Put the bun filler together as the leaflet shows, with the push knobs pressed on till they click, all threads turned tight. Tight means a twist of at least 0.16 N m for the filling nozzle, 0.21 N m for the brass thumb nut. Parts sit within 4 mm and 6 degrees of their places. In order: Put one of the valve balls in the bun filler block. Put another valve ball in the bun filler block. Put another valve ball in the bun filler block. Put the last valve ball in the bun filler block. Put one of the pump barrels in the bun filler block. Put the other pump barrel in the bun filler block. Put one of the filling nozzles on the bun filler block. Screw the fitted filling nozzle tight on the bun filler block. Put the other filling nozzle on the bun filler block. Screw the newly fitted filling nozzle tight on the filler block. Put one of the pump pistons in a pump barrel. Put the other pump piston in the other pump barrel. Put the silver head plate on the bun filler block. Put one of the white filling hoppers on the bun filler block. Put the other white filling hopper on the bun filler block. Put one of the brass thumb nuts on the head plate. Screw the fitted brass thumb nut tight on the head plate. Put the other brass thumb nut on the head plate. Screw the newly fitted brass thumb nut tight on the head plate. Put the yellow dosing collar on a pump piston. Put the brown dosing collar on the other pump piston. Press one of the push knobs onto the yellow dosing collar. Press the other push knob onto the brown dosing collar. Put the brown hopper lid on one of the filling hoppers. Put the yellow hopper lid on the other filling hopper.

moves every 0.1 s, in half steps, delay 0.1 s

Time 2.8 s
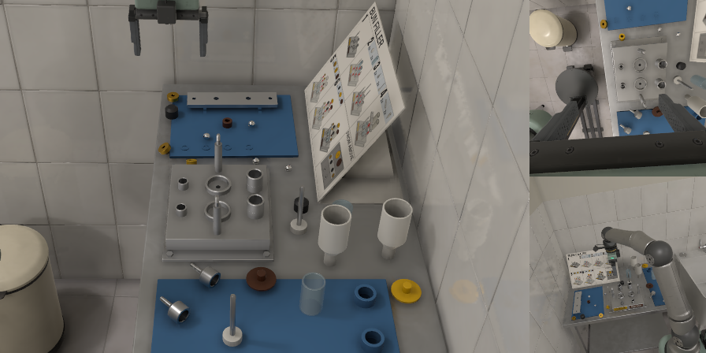C542 R461704556500600500600500503110e385637508

hold
B500500498
B500500491
B500500482
B500500473
B500500465
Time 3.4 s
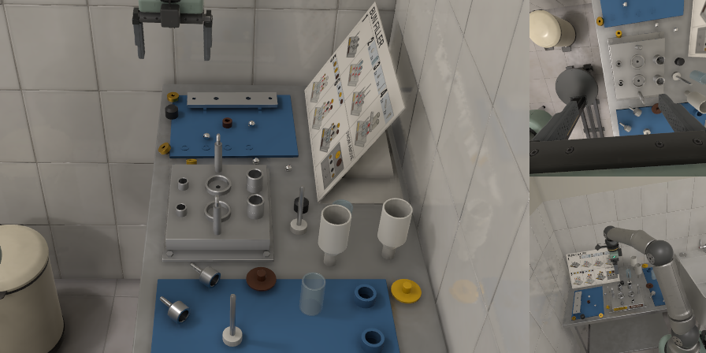C542 R464704552500600500600500499110e386637507

B500500457
B500500449
B500500442
B500500437
B500500432
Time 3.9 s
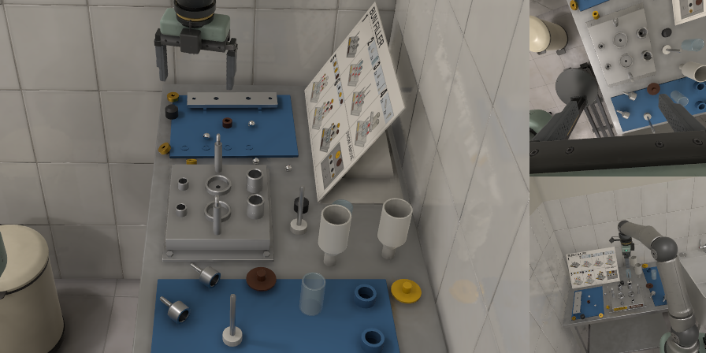C542 R477704530500600500598500480110e391637501

B500500427
B500500423
B500500421
B500500420
B500500419
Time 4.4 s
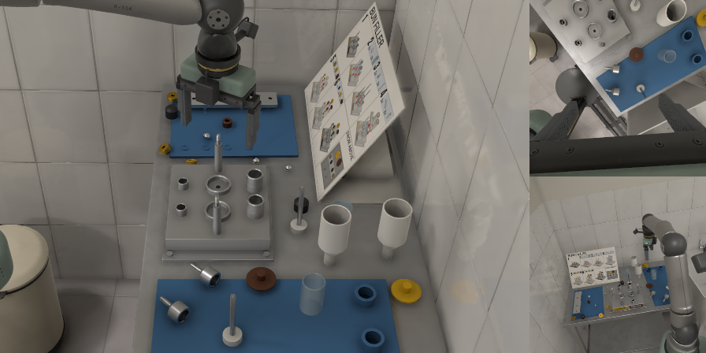C542 R487704493500600500588500453110e397637491

B500500420
B500500422
B500500424
B500500427
B500500432
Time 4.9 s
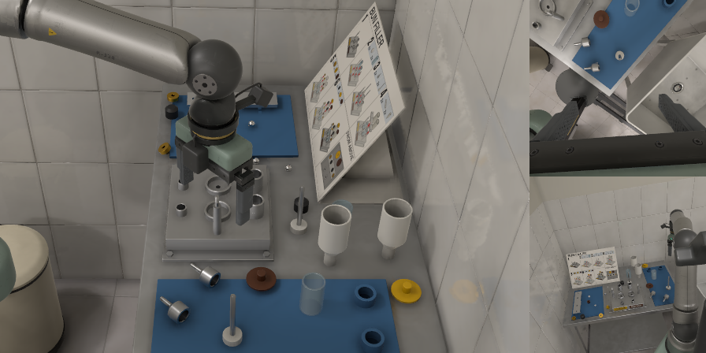C542 R486704453500600500570500429110e399637478

B500500437
B500500443
B500500450
B500500457
B500500465
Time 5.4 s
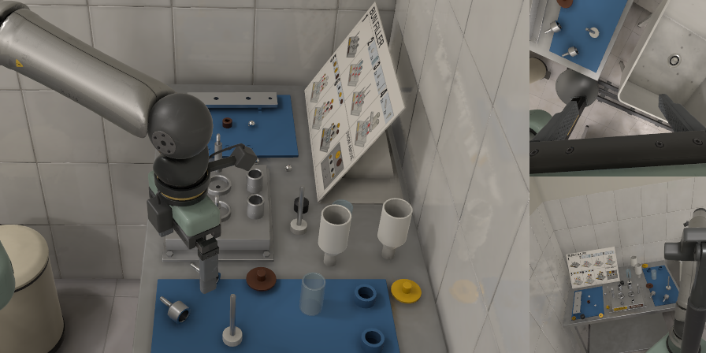C542 R478704425500600500553500415110e398637468

B500500474
B500500482
B500500491
hold
hold
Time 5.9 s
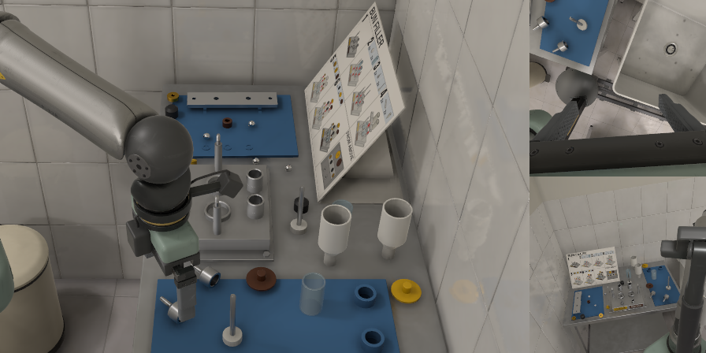C542 R474704416500600500546500411110e397637464

R500506530500500500460 B500500500
R500512562500500500460
R501516585500498500460
R502522597500498500463
R503524602
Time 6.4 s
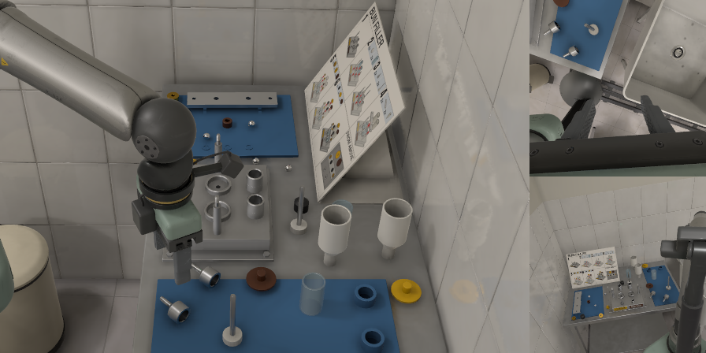C542 R474707431500600500547500412047e394635468

R502522604
R502522604500498500500
R500524603
R500526603
R503524602
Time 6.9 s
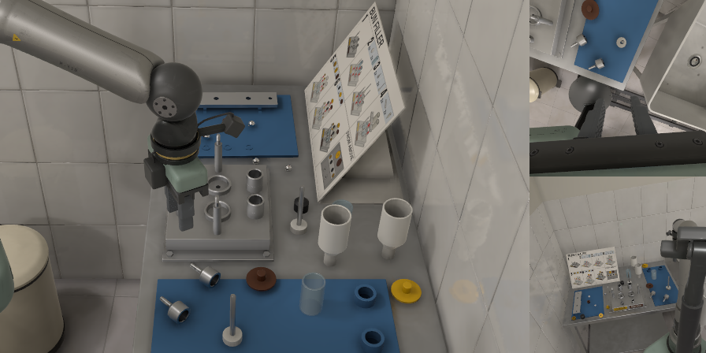C542 R474714459500600499548499412035e388632476

R503524602502498501500
R501526601
R501528601
R503528602500498500500
R503528602
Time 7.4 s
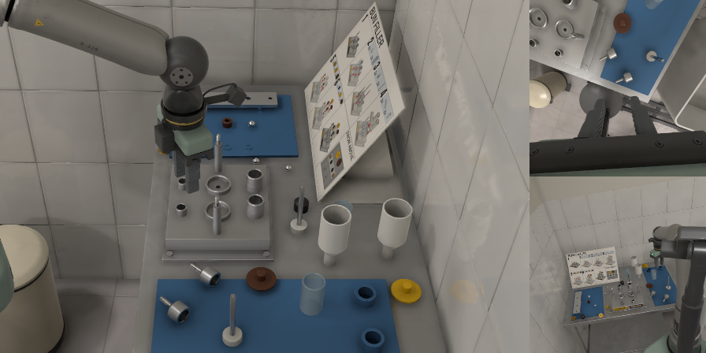C542 R474721488500600500549500413035e389632481

R501528601
R501530601
R501530601
R501530601500498500500
R501530601
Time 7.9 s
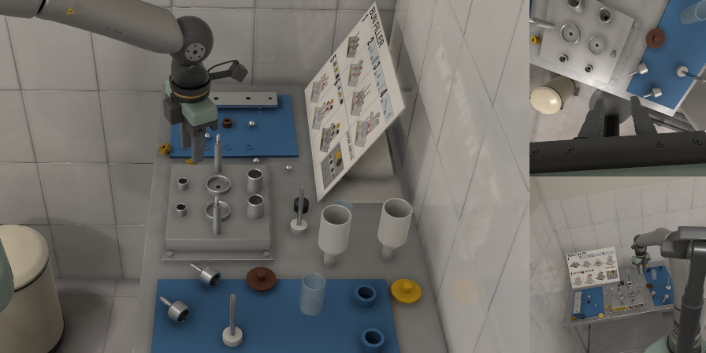C542 R474729516500600500549500413035e395634487

R501532601501498498500
R502534599
R502534599
R502536599502498501500
R502538597
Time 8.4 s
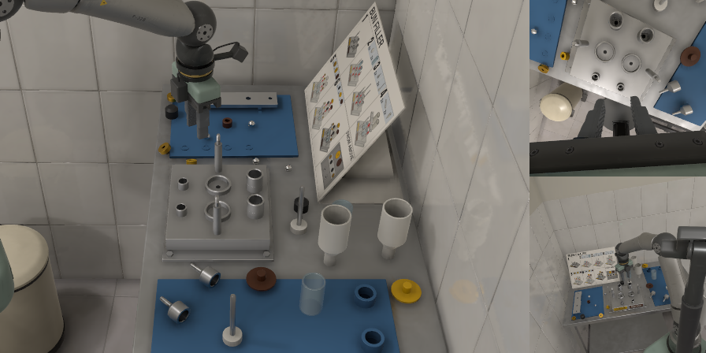C542 R474738544500600500551500414035e405640497

R502538597
R502540597e542540548
R502542597
R503544595500498500500
R503546595
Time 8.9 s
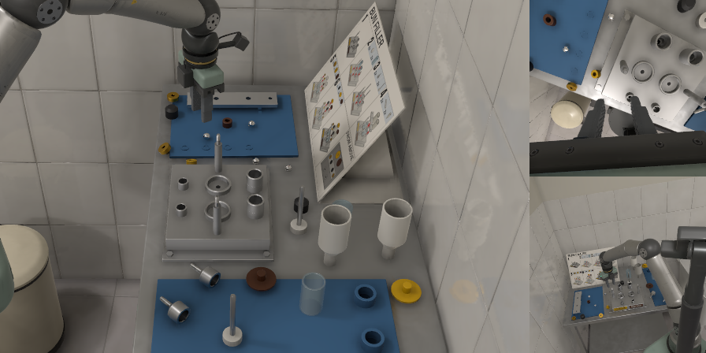C542 R474749570500600500551500414035e417650510

R502550592
R501554590501498498500
R500560587
R501566581
R503572565
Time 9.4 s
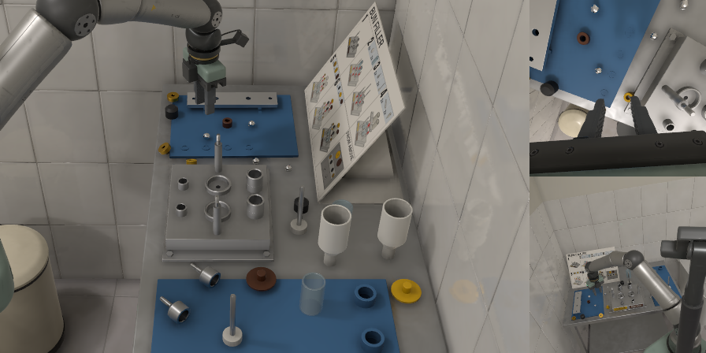C542 R474764595500600499553499415035e424667528

R502574547
R502562526
R501544510
R500522500
hold
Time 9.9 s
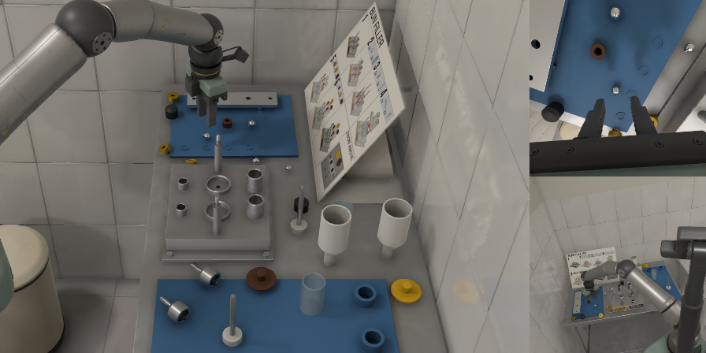C542 R475781604500600499553499415035e427681539

hold
R500500500
R500504500
R498522504
R499542506
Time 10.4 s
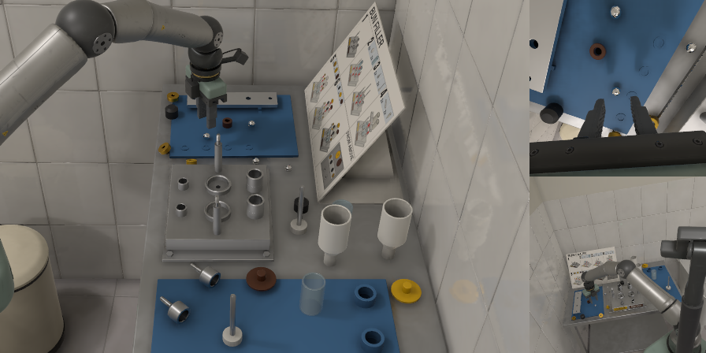C542 R475782604500600500553500415035e427682539

R500550504
R499544502
R500532500
R500520500
hold
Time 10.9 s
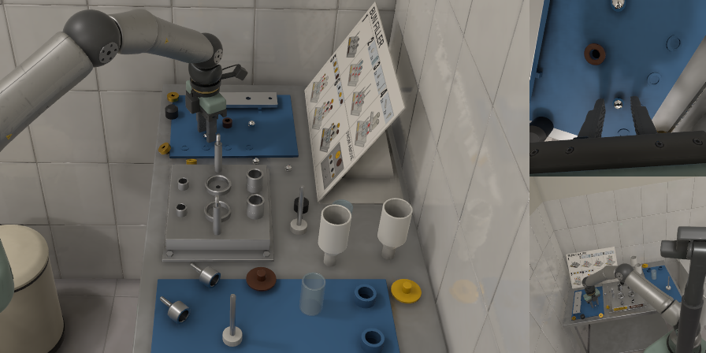C542 R474793605500600500553500415035e429688541

hold
R500500500502500501466
hold
R500500500500500500500
R500500500
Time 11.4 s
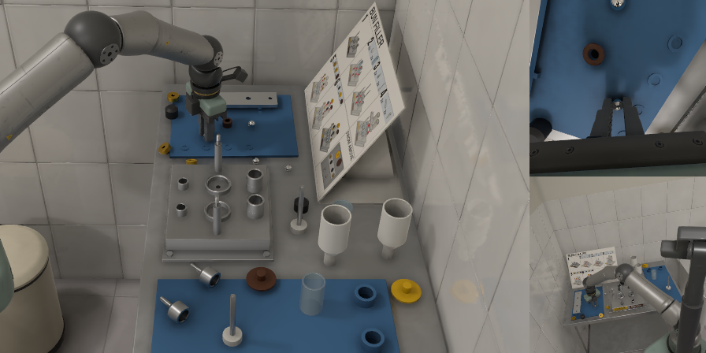C542 R474793605500600500553500415014e429688541

hold
hold
R499482497
R497462489499500502500
R493448459497500505500
R487446429495500509500
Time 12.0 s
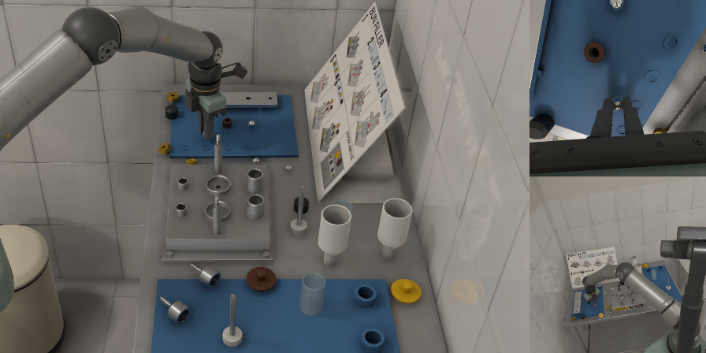C542 R474789604500600500553500415014e429685540

R484448409493500512500
R479454402491500513500
R480460395491500513500
R479466393491500516500
R478476390491500516500e501458436
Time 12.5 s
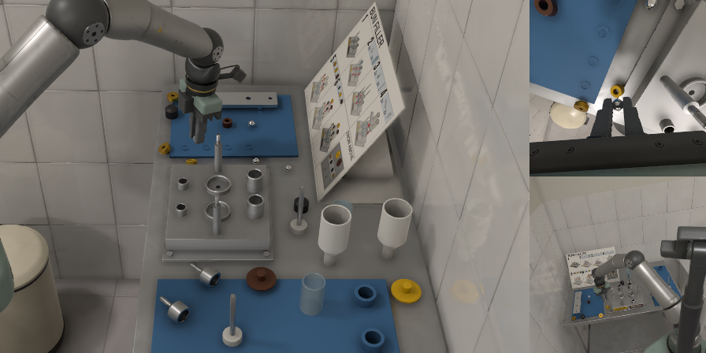C542 R470776580490599494553500415014e427668525

R478486394491500513500
R483506411491500511500
R488526434494500511500
R494540465
R498540487
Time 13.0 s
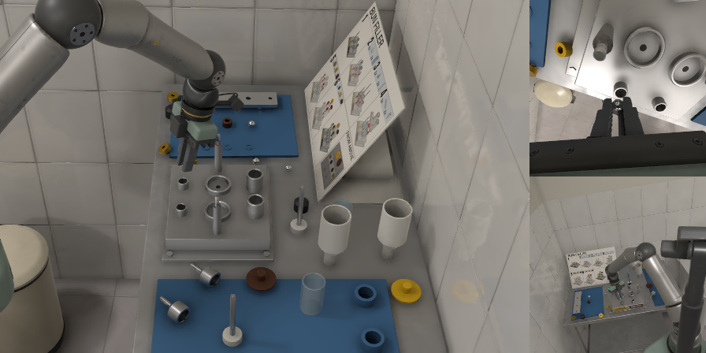C542 R465775554479597487553500415014e428661513

R498524499
R499508502
hold
hold
R500500500500500500510
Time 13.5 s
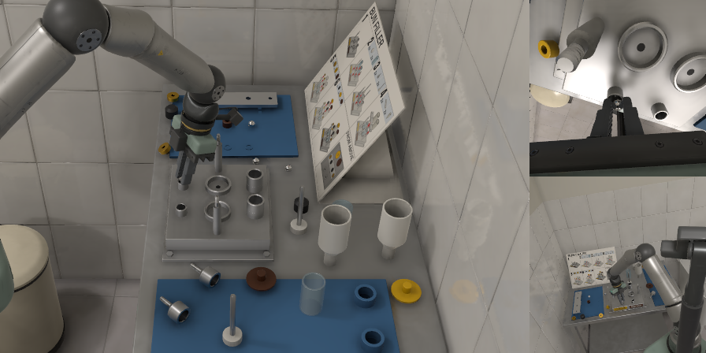C542 R465781553478597487553500415014e430663513

hold
hold
hold
hold
hold
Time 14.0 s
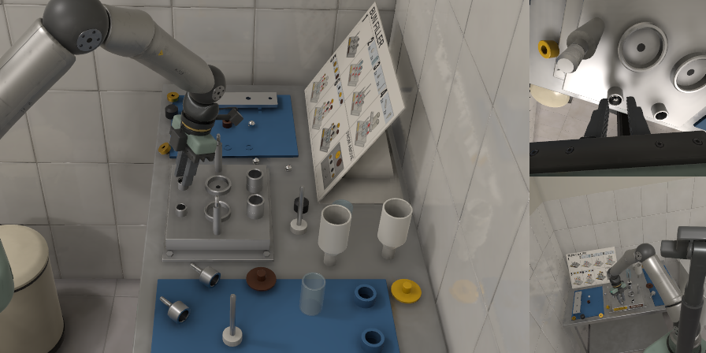C542 R465781553478597487553500415024e430663514

R505472503500498500500
R514442508501496498500
R525424516504488497500
R537420525509478496500
R544434529512470495500
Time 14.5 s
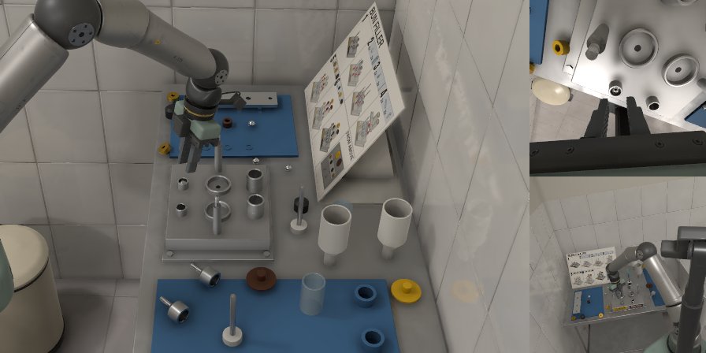C542 R468770555480597487557501418024e427660512

R545450530513468493510
R545468530511468492500
R543476530511468492500
R543484530513468493500
R544490531513466493500
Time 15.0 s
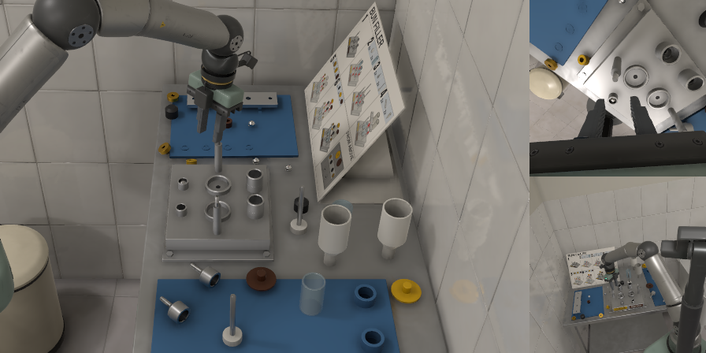C542 R480757563488599493578505438034e428660510

R544496531513466493500
R542502532514468492500
R540508531514468492500
R542514532513468493500
R541524534513468493500
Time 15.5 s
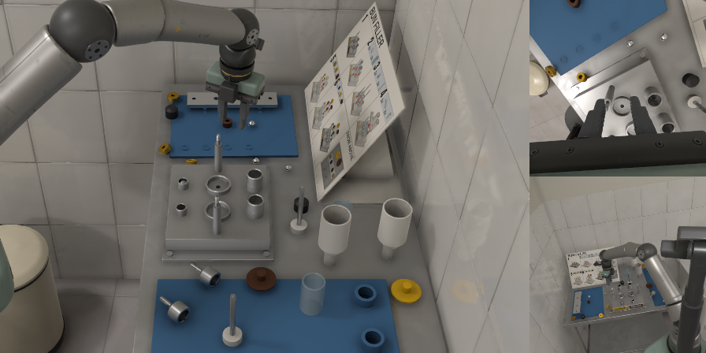C542 R491756572496600503594505467034e434666511

R541534534513468493500
R539552533513468493500
R537570532513470493500
R527580526510478494500
R515578518506488497500
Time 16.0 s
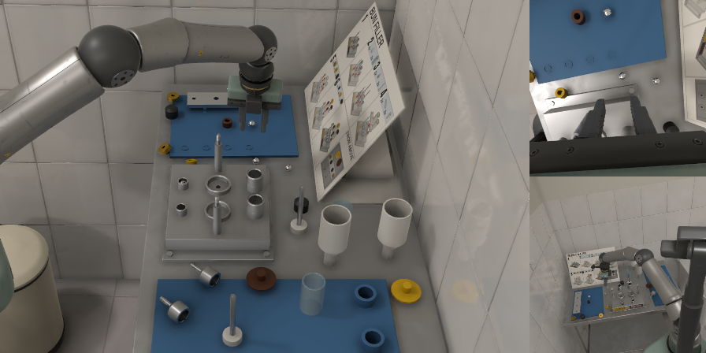C542 R502769581498599514600502497034e443680513

R508564511504494497500
R503546506
R499524502
hold
hold
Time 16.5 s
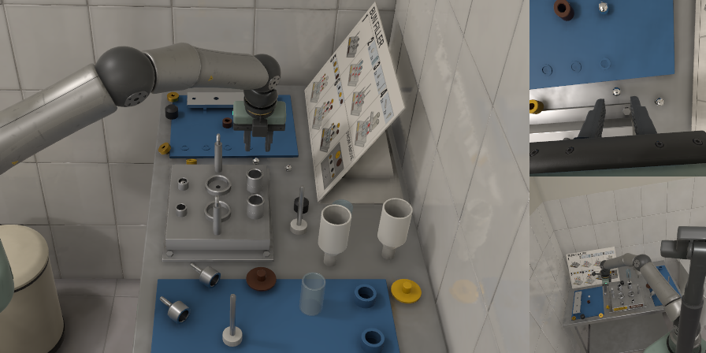C542 R504784584499599517600500503034e447689515

hold
R500522504
R497542510
R498550512
R500542509
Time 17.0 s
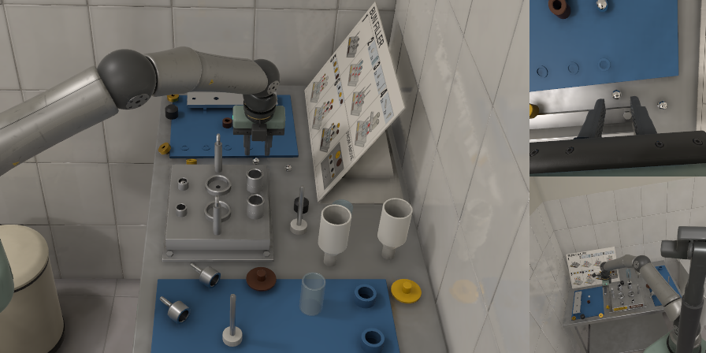C542 R504788585499599517600500503034e447692516

R499532506
R501520503
hold
R500502500
R499500502500500500466
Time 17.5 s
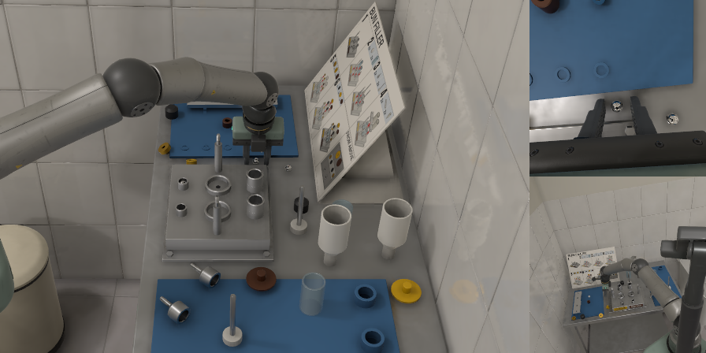C542 R504796586499599517600500503034e448697518

hold
R500500500
hold
hold
hold
R499478497e501488489
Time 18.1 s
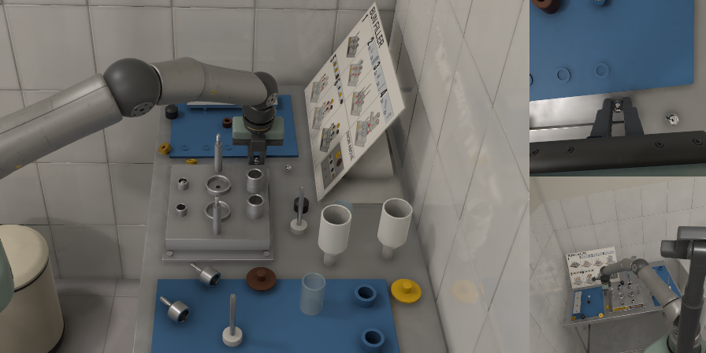C542 R504796587499599517600500503014e448697519

R500456488498502499500
R499440465496508500500
R497434443492514502500
R499432424487518502500
R498440417485520503500
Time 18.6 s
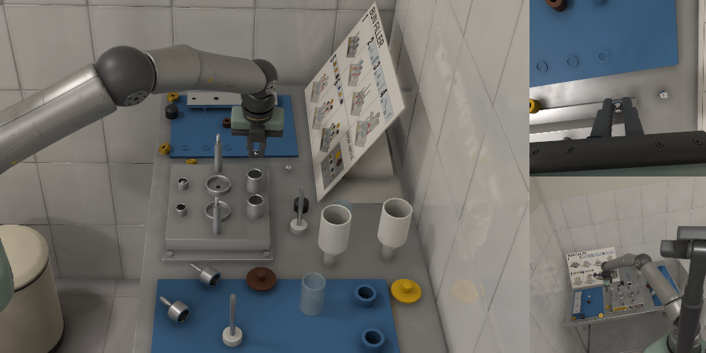C542 R504784580500599514600500497014e446687513

R495450417485520503500
R497460418487520502500
R497480435490516501500
R498502453493510501500
R499522477
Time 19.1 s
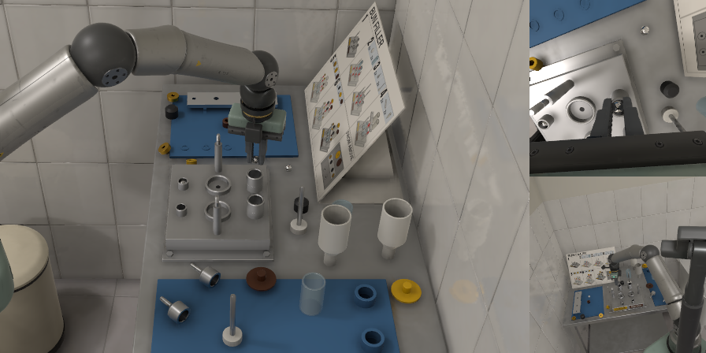C542 R503772558500600502598500479014e441672505

R499530493497502501500
R500522500
hold
R500500500
hold
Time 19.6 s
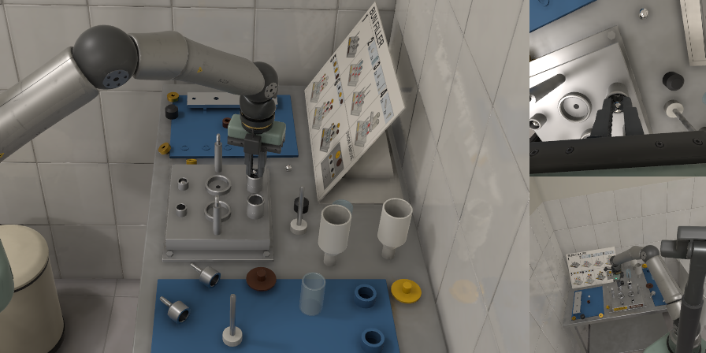C542 R503776555500600500597500477014e442674505

R500500500500500500510
hold
hold
hold
hold
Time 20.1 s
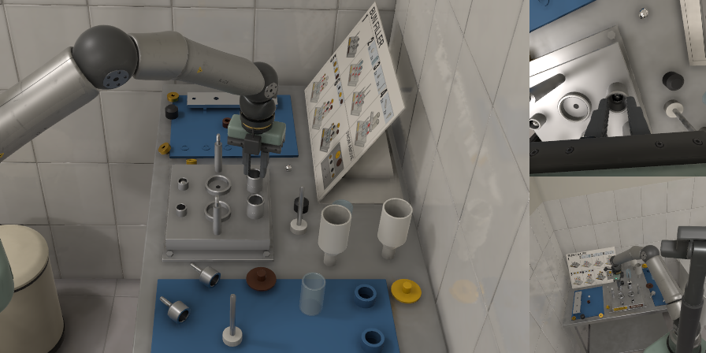C542 R503776555500600500597500477024e442674505

hold
R501484503
R505468507503504499500
R517468523505514498500
R528484536506524497500
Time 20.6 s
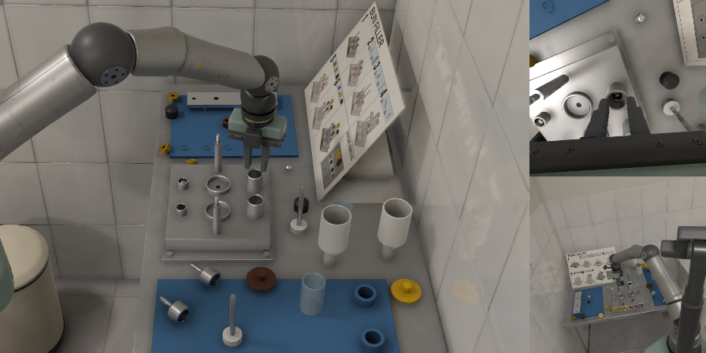C542 R504772556500600501597500474024e441672505

R537500550507530495500
R541508554510534494500
R543518555511534492500
R543524555511534492500
R540530552510532494500
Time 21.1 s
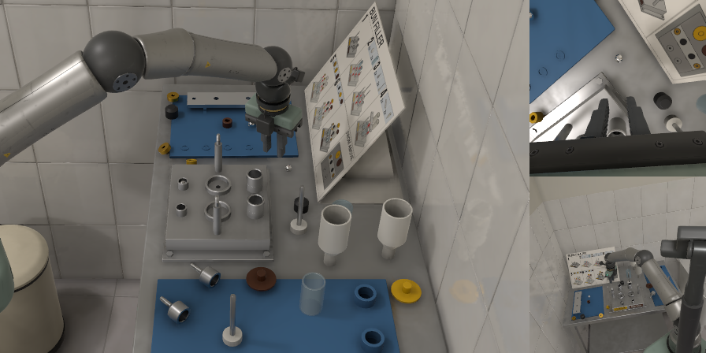C542 R514773570507599509585499447024e443681513

R537538548509530496510
R526540532506520497500
R514538517504508497500
R506522506
hold
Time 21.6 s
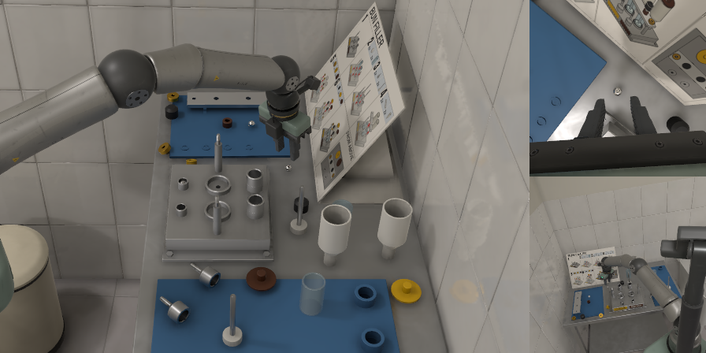C542 R521783579511599513573500432034e446695521

hold
hold
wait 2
R503522504500502500500
R503544506
R505552507
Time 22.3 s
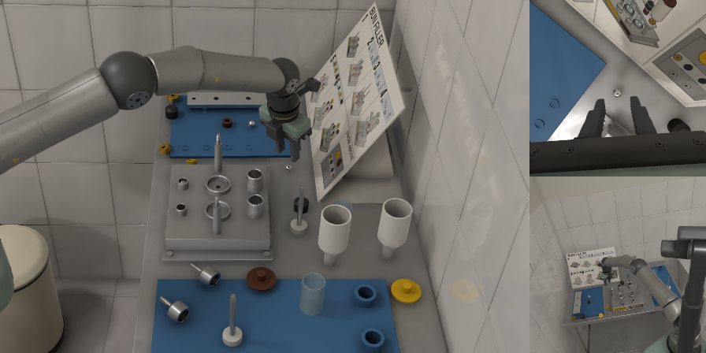C542 R522785580512598513573500432034e447696521

R507544504
R504532502
R502520501
hold
R502502501
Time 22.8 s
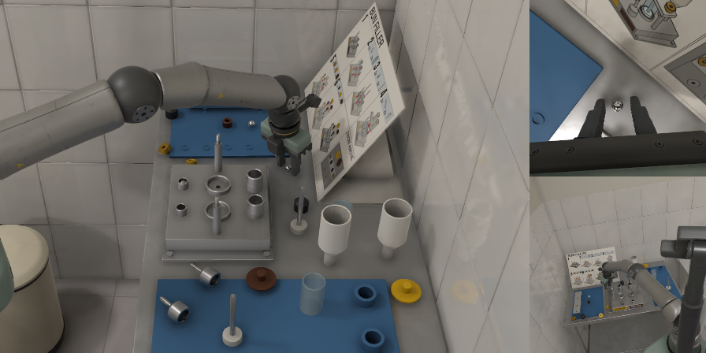C542 R523795581512598513573500431034e448705523

R499500502500500500466
hold
R500500500
hold
hold
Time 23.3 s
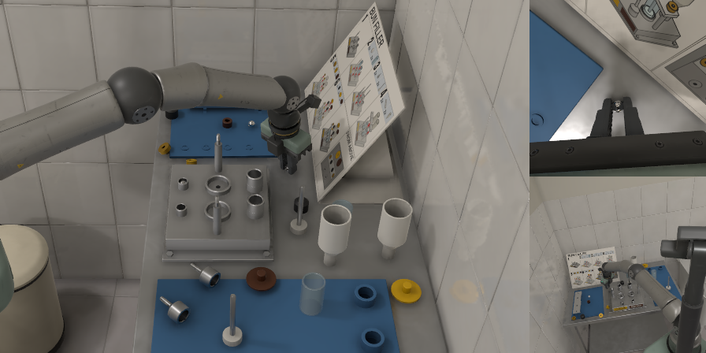C542 R523796581512598513573500431014e448705524

hold
R498472495
R494442485498500499500
R483426461496500503500
R473428437494500506500
R466434420493500508500e485412444
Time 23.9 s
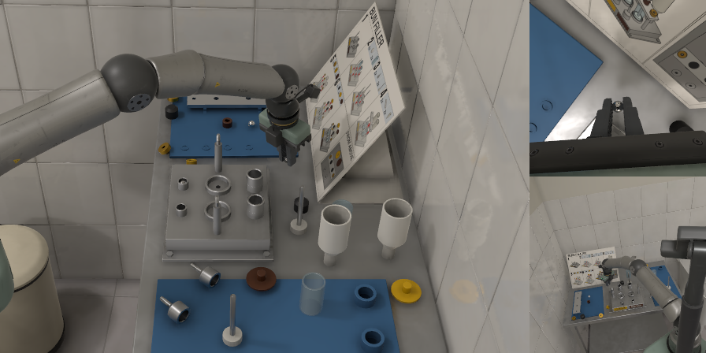C542 R521786577511599512573500431014e446695520

R462442415493500508500
R461452410493500508500
R458460406491500509500
R460472403491500509500
R461484405491500509500
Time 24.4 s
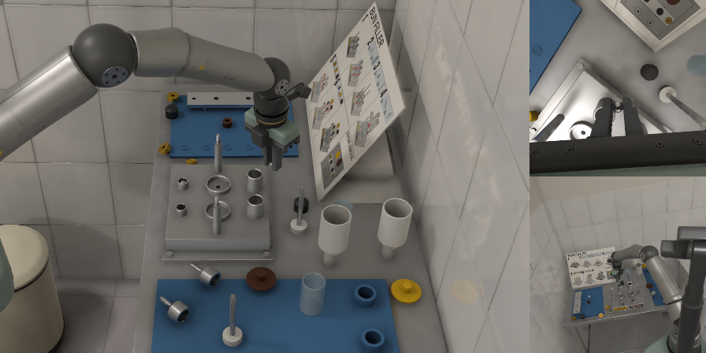C542 R511771553505600505573500431014e441672505

R465506422493500508500
R475526445495500504500
R489538471
R496538491
R500526500
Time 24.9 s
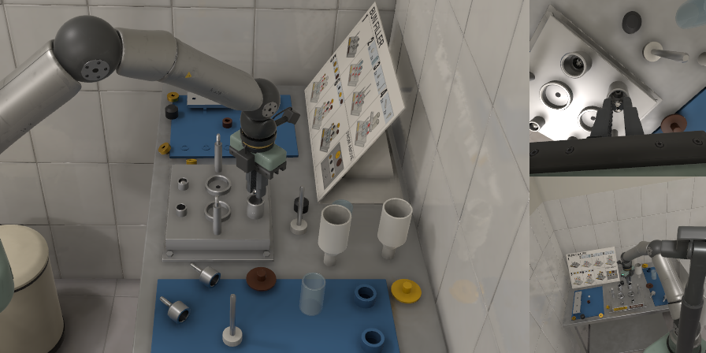C542 R504773535501600500573500431014e438665497

hold
R502502501500500500500
hold
R500500500
hold
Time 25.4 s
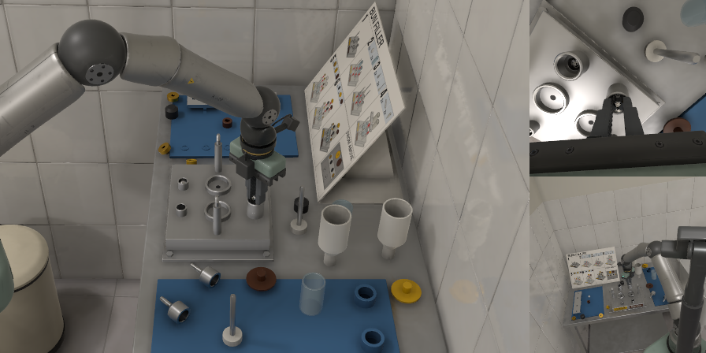C542 R504776535500600500573500431014e439667498

hold
hold
R500500500500500500510
hold
hold
hold
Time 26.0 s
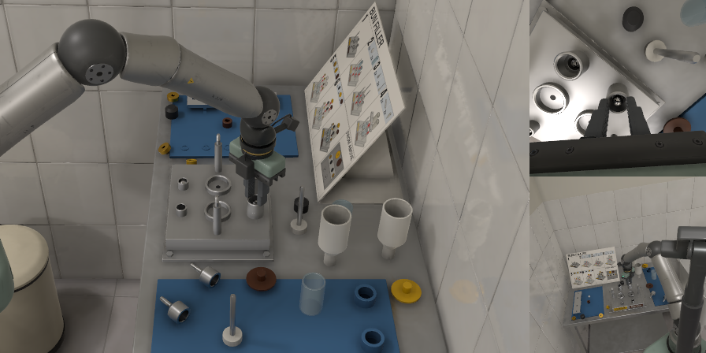C542 R504776535500600500573500431024e439667498

hold
hold
R500498500
R501486503
R499472511501500498500
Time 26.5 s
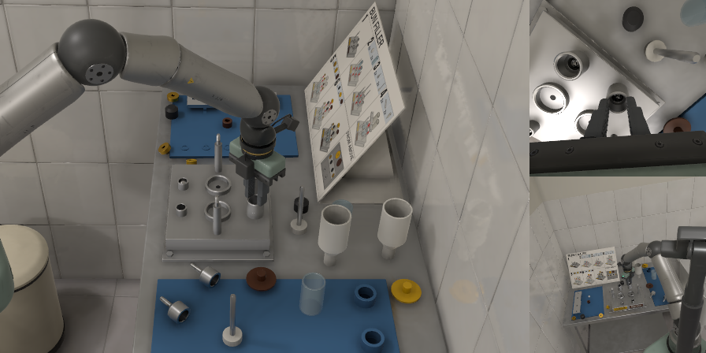C542 R504776535500600500573500431024e439667498

R497472539506500494500
R493482571509500491500
R492492594513498489500
R493496604515500485500
R491502607515500485500
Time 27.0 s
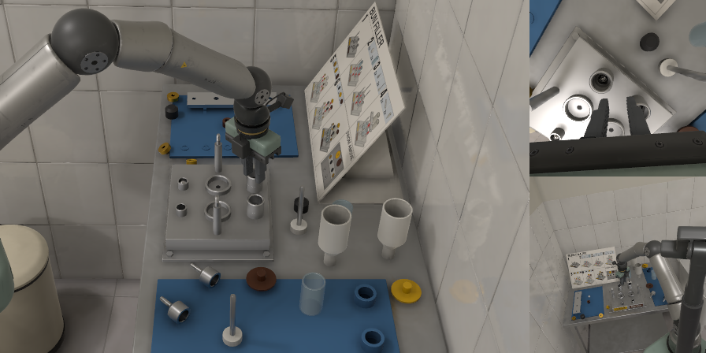C542 R502771549507600507573500432024e436664502

R490506609515500485510
R491508607515500485500
R491510604517500486500
R491512604517500486500
R492512605515500485500
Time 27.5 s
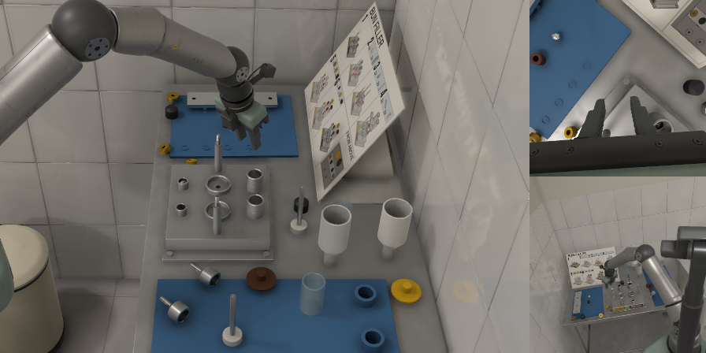C542 R499773579520596521573500432034e433667514

R492516605515500485500
R491518603514500487500
R493522592513500489500
R495526579511500488500
R501528553507500492500
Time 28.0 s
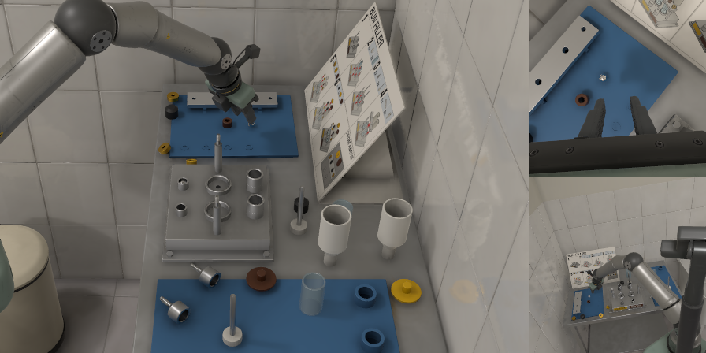C542 R497777607531589533573500432034e430675530

R504526530505500496500
R506516510
hold
R500500500
hold
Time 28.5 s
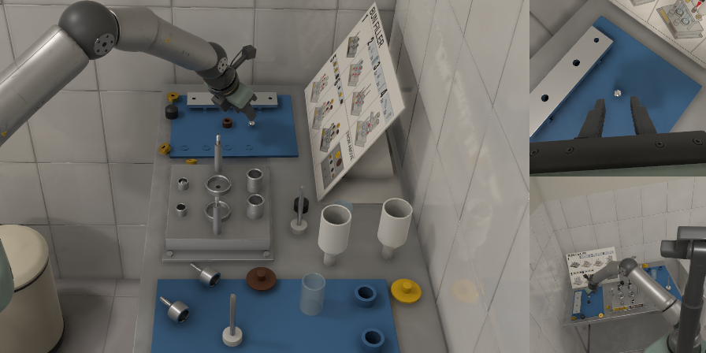C542 R497782615534586537573500432034e429681536

R502504501
R510520508
R516538516
R519542520
R516538516
R512528511
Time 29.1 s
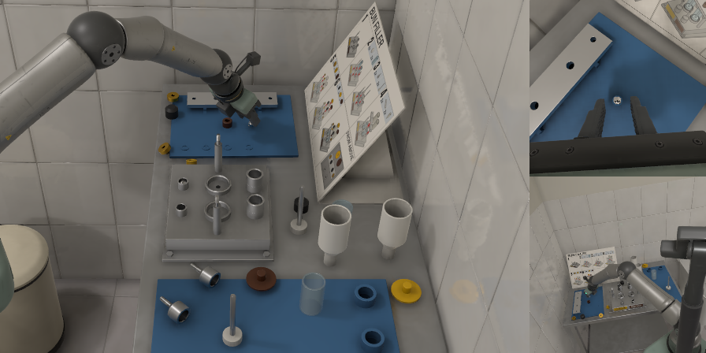C542 R500789617534587536573500431034e432688539

R507518508
hold
hold
R500500500500500500466
hold
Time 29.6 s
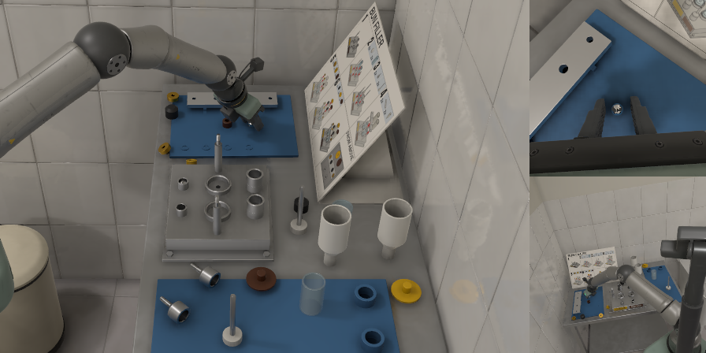C542 R502793619534587537573500432034e433693540

hold
hold
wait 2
R499472497
R498442495499500502500
R492420482495500504500
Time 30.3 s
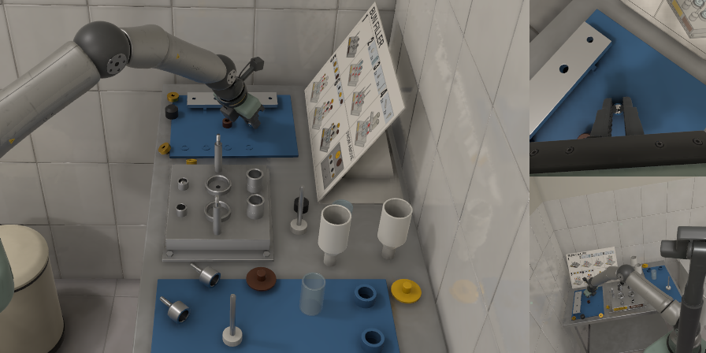C542 R502791619534587537573500432014e432691539

R484416466492500507500
R479416447490500510500
R472426434488500514500
R466438424485500515500
R463448418482500515500
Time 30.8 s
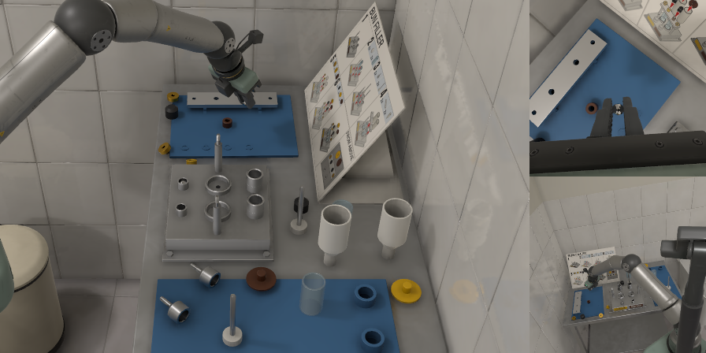C542 R498769608528591530573500431014e429673530

R461456413481500517500
R462464408481500517500e488454448
R459472404480500519500e490460449
R458478402480500519500e485462457
R456486401480500519500
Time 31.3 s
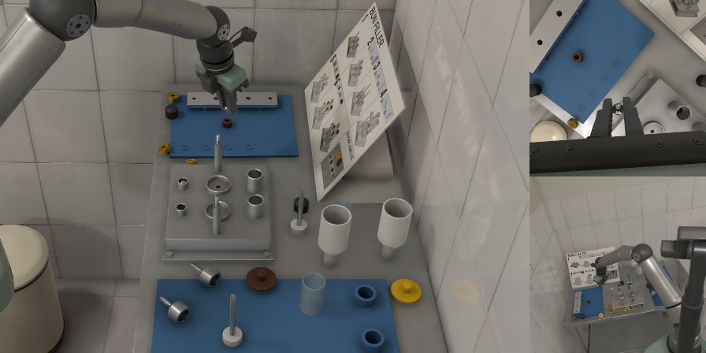C542 R487758584514598514573500432014e424659516

R457492399479500521500
R457502399479500521500
R456510401480500519500
R456520402480500519500
R458532406480500519500
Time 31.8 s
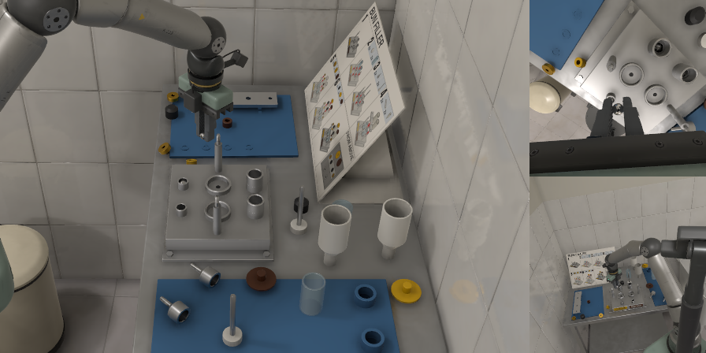C542 R476756556497600496573500432014e420651507

R464550416482500515500
R471566429486500513500
R479576452490500510500
R488576473494500506500
R495562488
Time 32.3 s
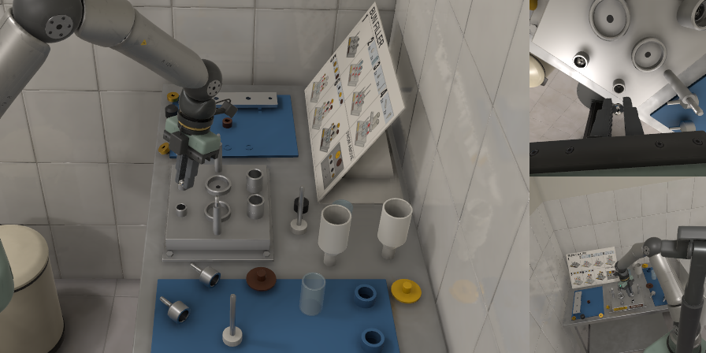C542 R467771536483597482573500432014e424653505

R499544497
R500522500
hold
R500500500
hold
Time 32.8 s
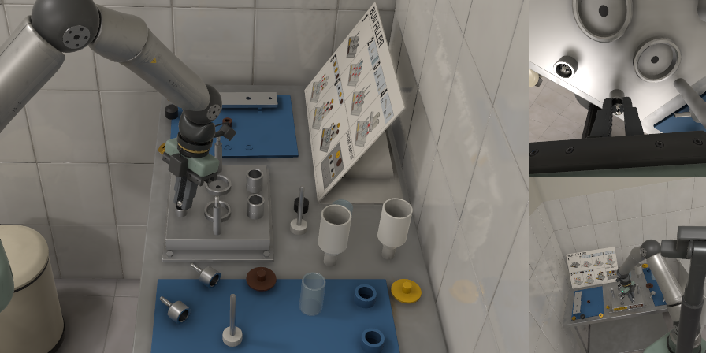C542 R466781534482597481573500432014e428658507

R500500500500500500510
hold
hold
hold
hold
hold
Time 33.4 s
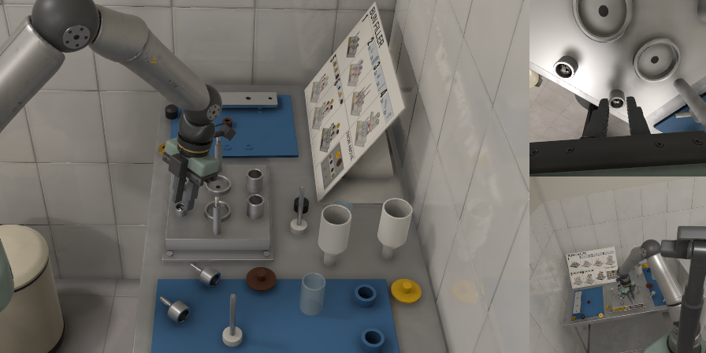C542 R466781534482597481573500432024e428658507

R505472503
R509442505
R519420499
R528414490501500498500
R540416477504500497500
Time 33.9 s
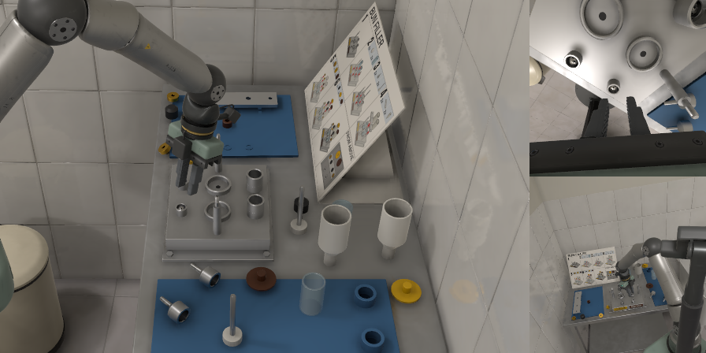C542 R469768534483597481573500432024e424654504

R552426463504500497534
R565444452505500496500
R570462443506500494500
R573478438506500494500
R575490434506500494500
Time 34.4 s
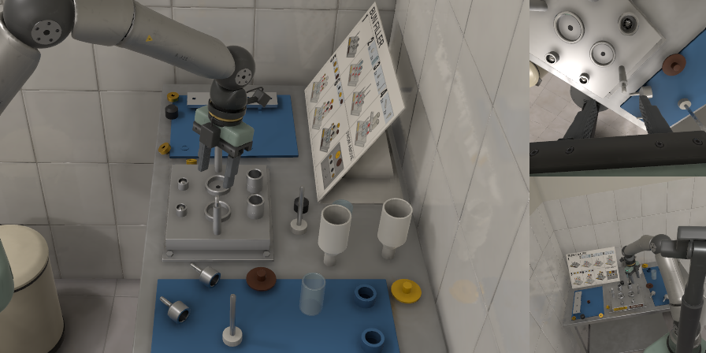C542 R486752522487598486573500432058e422650496

R576500432506500494500
R576506432507500492500
R575514434507500492500
R573518433506500494500
R572524432506500494500
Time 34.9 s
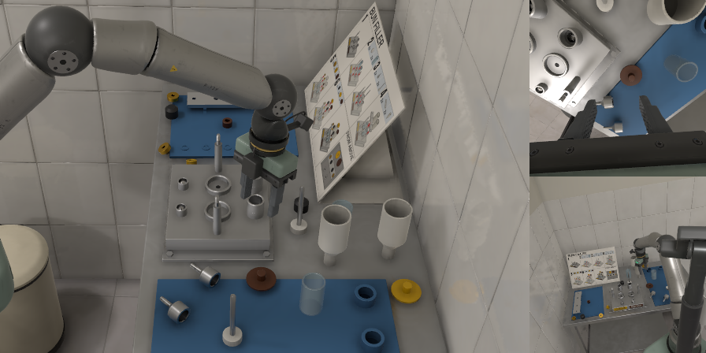C542 R507753504493599492573500432058e431656488

R571530434507500492500
R570534436507500492500
R566536438506500494500e541556459
R558540445505500496500
R546540454505500496500
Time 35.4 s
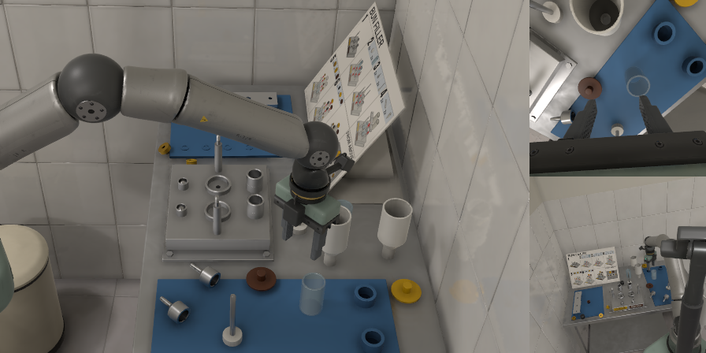C542 R526762486498600498573500432058e442669478

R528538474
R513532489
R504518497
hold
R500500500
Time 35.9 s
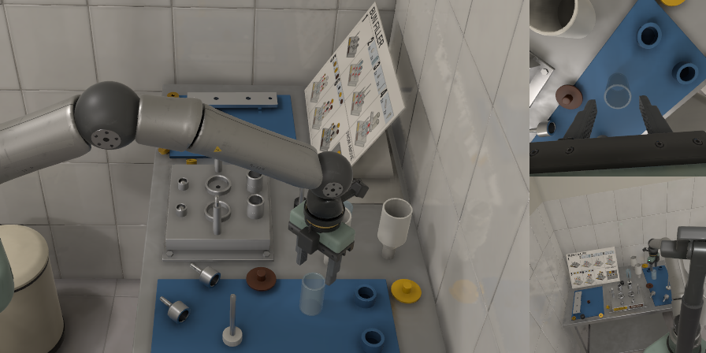C542 R531770481499600500573500432058e448678474

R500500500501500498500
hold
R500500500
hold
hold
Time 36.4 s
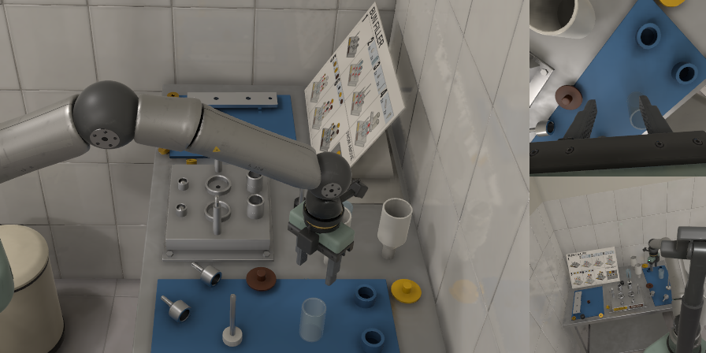C542 R531770481500600500573500432058e448678474

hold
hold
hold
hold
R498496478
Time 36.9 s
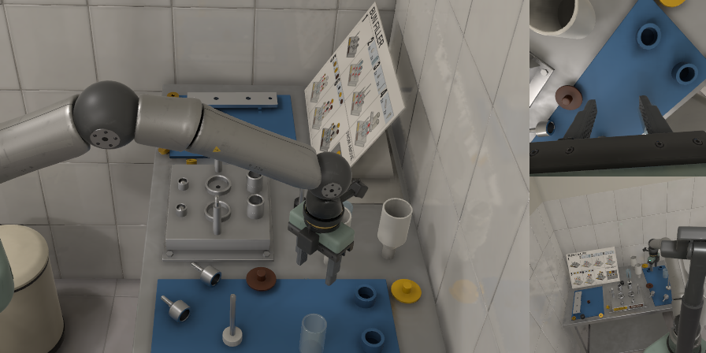C542 R531770481500600500573500432058e448678474

R498490453
R496488432
R495488422
R496494425
R497500435
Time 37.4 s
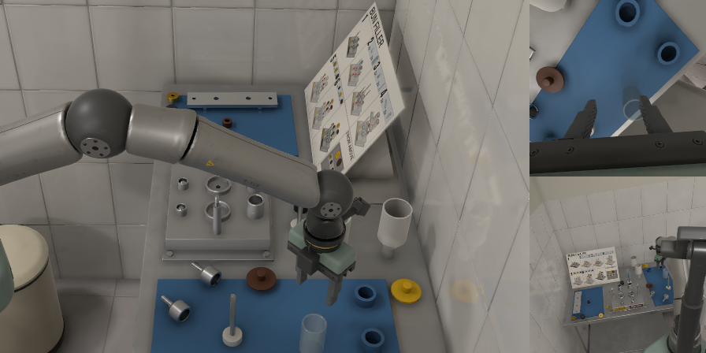C542 R531767466500600500573500432058e446677467

R499512456
R498516474
R500512488
hold
hold
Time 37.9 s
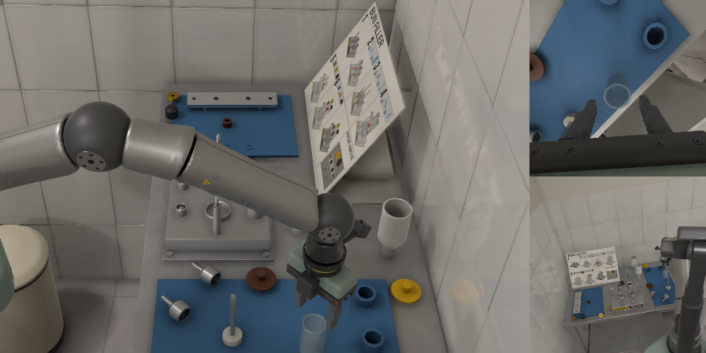C542 R530770457500600500573500432058e446679462

hold
R500526500
R500552500
R499562502
R499554502
R500540500
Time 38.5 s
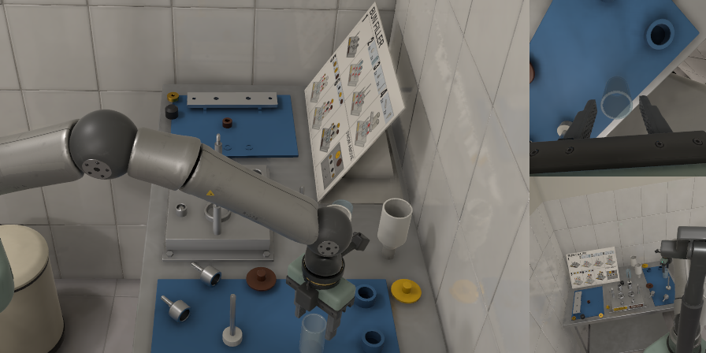C542 R530779457500600500573500432058e448683462

R500526500
R500510500
hold
hold
R500500500500502500480
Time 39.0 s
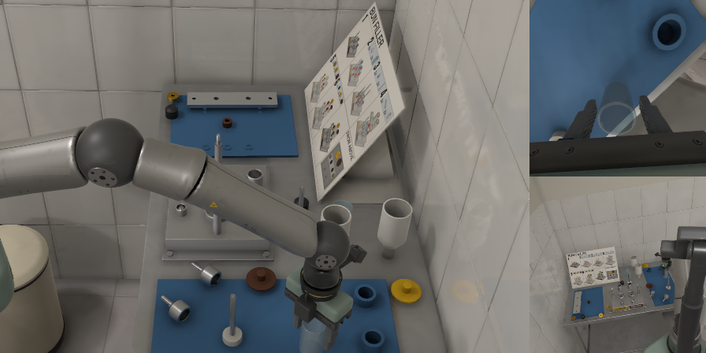C542 R530785457500600500573500432058e450686462

hold
hold
hold
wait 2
R500486500499500497500
R501472503499500490500
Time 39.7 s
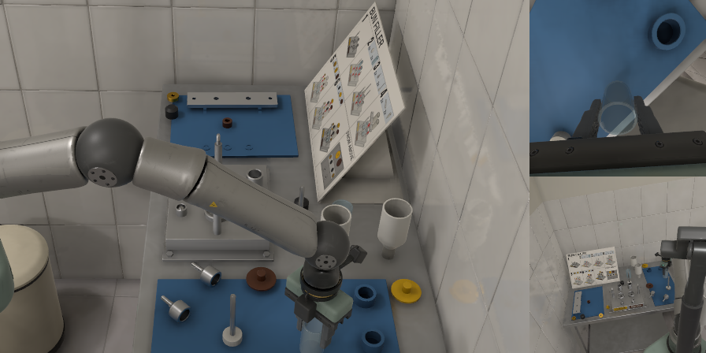C542 R530785457500600500573500431044e450686462

R499466511495500479500
R494464524496498470500
R482452545498498467500
R472442562499500468500
R464440574501500473500
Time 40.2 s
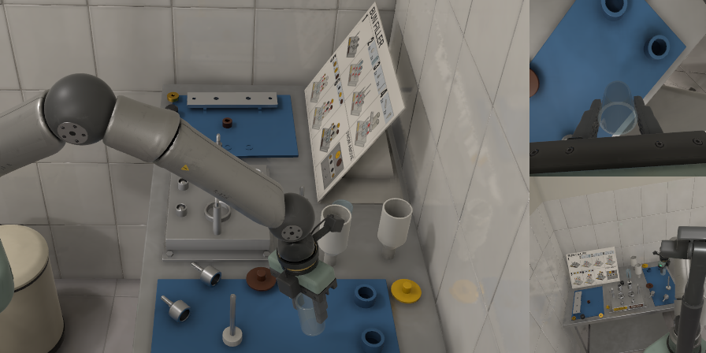C542 R528773464524597498571481432044e440669465

R459442578502500480500
R456446581505500487500
R455450585506498489500
R454454587506498494500
R451458589508498498500
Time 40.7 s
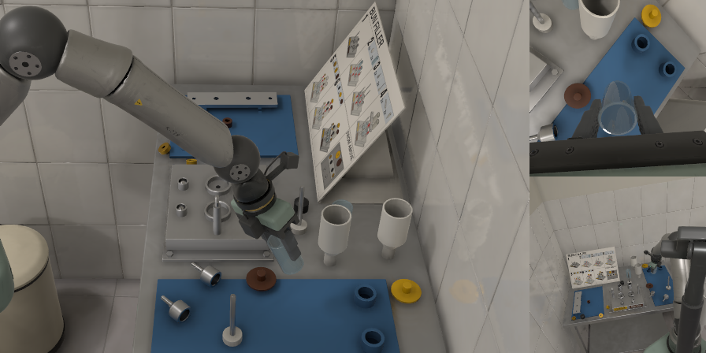C542 R516758486540592501567472431044e423650476

R449464588509498500500
R448468590507498504500
R447474592505498507500
R446484594506500510500
R444498593505500516500
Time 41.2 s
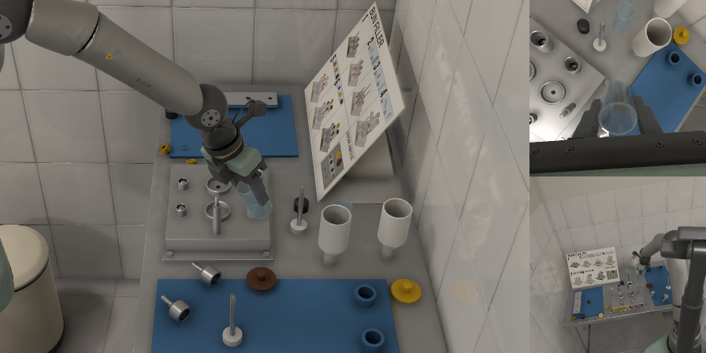C542 R501750511537593507569478431044e411641485

R444514590502498522500
R447538580498498529500
R452560567493500533500
R466576545489500533500
R478580524489500528500
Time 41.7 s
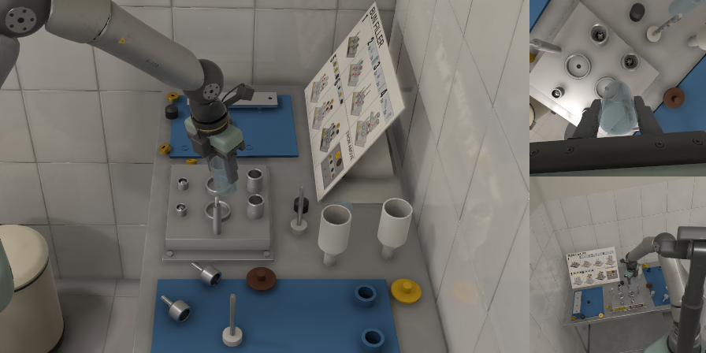C542 R487759533513599505572494431044e414644494

R488566509494500519500
R495548502496500511500
R498524499
hold
hold
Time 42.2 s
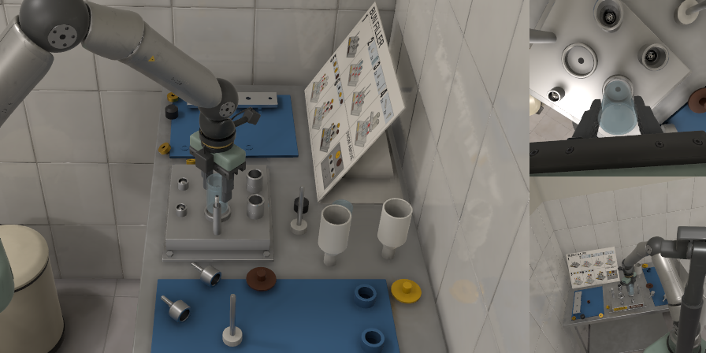C542 R484773535500600500573500431044e426654500

hold
hold
R500502500
R500508500
R501512498
R501510498
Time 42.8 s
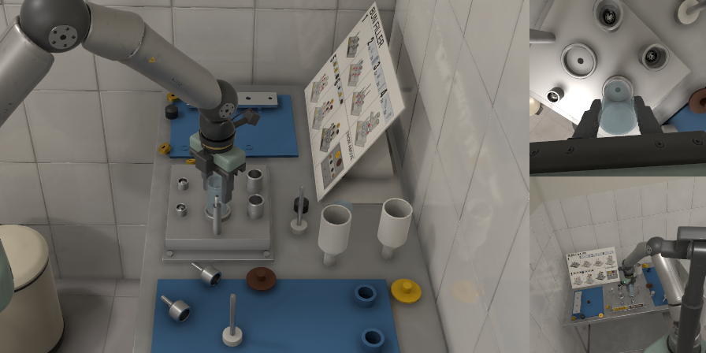C542 R484774535500600500573500431044e426654500

R500510500
R500512500
R500512500
R500510500
R500506500
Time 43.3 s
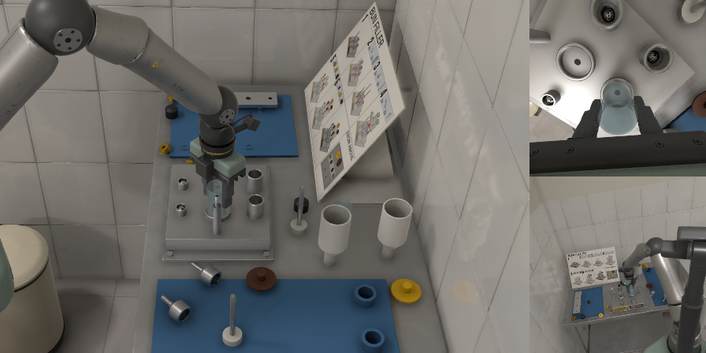C542 R484777534500600500573500431044e428656501

R500504500
hold
hold
R500500500
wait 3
R500500500500500500513
hold
hold
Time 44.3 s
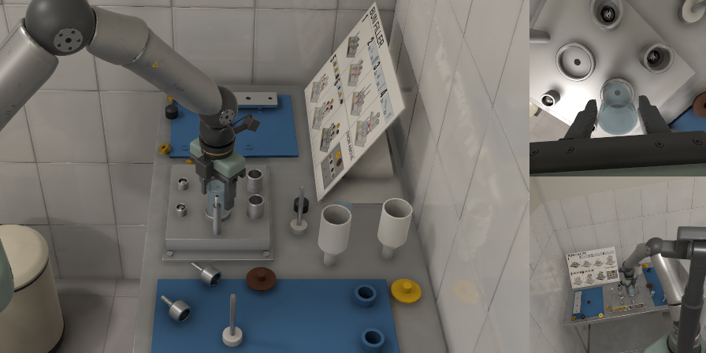C542 R484777534500600500573500431057e428656501

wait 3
R500472500
R502444501
R514432499
R531438497501500498500
R564450496504500497500
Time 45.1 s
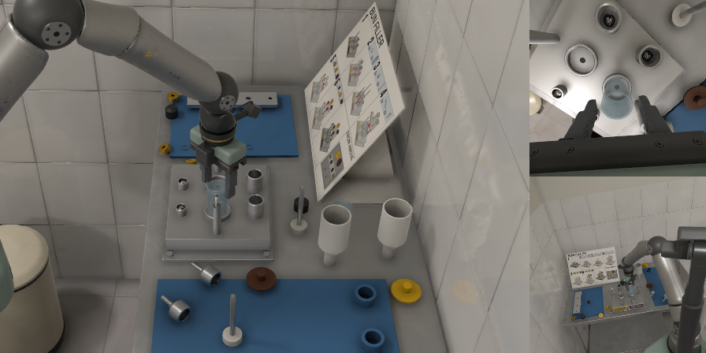C542 R486767534500600500573500431057e424652499

R592464494505500496500
R610482492507500495500
R611492493508500493500
R611500493507500492500
R611508493507500492500
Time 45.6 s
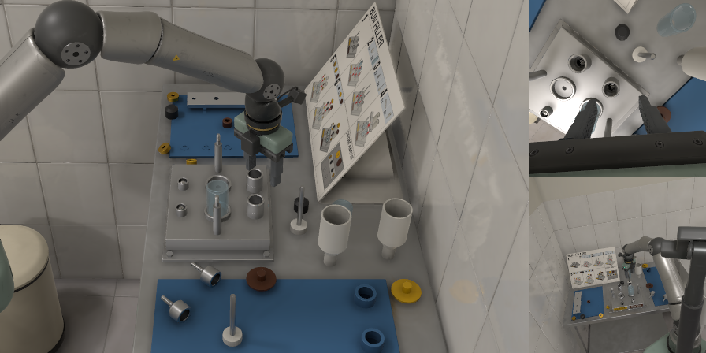C542 R510758533504600505573500431057e433660497

R611514493507500492500
R610522492507500492500
R599536495506500494500
R582546497506500494500
R552548501
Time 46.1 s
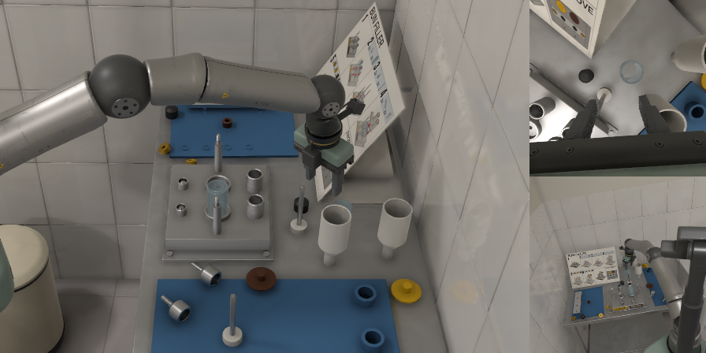C542 R539763531510599511573500431057e450685497

R524542502
R507524504
R502508501
hold
hold
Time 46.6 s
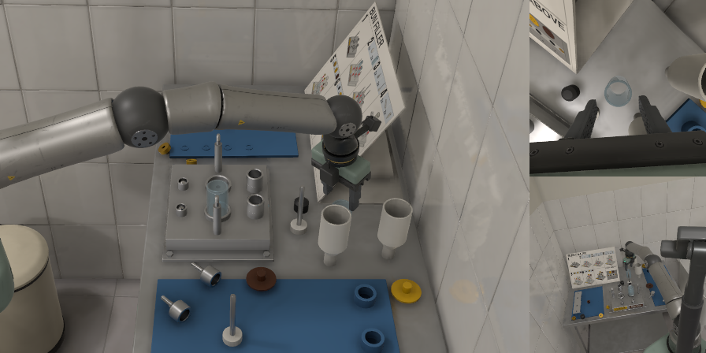C542 R547772532511599512573500432057e455698499

R502498501
R502496501501500498500
R502498501
hold
hold
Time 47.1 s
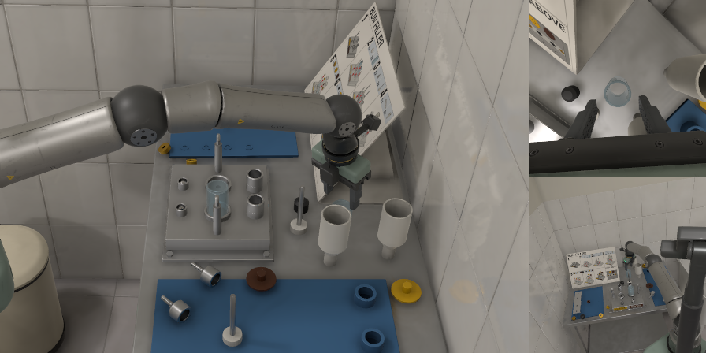C542 R547771532512598513573500432057e454697499

hold
R504524502
R506548506
R508556507
R506548506
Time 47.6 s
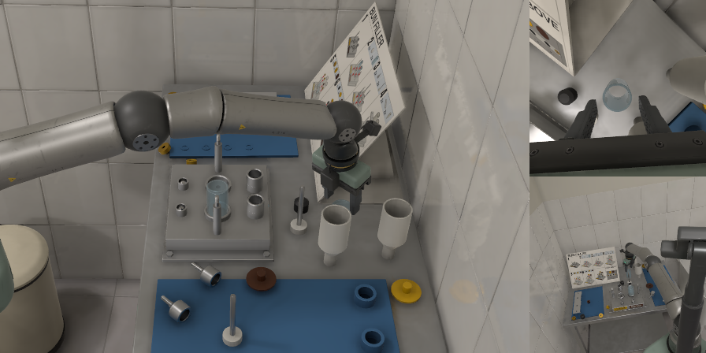C542 R548776532512598513573500432057e455701499

R504536505
R503522504
R502508501
hold
hold
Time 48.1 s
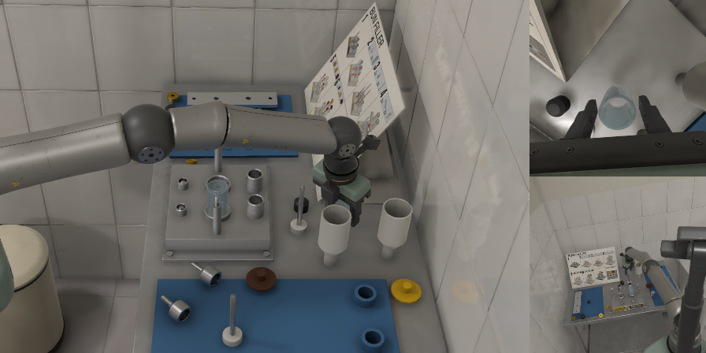C542 R549784533512598513573500432057e457708501

R498500499500500500482
hold
R500500500
hold
R500500500500500500494
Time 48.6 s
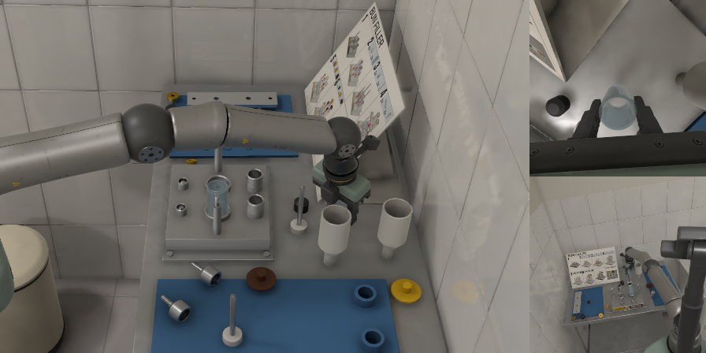C542 R549785533512598513573500432044e457707500

hold
hold
R496472507
R491444516
R476426528
R457426536
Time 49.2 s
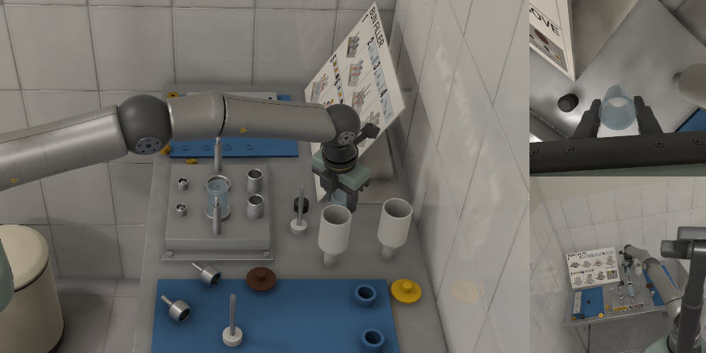C542 R547777535513598513573500431043e456703501

R439430540
R426440539
R418452537
R412460536501500503500
R406470535
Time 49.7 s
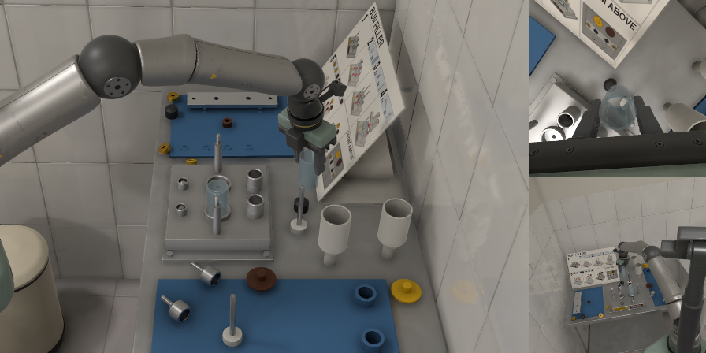C542 R528760546513598513573499431043e444676502

R405480532
R401488530
R401498526
R401510523
R405522519
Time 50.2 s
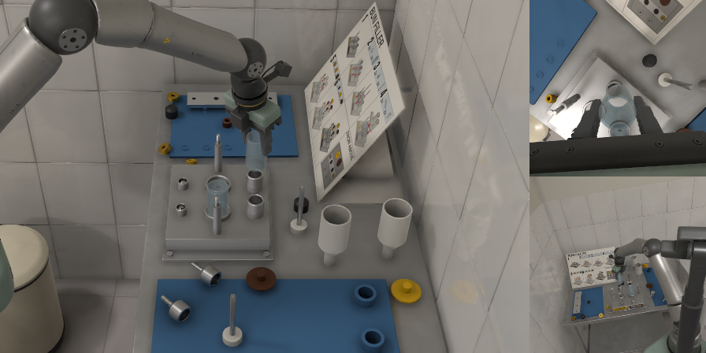C542 R501757554512598513573500431043e428657504

R419538510
R437550502
R463550496
R487540495
R496522498
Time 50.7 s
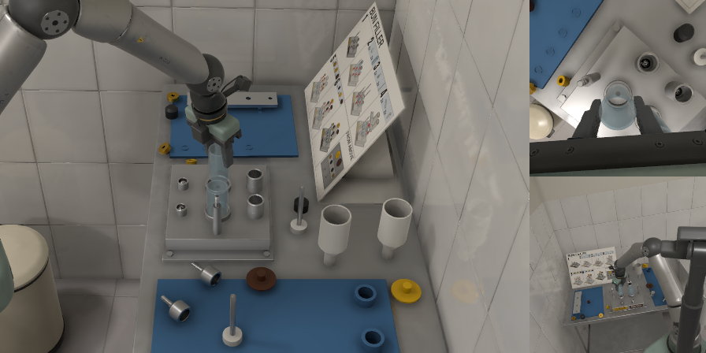C542 R484768555512598513573500431043e421652506

hold
R500500500
hold
hold
hold
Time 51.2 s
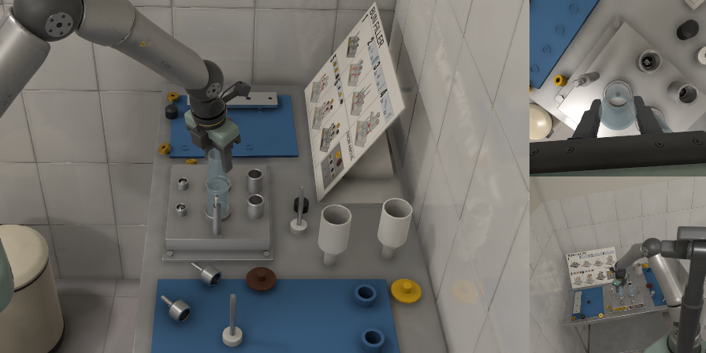C542 R484770555512598513573500431043e422653506

R500502500
R500506500
R500510500
R499510502
R499510502
R500512500
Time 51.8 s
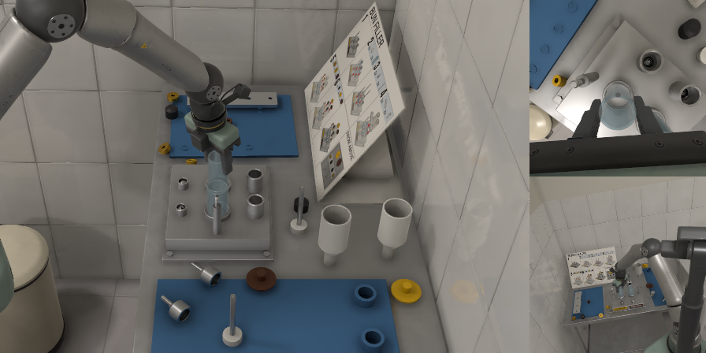C542 R484772555512598513573500431043e423654507

R501512498
R500510500
R500508500
hold
hold
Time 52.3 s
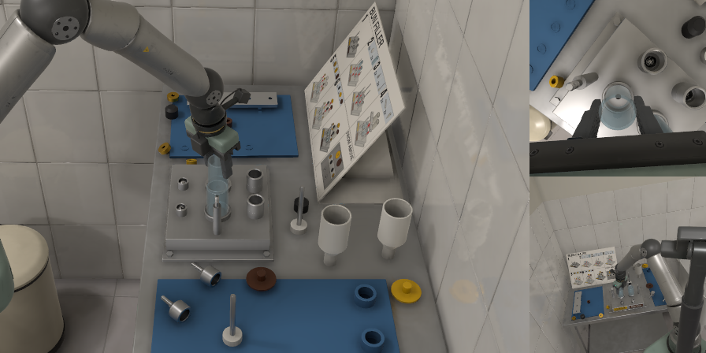C542 R484775555512598513573500431043e424655507

R500502500500500500513
hold
hold
hold
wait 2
R497474496
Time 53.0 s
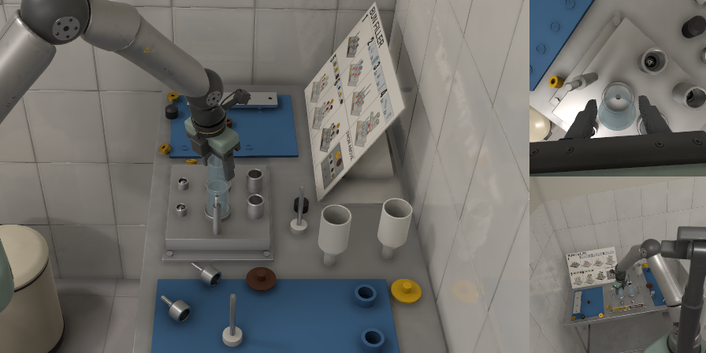C542 R484775555512598513573500431056e424655507

R493448492
R489440483500510496500
R489446471499524493500
R487454449501544487500
R484460430500562479500
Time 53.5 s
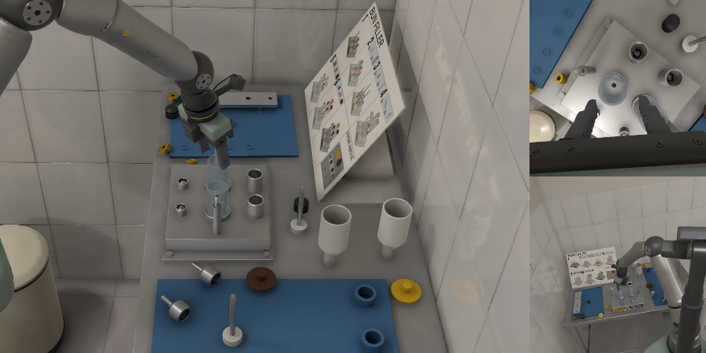C542 R482762550518598511563498423056e416648504

R481468419501570478500
R482478417501570478494
R483488415501572478500
R483496415501572478500
R485508412499572477500
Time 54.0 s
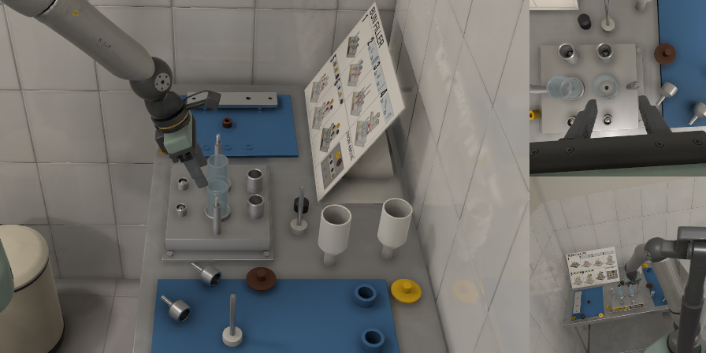C542 R477756527540592493501492400056e395638508

R486524410498572478500e475518566
R488544414500566479500e496536587
R495562417499558481500
R502574437499542486500
R508578456500526491500
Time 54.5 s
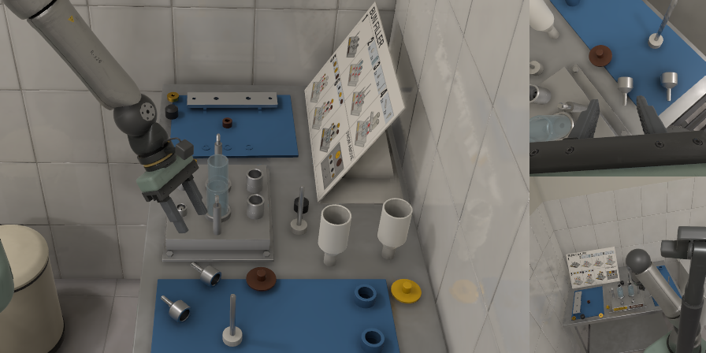C542 R474767504544584468443498418050e391645527

R511564472500512496500
R510544485
R506522494
hold
R501500503500500500500
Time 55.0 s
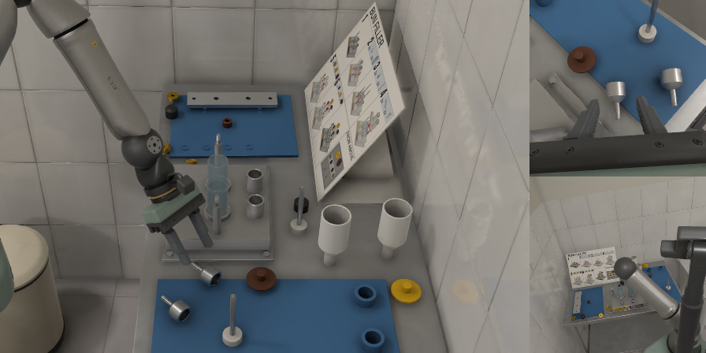C542 R477779498544582464437500423050e400659541

R501500503
R503504499
R511520492505498507500
R523538487509498512500
R527546480507498508500
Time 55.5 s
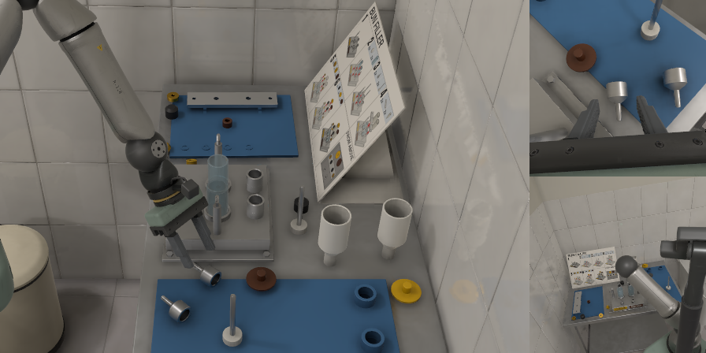C542 R479782498541585466437500422050e403659539

R520546484503498504500
R515534490
R509520491
R503508495
hold
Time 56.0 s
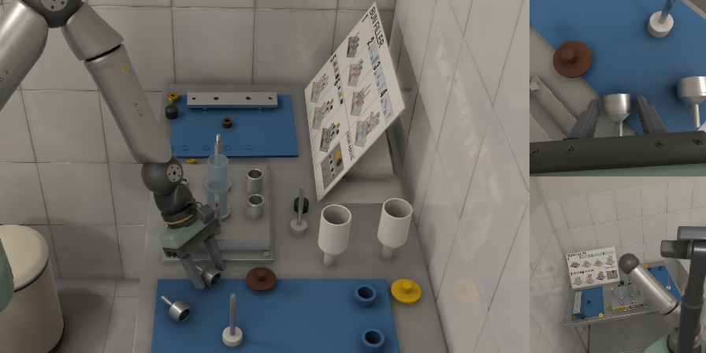C542 R483792494539586468438500422050e416665535

hold
R500498500500500500460
R502500501500500500460
R500500500500500500461
hold
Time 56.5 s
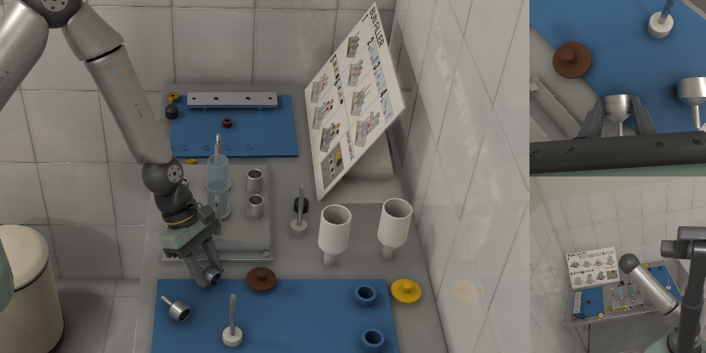C542 R483791494539586468438500422035e416665535

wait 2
R500472504504502502500
R496444507507504504500
R487434520522510510500
R482434536538518518500e489410341
R480436544547522523500e488430343
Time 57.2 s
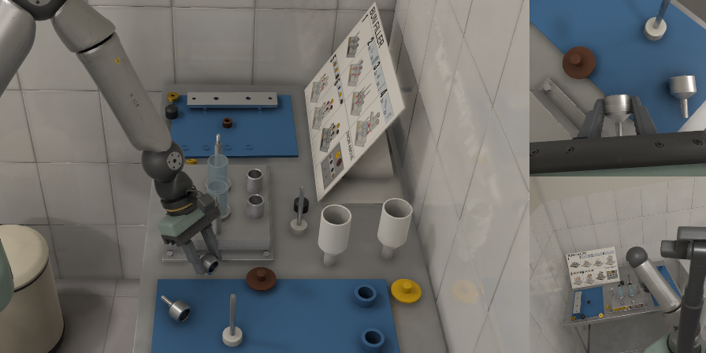C542 R482782497535590474434503425035e413653522

R476446553553524524500e491456372
R474458559558524527500e497476393
R475464562560526528500e505490404
R475470562562528529500e512502415
R475474562562528529500
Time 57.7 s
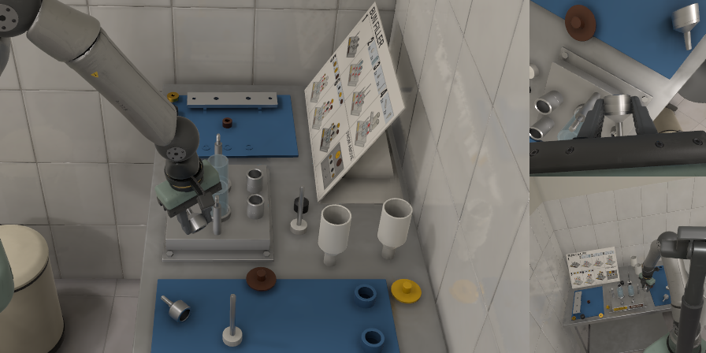C542 R475769510510598515417517447035e412642489

R477482563562528529500
R478488561562528529500
R479498559562528529500
R480510557562528529500
R485528549553524524500
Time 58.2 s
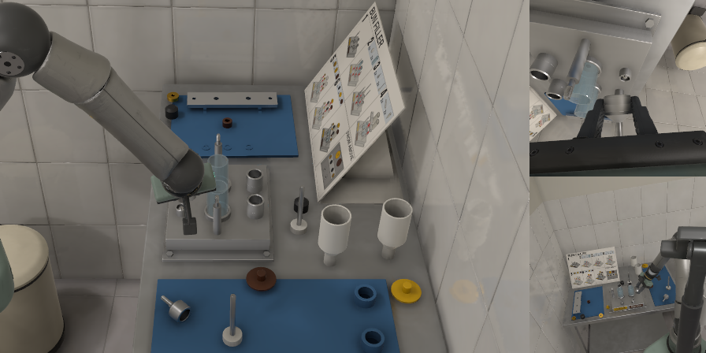C542 R468764527496576565403512480035e420647471

R489550537540518518500
R491558525527512513500
R496550511512506507500
R497534501504502502500
hold
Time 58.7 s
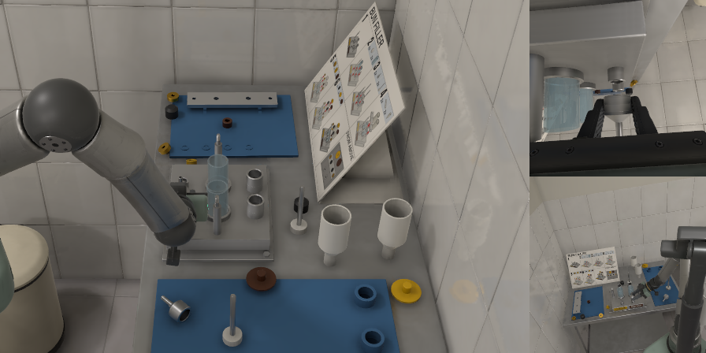C542 R466776535497550586400500496035e436666456

hold
hold
hold
R500502500
R500506500
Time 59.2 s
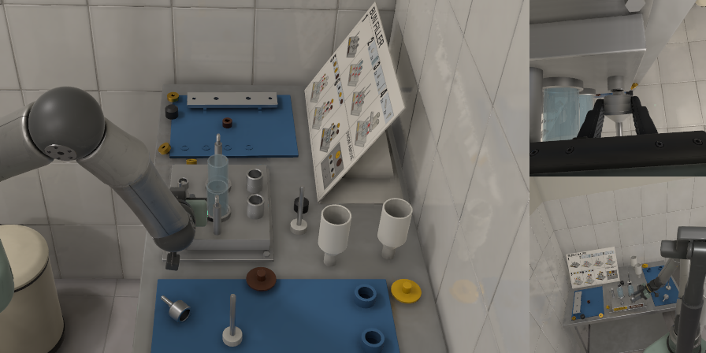C542 R466778535497550586400500496035e437668456

R500510500
R500510500
R500508500
R500508500
R500508500
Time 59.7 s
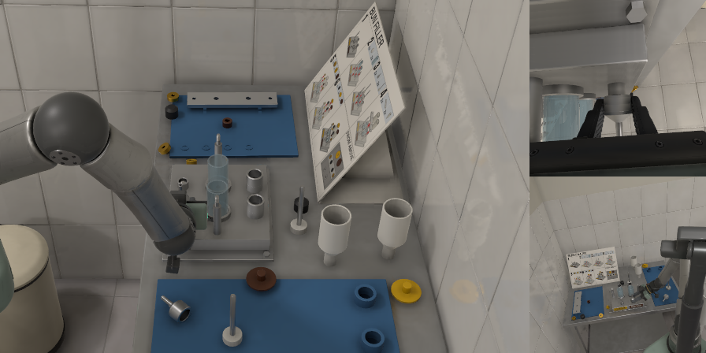C542 R466780535497550586400500496035e438670455

R500508500
R500508500
R500508500
R500506500
R500500500
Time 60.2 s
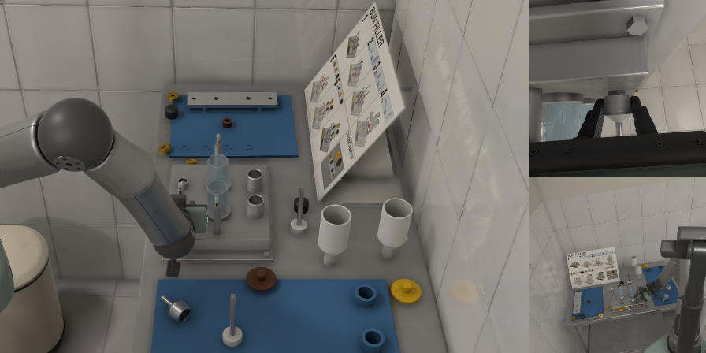C542 R465782535497550586400500496035e440672455

hold
hold
hold
hold
hold
R500500500500500500513
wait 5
R501488482
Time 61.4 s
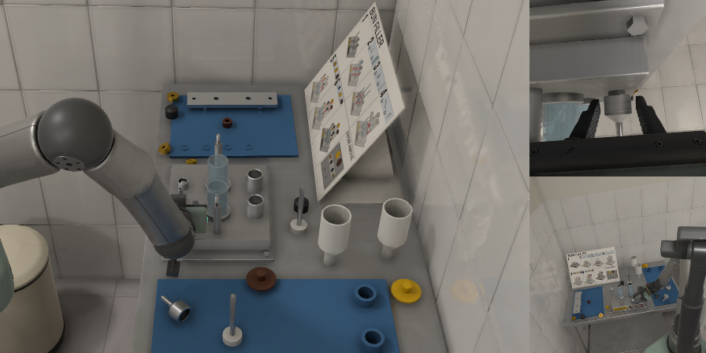C542 R465782535497550586400500496048e440672455

R500476463
R500470463496496498500
R500472475489488494497
R499478490475476486500
R495486502464464478500
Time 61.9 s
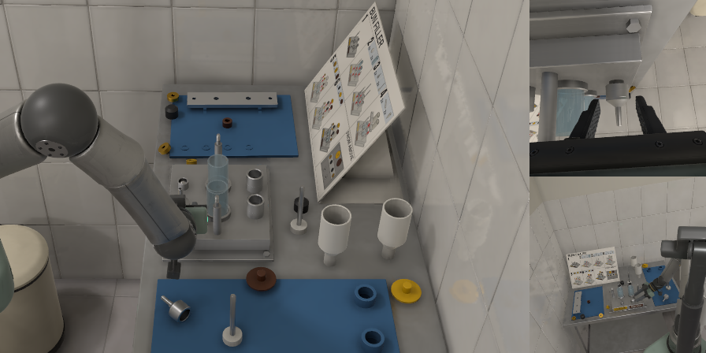C542 R466777528495553584400502492048e434665456

R495496509457458474500
R497500510455456473500
R499504511455456473500
R500506512455456473500
R500508512454454475500
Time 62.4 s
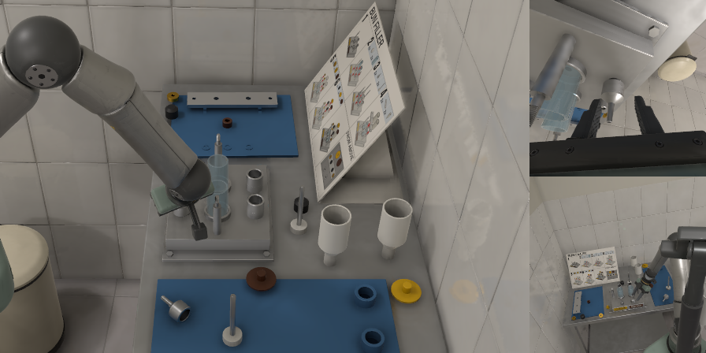C542 R465775530484583554414515452045e427652478

R503508511453454474500
R503510511455458473500
R503510511461462476500
R504516509469470481500
R503522506477478487500
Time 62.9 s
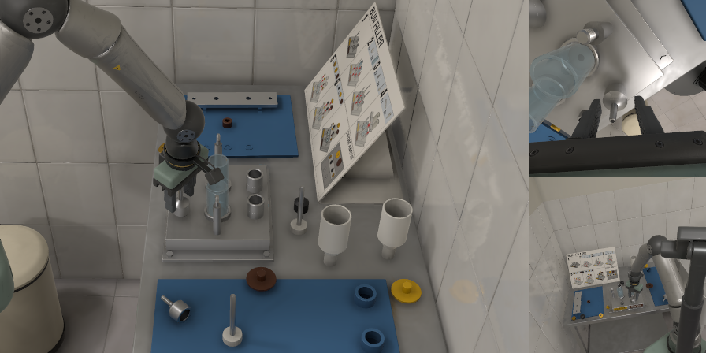C542 R465777533494599511444505418045e418648503

R501530503488488493500
R499532502
R499522497
hold
hold
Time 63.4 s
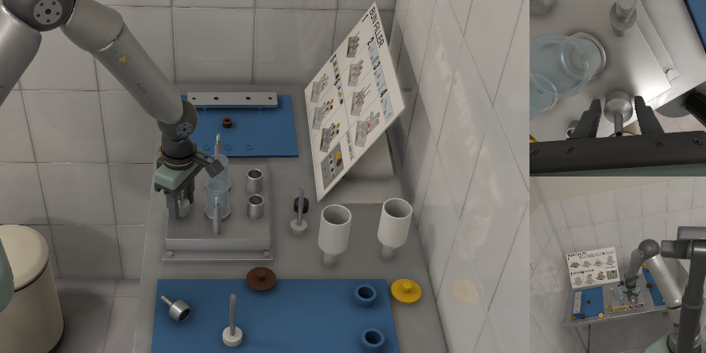C542 R466784534500600500453500412045e418652511

hold
R500500500500500500483
hold
hold
hold
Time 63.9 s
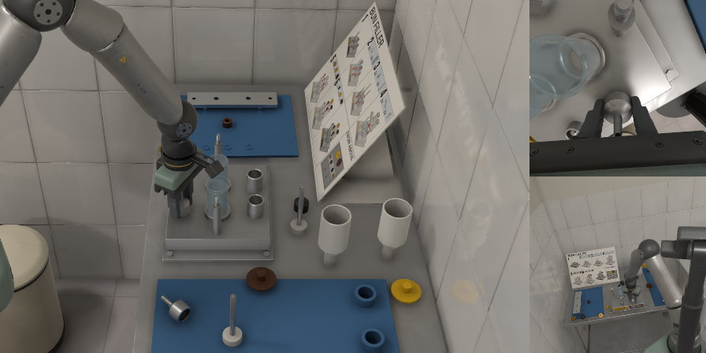C542 R466784534500600500453500412035e418652511

R500500500500508500500
R500500500500542500500
R500500500500576500490
R500500500500592500500
R500500500500596500500
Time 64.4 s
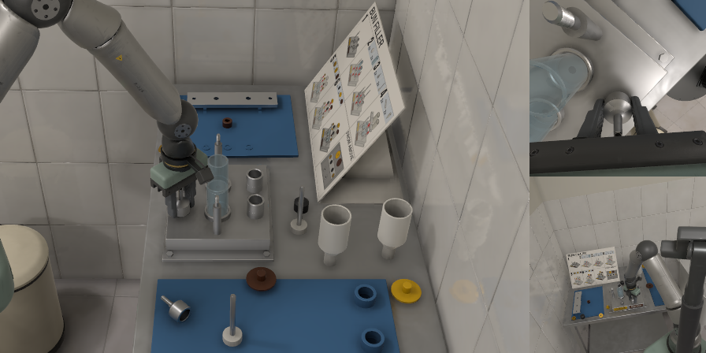C542 R465784534500600500422500437035e417652514

R500500500500596500500
R500500500500596500500
R500500500500596500500
R500500500500594500500e487506527
R500500500500594500500
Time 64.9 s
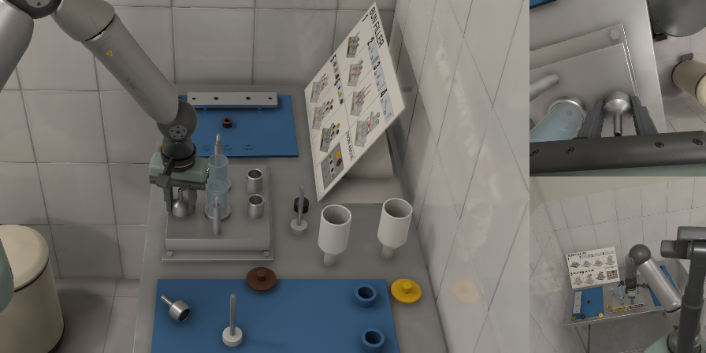C542 R465784534500600500403500523035e412653522

R500500500499596502500
R500500500499596502500
R500500500500590500500
R500500500500556500500
hold
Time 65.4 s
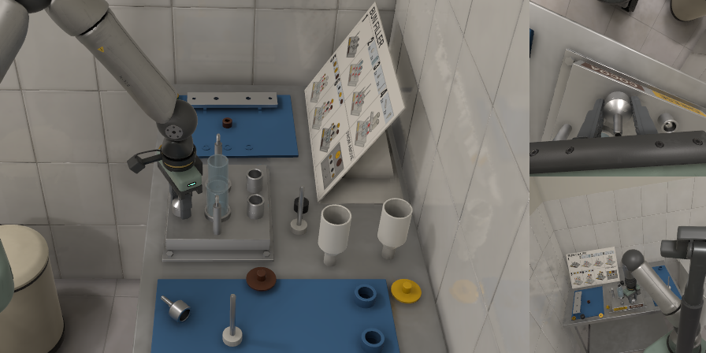C542 R465784534500600500454500589035e408656531

hold
hold
R500500500499500502510
hold
hold
R500500500
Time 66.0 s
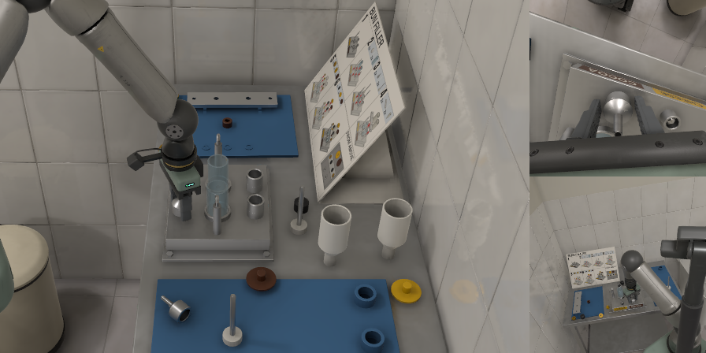C542 R465784534499600500457500590045e408656532

R500500500500476500500
R500500500500434500500
R500500500500406500500
R500500500501398498500
R500500500502398501500
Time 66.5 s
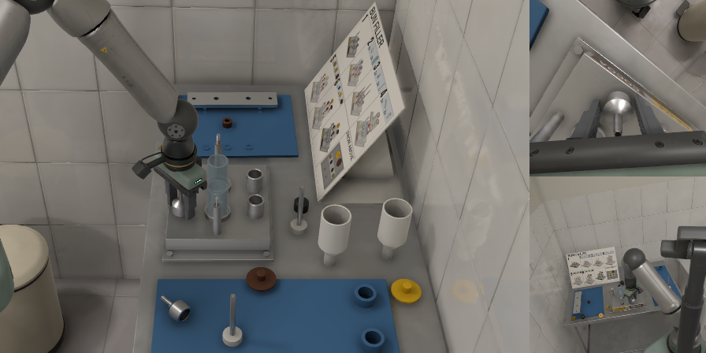C542 R465784534499600500423500564045e410655528

R500498500502398501500
R500500500500398500500e520492459
R500500500500398500500
R502500501502398501500
R500500500502398501500
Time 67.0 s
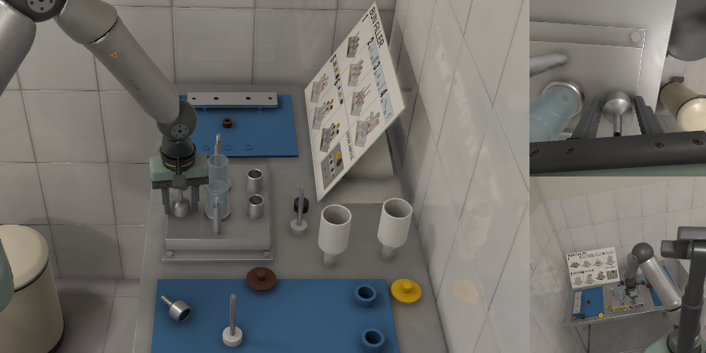C542 R465784534500600500404500472045e415652518

R498500499500398500500
R500500500500398500500
R500500500500398500500
R500500500502398501500
R500500500502398501500
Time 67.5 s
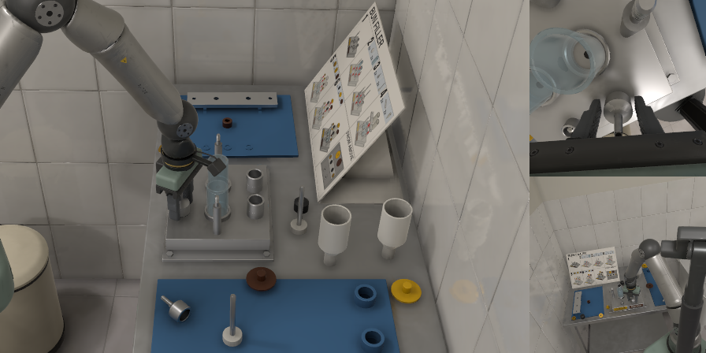C542 R465784534500600500470500405045e419652509

R500500500500398500500
R500500500500398500500
R500500500500398500500
R501500498500398500500
R500500500500398500500
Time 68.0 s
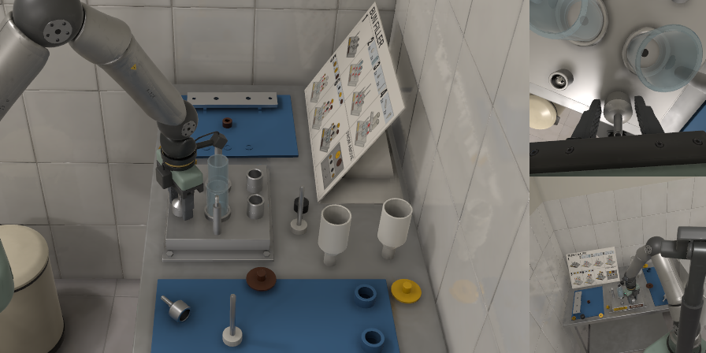C542 R466784534500600500562500422045e424653500

R500500500502398501500
R500500500502398501500
R500500500500398500500e520512459
R499500502500396500500
R500500500500396500500
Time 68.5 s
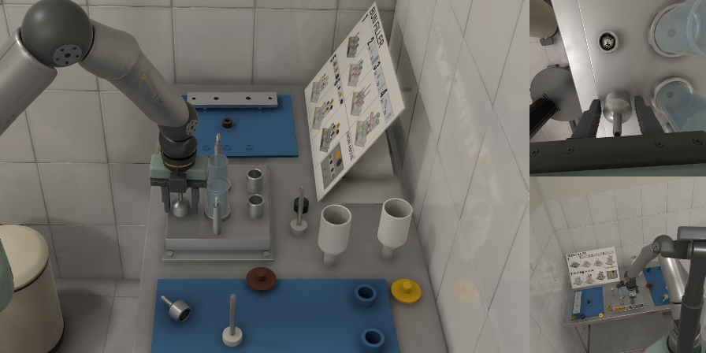C542 R465784534500600500600500508045e429655490

R500502500500398500500
R500500500502398501500
R500500500502398501500
R500500500500398500500
R500502500500398500500
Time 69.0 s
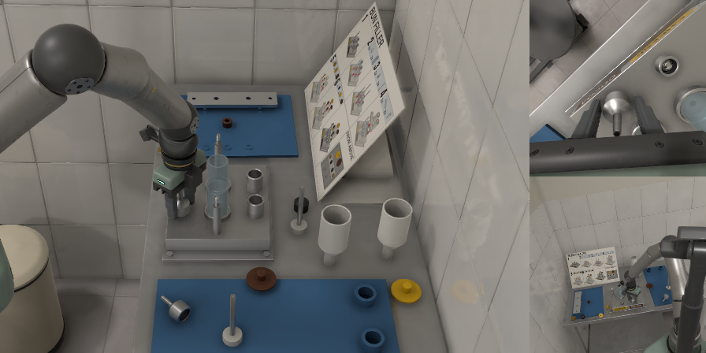C542 R466784534499600500548500588045e435660480

R500500500503398499500
R500500500502398501500
R500500500500420500500
R500500500500462500500
hold
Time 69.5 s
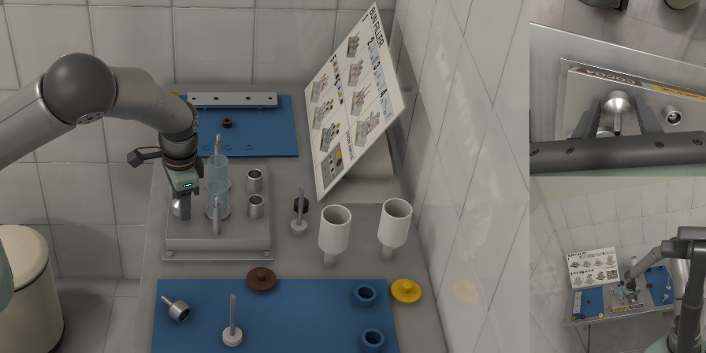C542 R466784534499600500460500592045e439665472

hold
R500502500500502500483
R500500500
hold
hold
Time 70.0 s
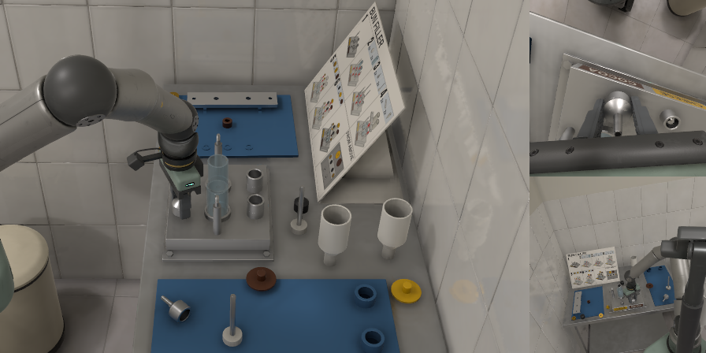C542 R465784534499600500457500590035e439666472

R500500500500524500500e499498502
R500500500500566500490
R500500500500594500500
R500500500500604500500
R500500500500606500500
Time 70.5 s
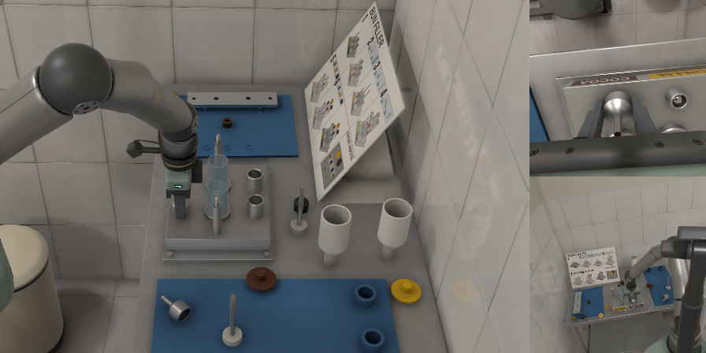C542 R465784534499600500508500600035e437663475

R500500500498604499500
R500500500498604499500
R500500500498604499500
R500500500497604501500
R500500500499604502500
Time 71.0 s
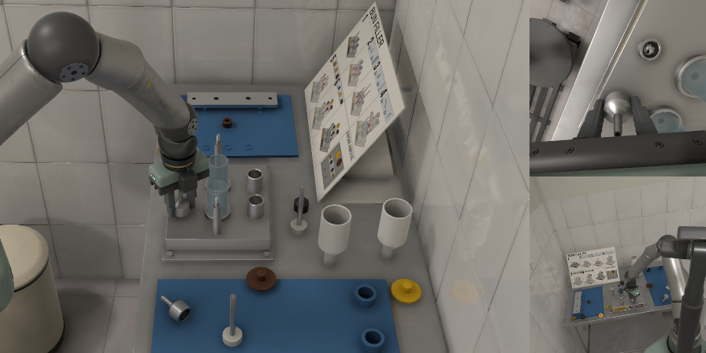C542 R465784534500600500588500547035e432657486

R500500500499604502500
R500500500499604502500
R500500500499604502500e485494531
R500500500499604502500
R500500500499604502500
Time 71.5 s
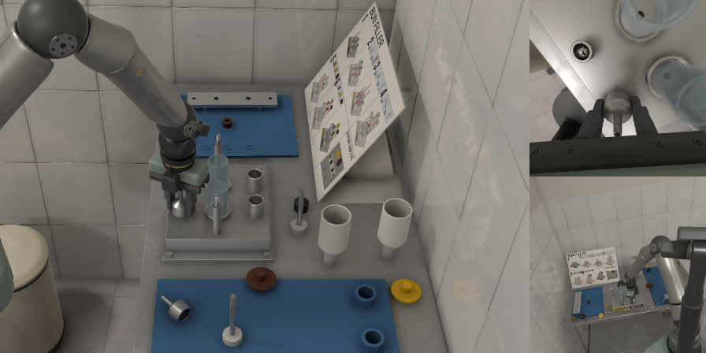C542 R465784534500600501588500452035e427654495

R500500500499604502500
R500500500499604502500
R500500500499606502500
R500500500499606502500
R500500500500604500500
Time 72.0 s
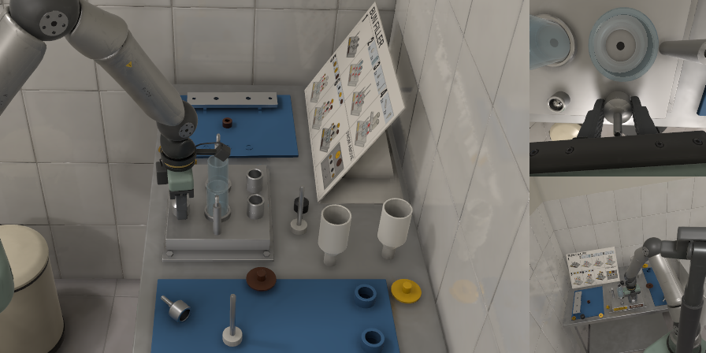C542 R465785534500600500506500400035e422652505

R500500500500604500500
R500500500500604500500
R500500500500604500500e486502529
R500500500499604502500
R500500500499604502500
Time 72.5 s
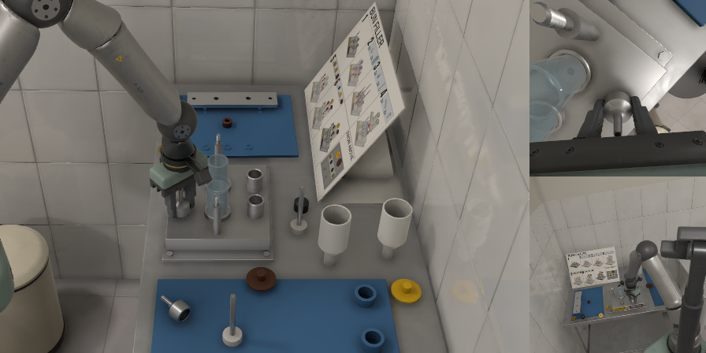C542 R465785534500600500420500441035e417652514

R500500500497604501500
R500500500497604501500
R500500500499604502500
R500500500499604502500
R500500500499604502500
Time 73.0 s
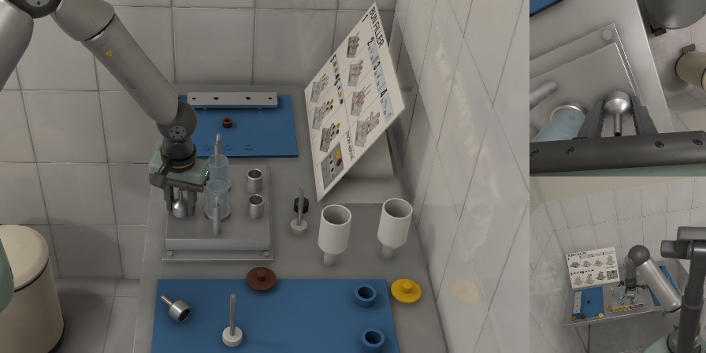C542 R465785534500600500406500535035e412654524

R500500500499604502500e485510531
R500500500499604502500
R500500500500580500500
R500500500500538500500
hold
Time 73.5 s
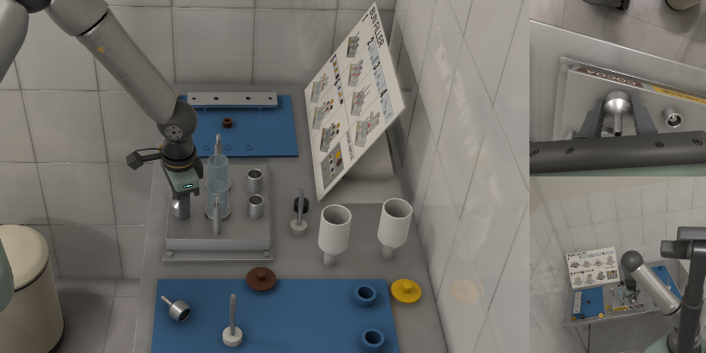C542 R465785534500600500465500594035e408657532

hold
R500500500500500500510
hold
hold
hold
R500500500500492500500
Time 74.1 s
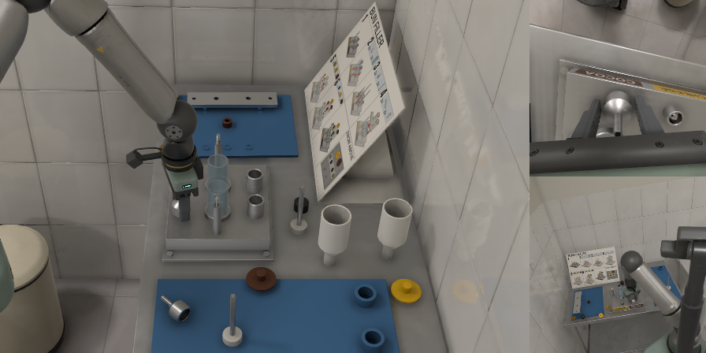C542 R466785534500600500467500594045e407657533

R500500500500454500500
R500500500500416500500
R500500500500400500500
R500500500500396500500
R500500500500394500500
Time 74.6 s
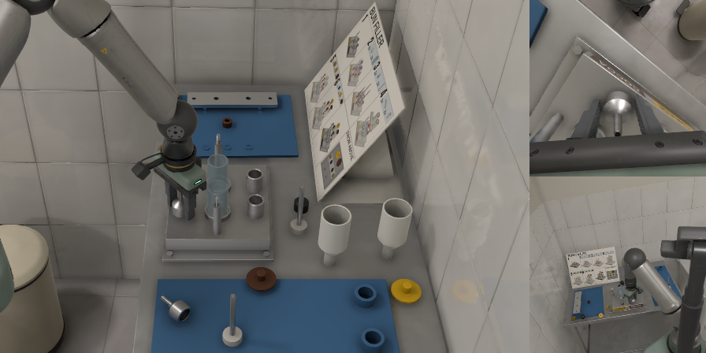C542 R465785534500600500424500565045e410655528

R500500500502396501500
R500500500502396501500
R500500500500396500500
R500500500500396500500
R500500500500396500500
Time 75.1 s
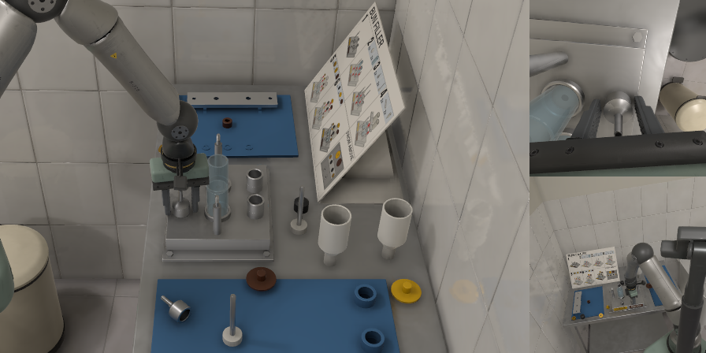C542 R465785534500600500405500470045e415653518

R501500498500396500500
R500500500500396500500
R500500500502396501500e522500460
R500500500502396501500
R500500500500396500500
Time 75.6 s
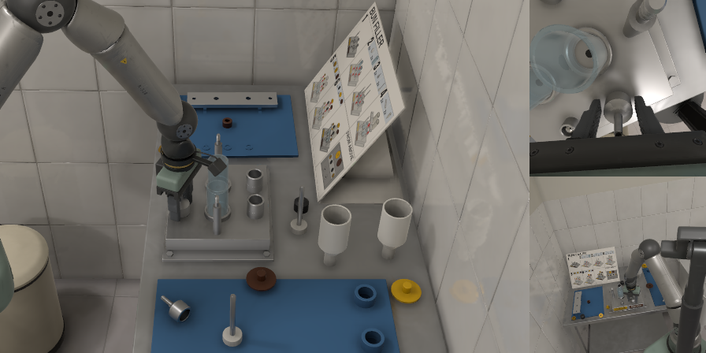C542 R465785534500600500474500404045e420652509

R499500502500396500500
R500500500500396500500
R501500498500396500500
R498500499500396500500
R500500500500396500500
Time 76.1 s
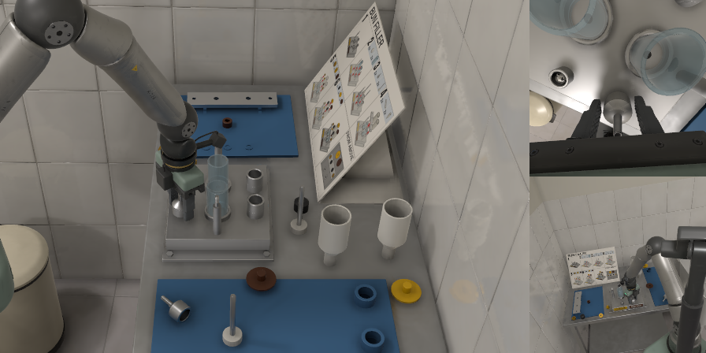C542 R466785534500600500567500426045e425653500

R500500500500396500500e520512459
R500500500500396500500
R500500500502398501500
R499500502502398501500
R500502500500396500500
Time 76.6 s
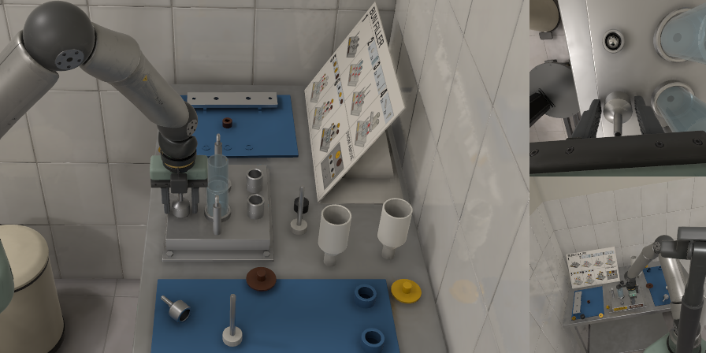C542 R465785534500600500599500515045e430656489

R500500500500396500500
R500500500500396500500
R500500500500396500500
R500500500500396500500
R501500498502396501500
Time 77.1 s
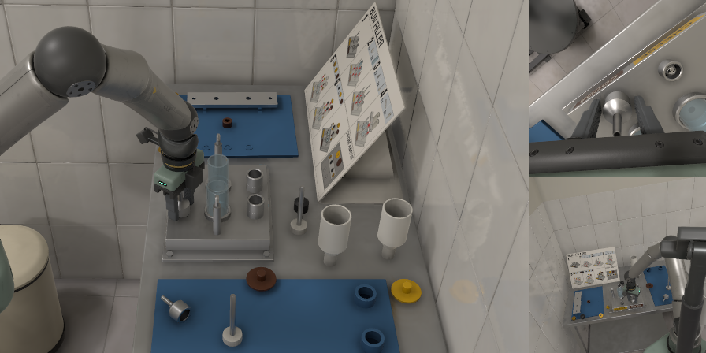C542 R465785534500600500541500591045e435660480

R500502500502396501500
R500500500500402500500e518526462
R500500500500440500500
R500500500500480500500
hold
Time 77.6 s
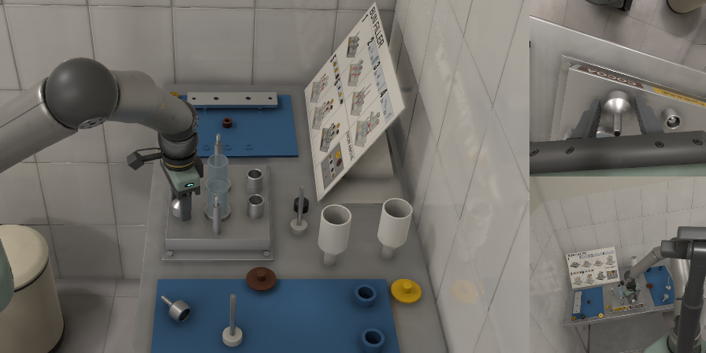C542 R466785534499600500458500591045e440667471

R499500502500500500483
hold
hold
hold
R500500500502508501500
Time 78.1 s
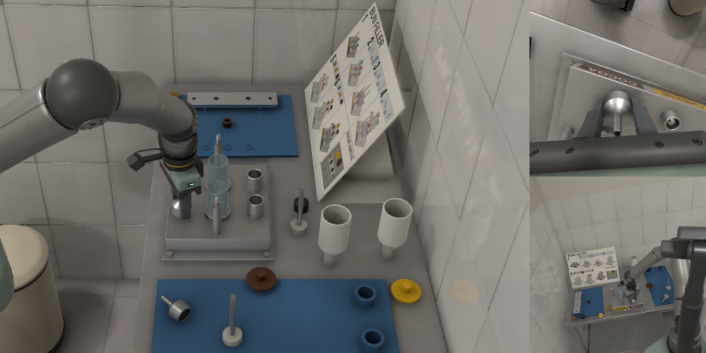C542 R466785534500600499456500590036e440667471

R500500500500546500490
R500502500500584500500
R500502500500602500500
R499502502500604500500
R499502502500604500500
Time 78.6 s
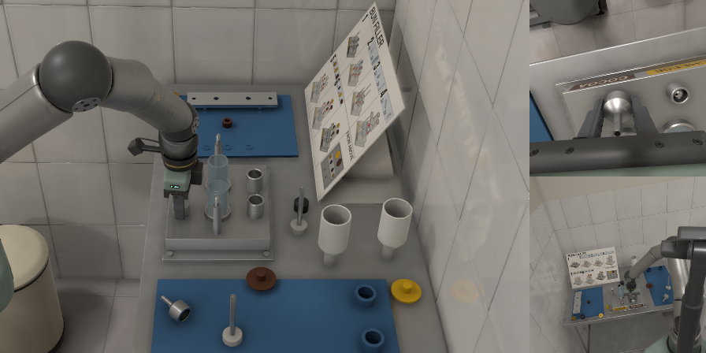C542 R466785534499600500518500598036e437663476

R499502502500604500500
R499502502500604500500
R499502502498604499500
R499502502498606499500
R499502502500606500500
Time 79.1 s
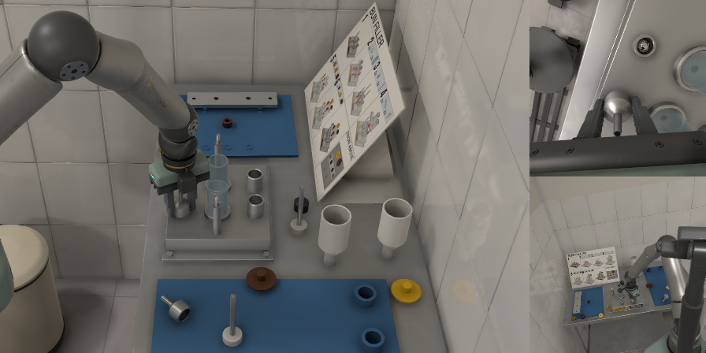C542 R465785534500600500592500539036e432657486

R499502502500604500500e485490531
R499502502499604502500
R501502503499604502500
R501502503499604502500
R501502503499604502500
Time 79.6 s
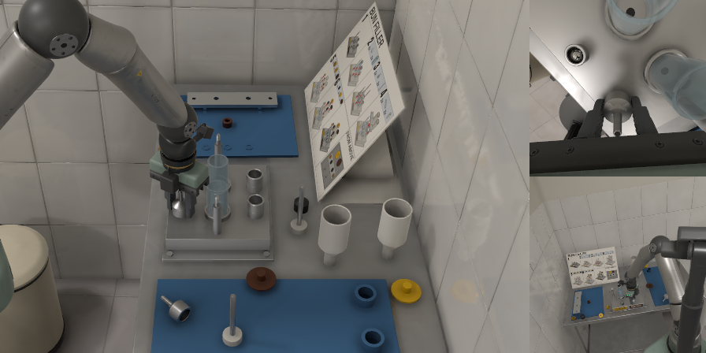C542 R465785534500600500582500443036e427654496

R502502501499604502500
R502502501499606502500
R502502501500606500500
R502502501500604500500
R502502501499604502500
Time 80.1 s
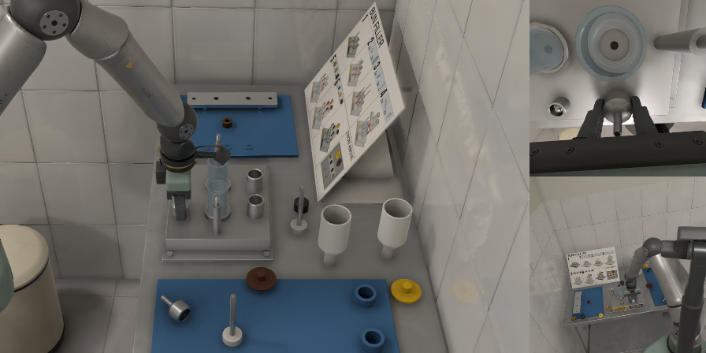C542 R465785534500600500497500400036e422652506

R502502501497604501500
R502502501498604499500
R500502500498604499500
R501502498497604501500
R501502498497606501500e485506531
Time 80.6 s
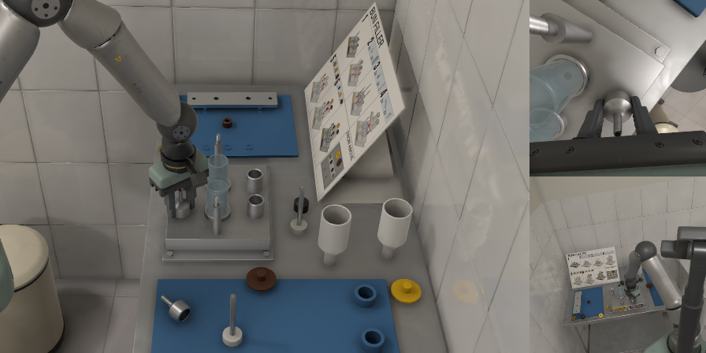C542 R465785534500600501414500448036e417652515

R501502498497606501500
R500502500499604502500
R500502500499604502500
R500502500499604502500
R500502500499604502500
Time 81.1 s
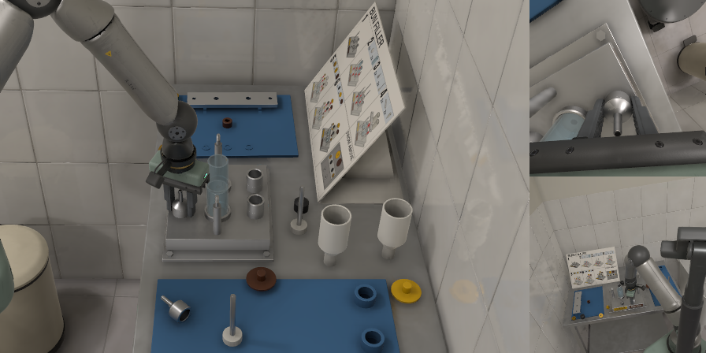C542 R466785534500600500410500545036e412654524

R498502499499604502500
R498502499499596502500
R498500499499560502500
hold
hold
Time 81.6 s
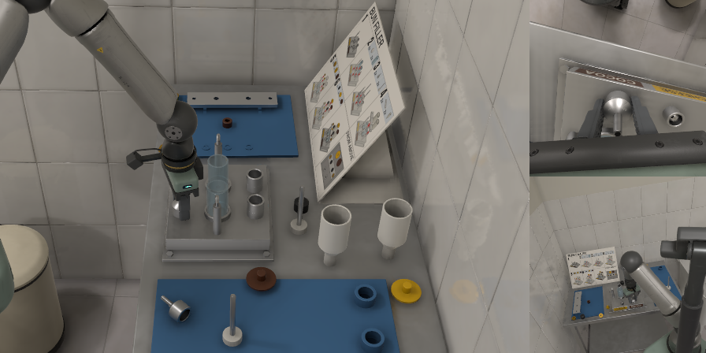C542 R466785534500600500466500594036e407657533

R500500500499500502500
hold
hold
R500500500500500500510
hold
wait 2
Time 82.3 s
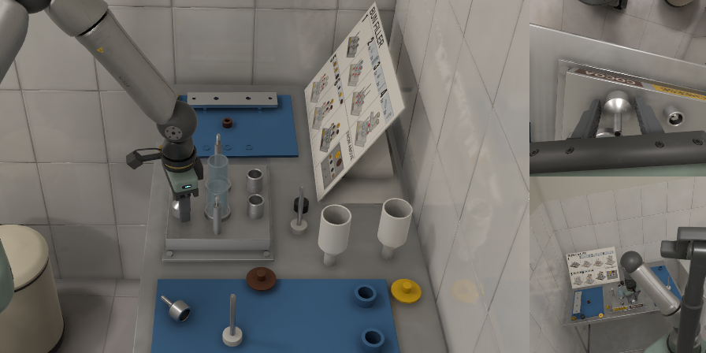C542 R466785534500600500466500594046e407657533

R500500500499492502500
R498500499499454502500
R498502499502414501500
R500500500503396499500
R500500500500394500500
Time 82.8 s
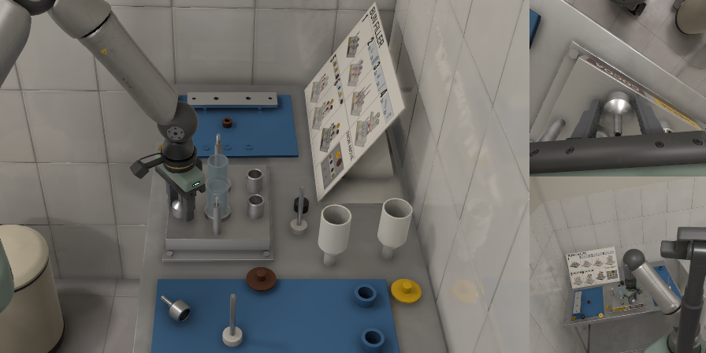C542 R465785534499600500429499571046e409656530

R500500500500392500500
R502500501502392501500
R500500500502394501500
R500500500500394500500e520492459
R500500500500392500500
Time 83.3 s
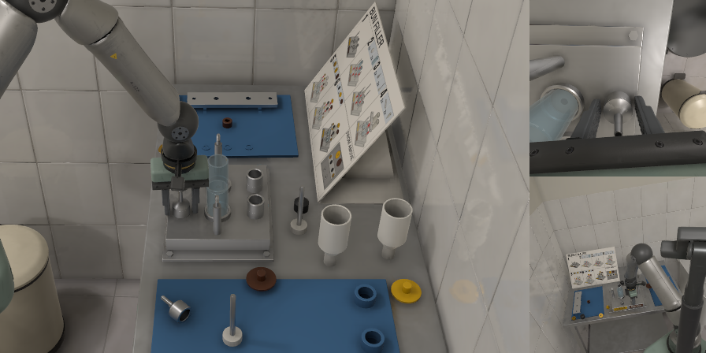C542 R465785534499600500403499476046e414654520

R500498500502392501500
R500500500502394501500
R500500500500394500500
R500500500500394500500
R500500500502394501500
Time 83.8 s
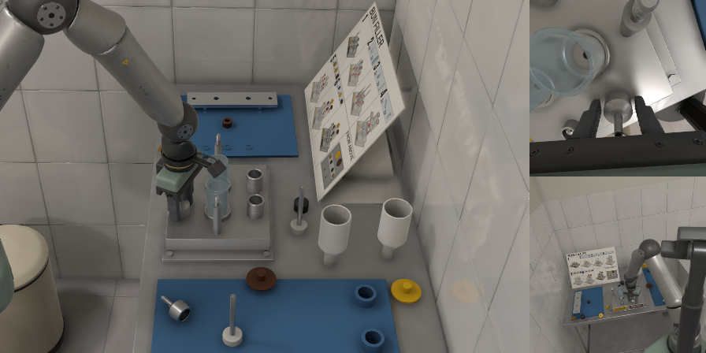C542 R465785534500600500470500405046e420653510

R501502498502392501500
R500500500500392500500
R499500502500394500500
R500500500500394500500
R501500498502394501500
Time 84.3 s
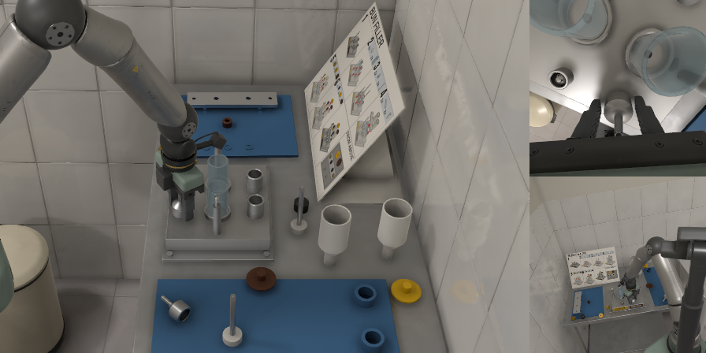C542 R465785534500600500566500425046e425653501

R498500499502392501500
R500500500500392500500
R500500500500394500500e522512460
R500500500500394500500
R500500500502400501500
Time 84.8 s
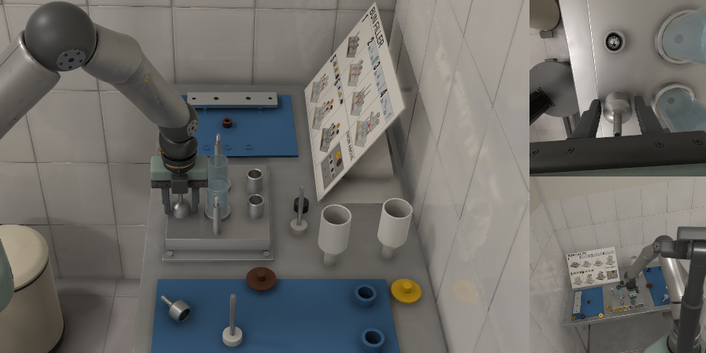C542 R466785534499600500598501517046e430656491

R499500502502438501500
hold
hold
R500502500500500500482
hold
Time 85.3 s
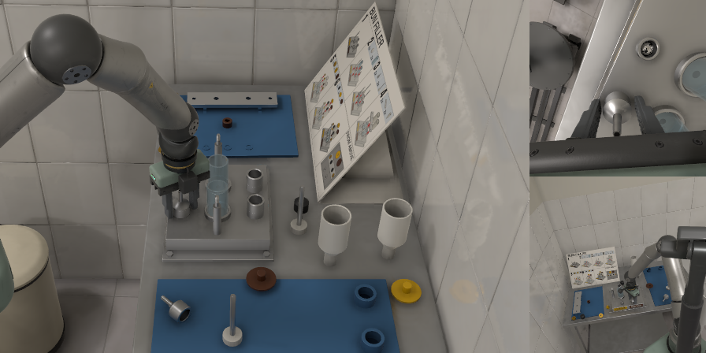C542 R465785534499600500585501553045e433658485

hold
hold
R500500500500508500500
R500500500500546500490
R500500500500584500500
R500500500498602499500
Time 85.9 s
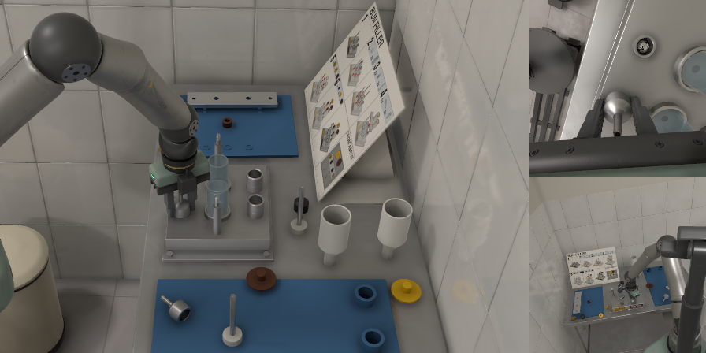C542 R465785534499600500592501540035e432657487

R500500500498606499500
R500500500498606499500
R500500500498604499500
R500500500498604499500
R500500500498604499500
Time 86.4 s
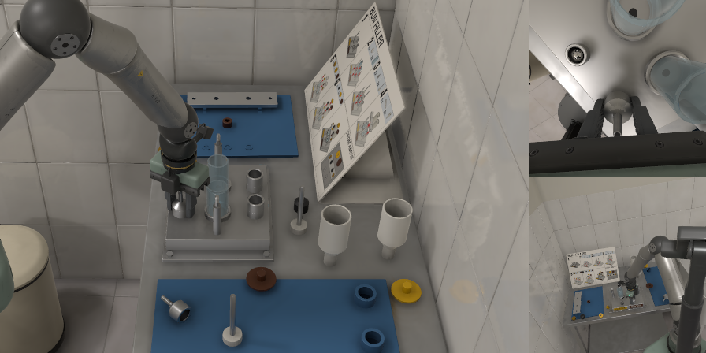C542 R465785534500600500584501445035e427654497

R500500500498604499500
R500500500497606501500
R500500500497606501500e485500531
R500500500498604499500
R500500500498604499500
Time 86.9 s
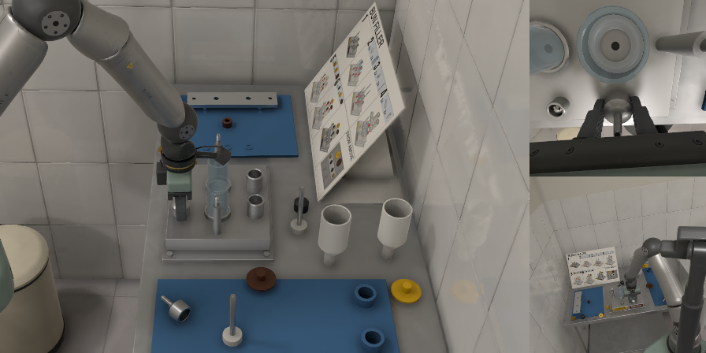C542 R465785534500600500498500400035e422653506

R500500500497604501500
R500500500499604502500
R500500500499604502500
R500500500497606501500
R500500500497602501500
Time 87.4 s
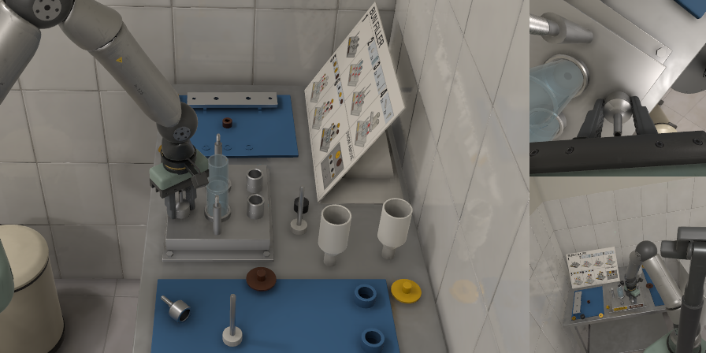C542 R465786534500600501415500447035e417653515

R500500500499584502500
R500500500499566502500
R500500500499560502500
R500500500499556502500
R500500500500482500500
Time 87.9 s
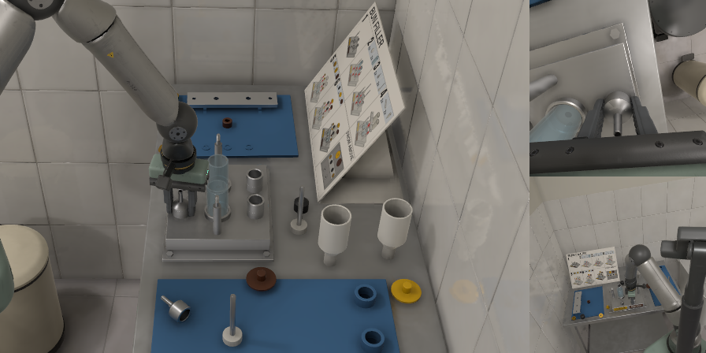C542 R465786534500600500402500520036e413654523

hold
hold
hold
hold
R500500500500522500500
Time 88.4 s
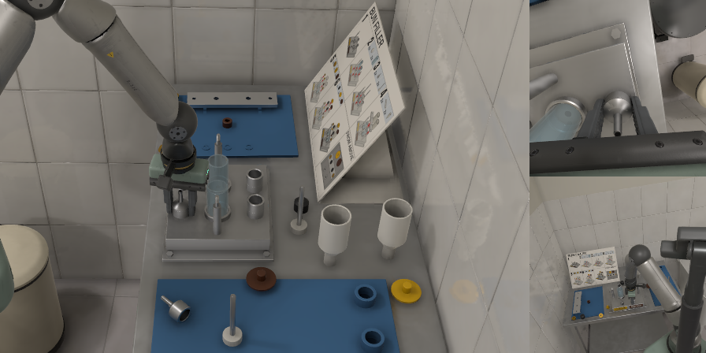C542 R465786534500600500401500513036e413654523

R500500500500544500500
R500500500500554500500
R500500500500558500500
R499500497500558500500
R500500500500558500500
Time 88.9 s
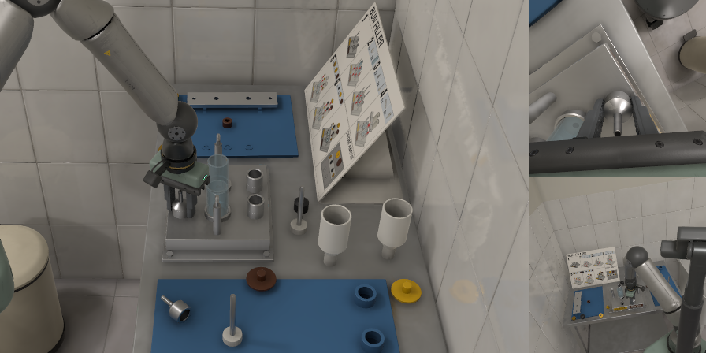C542 R466786534500600500412500547036e411655526

R500500500500558500500
R500500500500556500500
R500502500500536500500
hold
hold
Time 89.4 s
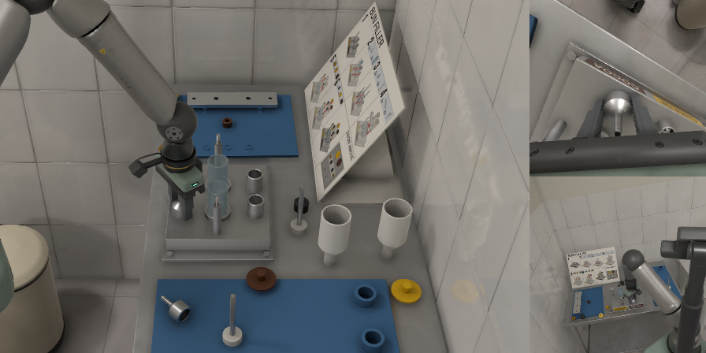C542 R466786534500600500441500581036e409656531

R498502499500502500512
hold
R500500500
hold
hold
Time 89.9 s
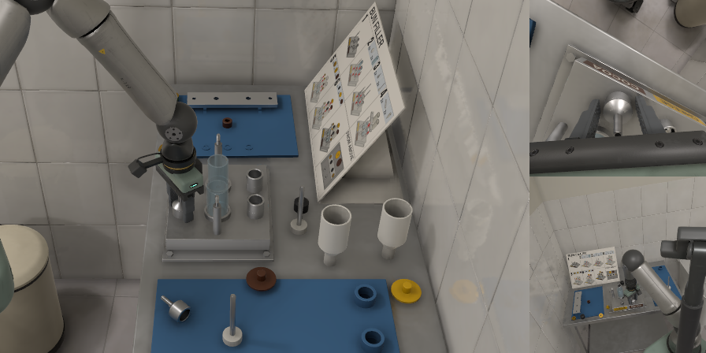C542 R465786534500600500442500582048e409656531

hold
R500472500
R500442500
R498424495498496499500
R499422486496488500500
R497434464490468501500
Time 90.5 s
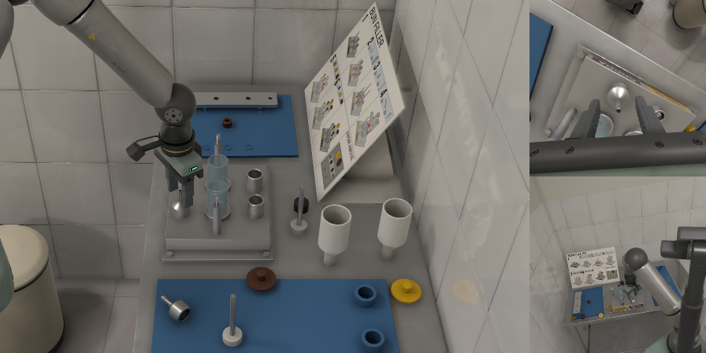C542 R465773533501600500441501580048e403651528

R497456443485450503500
R495476431482440504500
R495490426481434501503
R496500425479434500500
R496506425478434502500
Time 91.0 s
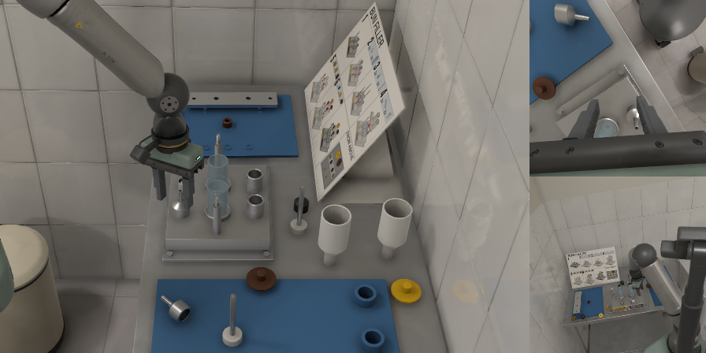C542 R464764516504599485409509539051e397644520

R498510426480434503500
R498512426480434503500
R498516426479432500500
R499520427479432500500
R499524427481434501500
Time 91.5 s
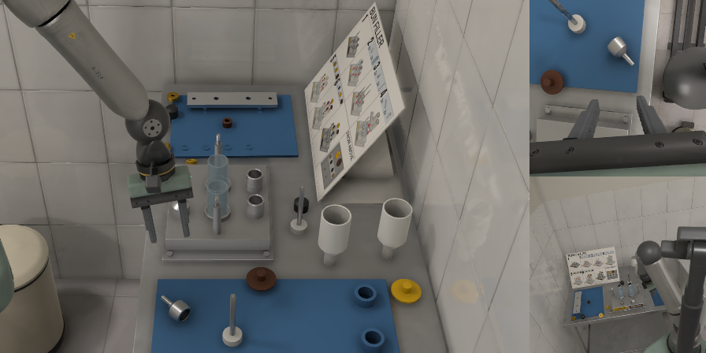C542 R464768496517595473404510474051e397642515

R501528428481436501500
R500532434481440501500
R500534445484450500500
R502534462490468501500
R505530478496486500500
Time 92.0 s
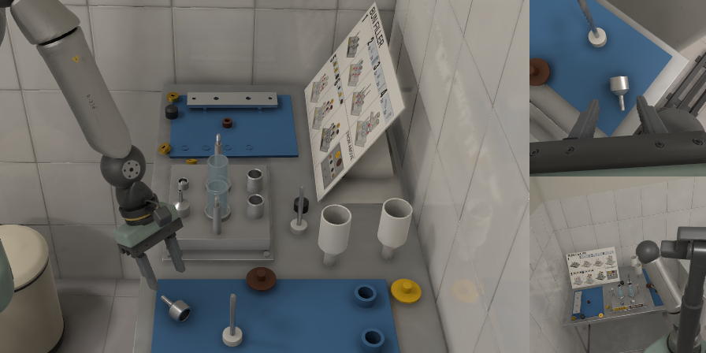C542 R464776478532590471431501427051e403645515

R505518491
R503506499500500500500
R500500500
hold
R501504498
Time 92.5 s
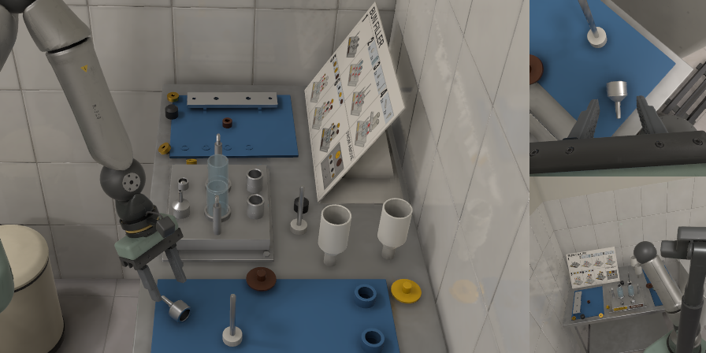C542 R465779476533590471434500425051e408648517

R508522493500504500500
R517540486
R519548486500502500500
R516544484500502500500
R510532490
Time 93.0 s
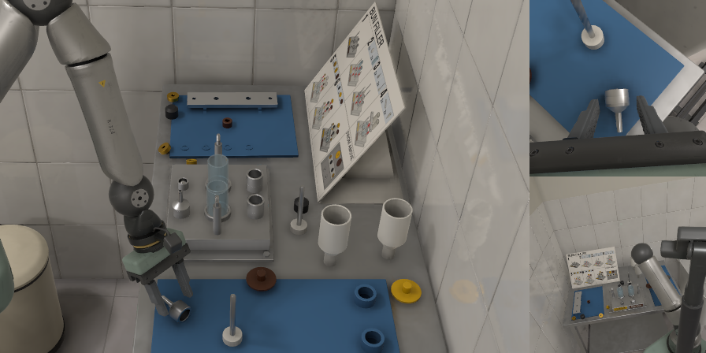C542 R469788473532590470432500426051e416654519

R508520493
hold
hold
R499500502500500500460
R500500500500500500460
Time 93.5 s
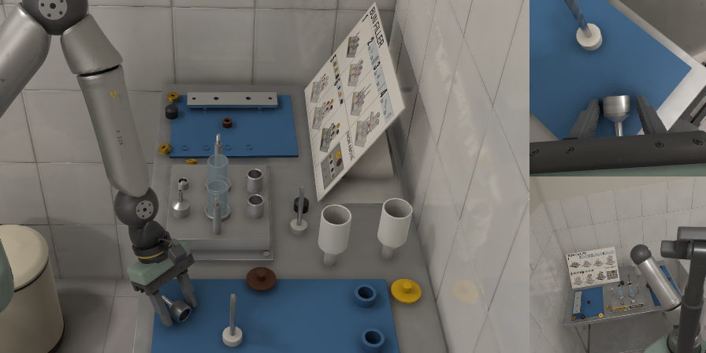C542 R470792472532590470432500427048e421659520

R498500499500500500465
hold
R500500500
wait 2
R499470506496496503500
R499440515492488510500
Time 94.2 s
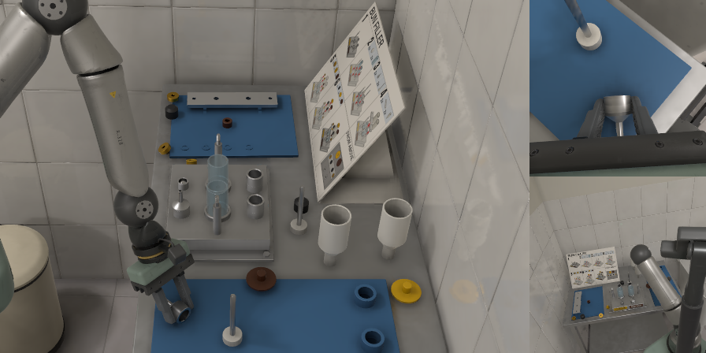C542 R470792472532590470432500427035e421659520

R495430538483472523500e438440471
R492434560472456535500e444452474
R493444571466446541500
R493456571465446542500
R495466571464446544500
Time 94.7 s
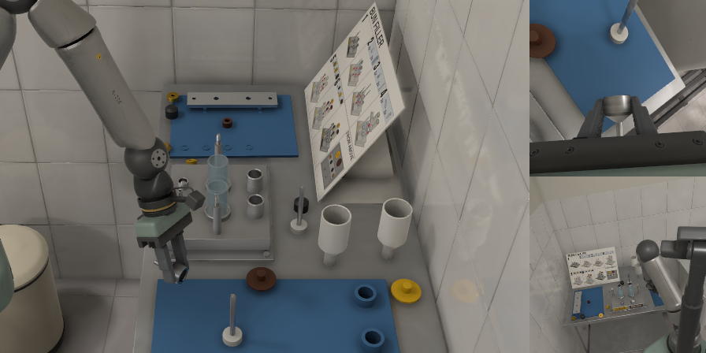C542 R468775484521589461461471413035e408646514

R494468572464446544500
R494472570465446542500
R495476571465446542500
R495480571465446542500
R497482571465446542500
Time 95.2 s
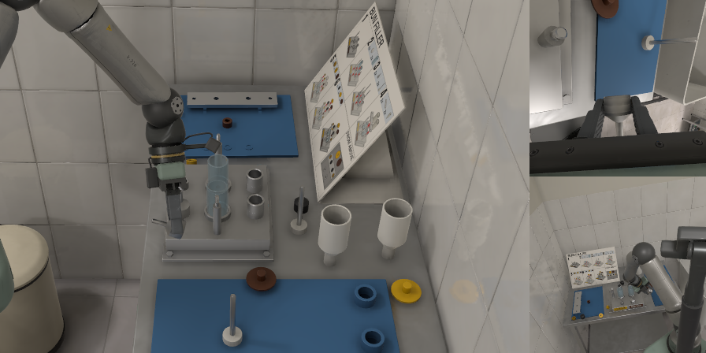C542 R466767504513579440525439425035e407649520

R498484570465446542500
R499488572465446542500
R499490572465446542500
R499494572465446542500
R501500573465446542500
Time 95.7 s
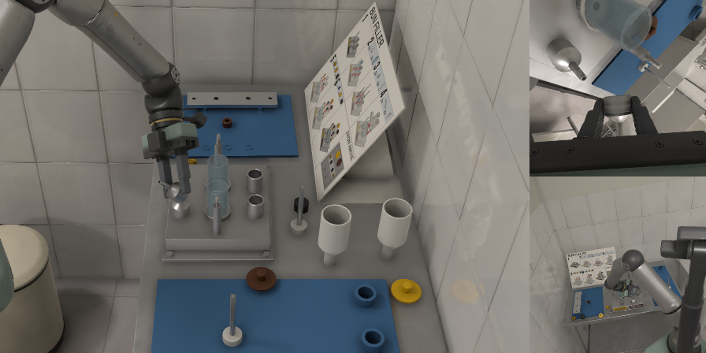C542 R465762524520561424578443474035e408657532

R502504574465446542500
R502512574465446542500
R502522574468448542500
R501542569470452538500
R500556557474460531500
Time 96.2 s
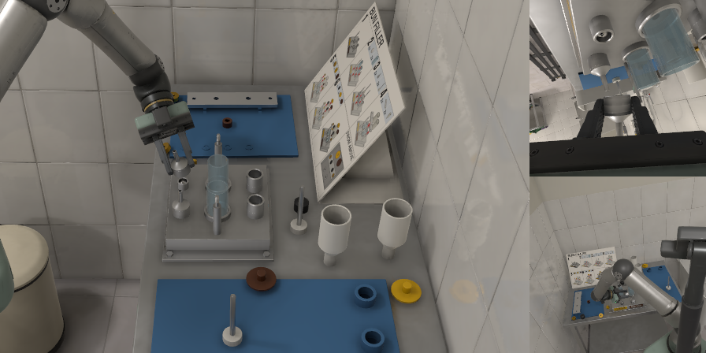C542 R466765544539547421592480533035e409668544

R502556533485476519500
R500546512496490507500
R502526501
R500508500500500500500
hold
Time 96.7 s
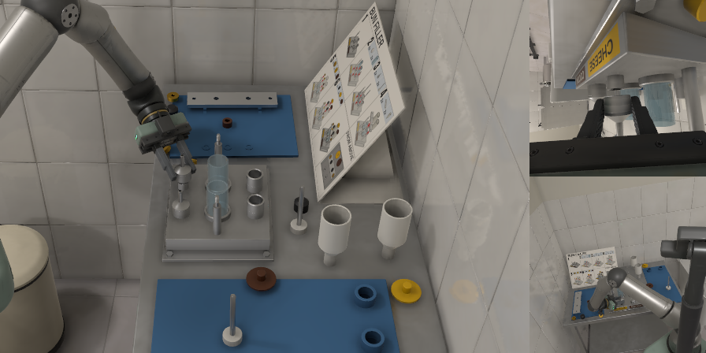C542 R466778553548543424585500553035e410679551

hold
R498500499
R498504499
R500508500
R500510500
R500508500
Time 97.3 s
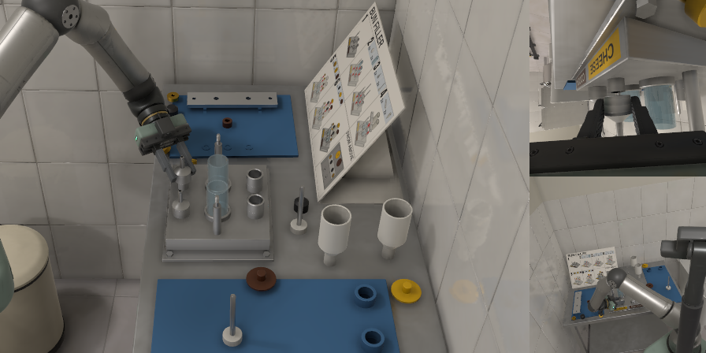C542 R466778553547543423585500553035e410680552

R500508500
R500510500
R500510500
R500508500
R500506500
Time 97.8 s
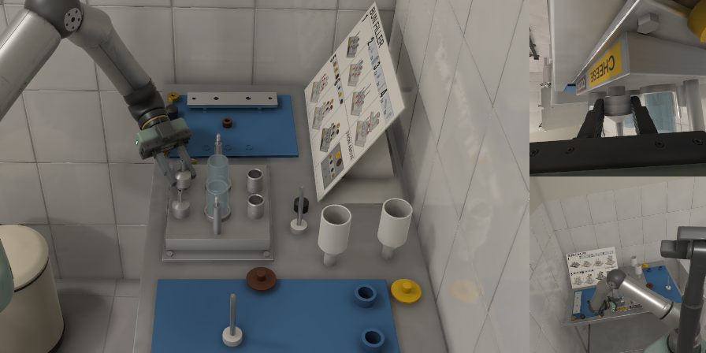C542 R466781552547543423585500553035e411682553

R500506500
R500506500
hold
R500500500
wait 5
R500500500499500502513
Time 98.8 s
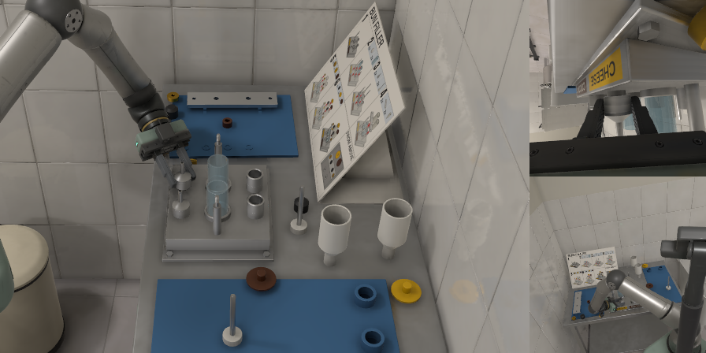C542 R466782553547544423585500553035e411682553

hold
hold
hold
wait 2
R489490519
R481480535502500501500
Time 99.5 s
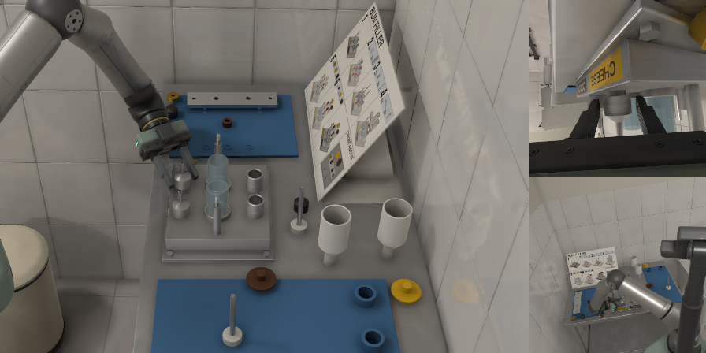C542 R466782553547544423585501553048e411683553

R482478529512500507500
R492482514526500514497
R501490498543500526500
R506498489558500536500
R508500486565500540500
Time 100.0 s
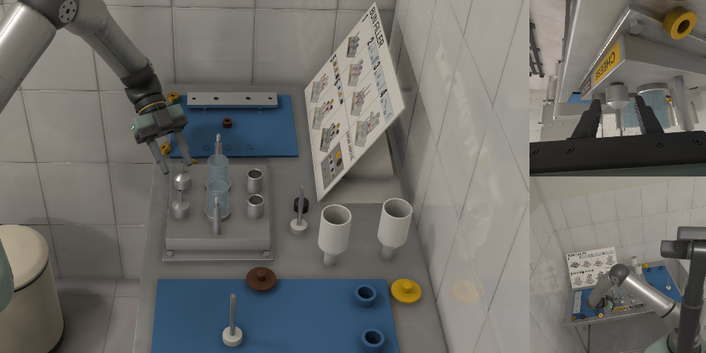C542 R462778558541562434585500553045e411672545

R507500488565500540500
R506502489565500540500
R506504489562502536500
R507508492550502530500
R505514496536500522500
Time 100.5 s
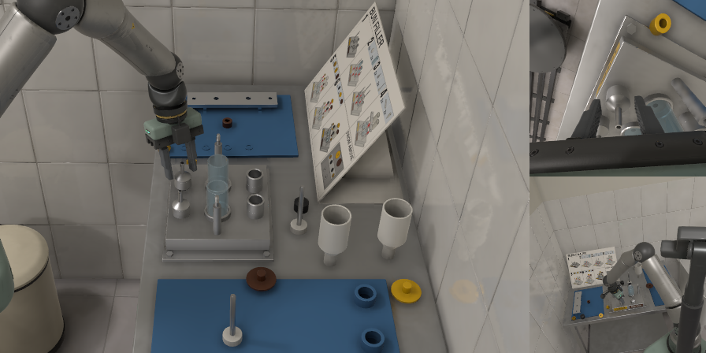C542 R464778555510598483585500553045e422656513

R503528499520500513500
R499534497507500504500
R499524502
R498508499
hold
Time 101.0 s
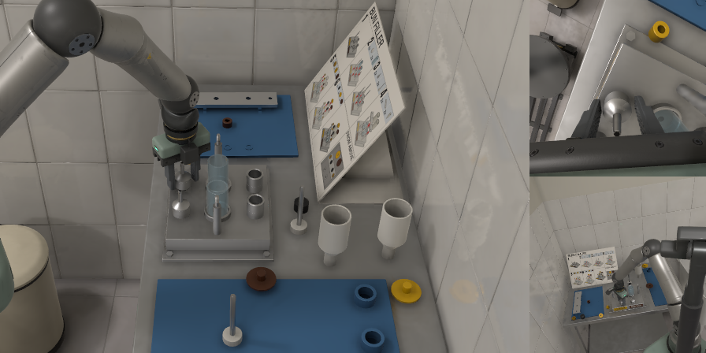C542 R465784554500600500585500553045e430659504

hold
R500500500500500500483
hold
hold
hold
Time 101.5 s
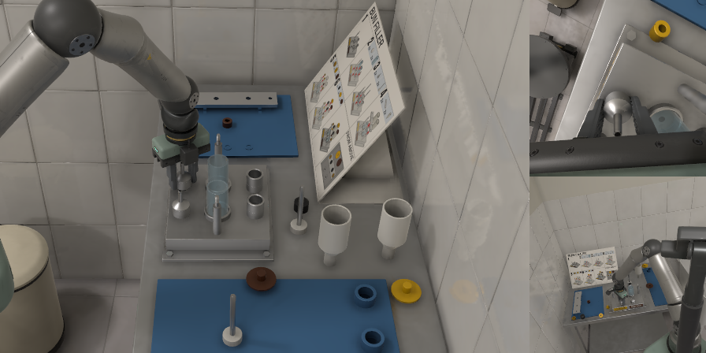C542 R465784554500600500585500553035e430659504

R502500501500508500491
R502500501500544500500
R502500501500584500500
R502500501500602500500
R502500501500606500500
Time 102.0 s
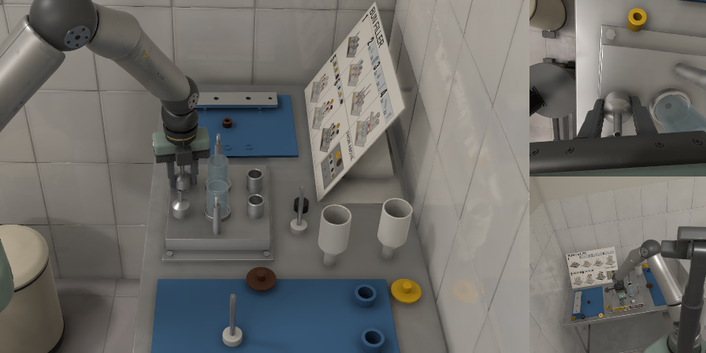C542 R465784554500600500599500513035e427658507

R502500501500606500500
R502500501500606500500
R502500501500608500500
R502500501500608500500
R502500501500606500500
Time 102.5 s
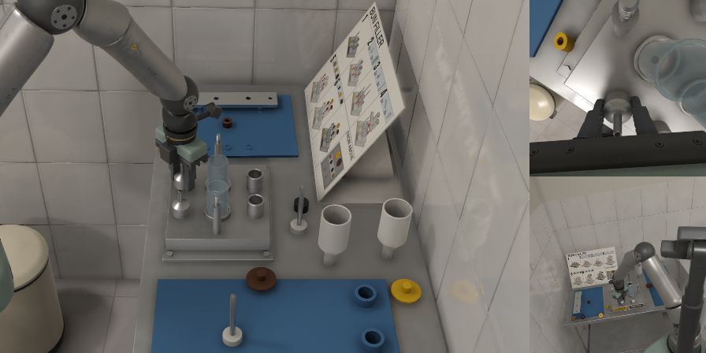C542 R465784554500600500564500423035e421656516

R502500501499606502500
R502500501499608502500
R502500501500608500500
R502500501498606499500
R503500499498606499500
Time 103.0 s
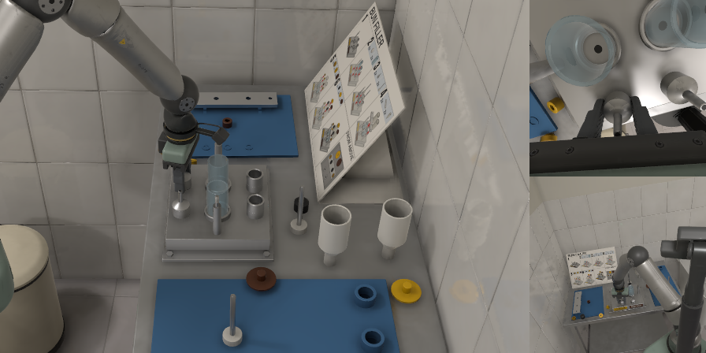C542 R465784554500600500470500405035e415656524

R503500499498606499500
R503500499498606499500
R501500498497606501500
R501500498497606501500
R501500498497606501500
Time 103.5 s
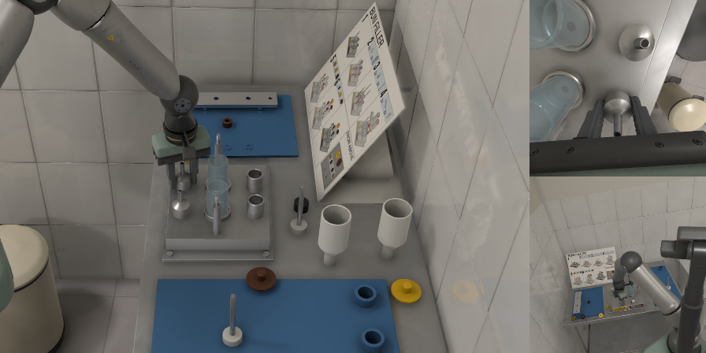C542 R465784554500600500404500474035e409658533

R501500498499606502500
R501500498499606502500
R500500500499606502500
R500500500499606502500
R500500500499598502500
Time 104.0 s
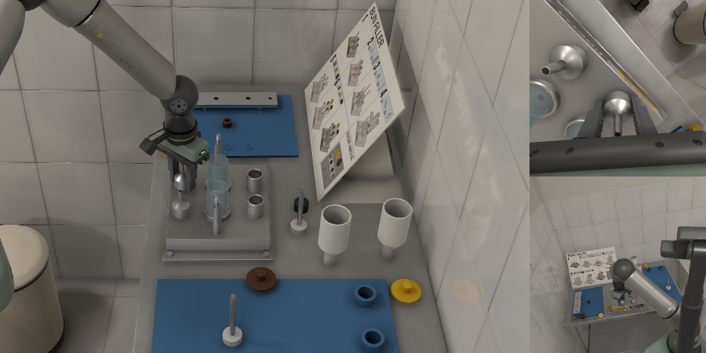C542 R465785554500600500427500568035e402662542

R500500500499560502500
R500500500499520502500
hold
hold
R500500500499500502510
hold
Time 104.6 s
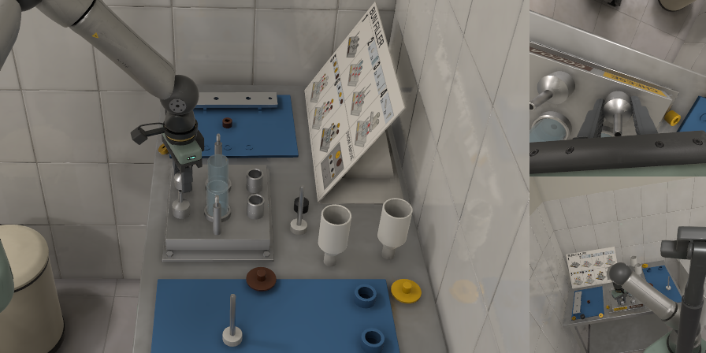C542 R465785554500600500456500590035e399665547

hold
R501500498500500500500
R501500498500476500500
R500500500500434500500
R499500502500404500500
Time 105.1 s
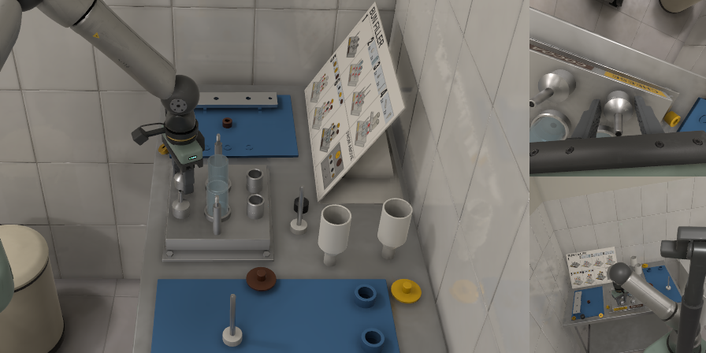C542 R465785554500600500450500587045e399664546

R500500500500396500500
R500500500502396501500
R500500500502396501500
R500500500500396500500
R500500500500396500500
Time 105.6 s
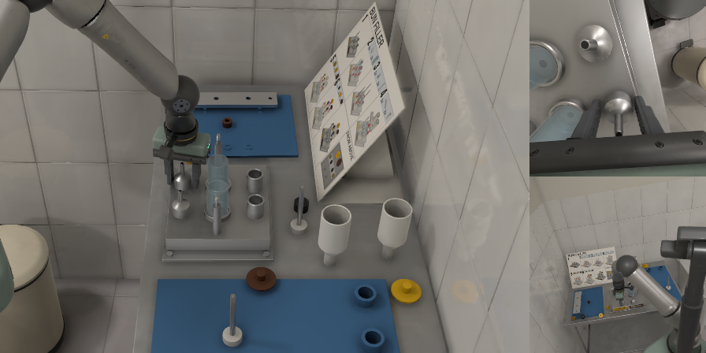C542 R465785554500600500400500509045e406660538

R500500500500396500500
R501500498500396500500
R498500499500396500500
R500500500502396501500
R500500500501396503500
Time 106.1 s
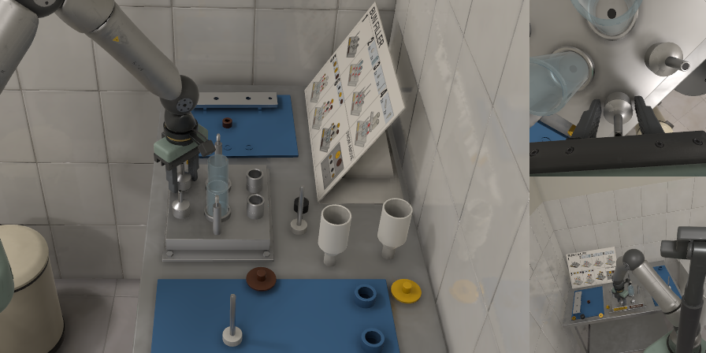C542 R465785554500600500439500421045e412657529

R500500500499396502500
R500500500500396500500
R500500500500396500500
R500500500500396500500
R499500502502396501500
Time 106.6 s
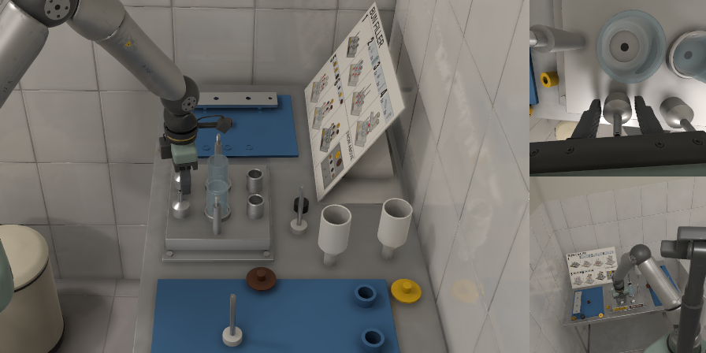C542 R465785554500600500533500406045e418656521

R500500500502396501500
R501500498500396500500
R500500500500396500500
R500500500500396500500
R500500500500396500500
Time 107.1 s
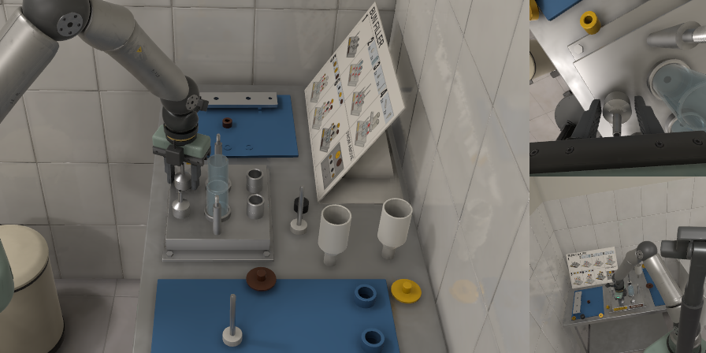C542 R465785554500600500597500477045e424657512

R500500500500396500500e527510463
R500500500500396500500
R500500500502396501500
R499500502502396501500
R500502500500396500500
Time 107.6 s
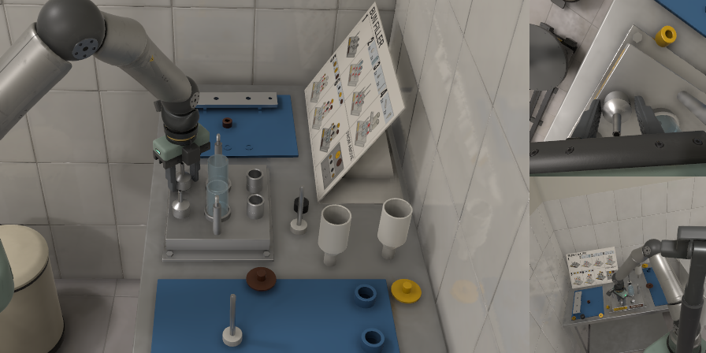C542 R465784554500600500572500569045e431660502

R500502500500396500500
R500500500500396500500
R501500498500396500500
R500500500500396500500
R500500500502420501500
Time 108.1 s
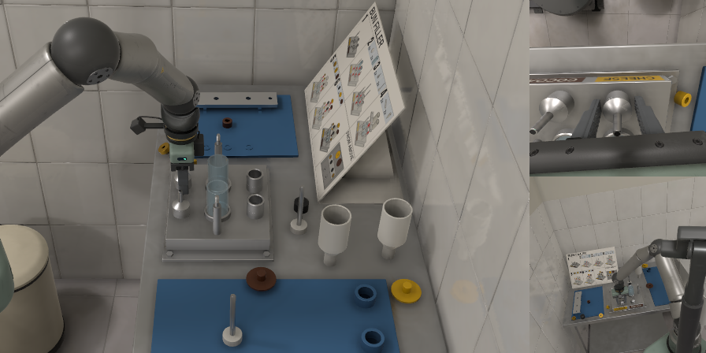C542 R465785554500600500481500598045e438665493

R500500500502462501500
hold
hold
R500500500500502500483
hold
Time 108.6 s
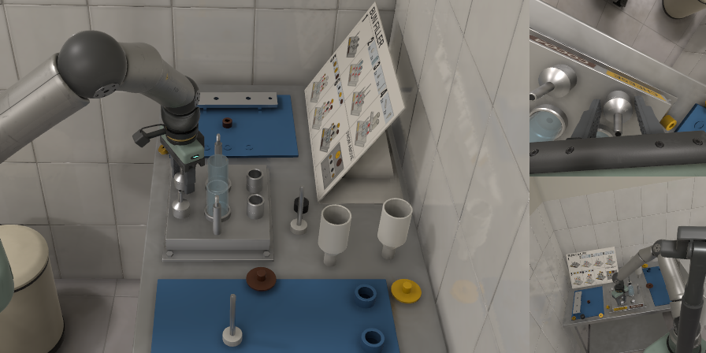C542 R465785554500600500447500585045e440667490

hold
hold
R500500500500524500500
R500500500500566500500
R500500500498594499490
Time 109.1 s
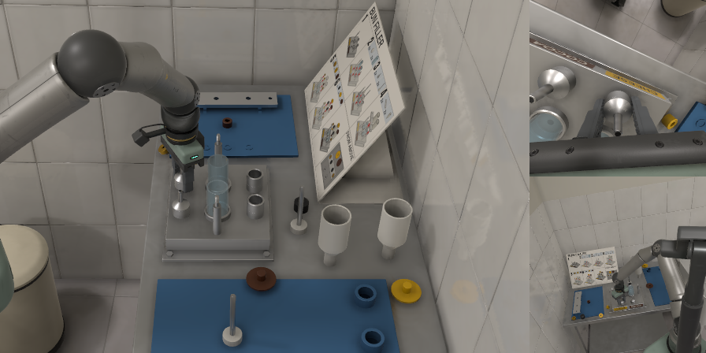C542 R465785554500600500453500588036e440666491

R500500500498604499500
R500500500500606500500
R500500500499604502500
R500500500497604501500
R499500502497604501500
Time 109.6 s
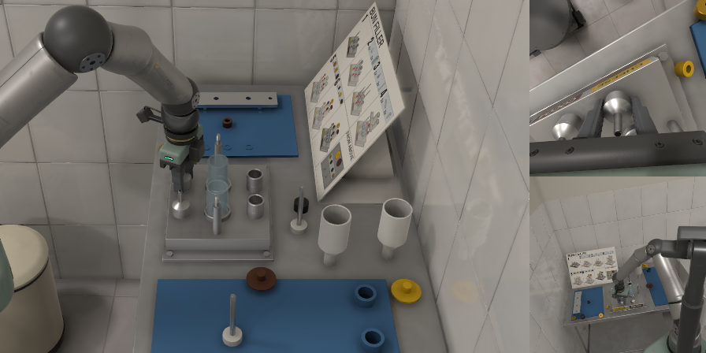C542 R465785554500600500545500589036e434661499

R499500502497604501500
R499500502497604501500
R499500502499604502500
R501500503499606502500
R501500503499606502500
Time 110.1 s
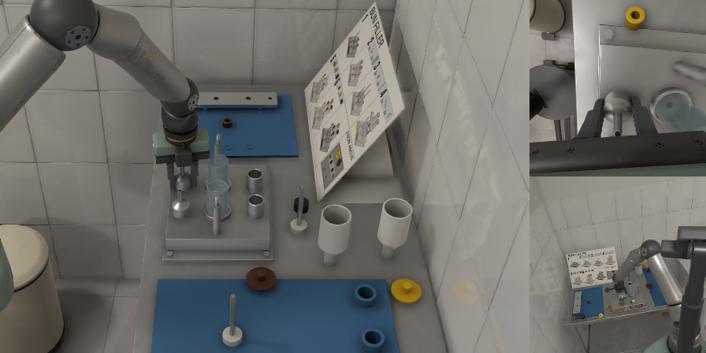C542 R465785554500600500599500510036e427658508

R501500503499604502500
R502500501499604502500
R502500501500604500500
R502500501500604500500
R502500501500604500500
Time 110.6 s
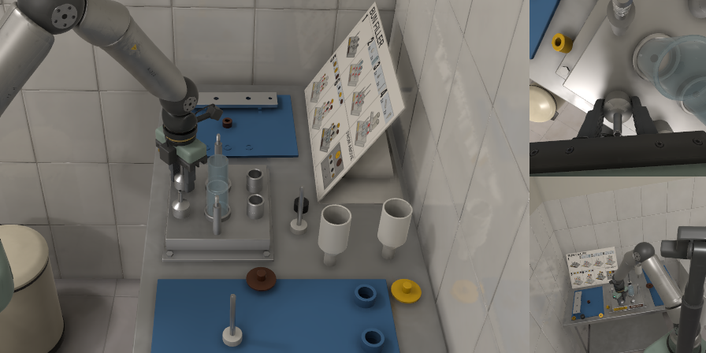C542 R465785554500600500563500422036e421656517

R502500501500604500500
R502500501500606500500
R503500499499606502500
R503500499499604502500
R503500499498604499500
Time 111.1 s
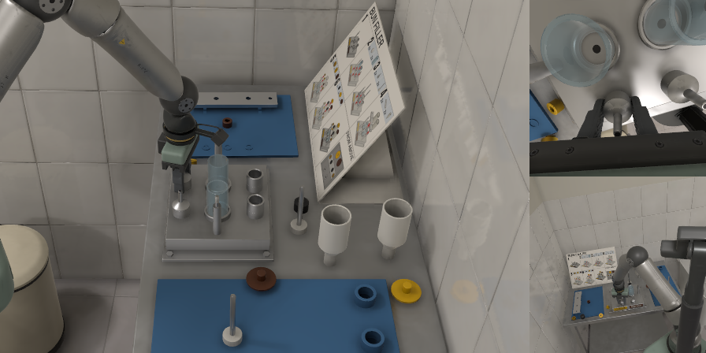C542 R465785554500600500468500405036e414657526

R503500499498604499500
R503500499498604499500
R503500499497604501500
R501500498497606501500
R501500498497606501500
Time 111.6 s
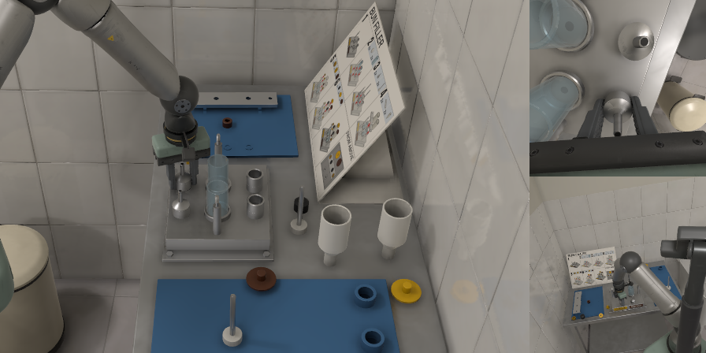C542 R465785554500600500403500475036e408659535

R501500498499604502500
R501500498499604502500
R501500498499604502500
R501500498499604502500
R501500498499580502500
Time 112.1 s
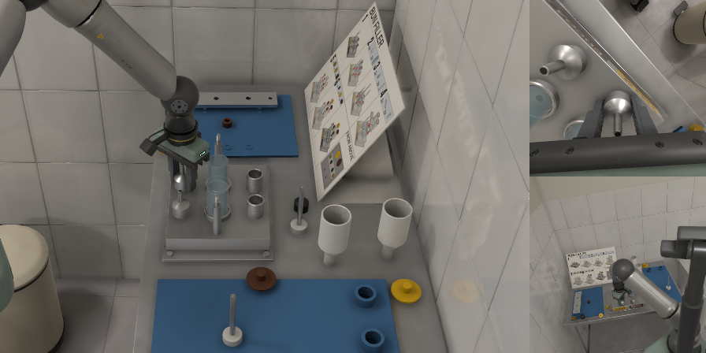C542 R465785554500600500427500568036e401663544

R500500500499538502500
hold
R500500500500500500500
hold
hold
R500500500500500500510
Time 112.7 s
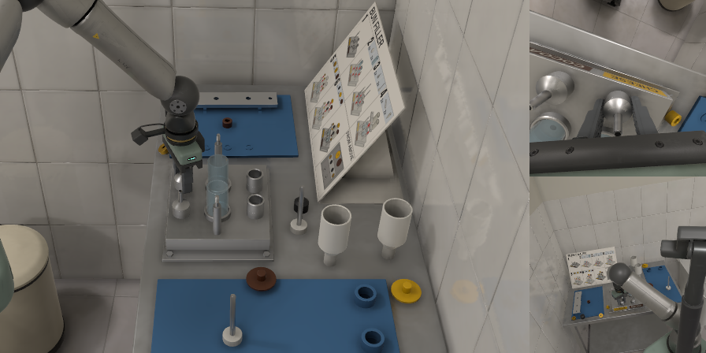C542 R465785554500600500456500590036e399665547

hold
hold
R498500499
R498500499500476500500
R500500500500434500500
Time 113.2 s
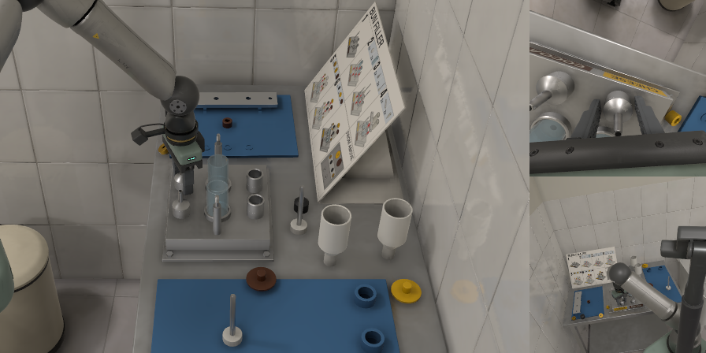C542 R465785554500600500454500589046e399665547

R500500500500404500500
R501500498500396500500
R500500500500396500500
R500500500500396500500
R500500500500394500500
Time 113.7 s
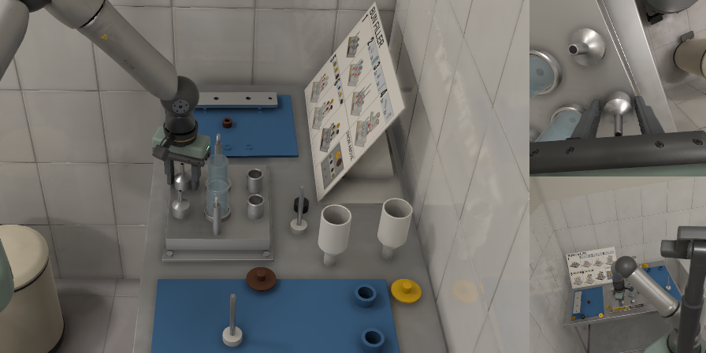C542 R465785554500600500402500519046e404661540

R500500500499396502500
R500500500500396500500
R500500500502396501500
R498500499501396503500
R500500500500396500500
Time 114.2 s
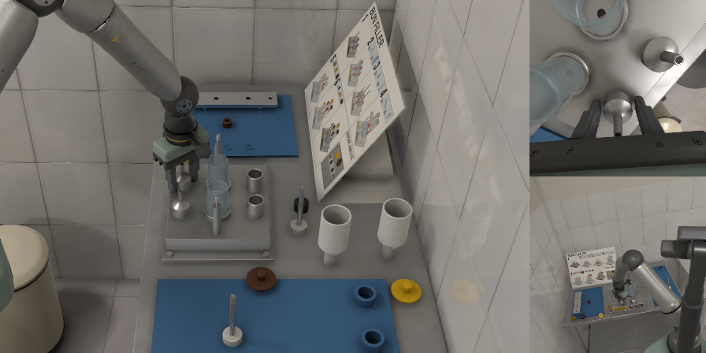C542 R465785554500600500431500428046e411658531

R500500500500396500500
R500500500500396500500
R502500501502396501500
R500500500502396501500
R501500498500396500500
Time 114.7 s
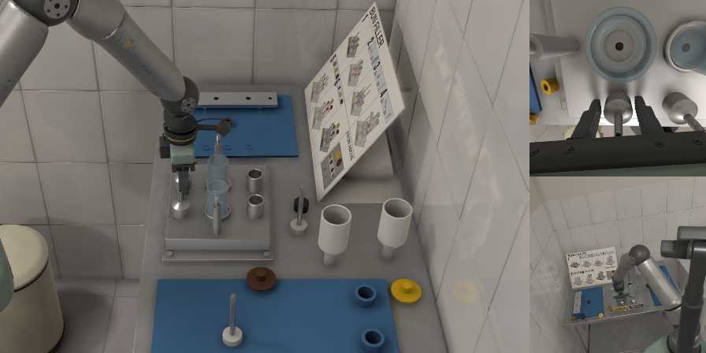C542 R465785554500600500524500403046e417656522

R500500500500396500500
R500500500500396500500
R500500500500396500500
R498500499500396500500
R498500499500396500500e526508462
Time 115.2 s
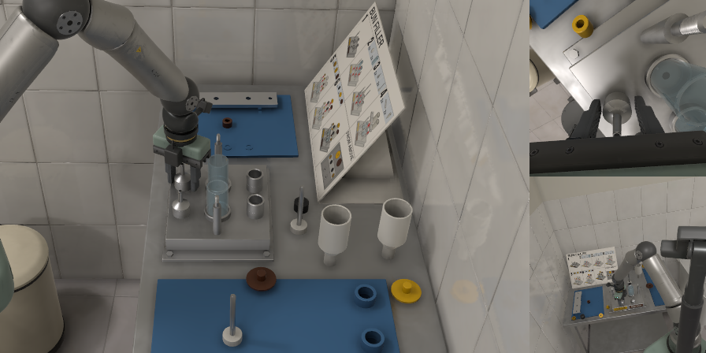C542 R465785554500600500595500467046e423657514

R500500500500396500500
R502500501500396500500
R500500500500396500500
R500500500499396502500
R500500500500396500500
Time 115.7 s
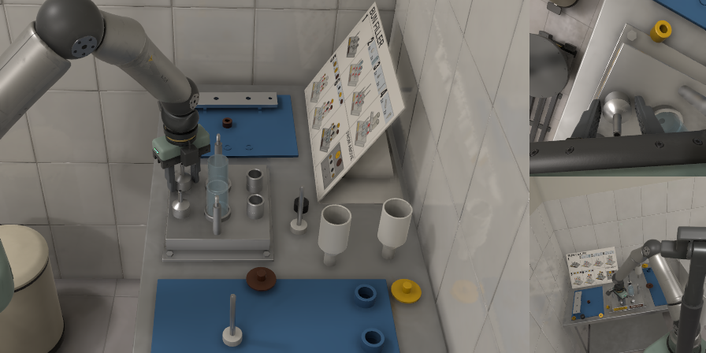C542 R465785554500600500579500562046e430659504

R500502500502396501500
R500500500502398501500
R500500500500396500500
R500500500500396500500
R500500500500396500500
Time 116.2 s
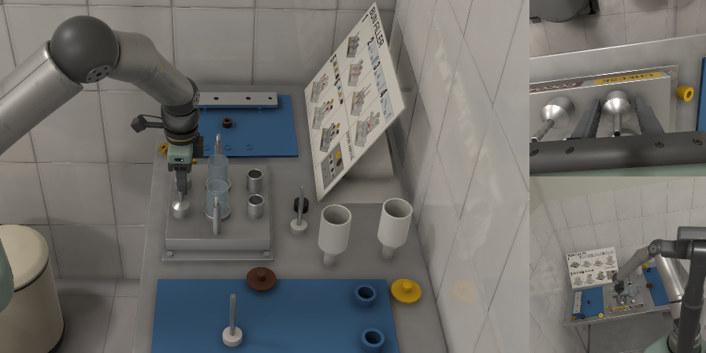C542 R465785554500600500491500600046e437664495

R500500500500420500500
R500500500500462500500
R500500500
hold
R500500500502500501482
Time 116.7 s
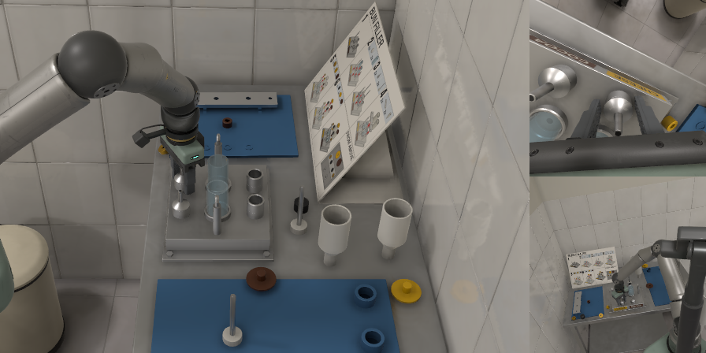C542 R465785554500600500447500585046e440667490

R500500500
R500500500500502500500
hold
R500500500500524500500
R500502500500566500500
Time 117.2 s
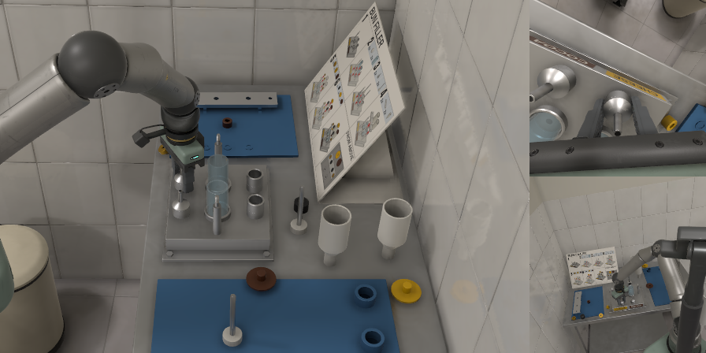C542 R465785554500600500449500586036e440667490

R498502499500594500500
R498502499500604500500
R500502500500606500500
R500502500500604500500
R500502500500604500500
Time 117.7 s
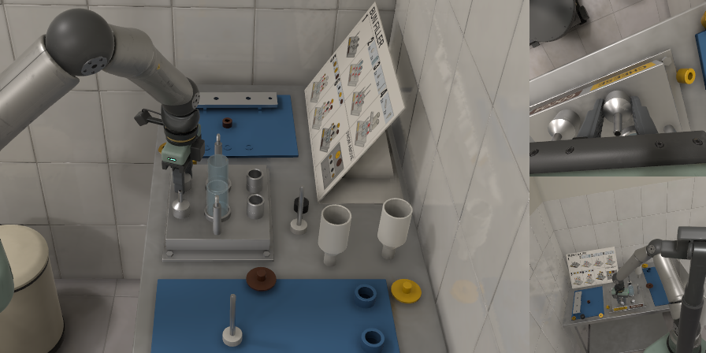C542 R465785554500600500536500593036e435662497

R499502502500604500500
R499502502499604502500
R499502502499604502500
R499502502500604500500
R501502503499606502500
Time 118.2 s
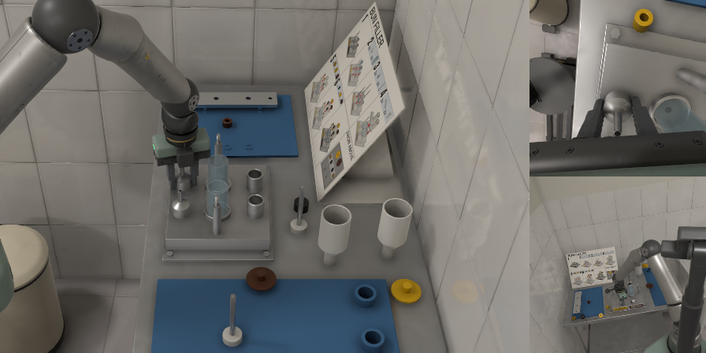C542 R465785554500600500598500520036e428658506

R501502503499606502500
R501502503500604500500
R502502501500604500500
R502502501500604500500
R502502501500604500500
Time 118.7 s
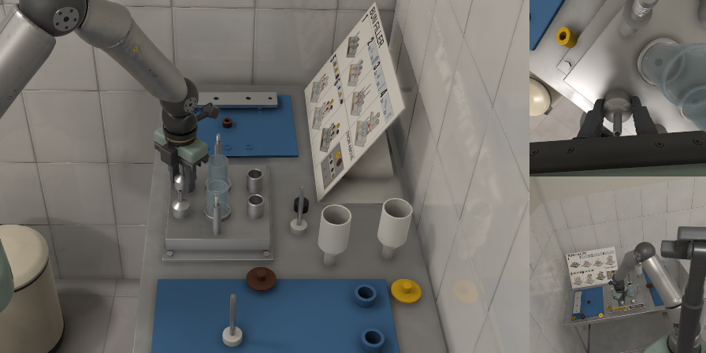C542 R465785554500600500570500428036e422657515

R502502501499604502500
R502502501499604502500
R504502502498604499500
R503502499498606499500
R503502499498606499500
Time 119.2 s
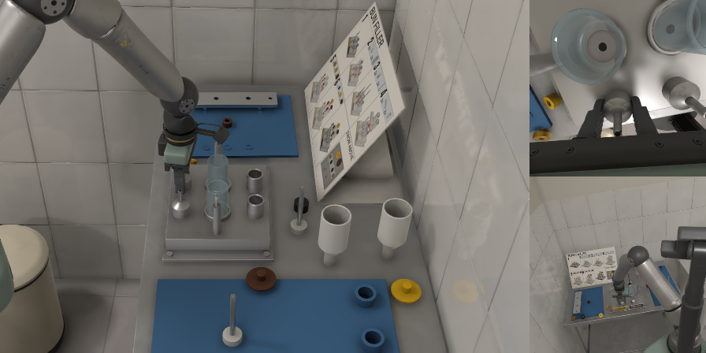C542 R465785554500600500478500402036e416657524

R503502499498604499500
R503502499497604501500
R503502499497604501500
R503502499497604501500
R501502498497604501500
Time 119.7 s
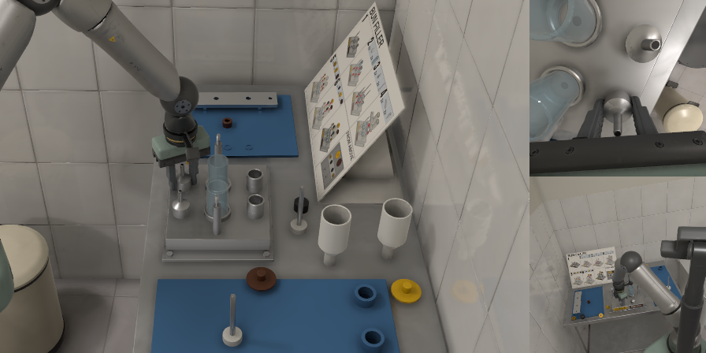C542 R465785554500600500406500466036e409658533

R501502498497604501500
R501502498500604500500e482512529
R501502498500604500500
R501502498499606502500
R501502498499606502500
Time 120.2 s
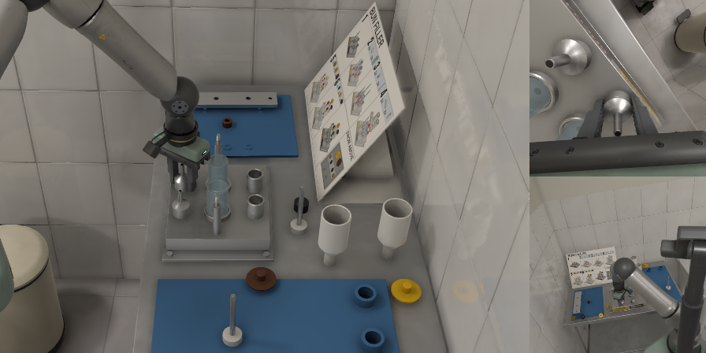C542 R465785554500600500420500560036e403662542

R501500498500580500500
R500500500498538499500
hold
hold
R500500500500500500510
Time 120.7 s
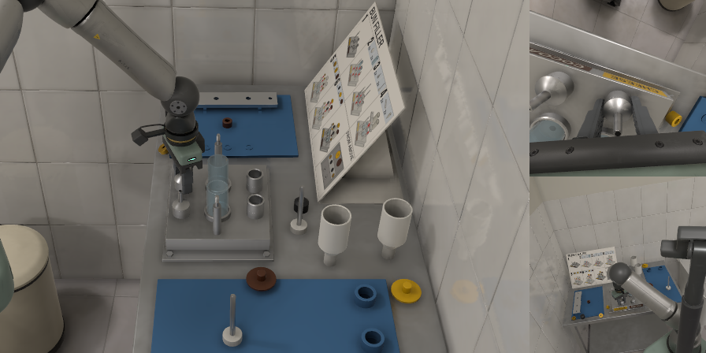C542 R465785554500600500457500590036e400665547

hold
hold
hold
R498500499500492500500
R498500499500456500500
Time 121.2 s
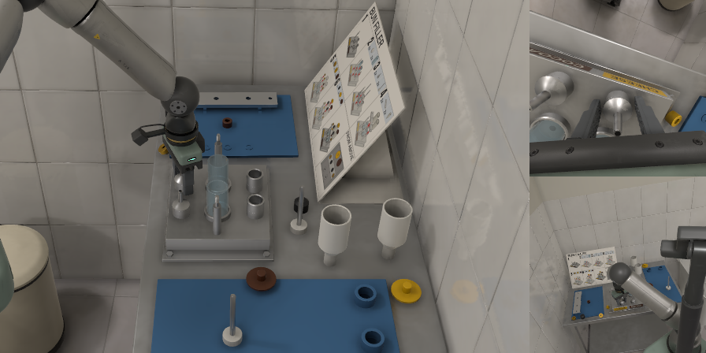C542 R465785554500600500456500590046e400665547

R501500498500418500500
R501502498500402500500
R500500500500400500500
R500500500500400500500
R500500500500400500500
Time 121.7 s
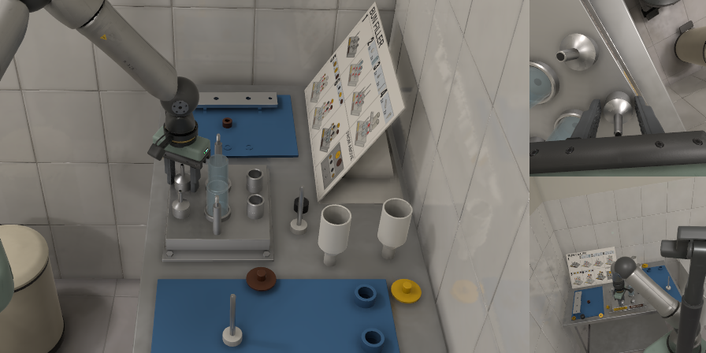C542 R465786554500600500405500531046e404661541

R500500500500400500500
R500500500500400500500
R500500500500400500500
R500500500501400503500
R500500500501400503500
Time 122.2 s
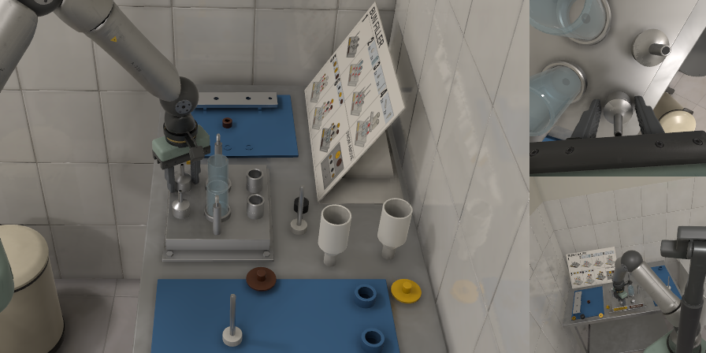C542 R465786554500600500420500440046e410658532

R500500500500406500500
R500498500500442500500
hold
R500500500500498500500
R499500502500500500482
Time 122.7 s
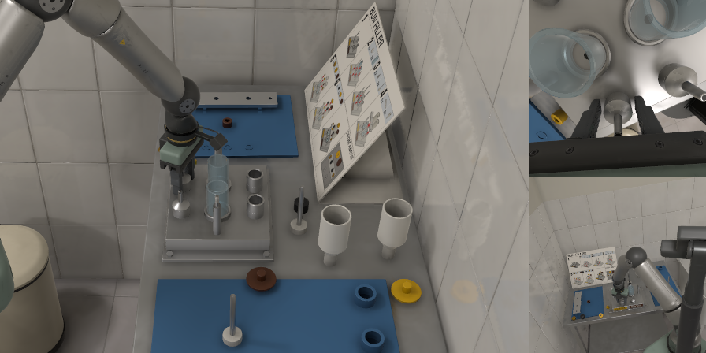C542 R465785554500600500463500407046e415657527

hold
hold
hold
R500502500500508500500
R500502500500538500492
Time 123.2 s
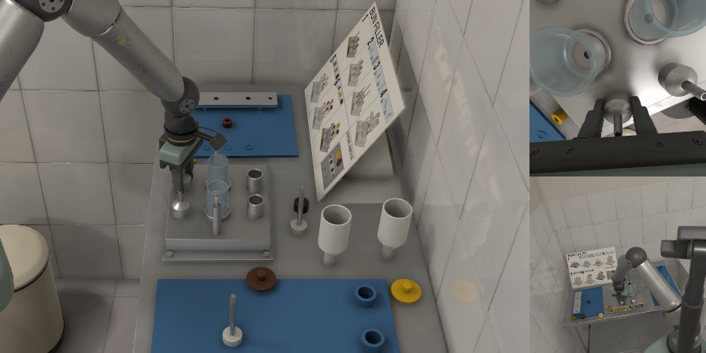C542 R465785554499600500462499407035e414657527

R500502500500570500500
R500502500500584500500
R500502500500586500500
R500502500500588500500
R502502501498586499500
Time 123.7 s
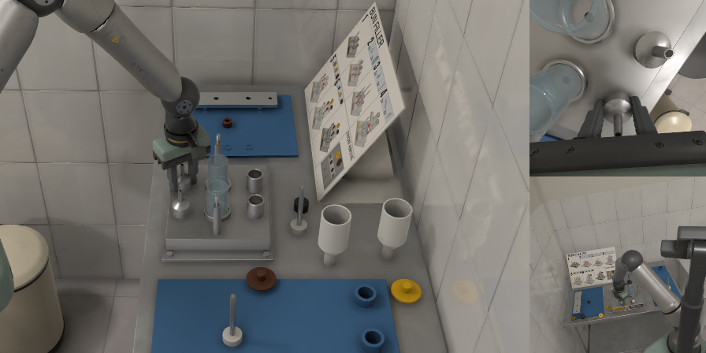C542 R465785554499600500412499452035e411658532

R502502501498574499500
R502502501500562500500
R502502501500558500500
R502502501500556500500
R502502501498544499500
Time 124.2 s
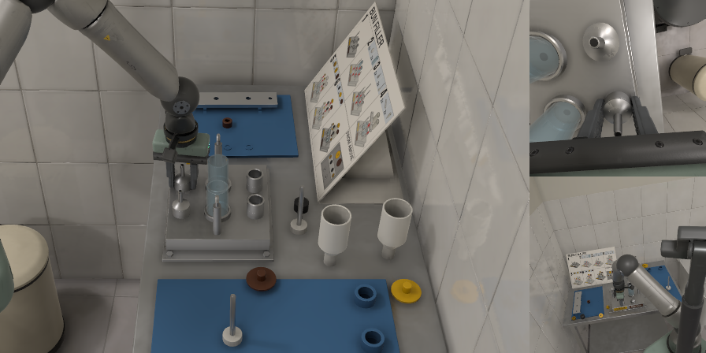C542 R465786554500600500401499513036e406660538

R500500500500482500500
hold
hold
hold
hold
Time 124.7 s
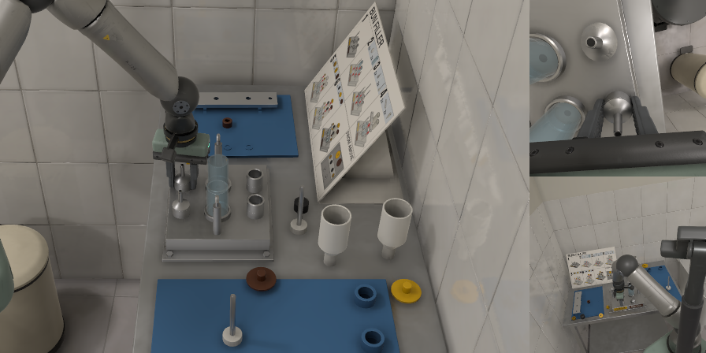C542 R465786554500600500401500511036e406660538

R500500500500518500500
R500500500500538500500
R500500500500548500500
R500500500500550500500
R500500500499552502500
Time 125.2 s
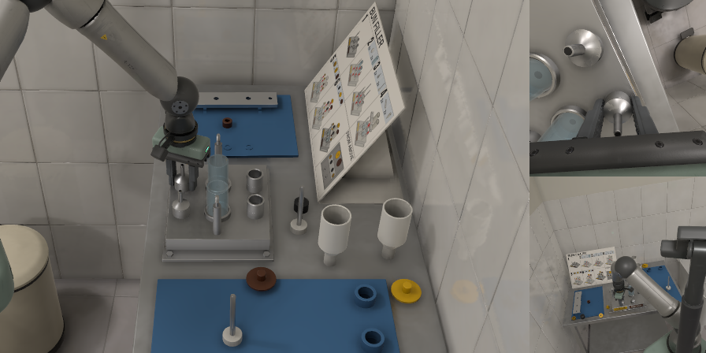C542 R465786554500600500407500536036e404661540

R500500500499552502500
R500500500500554500500
R500500500500550500500
R500500500500530500500
hold
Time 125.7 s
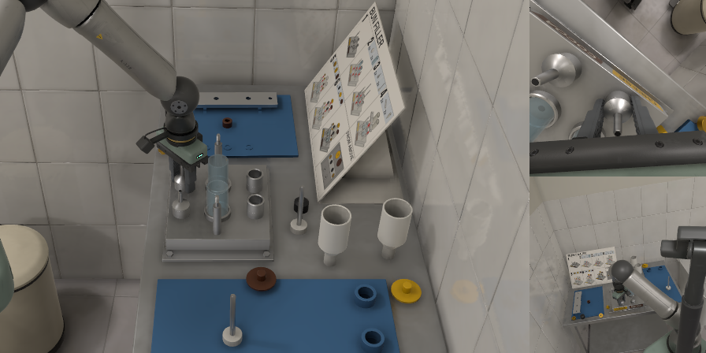C542 R465786554500600500431500572036e401663544

hold
R498500499500504500512
hold
hold
hold
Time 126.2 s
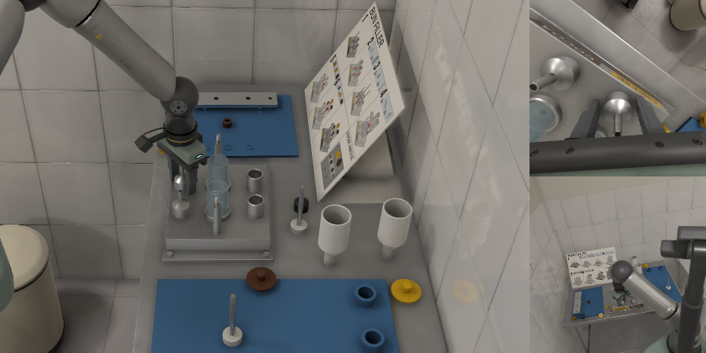C542 R465786554500600500433500574048e401663545

hold
hold
R502472501
R503442499
R501424494500498500500
R503424486502492501500
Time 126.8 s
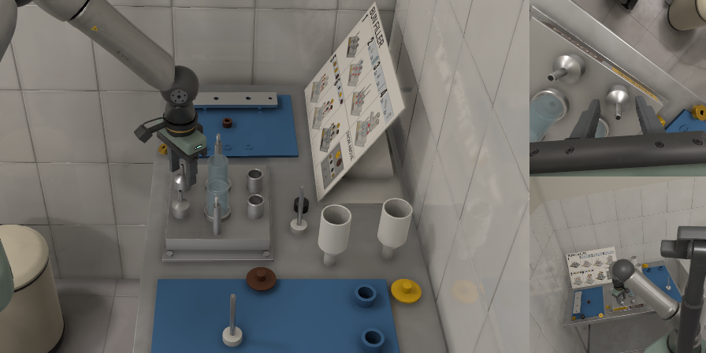C542 R465777554500600500433500575048e398660543

R513432464502480501500
R521444441503470499500
R524458431504466500500
R523468428504464500480
R522476430504464500500
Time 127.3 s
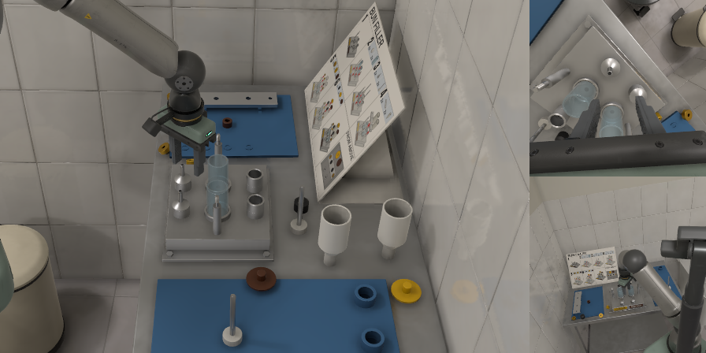C542 R470761540499600503418498557048e397650530

R522480430504466500500
R523482428504466500500
R523484428504464500500
R522486430504464500500
R522488430504464500500
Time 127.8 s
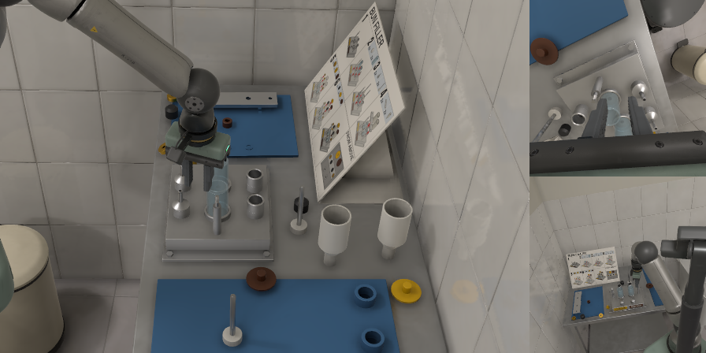C542 R476756521498600507403496526028e403645517

R523490428503464499500
R522490430503464499500
R522490430504464500500
R523492428504464500500
R523496428504464500500
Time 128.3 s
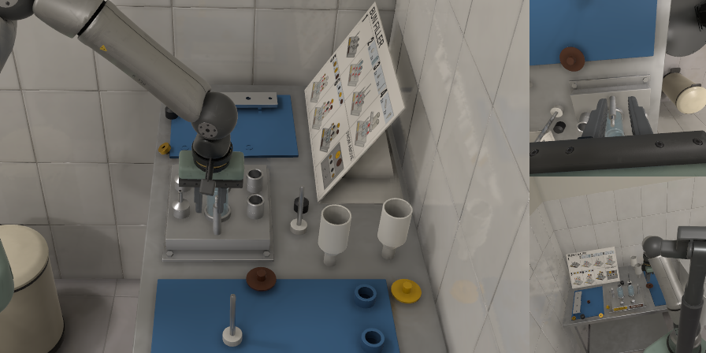C542 R483753501495599510400496491028e410645507

R522496430504464500500
R522496430504466500500
R522498430504466500500
R522500430504464500500
R522500427504464500500
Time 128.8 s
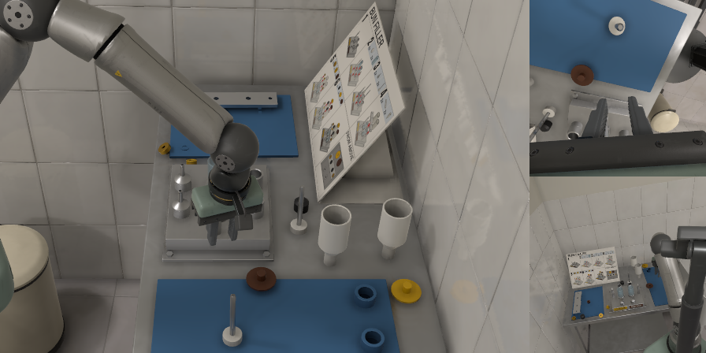C542 R489752482491599512409497458028e419647497

R521502429503464499500
R522504430504466497500
R520508438504468500500
R516512447504474500500
R508520468503482499500
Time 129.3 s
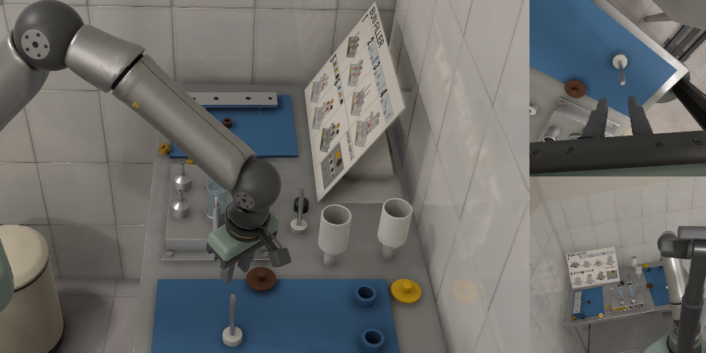C542 R495754463487598512427499431028e427653487

R501524485500490500500
R500518496
hold
hold
hold
R496524503
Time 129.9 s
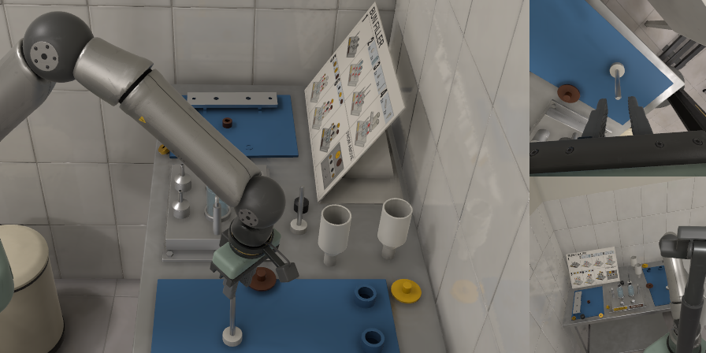C542 R496758460487598512432500427028e431656484

R493548505
R494554506
R494548506
R495536504
R499520502
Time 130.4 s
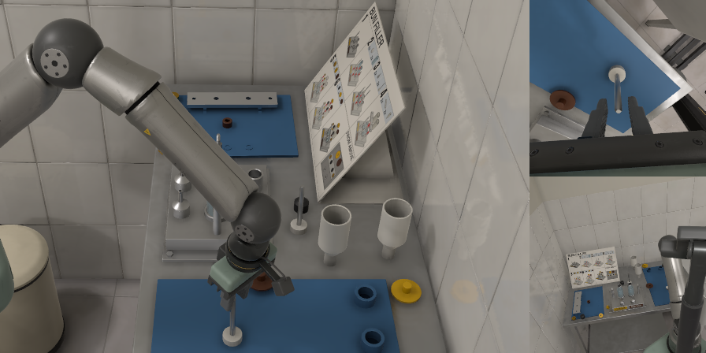C542 R494768461486598512432500427028e434659484

R497508501
hold
hold
R500500500501500498472
hold
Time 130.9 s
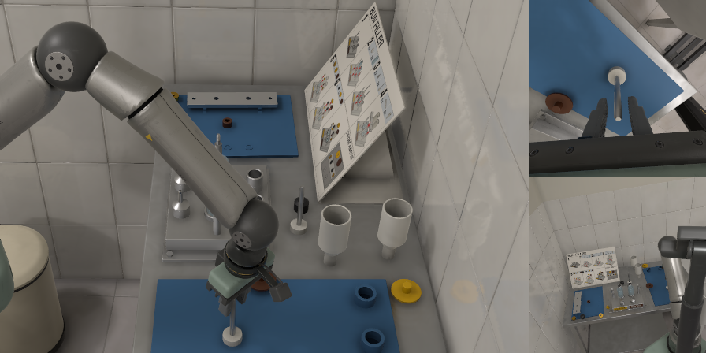C542 R494771462487598512432500427028e435660484

hold
hold
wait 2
R500470504
R499438515
R495420538498496499500
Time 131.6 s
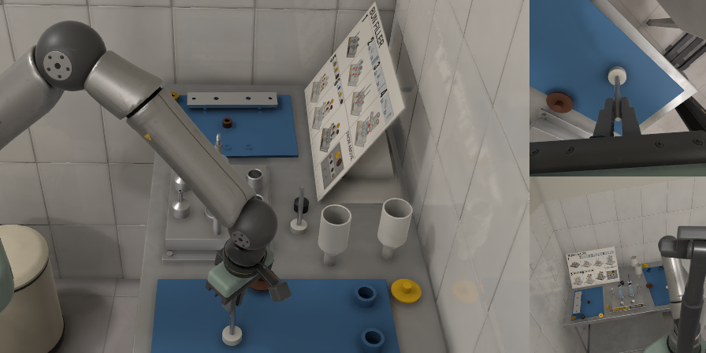C542 R494769462487598513432500427009e434659484

R493422562499494502500
R491428579499492502500
R490436588500490500500
R487444593500490500500
R489450594500490500500
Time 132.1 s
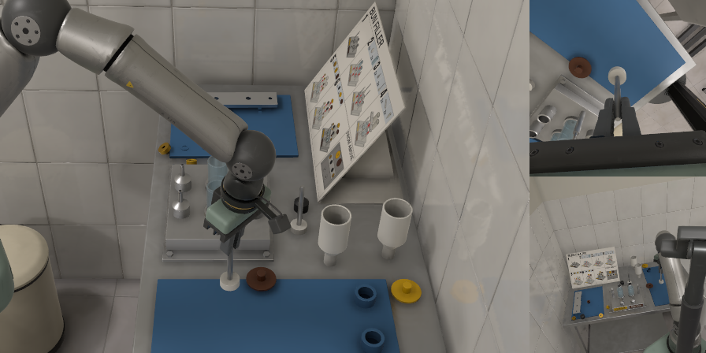C542 R492749479487599511436500423009e422649491

R488456596502490501500e469486535
R488460601502490501500
R486466604500490500500
R486472604500490500500
R488480605500488500500
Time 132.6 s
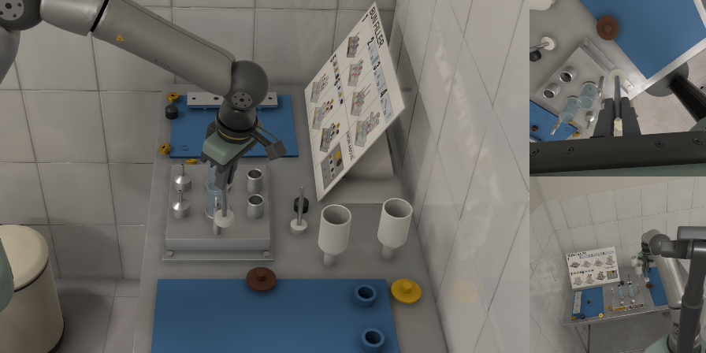C542 R488737507486599509444500417009e413644500

R489490603500488500500
R487512593502490501500
R490530577502492501500
R496540545
R499538518
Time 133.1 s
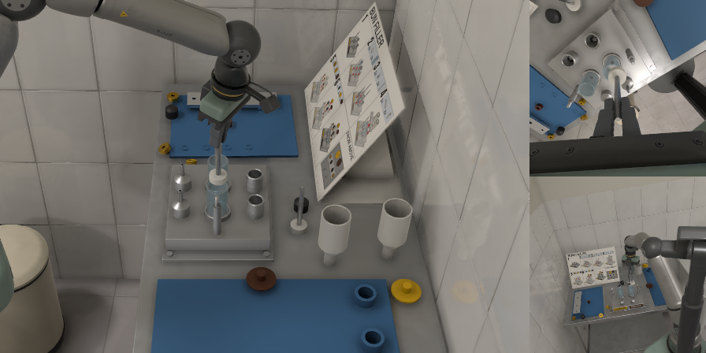C542 R484737533484598508452500412009e411646509

R499524502500500500500
R500508500
hold
hold
hold
R498502499
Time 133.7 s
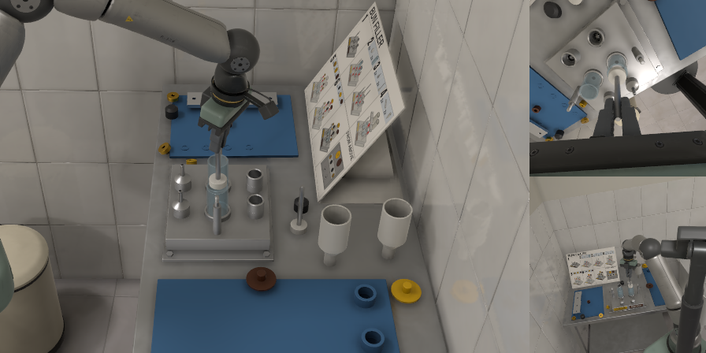C542 R484743535484598508453500412009e413648511

R496506498503500499500
R498508499
R500510500
R500510500
R500510500
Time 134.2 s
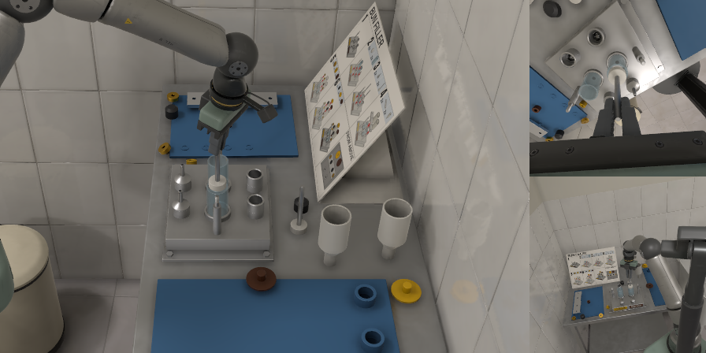C542 R484744535485598509453501412009e413648510

R501510498
R501510498
hold
hold
hold
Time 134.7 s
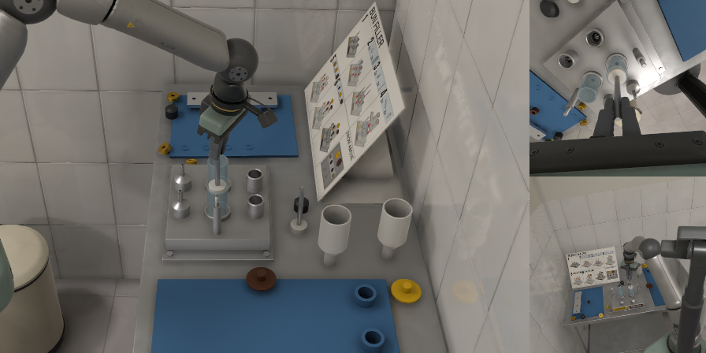C542 R484747535485598509453501412009e414648511

R500518500
R500534500
R500542500
R500542500
R499544502
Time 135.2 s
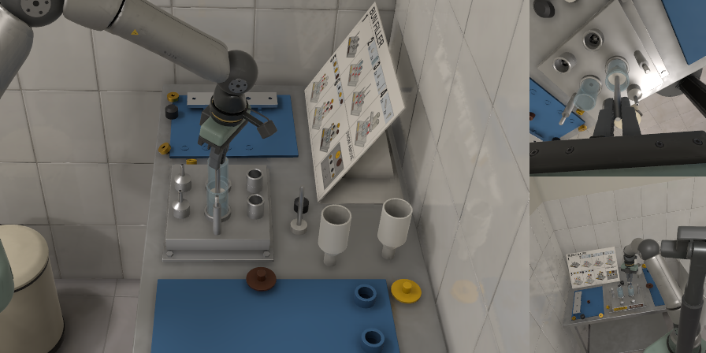C542 R484754535485598509453501412009e416650512

R499540502
R500532500
R500522500
R500512500
hold
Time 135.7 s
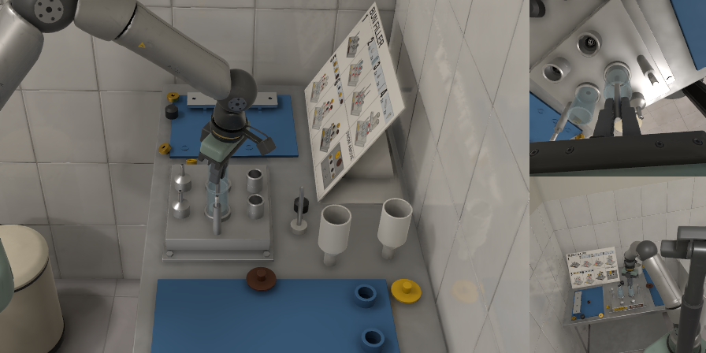C542 R484763535485598509453501412009e420654513

hold
R500500500500500500513
hold
hold
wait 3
R504478497
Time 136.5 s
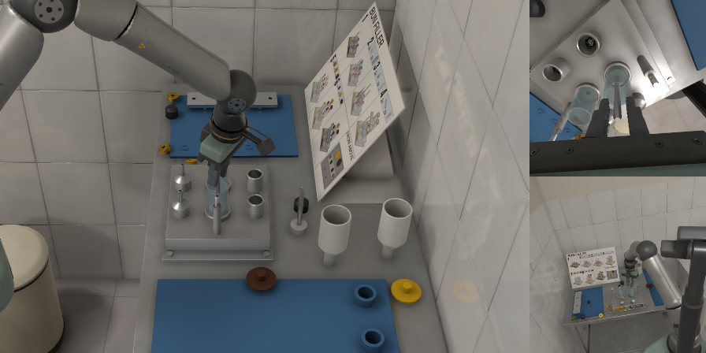C542 R484763535485598509453501412022e420654514

R507454495
R512448495
R523454496499496497500
R549468497498490495500
R579478498496486491500
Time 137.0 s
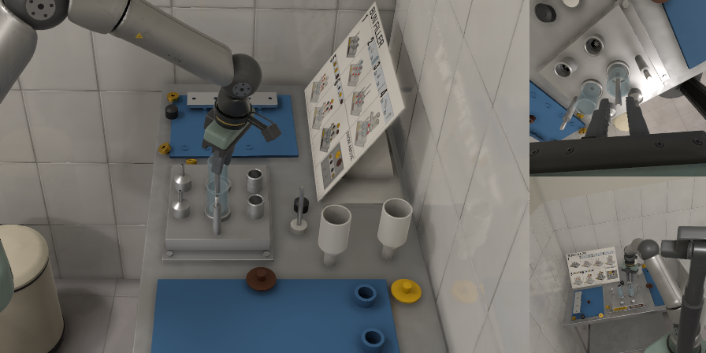C542 R487753534486599509454501411022e418652512

R597492498494484490500
R598500499494482490506
R598508499495482488500
R598516499497484489500
R587524500497484489500
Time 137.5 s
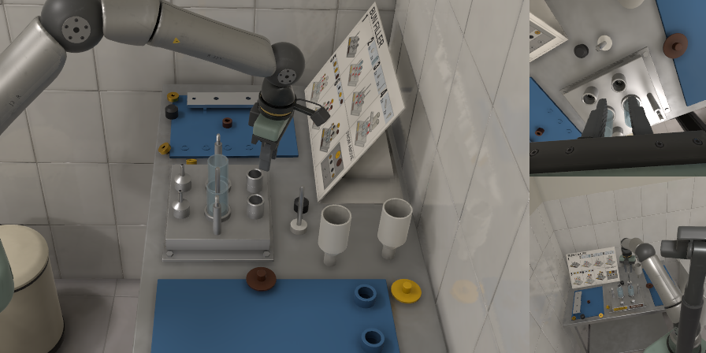C542 R511751534494600503468501405028e431664514

R569530499496486491500
R540530502
R518532501500498496500
R504520500
hold
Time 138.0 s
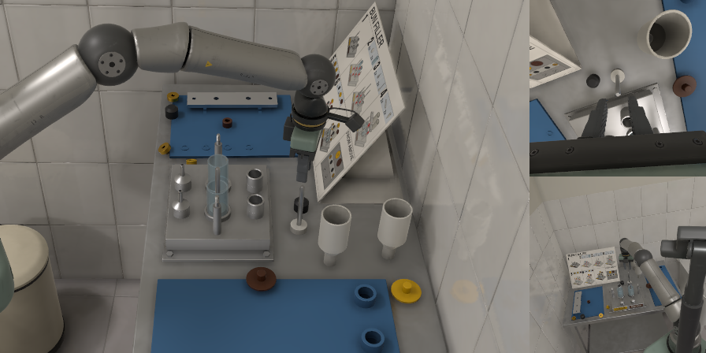C542 R527759534499600500477500403028e441679514

R500500500500500500500
R500500500
hold
R500504500
R500524500
R498546499
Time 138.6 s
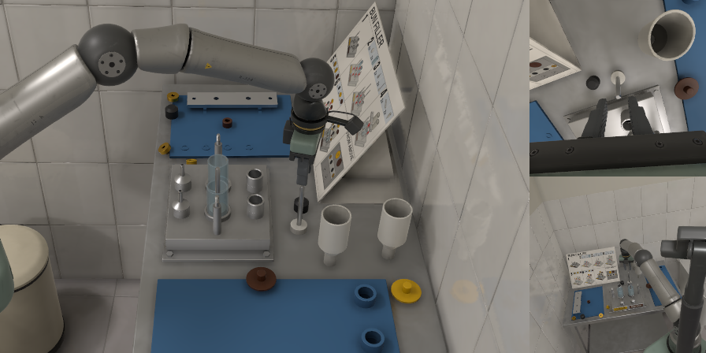C542 R527760534500600500477500403028e441679515

R498554499
R500550500
R500536500
R500522500
R500510500
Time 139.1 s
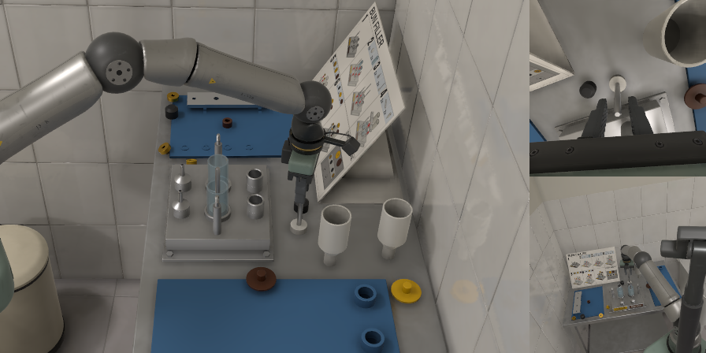C542 R527772534500600500477500403028e443683515

hold
hold
R500500500500500500472
hold
hold
hold
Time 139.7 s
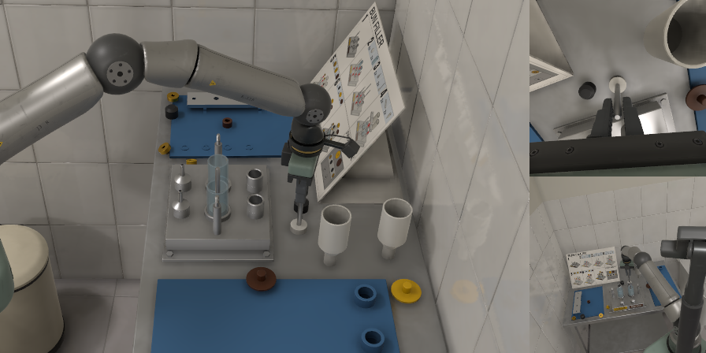C542 R527773534500600500477500403009e444684516

hold
hold
R496468503
R490438506
R472420514
R453418522
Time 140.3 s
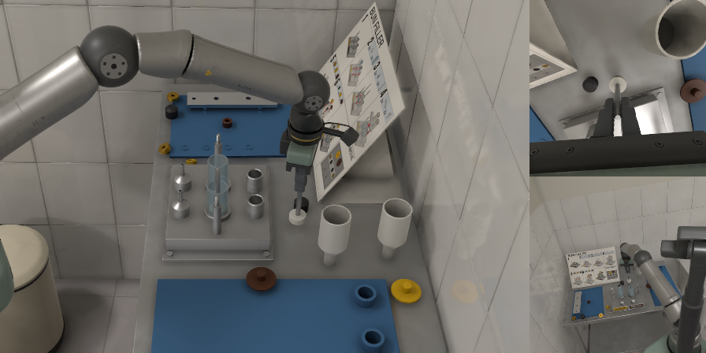C542 R525764535500600500477500403009e442680515

R435422531
R428432536
R421442539
R416448541
R412456543
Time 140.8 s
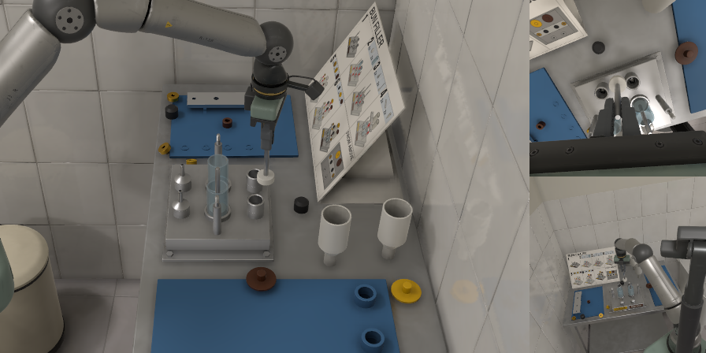C542 R506745544500600500477500403009e426661517

R412464543e432454511
R421478539
R434492532
R459510521
R480522512
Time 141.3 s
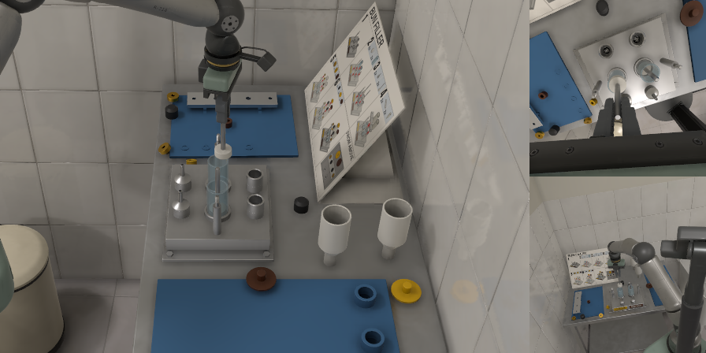C542 R485739554500600500477500403009e409649519

R494518503
hold
hold
hold
R500502500
R500506500
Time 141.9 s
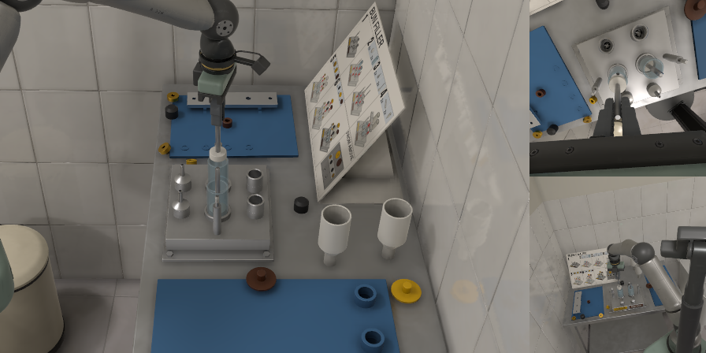C542 R484742555500600500477500403009e408649519

R500508500
R501510498
R501510498
R500510500
R500508500
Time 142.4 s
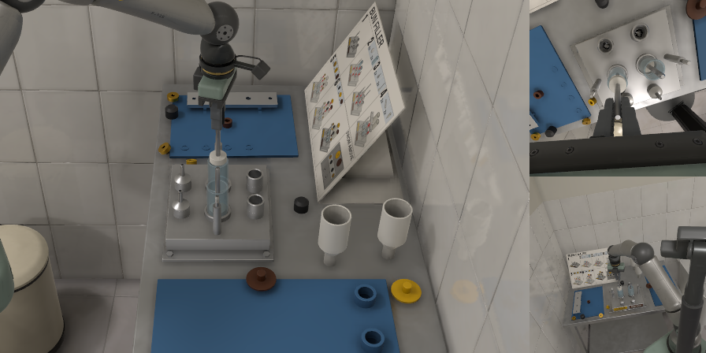C542 R484745554500600500477500403009e408649520

R500508500
R500508500
R500506500
hold
hold
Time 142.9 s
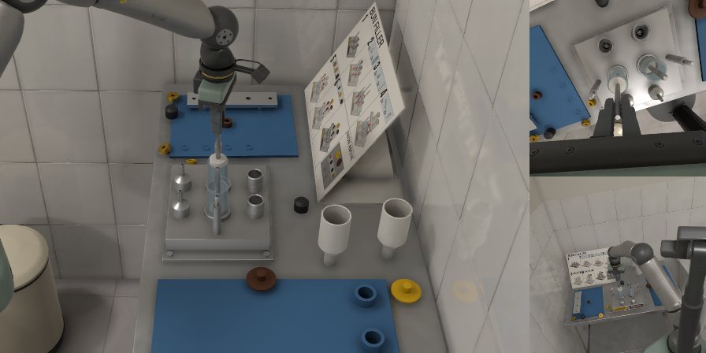C542 R484747554500600500477500403009e409650520

R500518500
R500536500
R500544500
R500542500
R500540500
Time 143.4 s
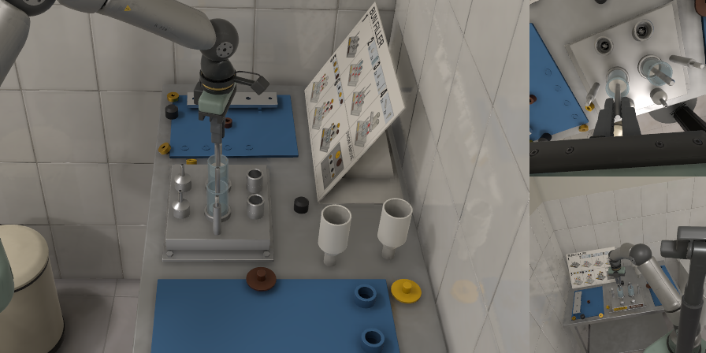C542 R484754554500600500477500403009e411652522

R500540500
R499532502
R499524502
R498512499
hold
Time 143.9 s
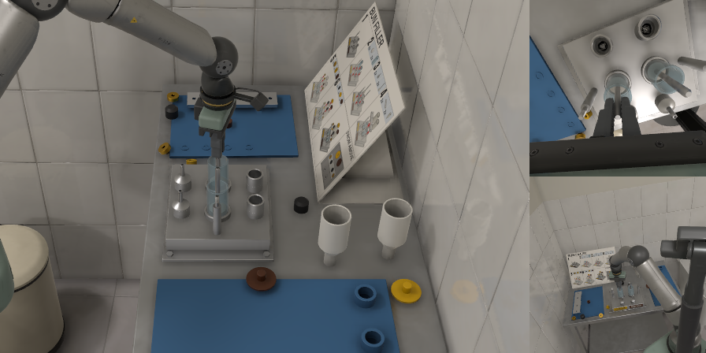C542 R483763555500600500477500403009e414655524

hold
hold
R502500501500500500513
hold
R500500500
hold
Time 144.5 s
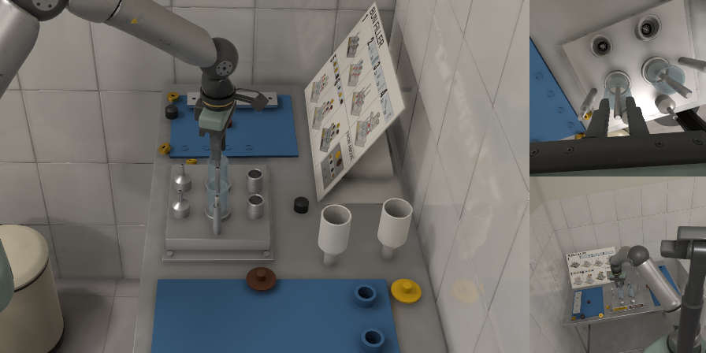C542 R484763554500600500477500403022e414655524

hold
hold
R500474500
R499450502500498500500
R497448510499488497500
R497464521498476495500
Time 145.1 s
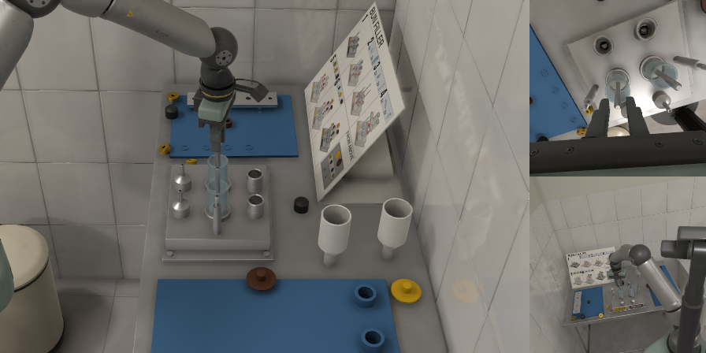C542 R483756555500600500479500402022e412653523

R494480540498454492500
R492492555498436487500
R490498563496428486500
R490502563494428485500
R492504564491428484500
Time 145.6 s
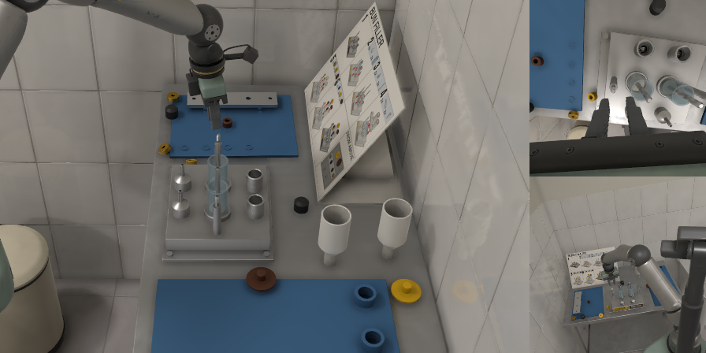C542 R481752568511599500531497405022e409651524

R490506563488428484540
R489508565488428484540
R490508563485428485536
R490508563484428484500
R492510564482430483500
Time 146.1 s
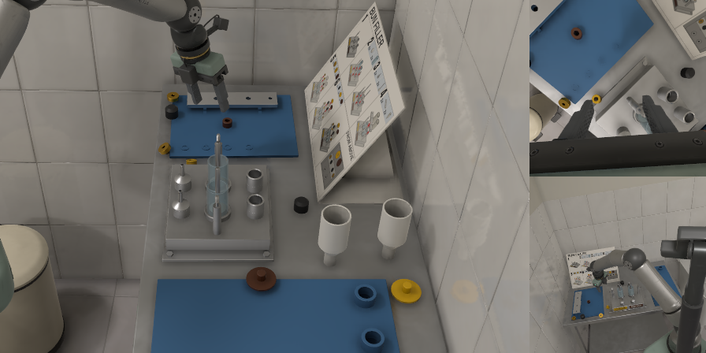C542 R478754586525597501583479448067e407654529

R493510562479432484500
R490510563476432485500
R490512563475432484500
R492514564475432484500
R492514564472434485500
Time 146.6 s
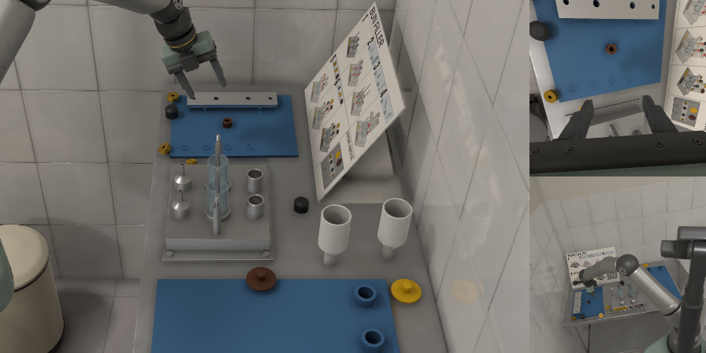C542 R476757603539592502591461515067e405659537

R490514563468434483500
R490514563467434482500
R493516562466436483500
R493520562465438485500
R493522562463438484500
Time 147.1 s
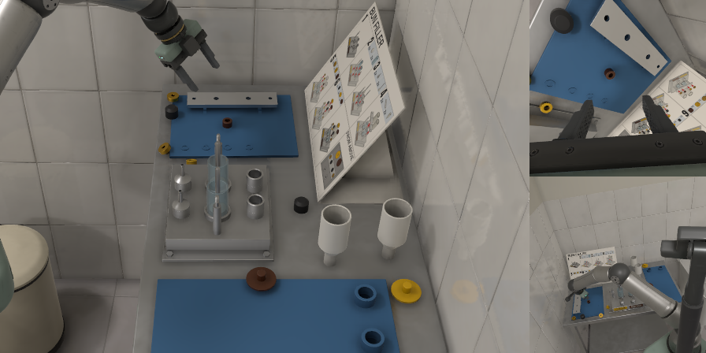C542 R473761621552586502555465576067e404669547

R495524563460438482500
R495526563460442482500
R498534558462448486500
R503540548468458487500
R512540527482474492500
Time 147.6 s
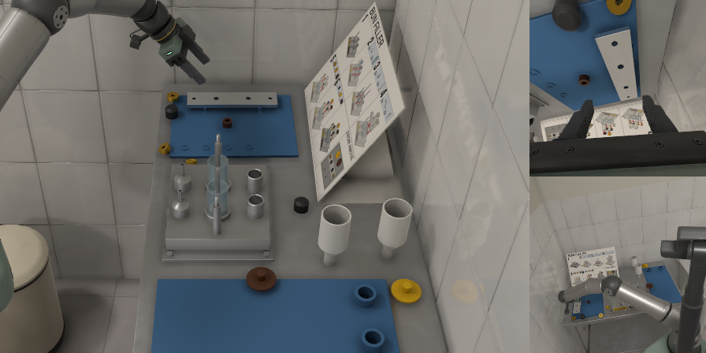C542 R472769637562578503503494600067e403684558

R515532510493490496500
R513516501
hold
hold
R500500500
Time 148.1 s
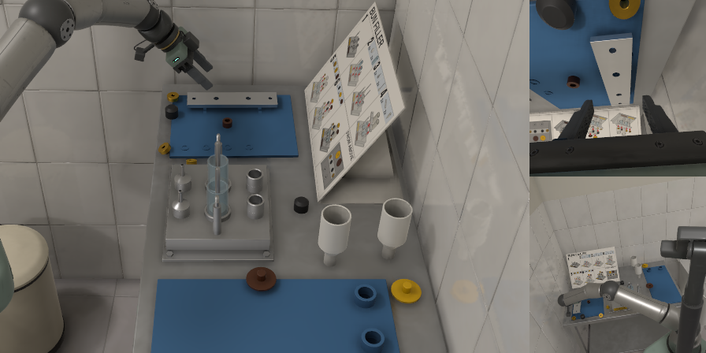C542 R475775640565576503495500600067e404693562

R503504499
R516520500
R533536502
R542548503501498503500
R543550501
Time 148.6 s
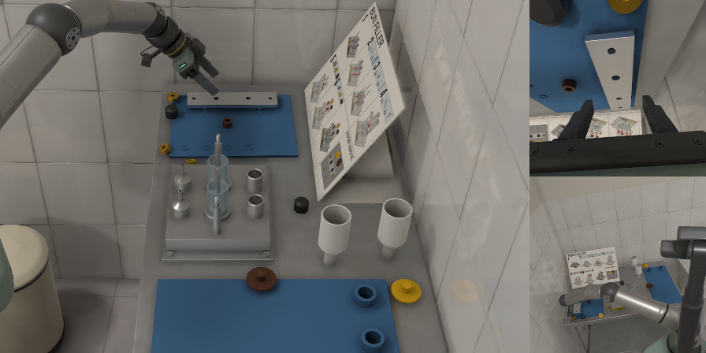C542 R479780640564577504495500600067e406697563

R538548501
R533542502
R525530500
R516518500
R506508501
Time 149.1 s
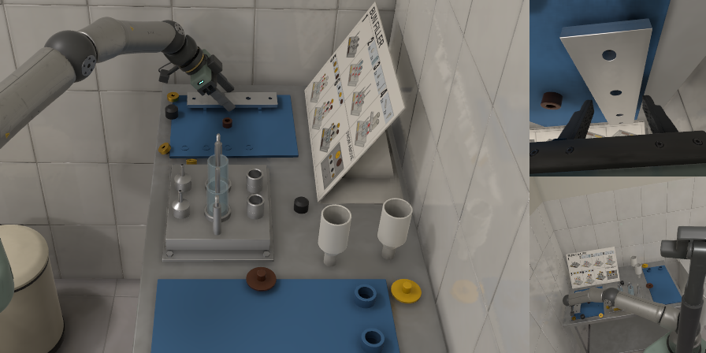C542 R488791640563577504494499600067e412712563

hold
hold
R500500500500500500460
R500500500500500500460
R500500500500500500460
R500500500500500500490
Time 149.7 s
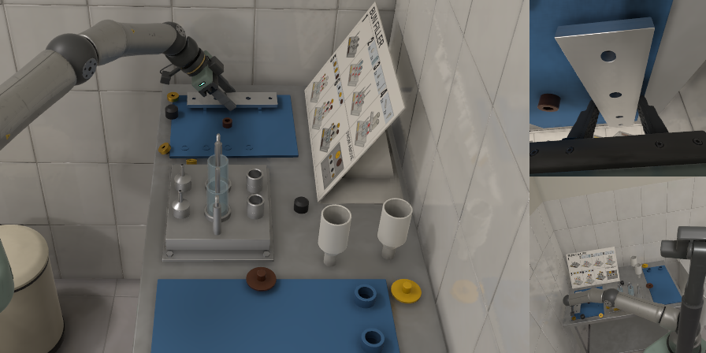C542 R489792640564577504494499600052e412714563

R500500500500500500490
R500500500500500500490
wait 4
R499482497500502500500
R501464489500506500500
R500446463500518500500
R499440436500530500500
R499436415498538499500
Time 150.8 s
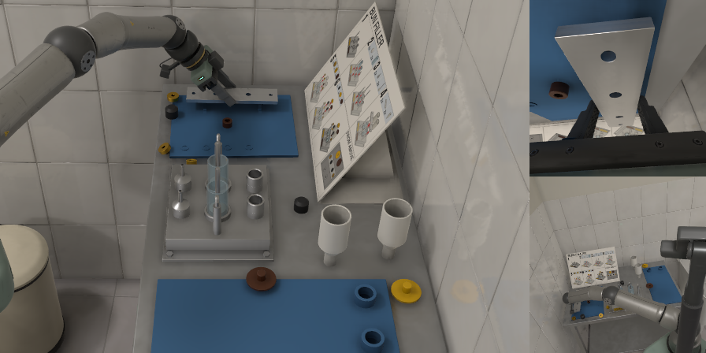C542 R489786637564577500501499600052e412707562

R497438405498544499500
R495440401500546500500
R496442400500548500500
R495444397498548499500
R494448399498548499500
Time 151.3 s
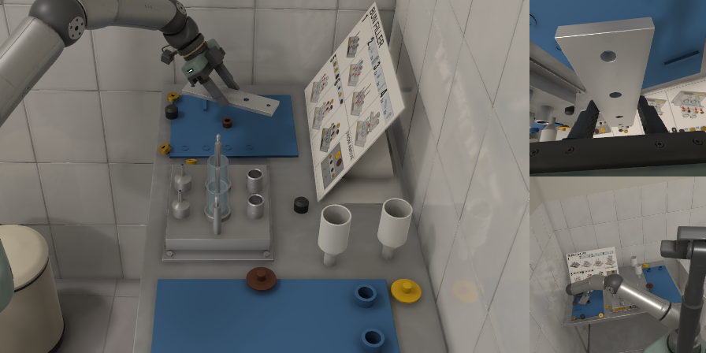C542 R488769611559577475540499592052e411687556

R492448398500550500500
R492450398499550502500
R492452398497550501500
R492456398498550499500
R492458395500550500500
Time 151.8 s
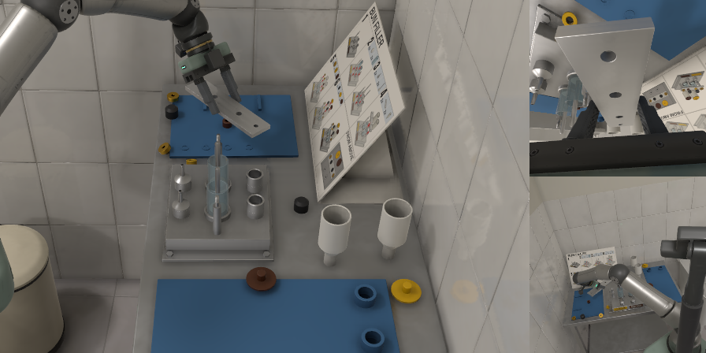C542 R487756583541577451577500564052e412674547

R490460394500550500500
R490466394498552499500
R491476397497552501500
R491494408499546502500
R493510425500538500500
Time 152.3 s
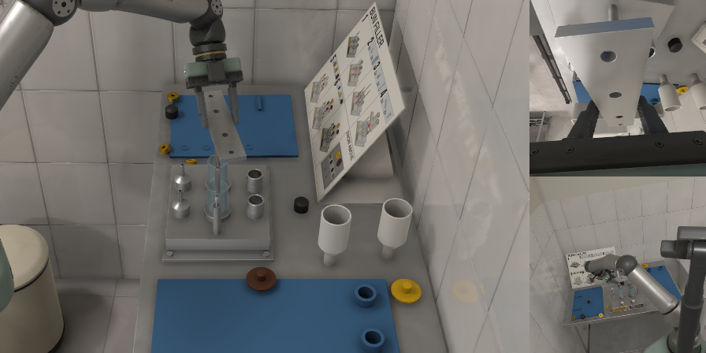C542 R485747555514577437598500522052e415665537

R495526456498522499500
R498532483498508499500
R499522497500502500500
hold
hold
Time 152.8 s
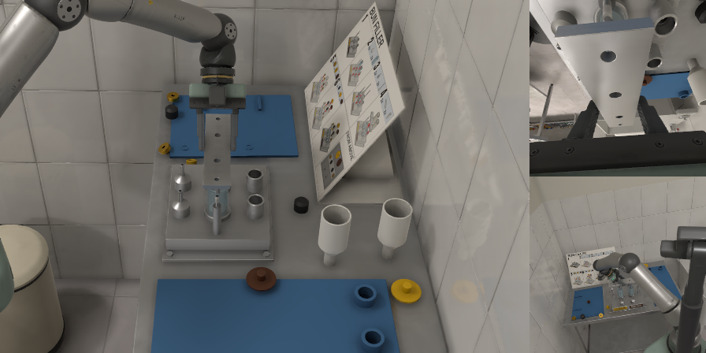C542 R484753544502577436600500503052e418666534

hold
hold
R500502500497500501500
R500508500
R499510502
R500508500498500499500
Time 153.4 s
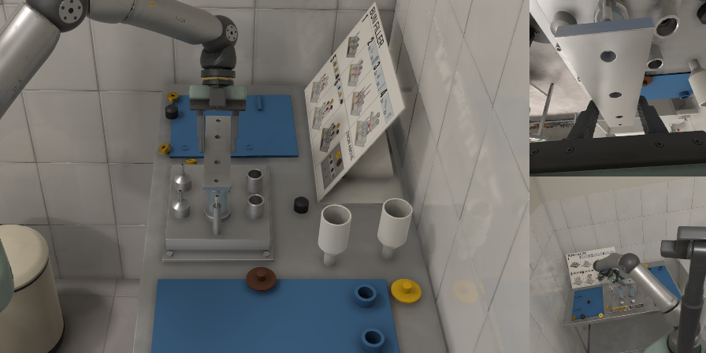C542 R484754544502576435600500503052e418667535

R500508500
R500508500
R500508500
R500510500
R500510500
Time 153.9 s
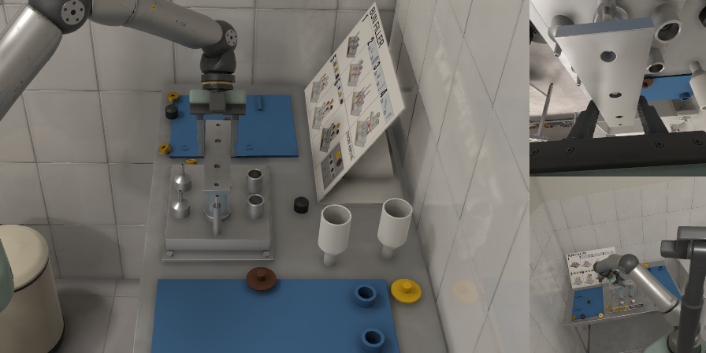C542 R484757544502576435600500503052e419668536

R500508500
R500508500
R500508500
R499508502
R499508502
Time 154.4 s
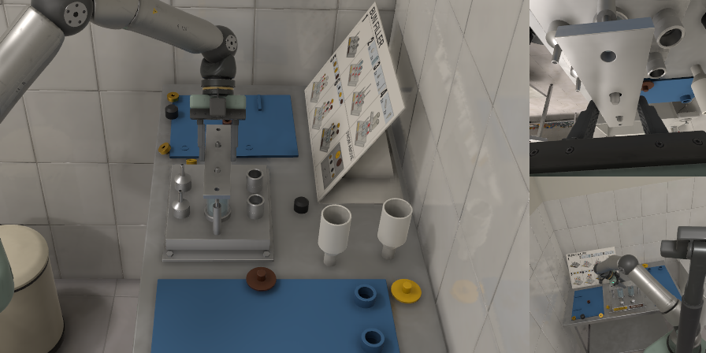C542 R484760544502576435600500503052e420669536

R500508500
R500508500
R500508500
R500508500
R500508500
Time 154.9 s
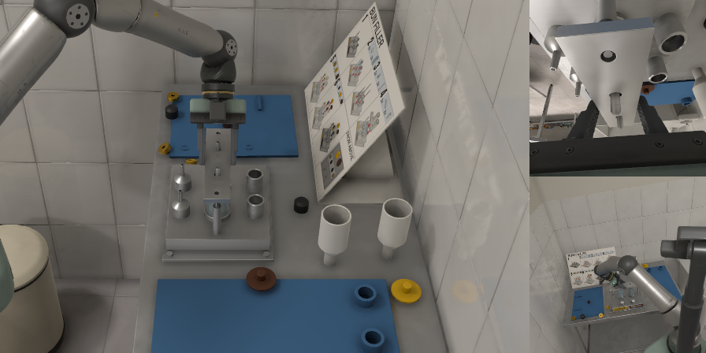C542 R484762544502576435600500503052e420671537

R500508500
hold
R500500500
hold
hold
R500498500502500501500
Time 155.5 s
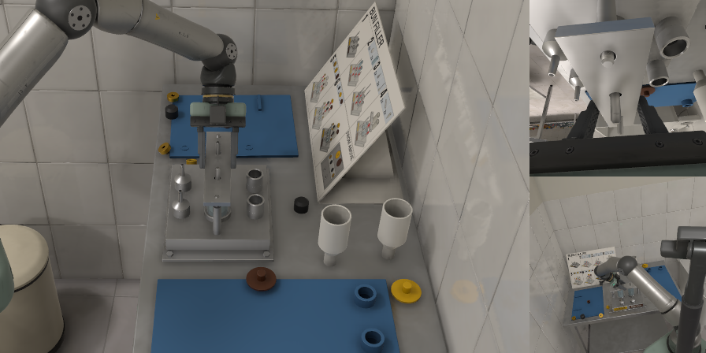C542 R484764544502576435600500503052e421672537

R498498499504500500500
R498500499505500498500
R500504500
R500508500
R500510500
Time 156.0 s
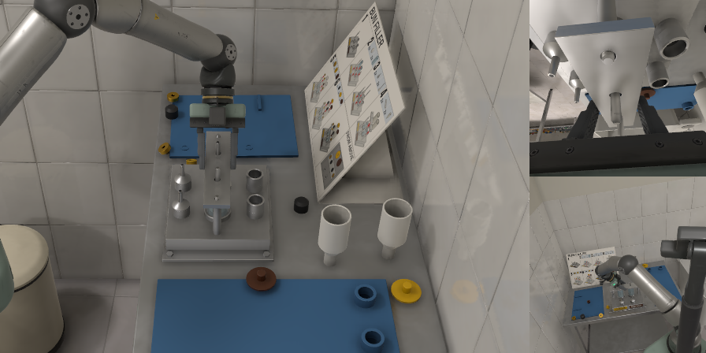C542 R484765544502578437600499503052e421670536

R500510500
R500508500
R500506500
hold
R499502502502500501500
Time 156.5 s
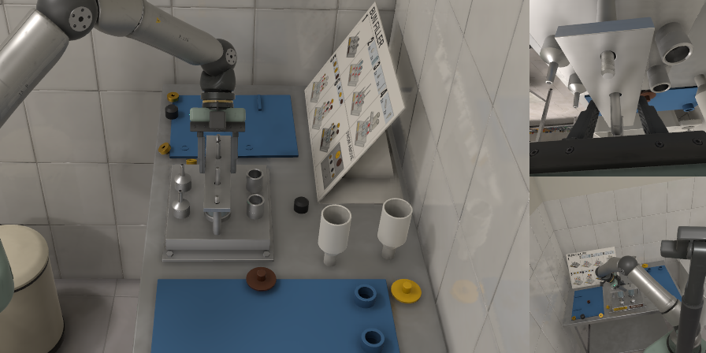C542 R484767544503577436600499503052e421672537

hold
hold
R500504500502500501512
hold
R500502500
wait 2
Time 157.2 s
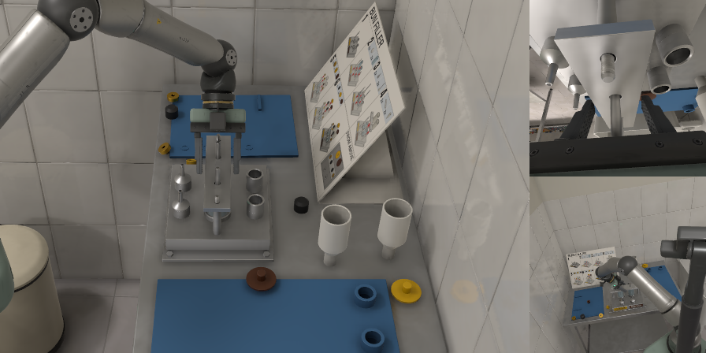C542 R484768544502577437600500503064e421672537

hold
R499482515
R502464526503502499500
R522458514508510493500
R545462488517520486500
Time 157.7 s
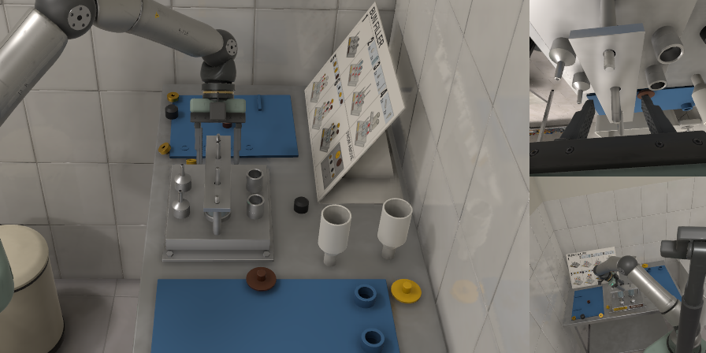C542 R484763547502579438600499502064e421671537

R568468471527530480500
R585472462534536475500
R596476459538540473500
R597478457538540473508
R597482457538540473500
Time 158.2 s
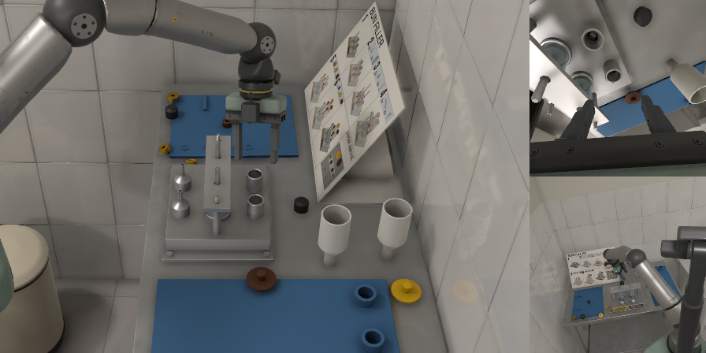C542 R506754539504593463593483468064e427667525

R597484457538540473500
R597486457538540473500
R599486456536540472500
R600488455536540472500
R602492456538540473500
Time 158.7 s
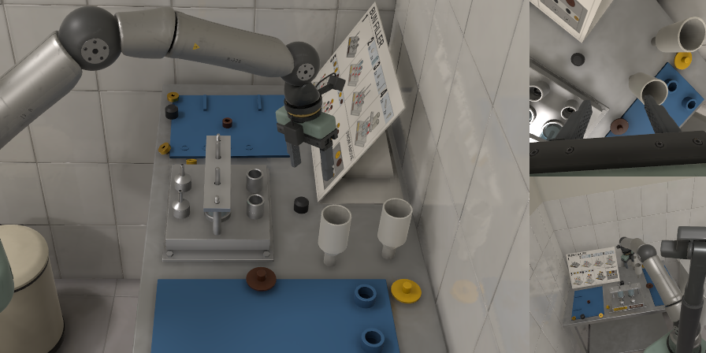C542 R533750527520598492568481429072e436669510

R601496457538538473500
R601502457536538472500
R594510463532536474500
R581522469527530480500
R554532484517516486500
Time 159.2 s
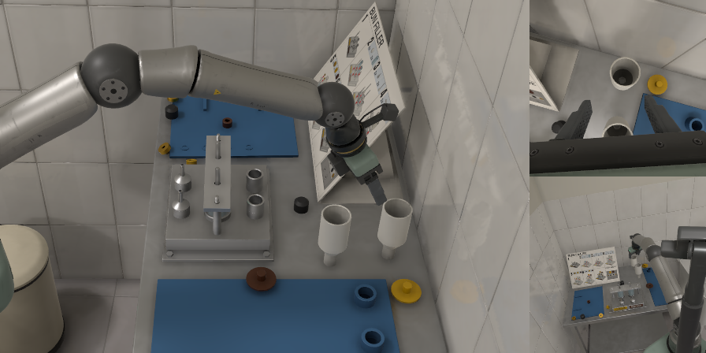C542 R560750516543589513534496406072e446677498

R529534498507506495500
R511522504
hold
hold
hold
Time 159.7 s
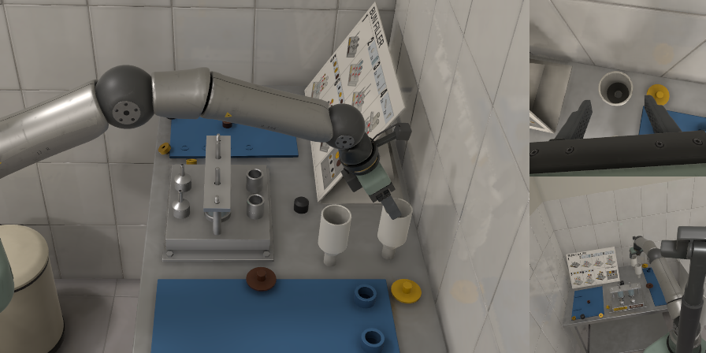C542 R566756514547587515529501404072e451685496

hold
hold
R513524505499500497500
R525550509
R530560512500500500500
R529550509
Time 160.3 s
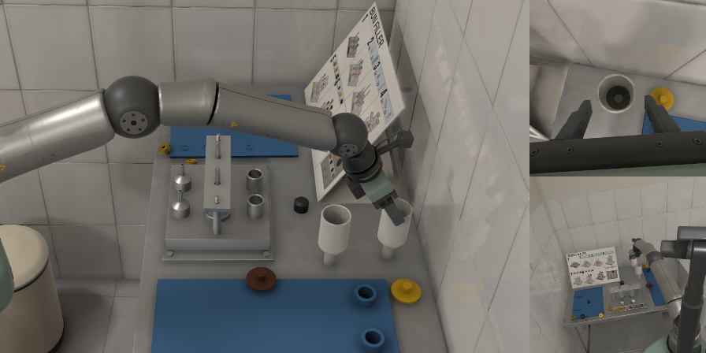C542 R569763516548587515530500404072e453691496

R521538507
R511524504
R506508501
hold
R500500500
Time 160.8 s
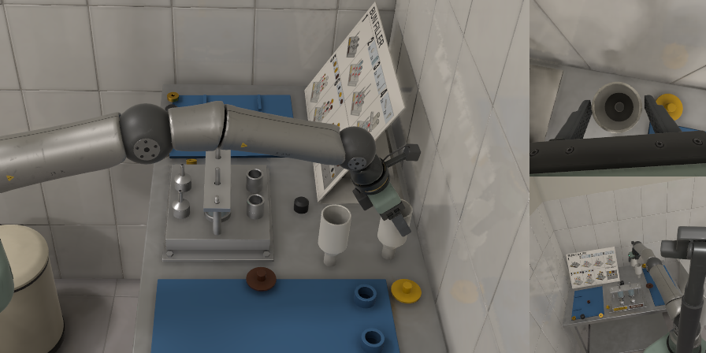C542 R574770517548587515530500404072e457705497

R497500501500500500480
R500500500
hold
hold
R500500500500500500494
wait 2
R499470502501500494500
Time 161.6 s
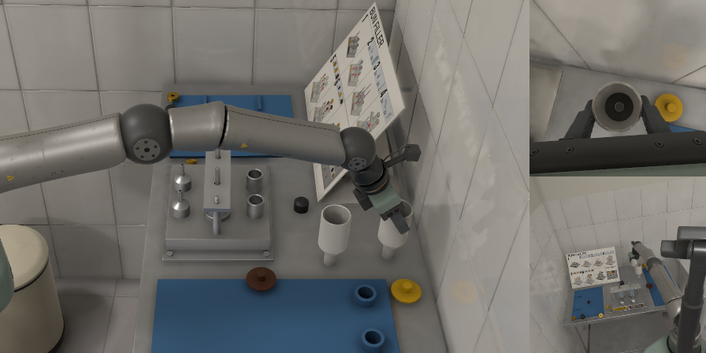C542 R573770517548587515530500404057e457705497

R494438503502500488500
R475420509502504483500
R456424514502506483500
R437430520504508484500
R419442522505508487500
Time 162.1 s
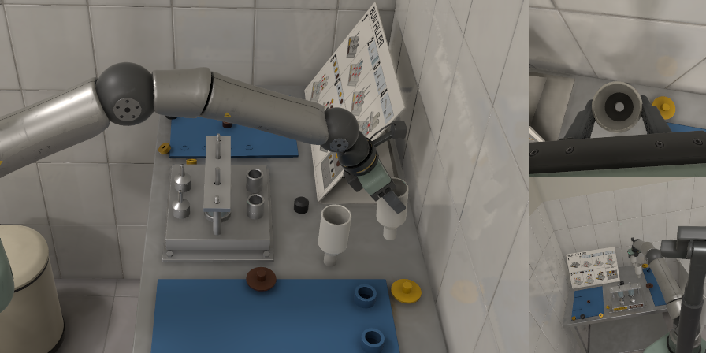C542 R568755519558580515527499404057e448682498

R409460525505510491500
R403470527505512496500
R400478527503510499500
R400484527504510502500
R399490526504512505500
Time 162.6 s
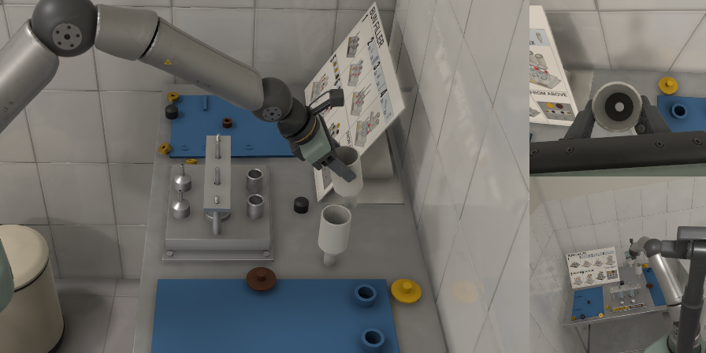C542 R544743526566574513518501402057e427656504

R399496526503512506500
R398504528499512511500
R399510526499512515500
R410516523497510519500
R428524515492508523500e462500545
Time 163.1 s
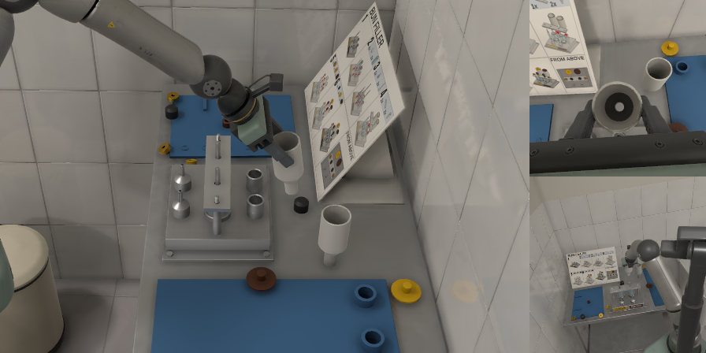C542 R516742533562578508507504400057e406645515

R456530510491504520500e486510538
R481530506495502513500
R496518500
hold
R500500500499500502500
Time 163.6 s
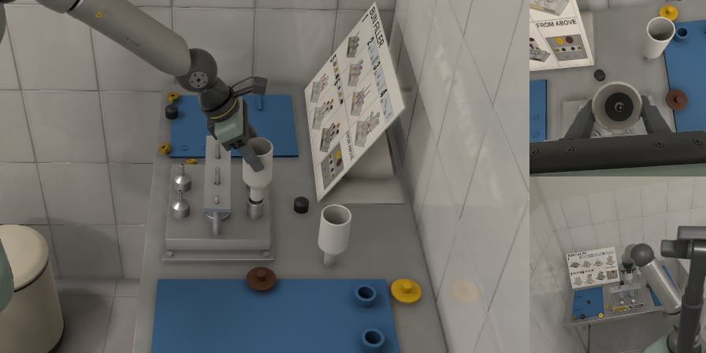C542 R505749535551586502503500400057e402646522

hold
hold
R500500500
R500504500
R499510502
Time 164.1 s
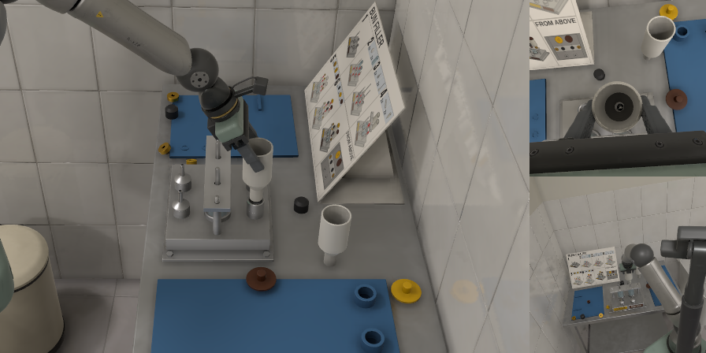C542 R505749535550587501503500400057e402647522

R499512502
R500510500
R500510500
R500512500
R500512500
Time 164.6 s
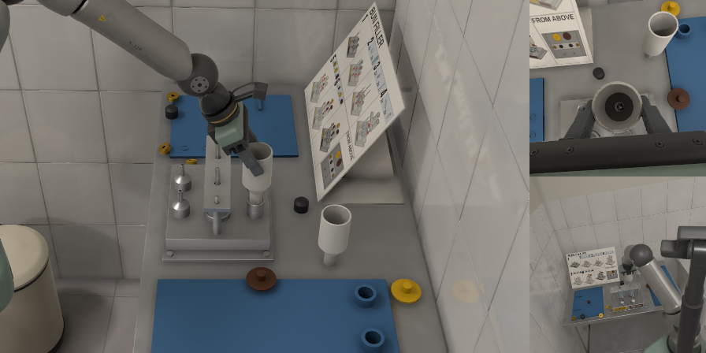C542 R505752535550587501503500400057e403648523

R500510500
R500510500
R500510500
R500510500
R500510500
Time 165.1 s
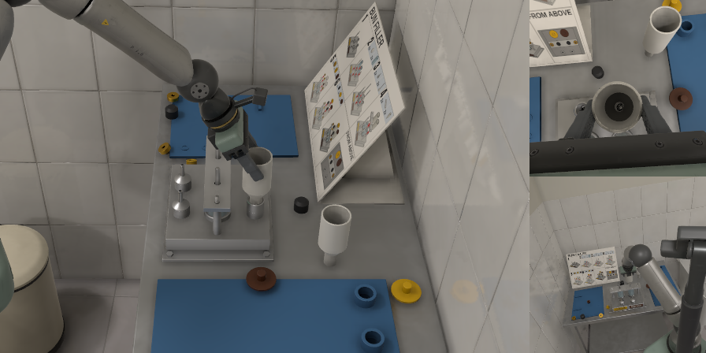C542 R505755535550587501503500400057e404649523

R500508500
hold
R500500500
hold
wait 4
R500500500500500500513
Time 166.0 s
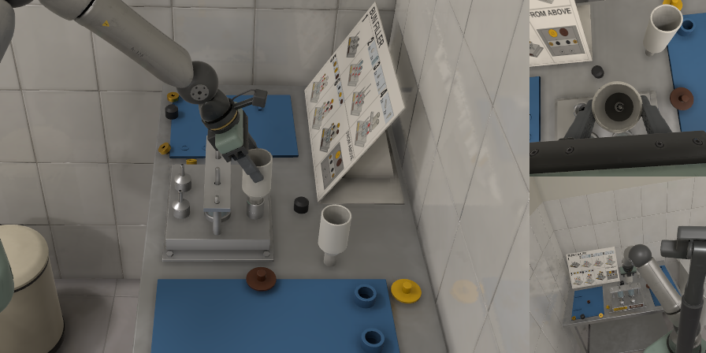C542 R505756535550587501503500400057e405649523

hold
hold
hold
R487478499
R475456500
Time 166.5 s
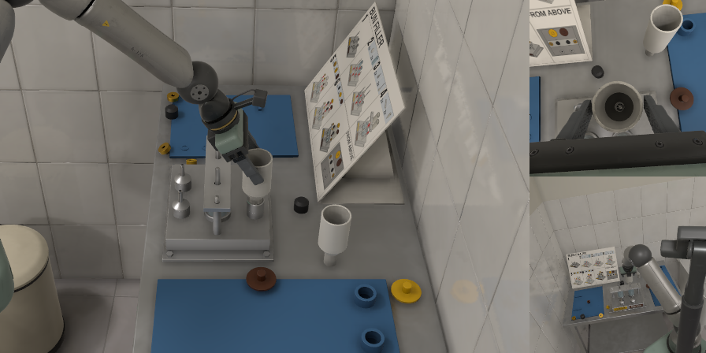C542 R504755535550587501503500400070e405649523

R471448498
R485452494499498502500
R515462481498494508500
R548474467497490514500
R572486455498488517500
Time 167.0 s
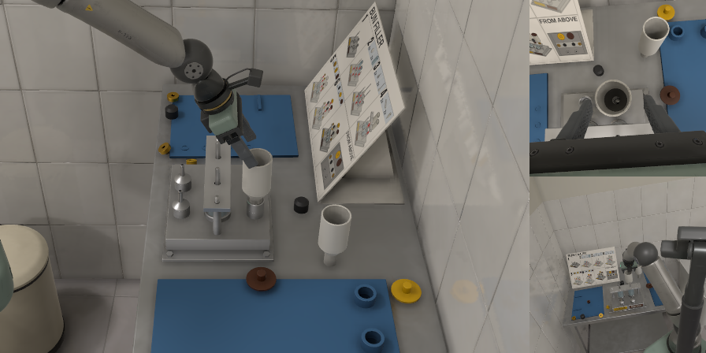C542 R503743532547588502506499400070e398643518

R580496450498486520500
R581504449497484521500
R583510450497484521503
R582518451498484520500
R579526452499486518500
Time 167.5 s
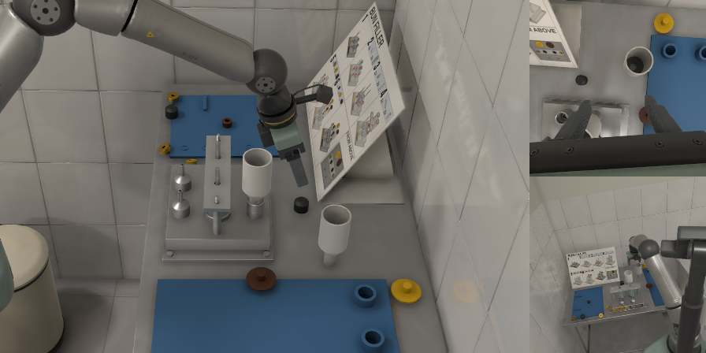C542 R525743519528596504520499402073e421653511

R571538459499488515500
R556546469499490511500
R536546484499494506500
R516536495
R504520500
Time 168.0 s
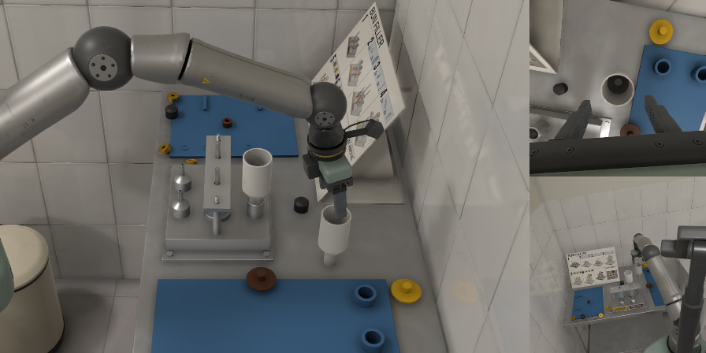C542 R540754511516599505529500404073e442673504

hold
hold
hold
R505524503
R510550503
R511560504
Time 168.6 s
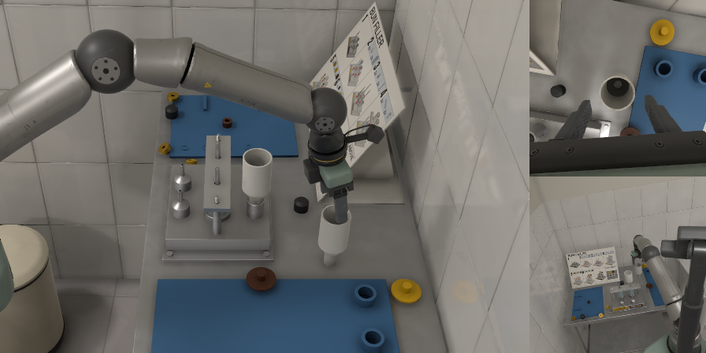C542 R541757511517598505529500404073e443676504

R510552503
R505538503
R504524502
R502510501
hold
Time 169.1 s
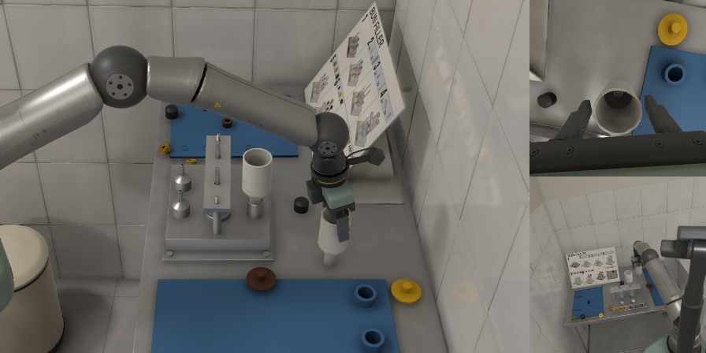C542 R543770512517598505529500404073e447683505

hold
R500498500500500500479
hold
hold
hold
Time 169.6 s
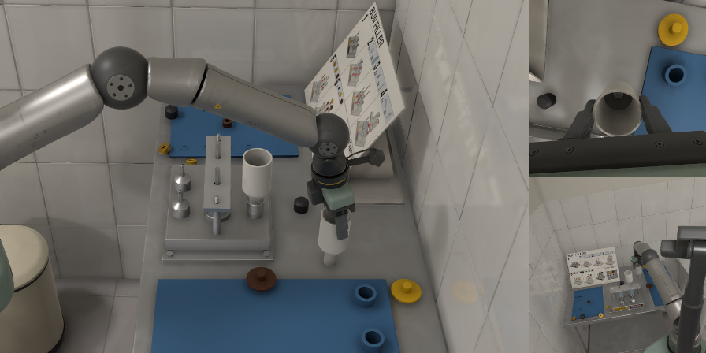C542 R543770512517598505529500404057e447683505

hold
R498500499500500500494
hold
R500500500
hold
R502492501500500496500
R502476501502500488500
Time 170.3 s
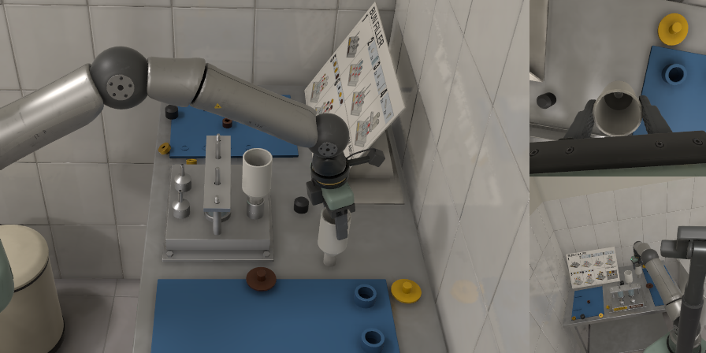C542 R543770512517598505529500404057e447683505

R502458508505498471500e460436510
R500446521507494449500
R484438537510488440500
R466434554509482443500
R453436565504480455500
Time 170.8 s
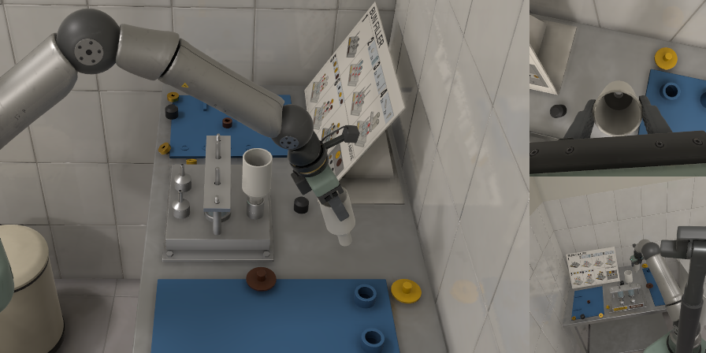C542 R542759517549586513533496406057e435664504

R444444572501480469500
R442454573499478481500
R438462575498476492500
R433468575495476502500
R430476578491474513500
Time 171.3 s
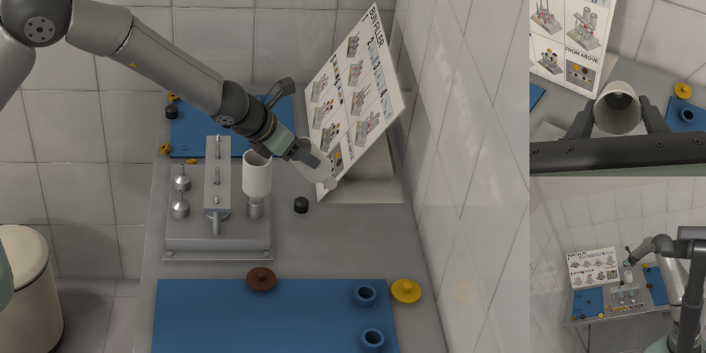C542 R526744536566570526549486414057e420648496

R429490575485476528500
R431504567479478543500
R440516551474482552500
R458526527470488554500
R475530509475494546500
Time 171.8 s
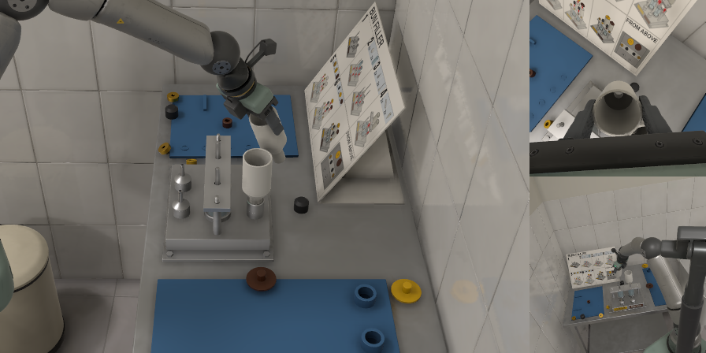C542 R507743554536590525570492429057e412647511

R487530502485498528500
R496520498494500515500
R498510499
hold
hold
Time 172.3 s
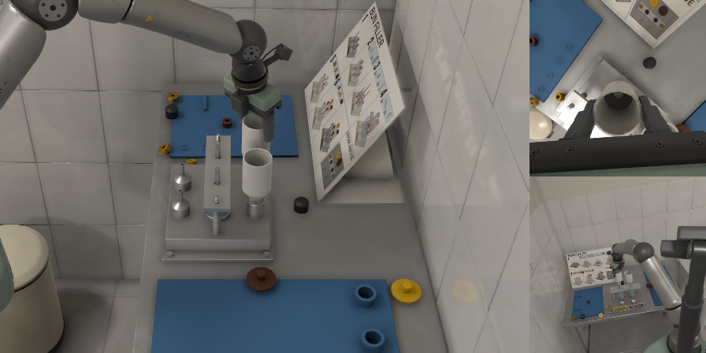C542 R503749555512598513573500432057e419655517

hold
R503502499
R502506501
R502510501
R502510501
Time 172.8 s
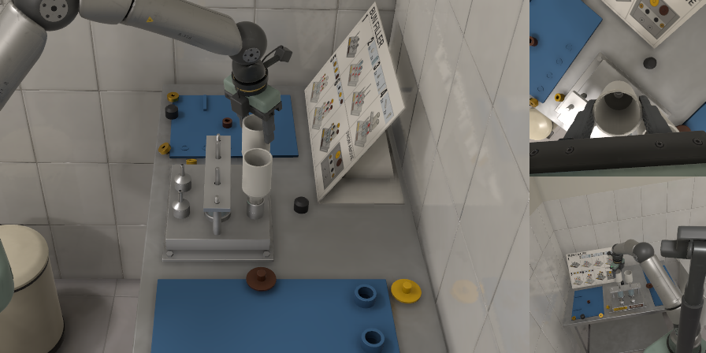C542 R504750555512598513573500432057e420655517

R502510501
R500512500
R500512500
R500512500
R500512500
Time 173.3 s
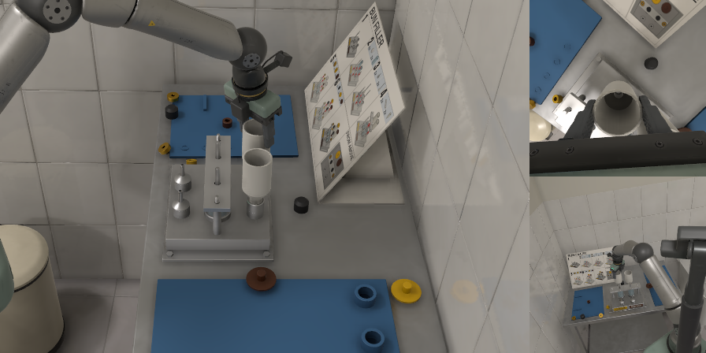C542 R504753556512598513573500432057e420656518

R500512500
R500510500
R500510500
R500508500
hold
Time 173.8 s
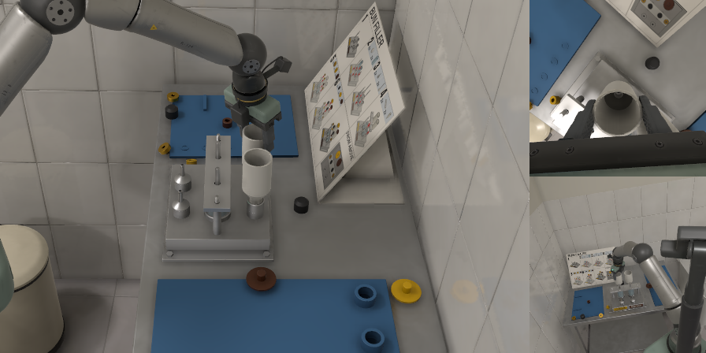C542 R504756556512598513573500432057e421657518

hold
R500500500
hold
hold
hold
R500500500500500500513
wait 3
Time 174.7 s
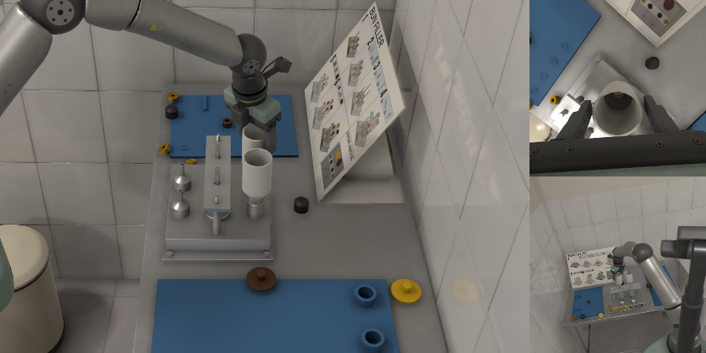C542 R504756555512598513573500432070e421657518

hold
hold
hold
hold
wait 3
R500496500
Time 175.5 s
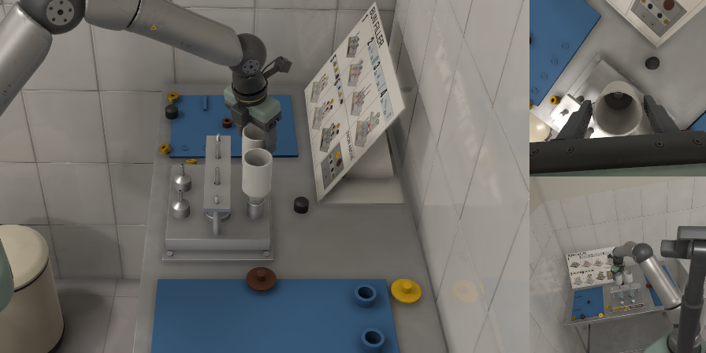C542 R504756556512598513573500432070e421657518

R497476496
R493454496
R489450503498500499500
R483460518497498501500
R469480547496496503500
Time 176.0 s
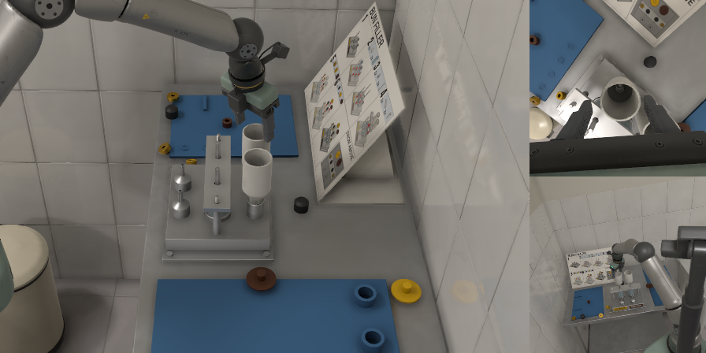C542 R502747556512598513573500432070e418654517

R457498574496494503500
R449512588496492503500
R448520590497492505500
R450526591497492505500
R450530591496492503474
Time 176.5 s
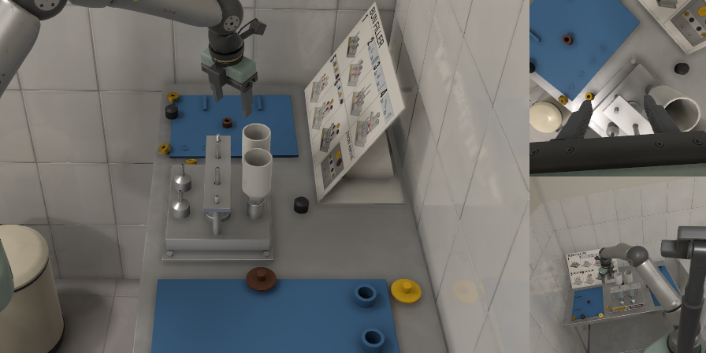C542 R489748577508599510577500437070e414655525

R448532590496492503500
R450534591495494504500
R454536589495494504500
R452536588496492503500
R452536588498492504500
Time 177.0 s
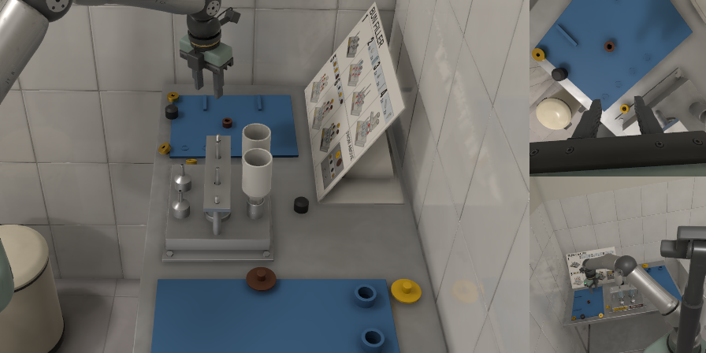C542 R475757602504600506582500442044e412665539

R451538589498492504500
R452540588496492503500
R453542586496494503500
R454544584498494504500
R455546582497492505500
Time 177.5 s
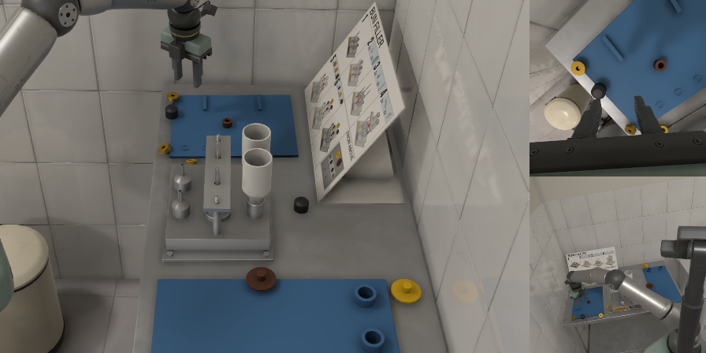C542 R461768626501600503585501448044e409681553

R458546577496492503500
R466548566497494501500
R477540542
R490534522
R498518508502500501500
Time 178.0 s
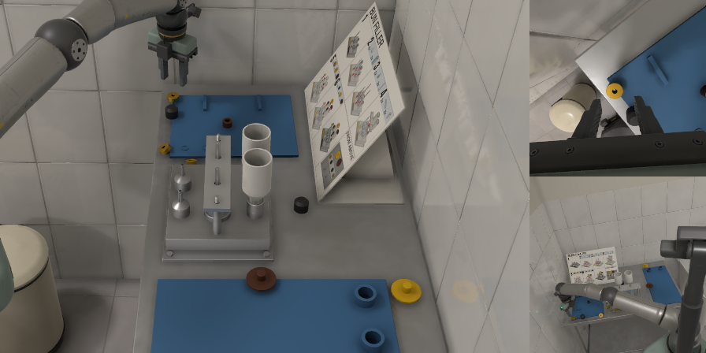C542 R452780642499600500588501452044e408707564

R499508502
R500500500
hold
R500502500
R498520499502500501500
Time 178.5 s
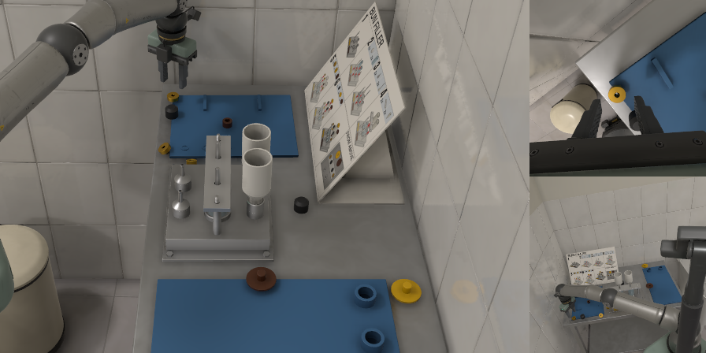C542 R452782643498600501588502452044e408710565

R496538498504500500500
R496544498
R497538501
R499530502
R500518500
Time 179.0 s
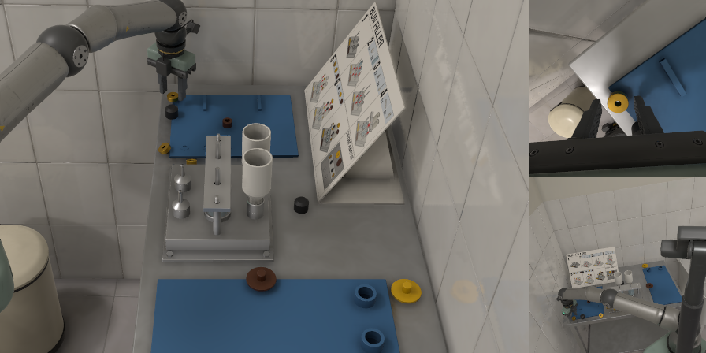C542 R451792643498600503588503452044e408710565

hold
hold
R502500501
R500500500500498500460
R500500500500500500460
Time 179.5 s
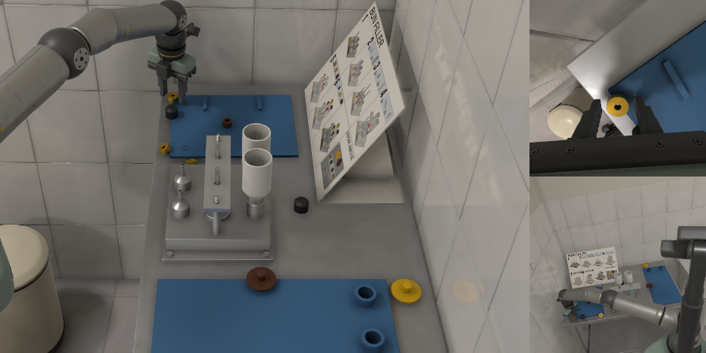C542 R451793643498600503588503453044e408712565

R500500500501500498467
R500500500
hold
hold
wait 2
R501484498
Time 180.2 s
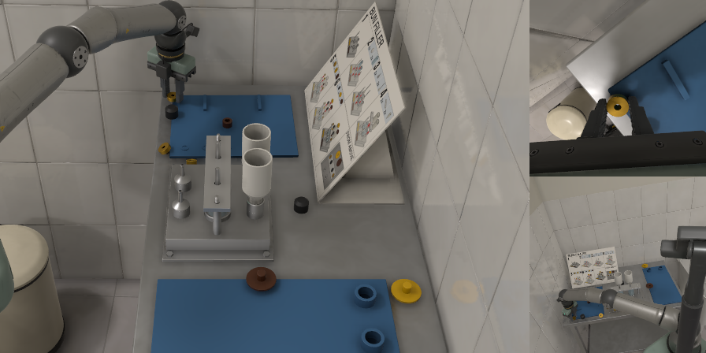C542 R451793643499600503588502453029e408711565

R504466493
R515452469e498436487
R525448443499500502500e499412477
R530446425e503402465
R534450418e507408458
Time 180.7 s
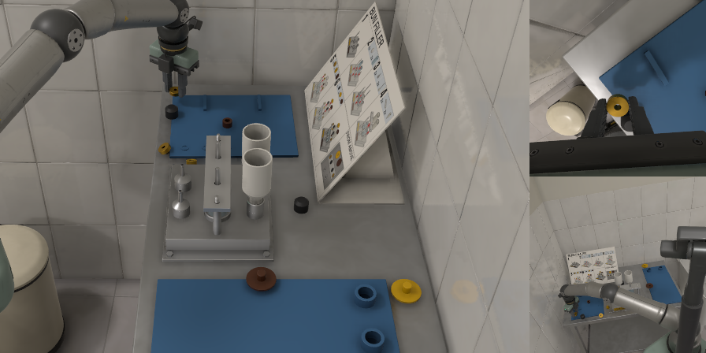C542 R454784636499600503588503453029e408698562

R536452415498500499500e509418455
R536454415
R536456415497500501500
R537458413
R537460413
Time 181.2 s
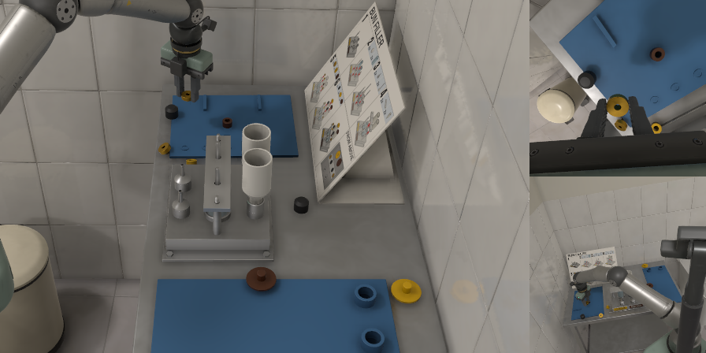C542 R464771613499600502588502453029e410676549

R537460413498500499500
R537462413
R538464411
R538466409497500501500
R538468411
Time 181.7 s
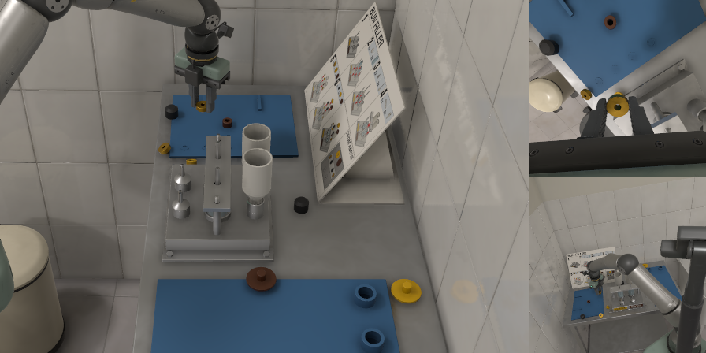C542 R475760589499600502588501453029e413662535

R534476421498500499500
R528488433498500499500
R519506458
R510518478
R504516493
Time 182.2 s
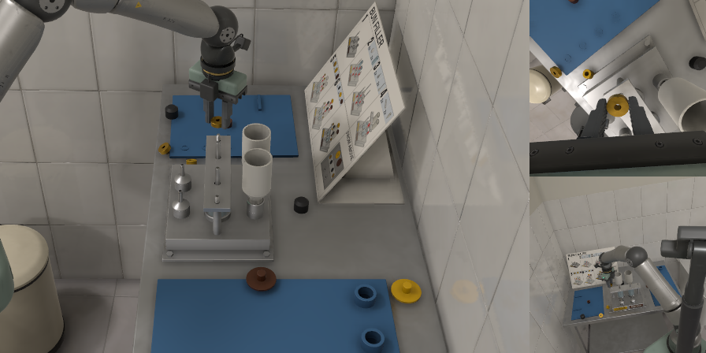C542 R483756569499600500588501453029e415657526

hold
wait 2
R500502500
R498506499
R498510499497500501500
R500510500
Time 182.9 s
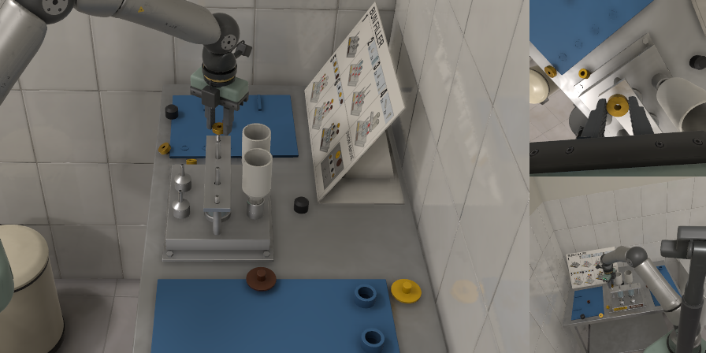C542 R483759568499600500588501453029e416658526

R499510502
R500508500
R500510500
R500510500
R500508500
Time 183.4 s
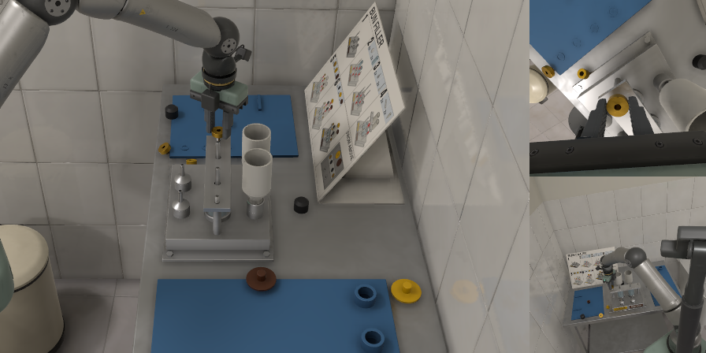C542 R483761568499600499588500453029e417659527

R500508500
R500506500
R502504501
hold
hold
R500500500
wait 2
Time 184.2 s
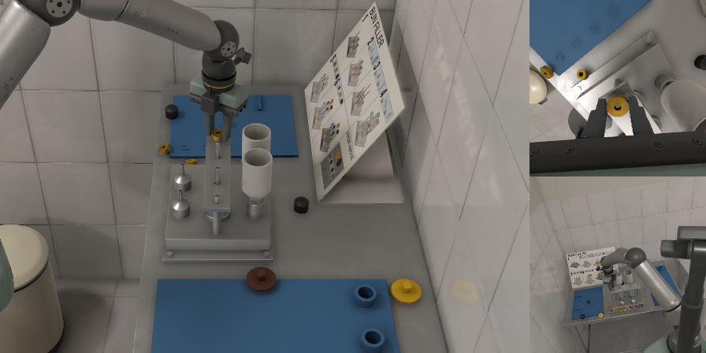C542 R483763568499600499588500453029e417659527

hold
R502502501501546498500
R502504501499590497500
R500504500498604499500
R500504500498608499500
R500504500498608499500
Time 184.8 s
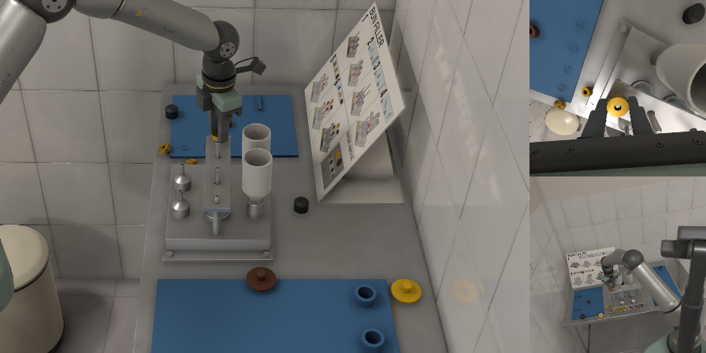C542 R483763568499600500543500410029e415660530

R500504500498608499500
R500504500496608498500
R500504500496608498500
R500504500496606498500e480518537
R502504501498608499500
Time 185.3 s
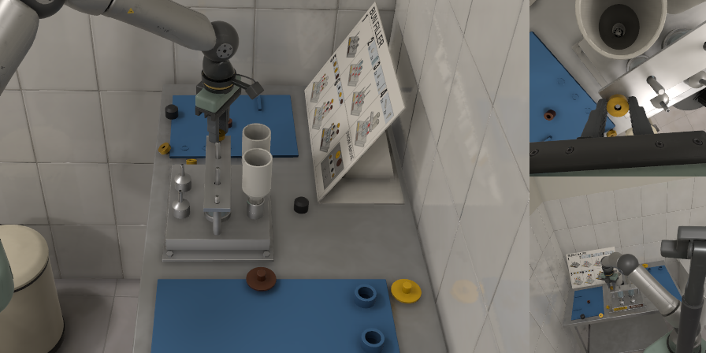C542 R483763568499600500446500416029e410662537

R502504501498608499500
R502504501498608499500
R502504501498608499500
R502504501498608499500
R502504501498606499500
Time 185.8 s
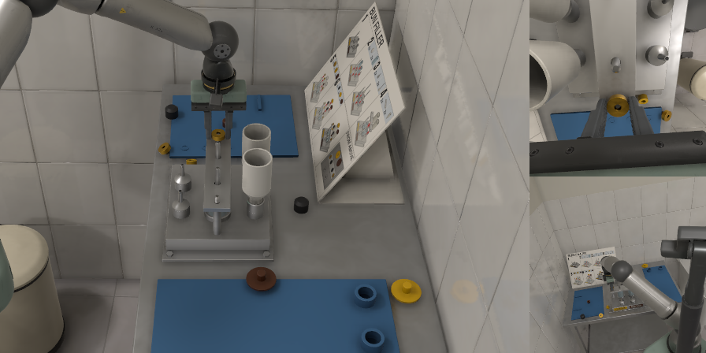C542 R483763568499600500400499503029e405666545

R502504501498606499500e483528534
R502504501498608499500
R502504501498602499500
R502504501498564499500
hold
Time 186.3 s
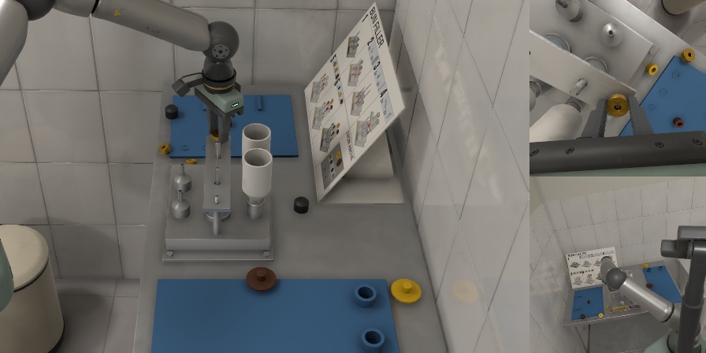C542 R483763568499600500444499583029e401672552

hold
hold
R500500500500500500500
hold
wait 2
R500500500500500500510
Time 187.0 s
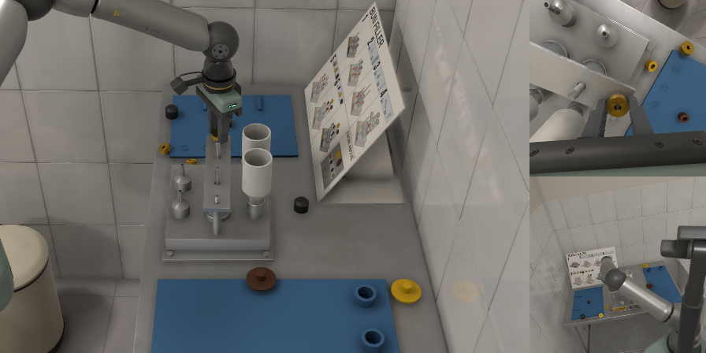C542 R483763568499600500447499585029e400673553

hold
hold
hold
R502502501498482499500
R502502501498442499500
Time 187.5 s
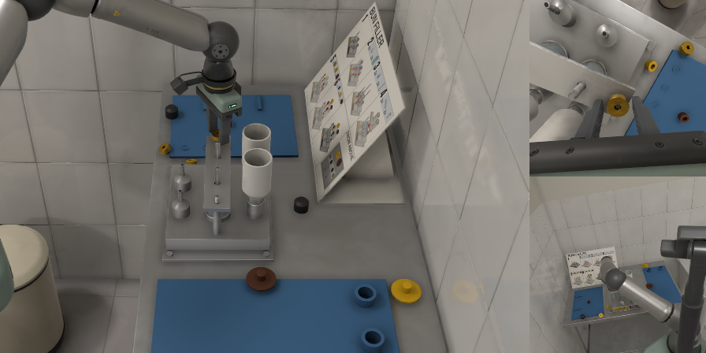C542 R483763568499600500446500584039e400672553

R502502501500408500500
R501502498502396501500
R501500498502394501500
R500500500501394503500
R499500502500394500500
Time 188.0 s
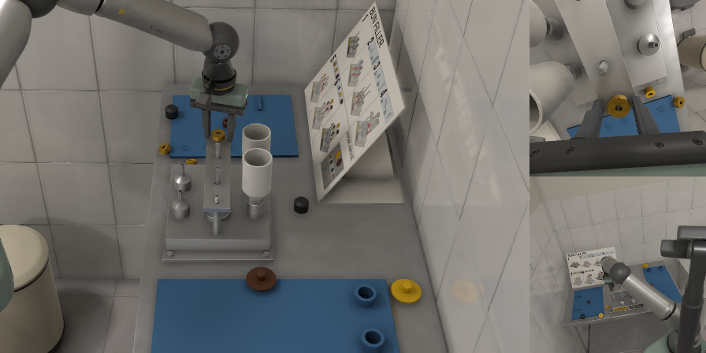C542 R483763568499600499401499511039e404668547

R500500500500394500500e512486479
R498500499501394503500
R500500500501394503500
R500500500502394501500
R500500500502394501500
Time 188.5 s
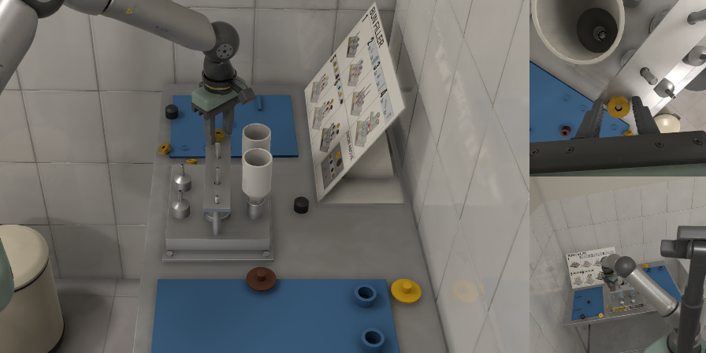C542 R483763568499600499438499421039e408664540

R500500500502394501500
R500500500502394501500
R500500500500394500500
R500500500499396502500e515494481
R500500500501396503500
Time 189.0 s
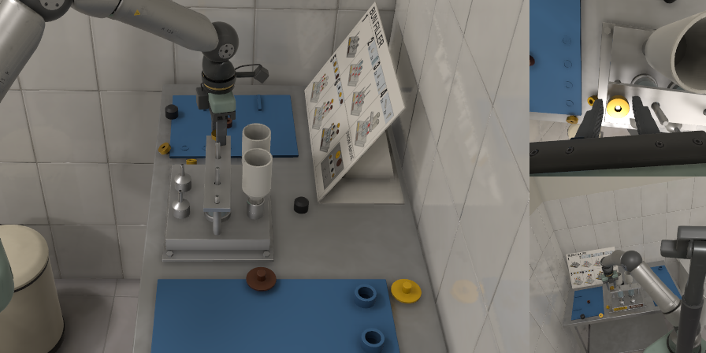C542 R483763568500600499534499406039e413660532

R500500500502394501500
R501500498502394501500
R500500500500394500500
R502500501500394500500
R500500500502394501500
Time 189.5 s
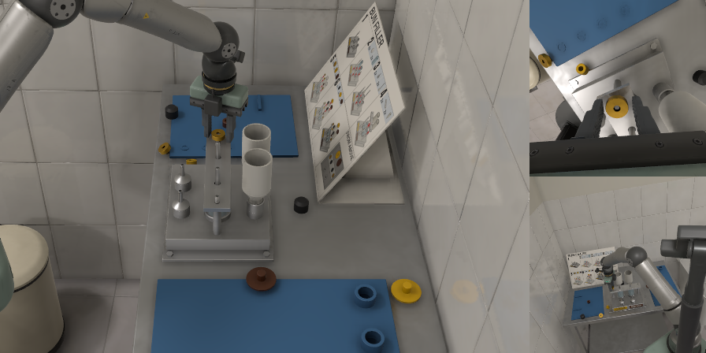C542 R483763568500600499598500479039e419659526

R500500500501394503500
R500500500499394502500e513502480
R500500500502394501500
R498500499502394501500
R501500498502394501500
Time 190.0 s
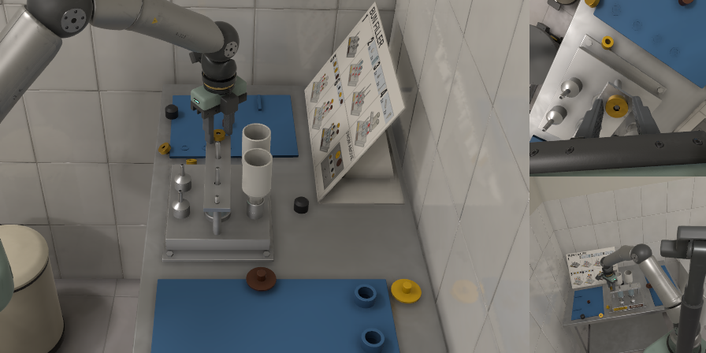C542 R483763568499600499570501572039e424659519

R499500502502394501500
R500500500502396501500
R500502500500396500500
R500502500500412500500
R500500500499452502500
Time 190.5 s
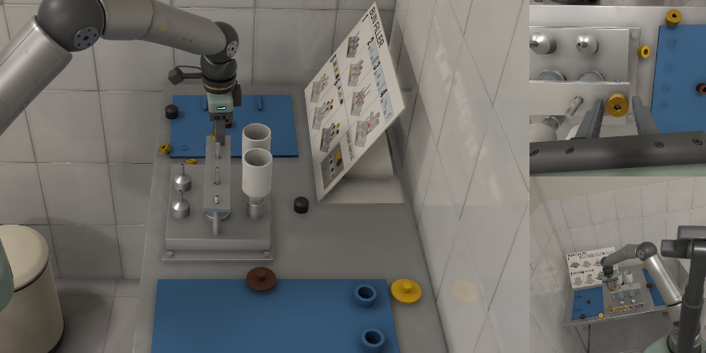C542 R483763568500600499478501598039e429661511

hold
hold
R500500500502500501481
hold
hold
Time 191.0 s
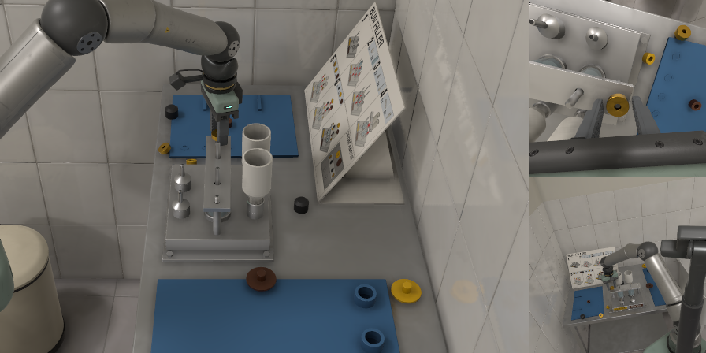C542 R483763568499600499466500594029e430661510

hold
R498500499500518500500
R498500499498558499500
R498500499498592499500
R500500500498606499500e475492532
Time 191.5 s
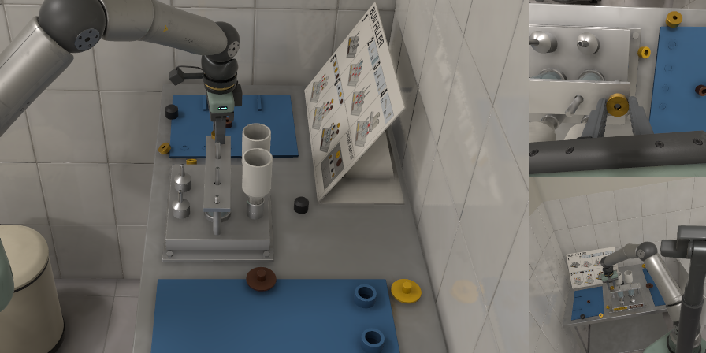C542 R483763568499600499494500600029e429661511

R500500500498608499500
R499500502496606498500
R499500502496606498500
R499500502498606499500
R499500502498606499500
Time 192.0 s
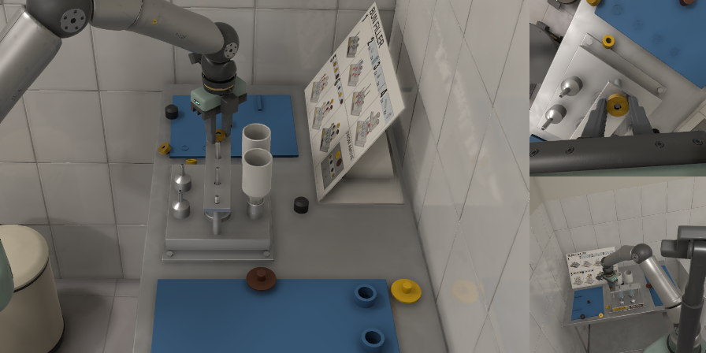C542 R483763568499600499582501557029e423659518

R501500503498606499500
R501500503498606499500
R501500503498606499500
R503500504498606499500
R503500504499606497500
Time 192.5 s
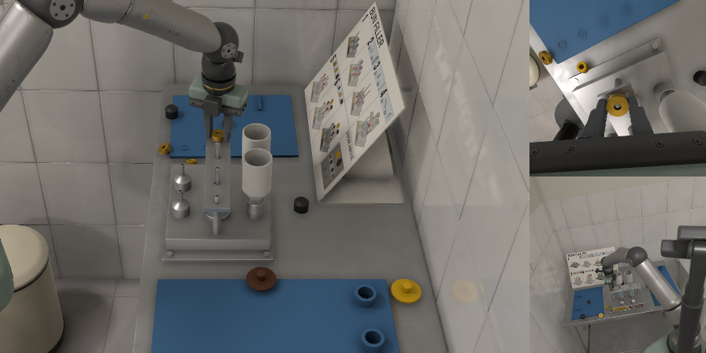C542 R483763568499600499592501461029e419659525

R503500504499606497500
R504500502499606497500e478506531
R504500502499606497500
R504500502497606496500
R504500500497606496500
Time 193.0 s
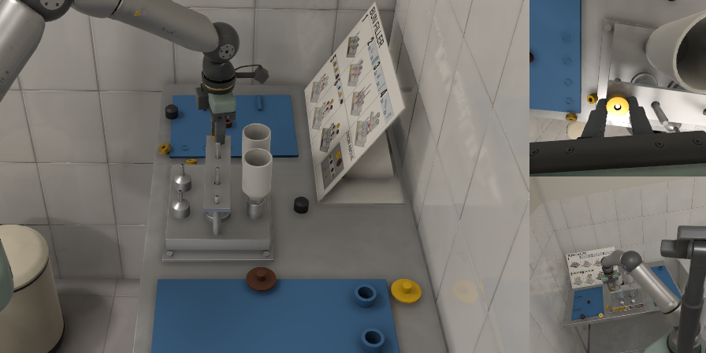C542 R483763568498600499516500401029e414661533

R504500500497606496500
R504500500499606497500
R503500499499606497500
R503500499496606498500
R503500499498606499500e479520534
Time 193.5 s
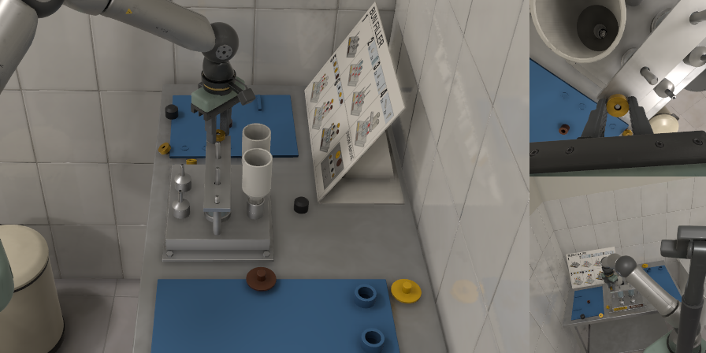C542 R483764568499600500425499434029e409663540

R503500499498606499500
R503500499496606498500
R503500499496608498500
R501500498498606499500
R501500498499606497500
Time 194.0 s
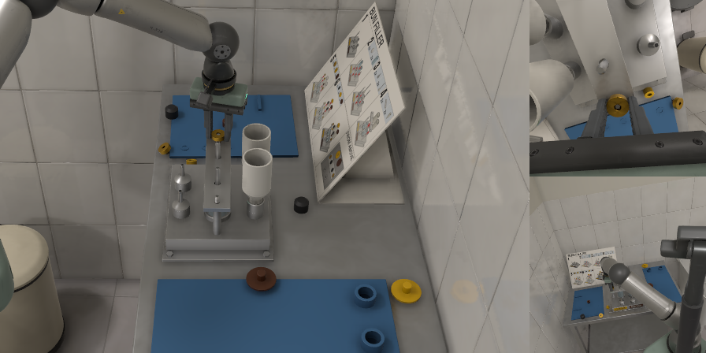C542 R483764568499600499404499529029e404668548

R501500498498606499500
R501500498498590499500
R501500498498548499500
R500500500498514499500
hold
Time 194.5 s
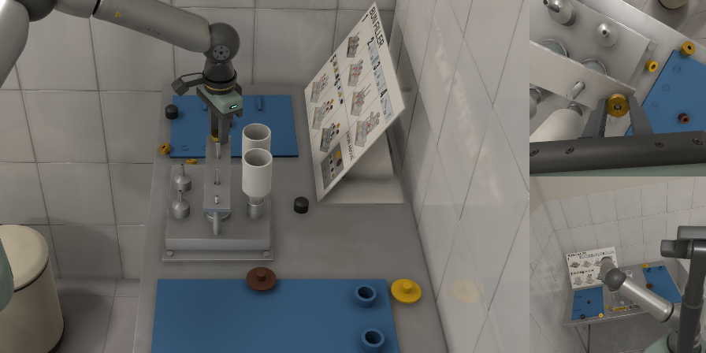C542 R483764568499600500447500585029e401673553

hold
R500500500498500499511
hold
hold
hold
R500500500500482500500
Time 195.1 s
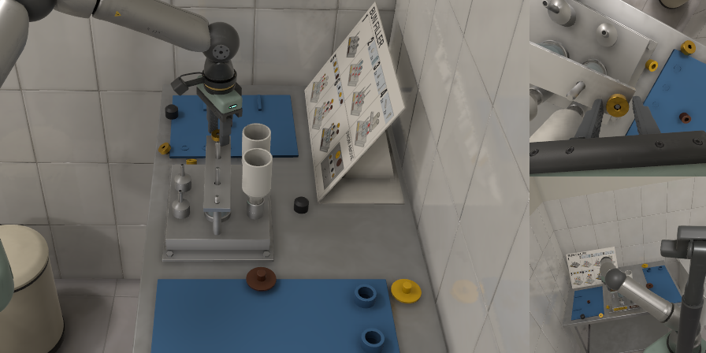C542 R483764568499600499447500585040e401673553

R500500500500442500500
R501500498502408501500e510482482
R501500498502396501500
R500500500502394501500
R500500500502394501500
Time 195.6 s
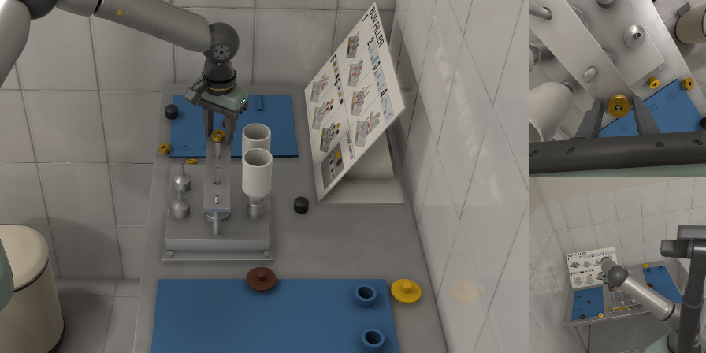C542 R483764568499600499409500541040e403670549

R500500500500394500500
R500500500499394502500
R500498500501394503500
R500500500502394501500
R500500500502394501500e514488475
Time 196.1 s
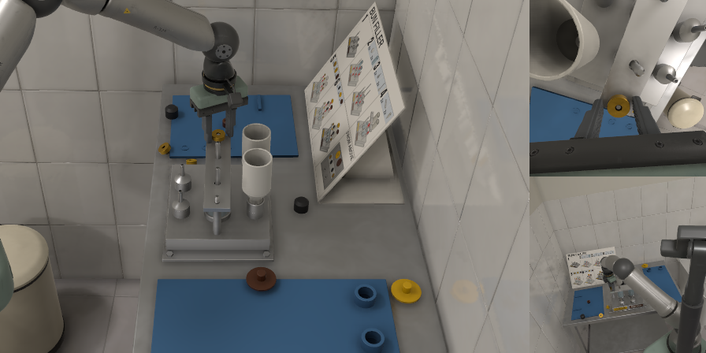C542 R483764568499600499417499444040e408664542

R500500500501394503500
R500500500501394503500
R500498500502394501500
R500500500502394501500
R500500500500394500500
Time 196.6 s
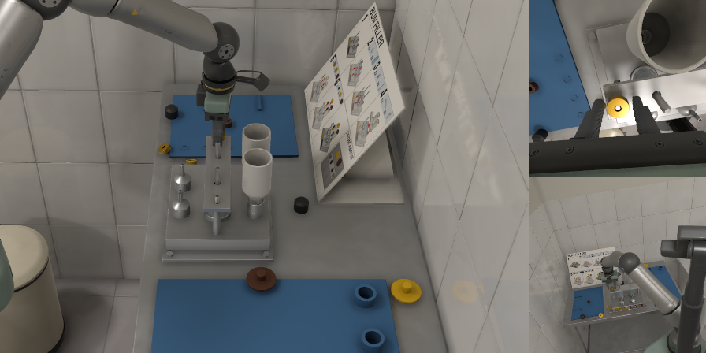C542 R483764568499600499504499400040e412661534

R500500500500394500500
R500500500502394501500
R501500498501394503500
R500500500501394503500e515498481
R499500502502394501500
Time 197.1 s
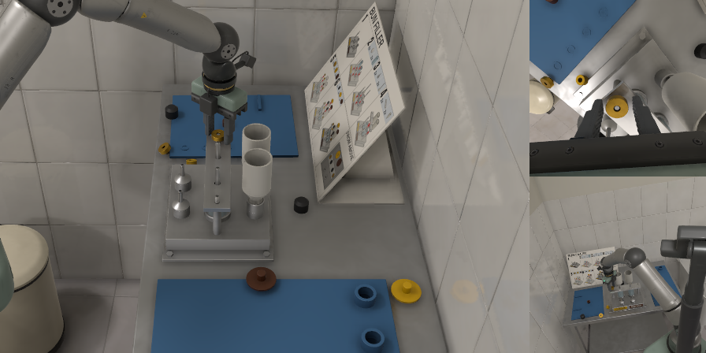C542 R483764568499600499587500450040e418659527

R500502500502394501500
R501500498500394500500
R500500500500394500500
R499500502502394501500
R500500500501396503500
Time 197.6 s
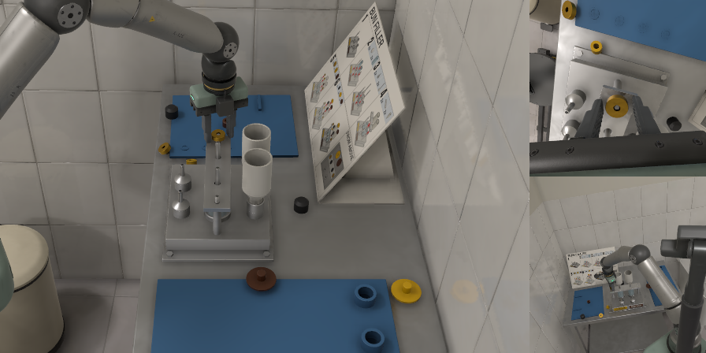C542 R483764568500600499588501548040e422659520

R500500500502396501500
R500500500502394501500
R501500498502394501500
R500500500502394501500
R498500499500410500500
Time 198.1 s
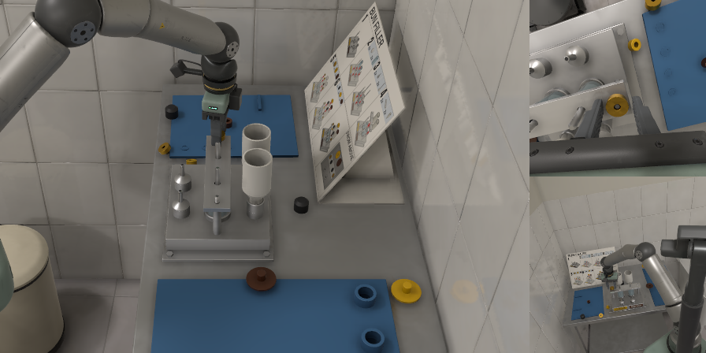C542 R483764568499600499507501600040e428660513

R500500500500452500500
hold
hold
R500500500500502500481
hold
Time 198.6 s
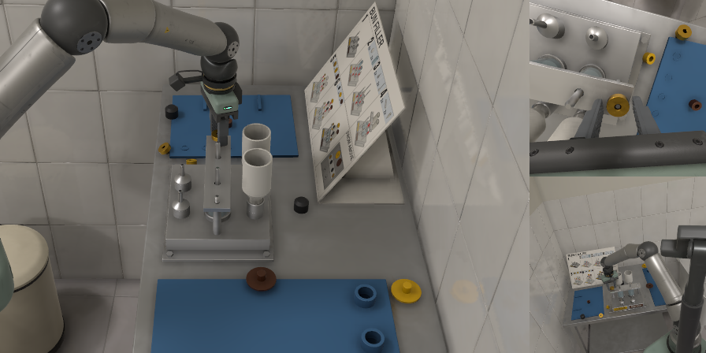C542 R483764568499600499466501594040e430661510

R500500500500500500500
hold
R500500500500516500500
R500500500500558500500
R500500500498592499500e477494529
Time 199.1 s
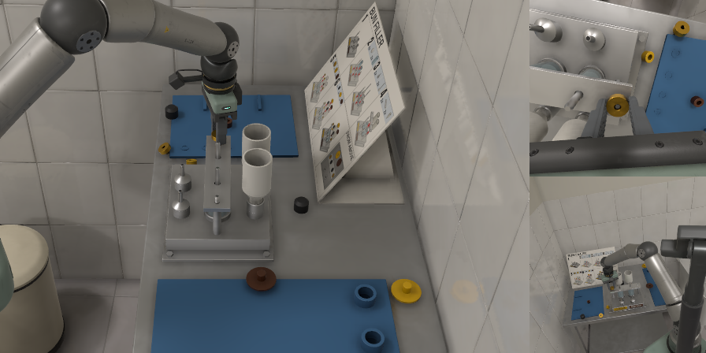C542 R483764568499600499476500597029e430661510

R500500500498604499500
R500500500498606499500
R500500500498606499500
R499500502498606499500
R499500502498606499500
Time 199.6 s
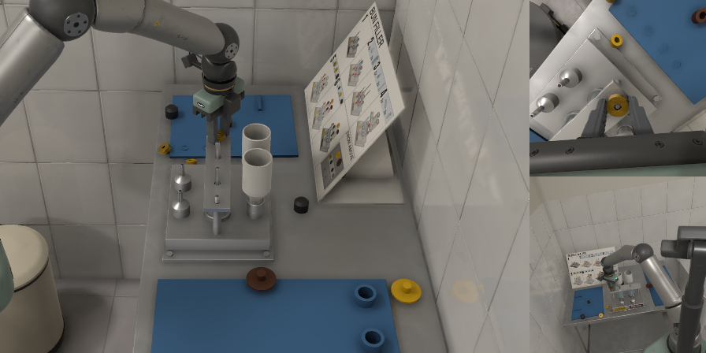C542 R483764568499600500568501573029e425660517

R501500503498606499500
R501500503498606499500
R501500503498606499500
R501500503498606499500
R501500503499606497500e477502533
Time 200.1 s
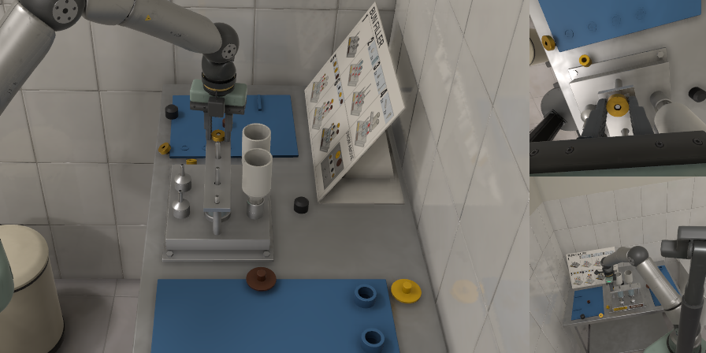C542 R483764568499600499598501481029e420659524

R503500504499606497500
R504500502499606497500
R504500502499606497500
R504500502496606498500
R504500502496606498500
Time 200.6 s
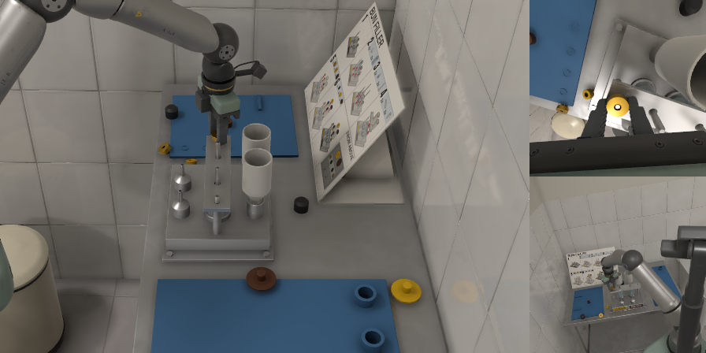C542 R483764568499600500536500407029e414660531

R504500502497606496500
R504500500497606496500
R504500500498606499500
R503500499498606499500e480516532
R503500499496606498500
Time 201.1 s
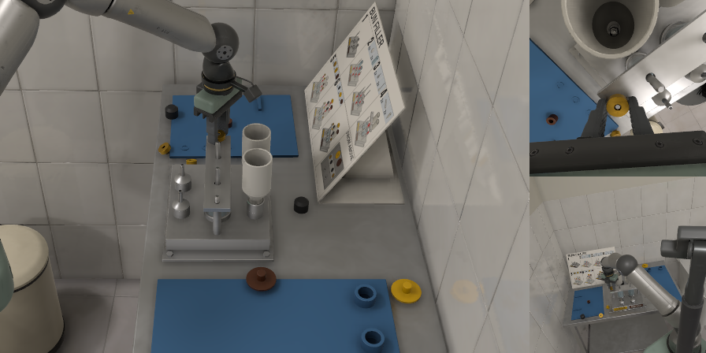C542 R483764568499600500440499420029e410663538

R503500499496606498500
R503500499498606499500
R503500499498606499500
R503500499498606499500
R501500498498606499500
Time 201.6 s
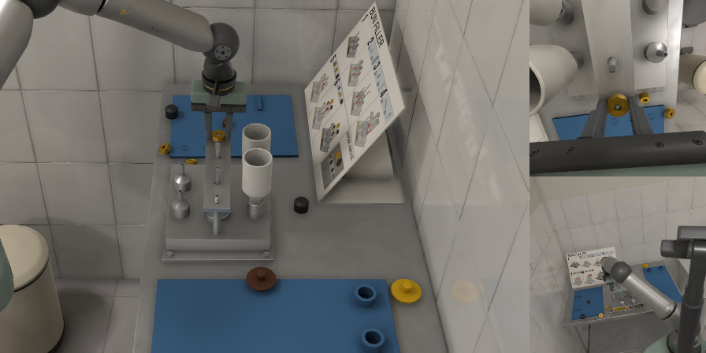C542 R483764568499600499400499509029e405667546

R501500498496606498500
R501500498496608498500e480526532
R501500498497590496500
R501500498499548497500
R500500500498514499500
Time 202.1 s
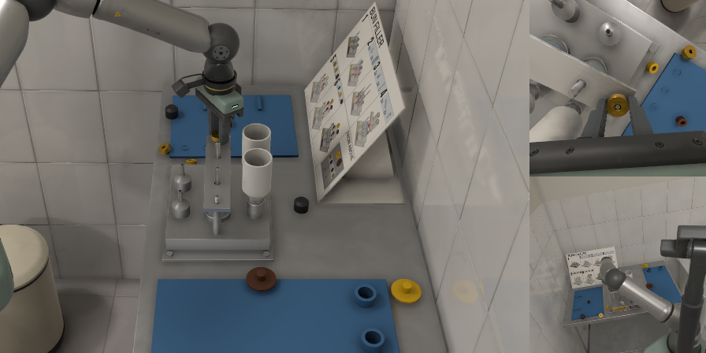C542 R483764568499600500445500584029e401673553

hold
hold
R500500500498500499510
hold
hold
hold
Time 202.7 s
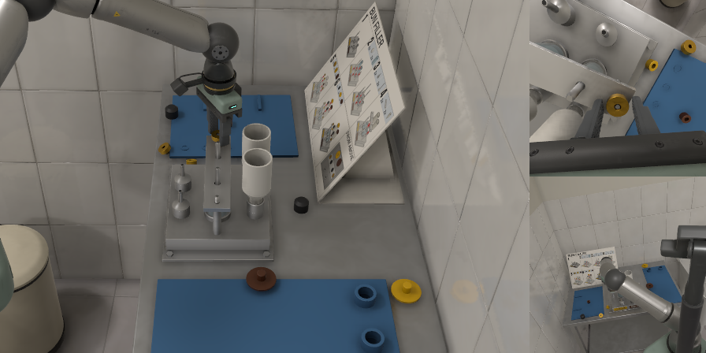C542 R483764568499600499447500585039e400673553

R501500498500482500500
R500500500500442500500
R500500500501408503500
R498500499501394503500
R501500498502394501500
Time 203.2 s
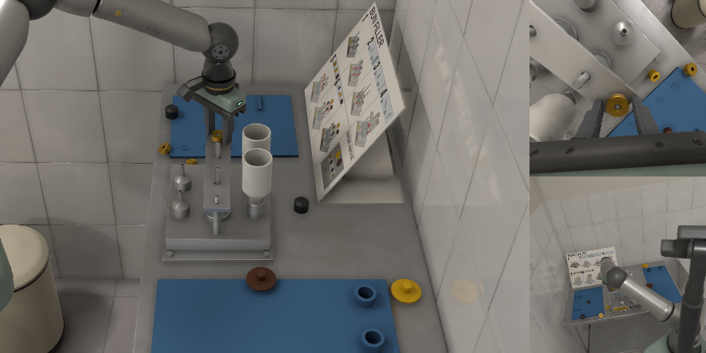C542 R483764568499600499419500558039e402671551

R500500500502394501500e513484477
R500500500502394501500
R500500500500394500500
R500498500500394500500
R500500500501394503500
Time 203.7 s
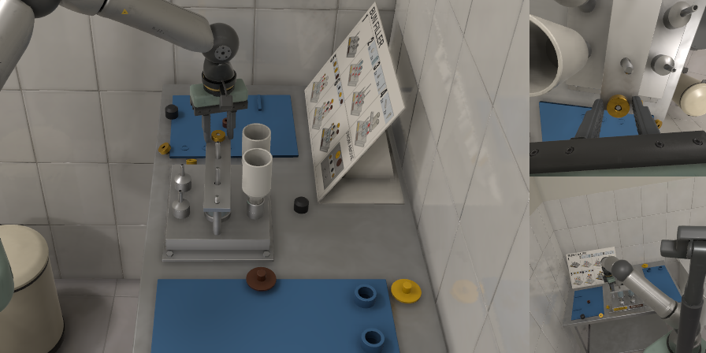C542 R483764568500600499408499462039e406666544

R500500500501394503500
R500500500502394501500
R499500502502394501500
R500500500500394500500
R501500498500394500500
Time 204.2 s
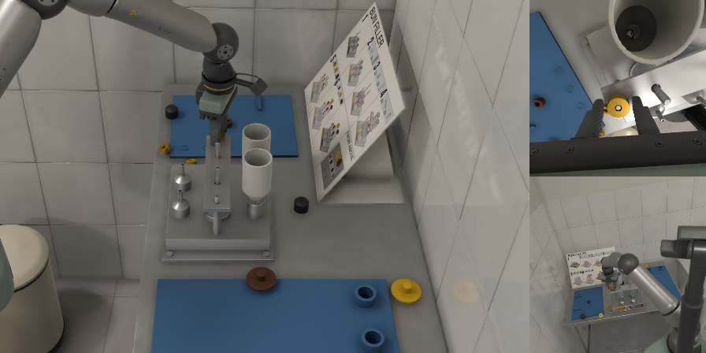C542 R483764568499600499484499401039e412662536

R500500500501394503500e516496479
R500500500501394503500
R500502500502394501500
R501500498502394501500
R500500500500394500500
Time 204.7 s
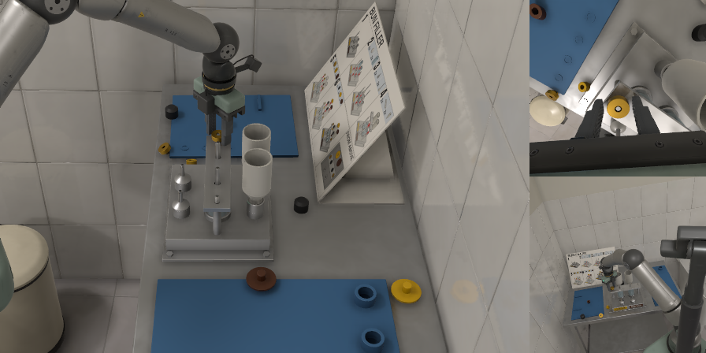C542 R483764568499600499575500434039e416660529

R499500502500396500500
R498500499501396503500
R500500500501394503500
R500500500502394501500
R500500500502394501500
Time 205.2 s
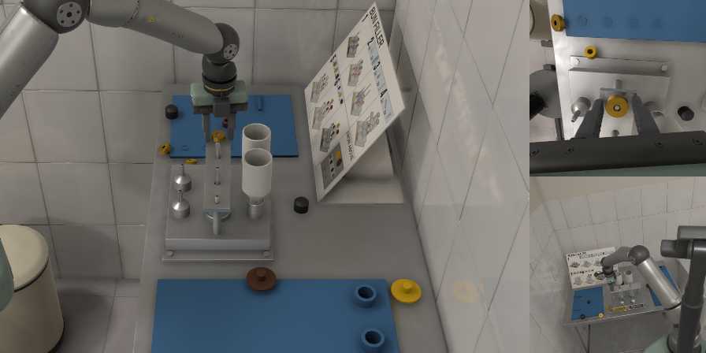C542 R483764568499600499596501528039e422660522

R500500500502394501500
R500500500502394501500e513502480
R500500500500394500500
R500500500500394500500
R500500500502394501500
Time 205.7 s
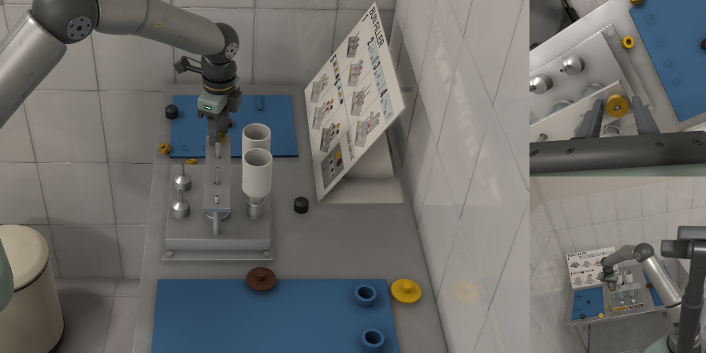C542 R483764568499600499526501596039e426660515

R500500500502412501500
R500500500500452500500
hold
hold
R500500500500502500481
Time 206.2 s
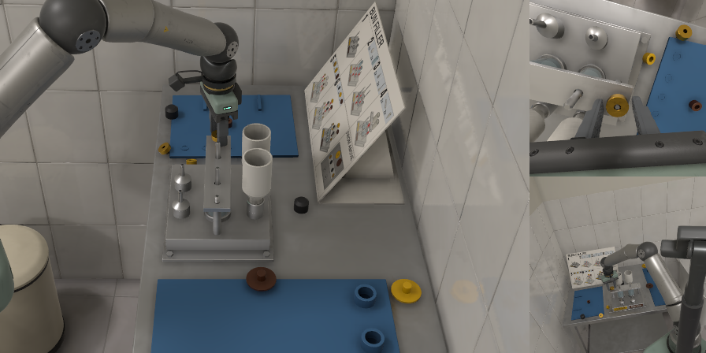C542 R483764568500600499465501594039e430661511

hold
R500500500
hold
R500500500500516500500
R500500500500558500500
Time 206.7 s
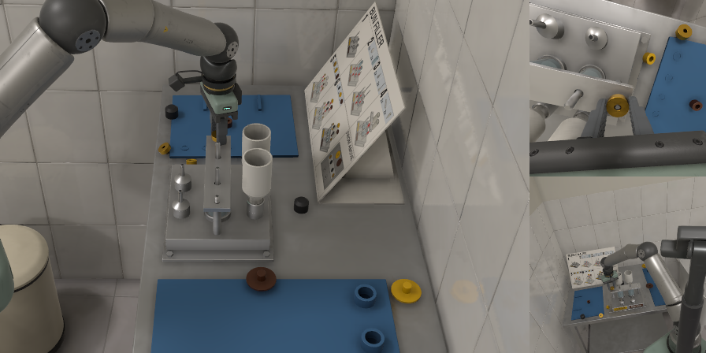C542 R483764568500600499467501595029e430661511

R500500500500592500500
R500500500500604500500
R500500500498606499500
R500500500498606499500
R500500500498606499500
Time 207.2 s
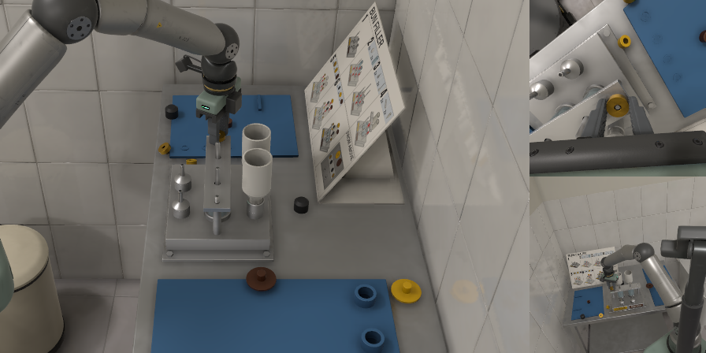C542 R483764568499600500552501585029e426660516

R502500501498606499500
R502500501498606499500
R502500501496606498500
R502500501498606499500e476502535
R502500501498606499500
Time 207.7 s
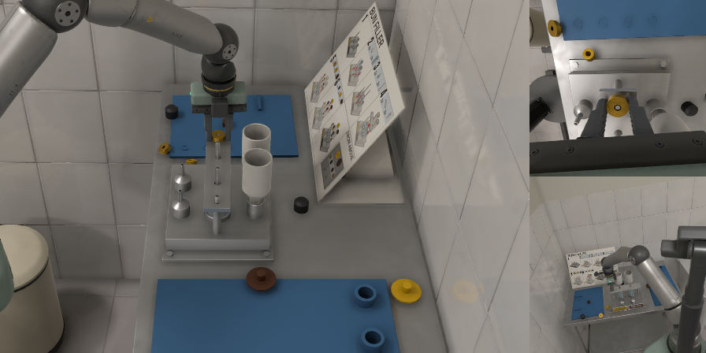C542 R483764568499600499600501501029e421659522

R502500501498606499500
R502500501498606499500
R502500501499606497500
R502500501497606496500
R502500501496606498500
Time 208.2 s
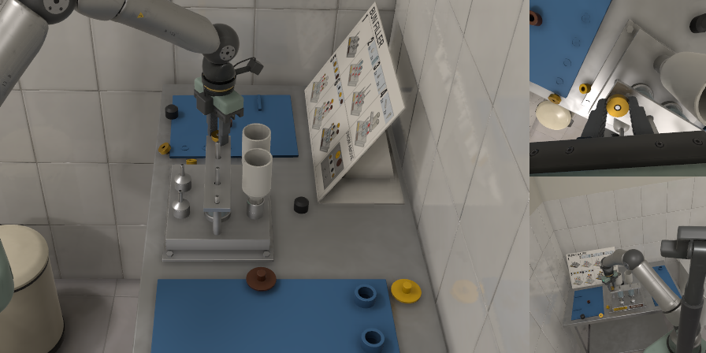C542 R483764568499600500554500416029e415660530

R502500501498606499500
R502500501496606498500
R503500499496606498500
R503500499496606498500
R503500499496606498500e479516534
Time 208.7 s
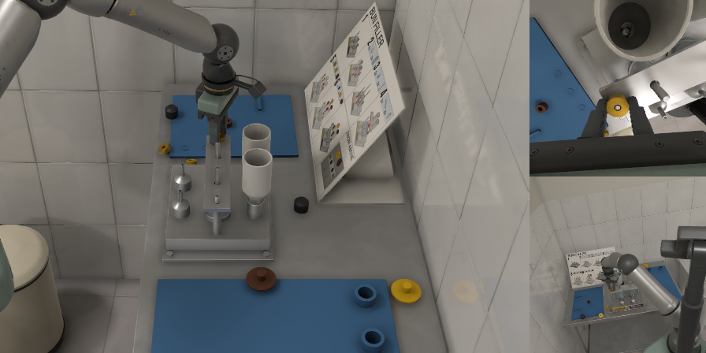C542 R483764568499600500457499410029e411662537

R503500499496606498500
R503500499496608498500
R503500499498608499500
R503500499498606499500
R503500499498606499500
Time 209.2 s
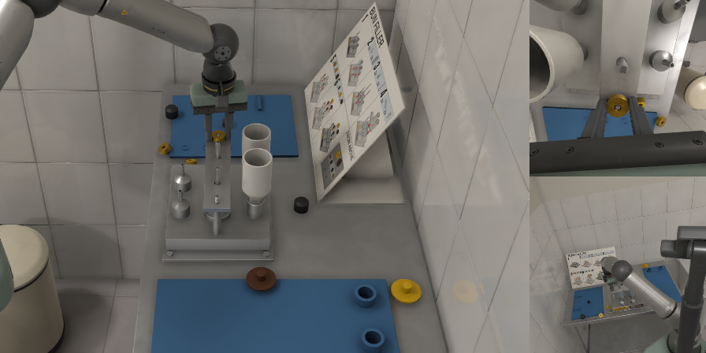C542 R483764568499600500401499489029e406666545

R501500498498606499500
R501500498496606498500e482526533
R501500498496606498500
R501500498496588498500
R501500498498548499500
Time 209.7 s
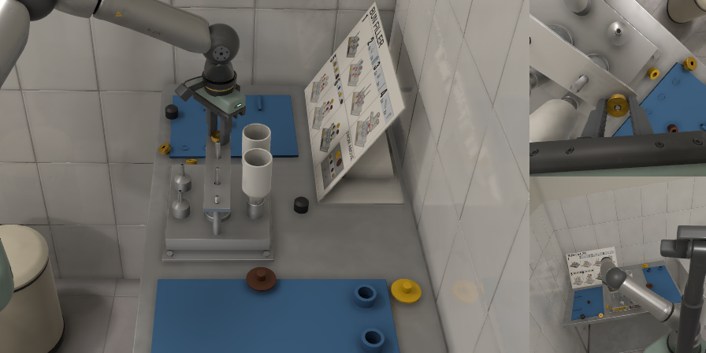C542 R483764568499600500437499577029e401672552

hold
hold
R500500500498500499510
hold
hold
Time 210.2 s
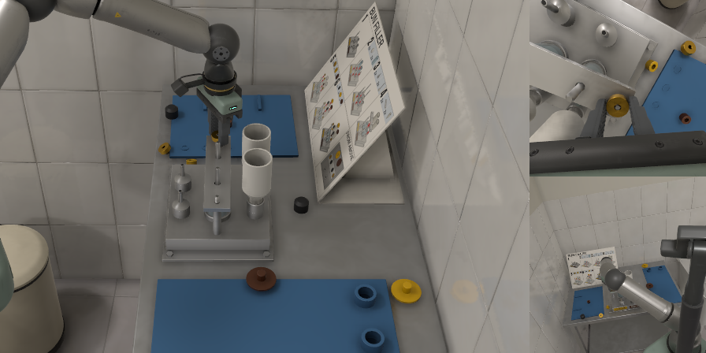C542 R483764568499600500447500585039e401673553

hold
R500500500500496500500
R500500500500462500500
R500500500500420500500
R500500500502398501500
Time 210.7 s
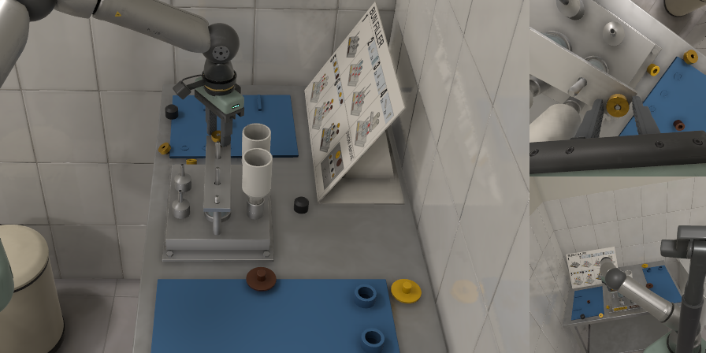C542 R483764568499600499431500572039e401673553

R501500498502392501500e514480475
R500500500502390501500
R499500502502390501500
R500498500502392501500
R500500500499392502500
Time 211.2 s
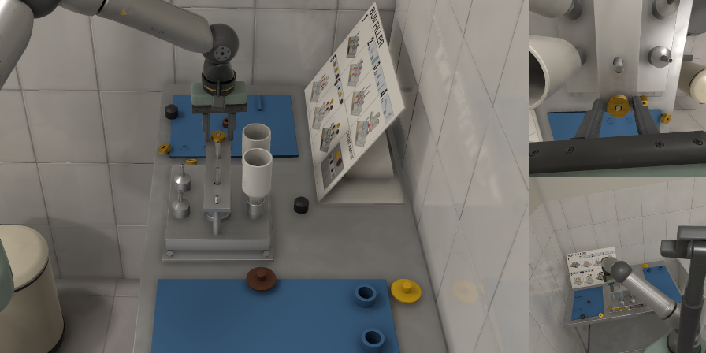C542 R483764568499600500402499478039e405667546

R500500500499392502500
R500500500502392501500
R501500498502392501500
R500500500501392503500e515490476
R500500500502392501500
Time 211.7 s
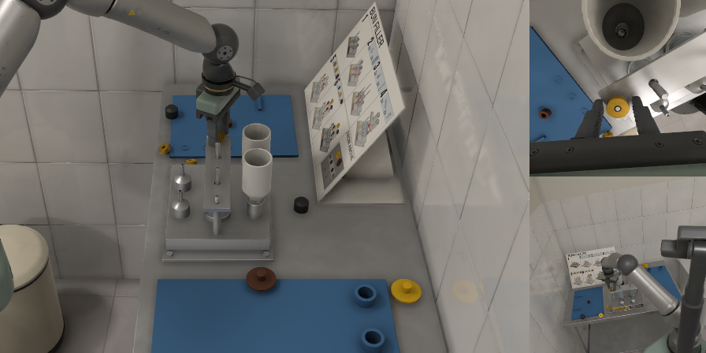C542 R483764568499600499469499405039e410663538

R500500500502392501500
R500500500499392502500
R500500500500392500500
R500500500502392501500
R500500500501392503500
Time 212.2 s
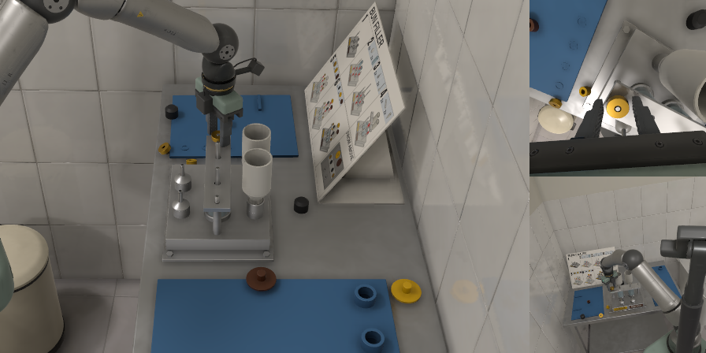C542 R483764568500600499566500425039e415660531

R500500500501392503500
R500500500502392501500
R500500500502392501500e514498478
R500500500500394500500
R500500500500428500500
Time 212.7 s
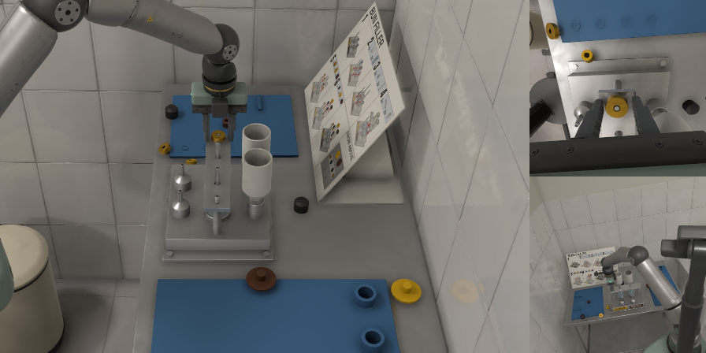C542 R483764568499600499598501518039e421659523

R500500500500472500500
hold
R499500502500500500481
hold
hold
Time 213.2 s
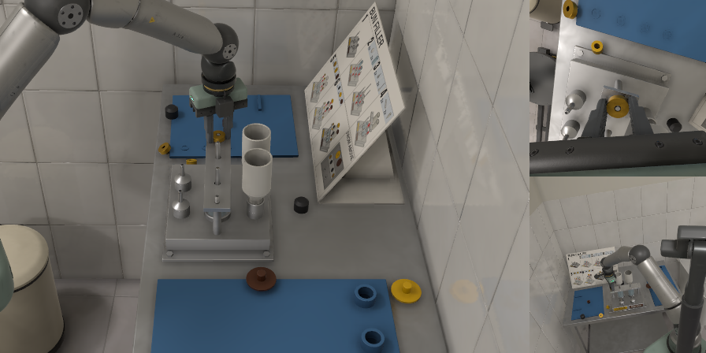C542 R483764568499600499592501539029e422659521

hold
R503500499500504500500
R503500499500534500500
R503500499500574500500
R502500501501594498500
R502500501499600497500
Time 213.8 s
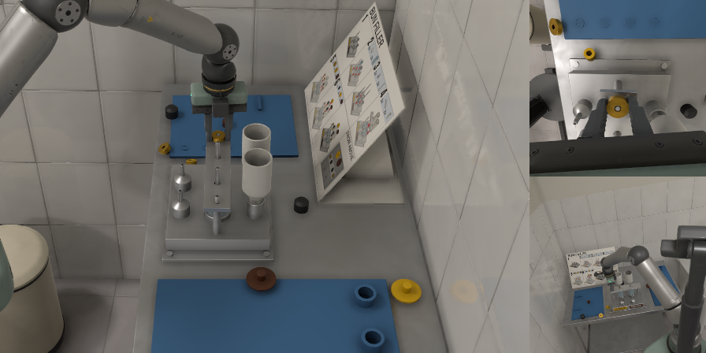C542 R483764568499600499600501505029e421659523

R503500499498600499500
R503500499498598499500
R503500499499598497500
R500500500497598496500
R500500500496598498500e477508533
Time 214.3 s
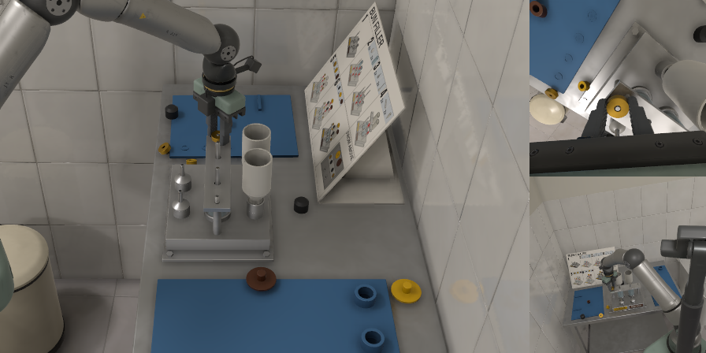C542 R483764568499600500562501422029e417660529

R500500500498598499500
R500500500498598499500
R500500500496598498500
R500500500496596498500
R500500500496596498500
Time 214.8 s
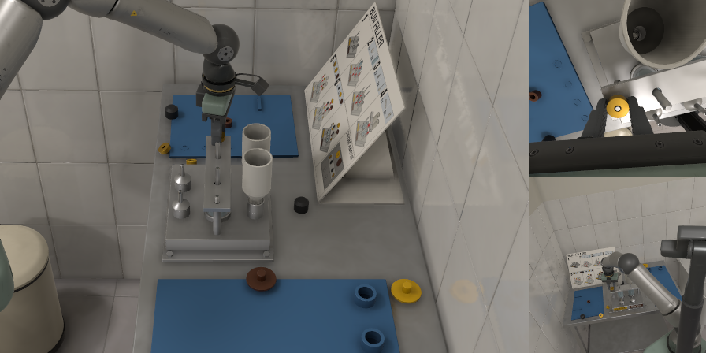C542 R483764568499600500474500403029e411662536

R502500501498598499500
R502500501498598499500
R502500501498584499500
R502500501498568499500e486514525
R502500501498560499500
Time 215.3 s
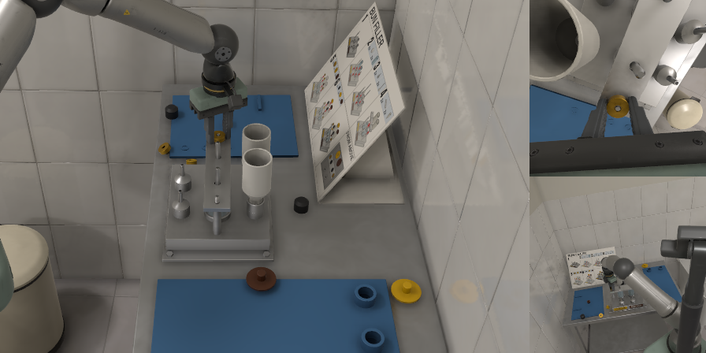C542 R483764568499600500410499456028e407665542

R502500501498560499500
R502500501498558499500
R502500501498558499500
R500500500500500500500
hold
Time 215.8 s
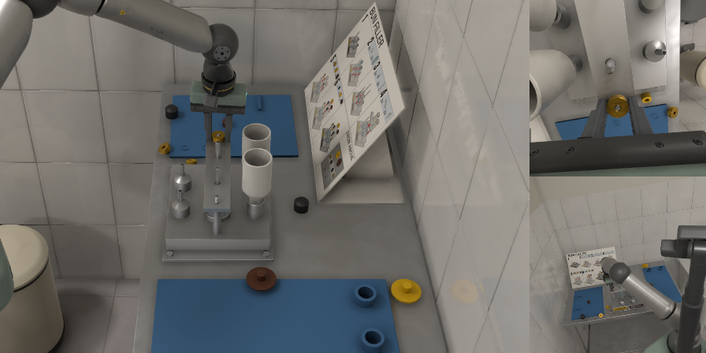C542 R483764568499600499400499504029e404668547

hold
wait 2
R500500500500500500500
R500500500500520500500
R501500498500542500500
R500500500500554500500
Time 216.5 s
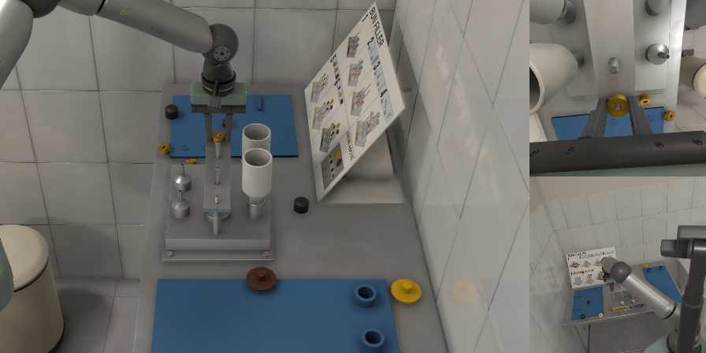C542 R483764568499600499400499500029e405667547

R500500500498556499500
R500500500498556499500
R500500500500556500500
R500500500500556500500
R500500500498550499500
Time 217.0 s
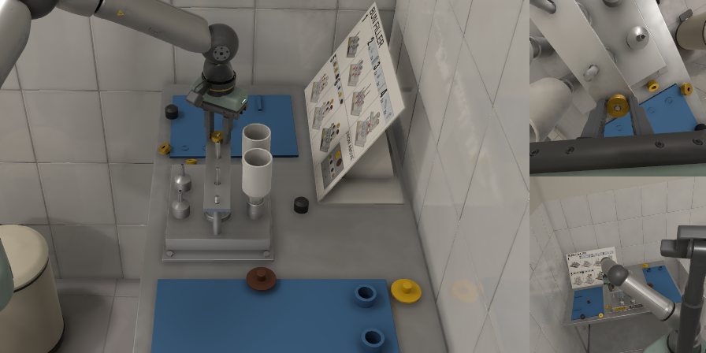C542 R483764568499600499412500548029e403670550

R500500500498532499500
hold
hold
R500500500500502500513
hold
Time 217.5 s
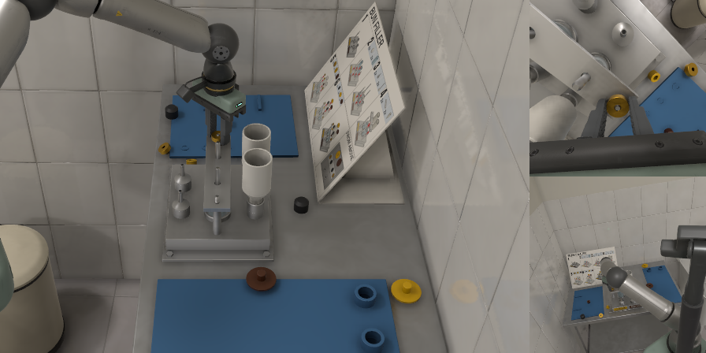C542 R483764568499600499425500567029e402671551

hold
hold
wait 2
R498482499500498500500
R495466502498492499500e485488499
R484470509493474496500
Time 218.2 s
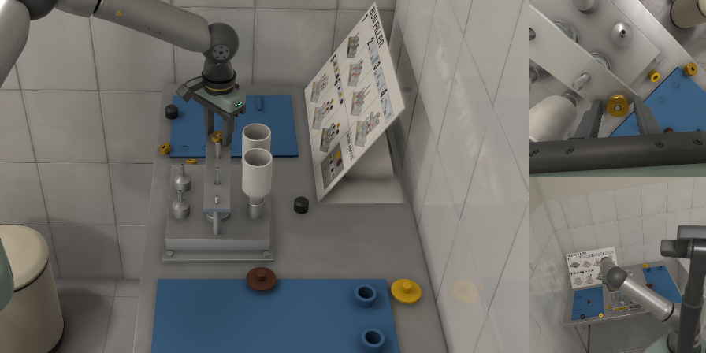C542 R483763568499600499426500567042e401671551

R471488516488454493500
R462498520485442494500
R458504523483436493500
R460510523482432492500
R457512524482432492500
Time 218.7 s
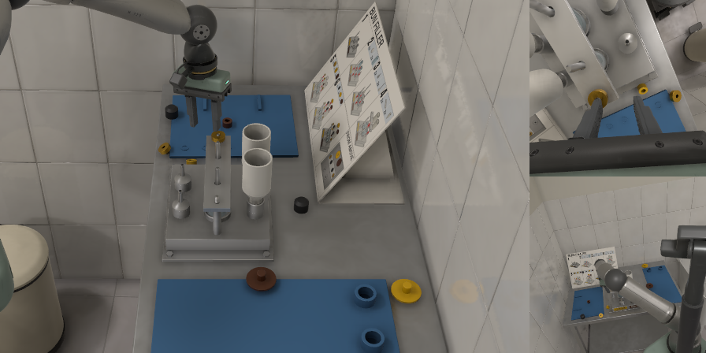C542 R475759572508599489405510529042e391667553

R459512525482432492500
R460514523482432490500
R459518525482432490500
R460518526482432492503
R460518526482432492500
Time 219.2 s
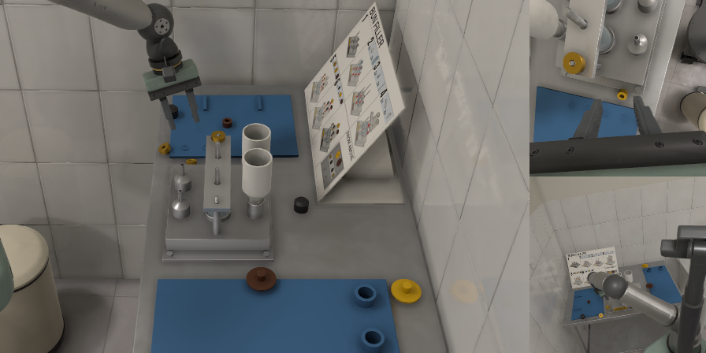C542 R463764579526595483409518462042e377664554

R460522528483432493500
R459524530482434492500
R461526529482434492500
R461530529482432492500
R463534530483432493500
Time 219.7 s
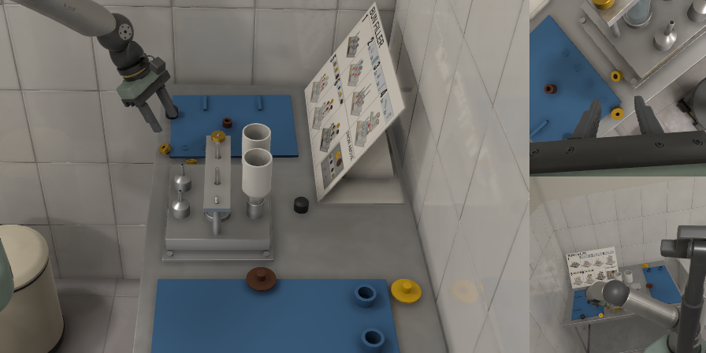C542 R452770587543590489453512413045e367662553

R466542529486438492500
R472548526486446492500
R486546517491466495500
R501536507496486498500
R504520500
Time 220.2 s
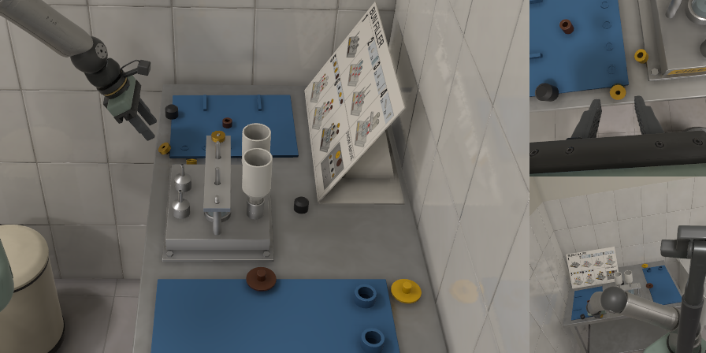C542 R444781594551586503504501400045e363666556

hold
R500500500
hold
R503504499500500500500
R512520500497500494500
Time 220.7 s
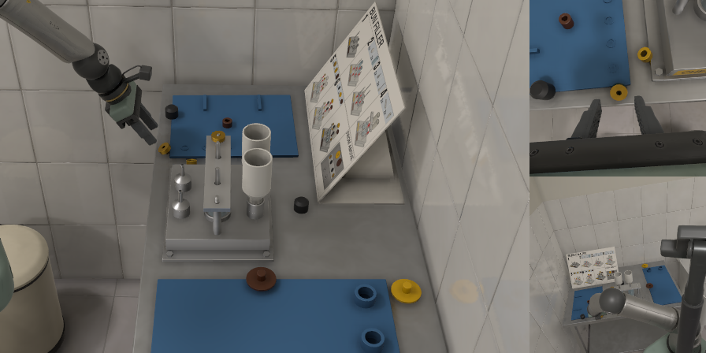C542 R445784594551586503505501400045e363667558

R521536500496500486500
R524542502
R525536500500502496500
R520528497
R509516500
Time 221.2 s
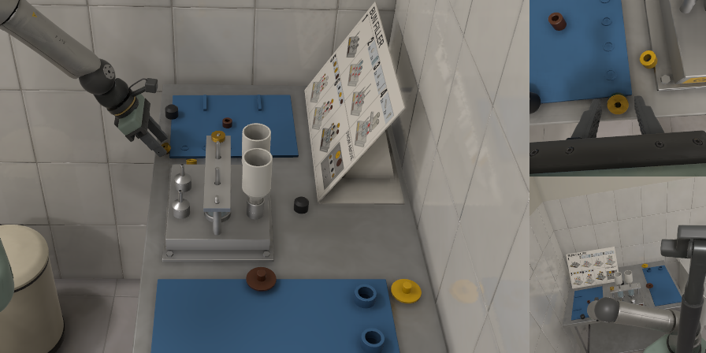C542 R451793594557582501504498400045e362678564

R504506500
hold
hold
R500500500500500500460
R500500500500500500460
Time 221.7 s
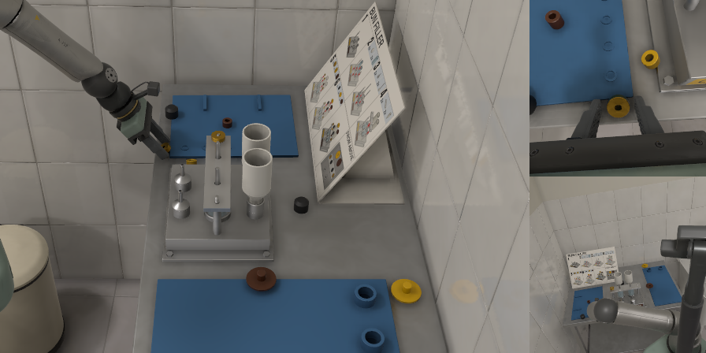C542 R451794594557582501504498400045e363680565

R500500500500500500467
hold
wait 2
R503474495499498502500
R506448485498498504500
R516432463500498509500
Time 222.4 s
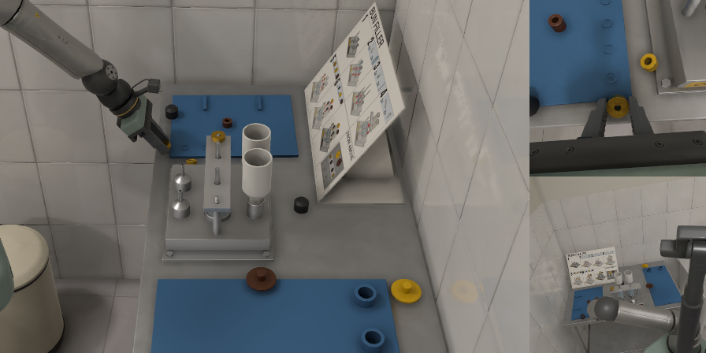C542 R452790593556583502506498400029e364678564

R526430444499496513500
R534434430498494517500
R534438425497494519500
R534442421497494519500
R536446417498492520500
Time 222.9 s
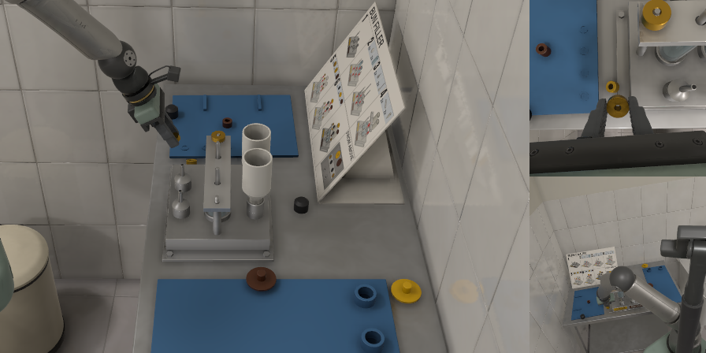C542 R460773576544590502510497401029e379655546

R536450417497492521500
R537452416497492521500
R537454416497492521500
R539456412497494521500
R540460410497494521500
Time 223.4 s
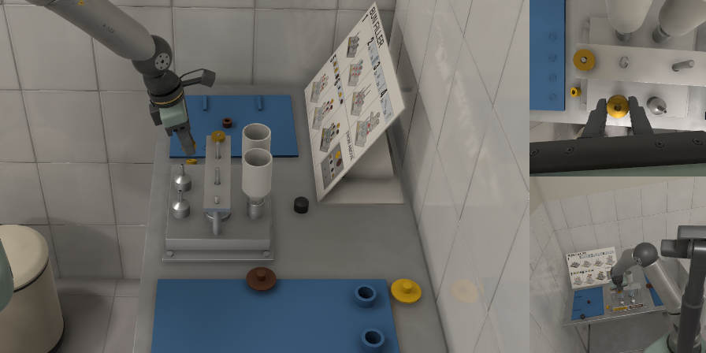C542 R470759553526597502518498402029e396643519

R540464410497492521500
R541472409497492521500
R540480410496492520500
R535498419497494519500
R529518434499494515500
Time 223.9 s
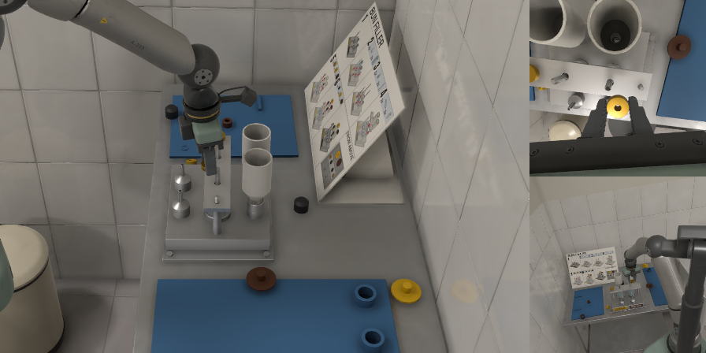C542 R482751528506600501526499403029e406641505

R518532460500496509500
R506536485498498504500
R501524498
hold
hold
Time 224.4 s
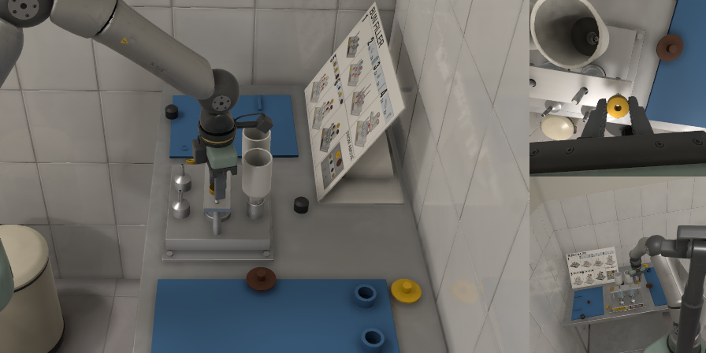C542 R485758521500600500528500404029e414646504

hold
hold
R500504500501500498500
R500508500
R500508500
R500508500
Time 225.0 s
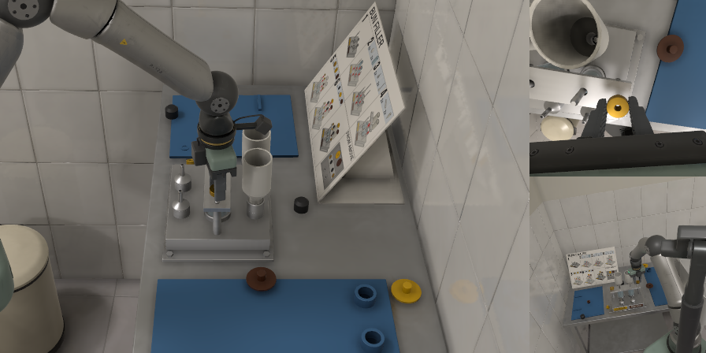C542 R485759521501600500528500404029e414646504

R500510500
R500510500
R500510500
R500508500
R500508500
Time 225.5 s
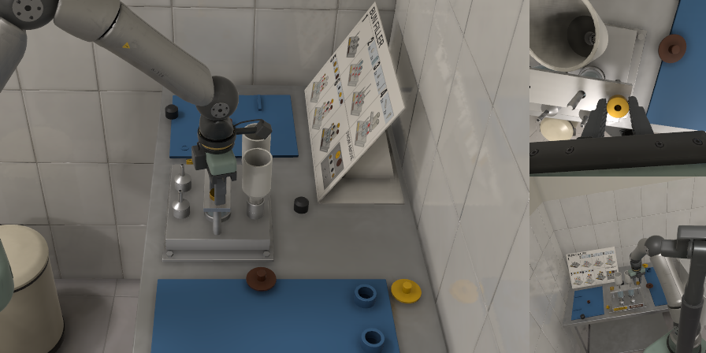C542 R485762521501600500528500404029e416647504

R500508500
hold
R500500500
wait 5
R500500500500544500500
R500500500501588498500
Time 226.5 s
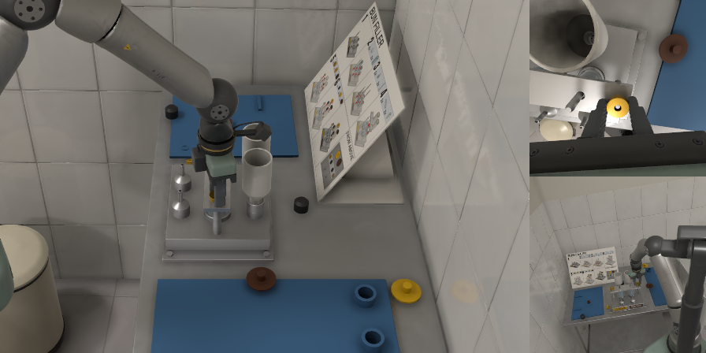C542 R485763521501600500528500404029e416647504

R500500500501602498500
R500500500502602501500
R500500500502602501500
R500500500503602499500
R499500502503604499500
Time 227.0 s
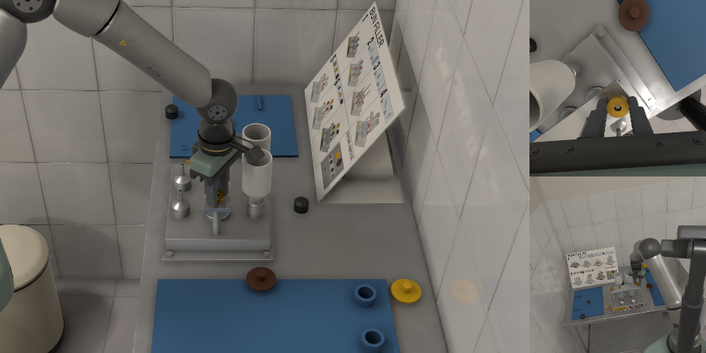C542 R485763521501600500441500419029e414648512

R501500503503604499500
R501500503503602499500
R501500503501602498500
R502500501501602498500
R502500501501602498500
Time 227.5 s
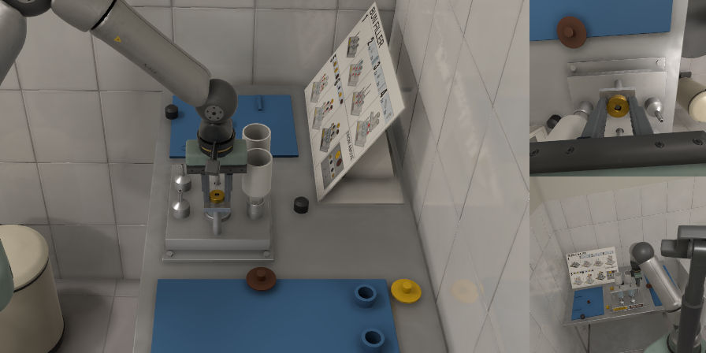C542 R485763521501600500400501504029e411651520

R502500501501604498500
R504500502501604498500
R504500502501602498500
R504500502501596498500
R504500502501560498500
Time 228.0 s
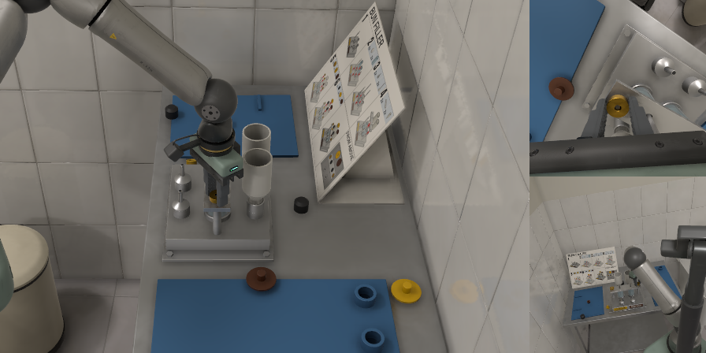C542 R484763521501600500448500585029e409655530

R504500502501520498500
hold
hold
R500500500
hold
R500500500500500500500
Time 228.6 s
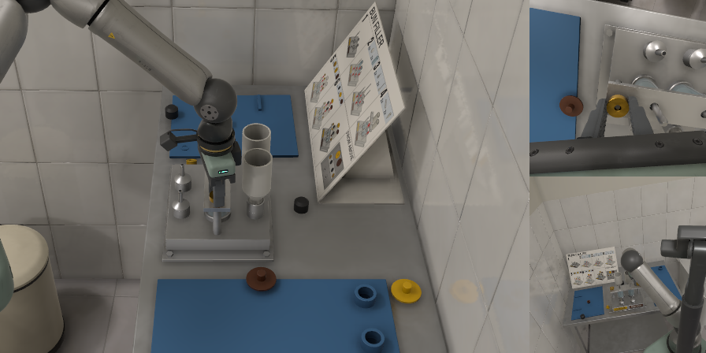C542 R484763521501600500472500596029e408656532

hold
R500500500500500500510
hold
hold
hold
R502500501500482500500
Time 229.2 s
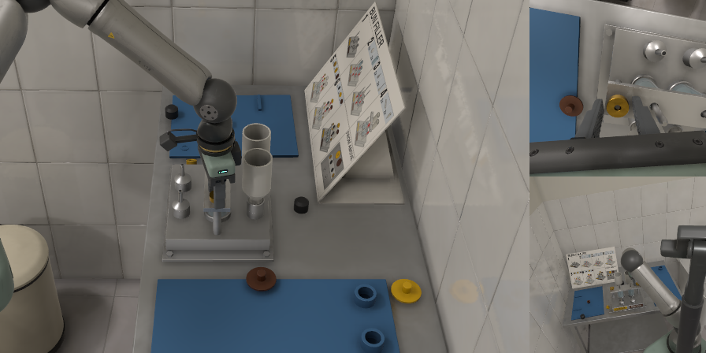C542 R484763521501600500472500596039e408656532

R502500501500440500500
R503500499500406500500
R501500498500394500500
R500500500498392499500
R500500500498392499500
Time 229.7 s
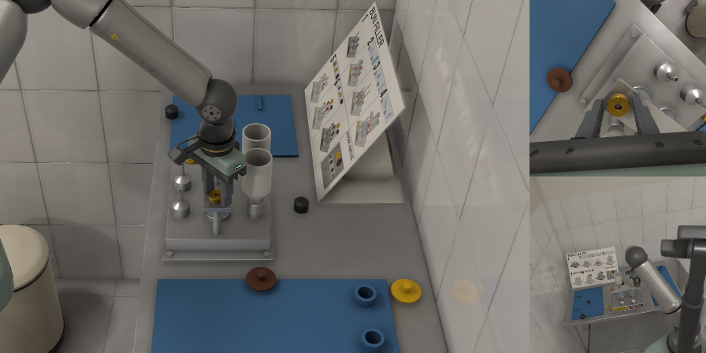C542 R485763521501600501422500563039e410653526

R500500500500392500500
R500498500499392502500
R500500500498392499500
R500500500500392500500
R498500499499392502500
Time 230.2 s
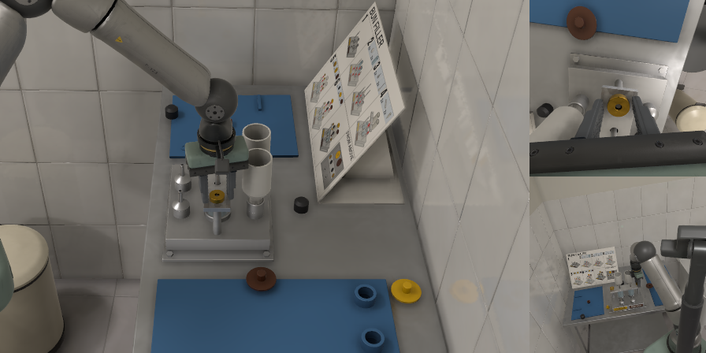C542 R485763521501600500406501466039e412649516

R500500500500394500500
R502500501500392500500
R500500500498392499500
R500500500498392499500
R498500499500392500500
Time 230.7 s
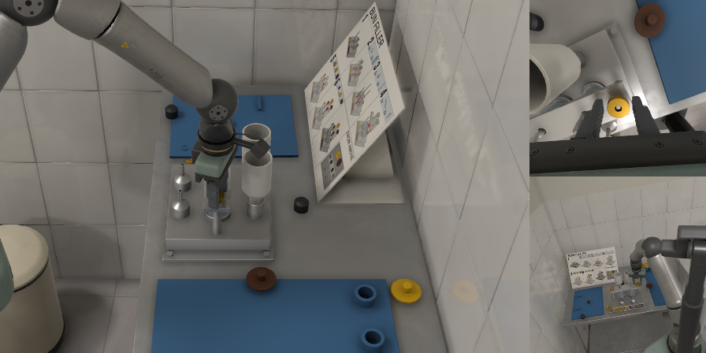C542 R485763521501600500481500402039e415647507

R500500500499392502500
R500500500497392501500
R500500500498394499500
R500500500500394500500
R500500500500392500500
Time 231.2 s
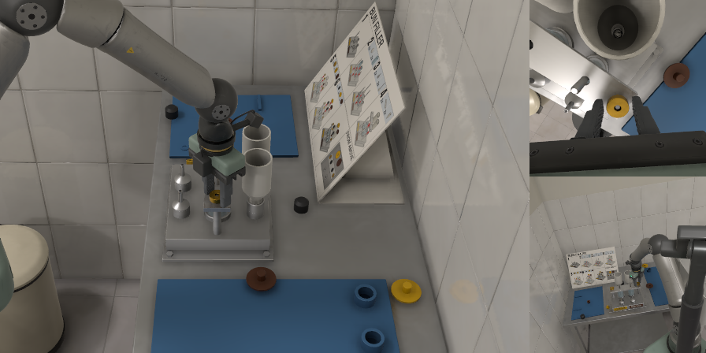C542 R485763521501600500574499433039e418647499

R500500500500392500500
R500500500500392500500
R500500500498392499500
R500500500498392499500
R500500500499392502500
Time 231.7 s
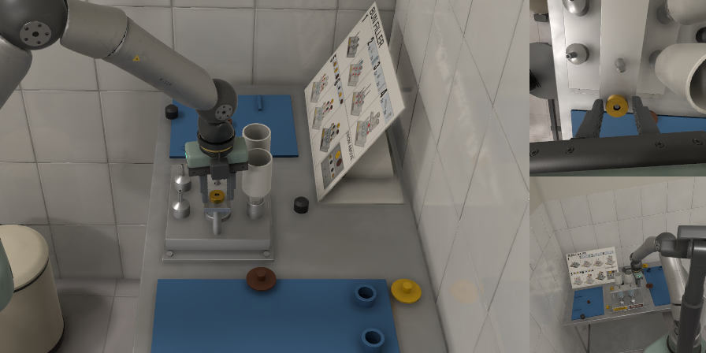C542 R485763521501600500596499529039e421647491

R500500500499392502500
R500500500500392500500
R500500500500392500500
R500502500500394500500e509506475
R500502500500410500500
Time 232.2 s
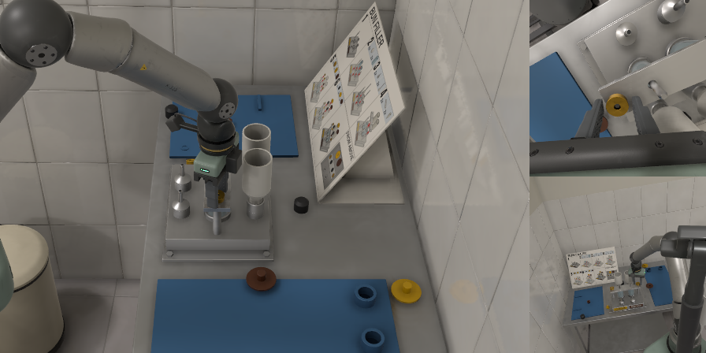C542 R485763521501600500524500597039e424649482

R500500500500452500500
R500500500500486500500
hold
R500500500500500500481
hold
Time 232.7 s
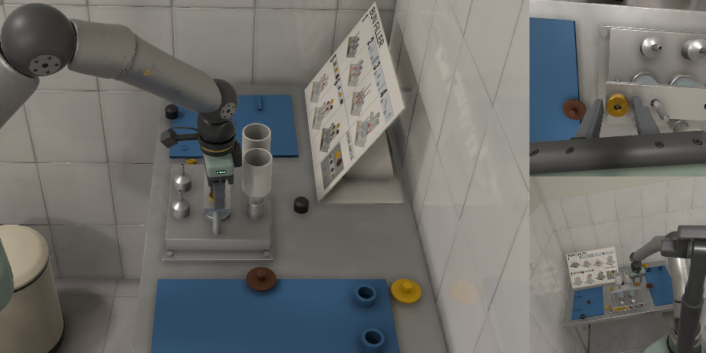C542 R485763521501600500482500598039e425650479

hold
hold
R500500500501518498500
R500500500501560498500
R500500500500594500500
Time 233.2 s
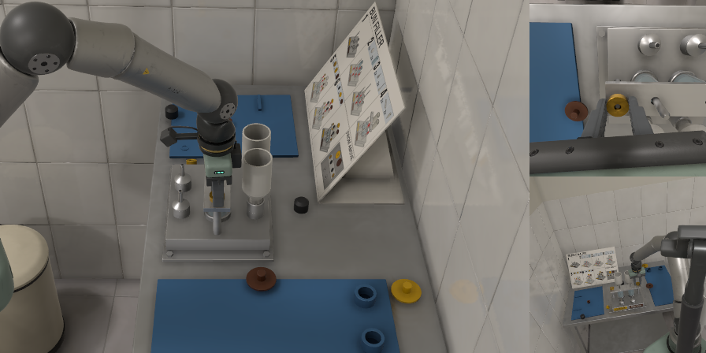C542 R485763521501600500493500600029e425650480

R500500500500606500500
R500500500502608501500
R500500500502608501500
R502500501500608500500
R501500503501608498500
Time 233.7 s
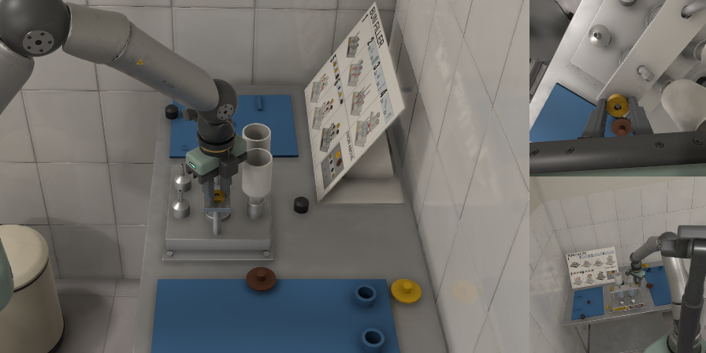C542 R485763521501600500581500559029e422648488

R501500503501608498500
R502500501503608499500
R502500501503608499500
R502500501501608498500
R502500501501608498500
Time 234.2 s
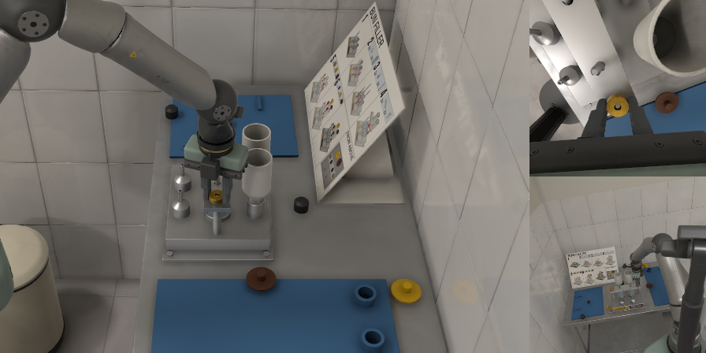C542 R485763521501600500592500461029e419647496

R502500501501608498500
R504500502501608498500
R504500502501608498500
R504500502501608498500
R504500502501608498500
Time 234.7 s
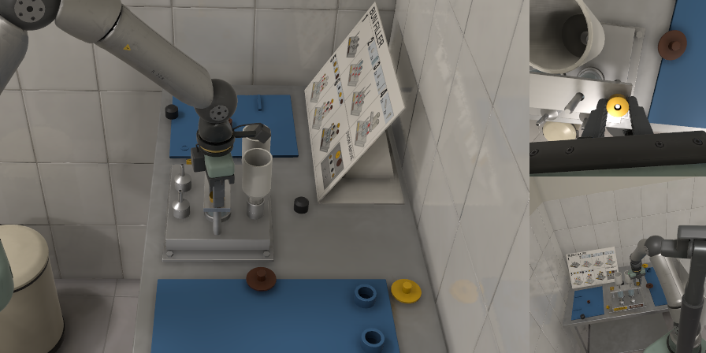C542 R484763521501600500514500401028e416647504

R502500501501608498500
R503500499501608498500
R503500499501608498500
R503500499501608498500
R503500499501608498500
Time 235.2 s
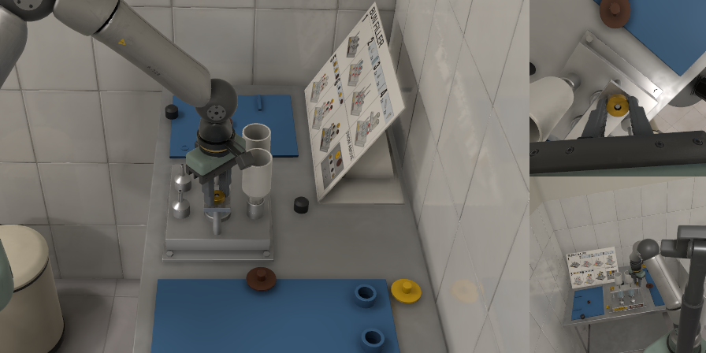C542 R485763521500600500422500437028e414649513

R503500499501608498500
R503500499501608498500
R503500499501608498500
R503500499501608498500
R501500498501608498500
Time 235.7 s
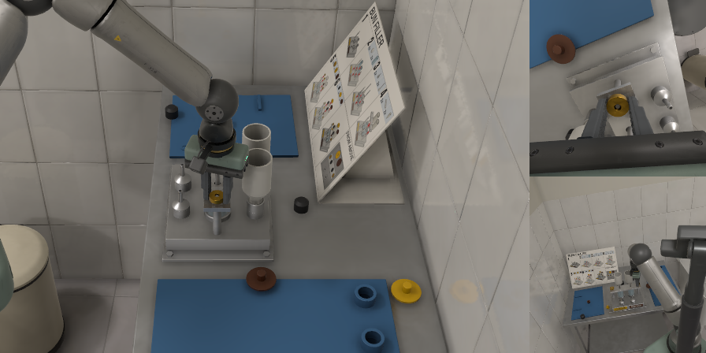C542 R485763521500600500406500534028e411652522

R501500498501608498500
R501500498501608498500
R500500500500590500500
R500500500500548500500
R500500500498514499500
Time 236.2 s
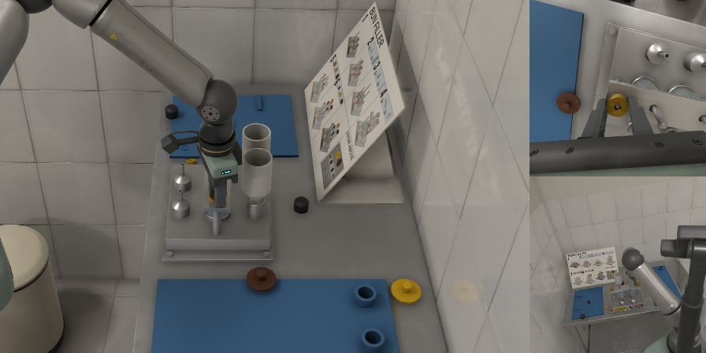C542 R485763521501600500470500595028e409656531

hold
hold
R500500500500500500511
hold
hold
R500500500
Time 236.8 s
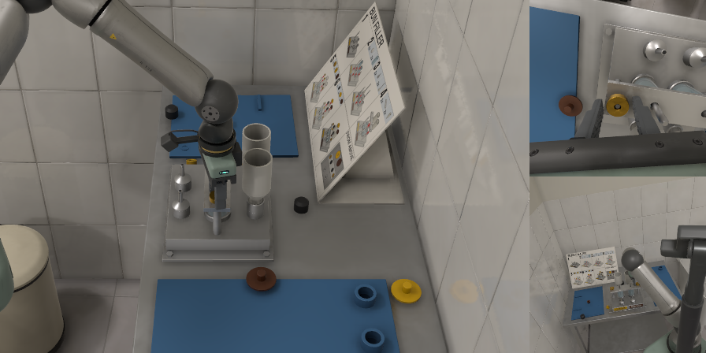C542 R485763521501600501472500596039e409656532

R500500500498482499500
R500500500498440499500
R500500500500406500500
R501500498500394500500
R500500500500392500500
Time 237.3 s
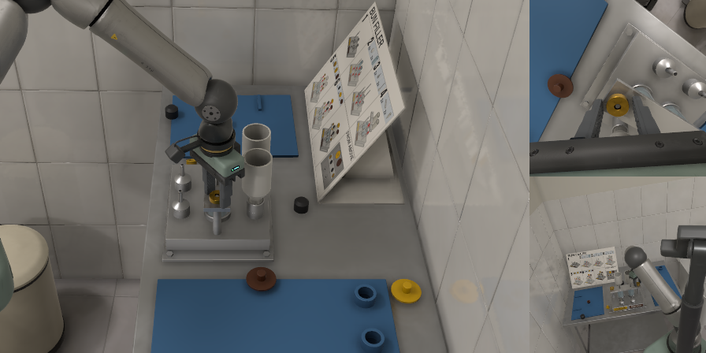C542 R485763521501600500429501570039e410654528

R499498502500392500500
R500498500498392499500
R500500500498392499500
R500500500499392502500
R500500500499394502500
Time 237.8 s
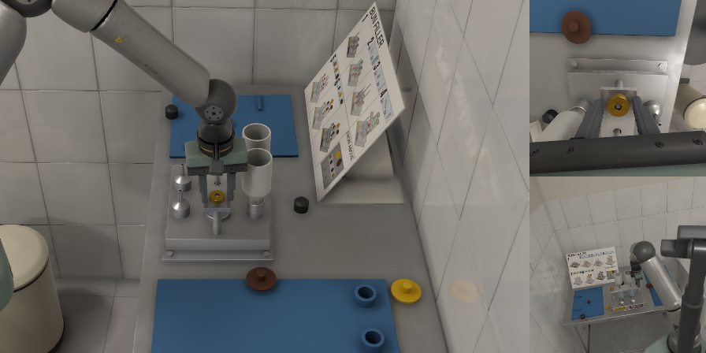C542 R485763521501600500403501475039e412650518

R500500500500394500500
R500500500500392500500
R501500498498392499500e506496476
R500500500498392499500
R497500501499392502500
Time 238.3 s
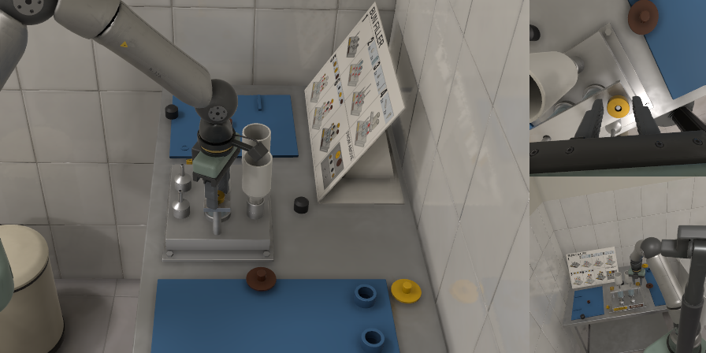C542 R485763521501600500471500404039e415648509

R501500498499392502500
R500500500500392500500
R500500500500392500500
R500500500500394500500
R500500500498394499500
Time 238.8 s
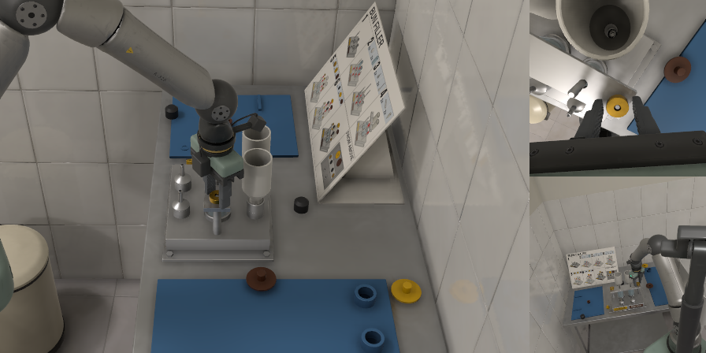C542 R485763521501600500567500426039e417647501

R500500500498392499500
R500500500500392500500
R500500500500392500500
R500500500500392500500
R500500500498392499500
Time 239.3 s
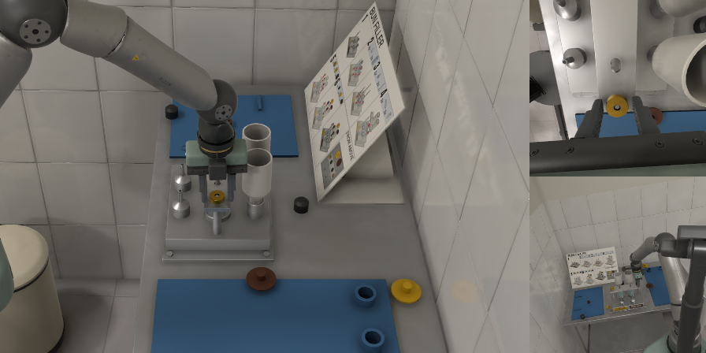C542 R485763521501600500598499520039e420647493

R500500500498392499500
R500500500499392502500
R500500500499394502500
R500500500500394500500
R497500501500392500500
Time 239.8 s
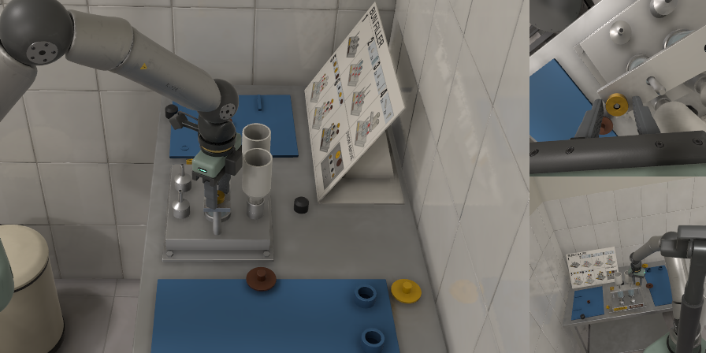C542 R485763521501600500534500594039e423649484

R500502500500408500500
R501502498500452500500
R500500500
hold
R500500500500500500481
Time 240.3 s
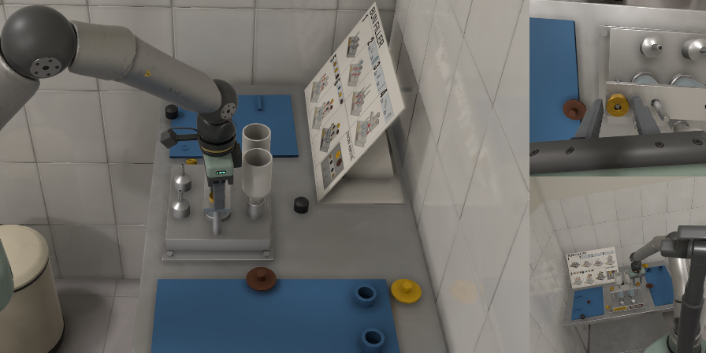C542 R485763521501600500482500598039e425651478

hold
hold
hold
R500500500500518500500
R500500500500560500500
R500500500500594500500
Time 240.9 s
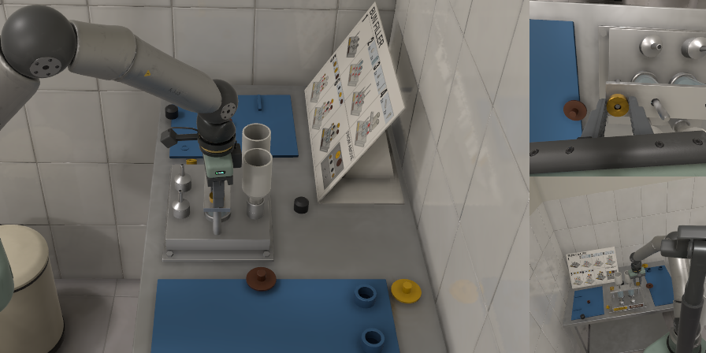C542 R485763521501600500487500599029e425650479

R500500500501606498500
R500500500501608498500
R502500501503608499500
R502500501503608499500
R502500501501608498500
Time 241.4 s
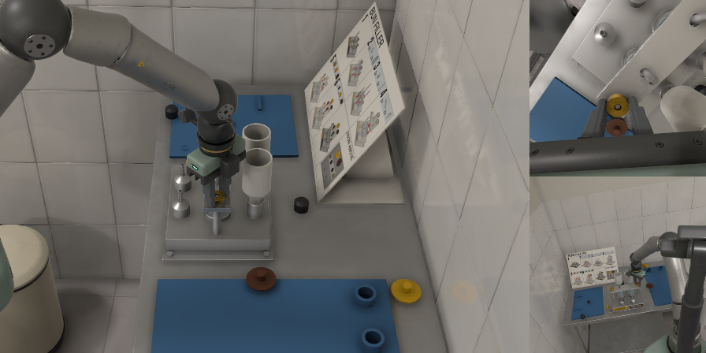C542 R485763521501600500575499567029e422648487

R502500501500608500500
R502500501501608498500
R502500501501608498500
R502500501503608499500
R502500501501608498500
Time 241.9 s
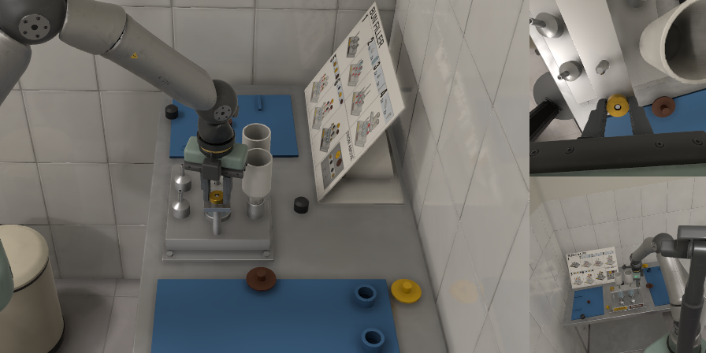C542 R485763521501600500595499470029e419647495

R502500501500608500500
R502500501502608501500
R504500502501608498500
R504500502501608498500
R502500501503608499500
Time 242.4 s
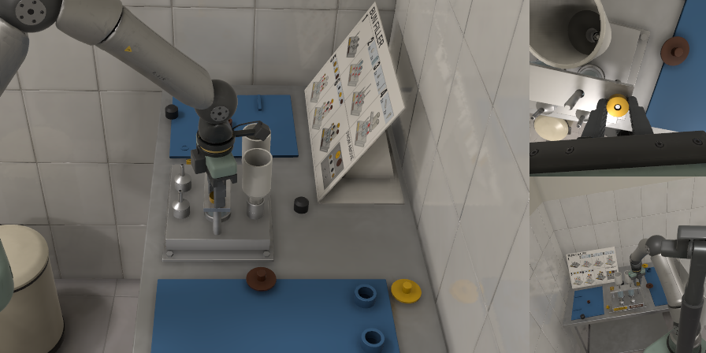C542 R484764521501600500524500403029e417647504

R502500501503608499500e490504535
R503500499501608498500
R503500499501608498500
R503500499501606498500
R503500499501606498500
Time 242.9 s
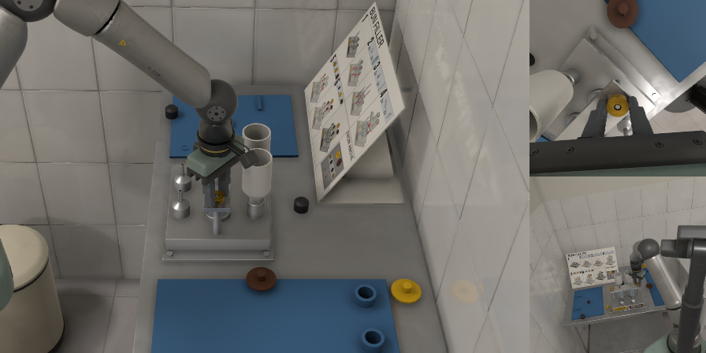C542 R485764521500600500429500430029e414649513

R503500499501608498500
R503500499501608498500
R503500499501608498500
R503500499501608498500
R501500498501608498500
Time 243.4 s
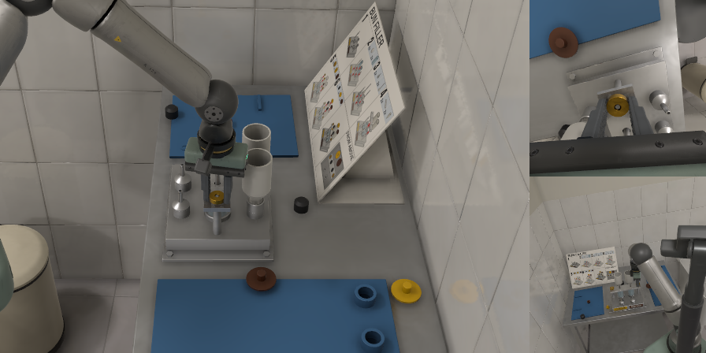C542 R485764521500600500403500524029e411652522

R501500498500608500500
R500500500500608500500
R500500500500590500500
R500500500500548500500
R500500500500514500500
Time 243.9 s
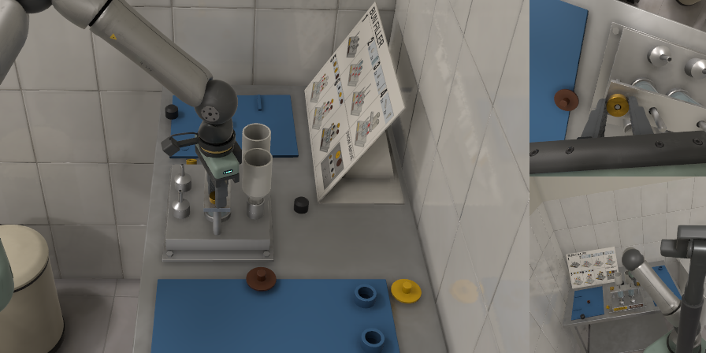C542 R485764521501600500466500594029e409656532

hold
hold
R500500500500500500511
hold
hold
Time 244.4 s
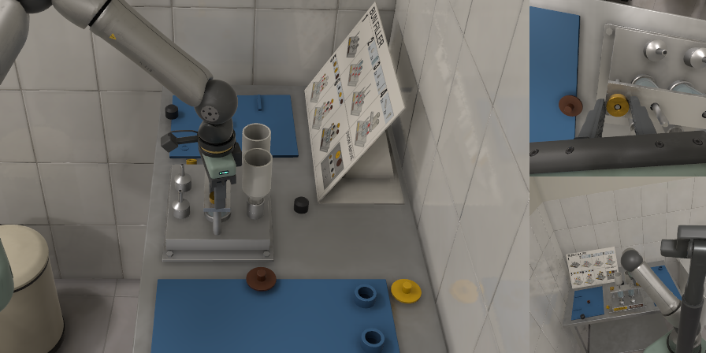C542 R485764521501600500472500596040e409657532

hold
R500500500500482500500
R500500500500440500500
R500500500500406500500
R500500500498394499500
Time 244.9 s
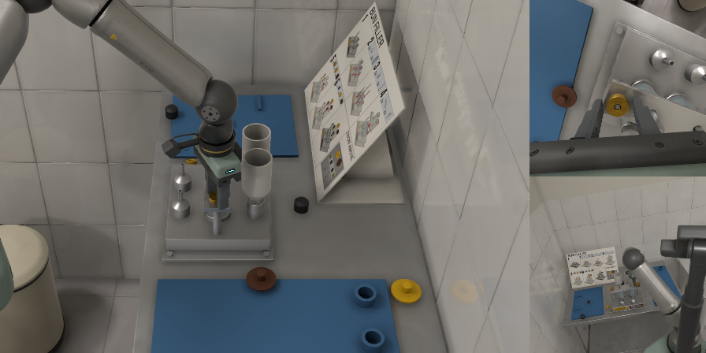C542 R485764521501600500445500583040e409655530

R500500500498392499500
R500500500500392500500
R500500500499394502500
R500498500500392500500
R500500500500392500500
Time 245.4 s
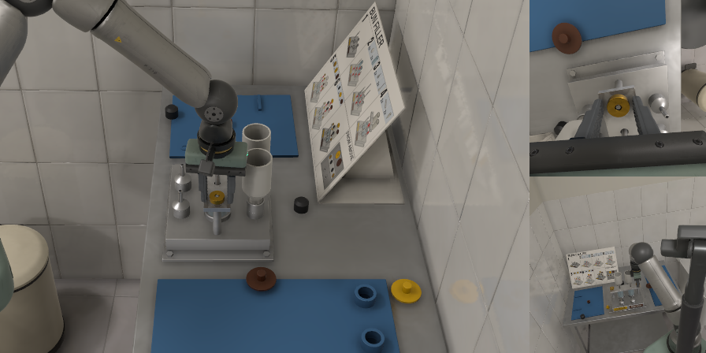C542 R485764521501600500400501496040e412651520

R501500498498392499500
R500500500498392499500
R500500500499394502500
R500500500499392502500
R500500500500392500500
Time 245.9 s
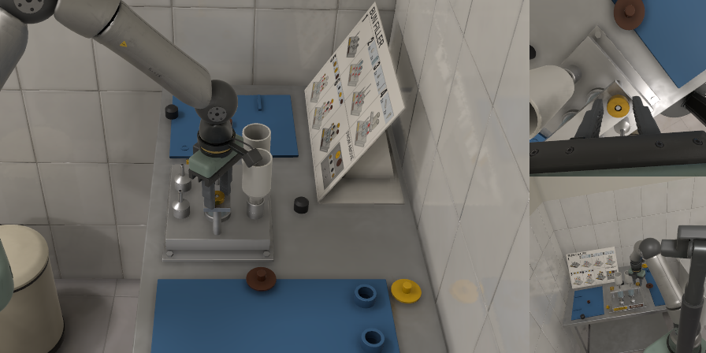C542 R485764521501600500452500412040e415648511

R498500499500392500500
R500500500498392499500
R502500501498394499500
R500500500500392500500
R500500500500392500500
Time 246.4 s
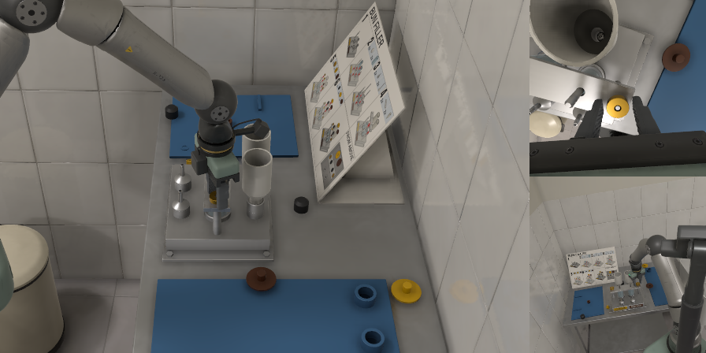C542 R485764521501600500550499414040e417647502

R500500500498394499500
R500500500497392501500
R500500500499392502500
R500500500500392500500e506502476
R500500500500392500500
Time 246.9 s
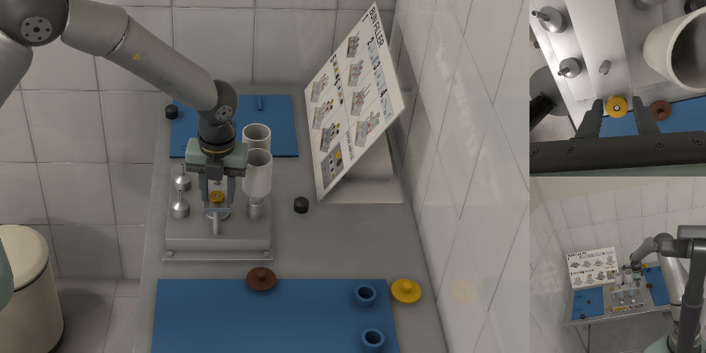C542 R485764521501600500600499499040e420647494

R499500502498392499500
R500500500500394500500
R498500499500392500500
R501500498498392499500
R500500500498392499500
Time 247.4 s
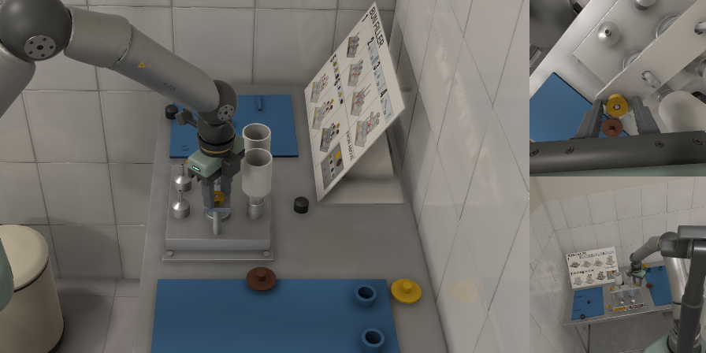C542 R485764521501600500552499585040e423648486

R499500502500392500500
R500500500500410500500
R500500500500452500500
R500500500
hold
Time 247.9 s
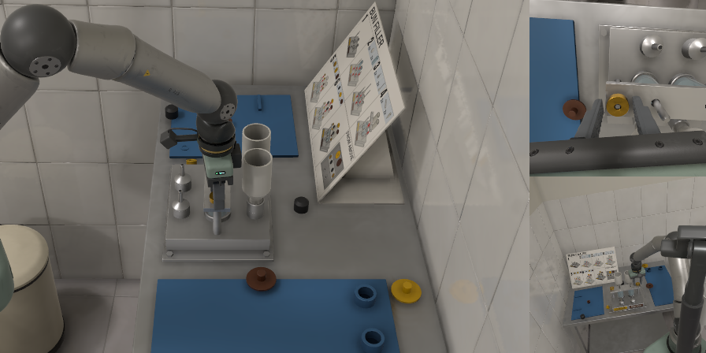C542 R485764521501600500482500598040e425650479

R500500500500502500481
hold
hold
hold
R500500500500516500500
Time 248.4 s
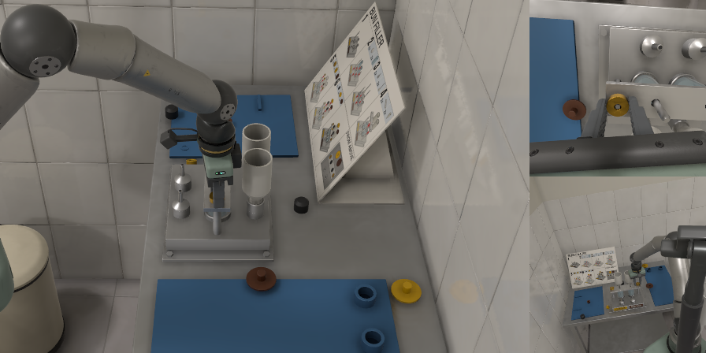C542 R485764521501600500483500598029e425650479

R500500500500558500500
R500500500500594500500
R500500500502606501500
R500500500502608501500
R500500500502608501500
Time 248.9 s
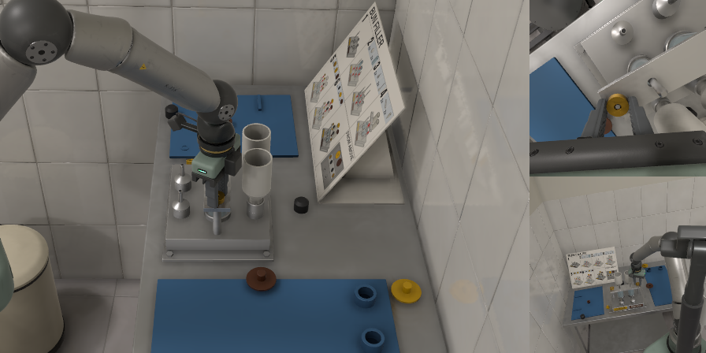C542 R485764521501600500550500586029e423649484

R501500503501608498500
R501500503501608498500
R501500503501608498500
R502500501503608499500
R502500501503608499500
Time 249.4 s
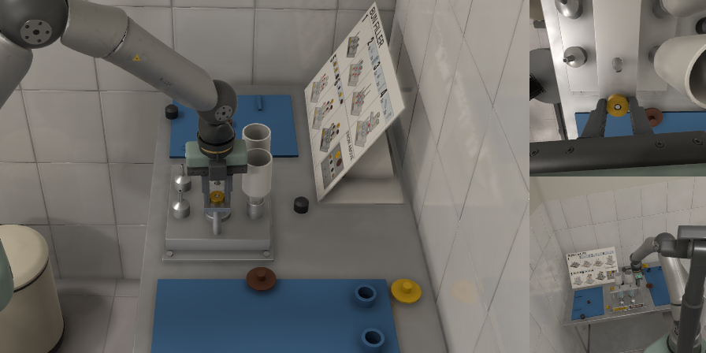C542 R485764521501600500600499501029e420648493

R502500501501608498500
R502500501500608500500
R504500502500608500500
R504500502501608498500
R504500502501608498500
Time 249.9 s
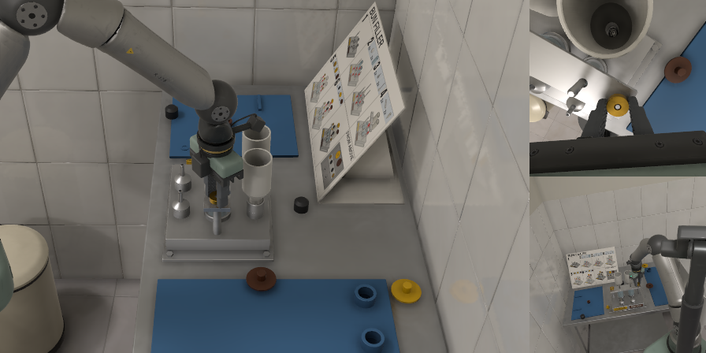C542 R484764521501600500552500415029e418647501

R504500502501608498500
R504500502501608498500
R504500500503608499500
R503500499503608499500
R503500499501608498500
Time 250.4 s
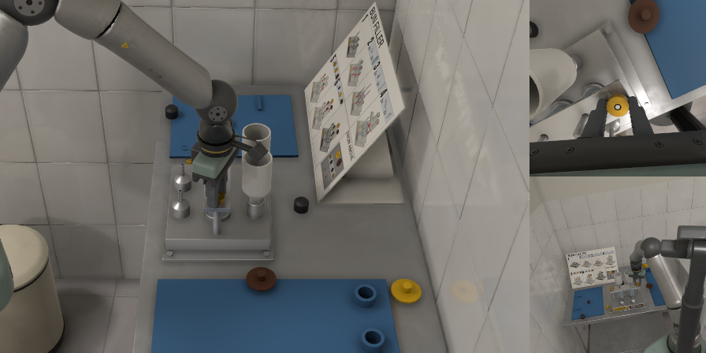C542 R484764521500600500454500411029e415648509

R503500499501608498500
R503500499501608498500
R503500499501608498500
R503500499501608498500e489512542
R503500499501608498500
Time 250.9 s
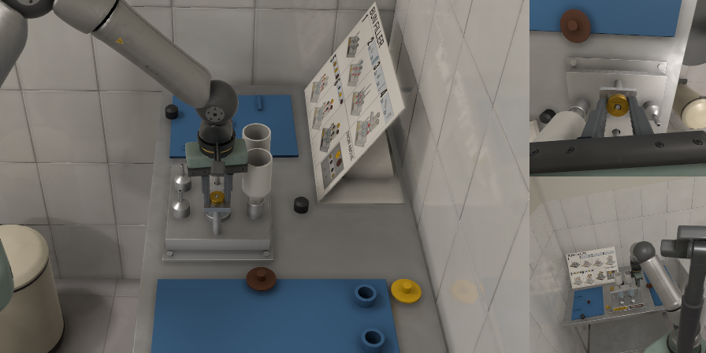C542 R485764521500600500400500494029e413650518

R501500498500608500500
R501500498500608500500
R501500498500608500500
R501500498500606500500
R500500500500590500500
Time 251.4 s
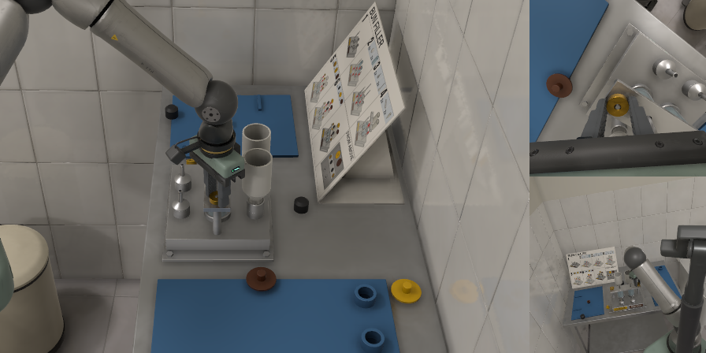C542 R485764521501600501443500583029e410655528

R500500500500550500500
hold
hold
R500500500500498500510
hold
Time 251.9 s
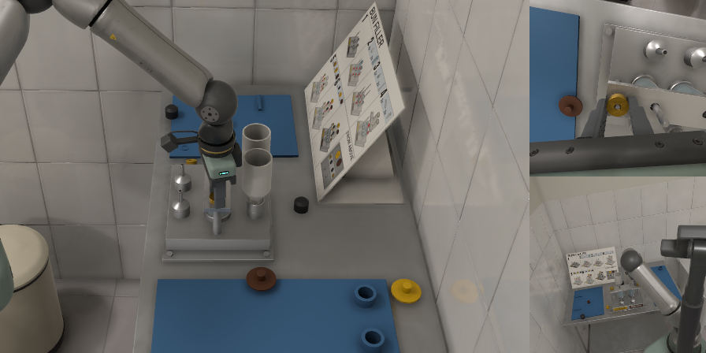C542 R485764521501600500472500596029e409657533

R500500500500500500500
hold
R500500500500498500500
R500500500500464500500
R500500500500422500500
R500500500498402499500
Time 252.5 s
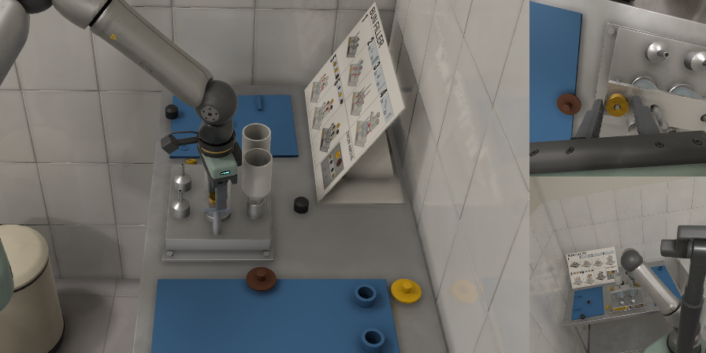C542 R485764521501600500462500592039e409656532

R500500500498396499500
R500500500500396500500
R500500500500396500500
R500500500499396502500
R500500500500396500500
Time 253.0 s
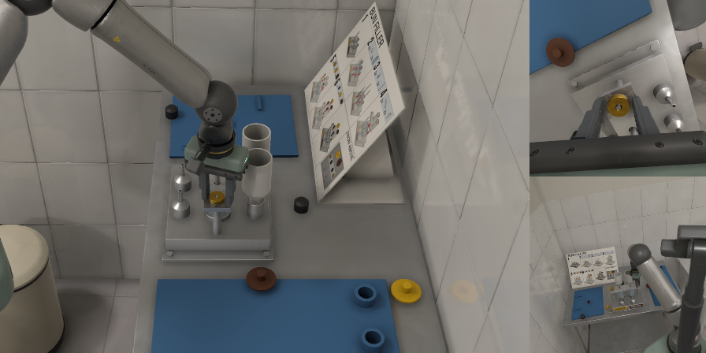C542 R485764521501600500402501520039e411651522

R500500500500396500500
R498500499498396499500
R500500500498396499500
R500500500499396502500
R500498500499396502500
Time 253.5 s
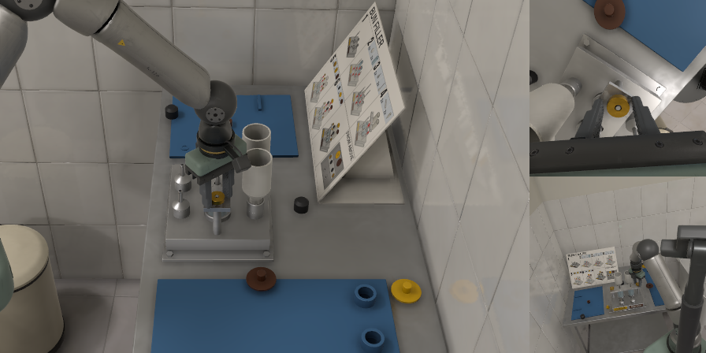C542 R485764521501600500430501429039e414649512

R500500500500396500500
R500500500500398500500
R500500500500398500500
R500500500498396499500
R500500500498396499500
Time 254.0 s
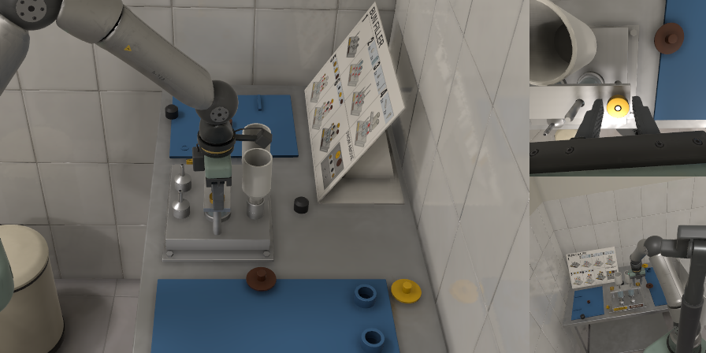C542 R485764521501600500520500402039e417647504

R500500500500396500500
R500500500500396500500
R500500500500396500500
R500500500498396499500
R500500500498396499500
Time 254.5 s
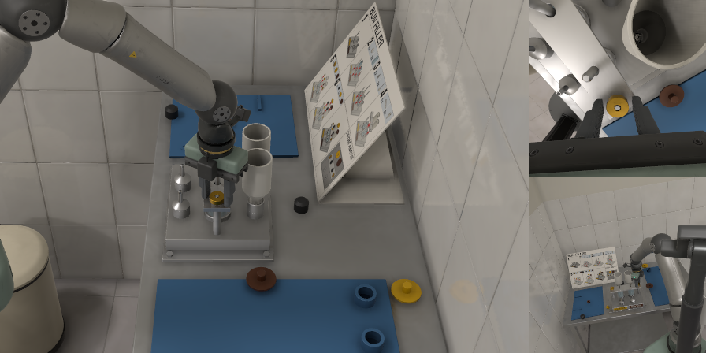C542 R485764521501600501593499464039e419647496

R500500500500400500500
R500500500500432500500
R500500500500474500500
hold
R500500500500500500481
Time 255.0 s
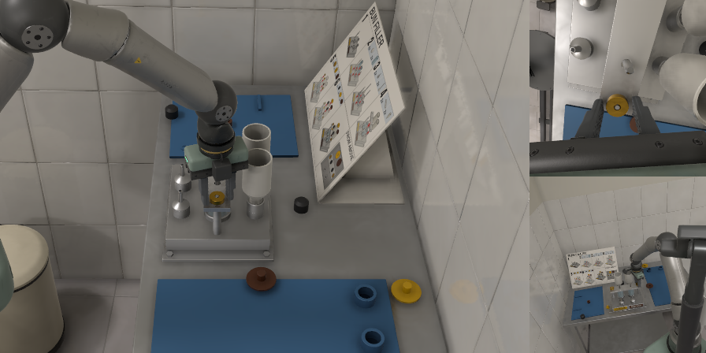C542 R485764521501600500594499533039e421648490

hold
R500500500
hold
R502500501500504500500
R502500501500536500500
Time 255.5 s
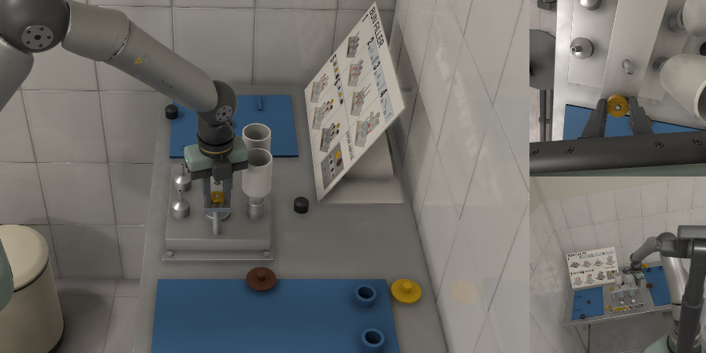C542 R485764521501600500594499533029e421648490

R502500501500578500500
R502500501500600500500
R502500501500606500500
R502500501502606501500
R502500501502606501500
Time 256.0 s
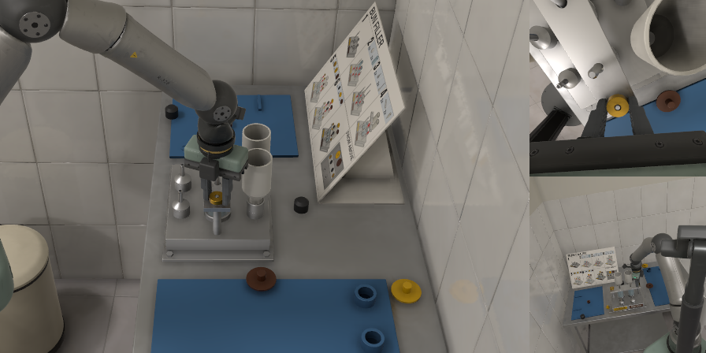C542 R485764521501600500590499457029e419647496

R502500501501606498500
R502500501501606498500
R502500501502606501500e489504537
R502500501502606501500
R502500501501606498500
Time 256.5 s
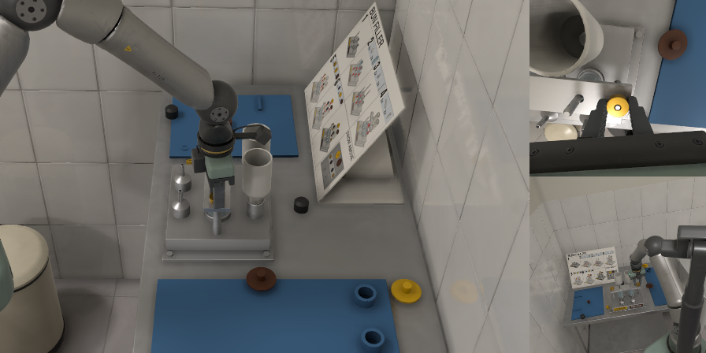C542 R485764521500600500513500401029e417648504

R502500501501606498500
R502500501501606498500
R502500501501604498500
R502500501503604499500
R502500501503604499500
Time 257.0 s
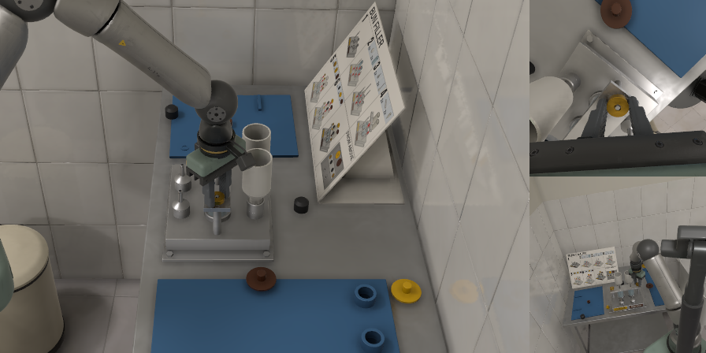C542 R485764521500600500423500436029e414649513

R502500501501590498500
R502500501501572498500
R502500501501562498500
R502500501501558498500
R502500501500546500500
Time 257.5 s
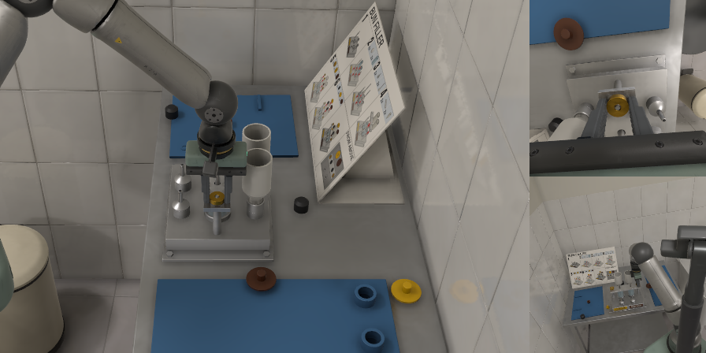C542 R485764521500600500400500504029e412651520

R500500500500484500500
hold
hold
hold
hold
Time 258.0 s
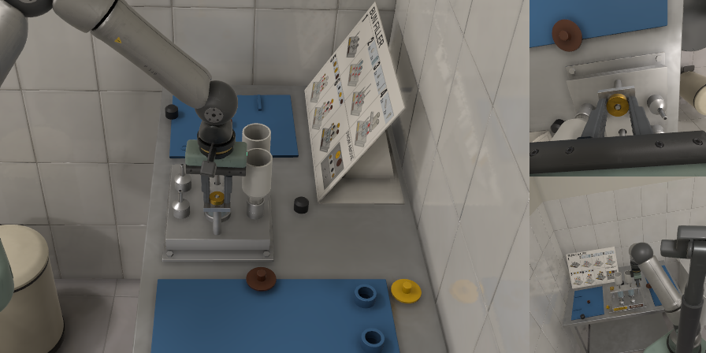C542 R485764521500600501400500502029e412651520

R501500498500520500500
R501500498500544500500
R500500500500556500500
R499500502500556500500
R500500500500554500500
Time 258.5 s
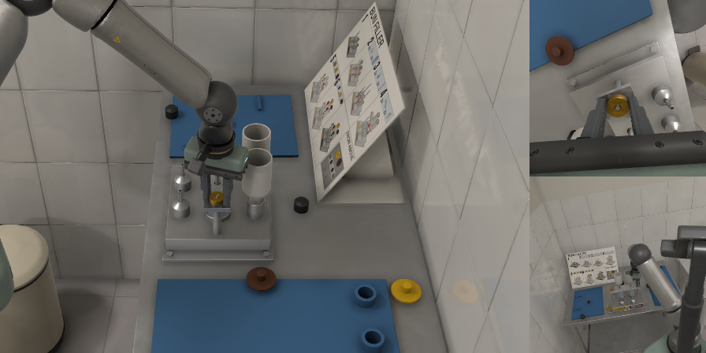C542 R485764521500600501405500532030e411652522

R500500500500554500500
R500500500500554500500
R502500501500554500500
R500500500500556500500
R500502500500552500500
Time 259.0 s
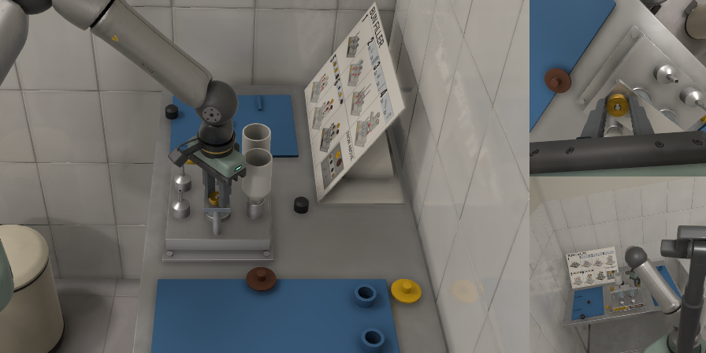C542 R485764521500600501432500573030e410654527

R500502500500532500500
hold
hold
R500500500500500500514
hold
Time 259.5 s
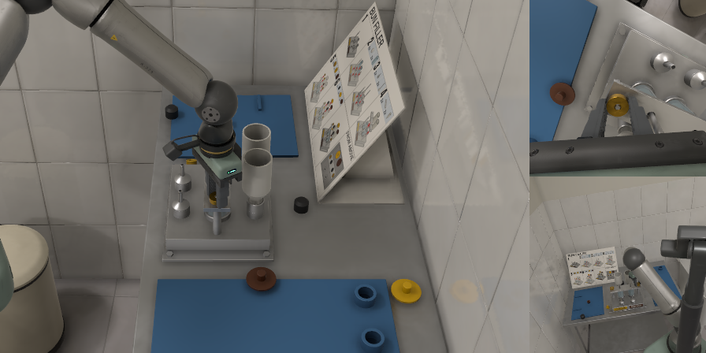C542 R485764521501600501448500585029e409655530

hold
hold
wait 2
R499470502500496500500
R498440508497488501500
R492436523496464500500
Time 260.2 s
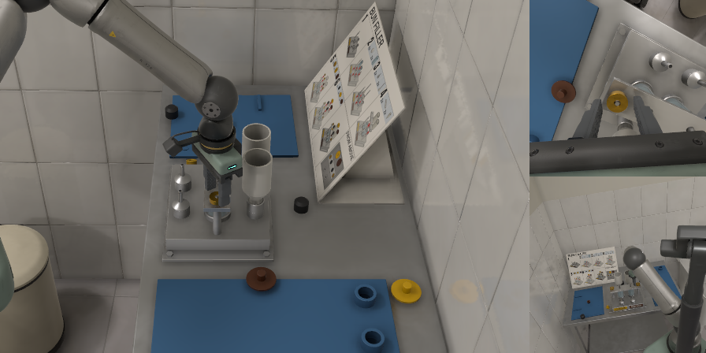C542 R485759521501600500446500584043e408654529

R489448540493442501500
R490462547492430502500
R488476551491426504500
R488488551491426504500
R486494550490426506495
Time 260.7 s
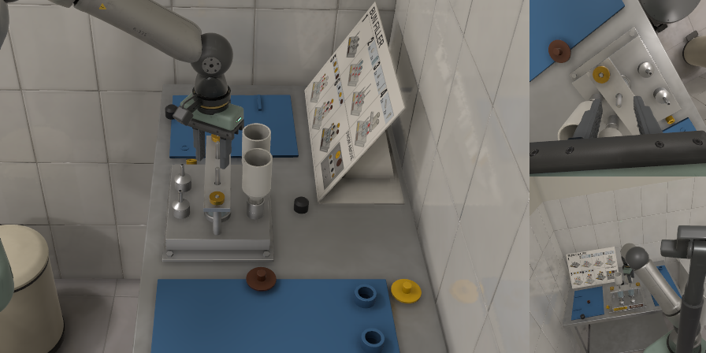C542 R482748532501600493408503539043e401649527

R489498549492424507500
R489502549491426509500
R487504548491426509500
R486506550491426511500
R487508548491426513500
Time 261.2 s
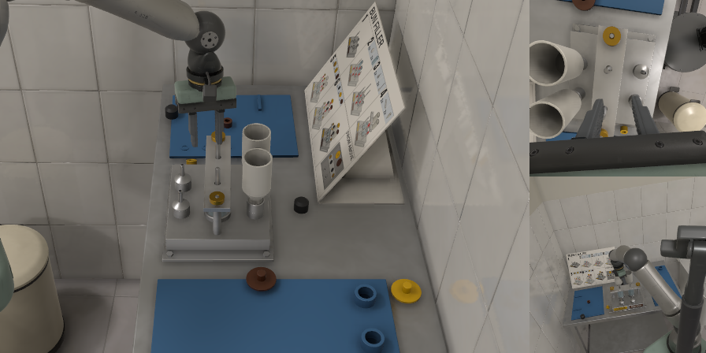C542 R478748546502599485405497469038e400650529

R489512549491426513500
R488514551491428513500
R489514549491428516500
R487516548490426518500
R487520548490426518500
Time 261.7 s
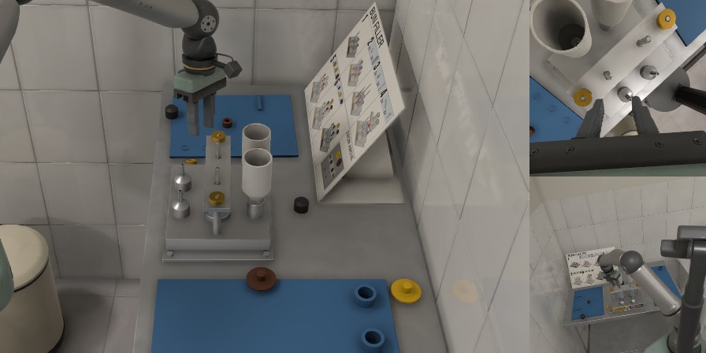C542 R475752559502597477449481416038e403654533

R487520548492428518500
R488522546491430520500
R488526546490430522500
R487530548490428522500
R488532546489428524500
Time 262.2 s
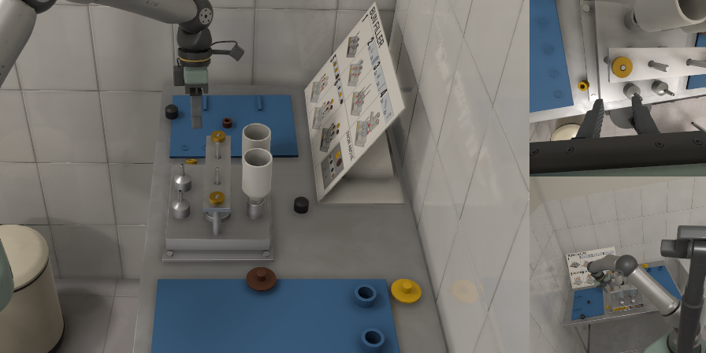C542 R471758573502595469519469407038e407661539

R489536544491430525500
R489544544490430526500
R489552542490432526500
R489564537491438525500
R490570526493448521500
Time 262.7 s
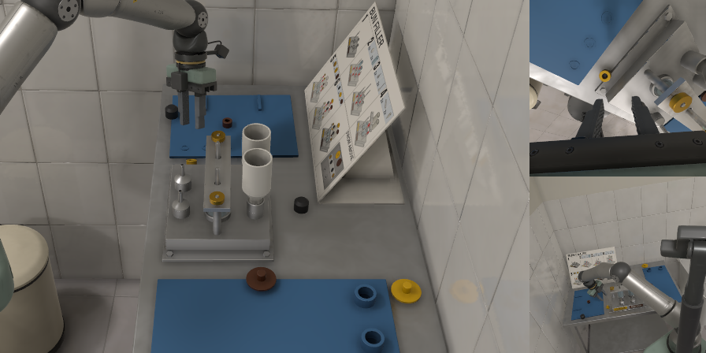C542 R468770585503592461578474443038e412673546

R496562511495468513500
R499548497499488506500
R500524496
R499508497
R500500500
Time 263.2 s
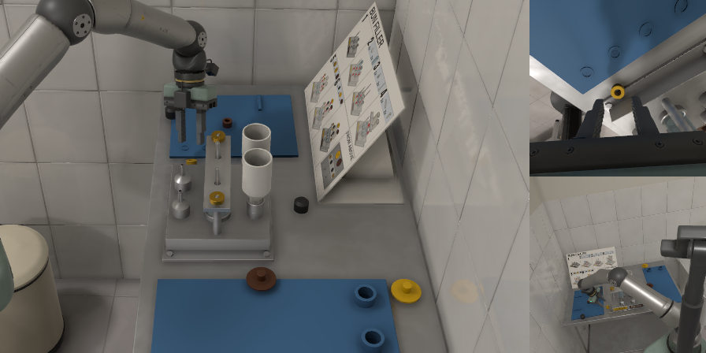C542 R467783586503591459590480461038e416683550

hold
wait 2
R500520491497498496500
R499540481494498494500
R499546477
R503538481
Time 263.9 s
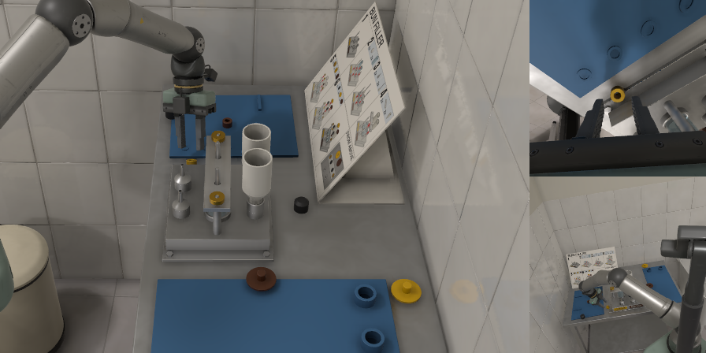C542 R467787584505590457590477462038e416684551

R503528486e499510506
R500518491
R499508497
hold
hold
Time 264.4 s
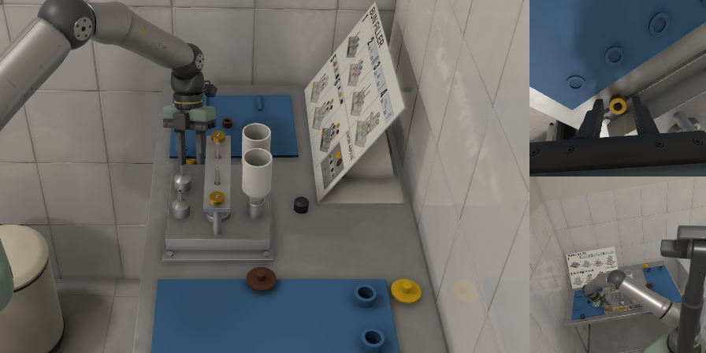C542 R467794581505590457590477462038e416687552

R500498500500500500463
hold
R500500500
hold
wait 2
R500472500
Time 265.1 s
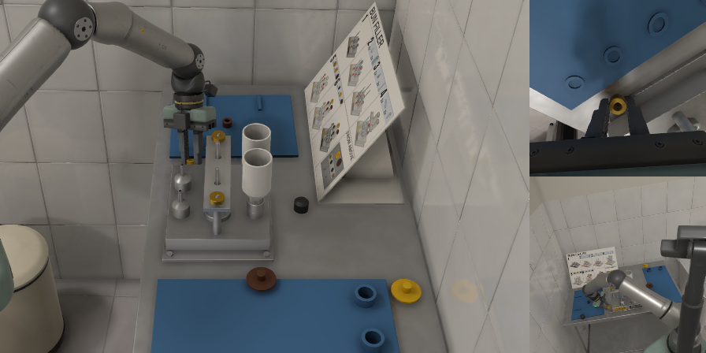C542 R467794581505590457590477462023e416687552

R500440500
R502416496503502499500
R505406491503502499500
R509400484507504499500
R510402478509508500500
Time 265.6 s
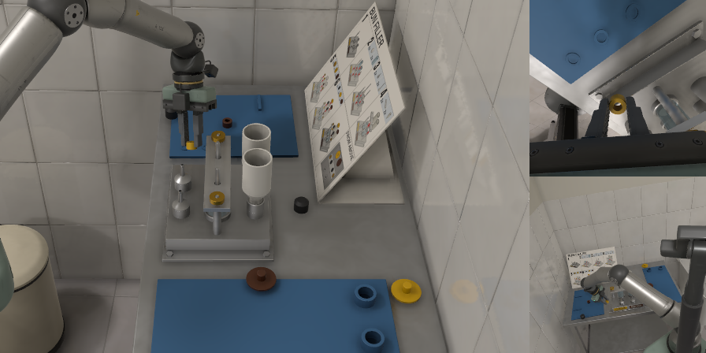C542 R468777580505591458589477461023e413676548

R516408470513510501500
R523414462519512499500
R529424452523516499500
R533438445526518498500
R536458440528520499500
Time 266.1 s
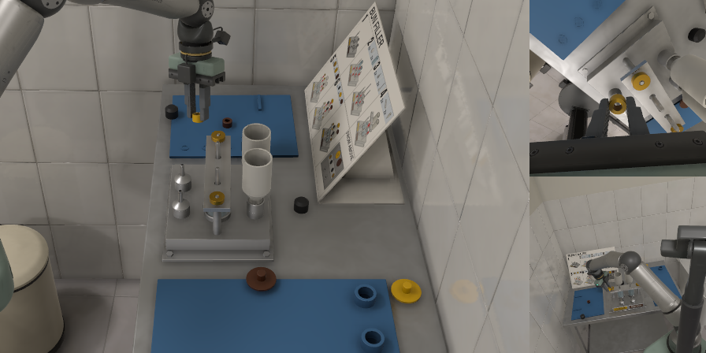C542 R473752571502596472584483449023e411658532

R535476441528520499500
R533496448525518500500
R529512456523514499500
R518524471514508499500
R508530486507504499500
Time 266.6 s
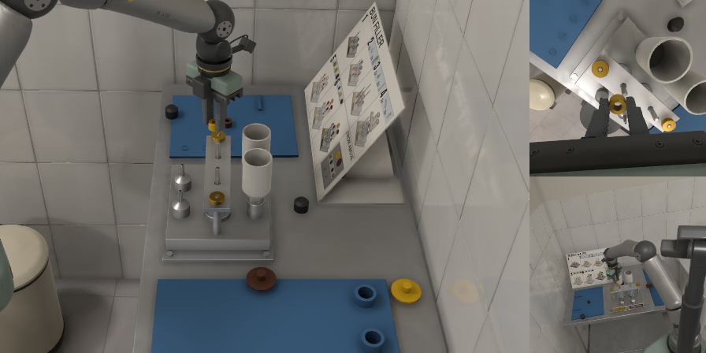C542 R482748556500600497574498433023e413649515

R502522496
hold
hold
hold
R500502500
R500506500
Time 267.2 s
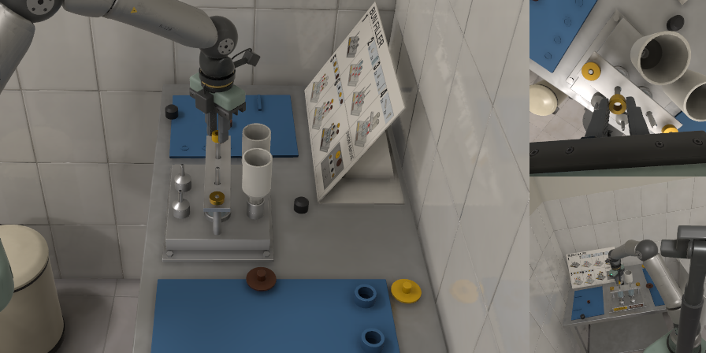C542 R483752554500600500573500432023e415650514

R500510500
R500512500
R500512500
R500512500
R500510500
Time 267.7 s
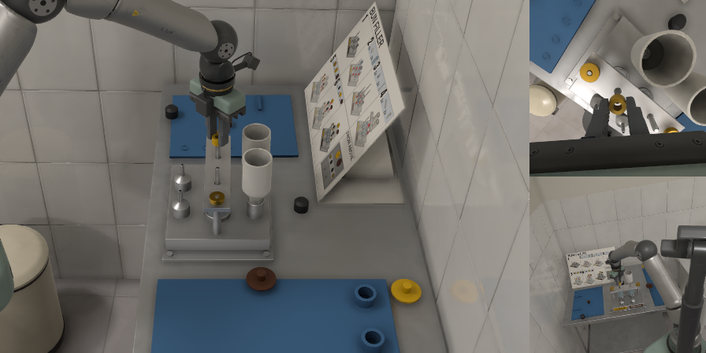C542 R483754554500600500573500432023e415651515

R500510500
R500512500
R500512500
R500510500
R500510500
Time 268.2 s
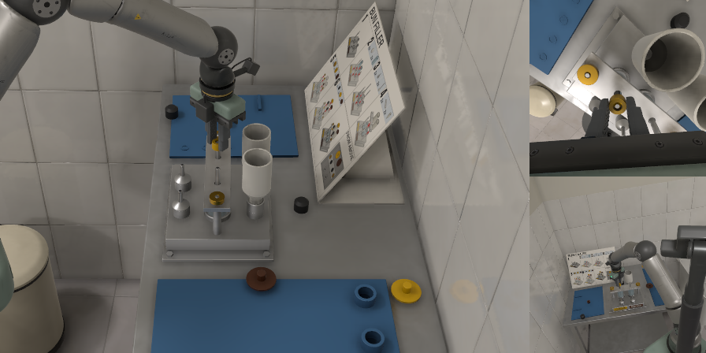C542 R483757554500600500573500432023e416652515

R500512500
R500512500
R500510500
R500510500
R500512500
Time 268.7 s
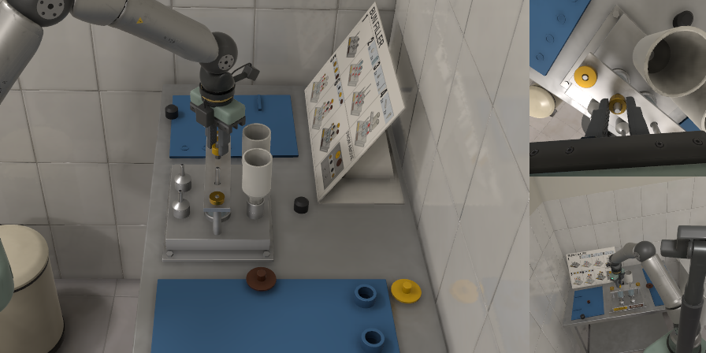C542 R483760554500600500573500432023e418653516

R500512500
R500510500
R500510500
R500510500
hold
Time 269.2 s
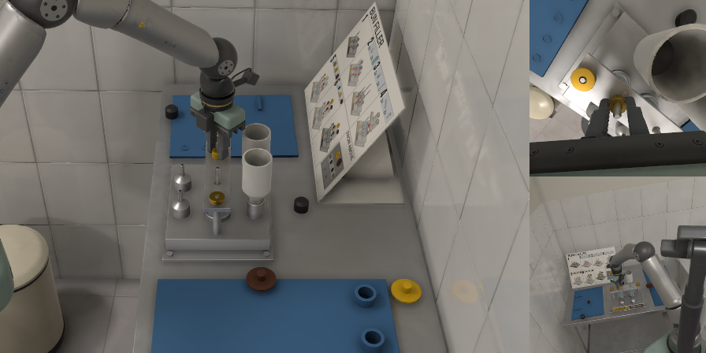C542 R483763554500600500573500432023e419654517

hold
R500500500
hold
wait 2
R500500500500500500514
hold
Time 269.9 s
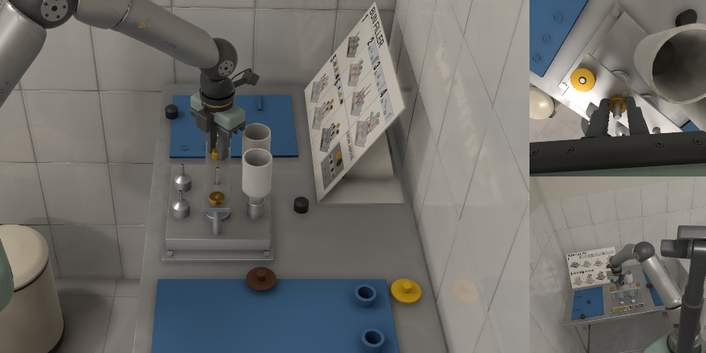C542 R483763554500600500573500432028e419654517

hold
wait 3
R500476504
R501450514
R501446544502500496500
R501460576505500496500
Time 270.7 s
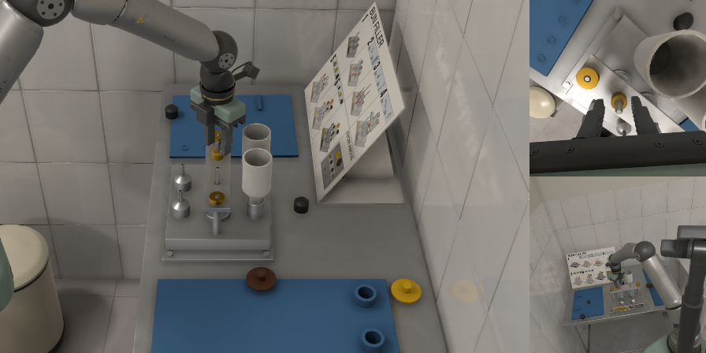C542 R484758556500600500573500432037e417652516

R501482598505500496500
R503502607506500494500
R502518608506500494500
R503526607507500495500
R504536605508500493500
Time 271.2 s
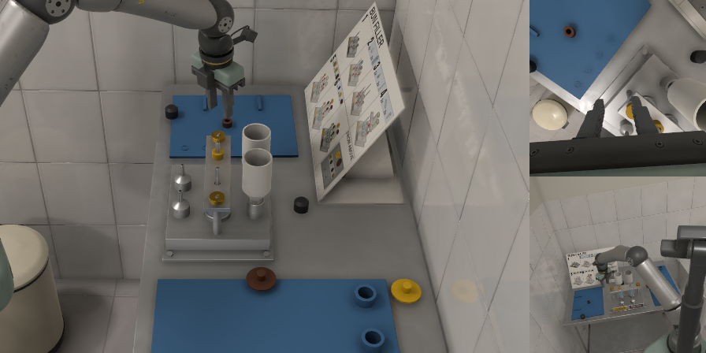C542 R484754581505600505573499432037e417659527

R504544600507500492500
R503552595506500494500
R504560589507500495500
R504568575
R505572557504500497500
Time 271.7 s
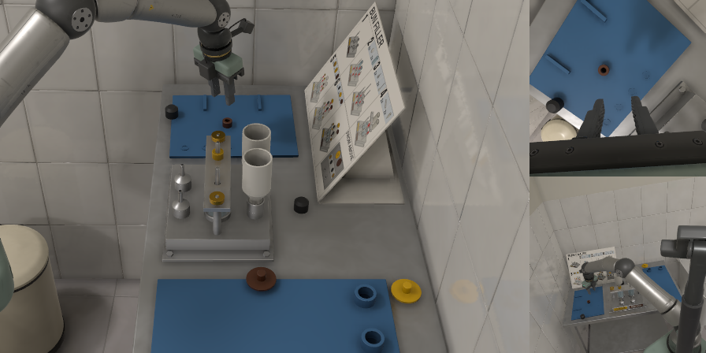C542 R484767608510599510573500431037e420676542

R505562532502500496500
R504546514
R502524505
hold
hold
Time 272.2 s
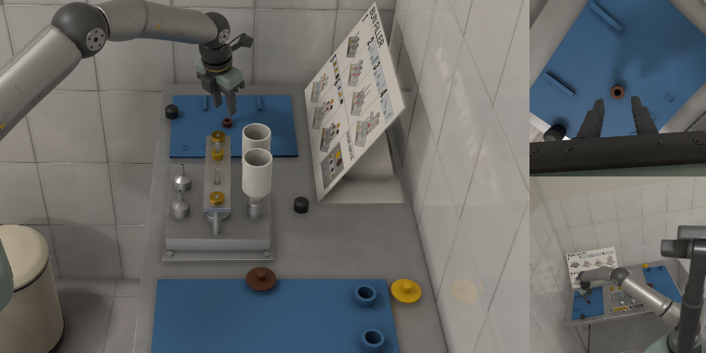C542 R485782617512599512573499431037e422689548

hold
R504522502502500501500
R505542503503500499500
R507548504
R504538505
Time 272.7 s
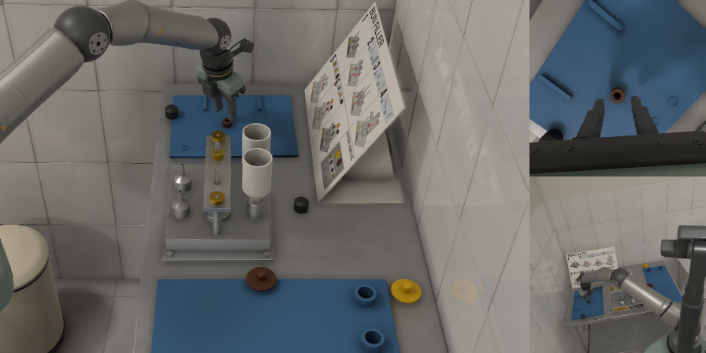C542 R486786618512598513573500431037e423691549

R504528505
R503518504
hold
R500502500
R500500500500500500464
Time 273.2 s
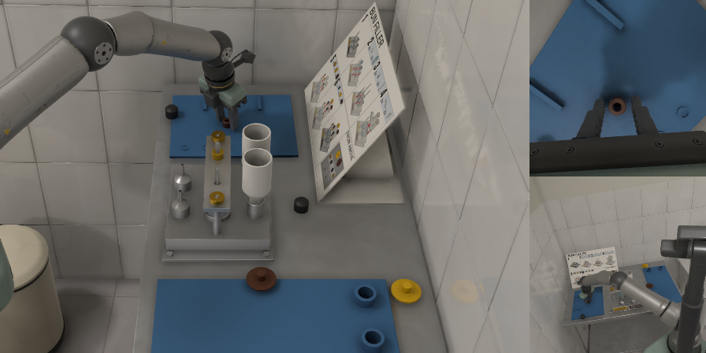C542 R487793618512598513573500431037e425696550

hold
hold
hold
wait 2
R499470493
R500438484
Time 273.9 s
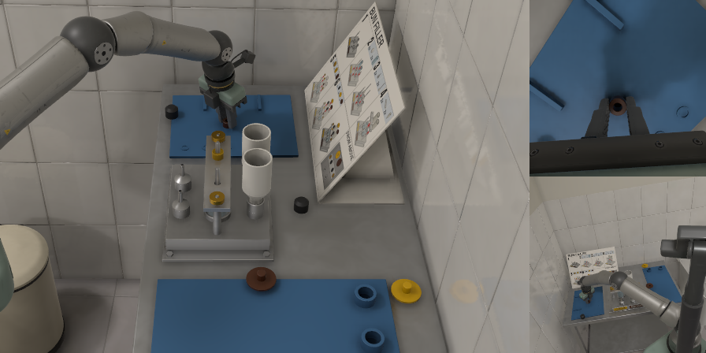C542 R487793618512598513573500431022e425697550

R499418461
R497418439
R497422423
R497430414
R497436409
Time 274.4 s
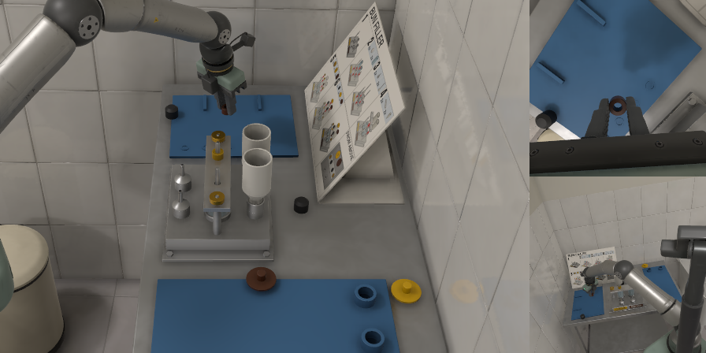C542 R486773606513598513573500431022e422676540

R497440407
R497444407
R497448405
R498452401
R497454398
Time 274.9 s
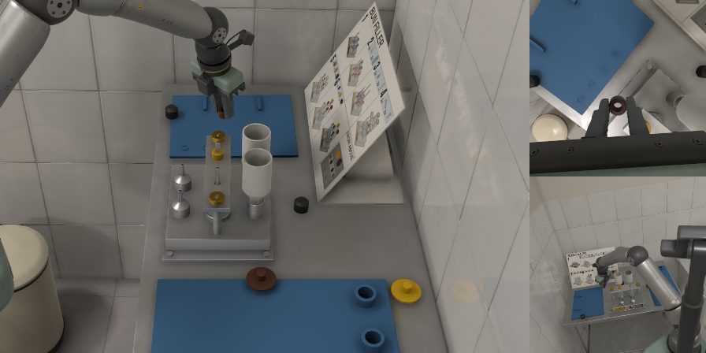C542 R486757580513598513573500431022e416656523

R497458398
R497462398
R496470395
R496480395
R497498407
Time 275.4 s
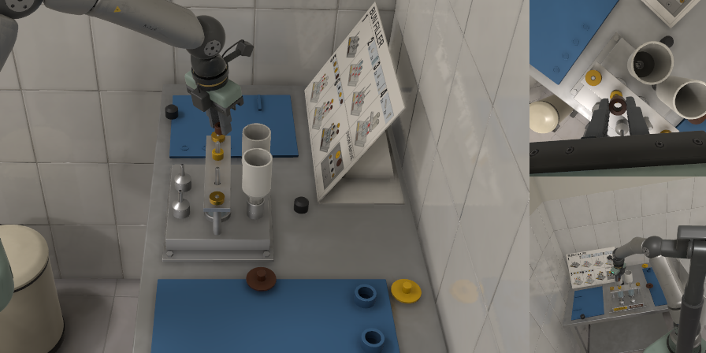C542 R485746552512598513573500431022e409643505

R497518423
R498532453
R500536479
R500524496
R500508500
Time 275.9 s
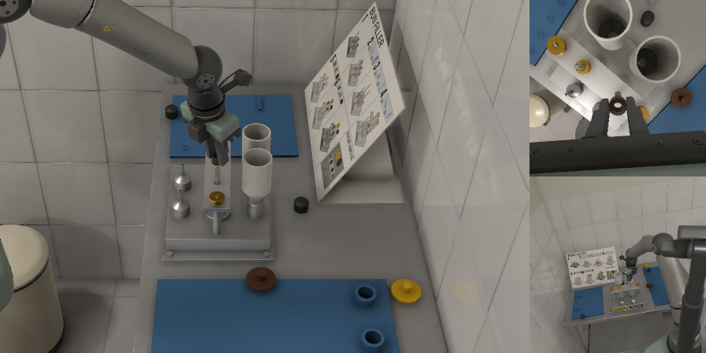C542 R485751534512598513573500432022e409641498

hold
hold
R500502500
R500506500
R500510500
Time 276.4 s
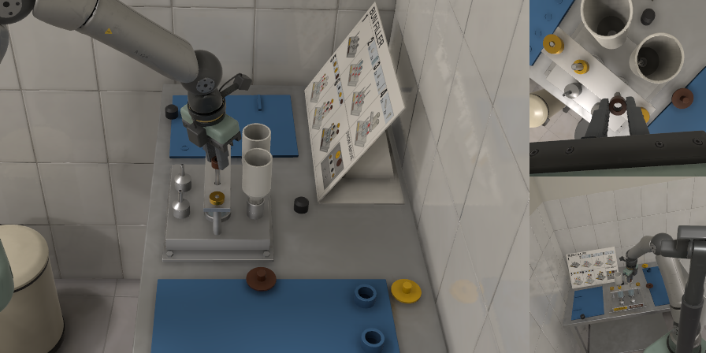C542 R485752534512598513573500431022e409642499

R499510502
R499510502
R500512500
R500512500
R500510500
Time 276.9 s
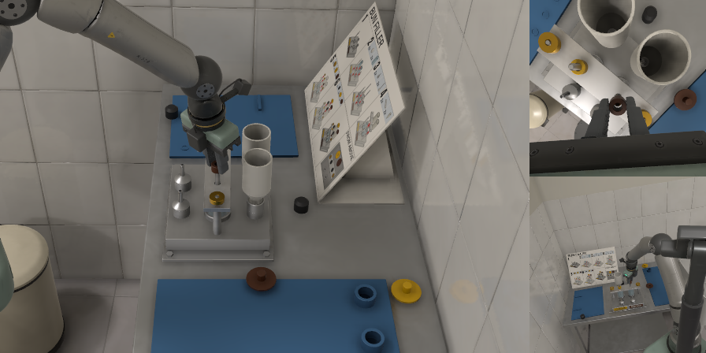C542 R484755534512598513573500431022e411643499

R500510500
R500512500
R500512500
R500512500
R500512500
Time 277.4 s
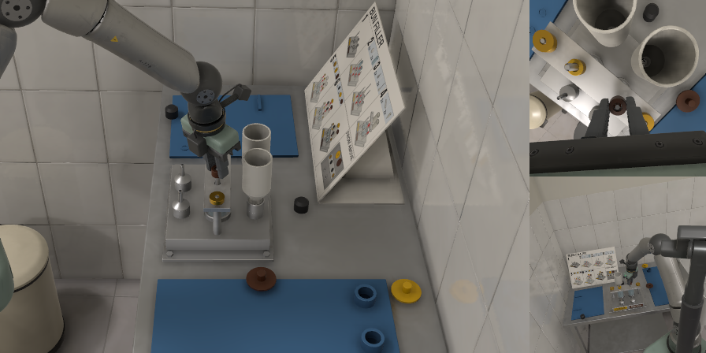C542 R485758535512598513573500431022e412644500

R500510500
R500510500
R500512500
R500512500
R500510500
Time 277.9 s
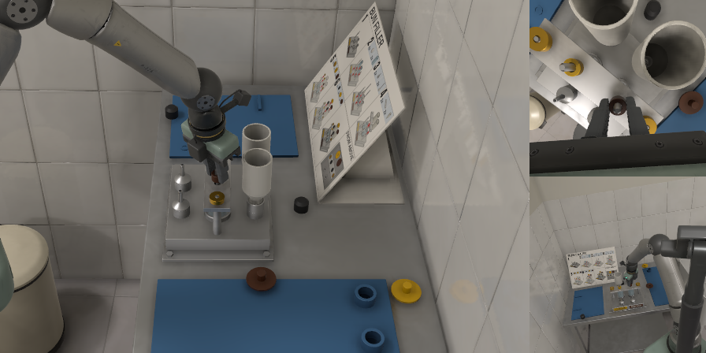C542 R485761535512598513573500431022e414645500

R500510500
R500512500
R501510498
R501506498
hold
R500500500
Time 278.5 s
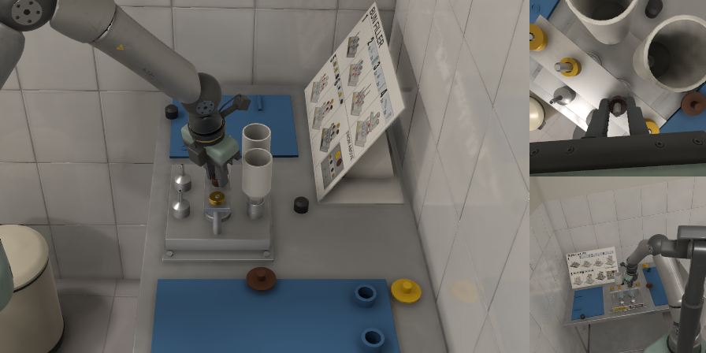C542 R484764535512598513573500431022e415646501

hold
hold
hold
hold
hold
R501500498500500500514
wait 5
R498470499
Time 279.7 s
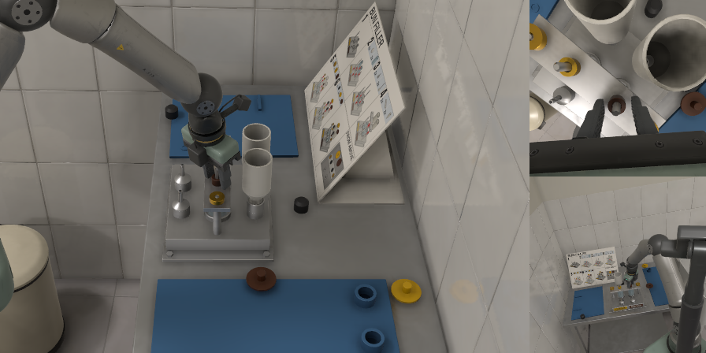C542 R485764534512598513573500431036e415646501

R499436497500498500500
R507412499499496502500
R521404503498492504500
R542406511496484503500
R560418519494478503510
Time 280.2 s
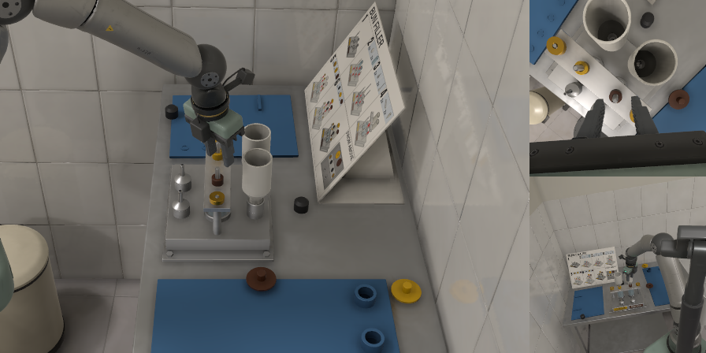C542 R487746534511599513575500434036e409641498

R580446526491474504500
R591472530490470506500
R594504533490470506500
R593534535491470504500
R581560531494474503500
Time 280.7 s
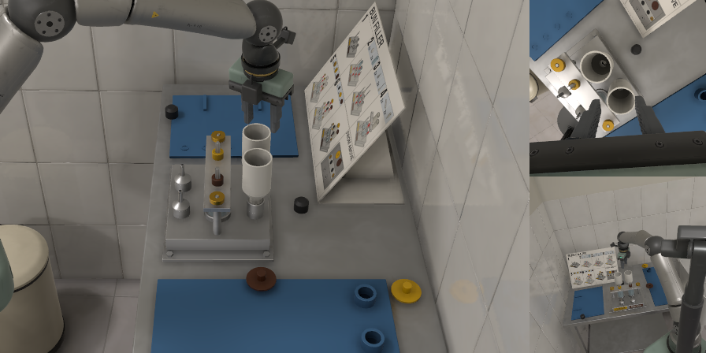C542 R508733541504600507589499455046e424653503

R569578524495478502500
R556592519495482502500
R543600517496486503500
R532606513497490501500
R523604508498494499500
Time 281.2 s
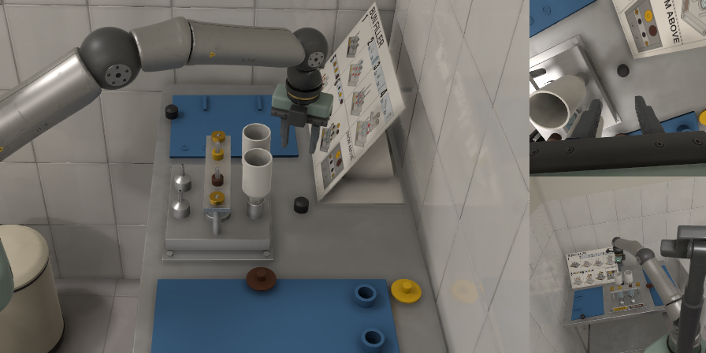C542 R525755548500600501596501473046e444680512

R515600506500496500500
R510592503
R504572502
R500548500
R500524500
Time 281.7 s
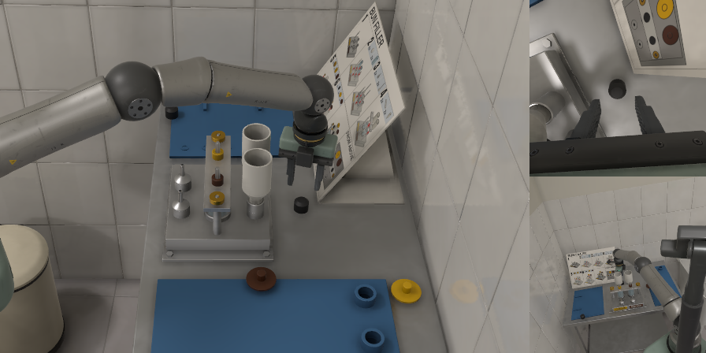C542 R529780550499600500597501477046e450697514

R500508500
hold
hold
R500522500498498499500
R498544499
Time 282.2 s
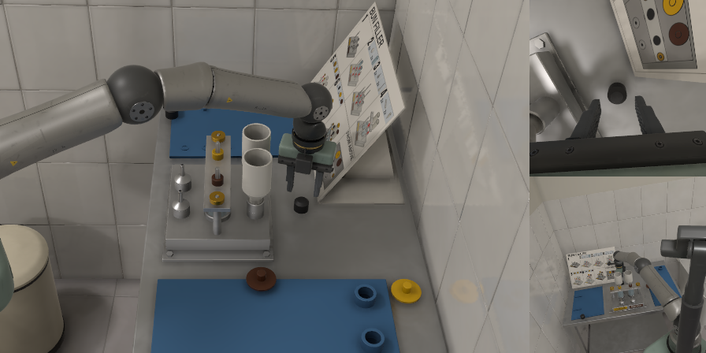C542 R529784550500600501597500477046e450698514

R497552501
R500544500
R500532500
R500520500
R500508500
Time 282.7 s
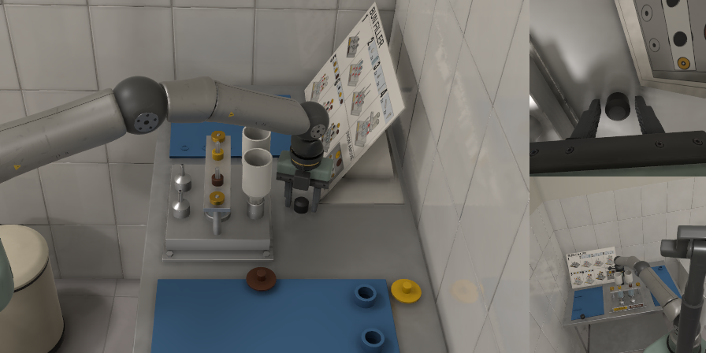C542 R529795550500600500597500478046e452704515

hold
hold
R500500500500500500460
R500500500500500500460
R500500500500500500462
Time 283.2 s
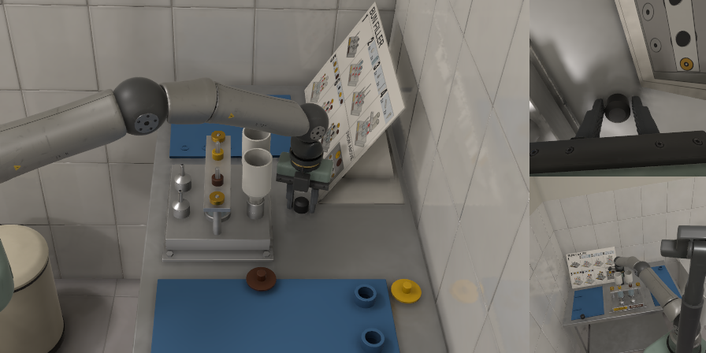C542 R529796550500600500597500478031e452705515

hold
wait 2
R501468498
R499436497
R498410495
R497400494
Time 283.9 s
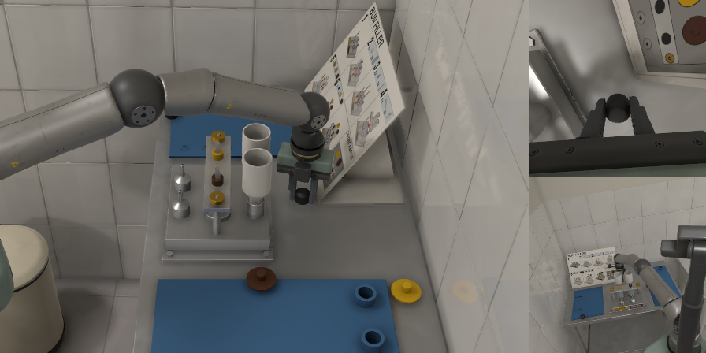C542 R529787549500600500597500478031e451700515

R492392493500502500500
R487394495500504500500
R481394497499504502500
R474396497499504502500
R465400501500506500500
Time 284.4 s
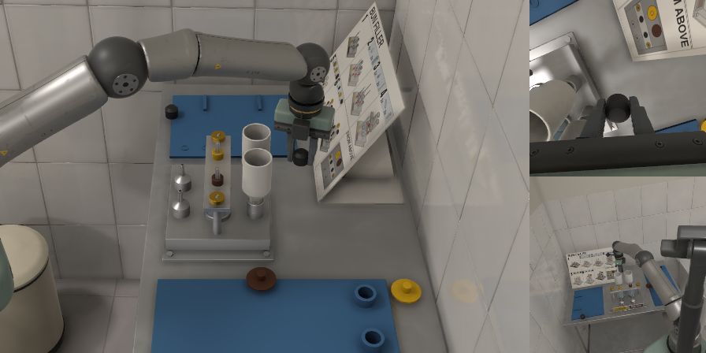C542 R525758548500600500597500475031e445683512

R454404504500508500500
R439416507499510502500
R426430510499512502500
R412456515500514500500
R403482519502516501500
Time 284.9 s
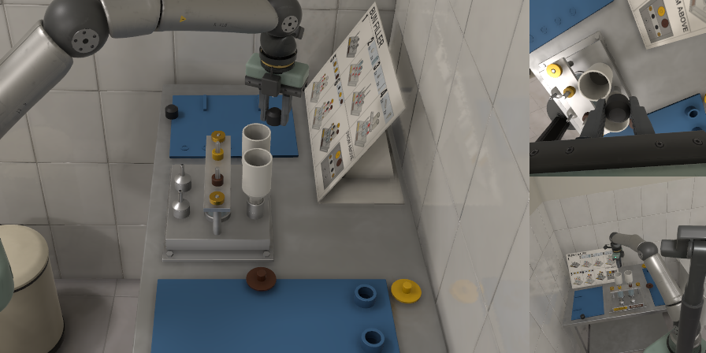C542 R509735549500600500594499466031e431662510

R403516519501516503500
R412544518499514502500
R430564516500510500500
R450570511500508500500
R474562506
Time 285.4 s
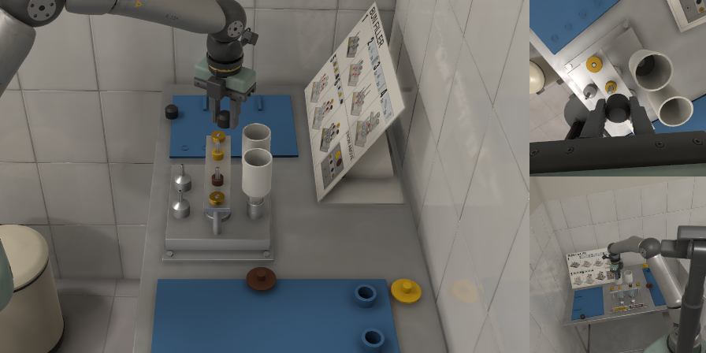C542 R486744554500600500589500454031e416649509

R492546502
R498524499
R500508500
hold
hold
hold
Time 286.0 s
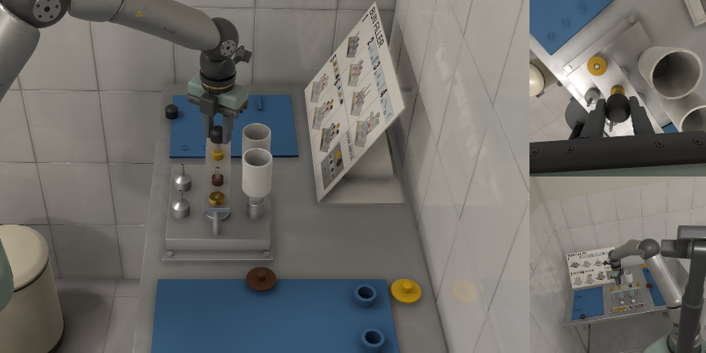C542 R484753554500600500588500453031e417650511

R500504500
R500510500
R500512500
R502510501
R502508501
R500510500
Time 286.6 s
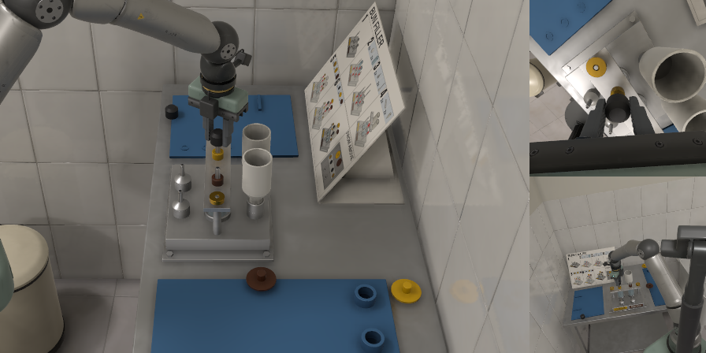C542 R484755555500600500588500453031e418651512

R498510499
R500510500
R500510500
R500510500
hold
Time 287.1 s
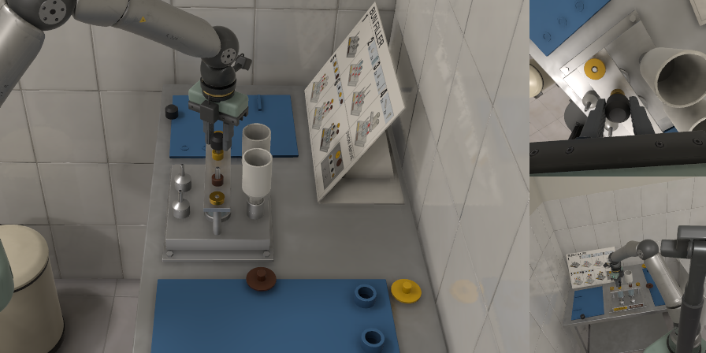C542 R484758555500600500588500453031e419652512

R500504500
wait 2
R501510498
R501518498
R500522500
R500528500
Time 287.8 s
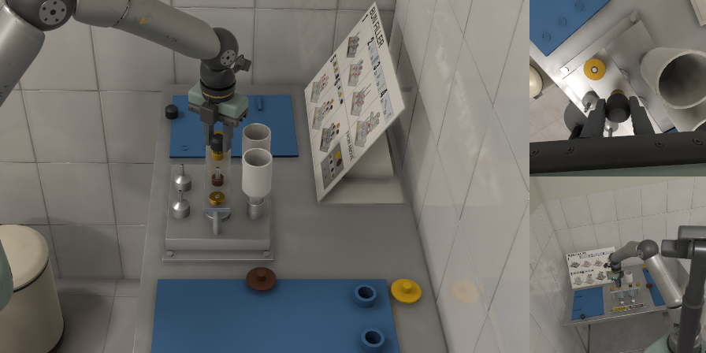C542 R484758555500600500588500453031e419652512

R501532498
R501534498
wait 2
R501524498
R501514498
R501508498
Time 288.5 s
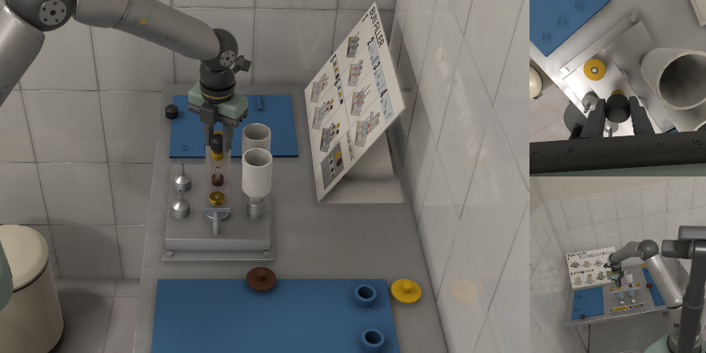C542 R484758555500600500589500453031e419653512

R501504498
hold
hold
R500500500500500500500
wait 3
R500500500500500500513
hold
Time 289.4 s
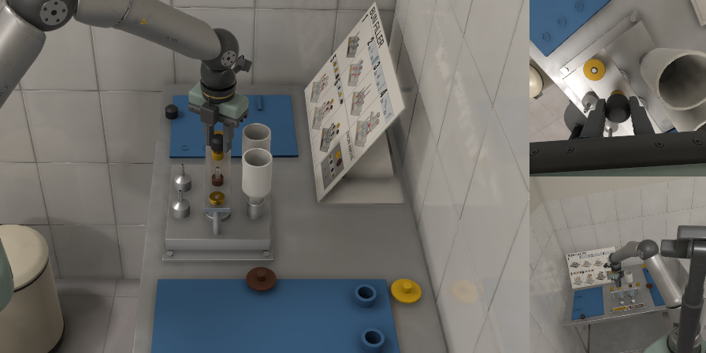C542 R484758555500600500589500453031e419652512

hold
hold
hold
hold
hold
R500476500
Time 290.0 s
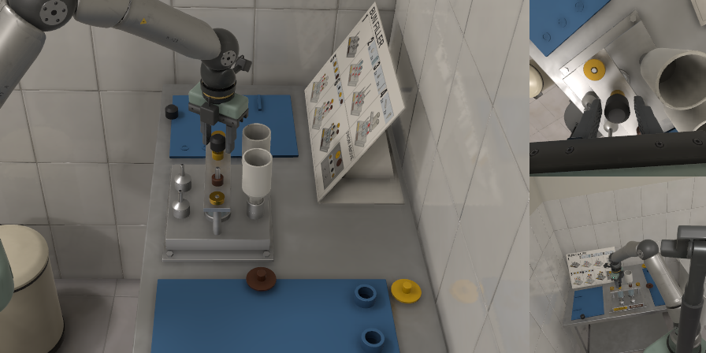C542 R484758555500600500589500453044e419652512

R499454502
R493452512
R487464532
R475486562
R465506584
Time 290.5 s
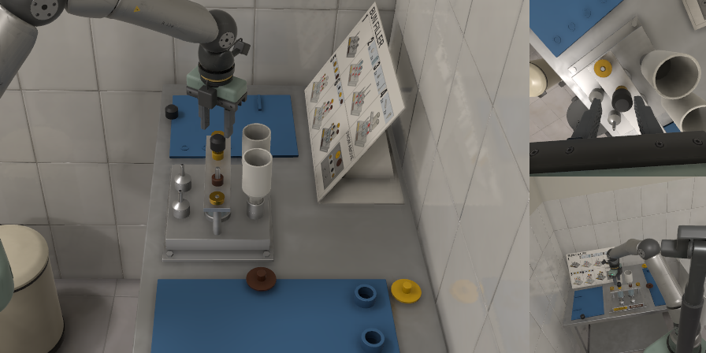C542 R482749558500600501589500454044e416650512

R460522594498502499500
R460528594498502499503
R461534592500500500500
R462538593
R461540592
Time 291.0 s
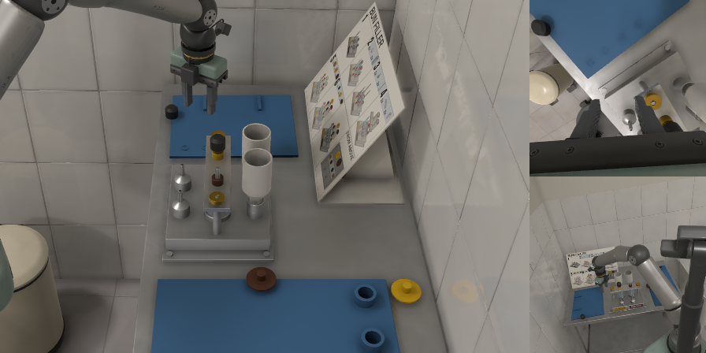C542 R472754582500600499588500453047e415656525

R462540591
R462542589
R462546589
R463550587
R465550584501500498500
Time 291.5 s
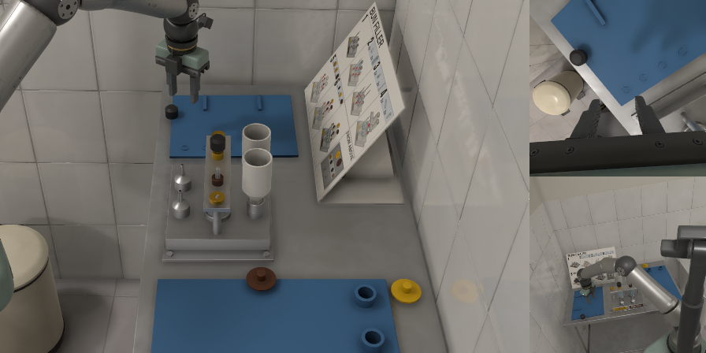C542 R461766607500600500588500453047e414668541

R467550576
R473550565
R484546541
R492536518
R497518505
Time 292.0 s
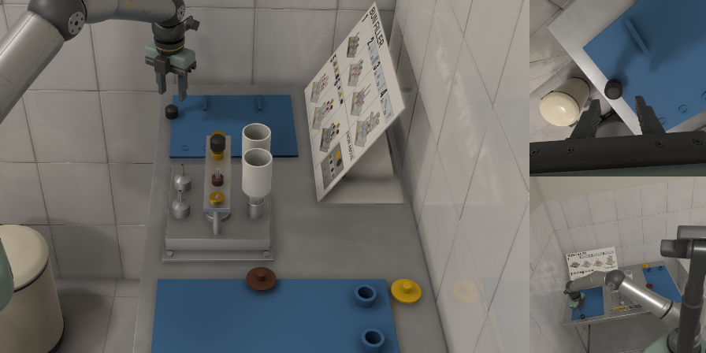C542 R453780626500600499588499453047e412684554

hold
R500502500
hold
R500504500
R500520500
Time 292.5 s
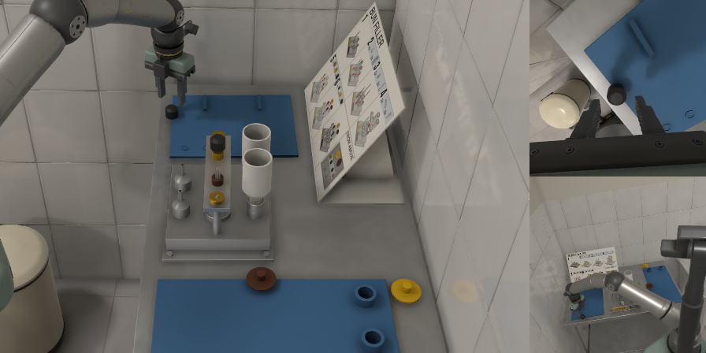C542 R452782626501600500588499453047e412686555

R498540499499500502500
R498548499
R500542500
R500528500
R500518500
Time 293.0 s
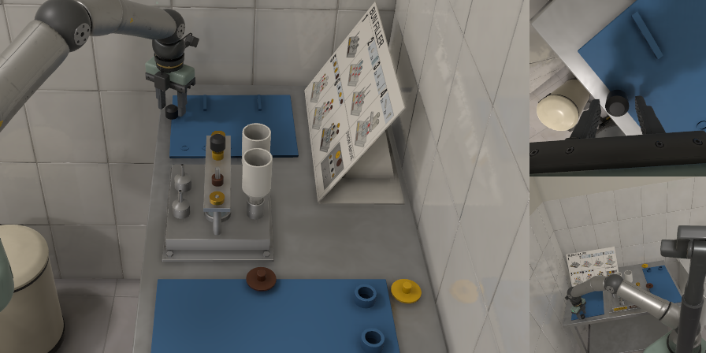C542 R452791626500600500588500453047e413691556

R500508500
hold
hold
R500500500500500500460
R500500500500500500460
R500500500500500500460
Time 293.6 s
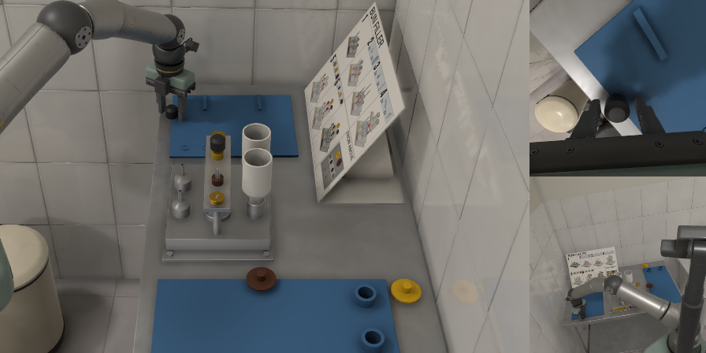C542 R452794626500600500588500453047e413693557

R500500500500500500490
R500500500500500500490
R500500500500500500490
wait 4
R501482498
R502464492
R510450469500504500500
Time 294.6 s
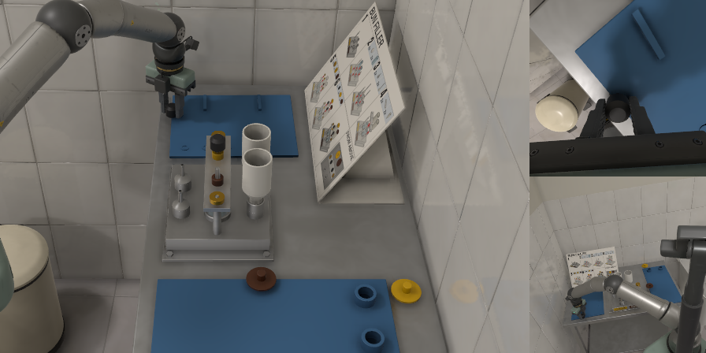C542 R452791626500600500588500453031e413692557

R518444446
R523438428499506502500
R526438420499508502500
R526442419500506500500
R527444417500506500500
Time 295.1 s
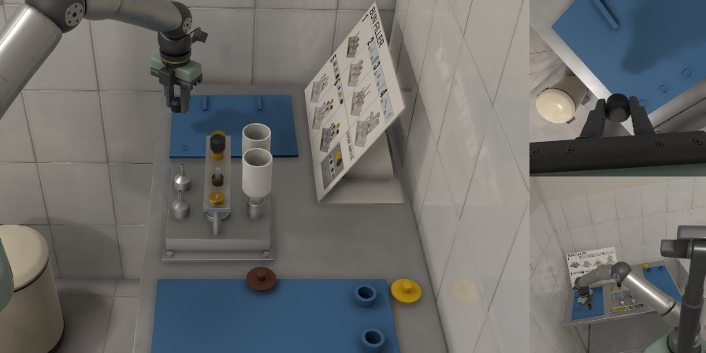C542 R458776609500600500585500448031e414674546

R528444415498506499500
R528446415498508499500
R528448415499508502500
R529450413499506502500
R530452412500506500500
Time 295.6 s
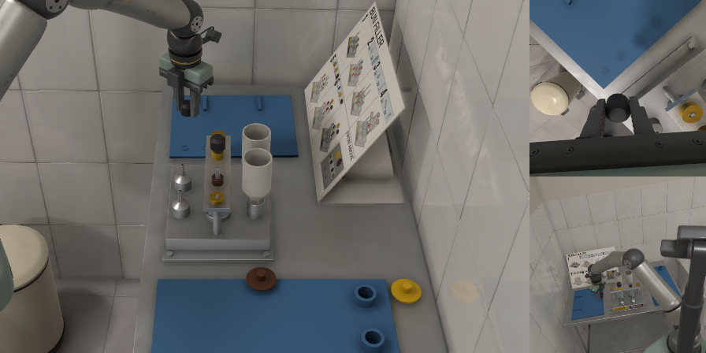C542 R466761586500600500582500443031e413658530

R530454412500508500500
R530456412500508500500
R531458410500508500500
R530462409500508500500
R531468407500508500500
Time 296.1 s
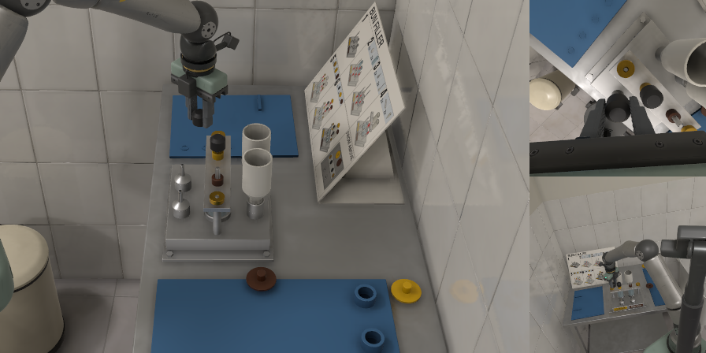C542 R475748561500600501578500437031e411648514

R531476405500508500500
R533486406500506500500
R528510420499506502500
R521532441498506499500
R511542467
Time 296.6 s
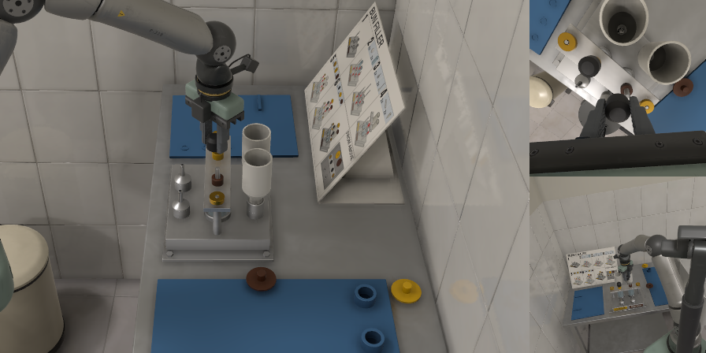C542 R483746537500600501573501432031e411644503

R502538488
R501522498
R500508500
hold
hold
hold
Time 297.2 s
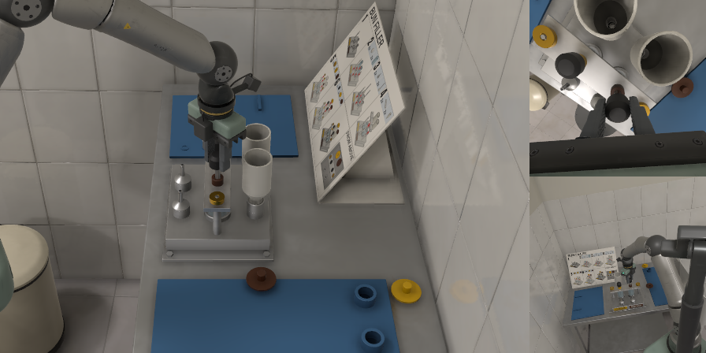C542 R484753534501600500573500431031e414646503

R500504500
R500508500501500503500
R500512500
R500510500
R500510500
R500510500
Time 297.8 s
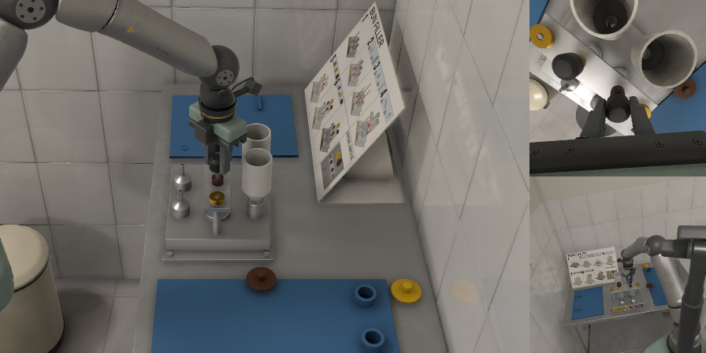C542 R484755534499600500573501431031e415646504

R500510500
R500510500
R500510500
R500510500
hold
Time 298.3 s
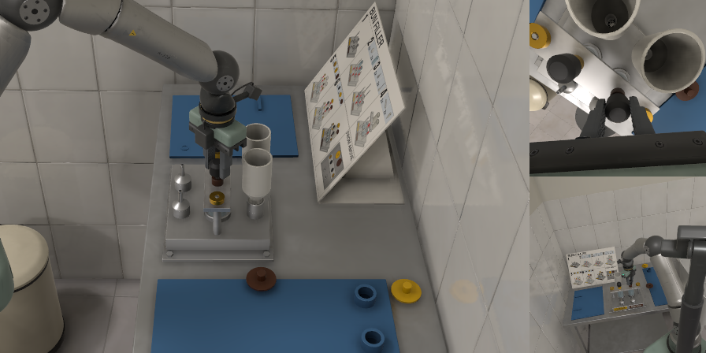C542 R484758534499600500573501431031e417647504

hold
R500510500
R500518500
R498524499
R498528499
R498532499
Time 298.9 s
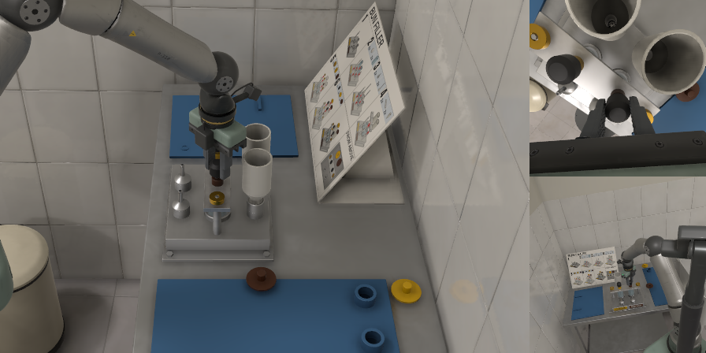C542 R484758535500600501573500431031e417648504

R499532497
R499534497
R499532497
R499524497
R498516499
R498510499
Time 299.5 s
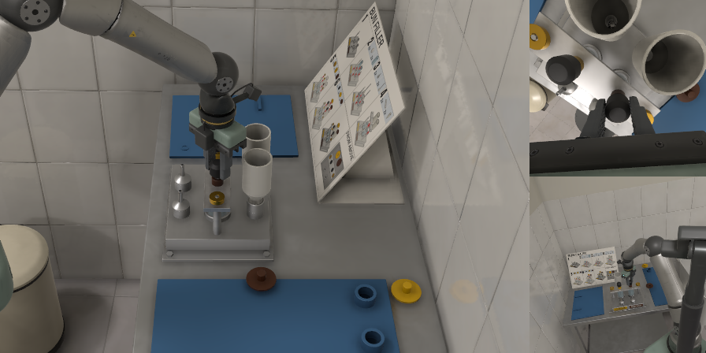C542 R484758535500600501573500431031e417648504

R499506497
R499504497
hold
hold
R500500500500500500500
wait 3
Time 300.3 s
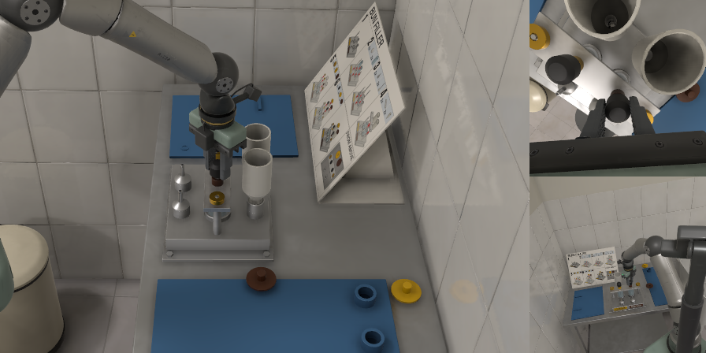C542 R484758535500600501573501431031e417648504

R500500500500500500513
hold
hold
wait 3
R500478500497500501500
R499456497
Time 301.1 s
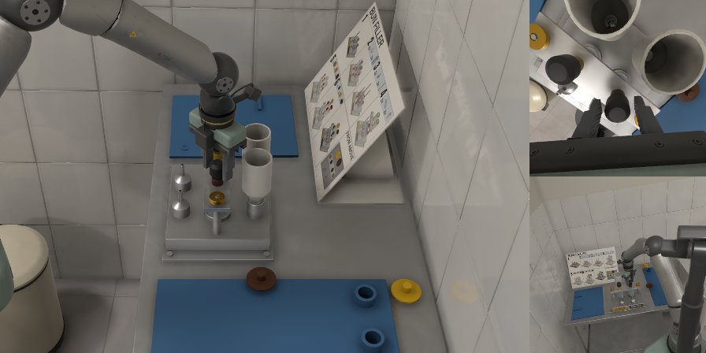C542 R484758535500600501573501431044e417648504

R504450489
R512460475
R528482454
R539506433
R546526420
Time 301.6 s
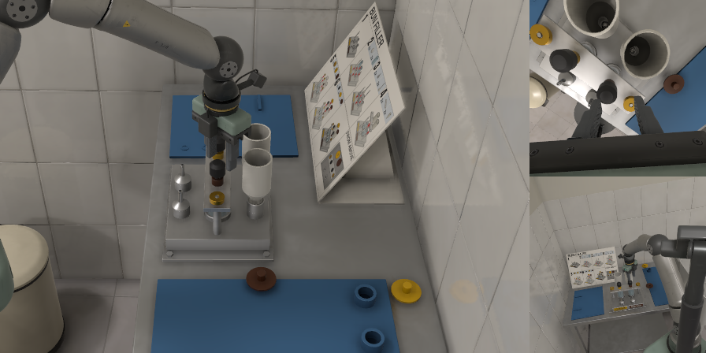C542 R487748529500600500573500431044e414645501

R543536421
R541546425
R541554426500500500492
R540560431
R536562435
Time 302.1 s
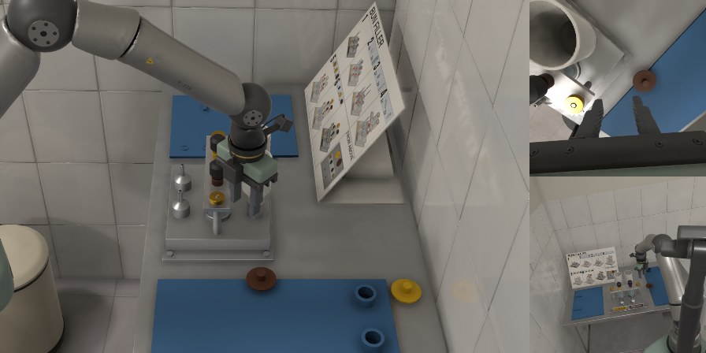C542 R500759508499600500573500431036e425651494

R529564447
R522564460
R513554477
R505540491
R501520498
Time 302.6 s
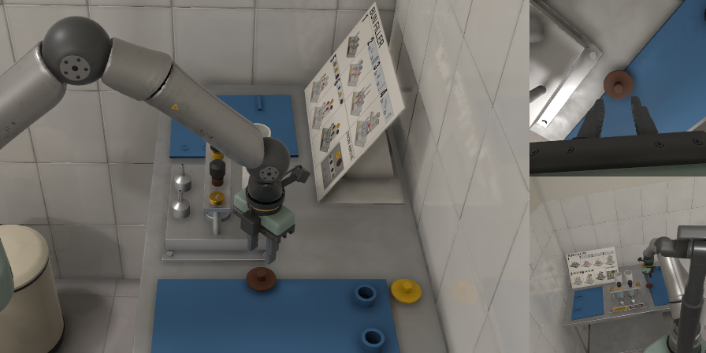C542 R507776495499600500573501431036e436661489

R500508500
hold
hold
R501520503501500498500
R503542504502498496500
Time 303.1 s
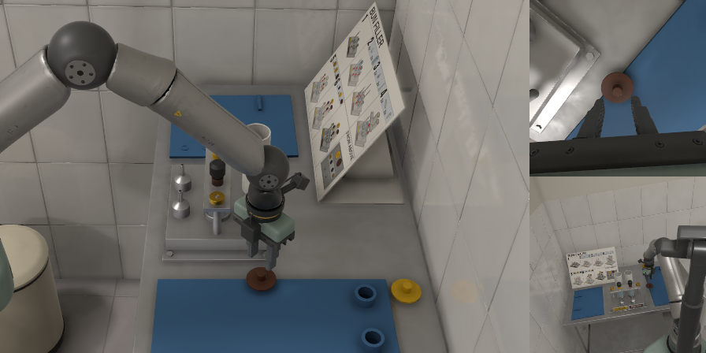C542 R507778495500600500573500431036e437663489

R504550502
R502542501
R499530502
R500518500
R500508500
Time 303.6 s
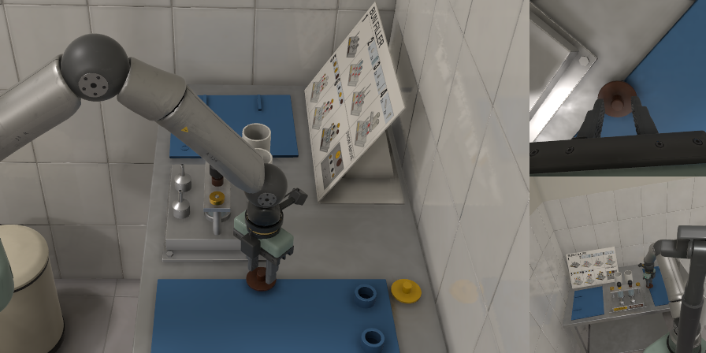C542 R507789495501600501573500432036e441668489

hold
hold
R500500500500500500464
hold
hold
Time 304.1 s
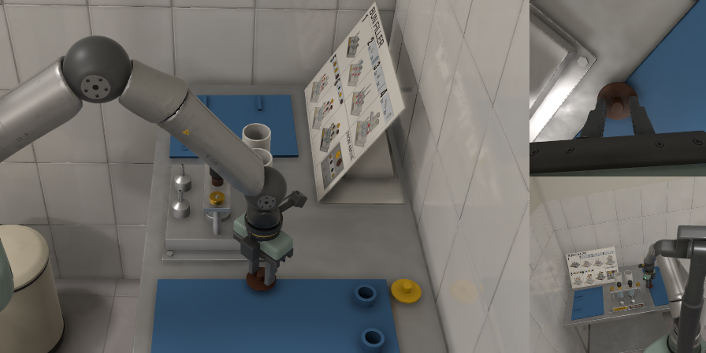C542 R507790495501600501573500432017e442669489

hold
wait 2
R501472503
R499442506
R498420517
R499410527
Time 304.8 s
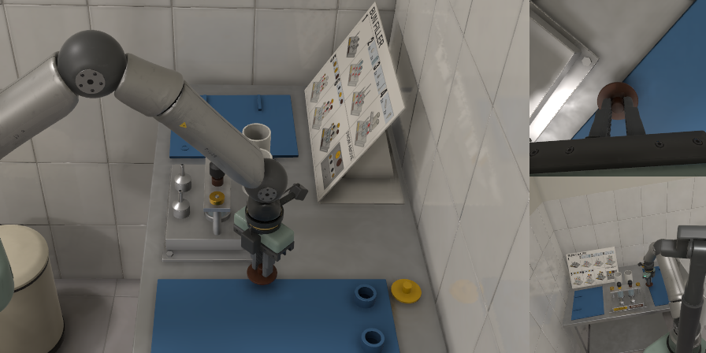C542 R507784496501600501573500432016e439665489

R498406538
R496408544
R496412548
R496414553
R497416555
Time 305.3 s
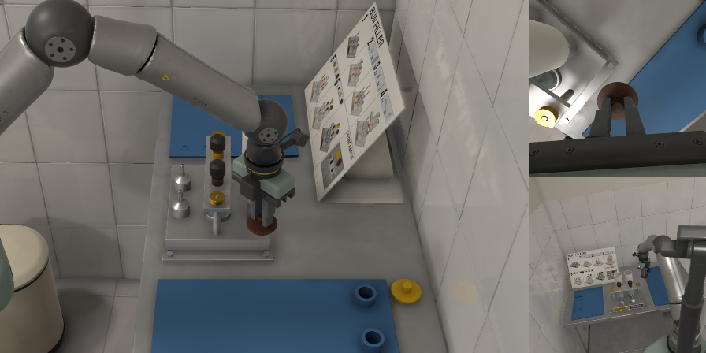C542 R506759506501600501573500432016e429654493

R495420559499500502500
R495424563
R495430568
R495446568
R495470563
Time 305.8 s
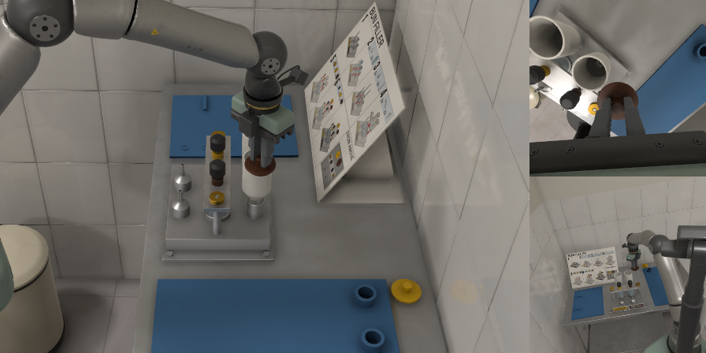C542 R505737523501600500573500432016e422650499

R498504549
R498532533
R499544518
R499540506500500500500
R500522500
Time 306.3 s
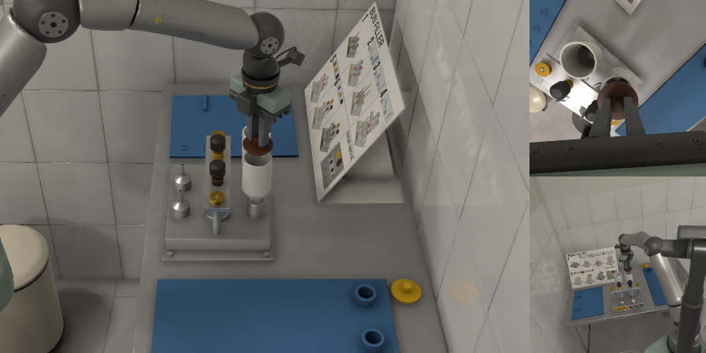C542 R504739535500600500573500432016e423652504

R500506500
hold
hold
hold
R501504498
R501510498
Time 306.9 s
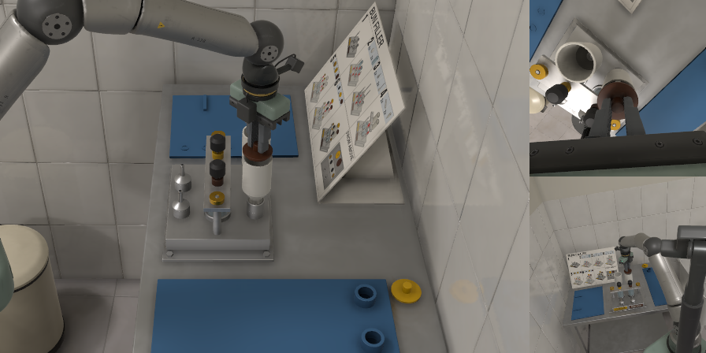C542 R504742535500600500573500432016e424653504

R500512500
R500510500
R500510500
R500510500
R500510500
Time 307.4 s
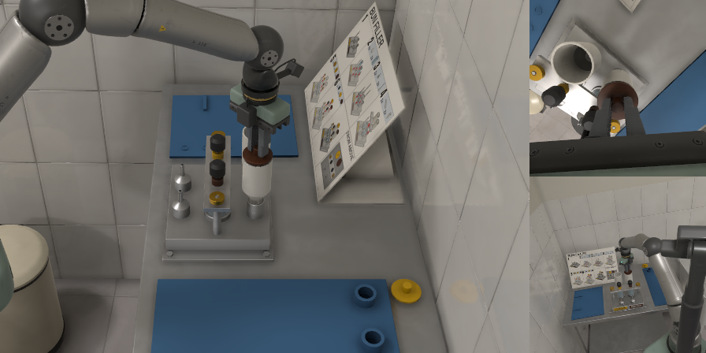C542 R504745535500600500573500432016e425654504

R500508500
hold
R498504499
hold
R500500500
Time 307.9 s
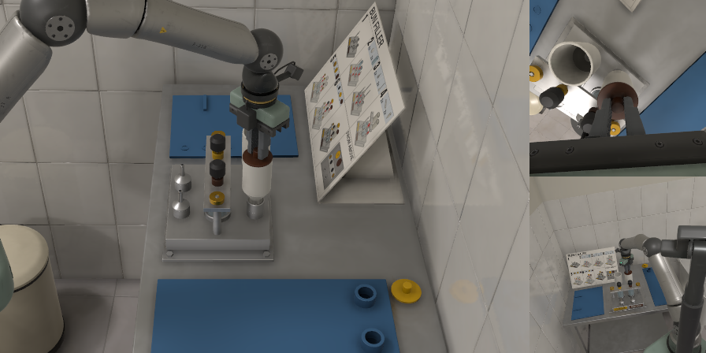C542 R504746535501600500573500432016e425654504

hold
hold
hold
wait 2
R500500500500500500513
hold
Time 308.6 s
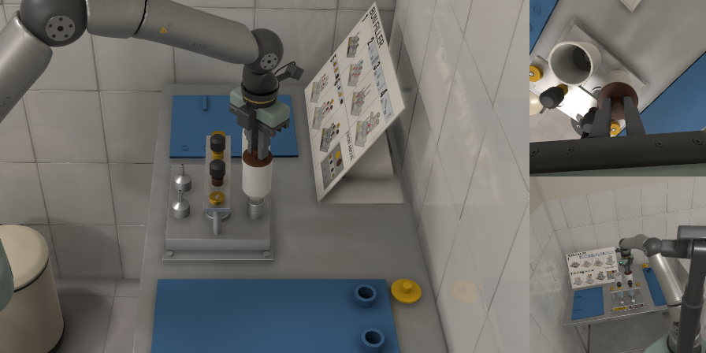C542 R504746535500600500573500432017e425654504

hold
hold
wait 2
R501480498
R507462495501502498500
R528470479504506493500
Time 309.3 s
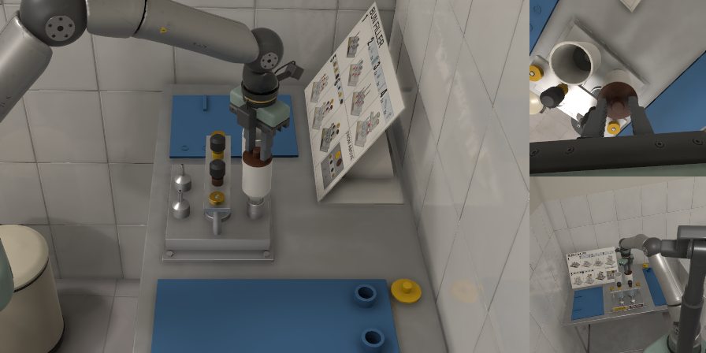C542 R504744535500600500573500432029e425654504

R552494463509512487500
R571516450512516482500
R579530443512516479500
R582540442513516477500
R582544442514518478506
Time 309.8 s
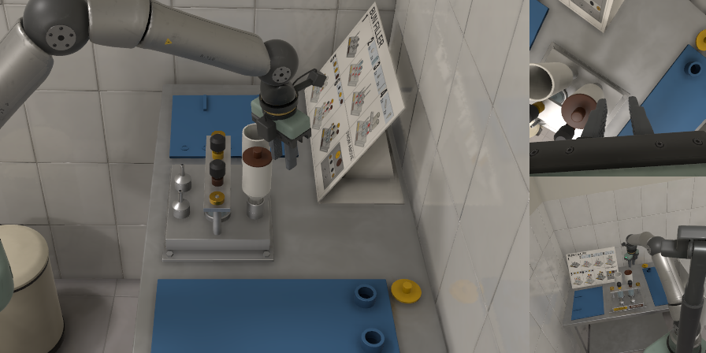C542 R519744525514599508565497424029e429655499

R579546443514518478500
R578548445513516477500
R578548445512516479500
R578550445513516480500
R577552447513516480500
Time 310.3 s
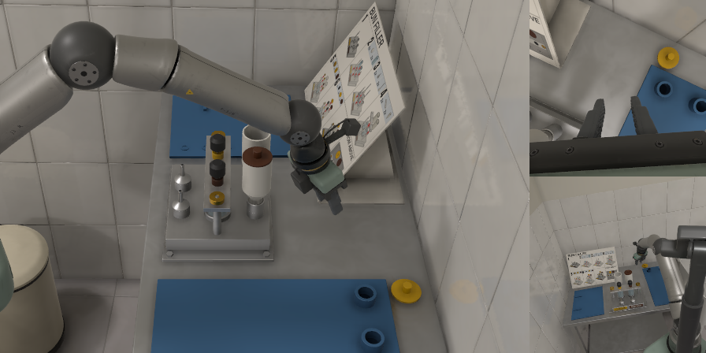C542 R541757509534593516551495414035e439665490

R576554446512516479500
R574556449512516479500
R573556451513516480500
R568556455512514482500
R560554462509512484500
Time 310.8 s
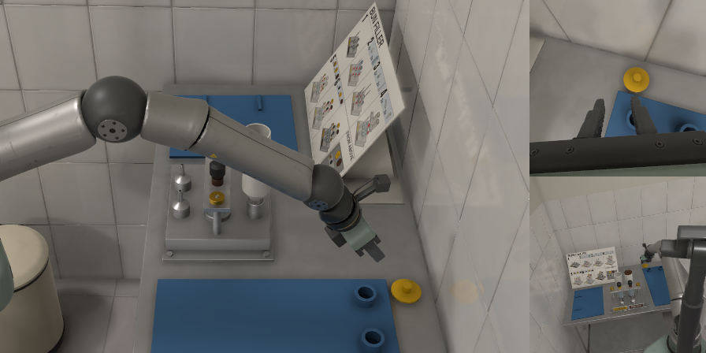C542 R562771495553582519537498407035e450682478

R544544478506508489500
R528532495503504495500
R513518501
R504508502
hold
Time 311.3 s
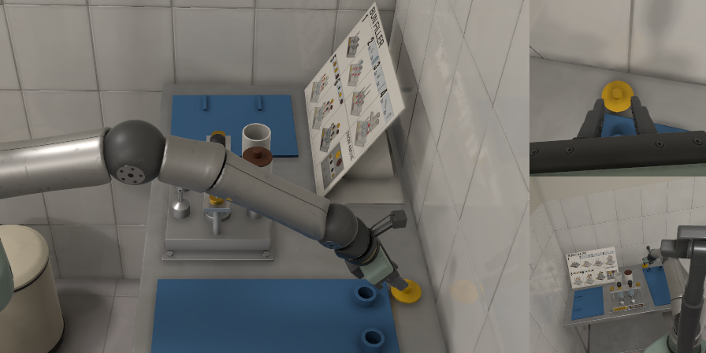C542 R572782489561577520530500405035e456696475

hold
R515516506
R528532511
R532542513
R527534508501500498500
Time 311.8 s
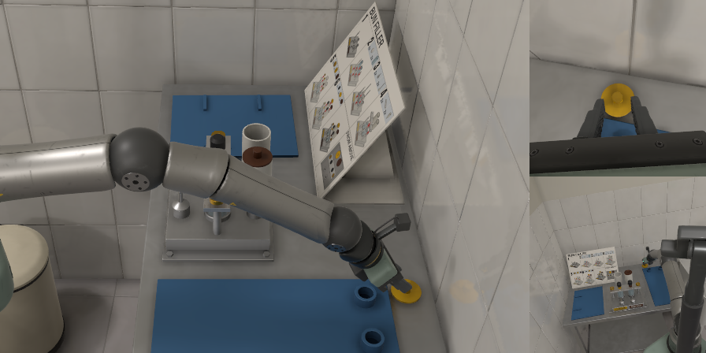C542 R575786491561577520531500405035e458702476

R519524506
R511514504
R506506501
hold
hold
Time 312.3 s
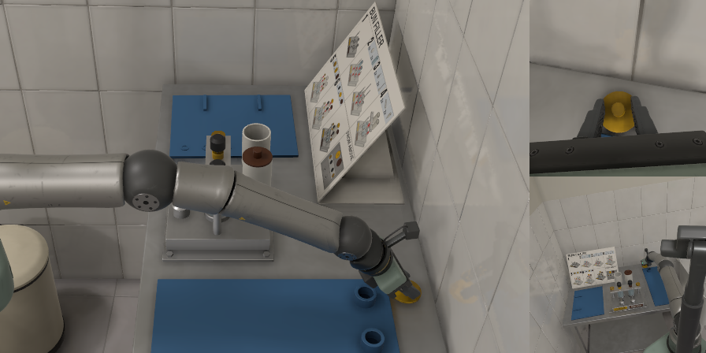C542 R580791492561577520531500405035e460714478

R498500499500500500465
R500500500
hold
hold
hold
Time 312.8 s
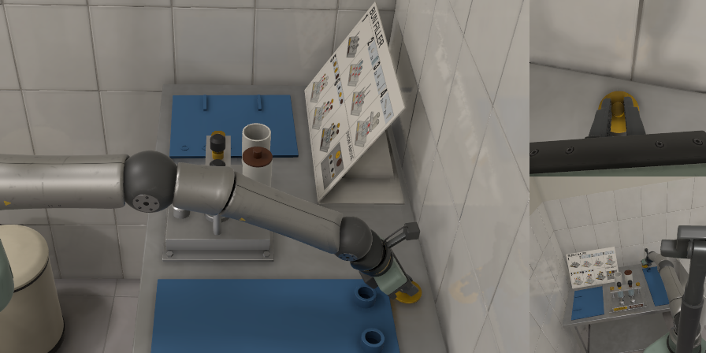C542 R580792492561577520531500405016e460714478

hold
R497482501
R493464505
R475446520500498500500
R455442539500496500500
R443436551500494500500
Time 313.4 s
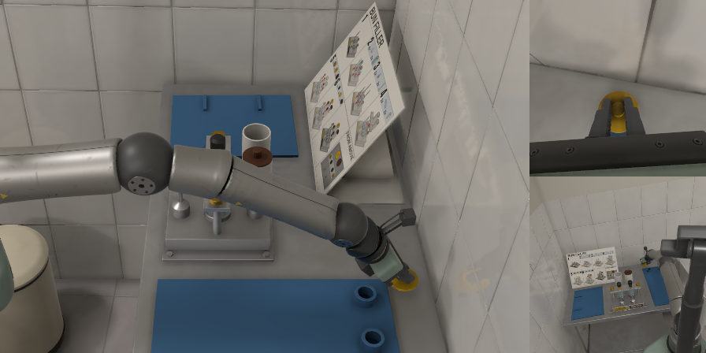C542 R576783495561576521532500405016e458705479

R438438555500494500500
R434440557499494502500
R431440558499492502500
R433442559500492500500
R431444558500494500500
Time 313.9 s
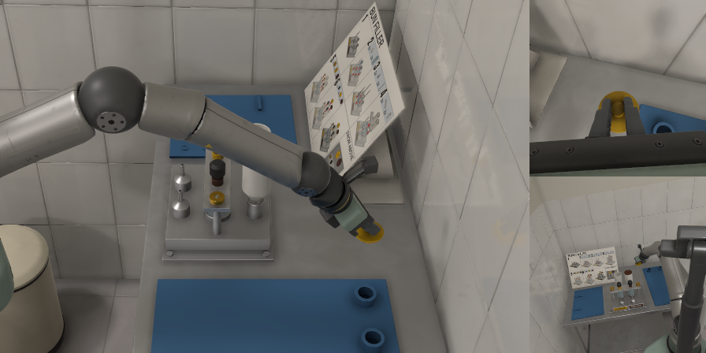C542 R558766511560576524537500407016e448677482

R432446561499494502500
R432446561499492502500
R430448560500492500500
R430450562502494501500
R429452563502494501500
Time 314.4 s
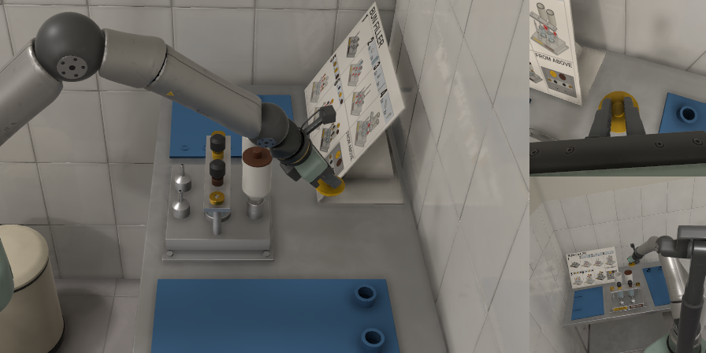C542 R539751527558576528543500410016e434658488

R430452562499494502500
R427454562499492502500
R426458564500492500500
R426464564500494500500
R428472565500494500500
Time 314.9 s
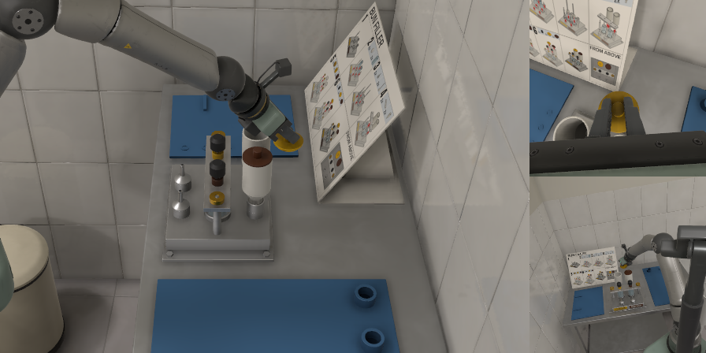C542 R518739544556576531549500413016e417646496

R436490558500494500500
R448508544500494500500
R469524527
R487532511
R498522504
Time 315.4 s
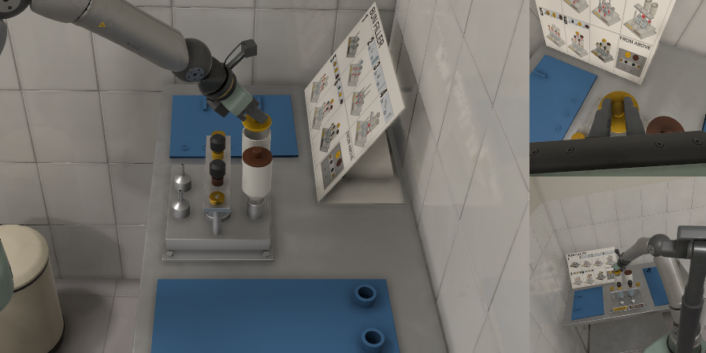C542 R505740556555576534552500415016e407641502

R500508500
hold
hold
hold
R500504500
R500508500
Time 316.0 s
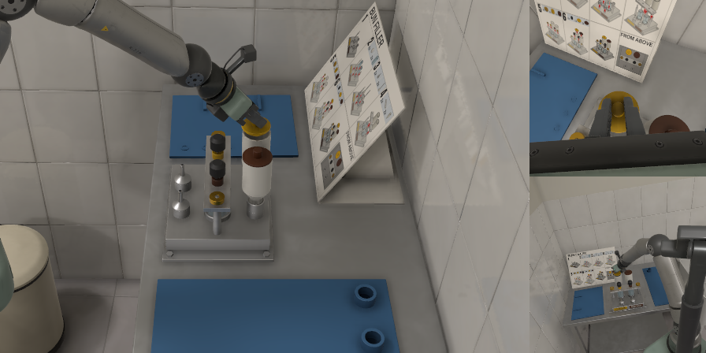C542 R504742556555576534552500415016e409642502

R498510499
R498510499
R500510500
R502510501
R500510500
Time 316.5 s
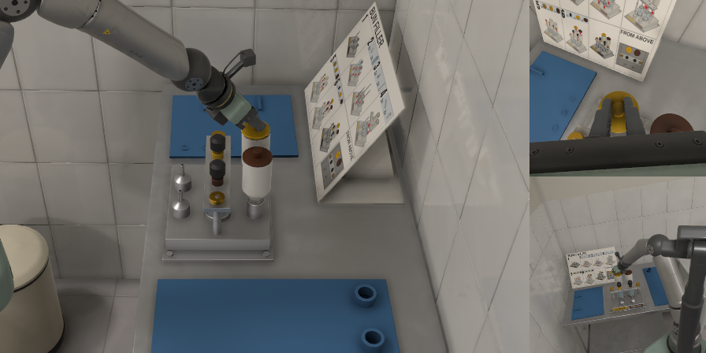C542 R504744556555576534552500415016e410643502

R500510500
hold
hold
R500500500
hold
hold
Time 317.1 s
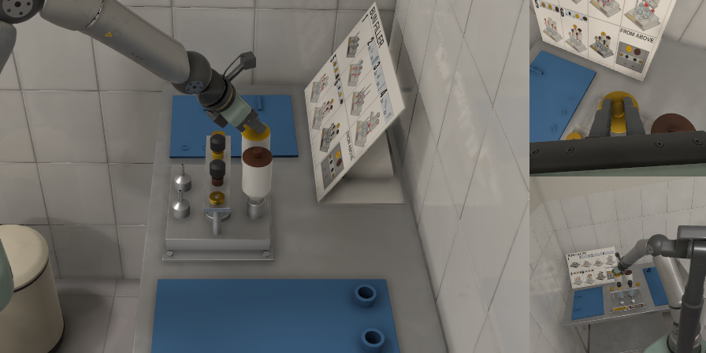C542 R504745556555576534552500415016e411643502

hold
hold
hold
R500500500500500500513
hold
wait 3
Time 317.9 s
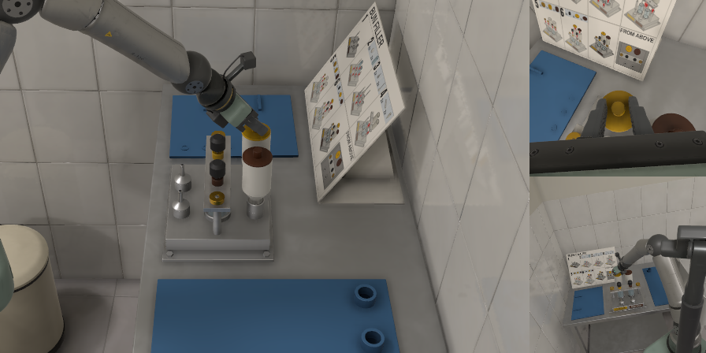C542 R504745556555576534552500415029e411643502

hold
R488482493
R474460486
R461440479
R454430475
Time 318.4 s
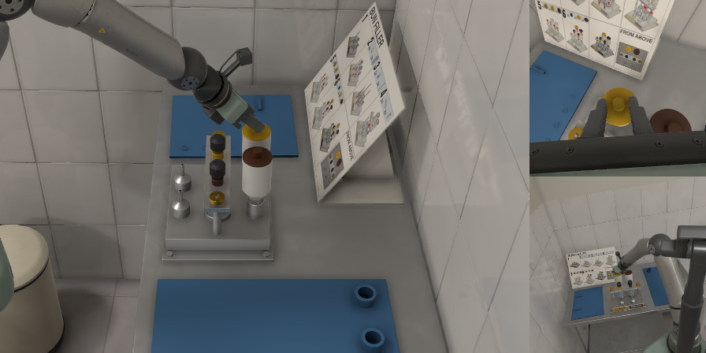C542 R502741554555576534552500415029e407641500

R446424470
R440426467
R439438469
R443452471499500502531
R455474478
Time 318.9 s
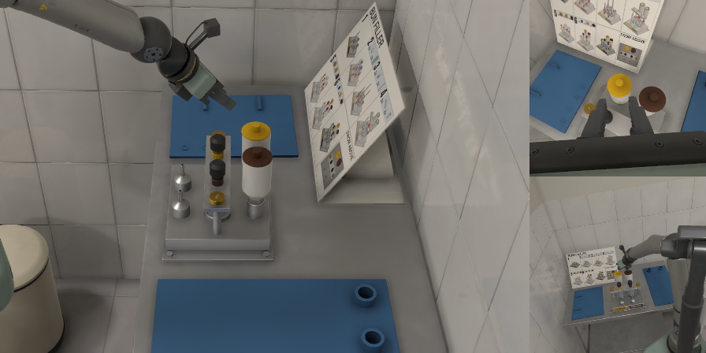C542 R487722546555576534552500415029e385631491

R472496485
R488506493
hold
hold
hold
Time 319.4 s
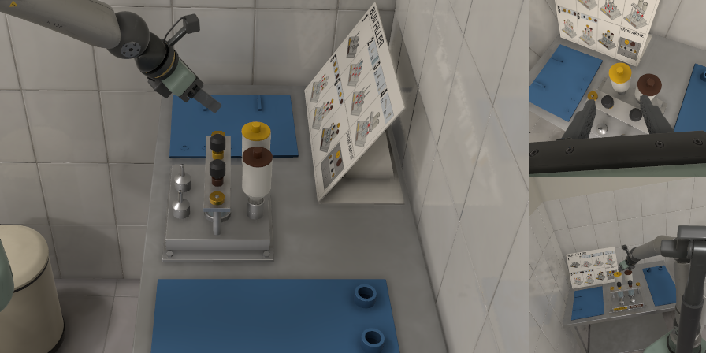C542 R480719543555577534552500415060e377630487

hold
hold
hold
hold
hold
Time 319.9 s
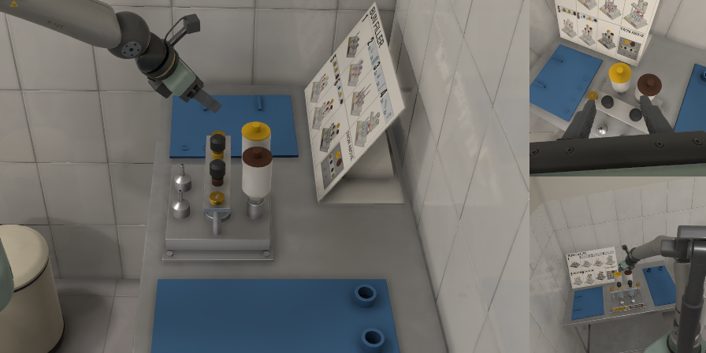C542 R480719543555577534552500415060e377630487

hold
hold
hold
hold
hold
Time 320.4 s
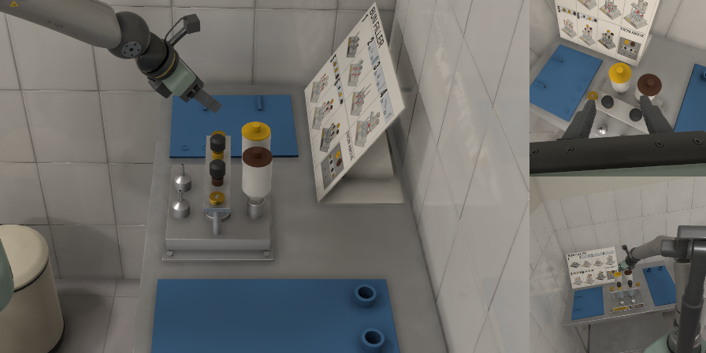C542 R480719543555577534552500415060e377630487

done
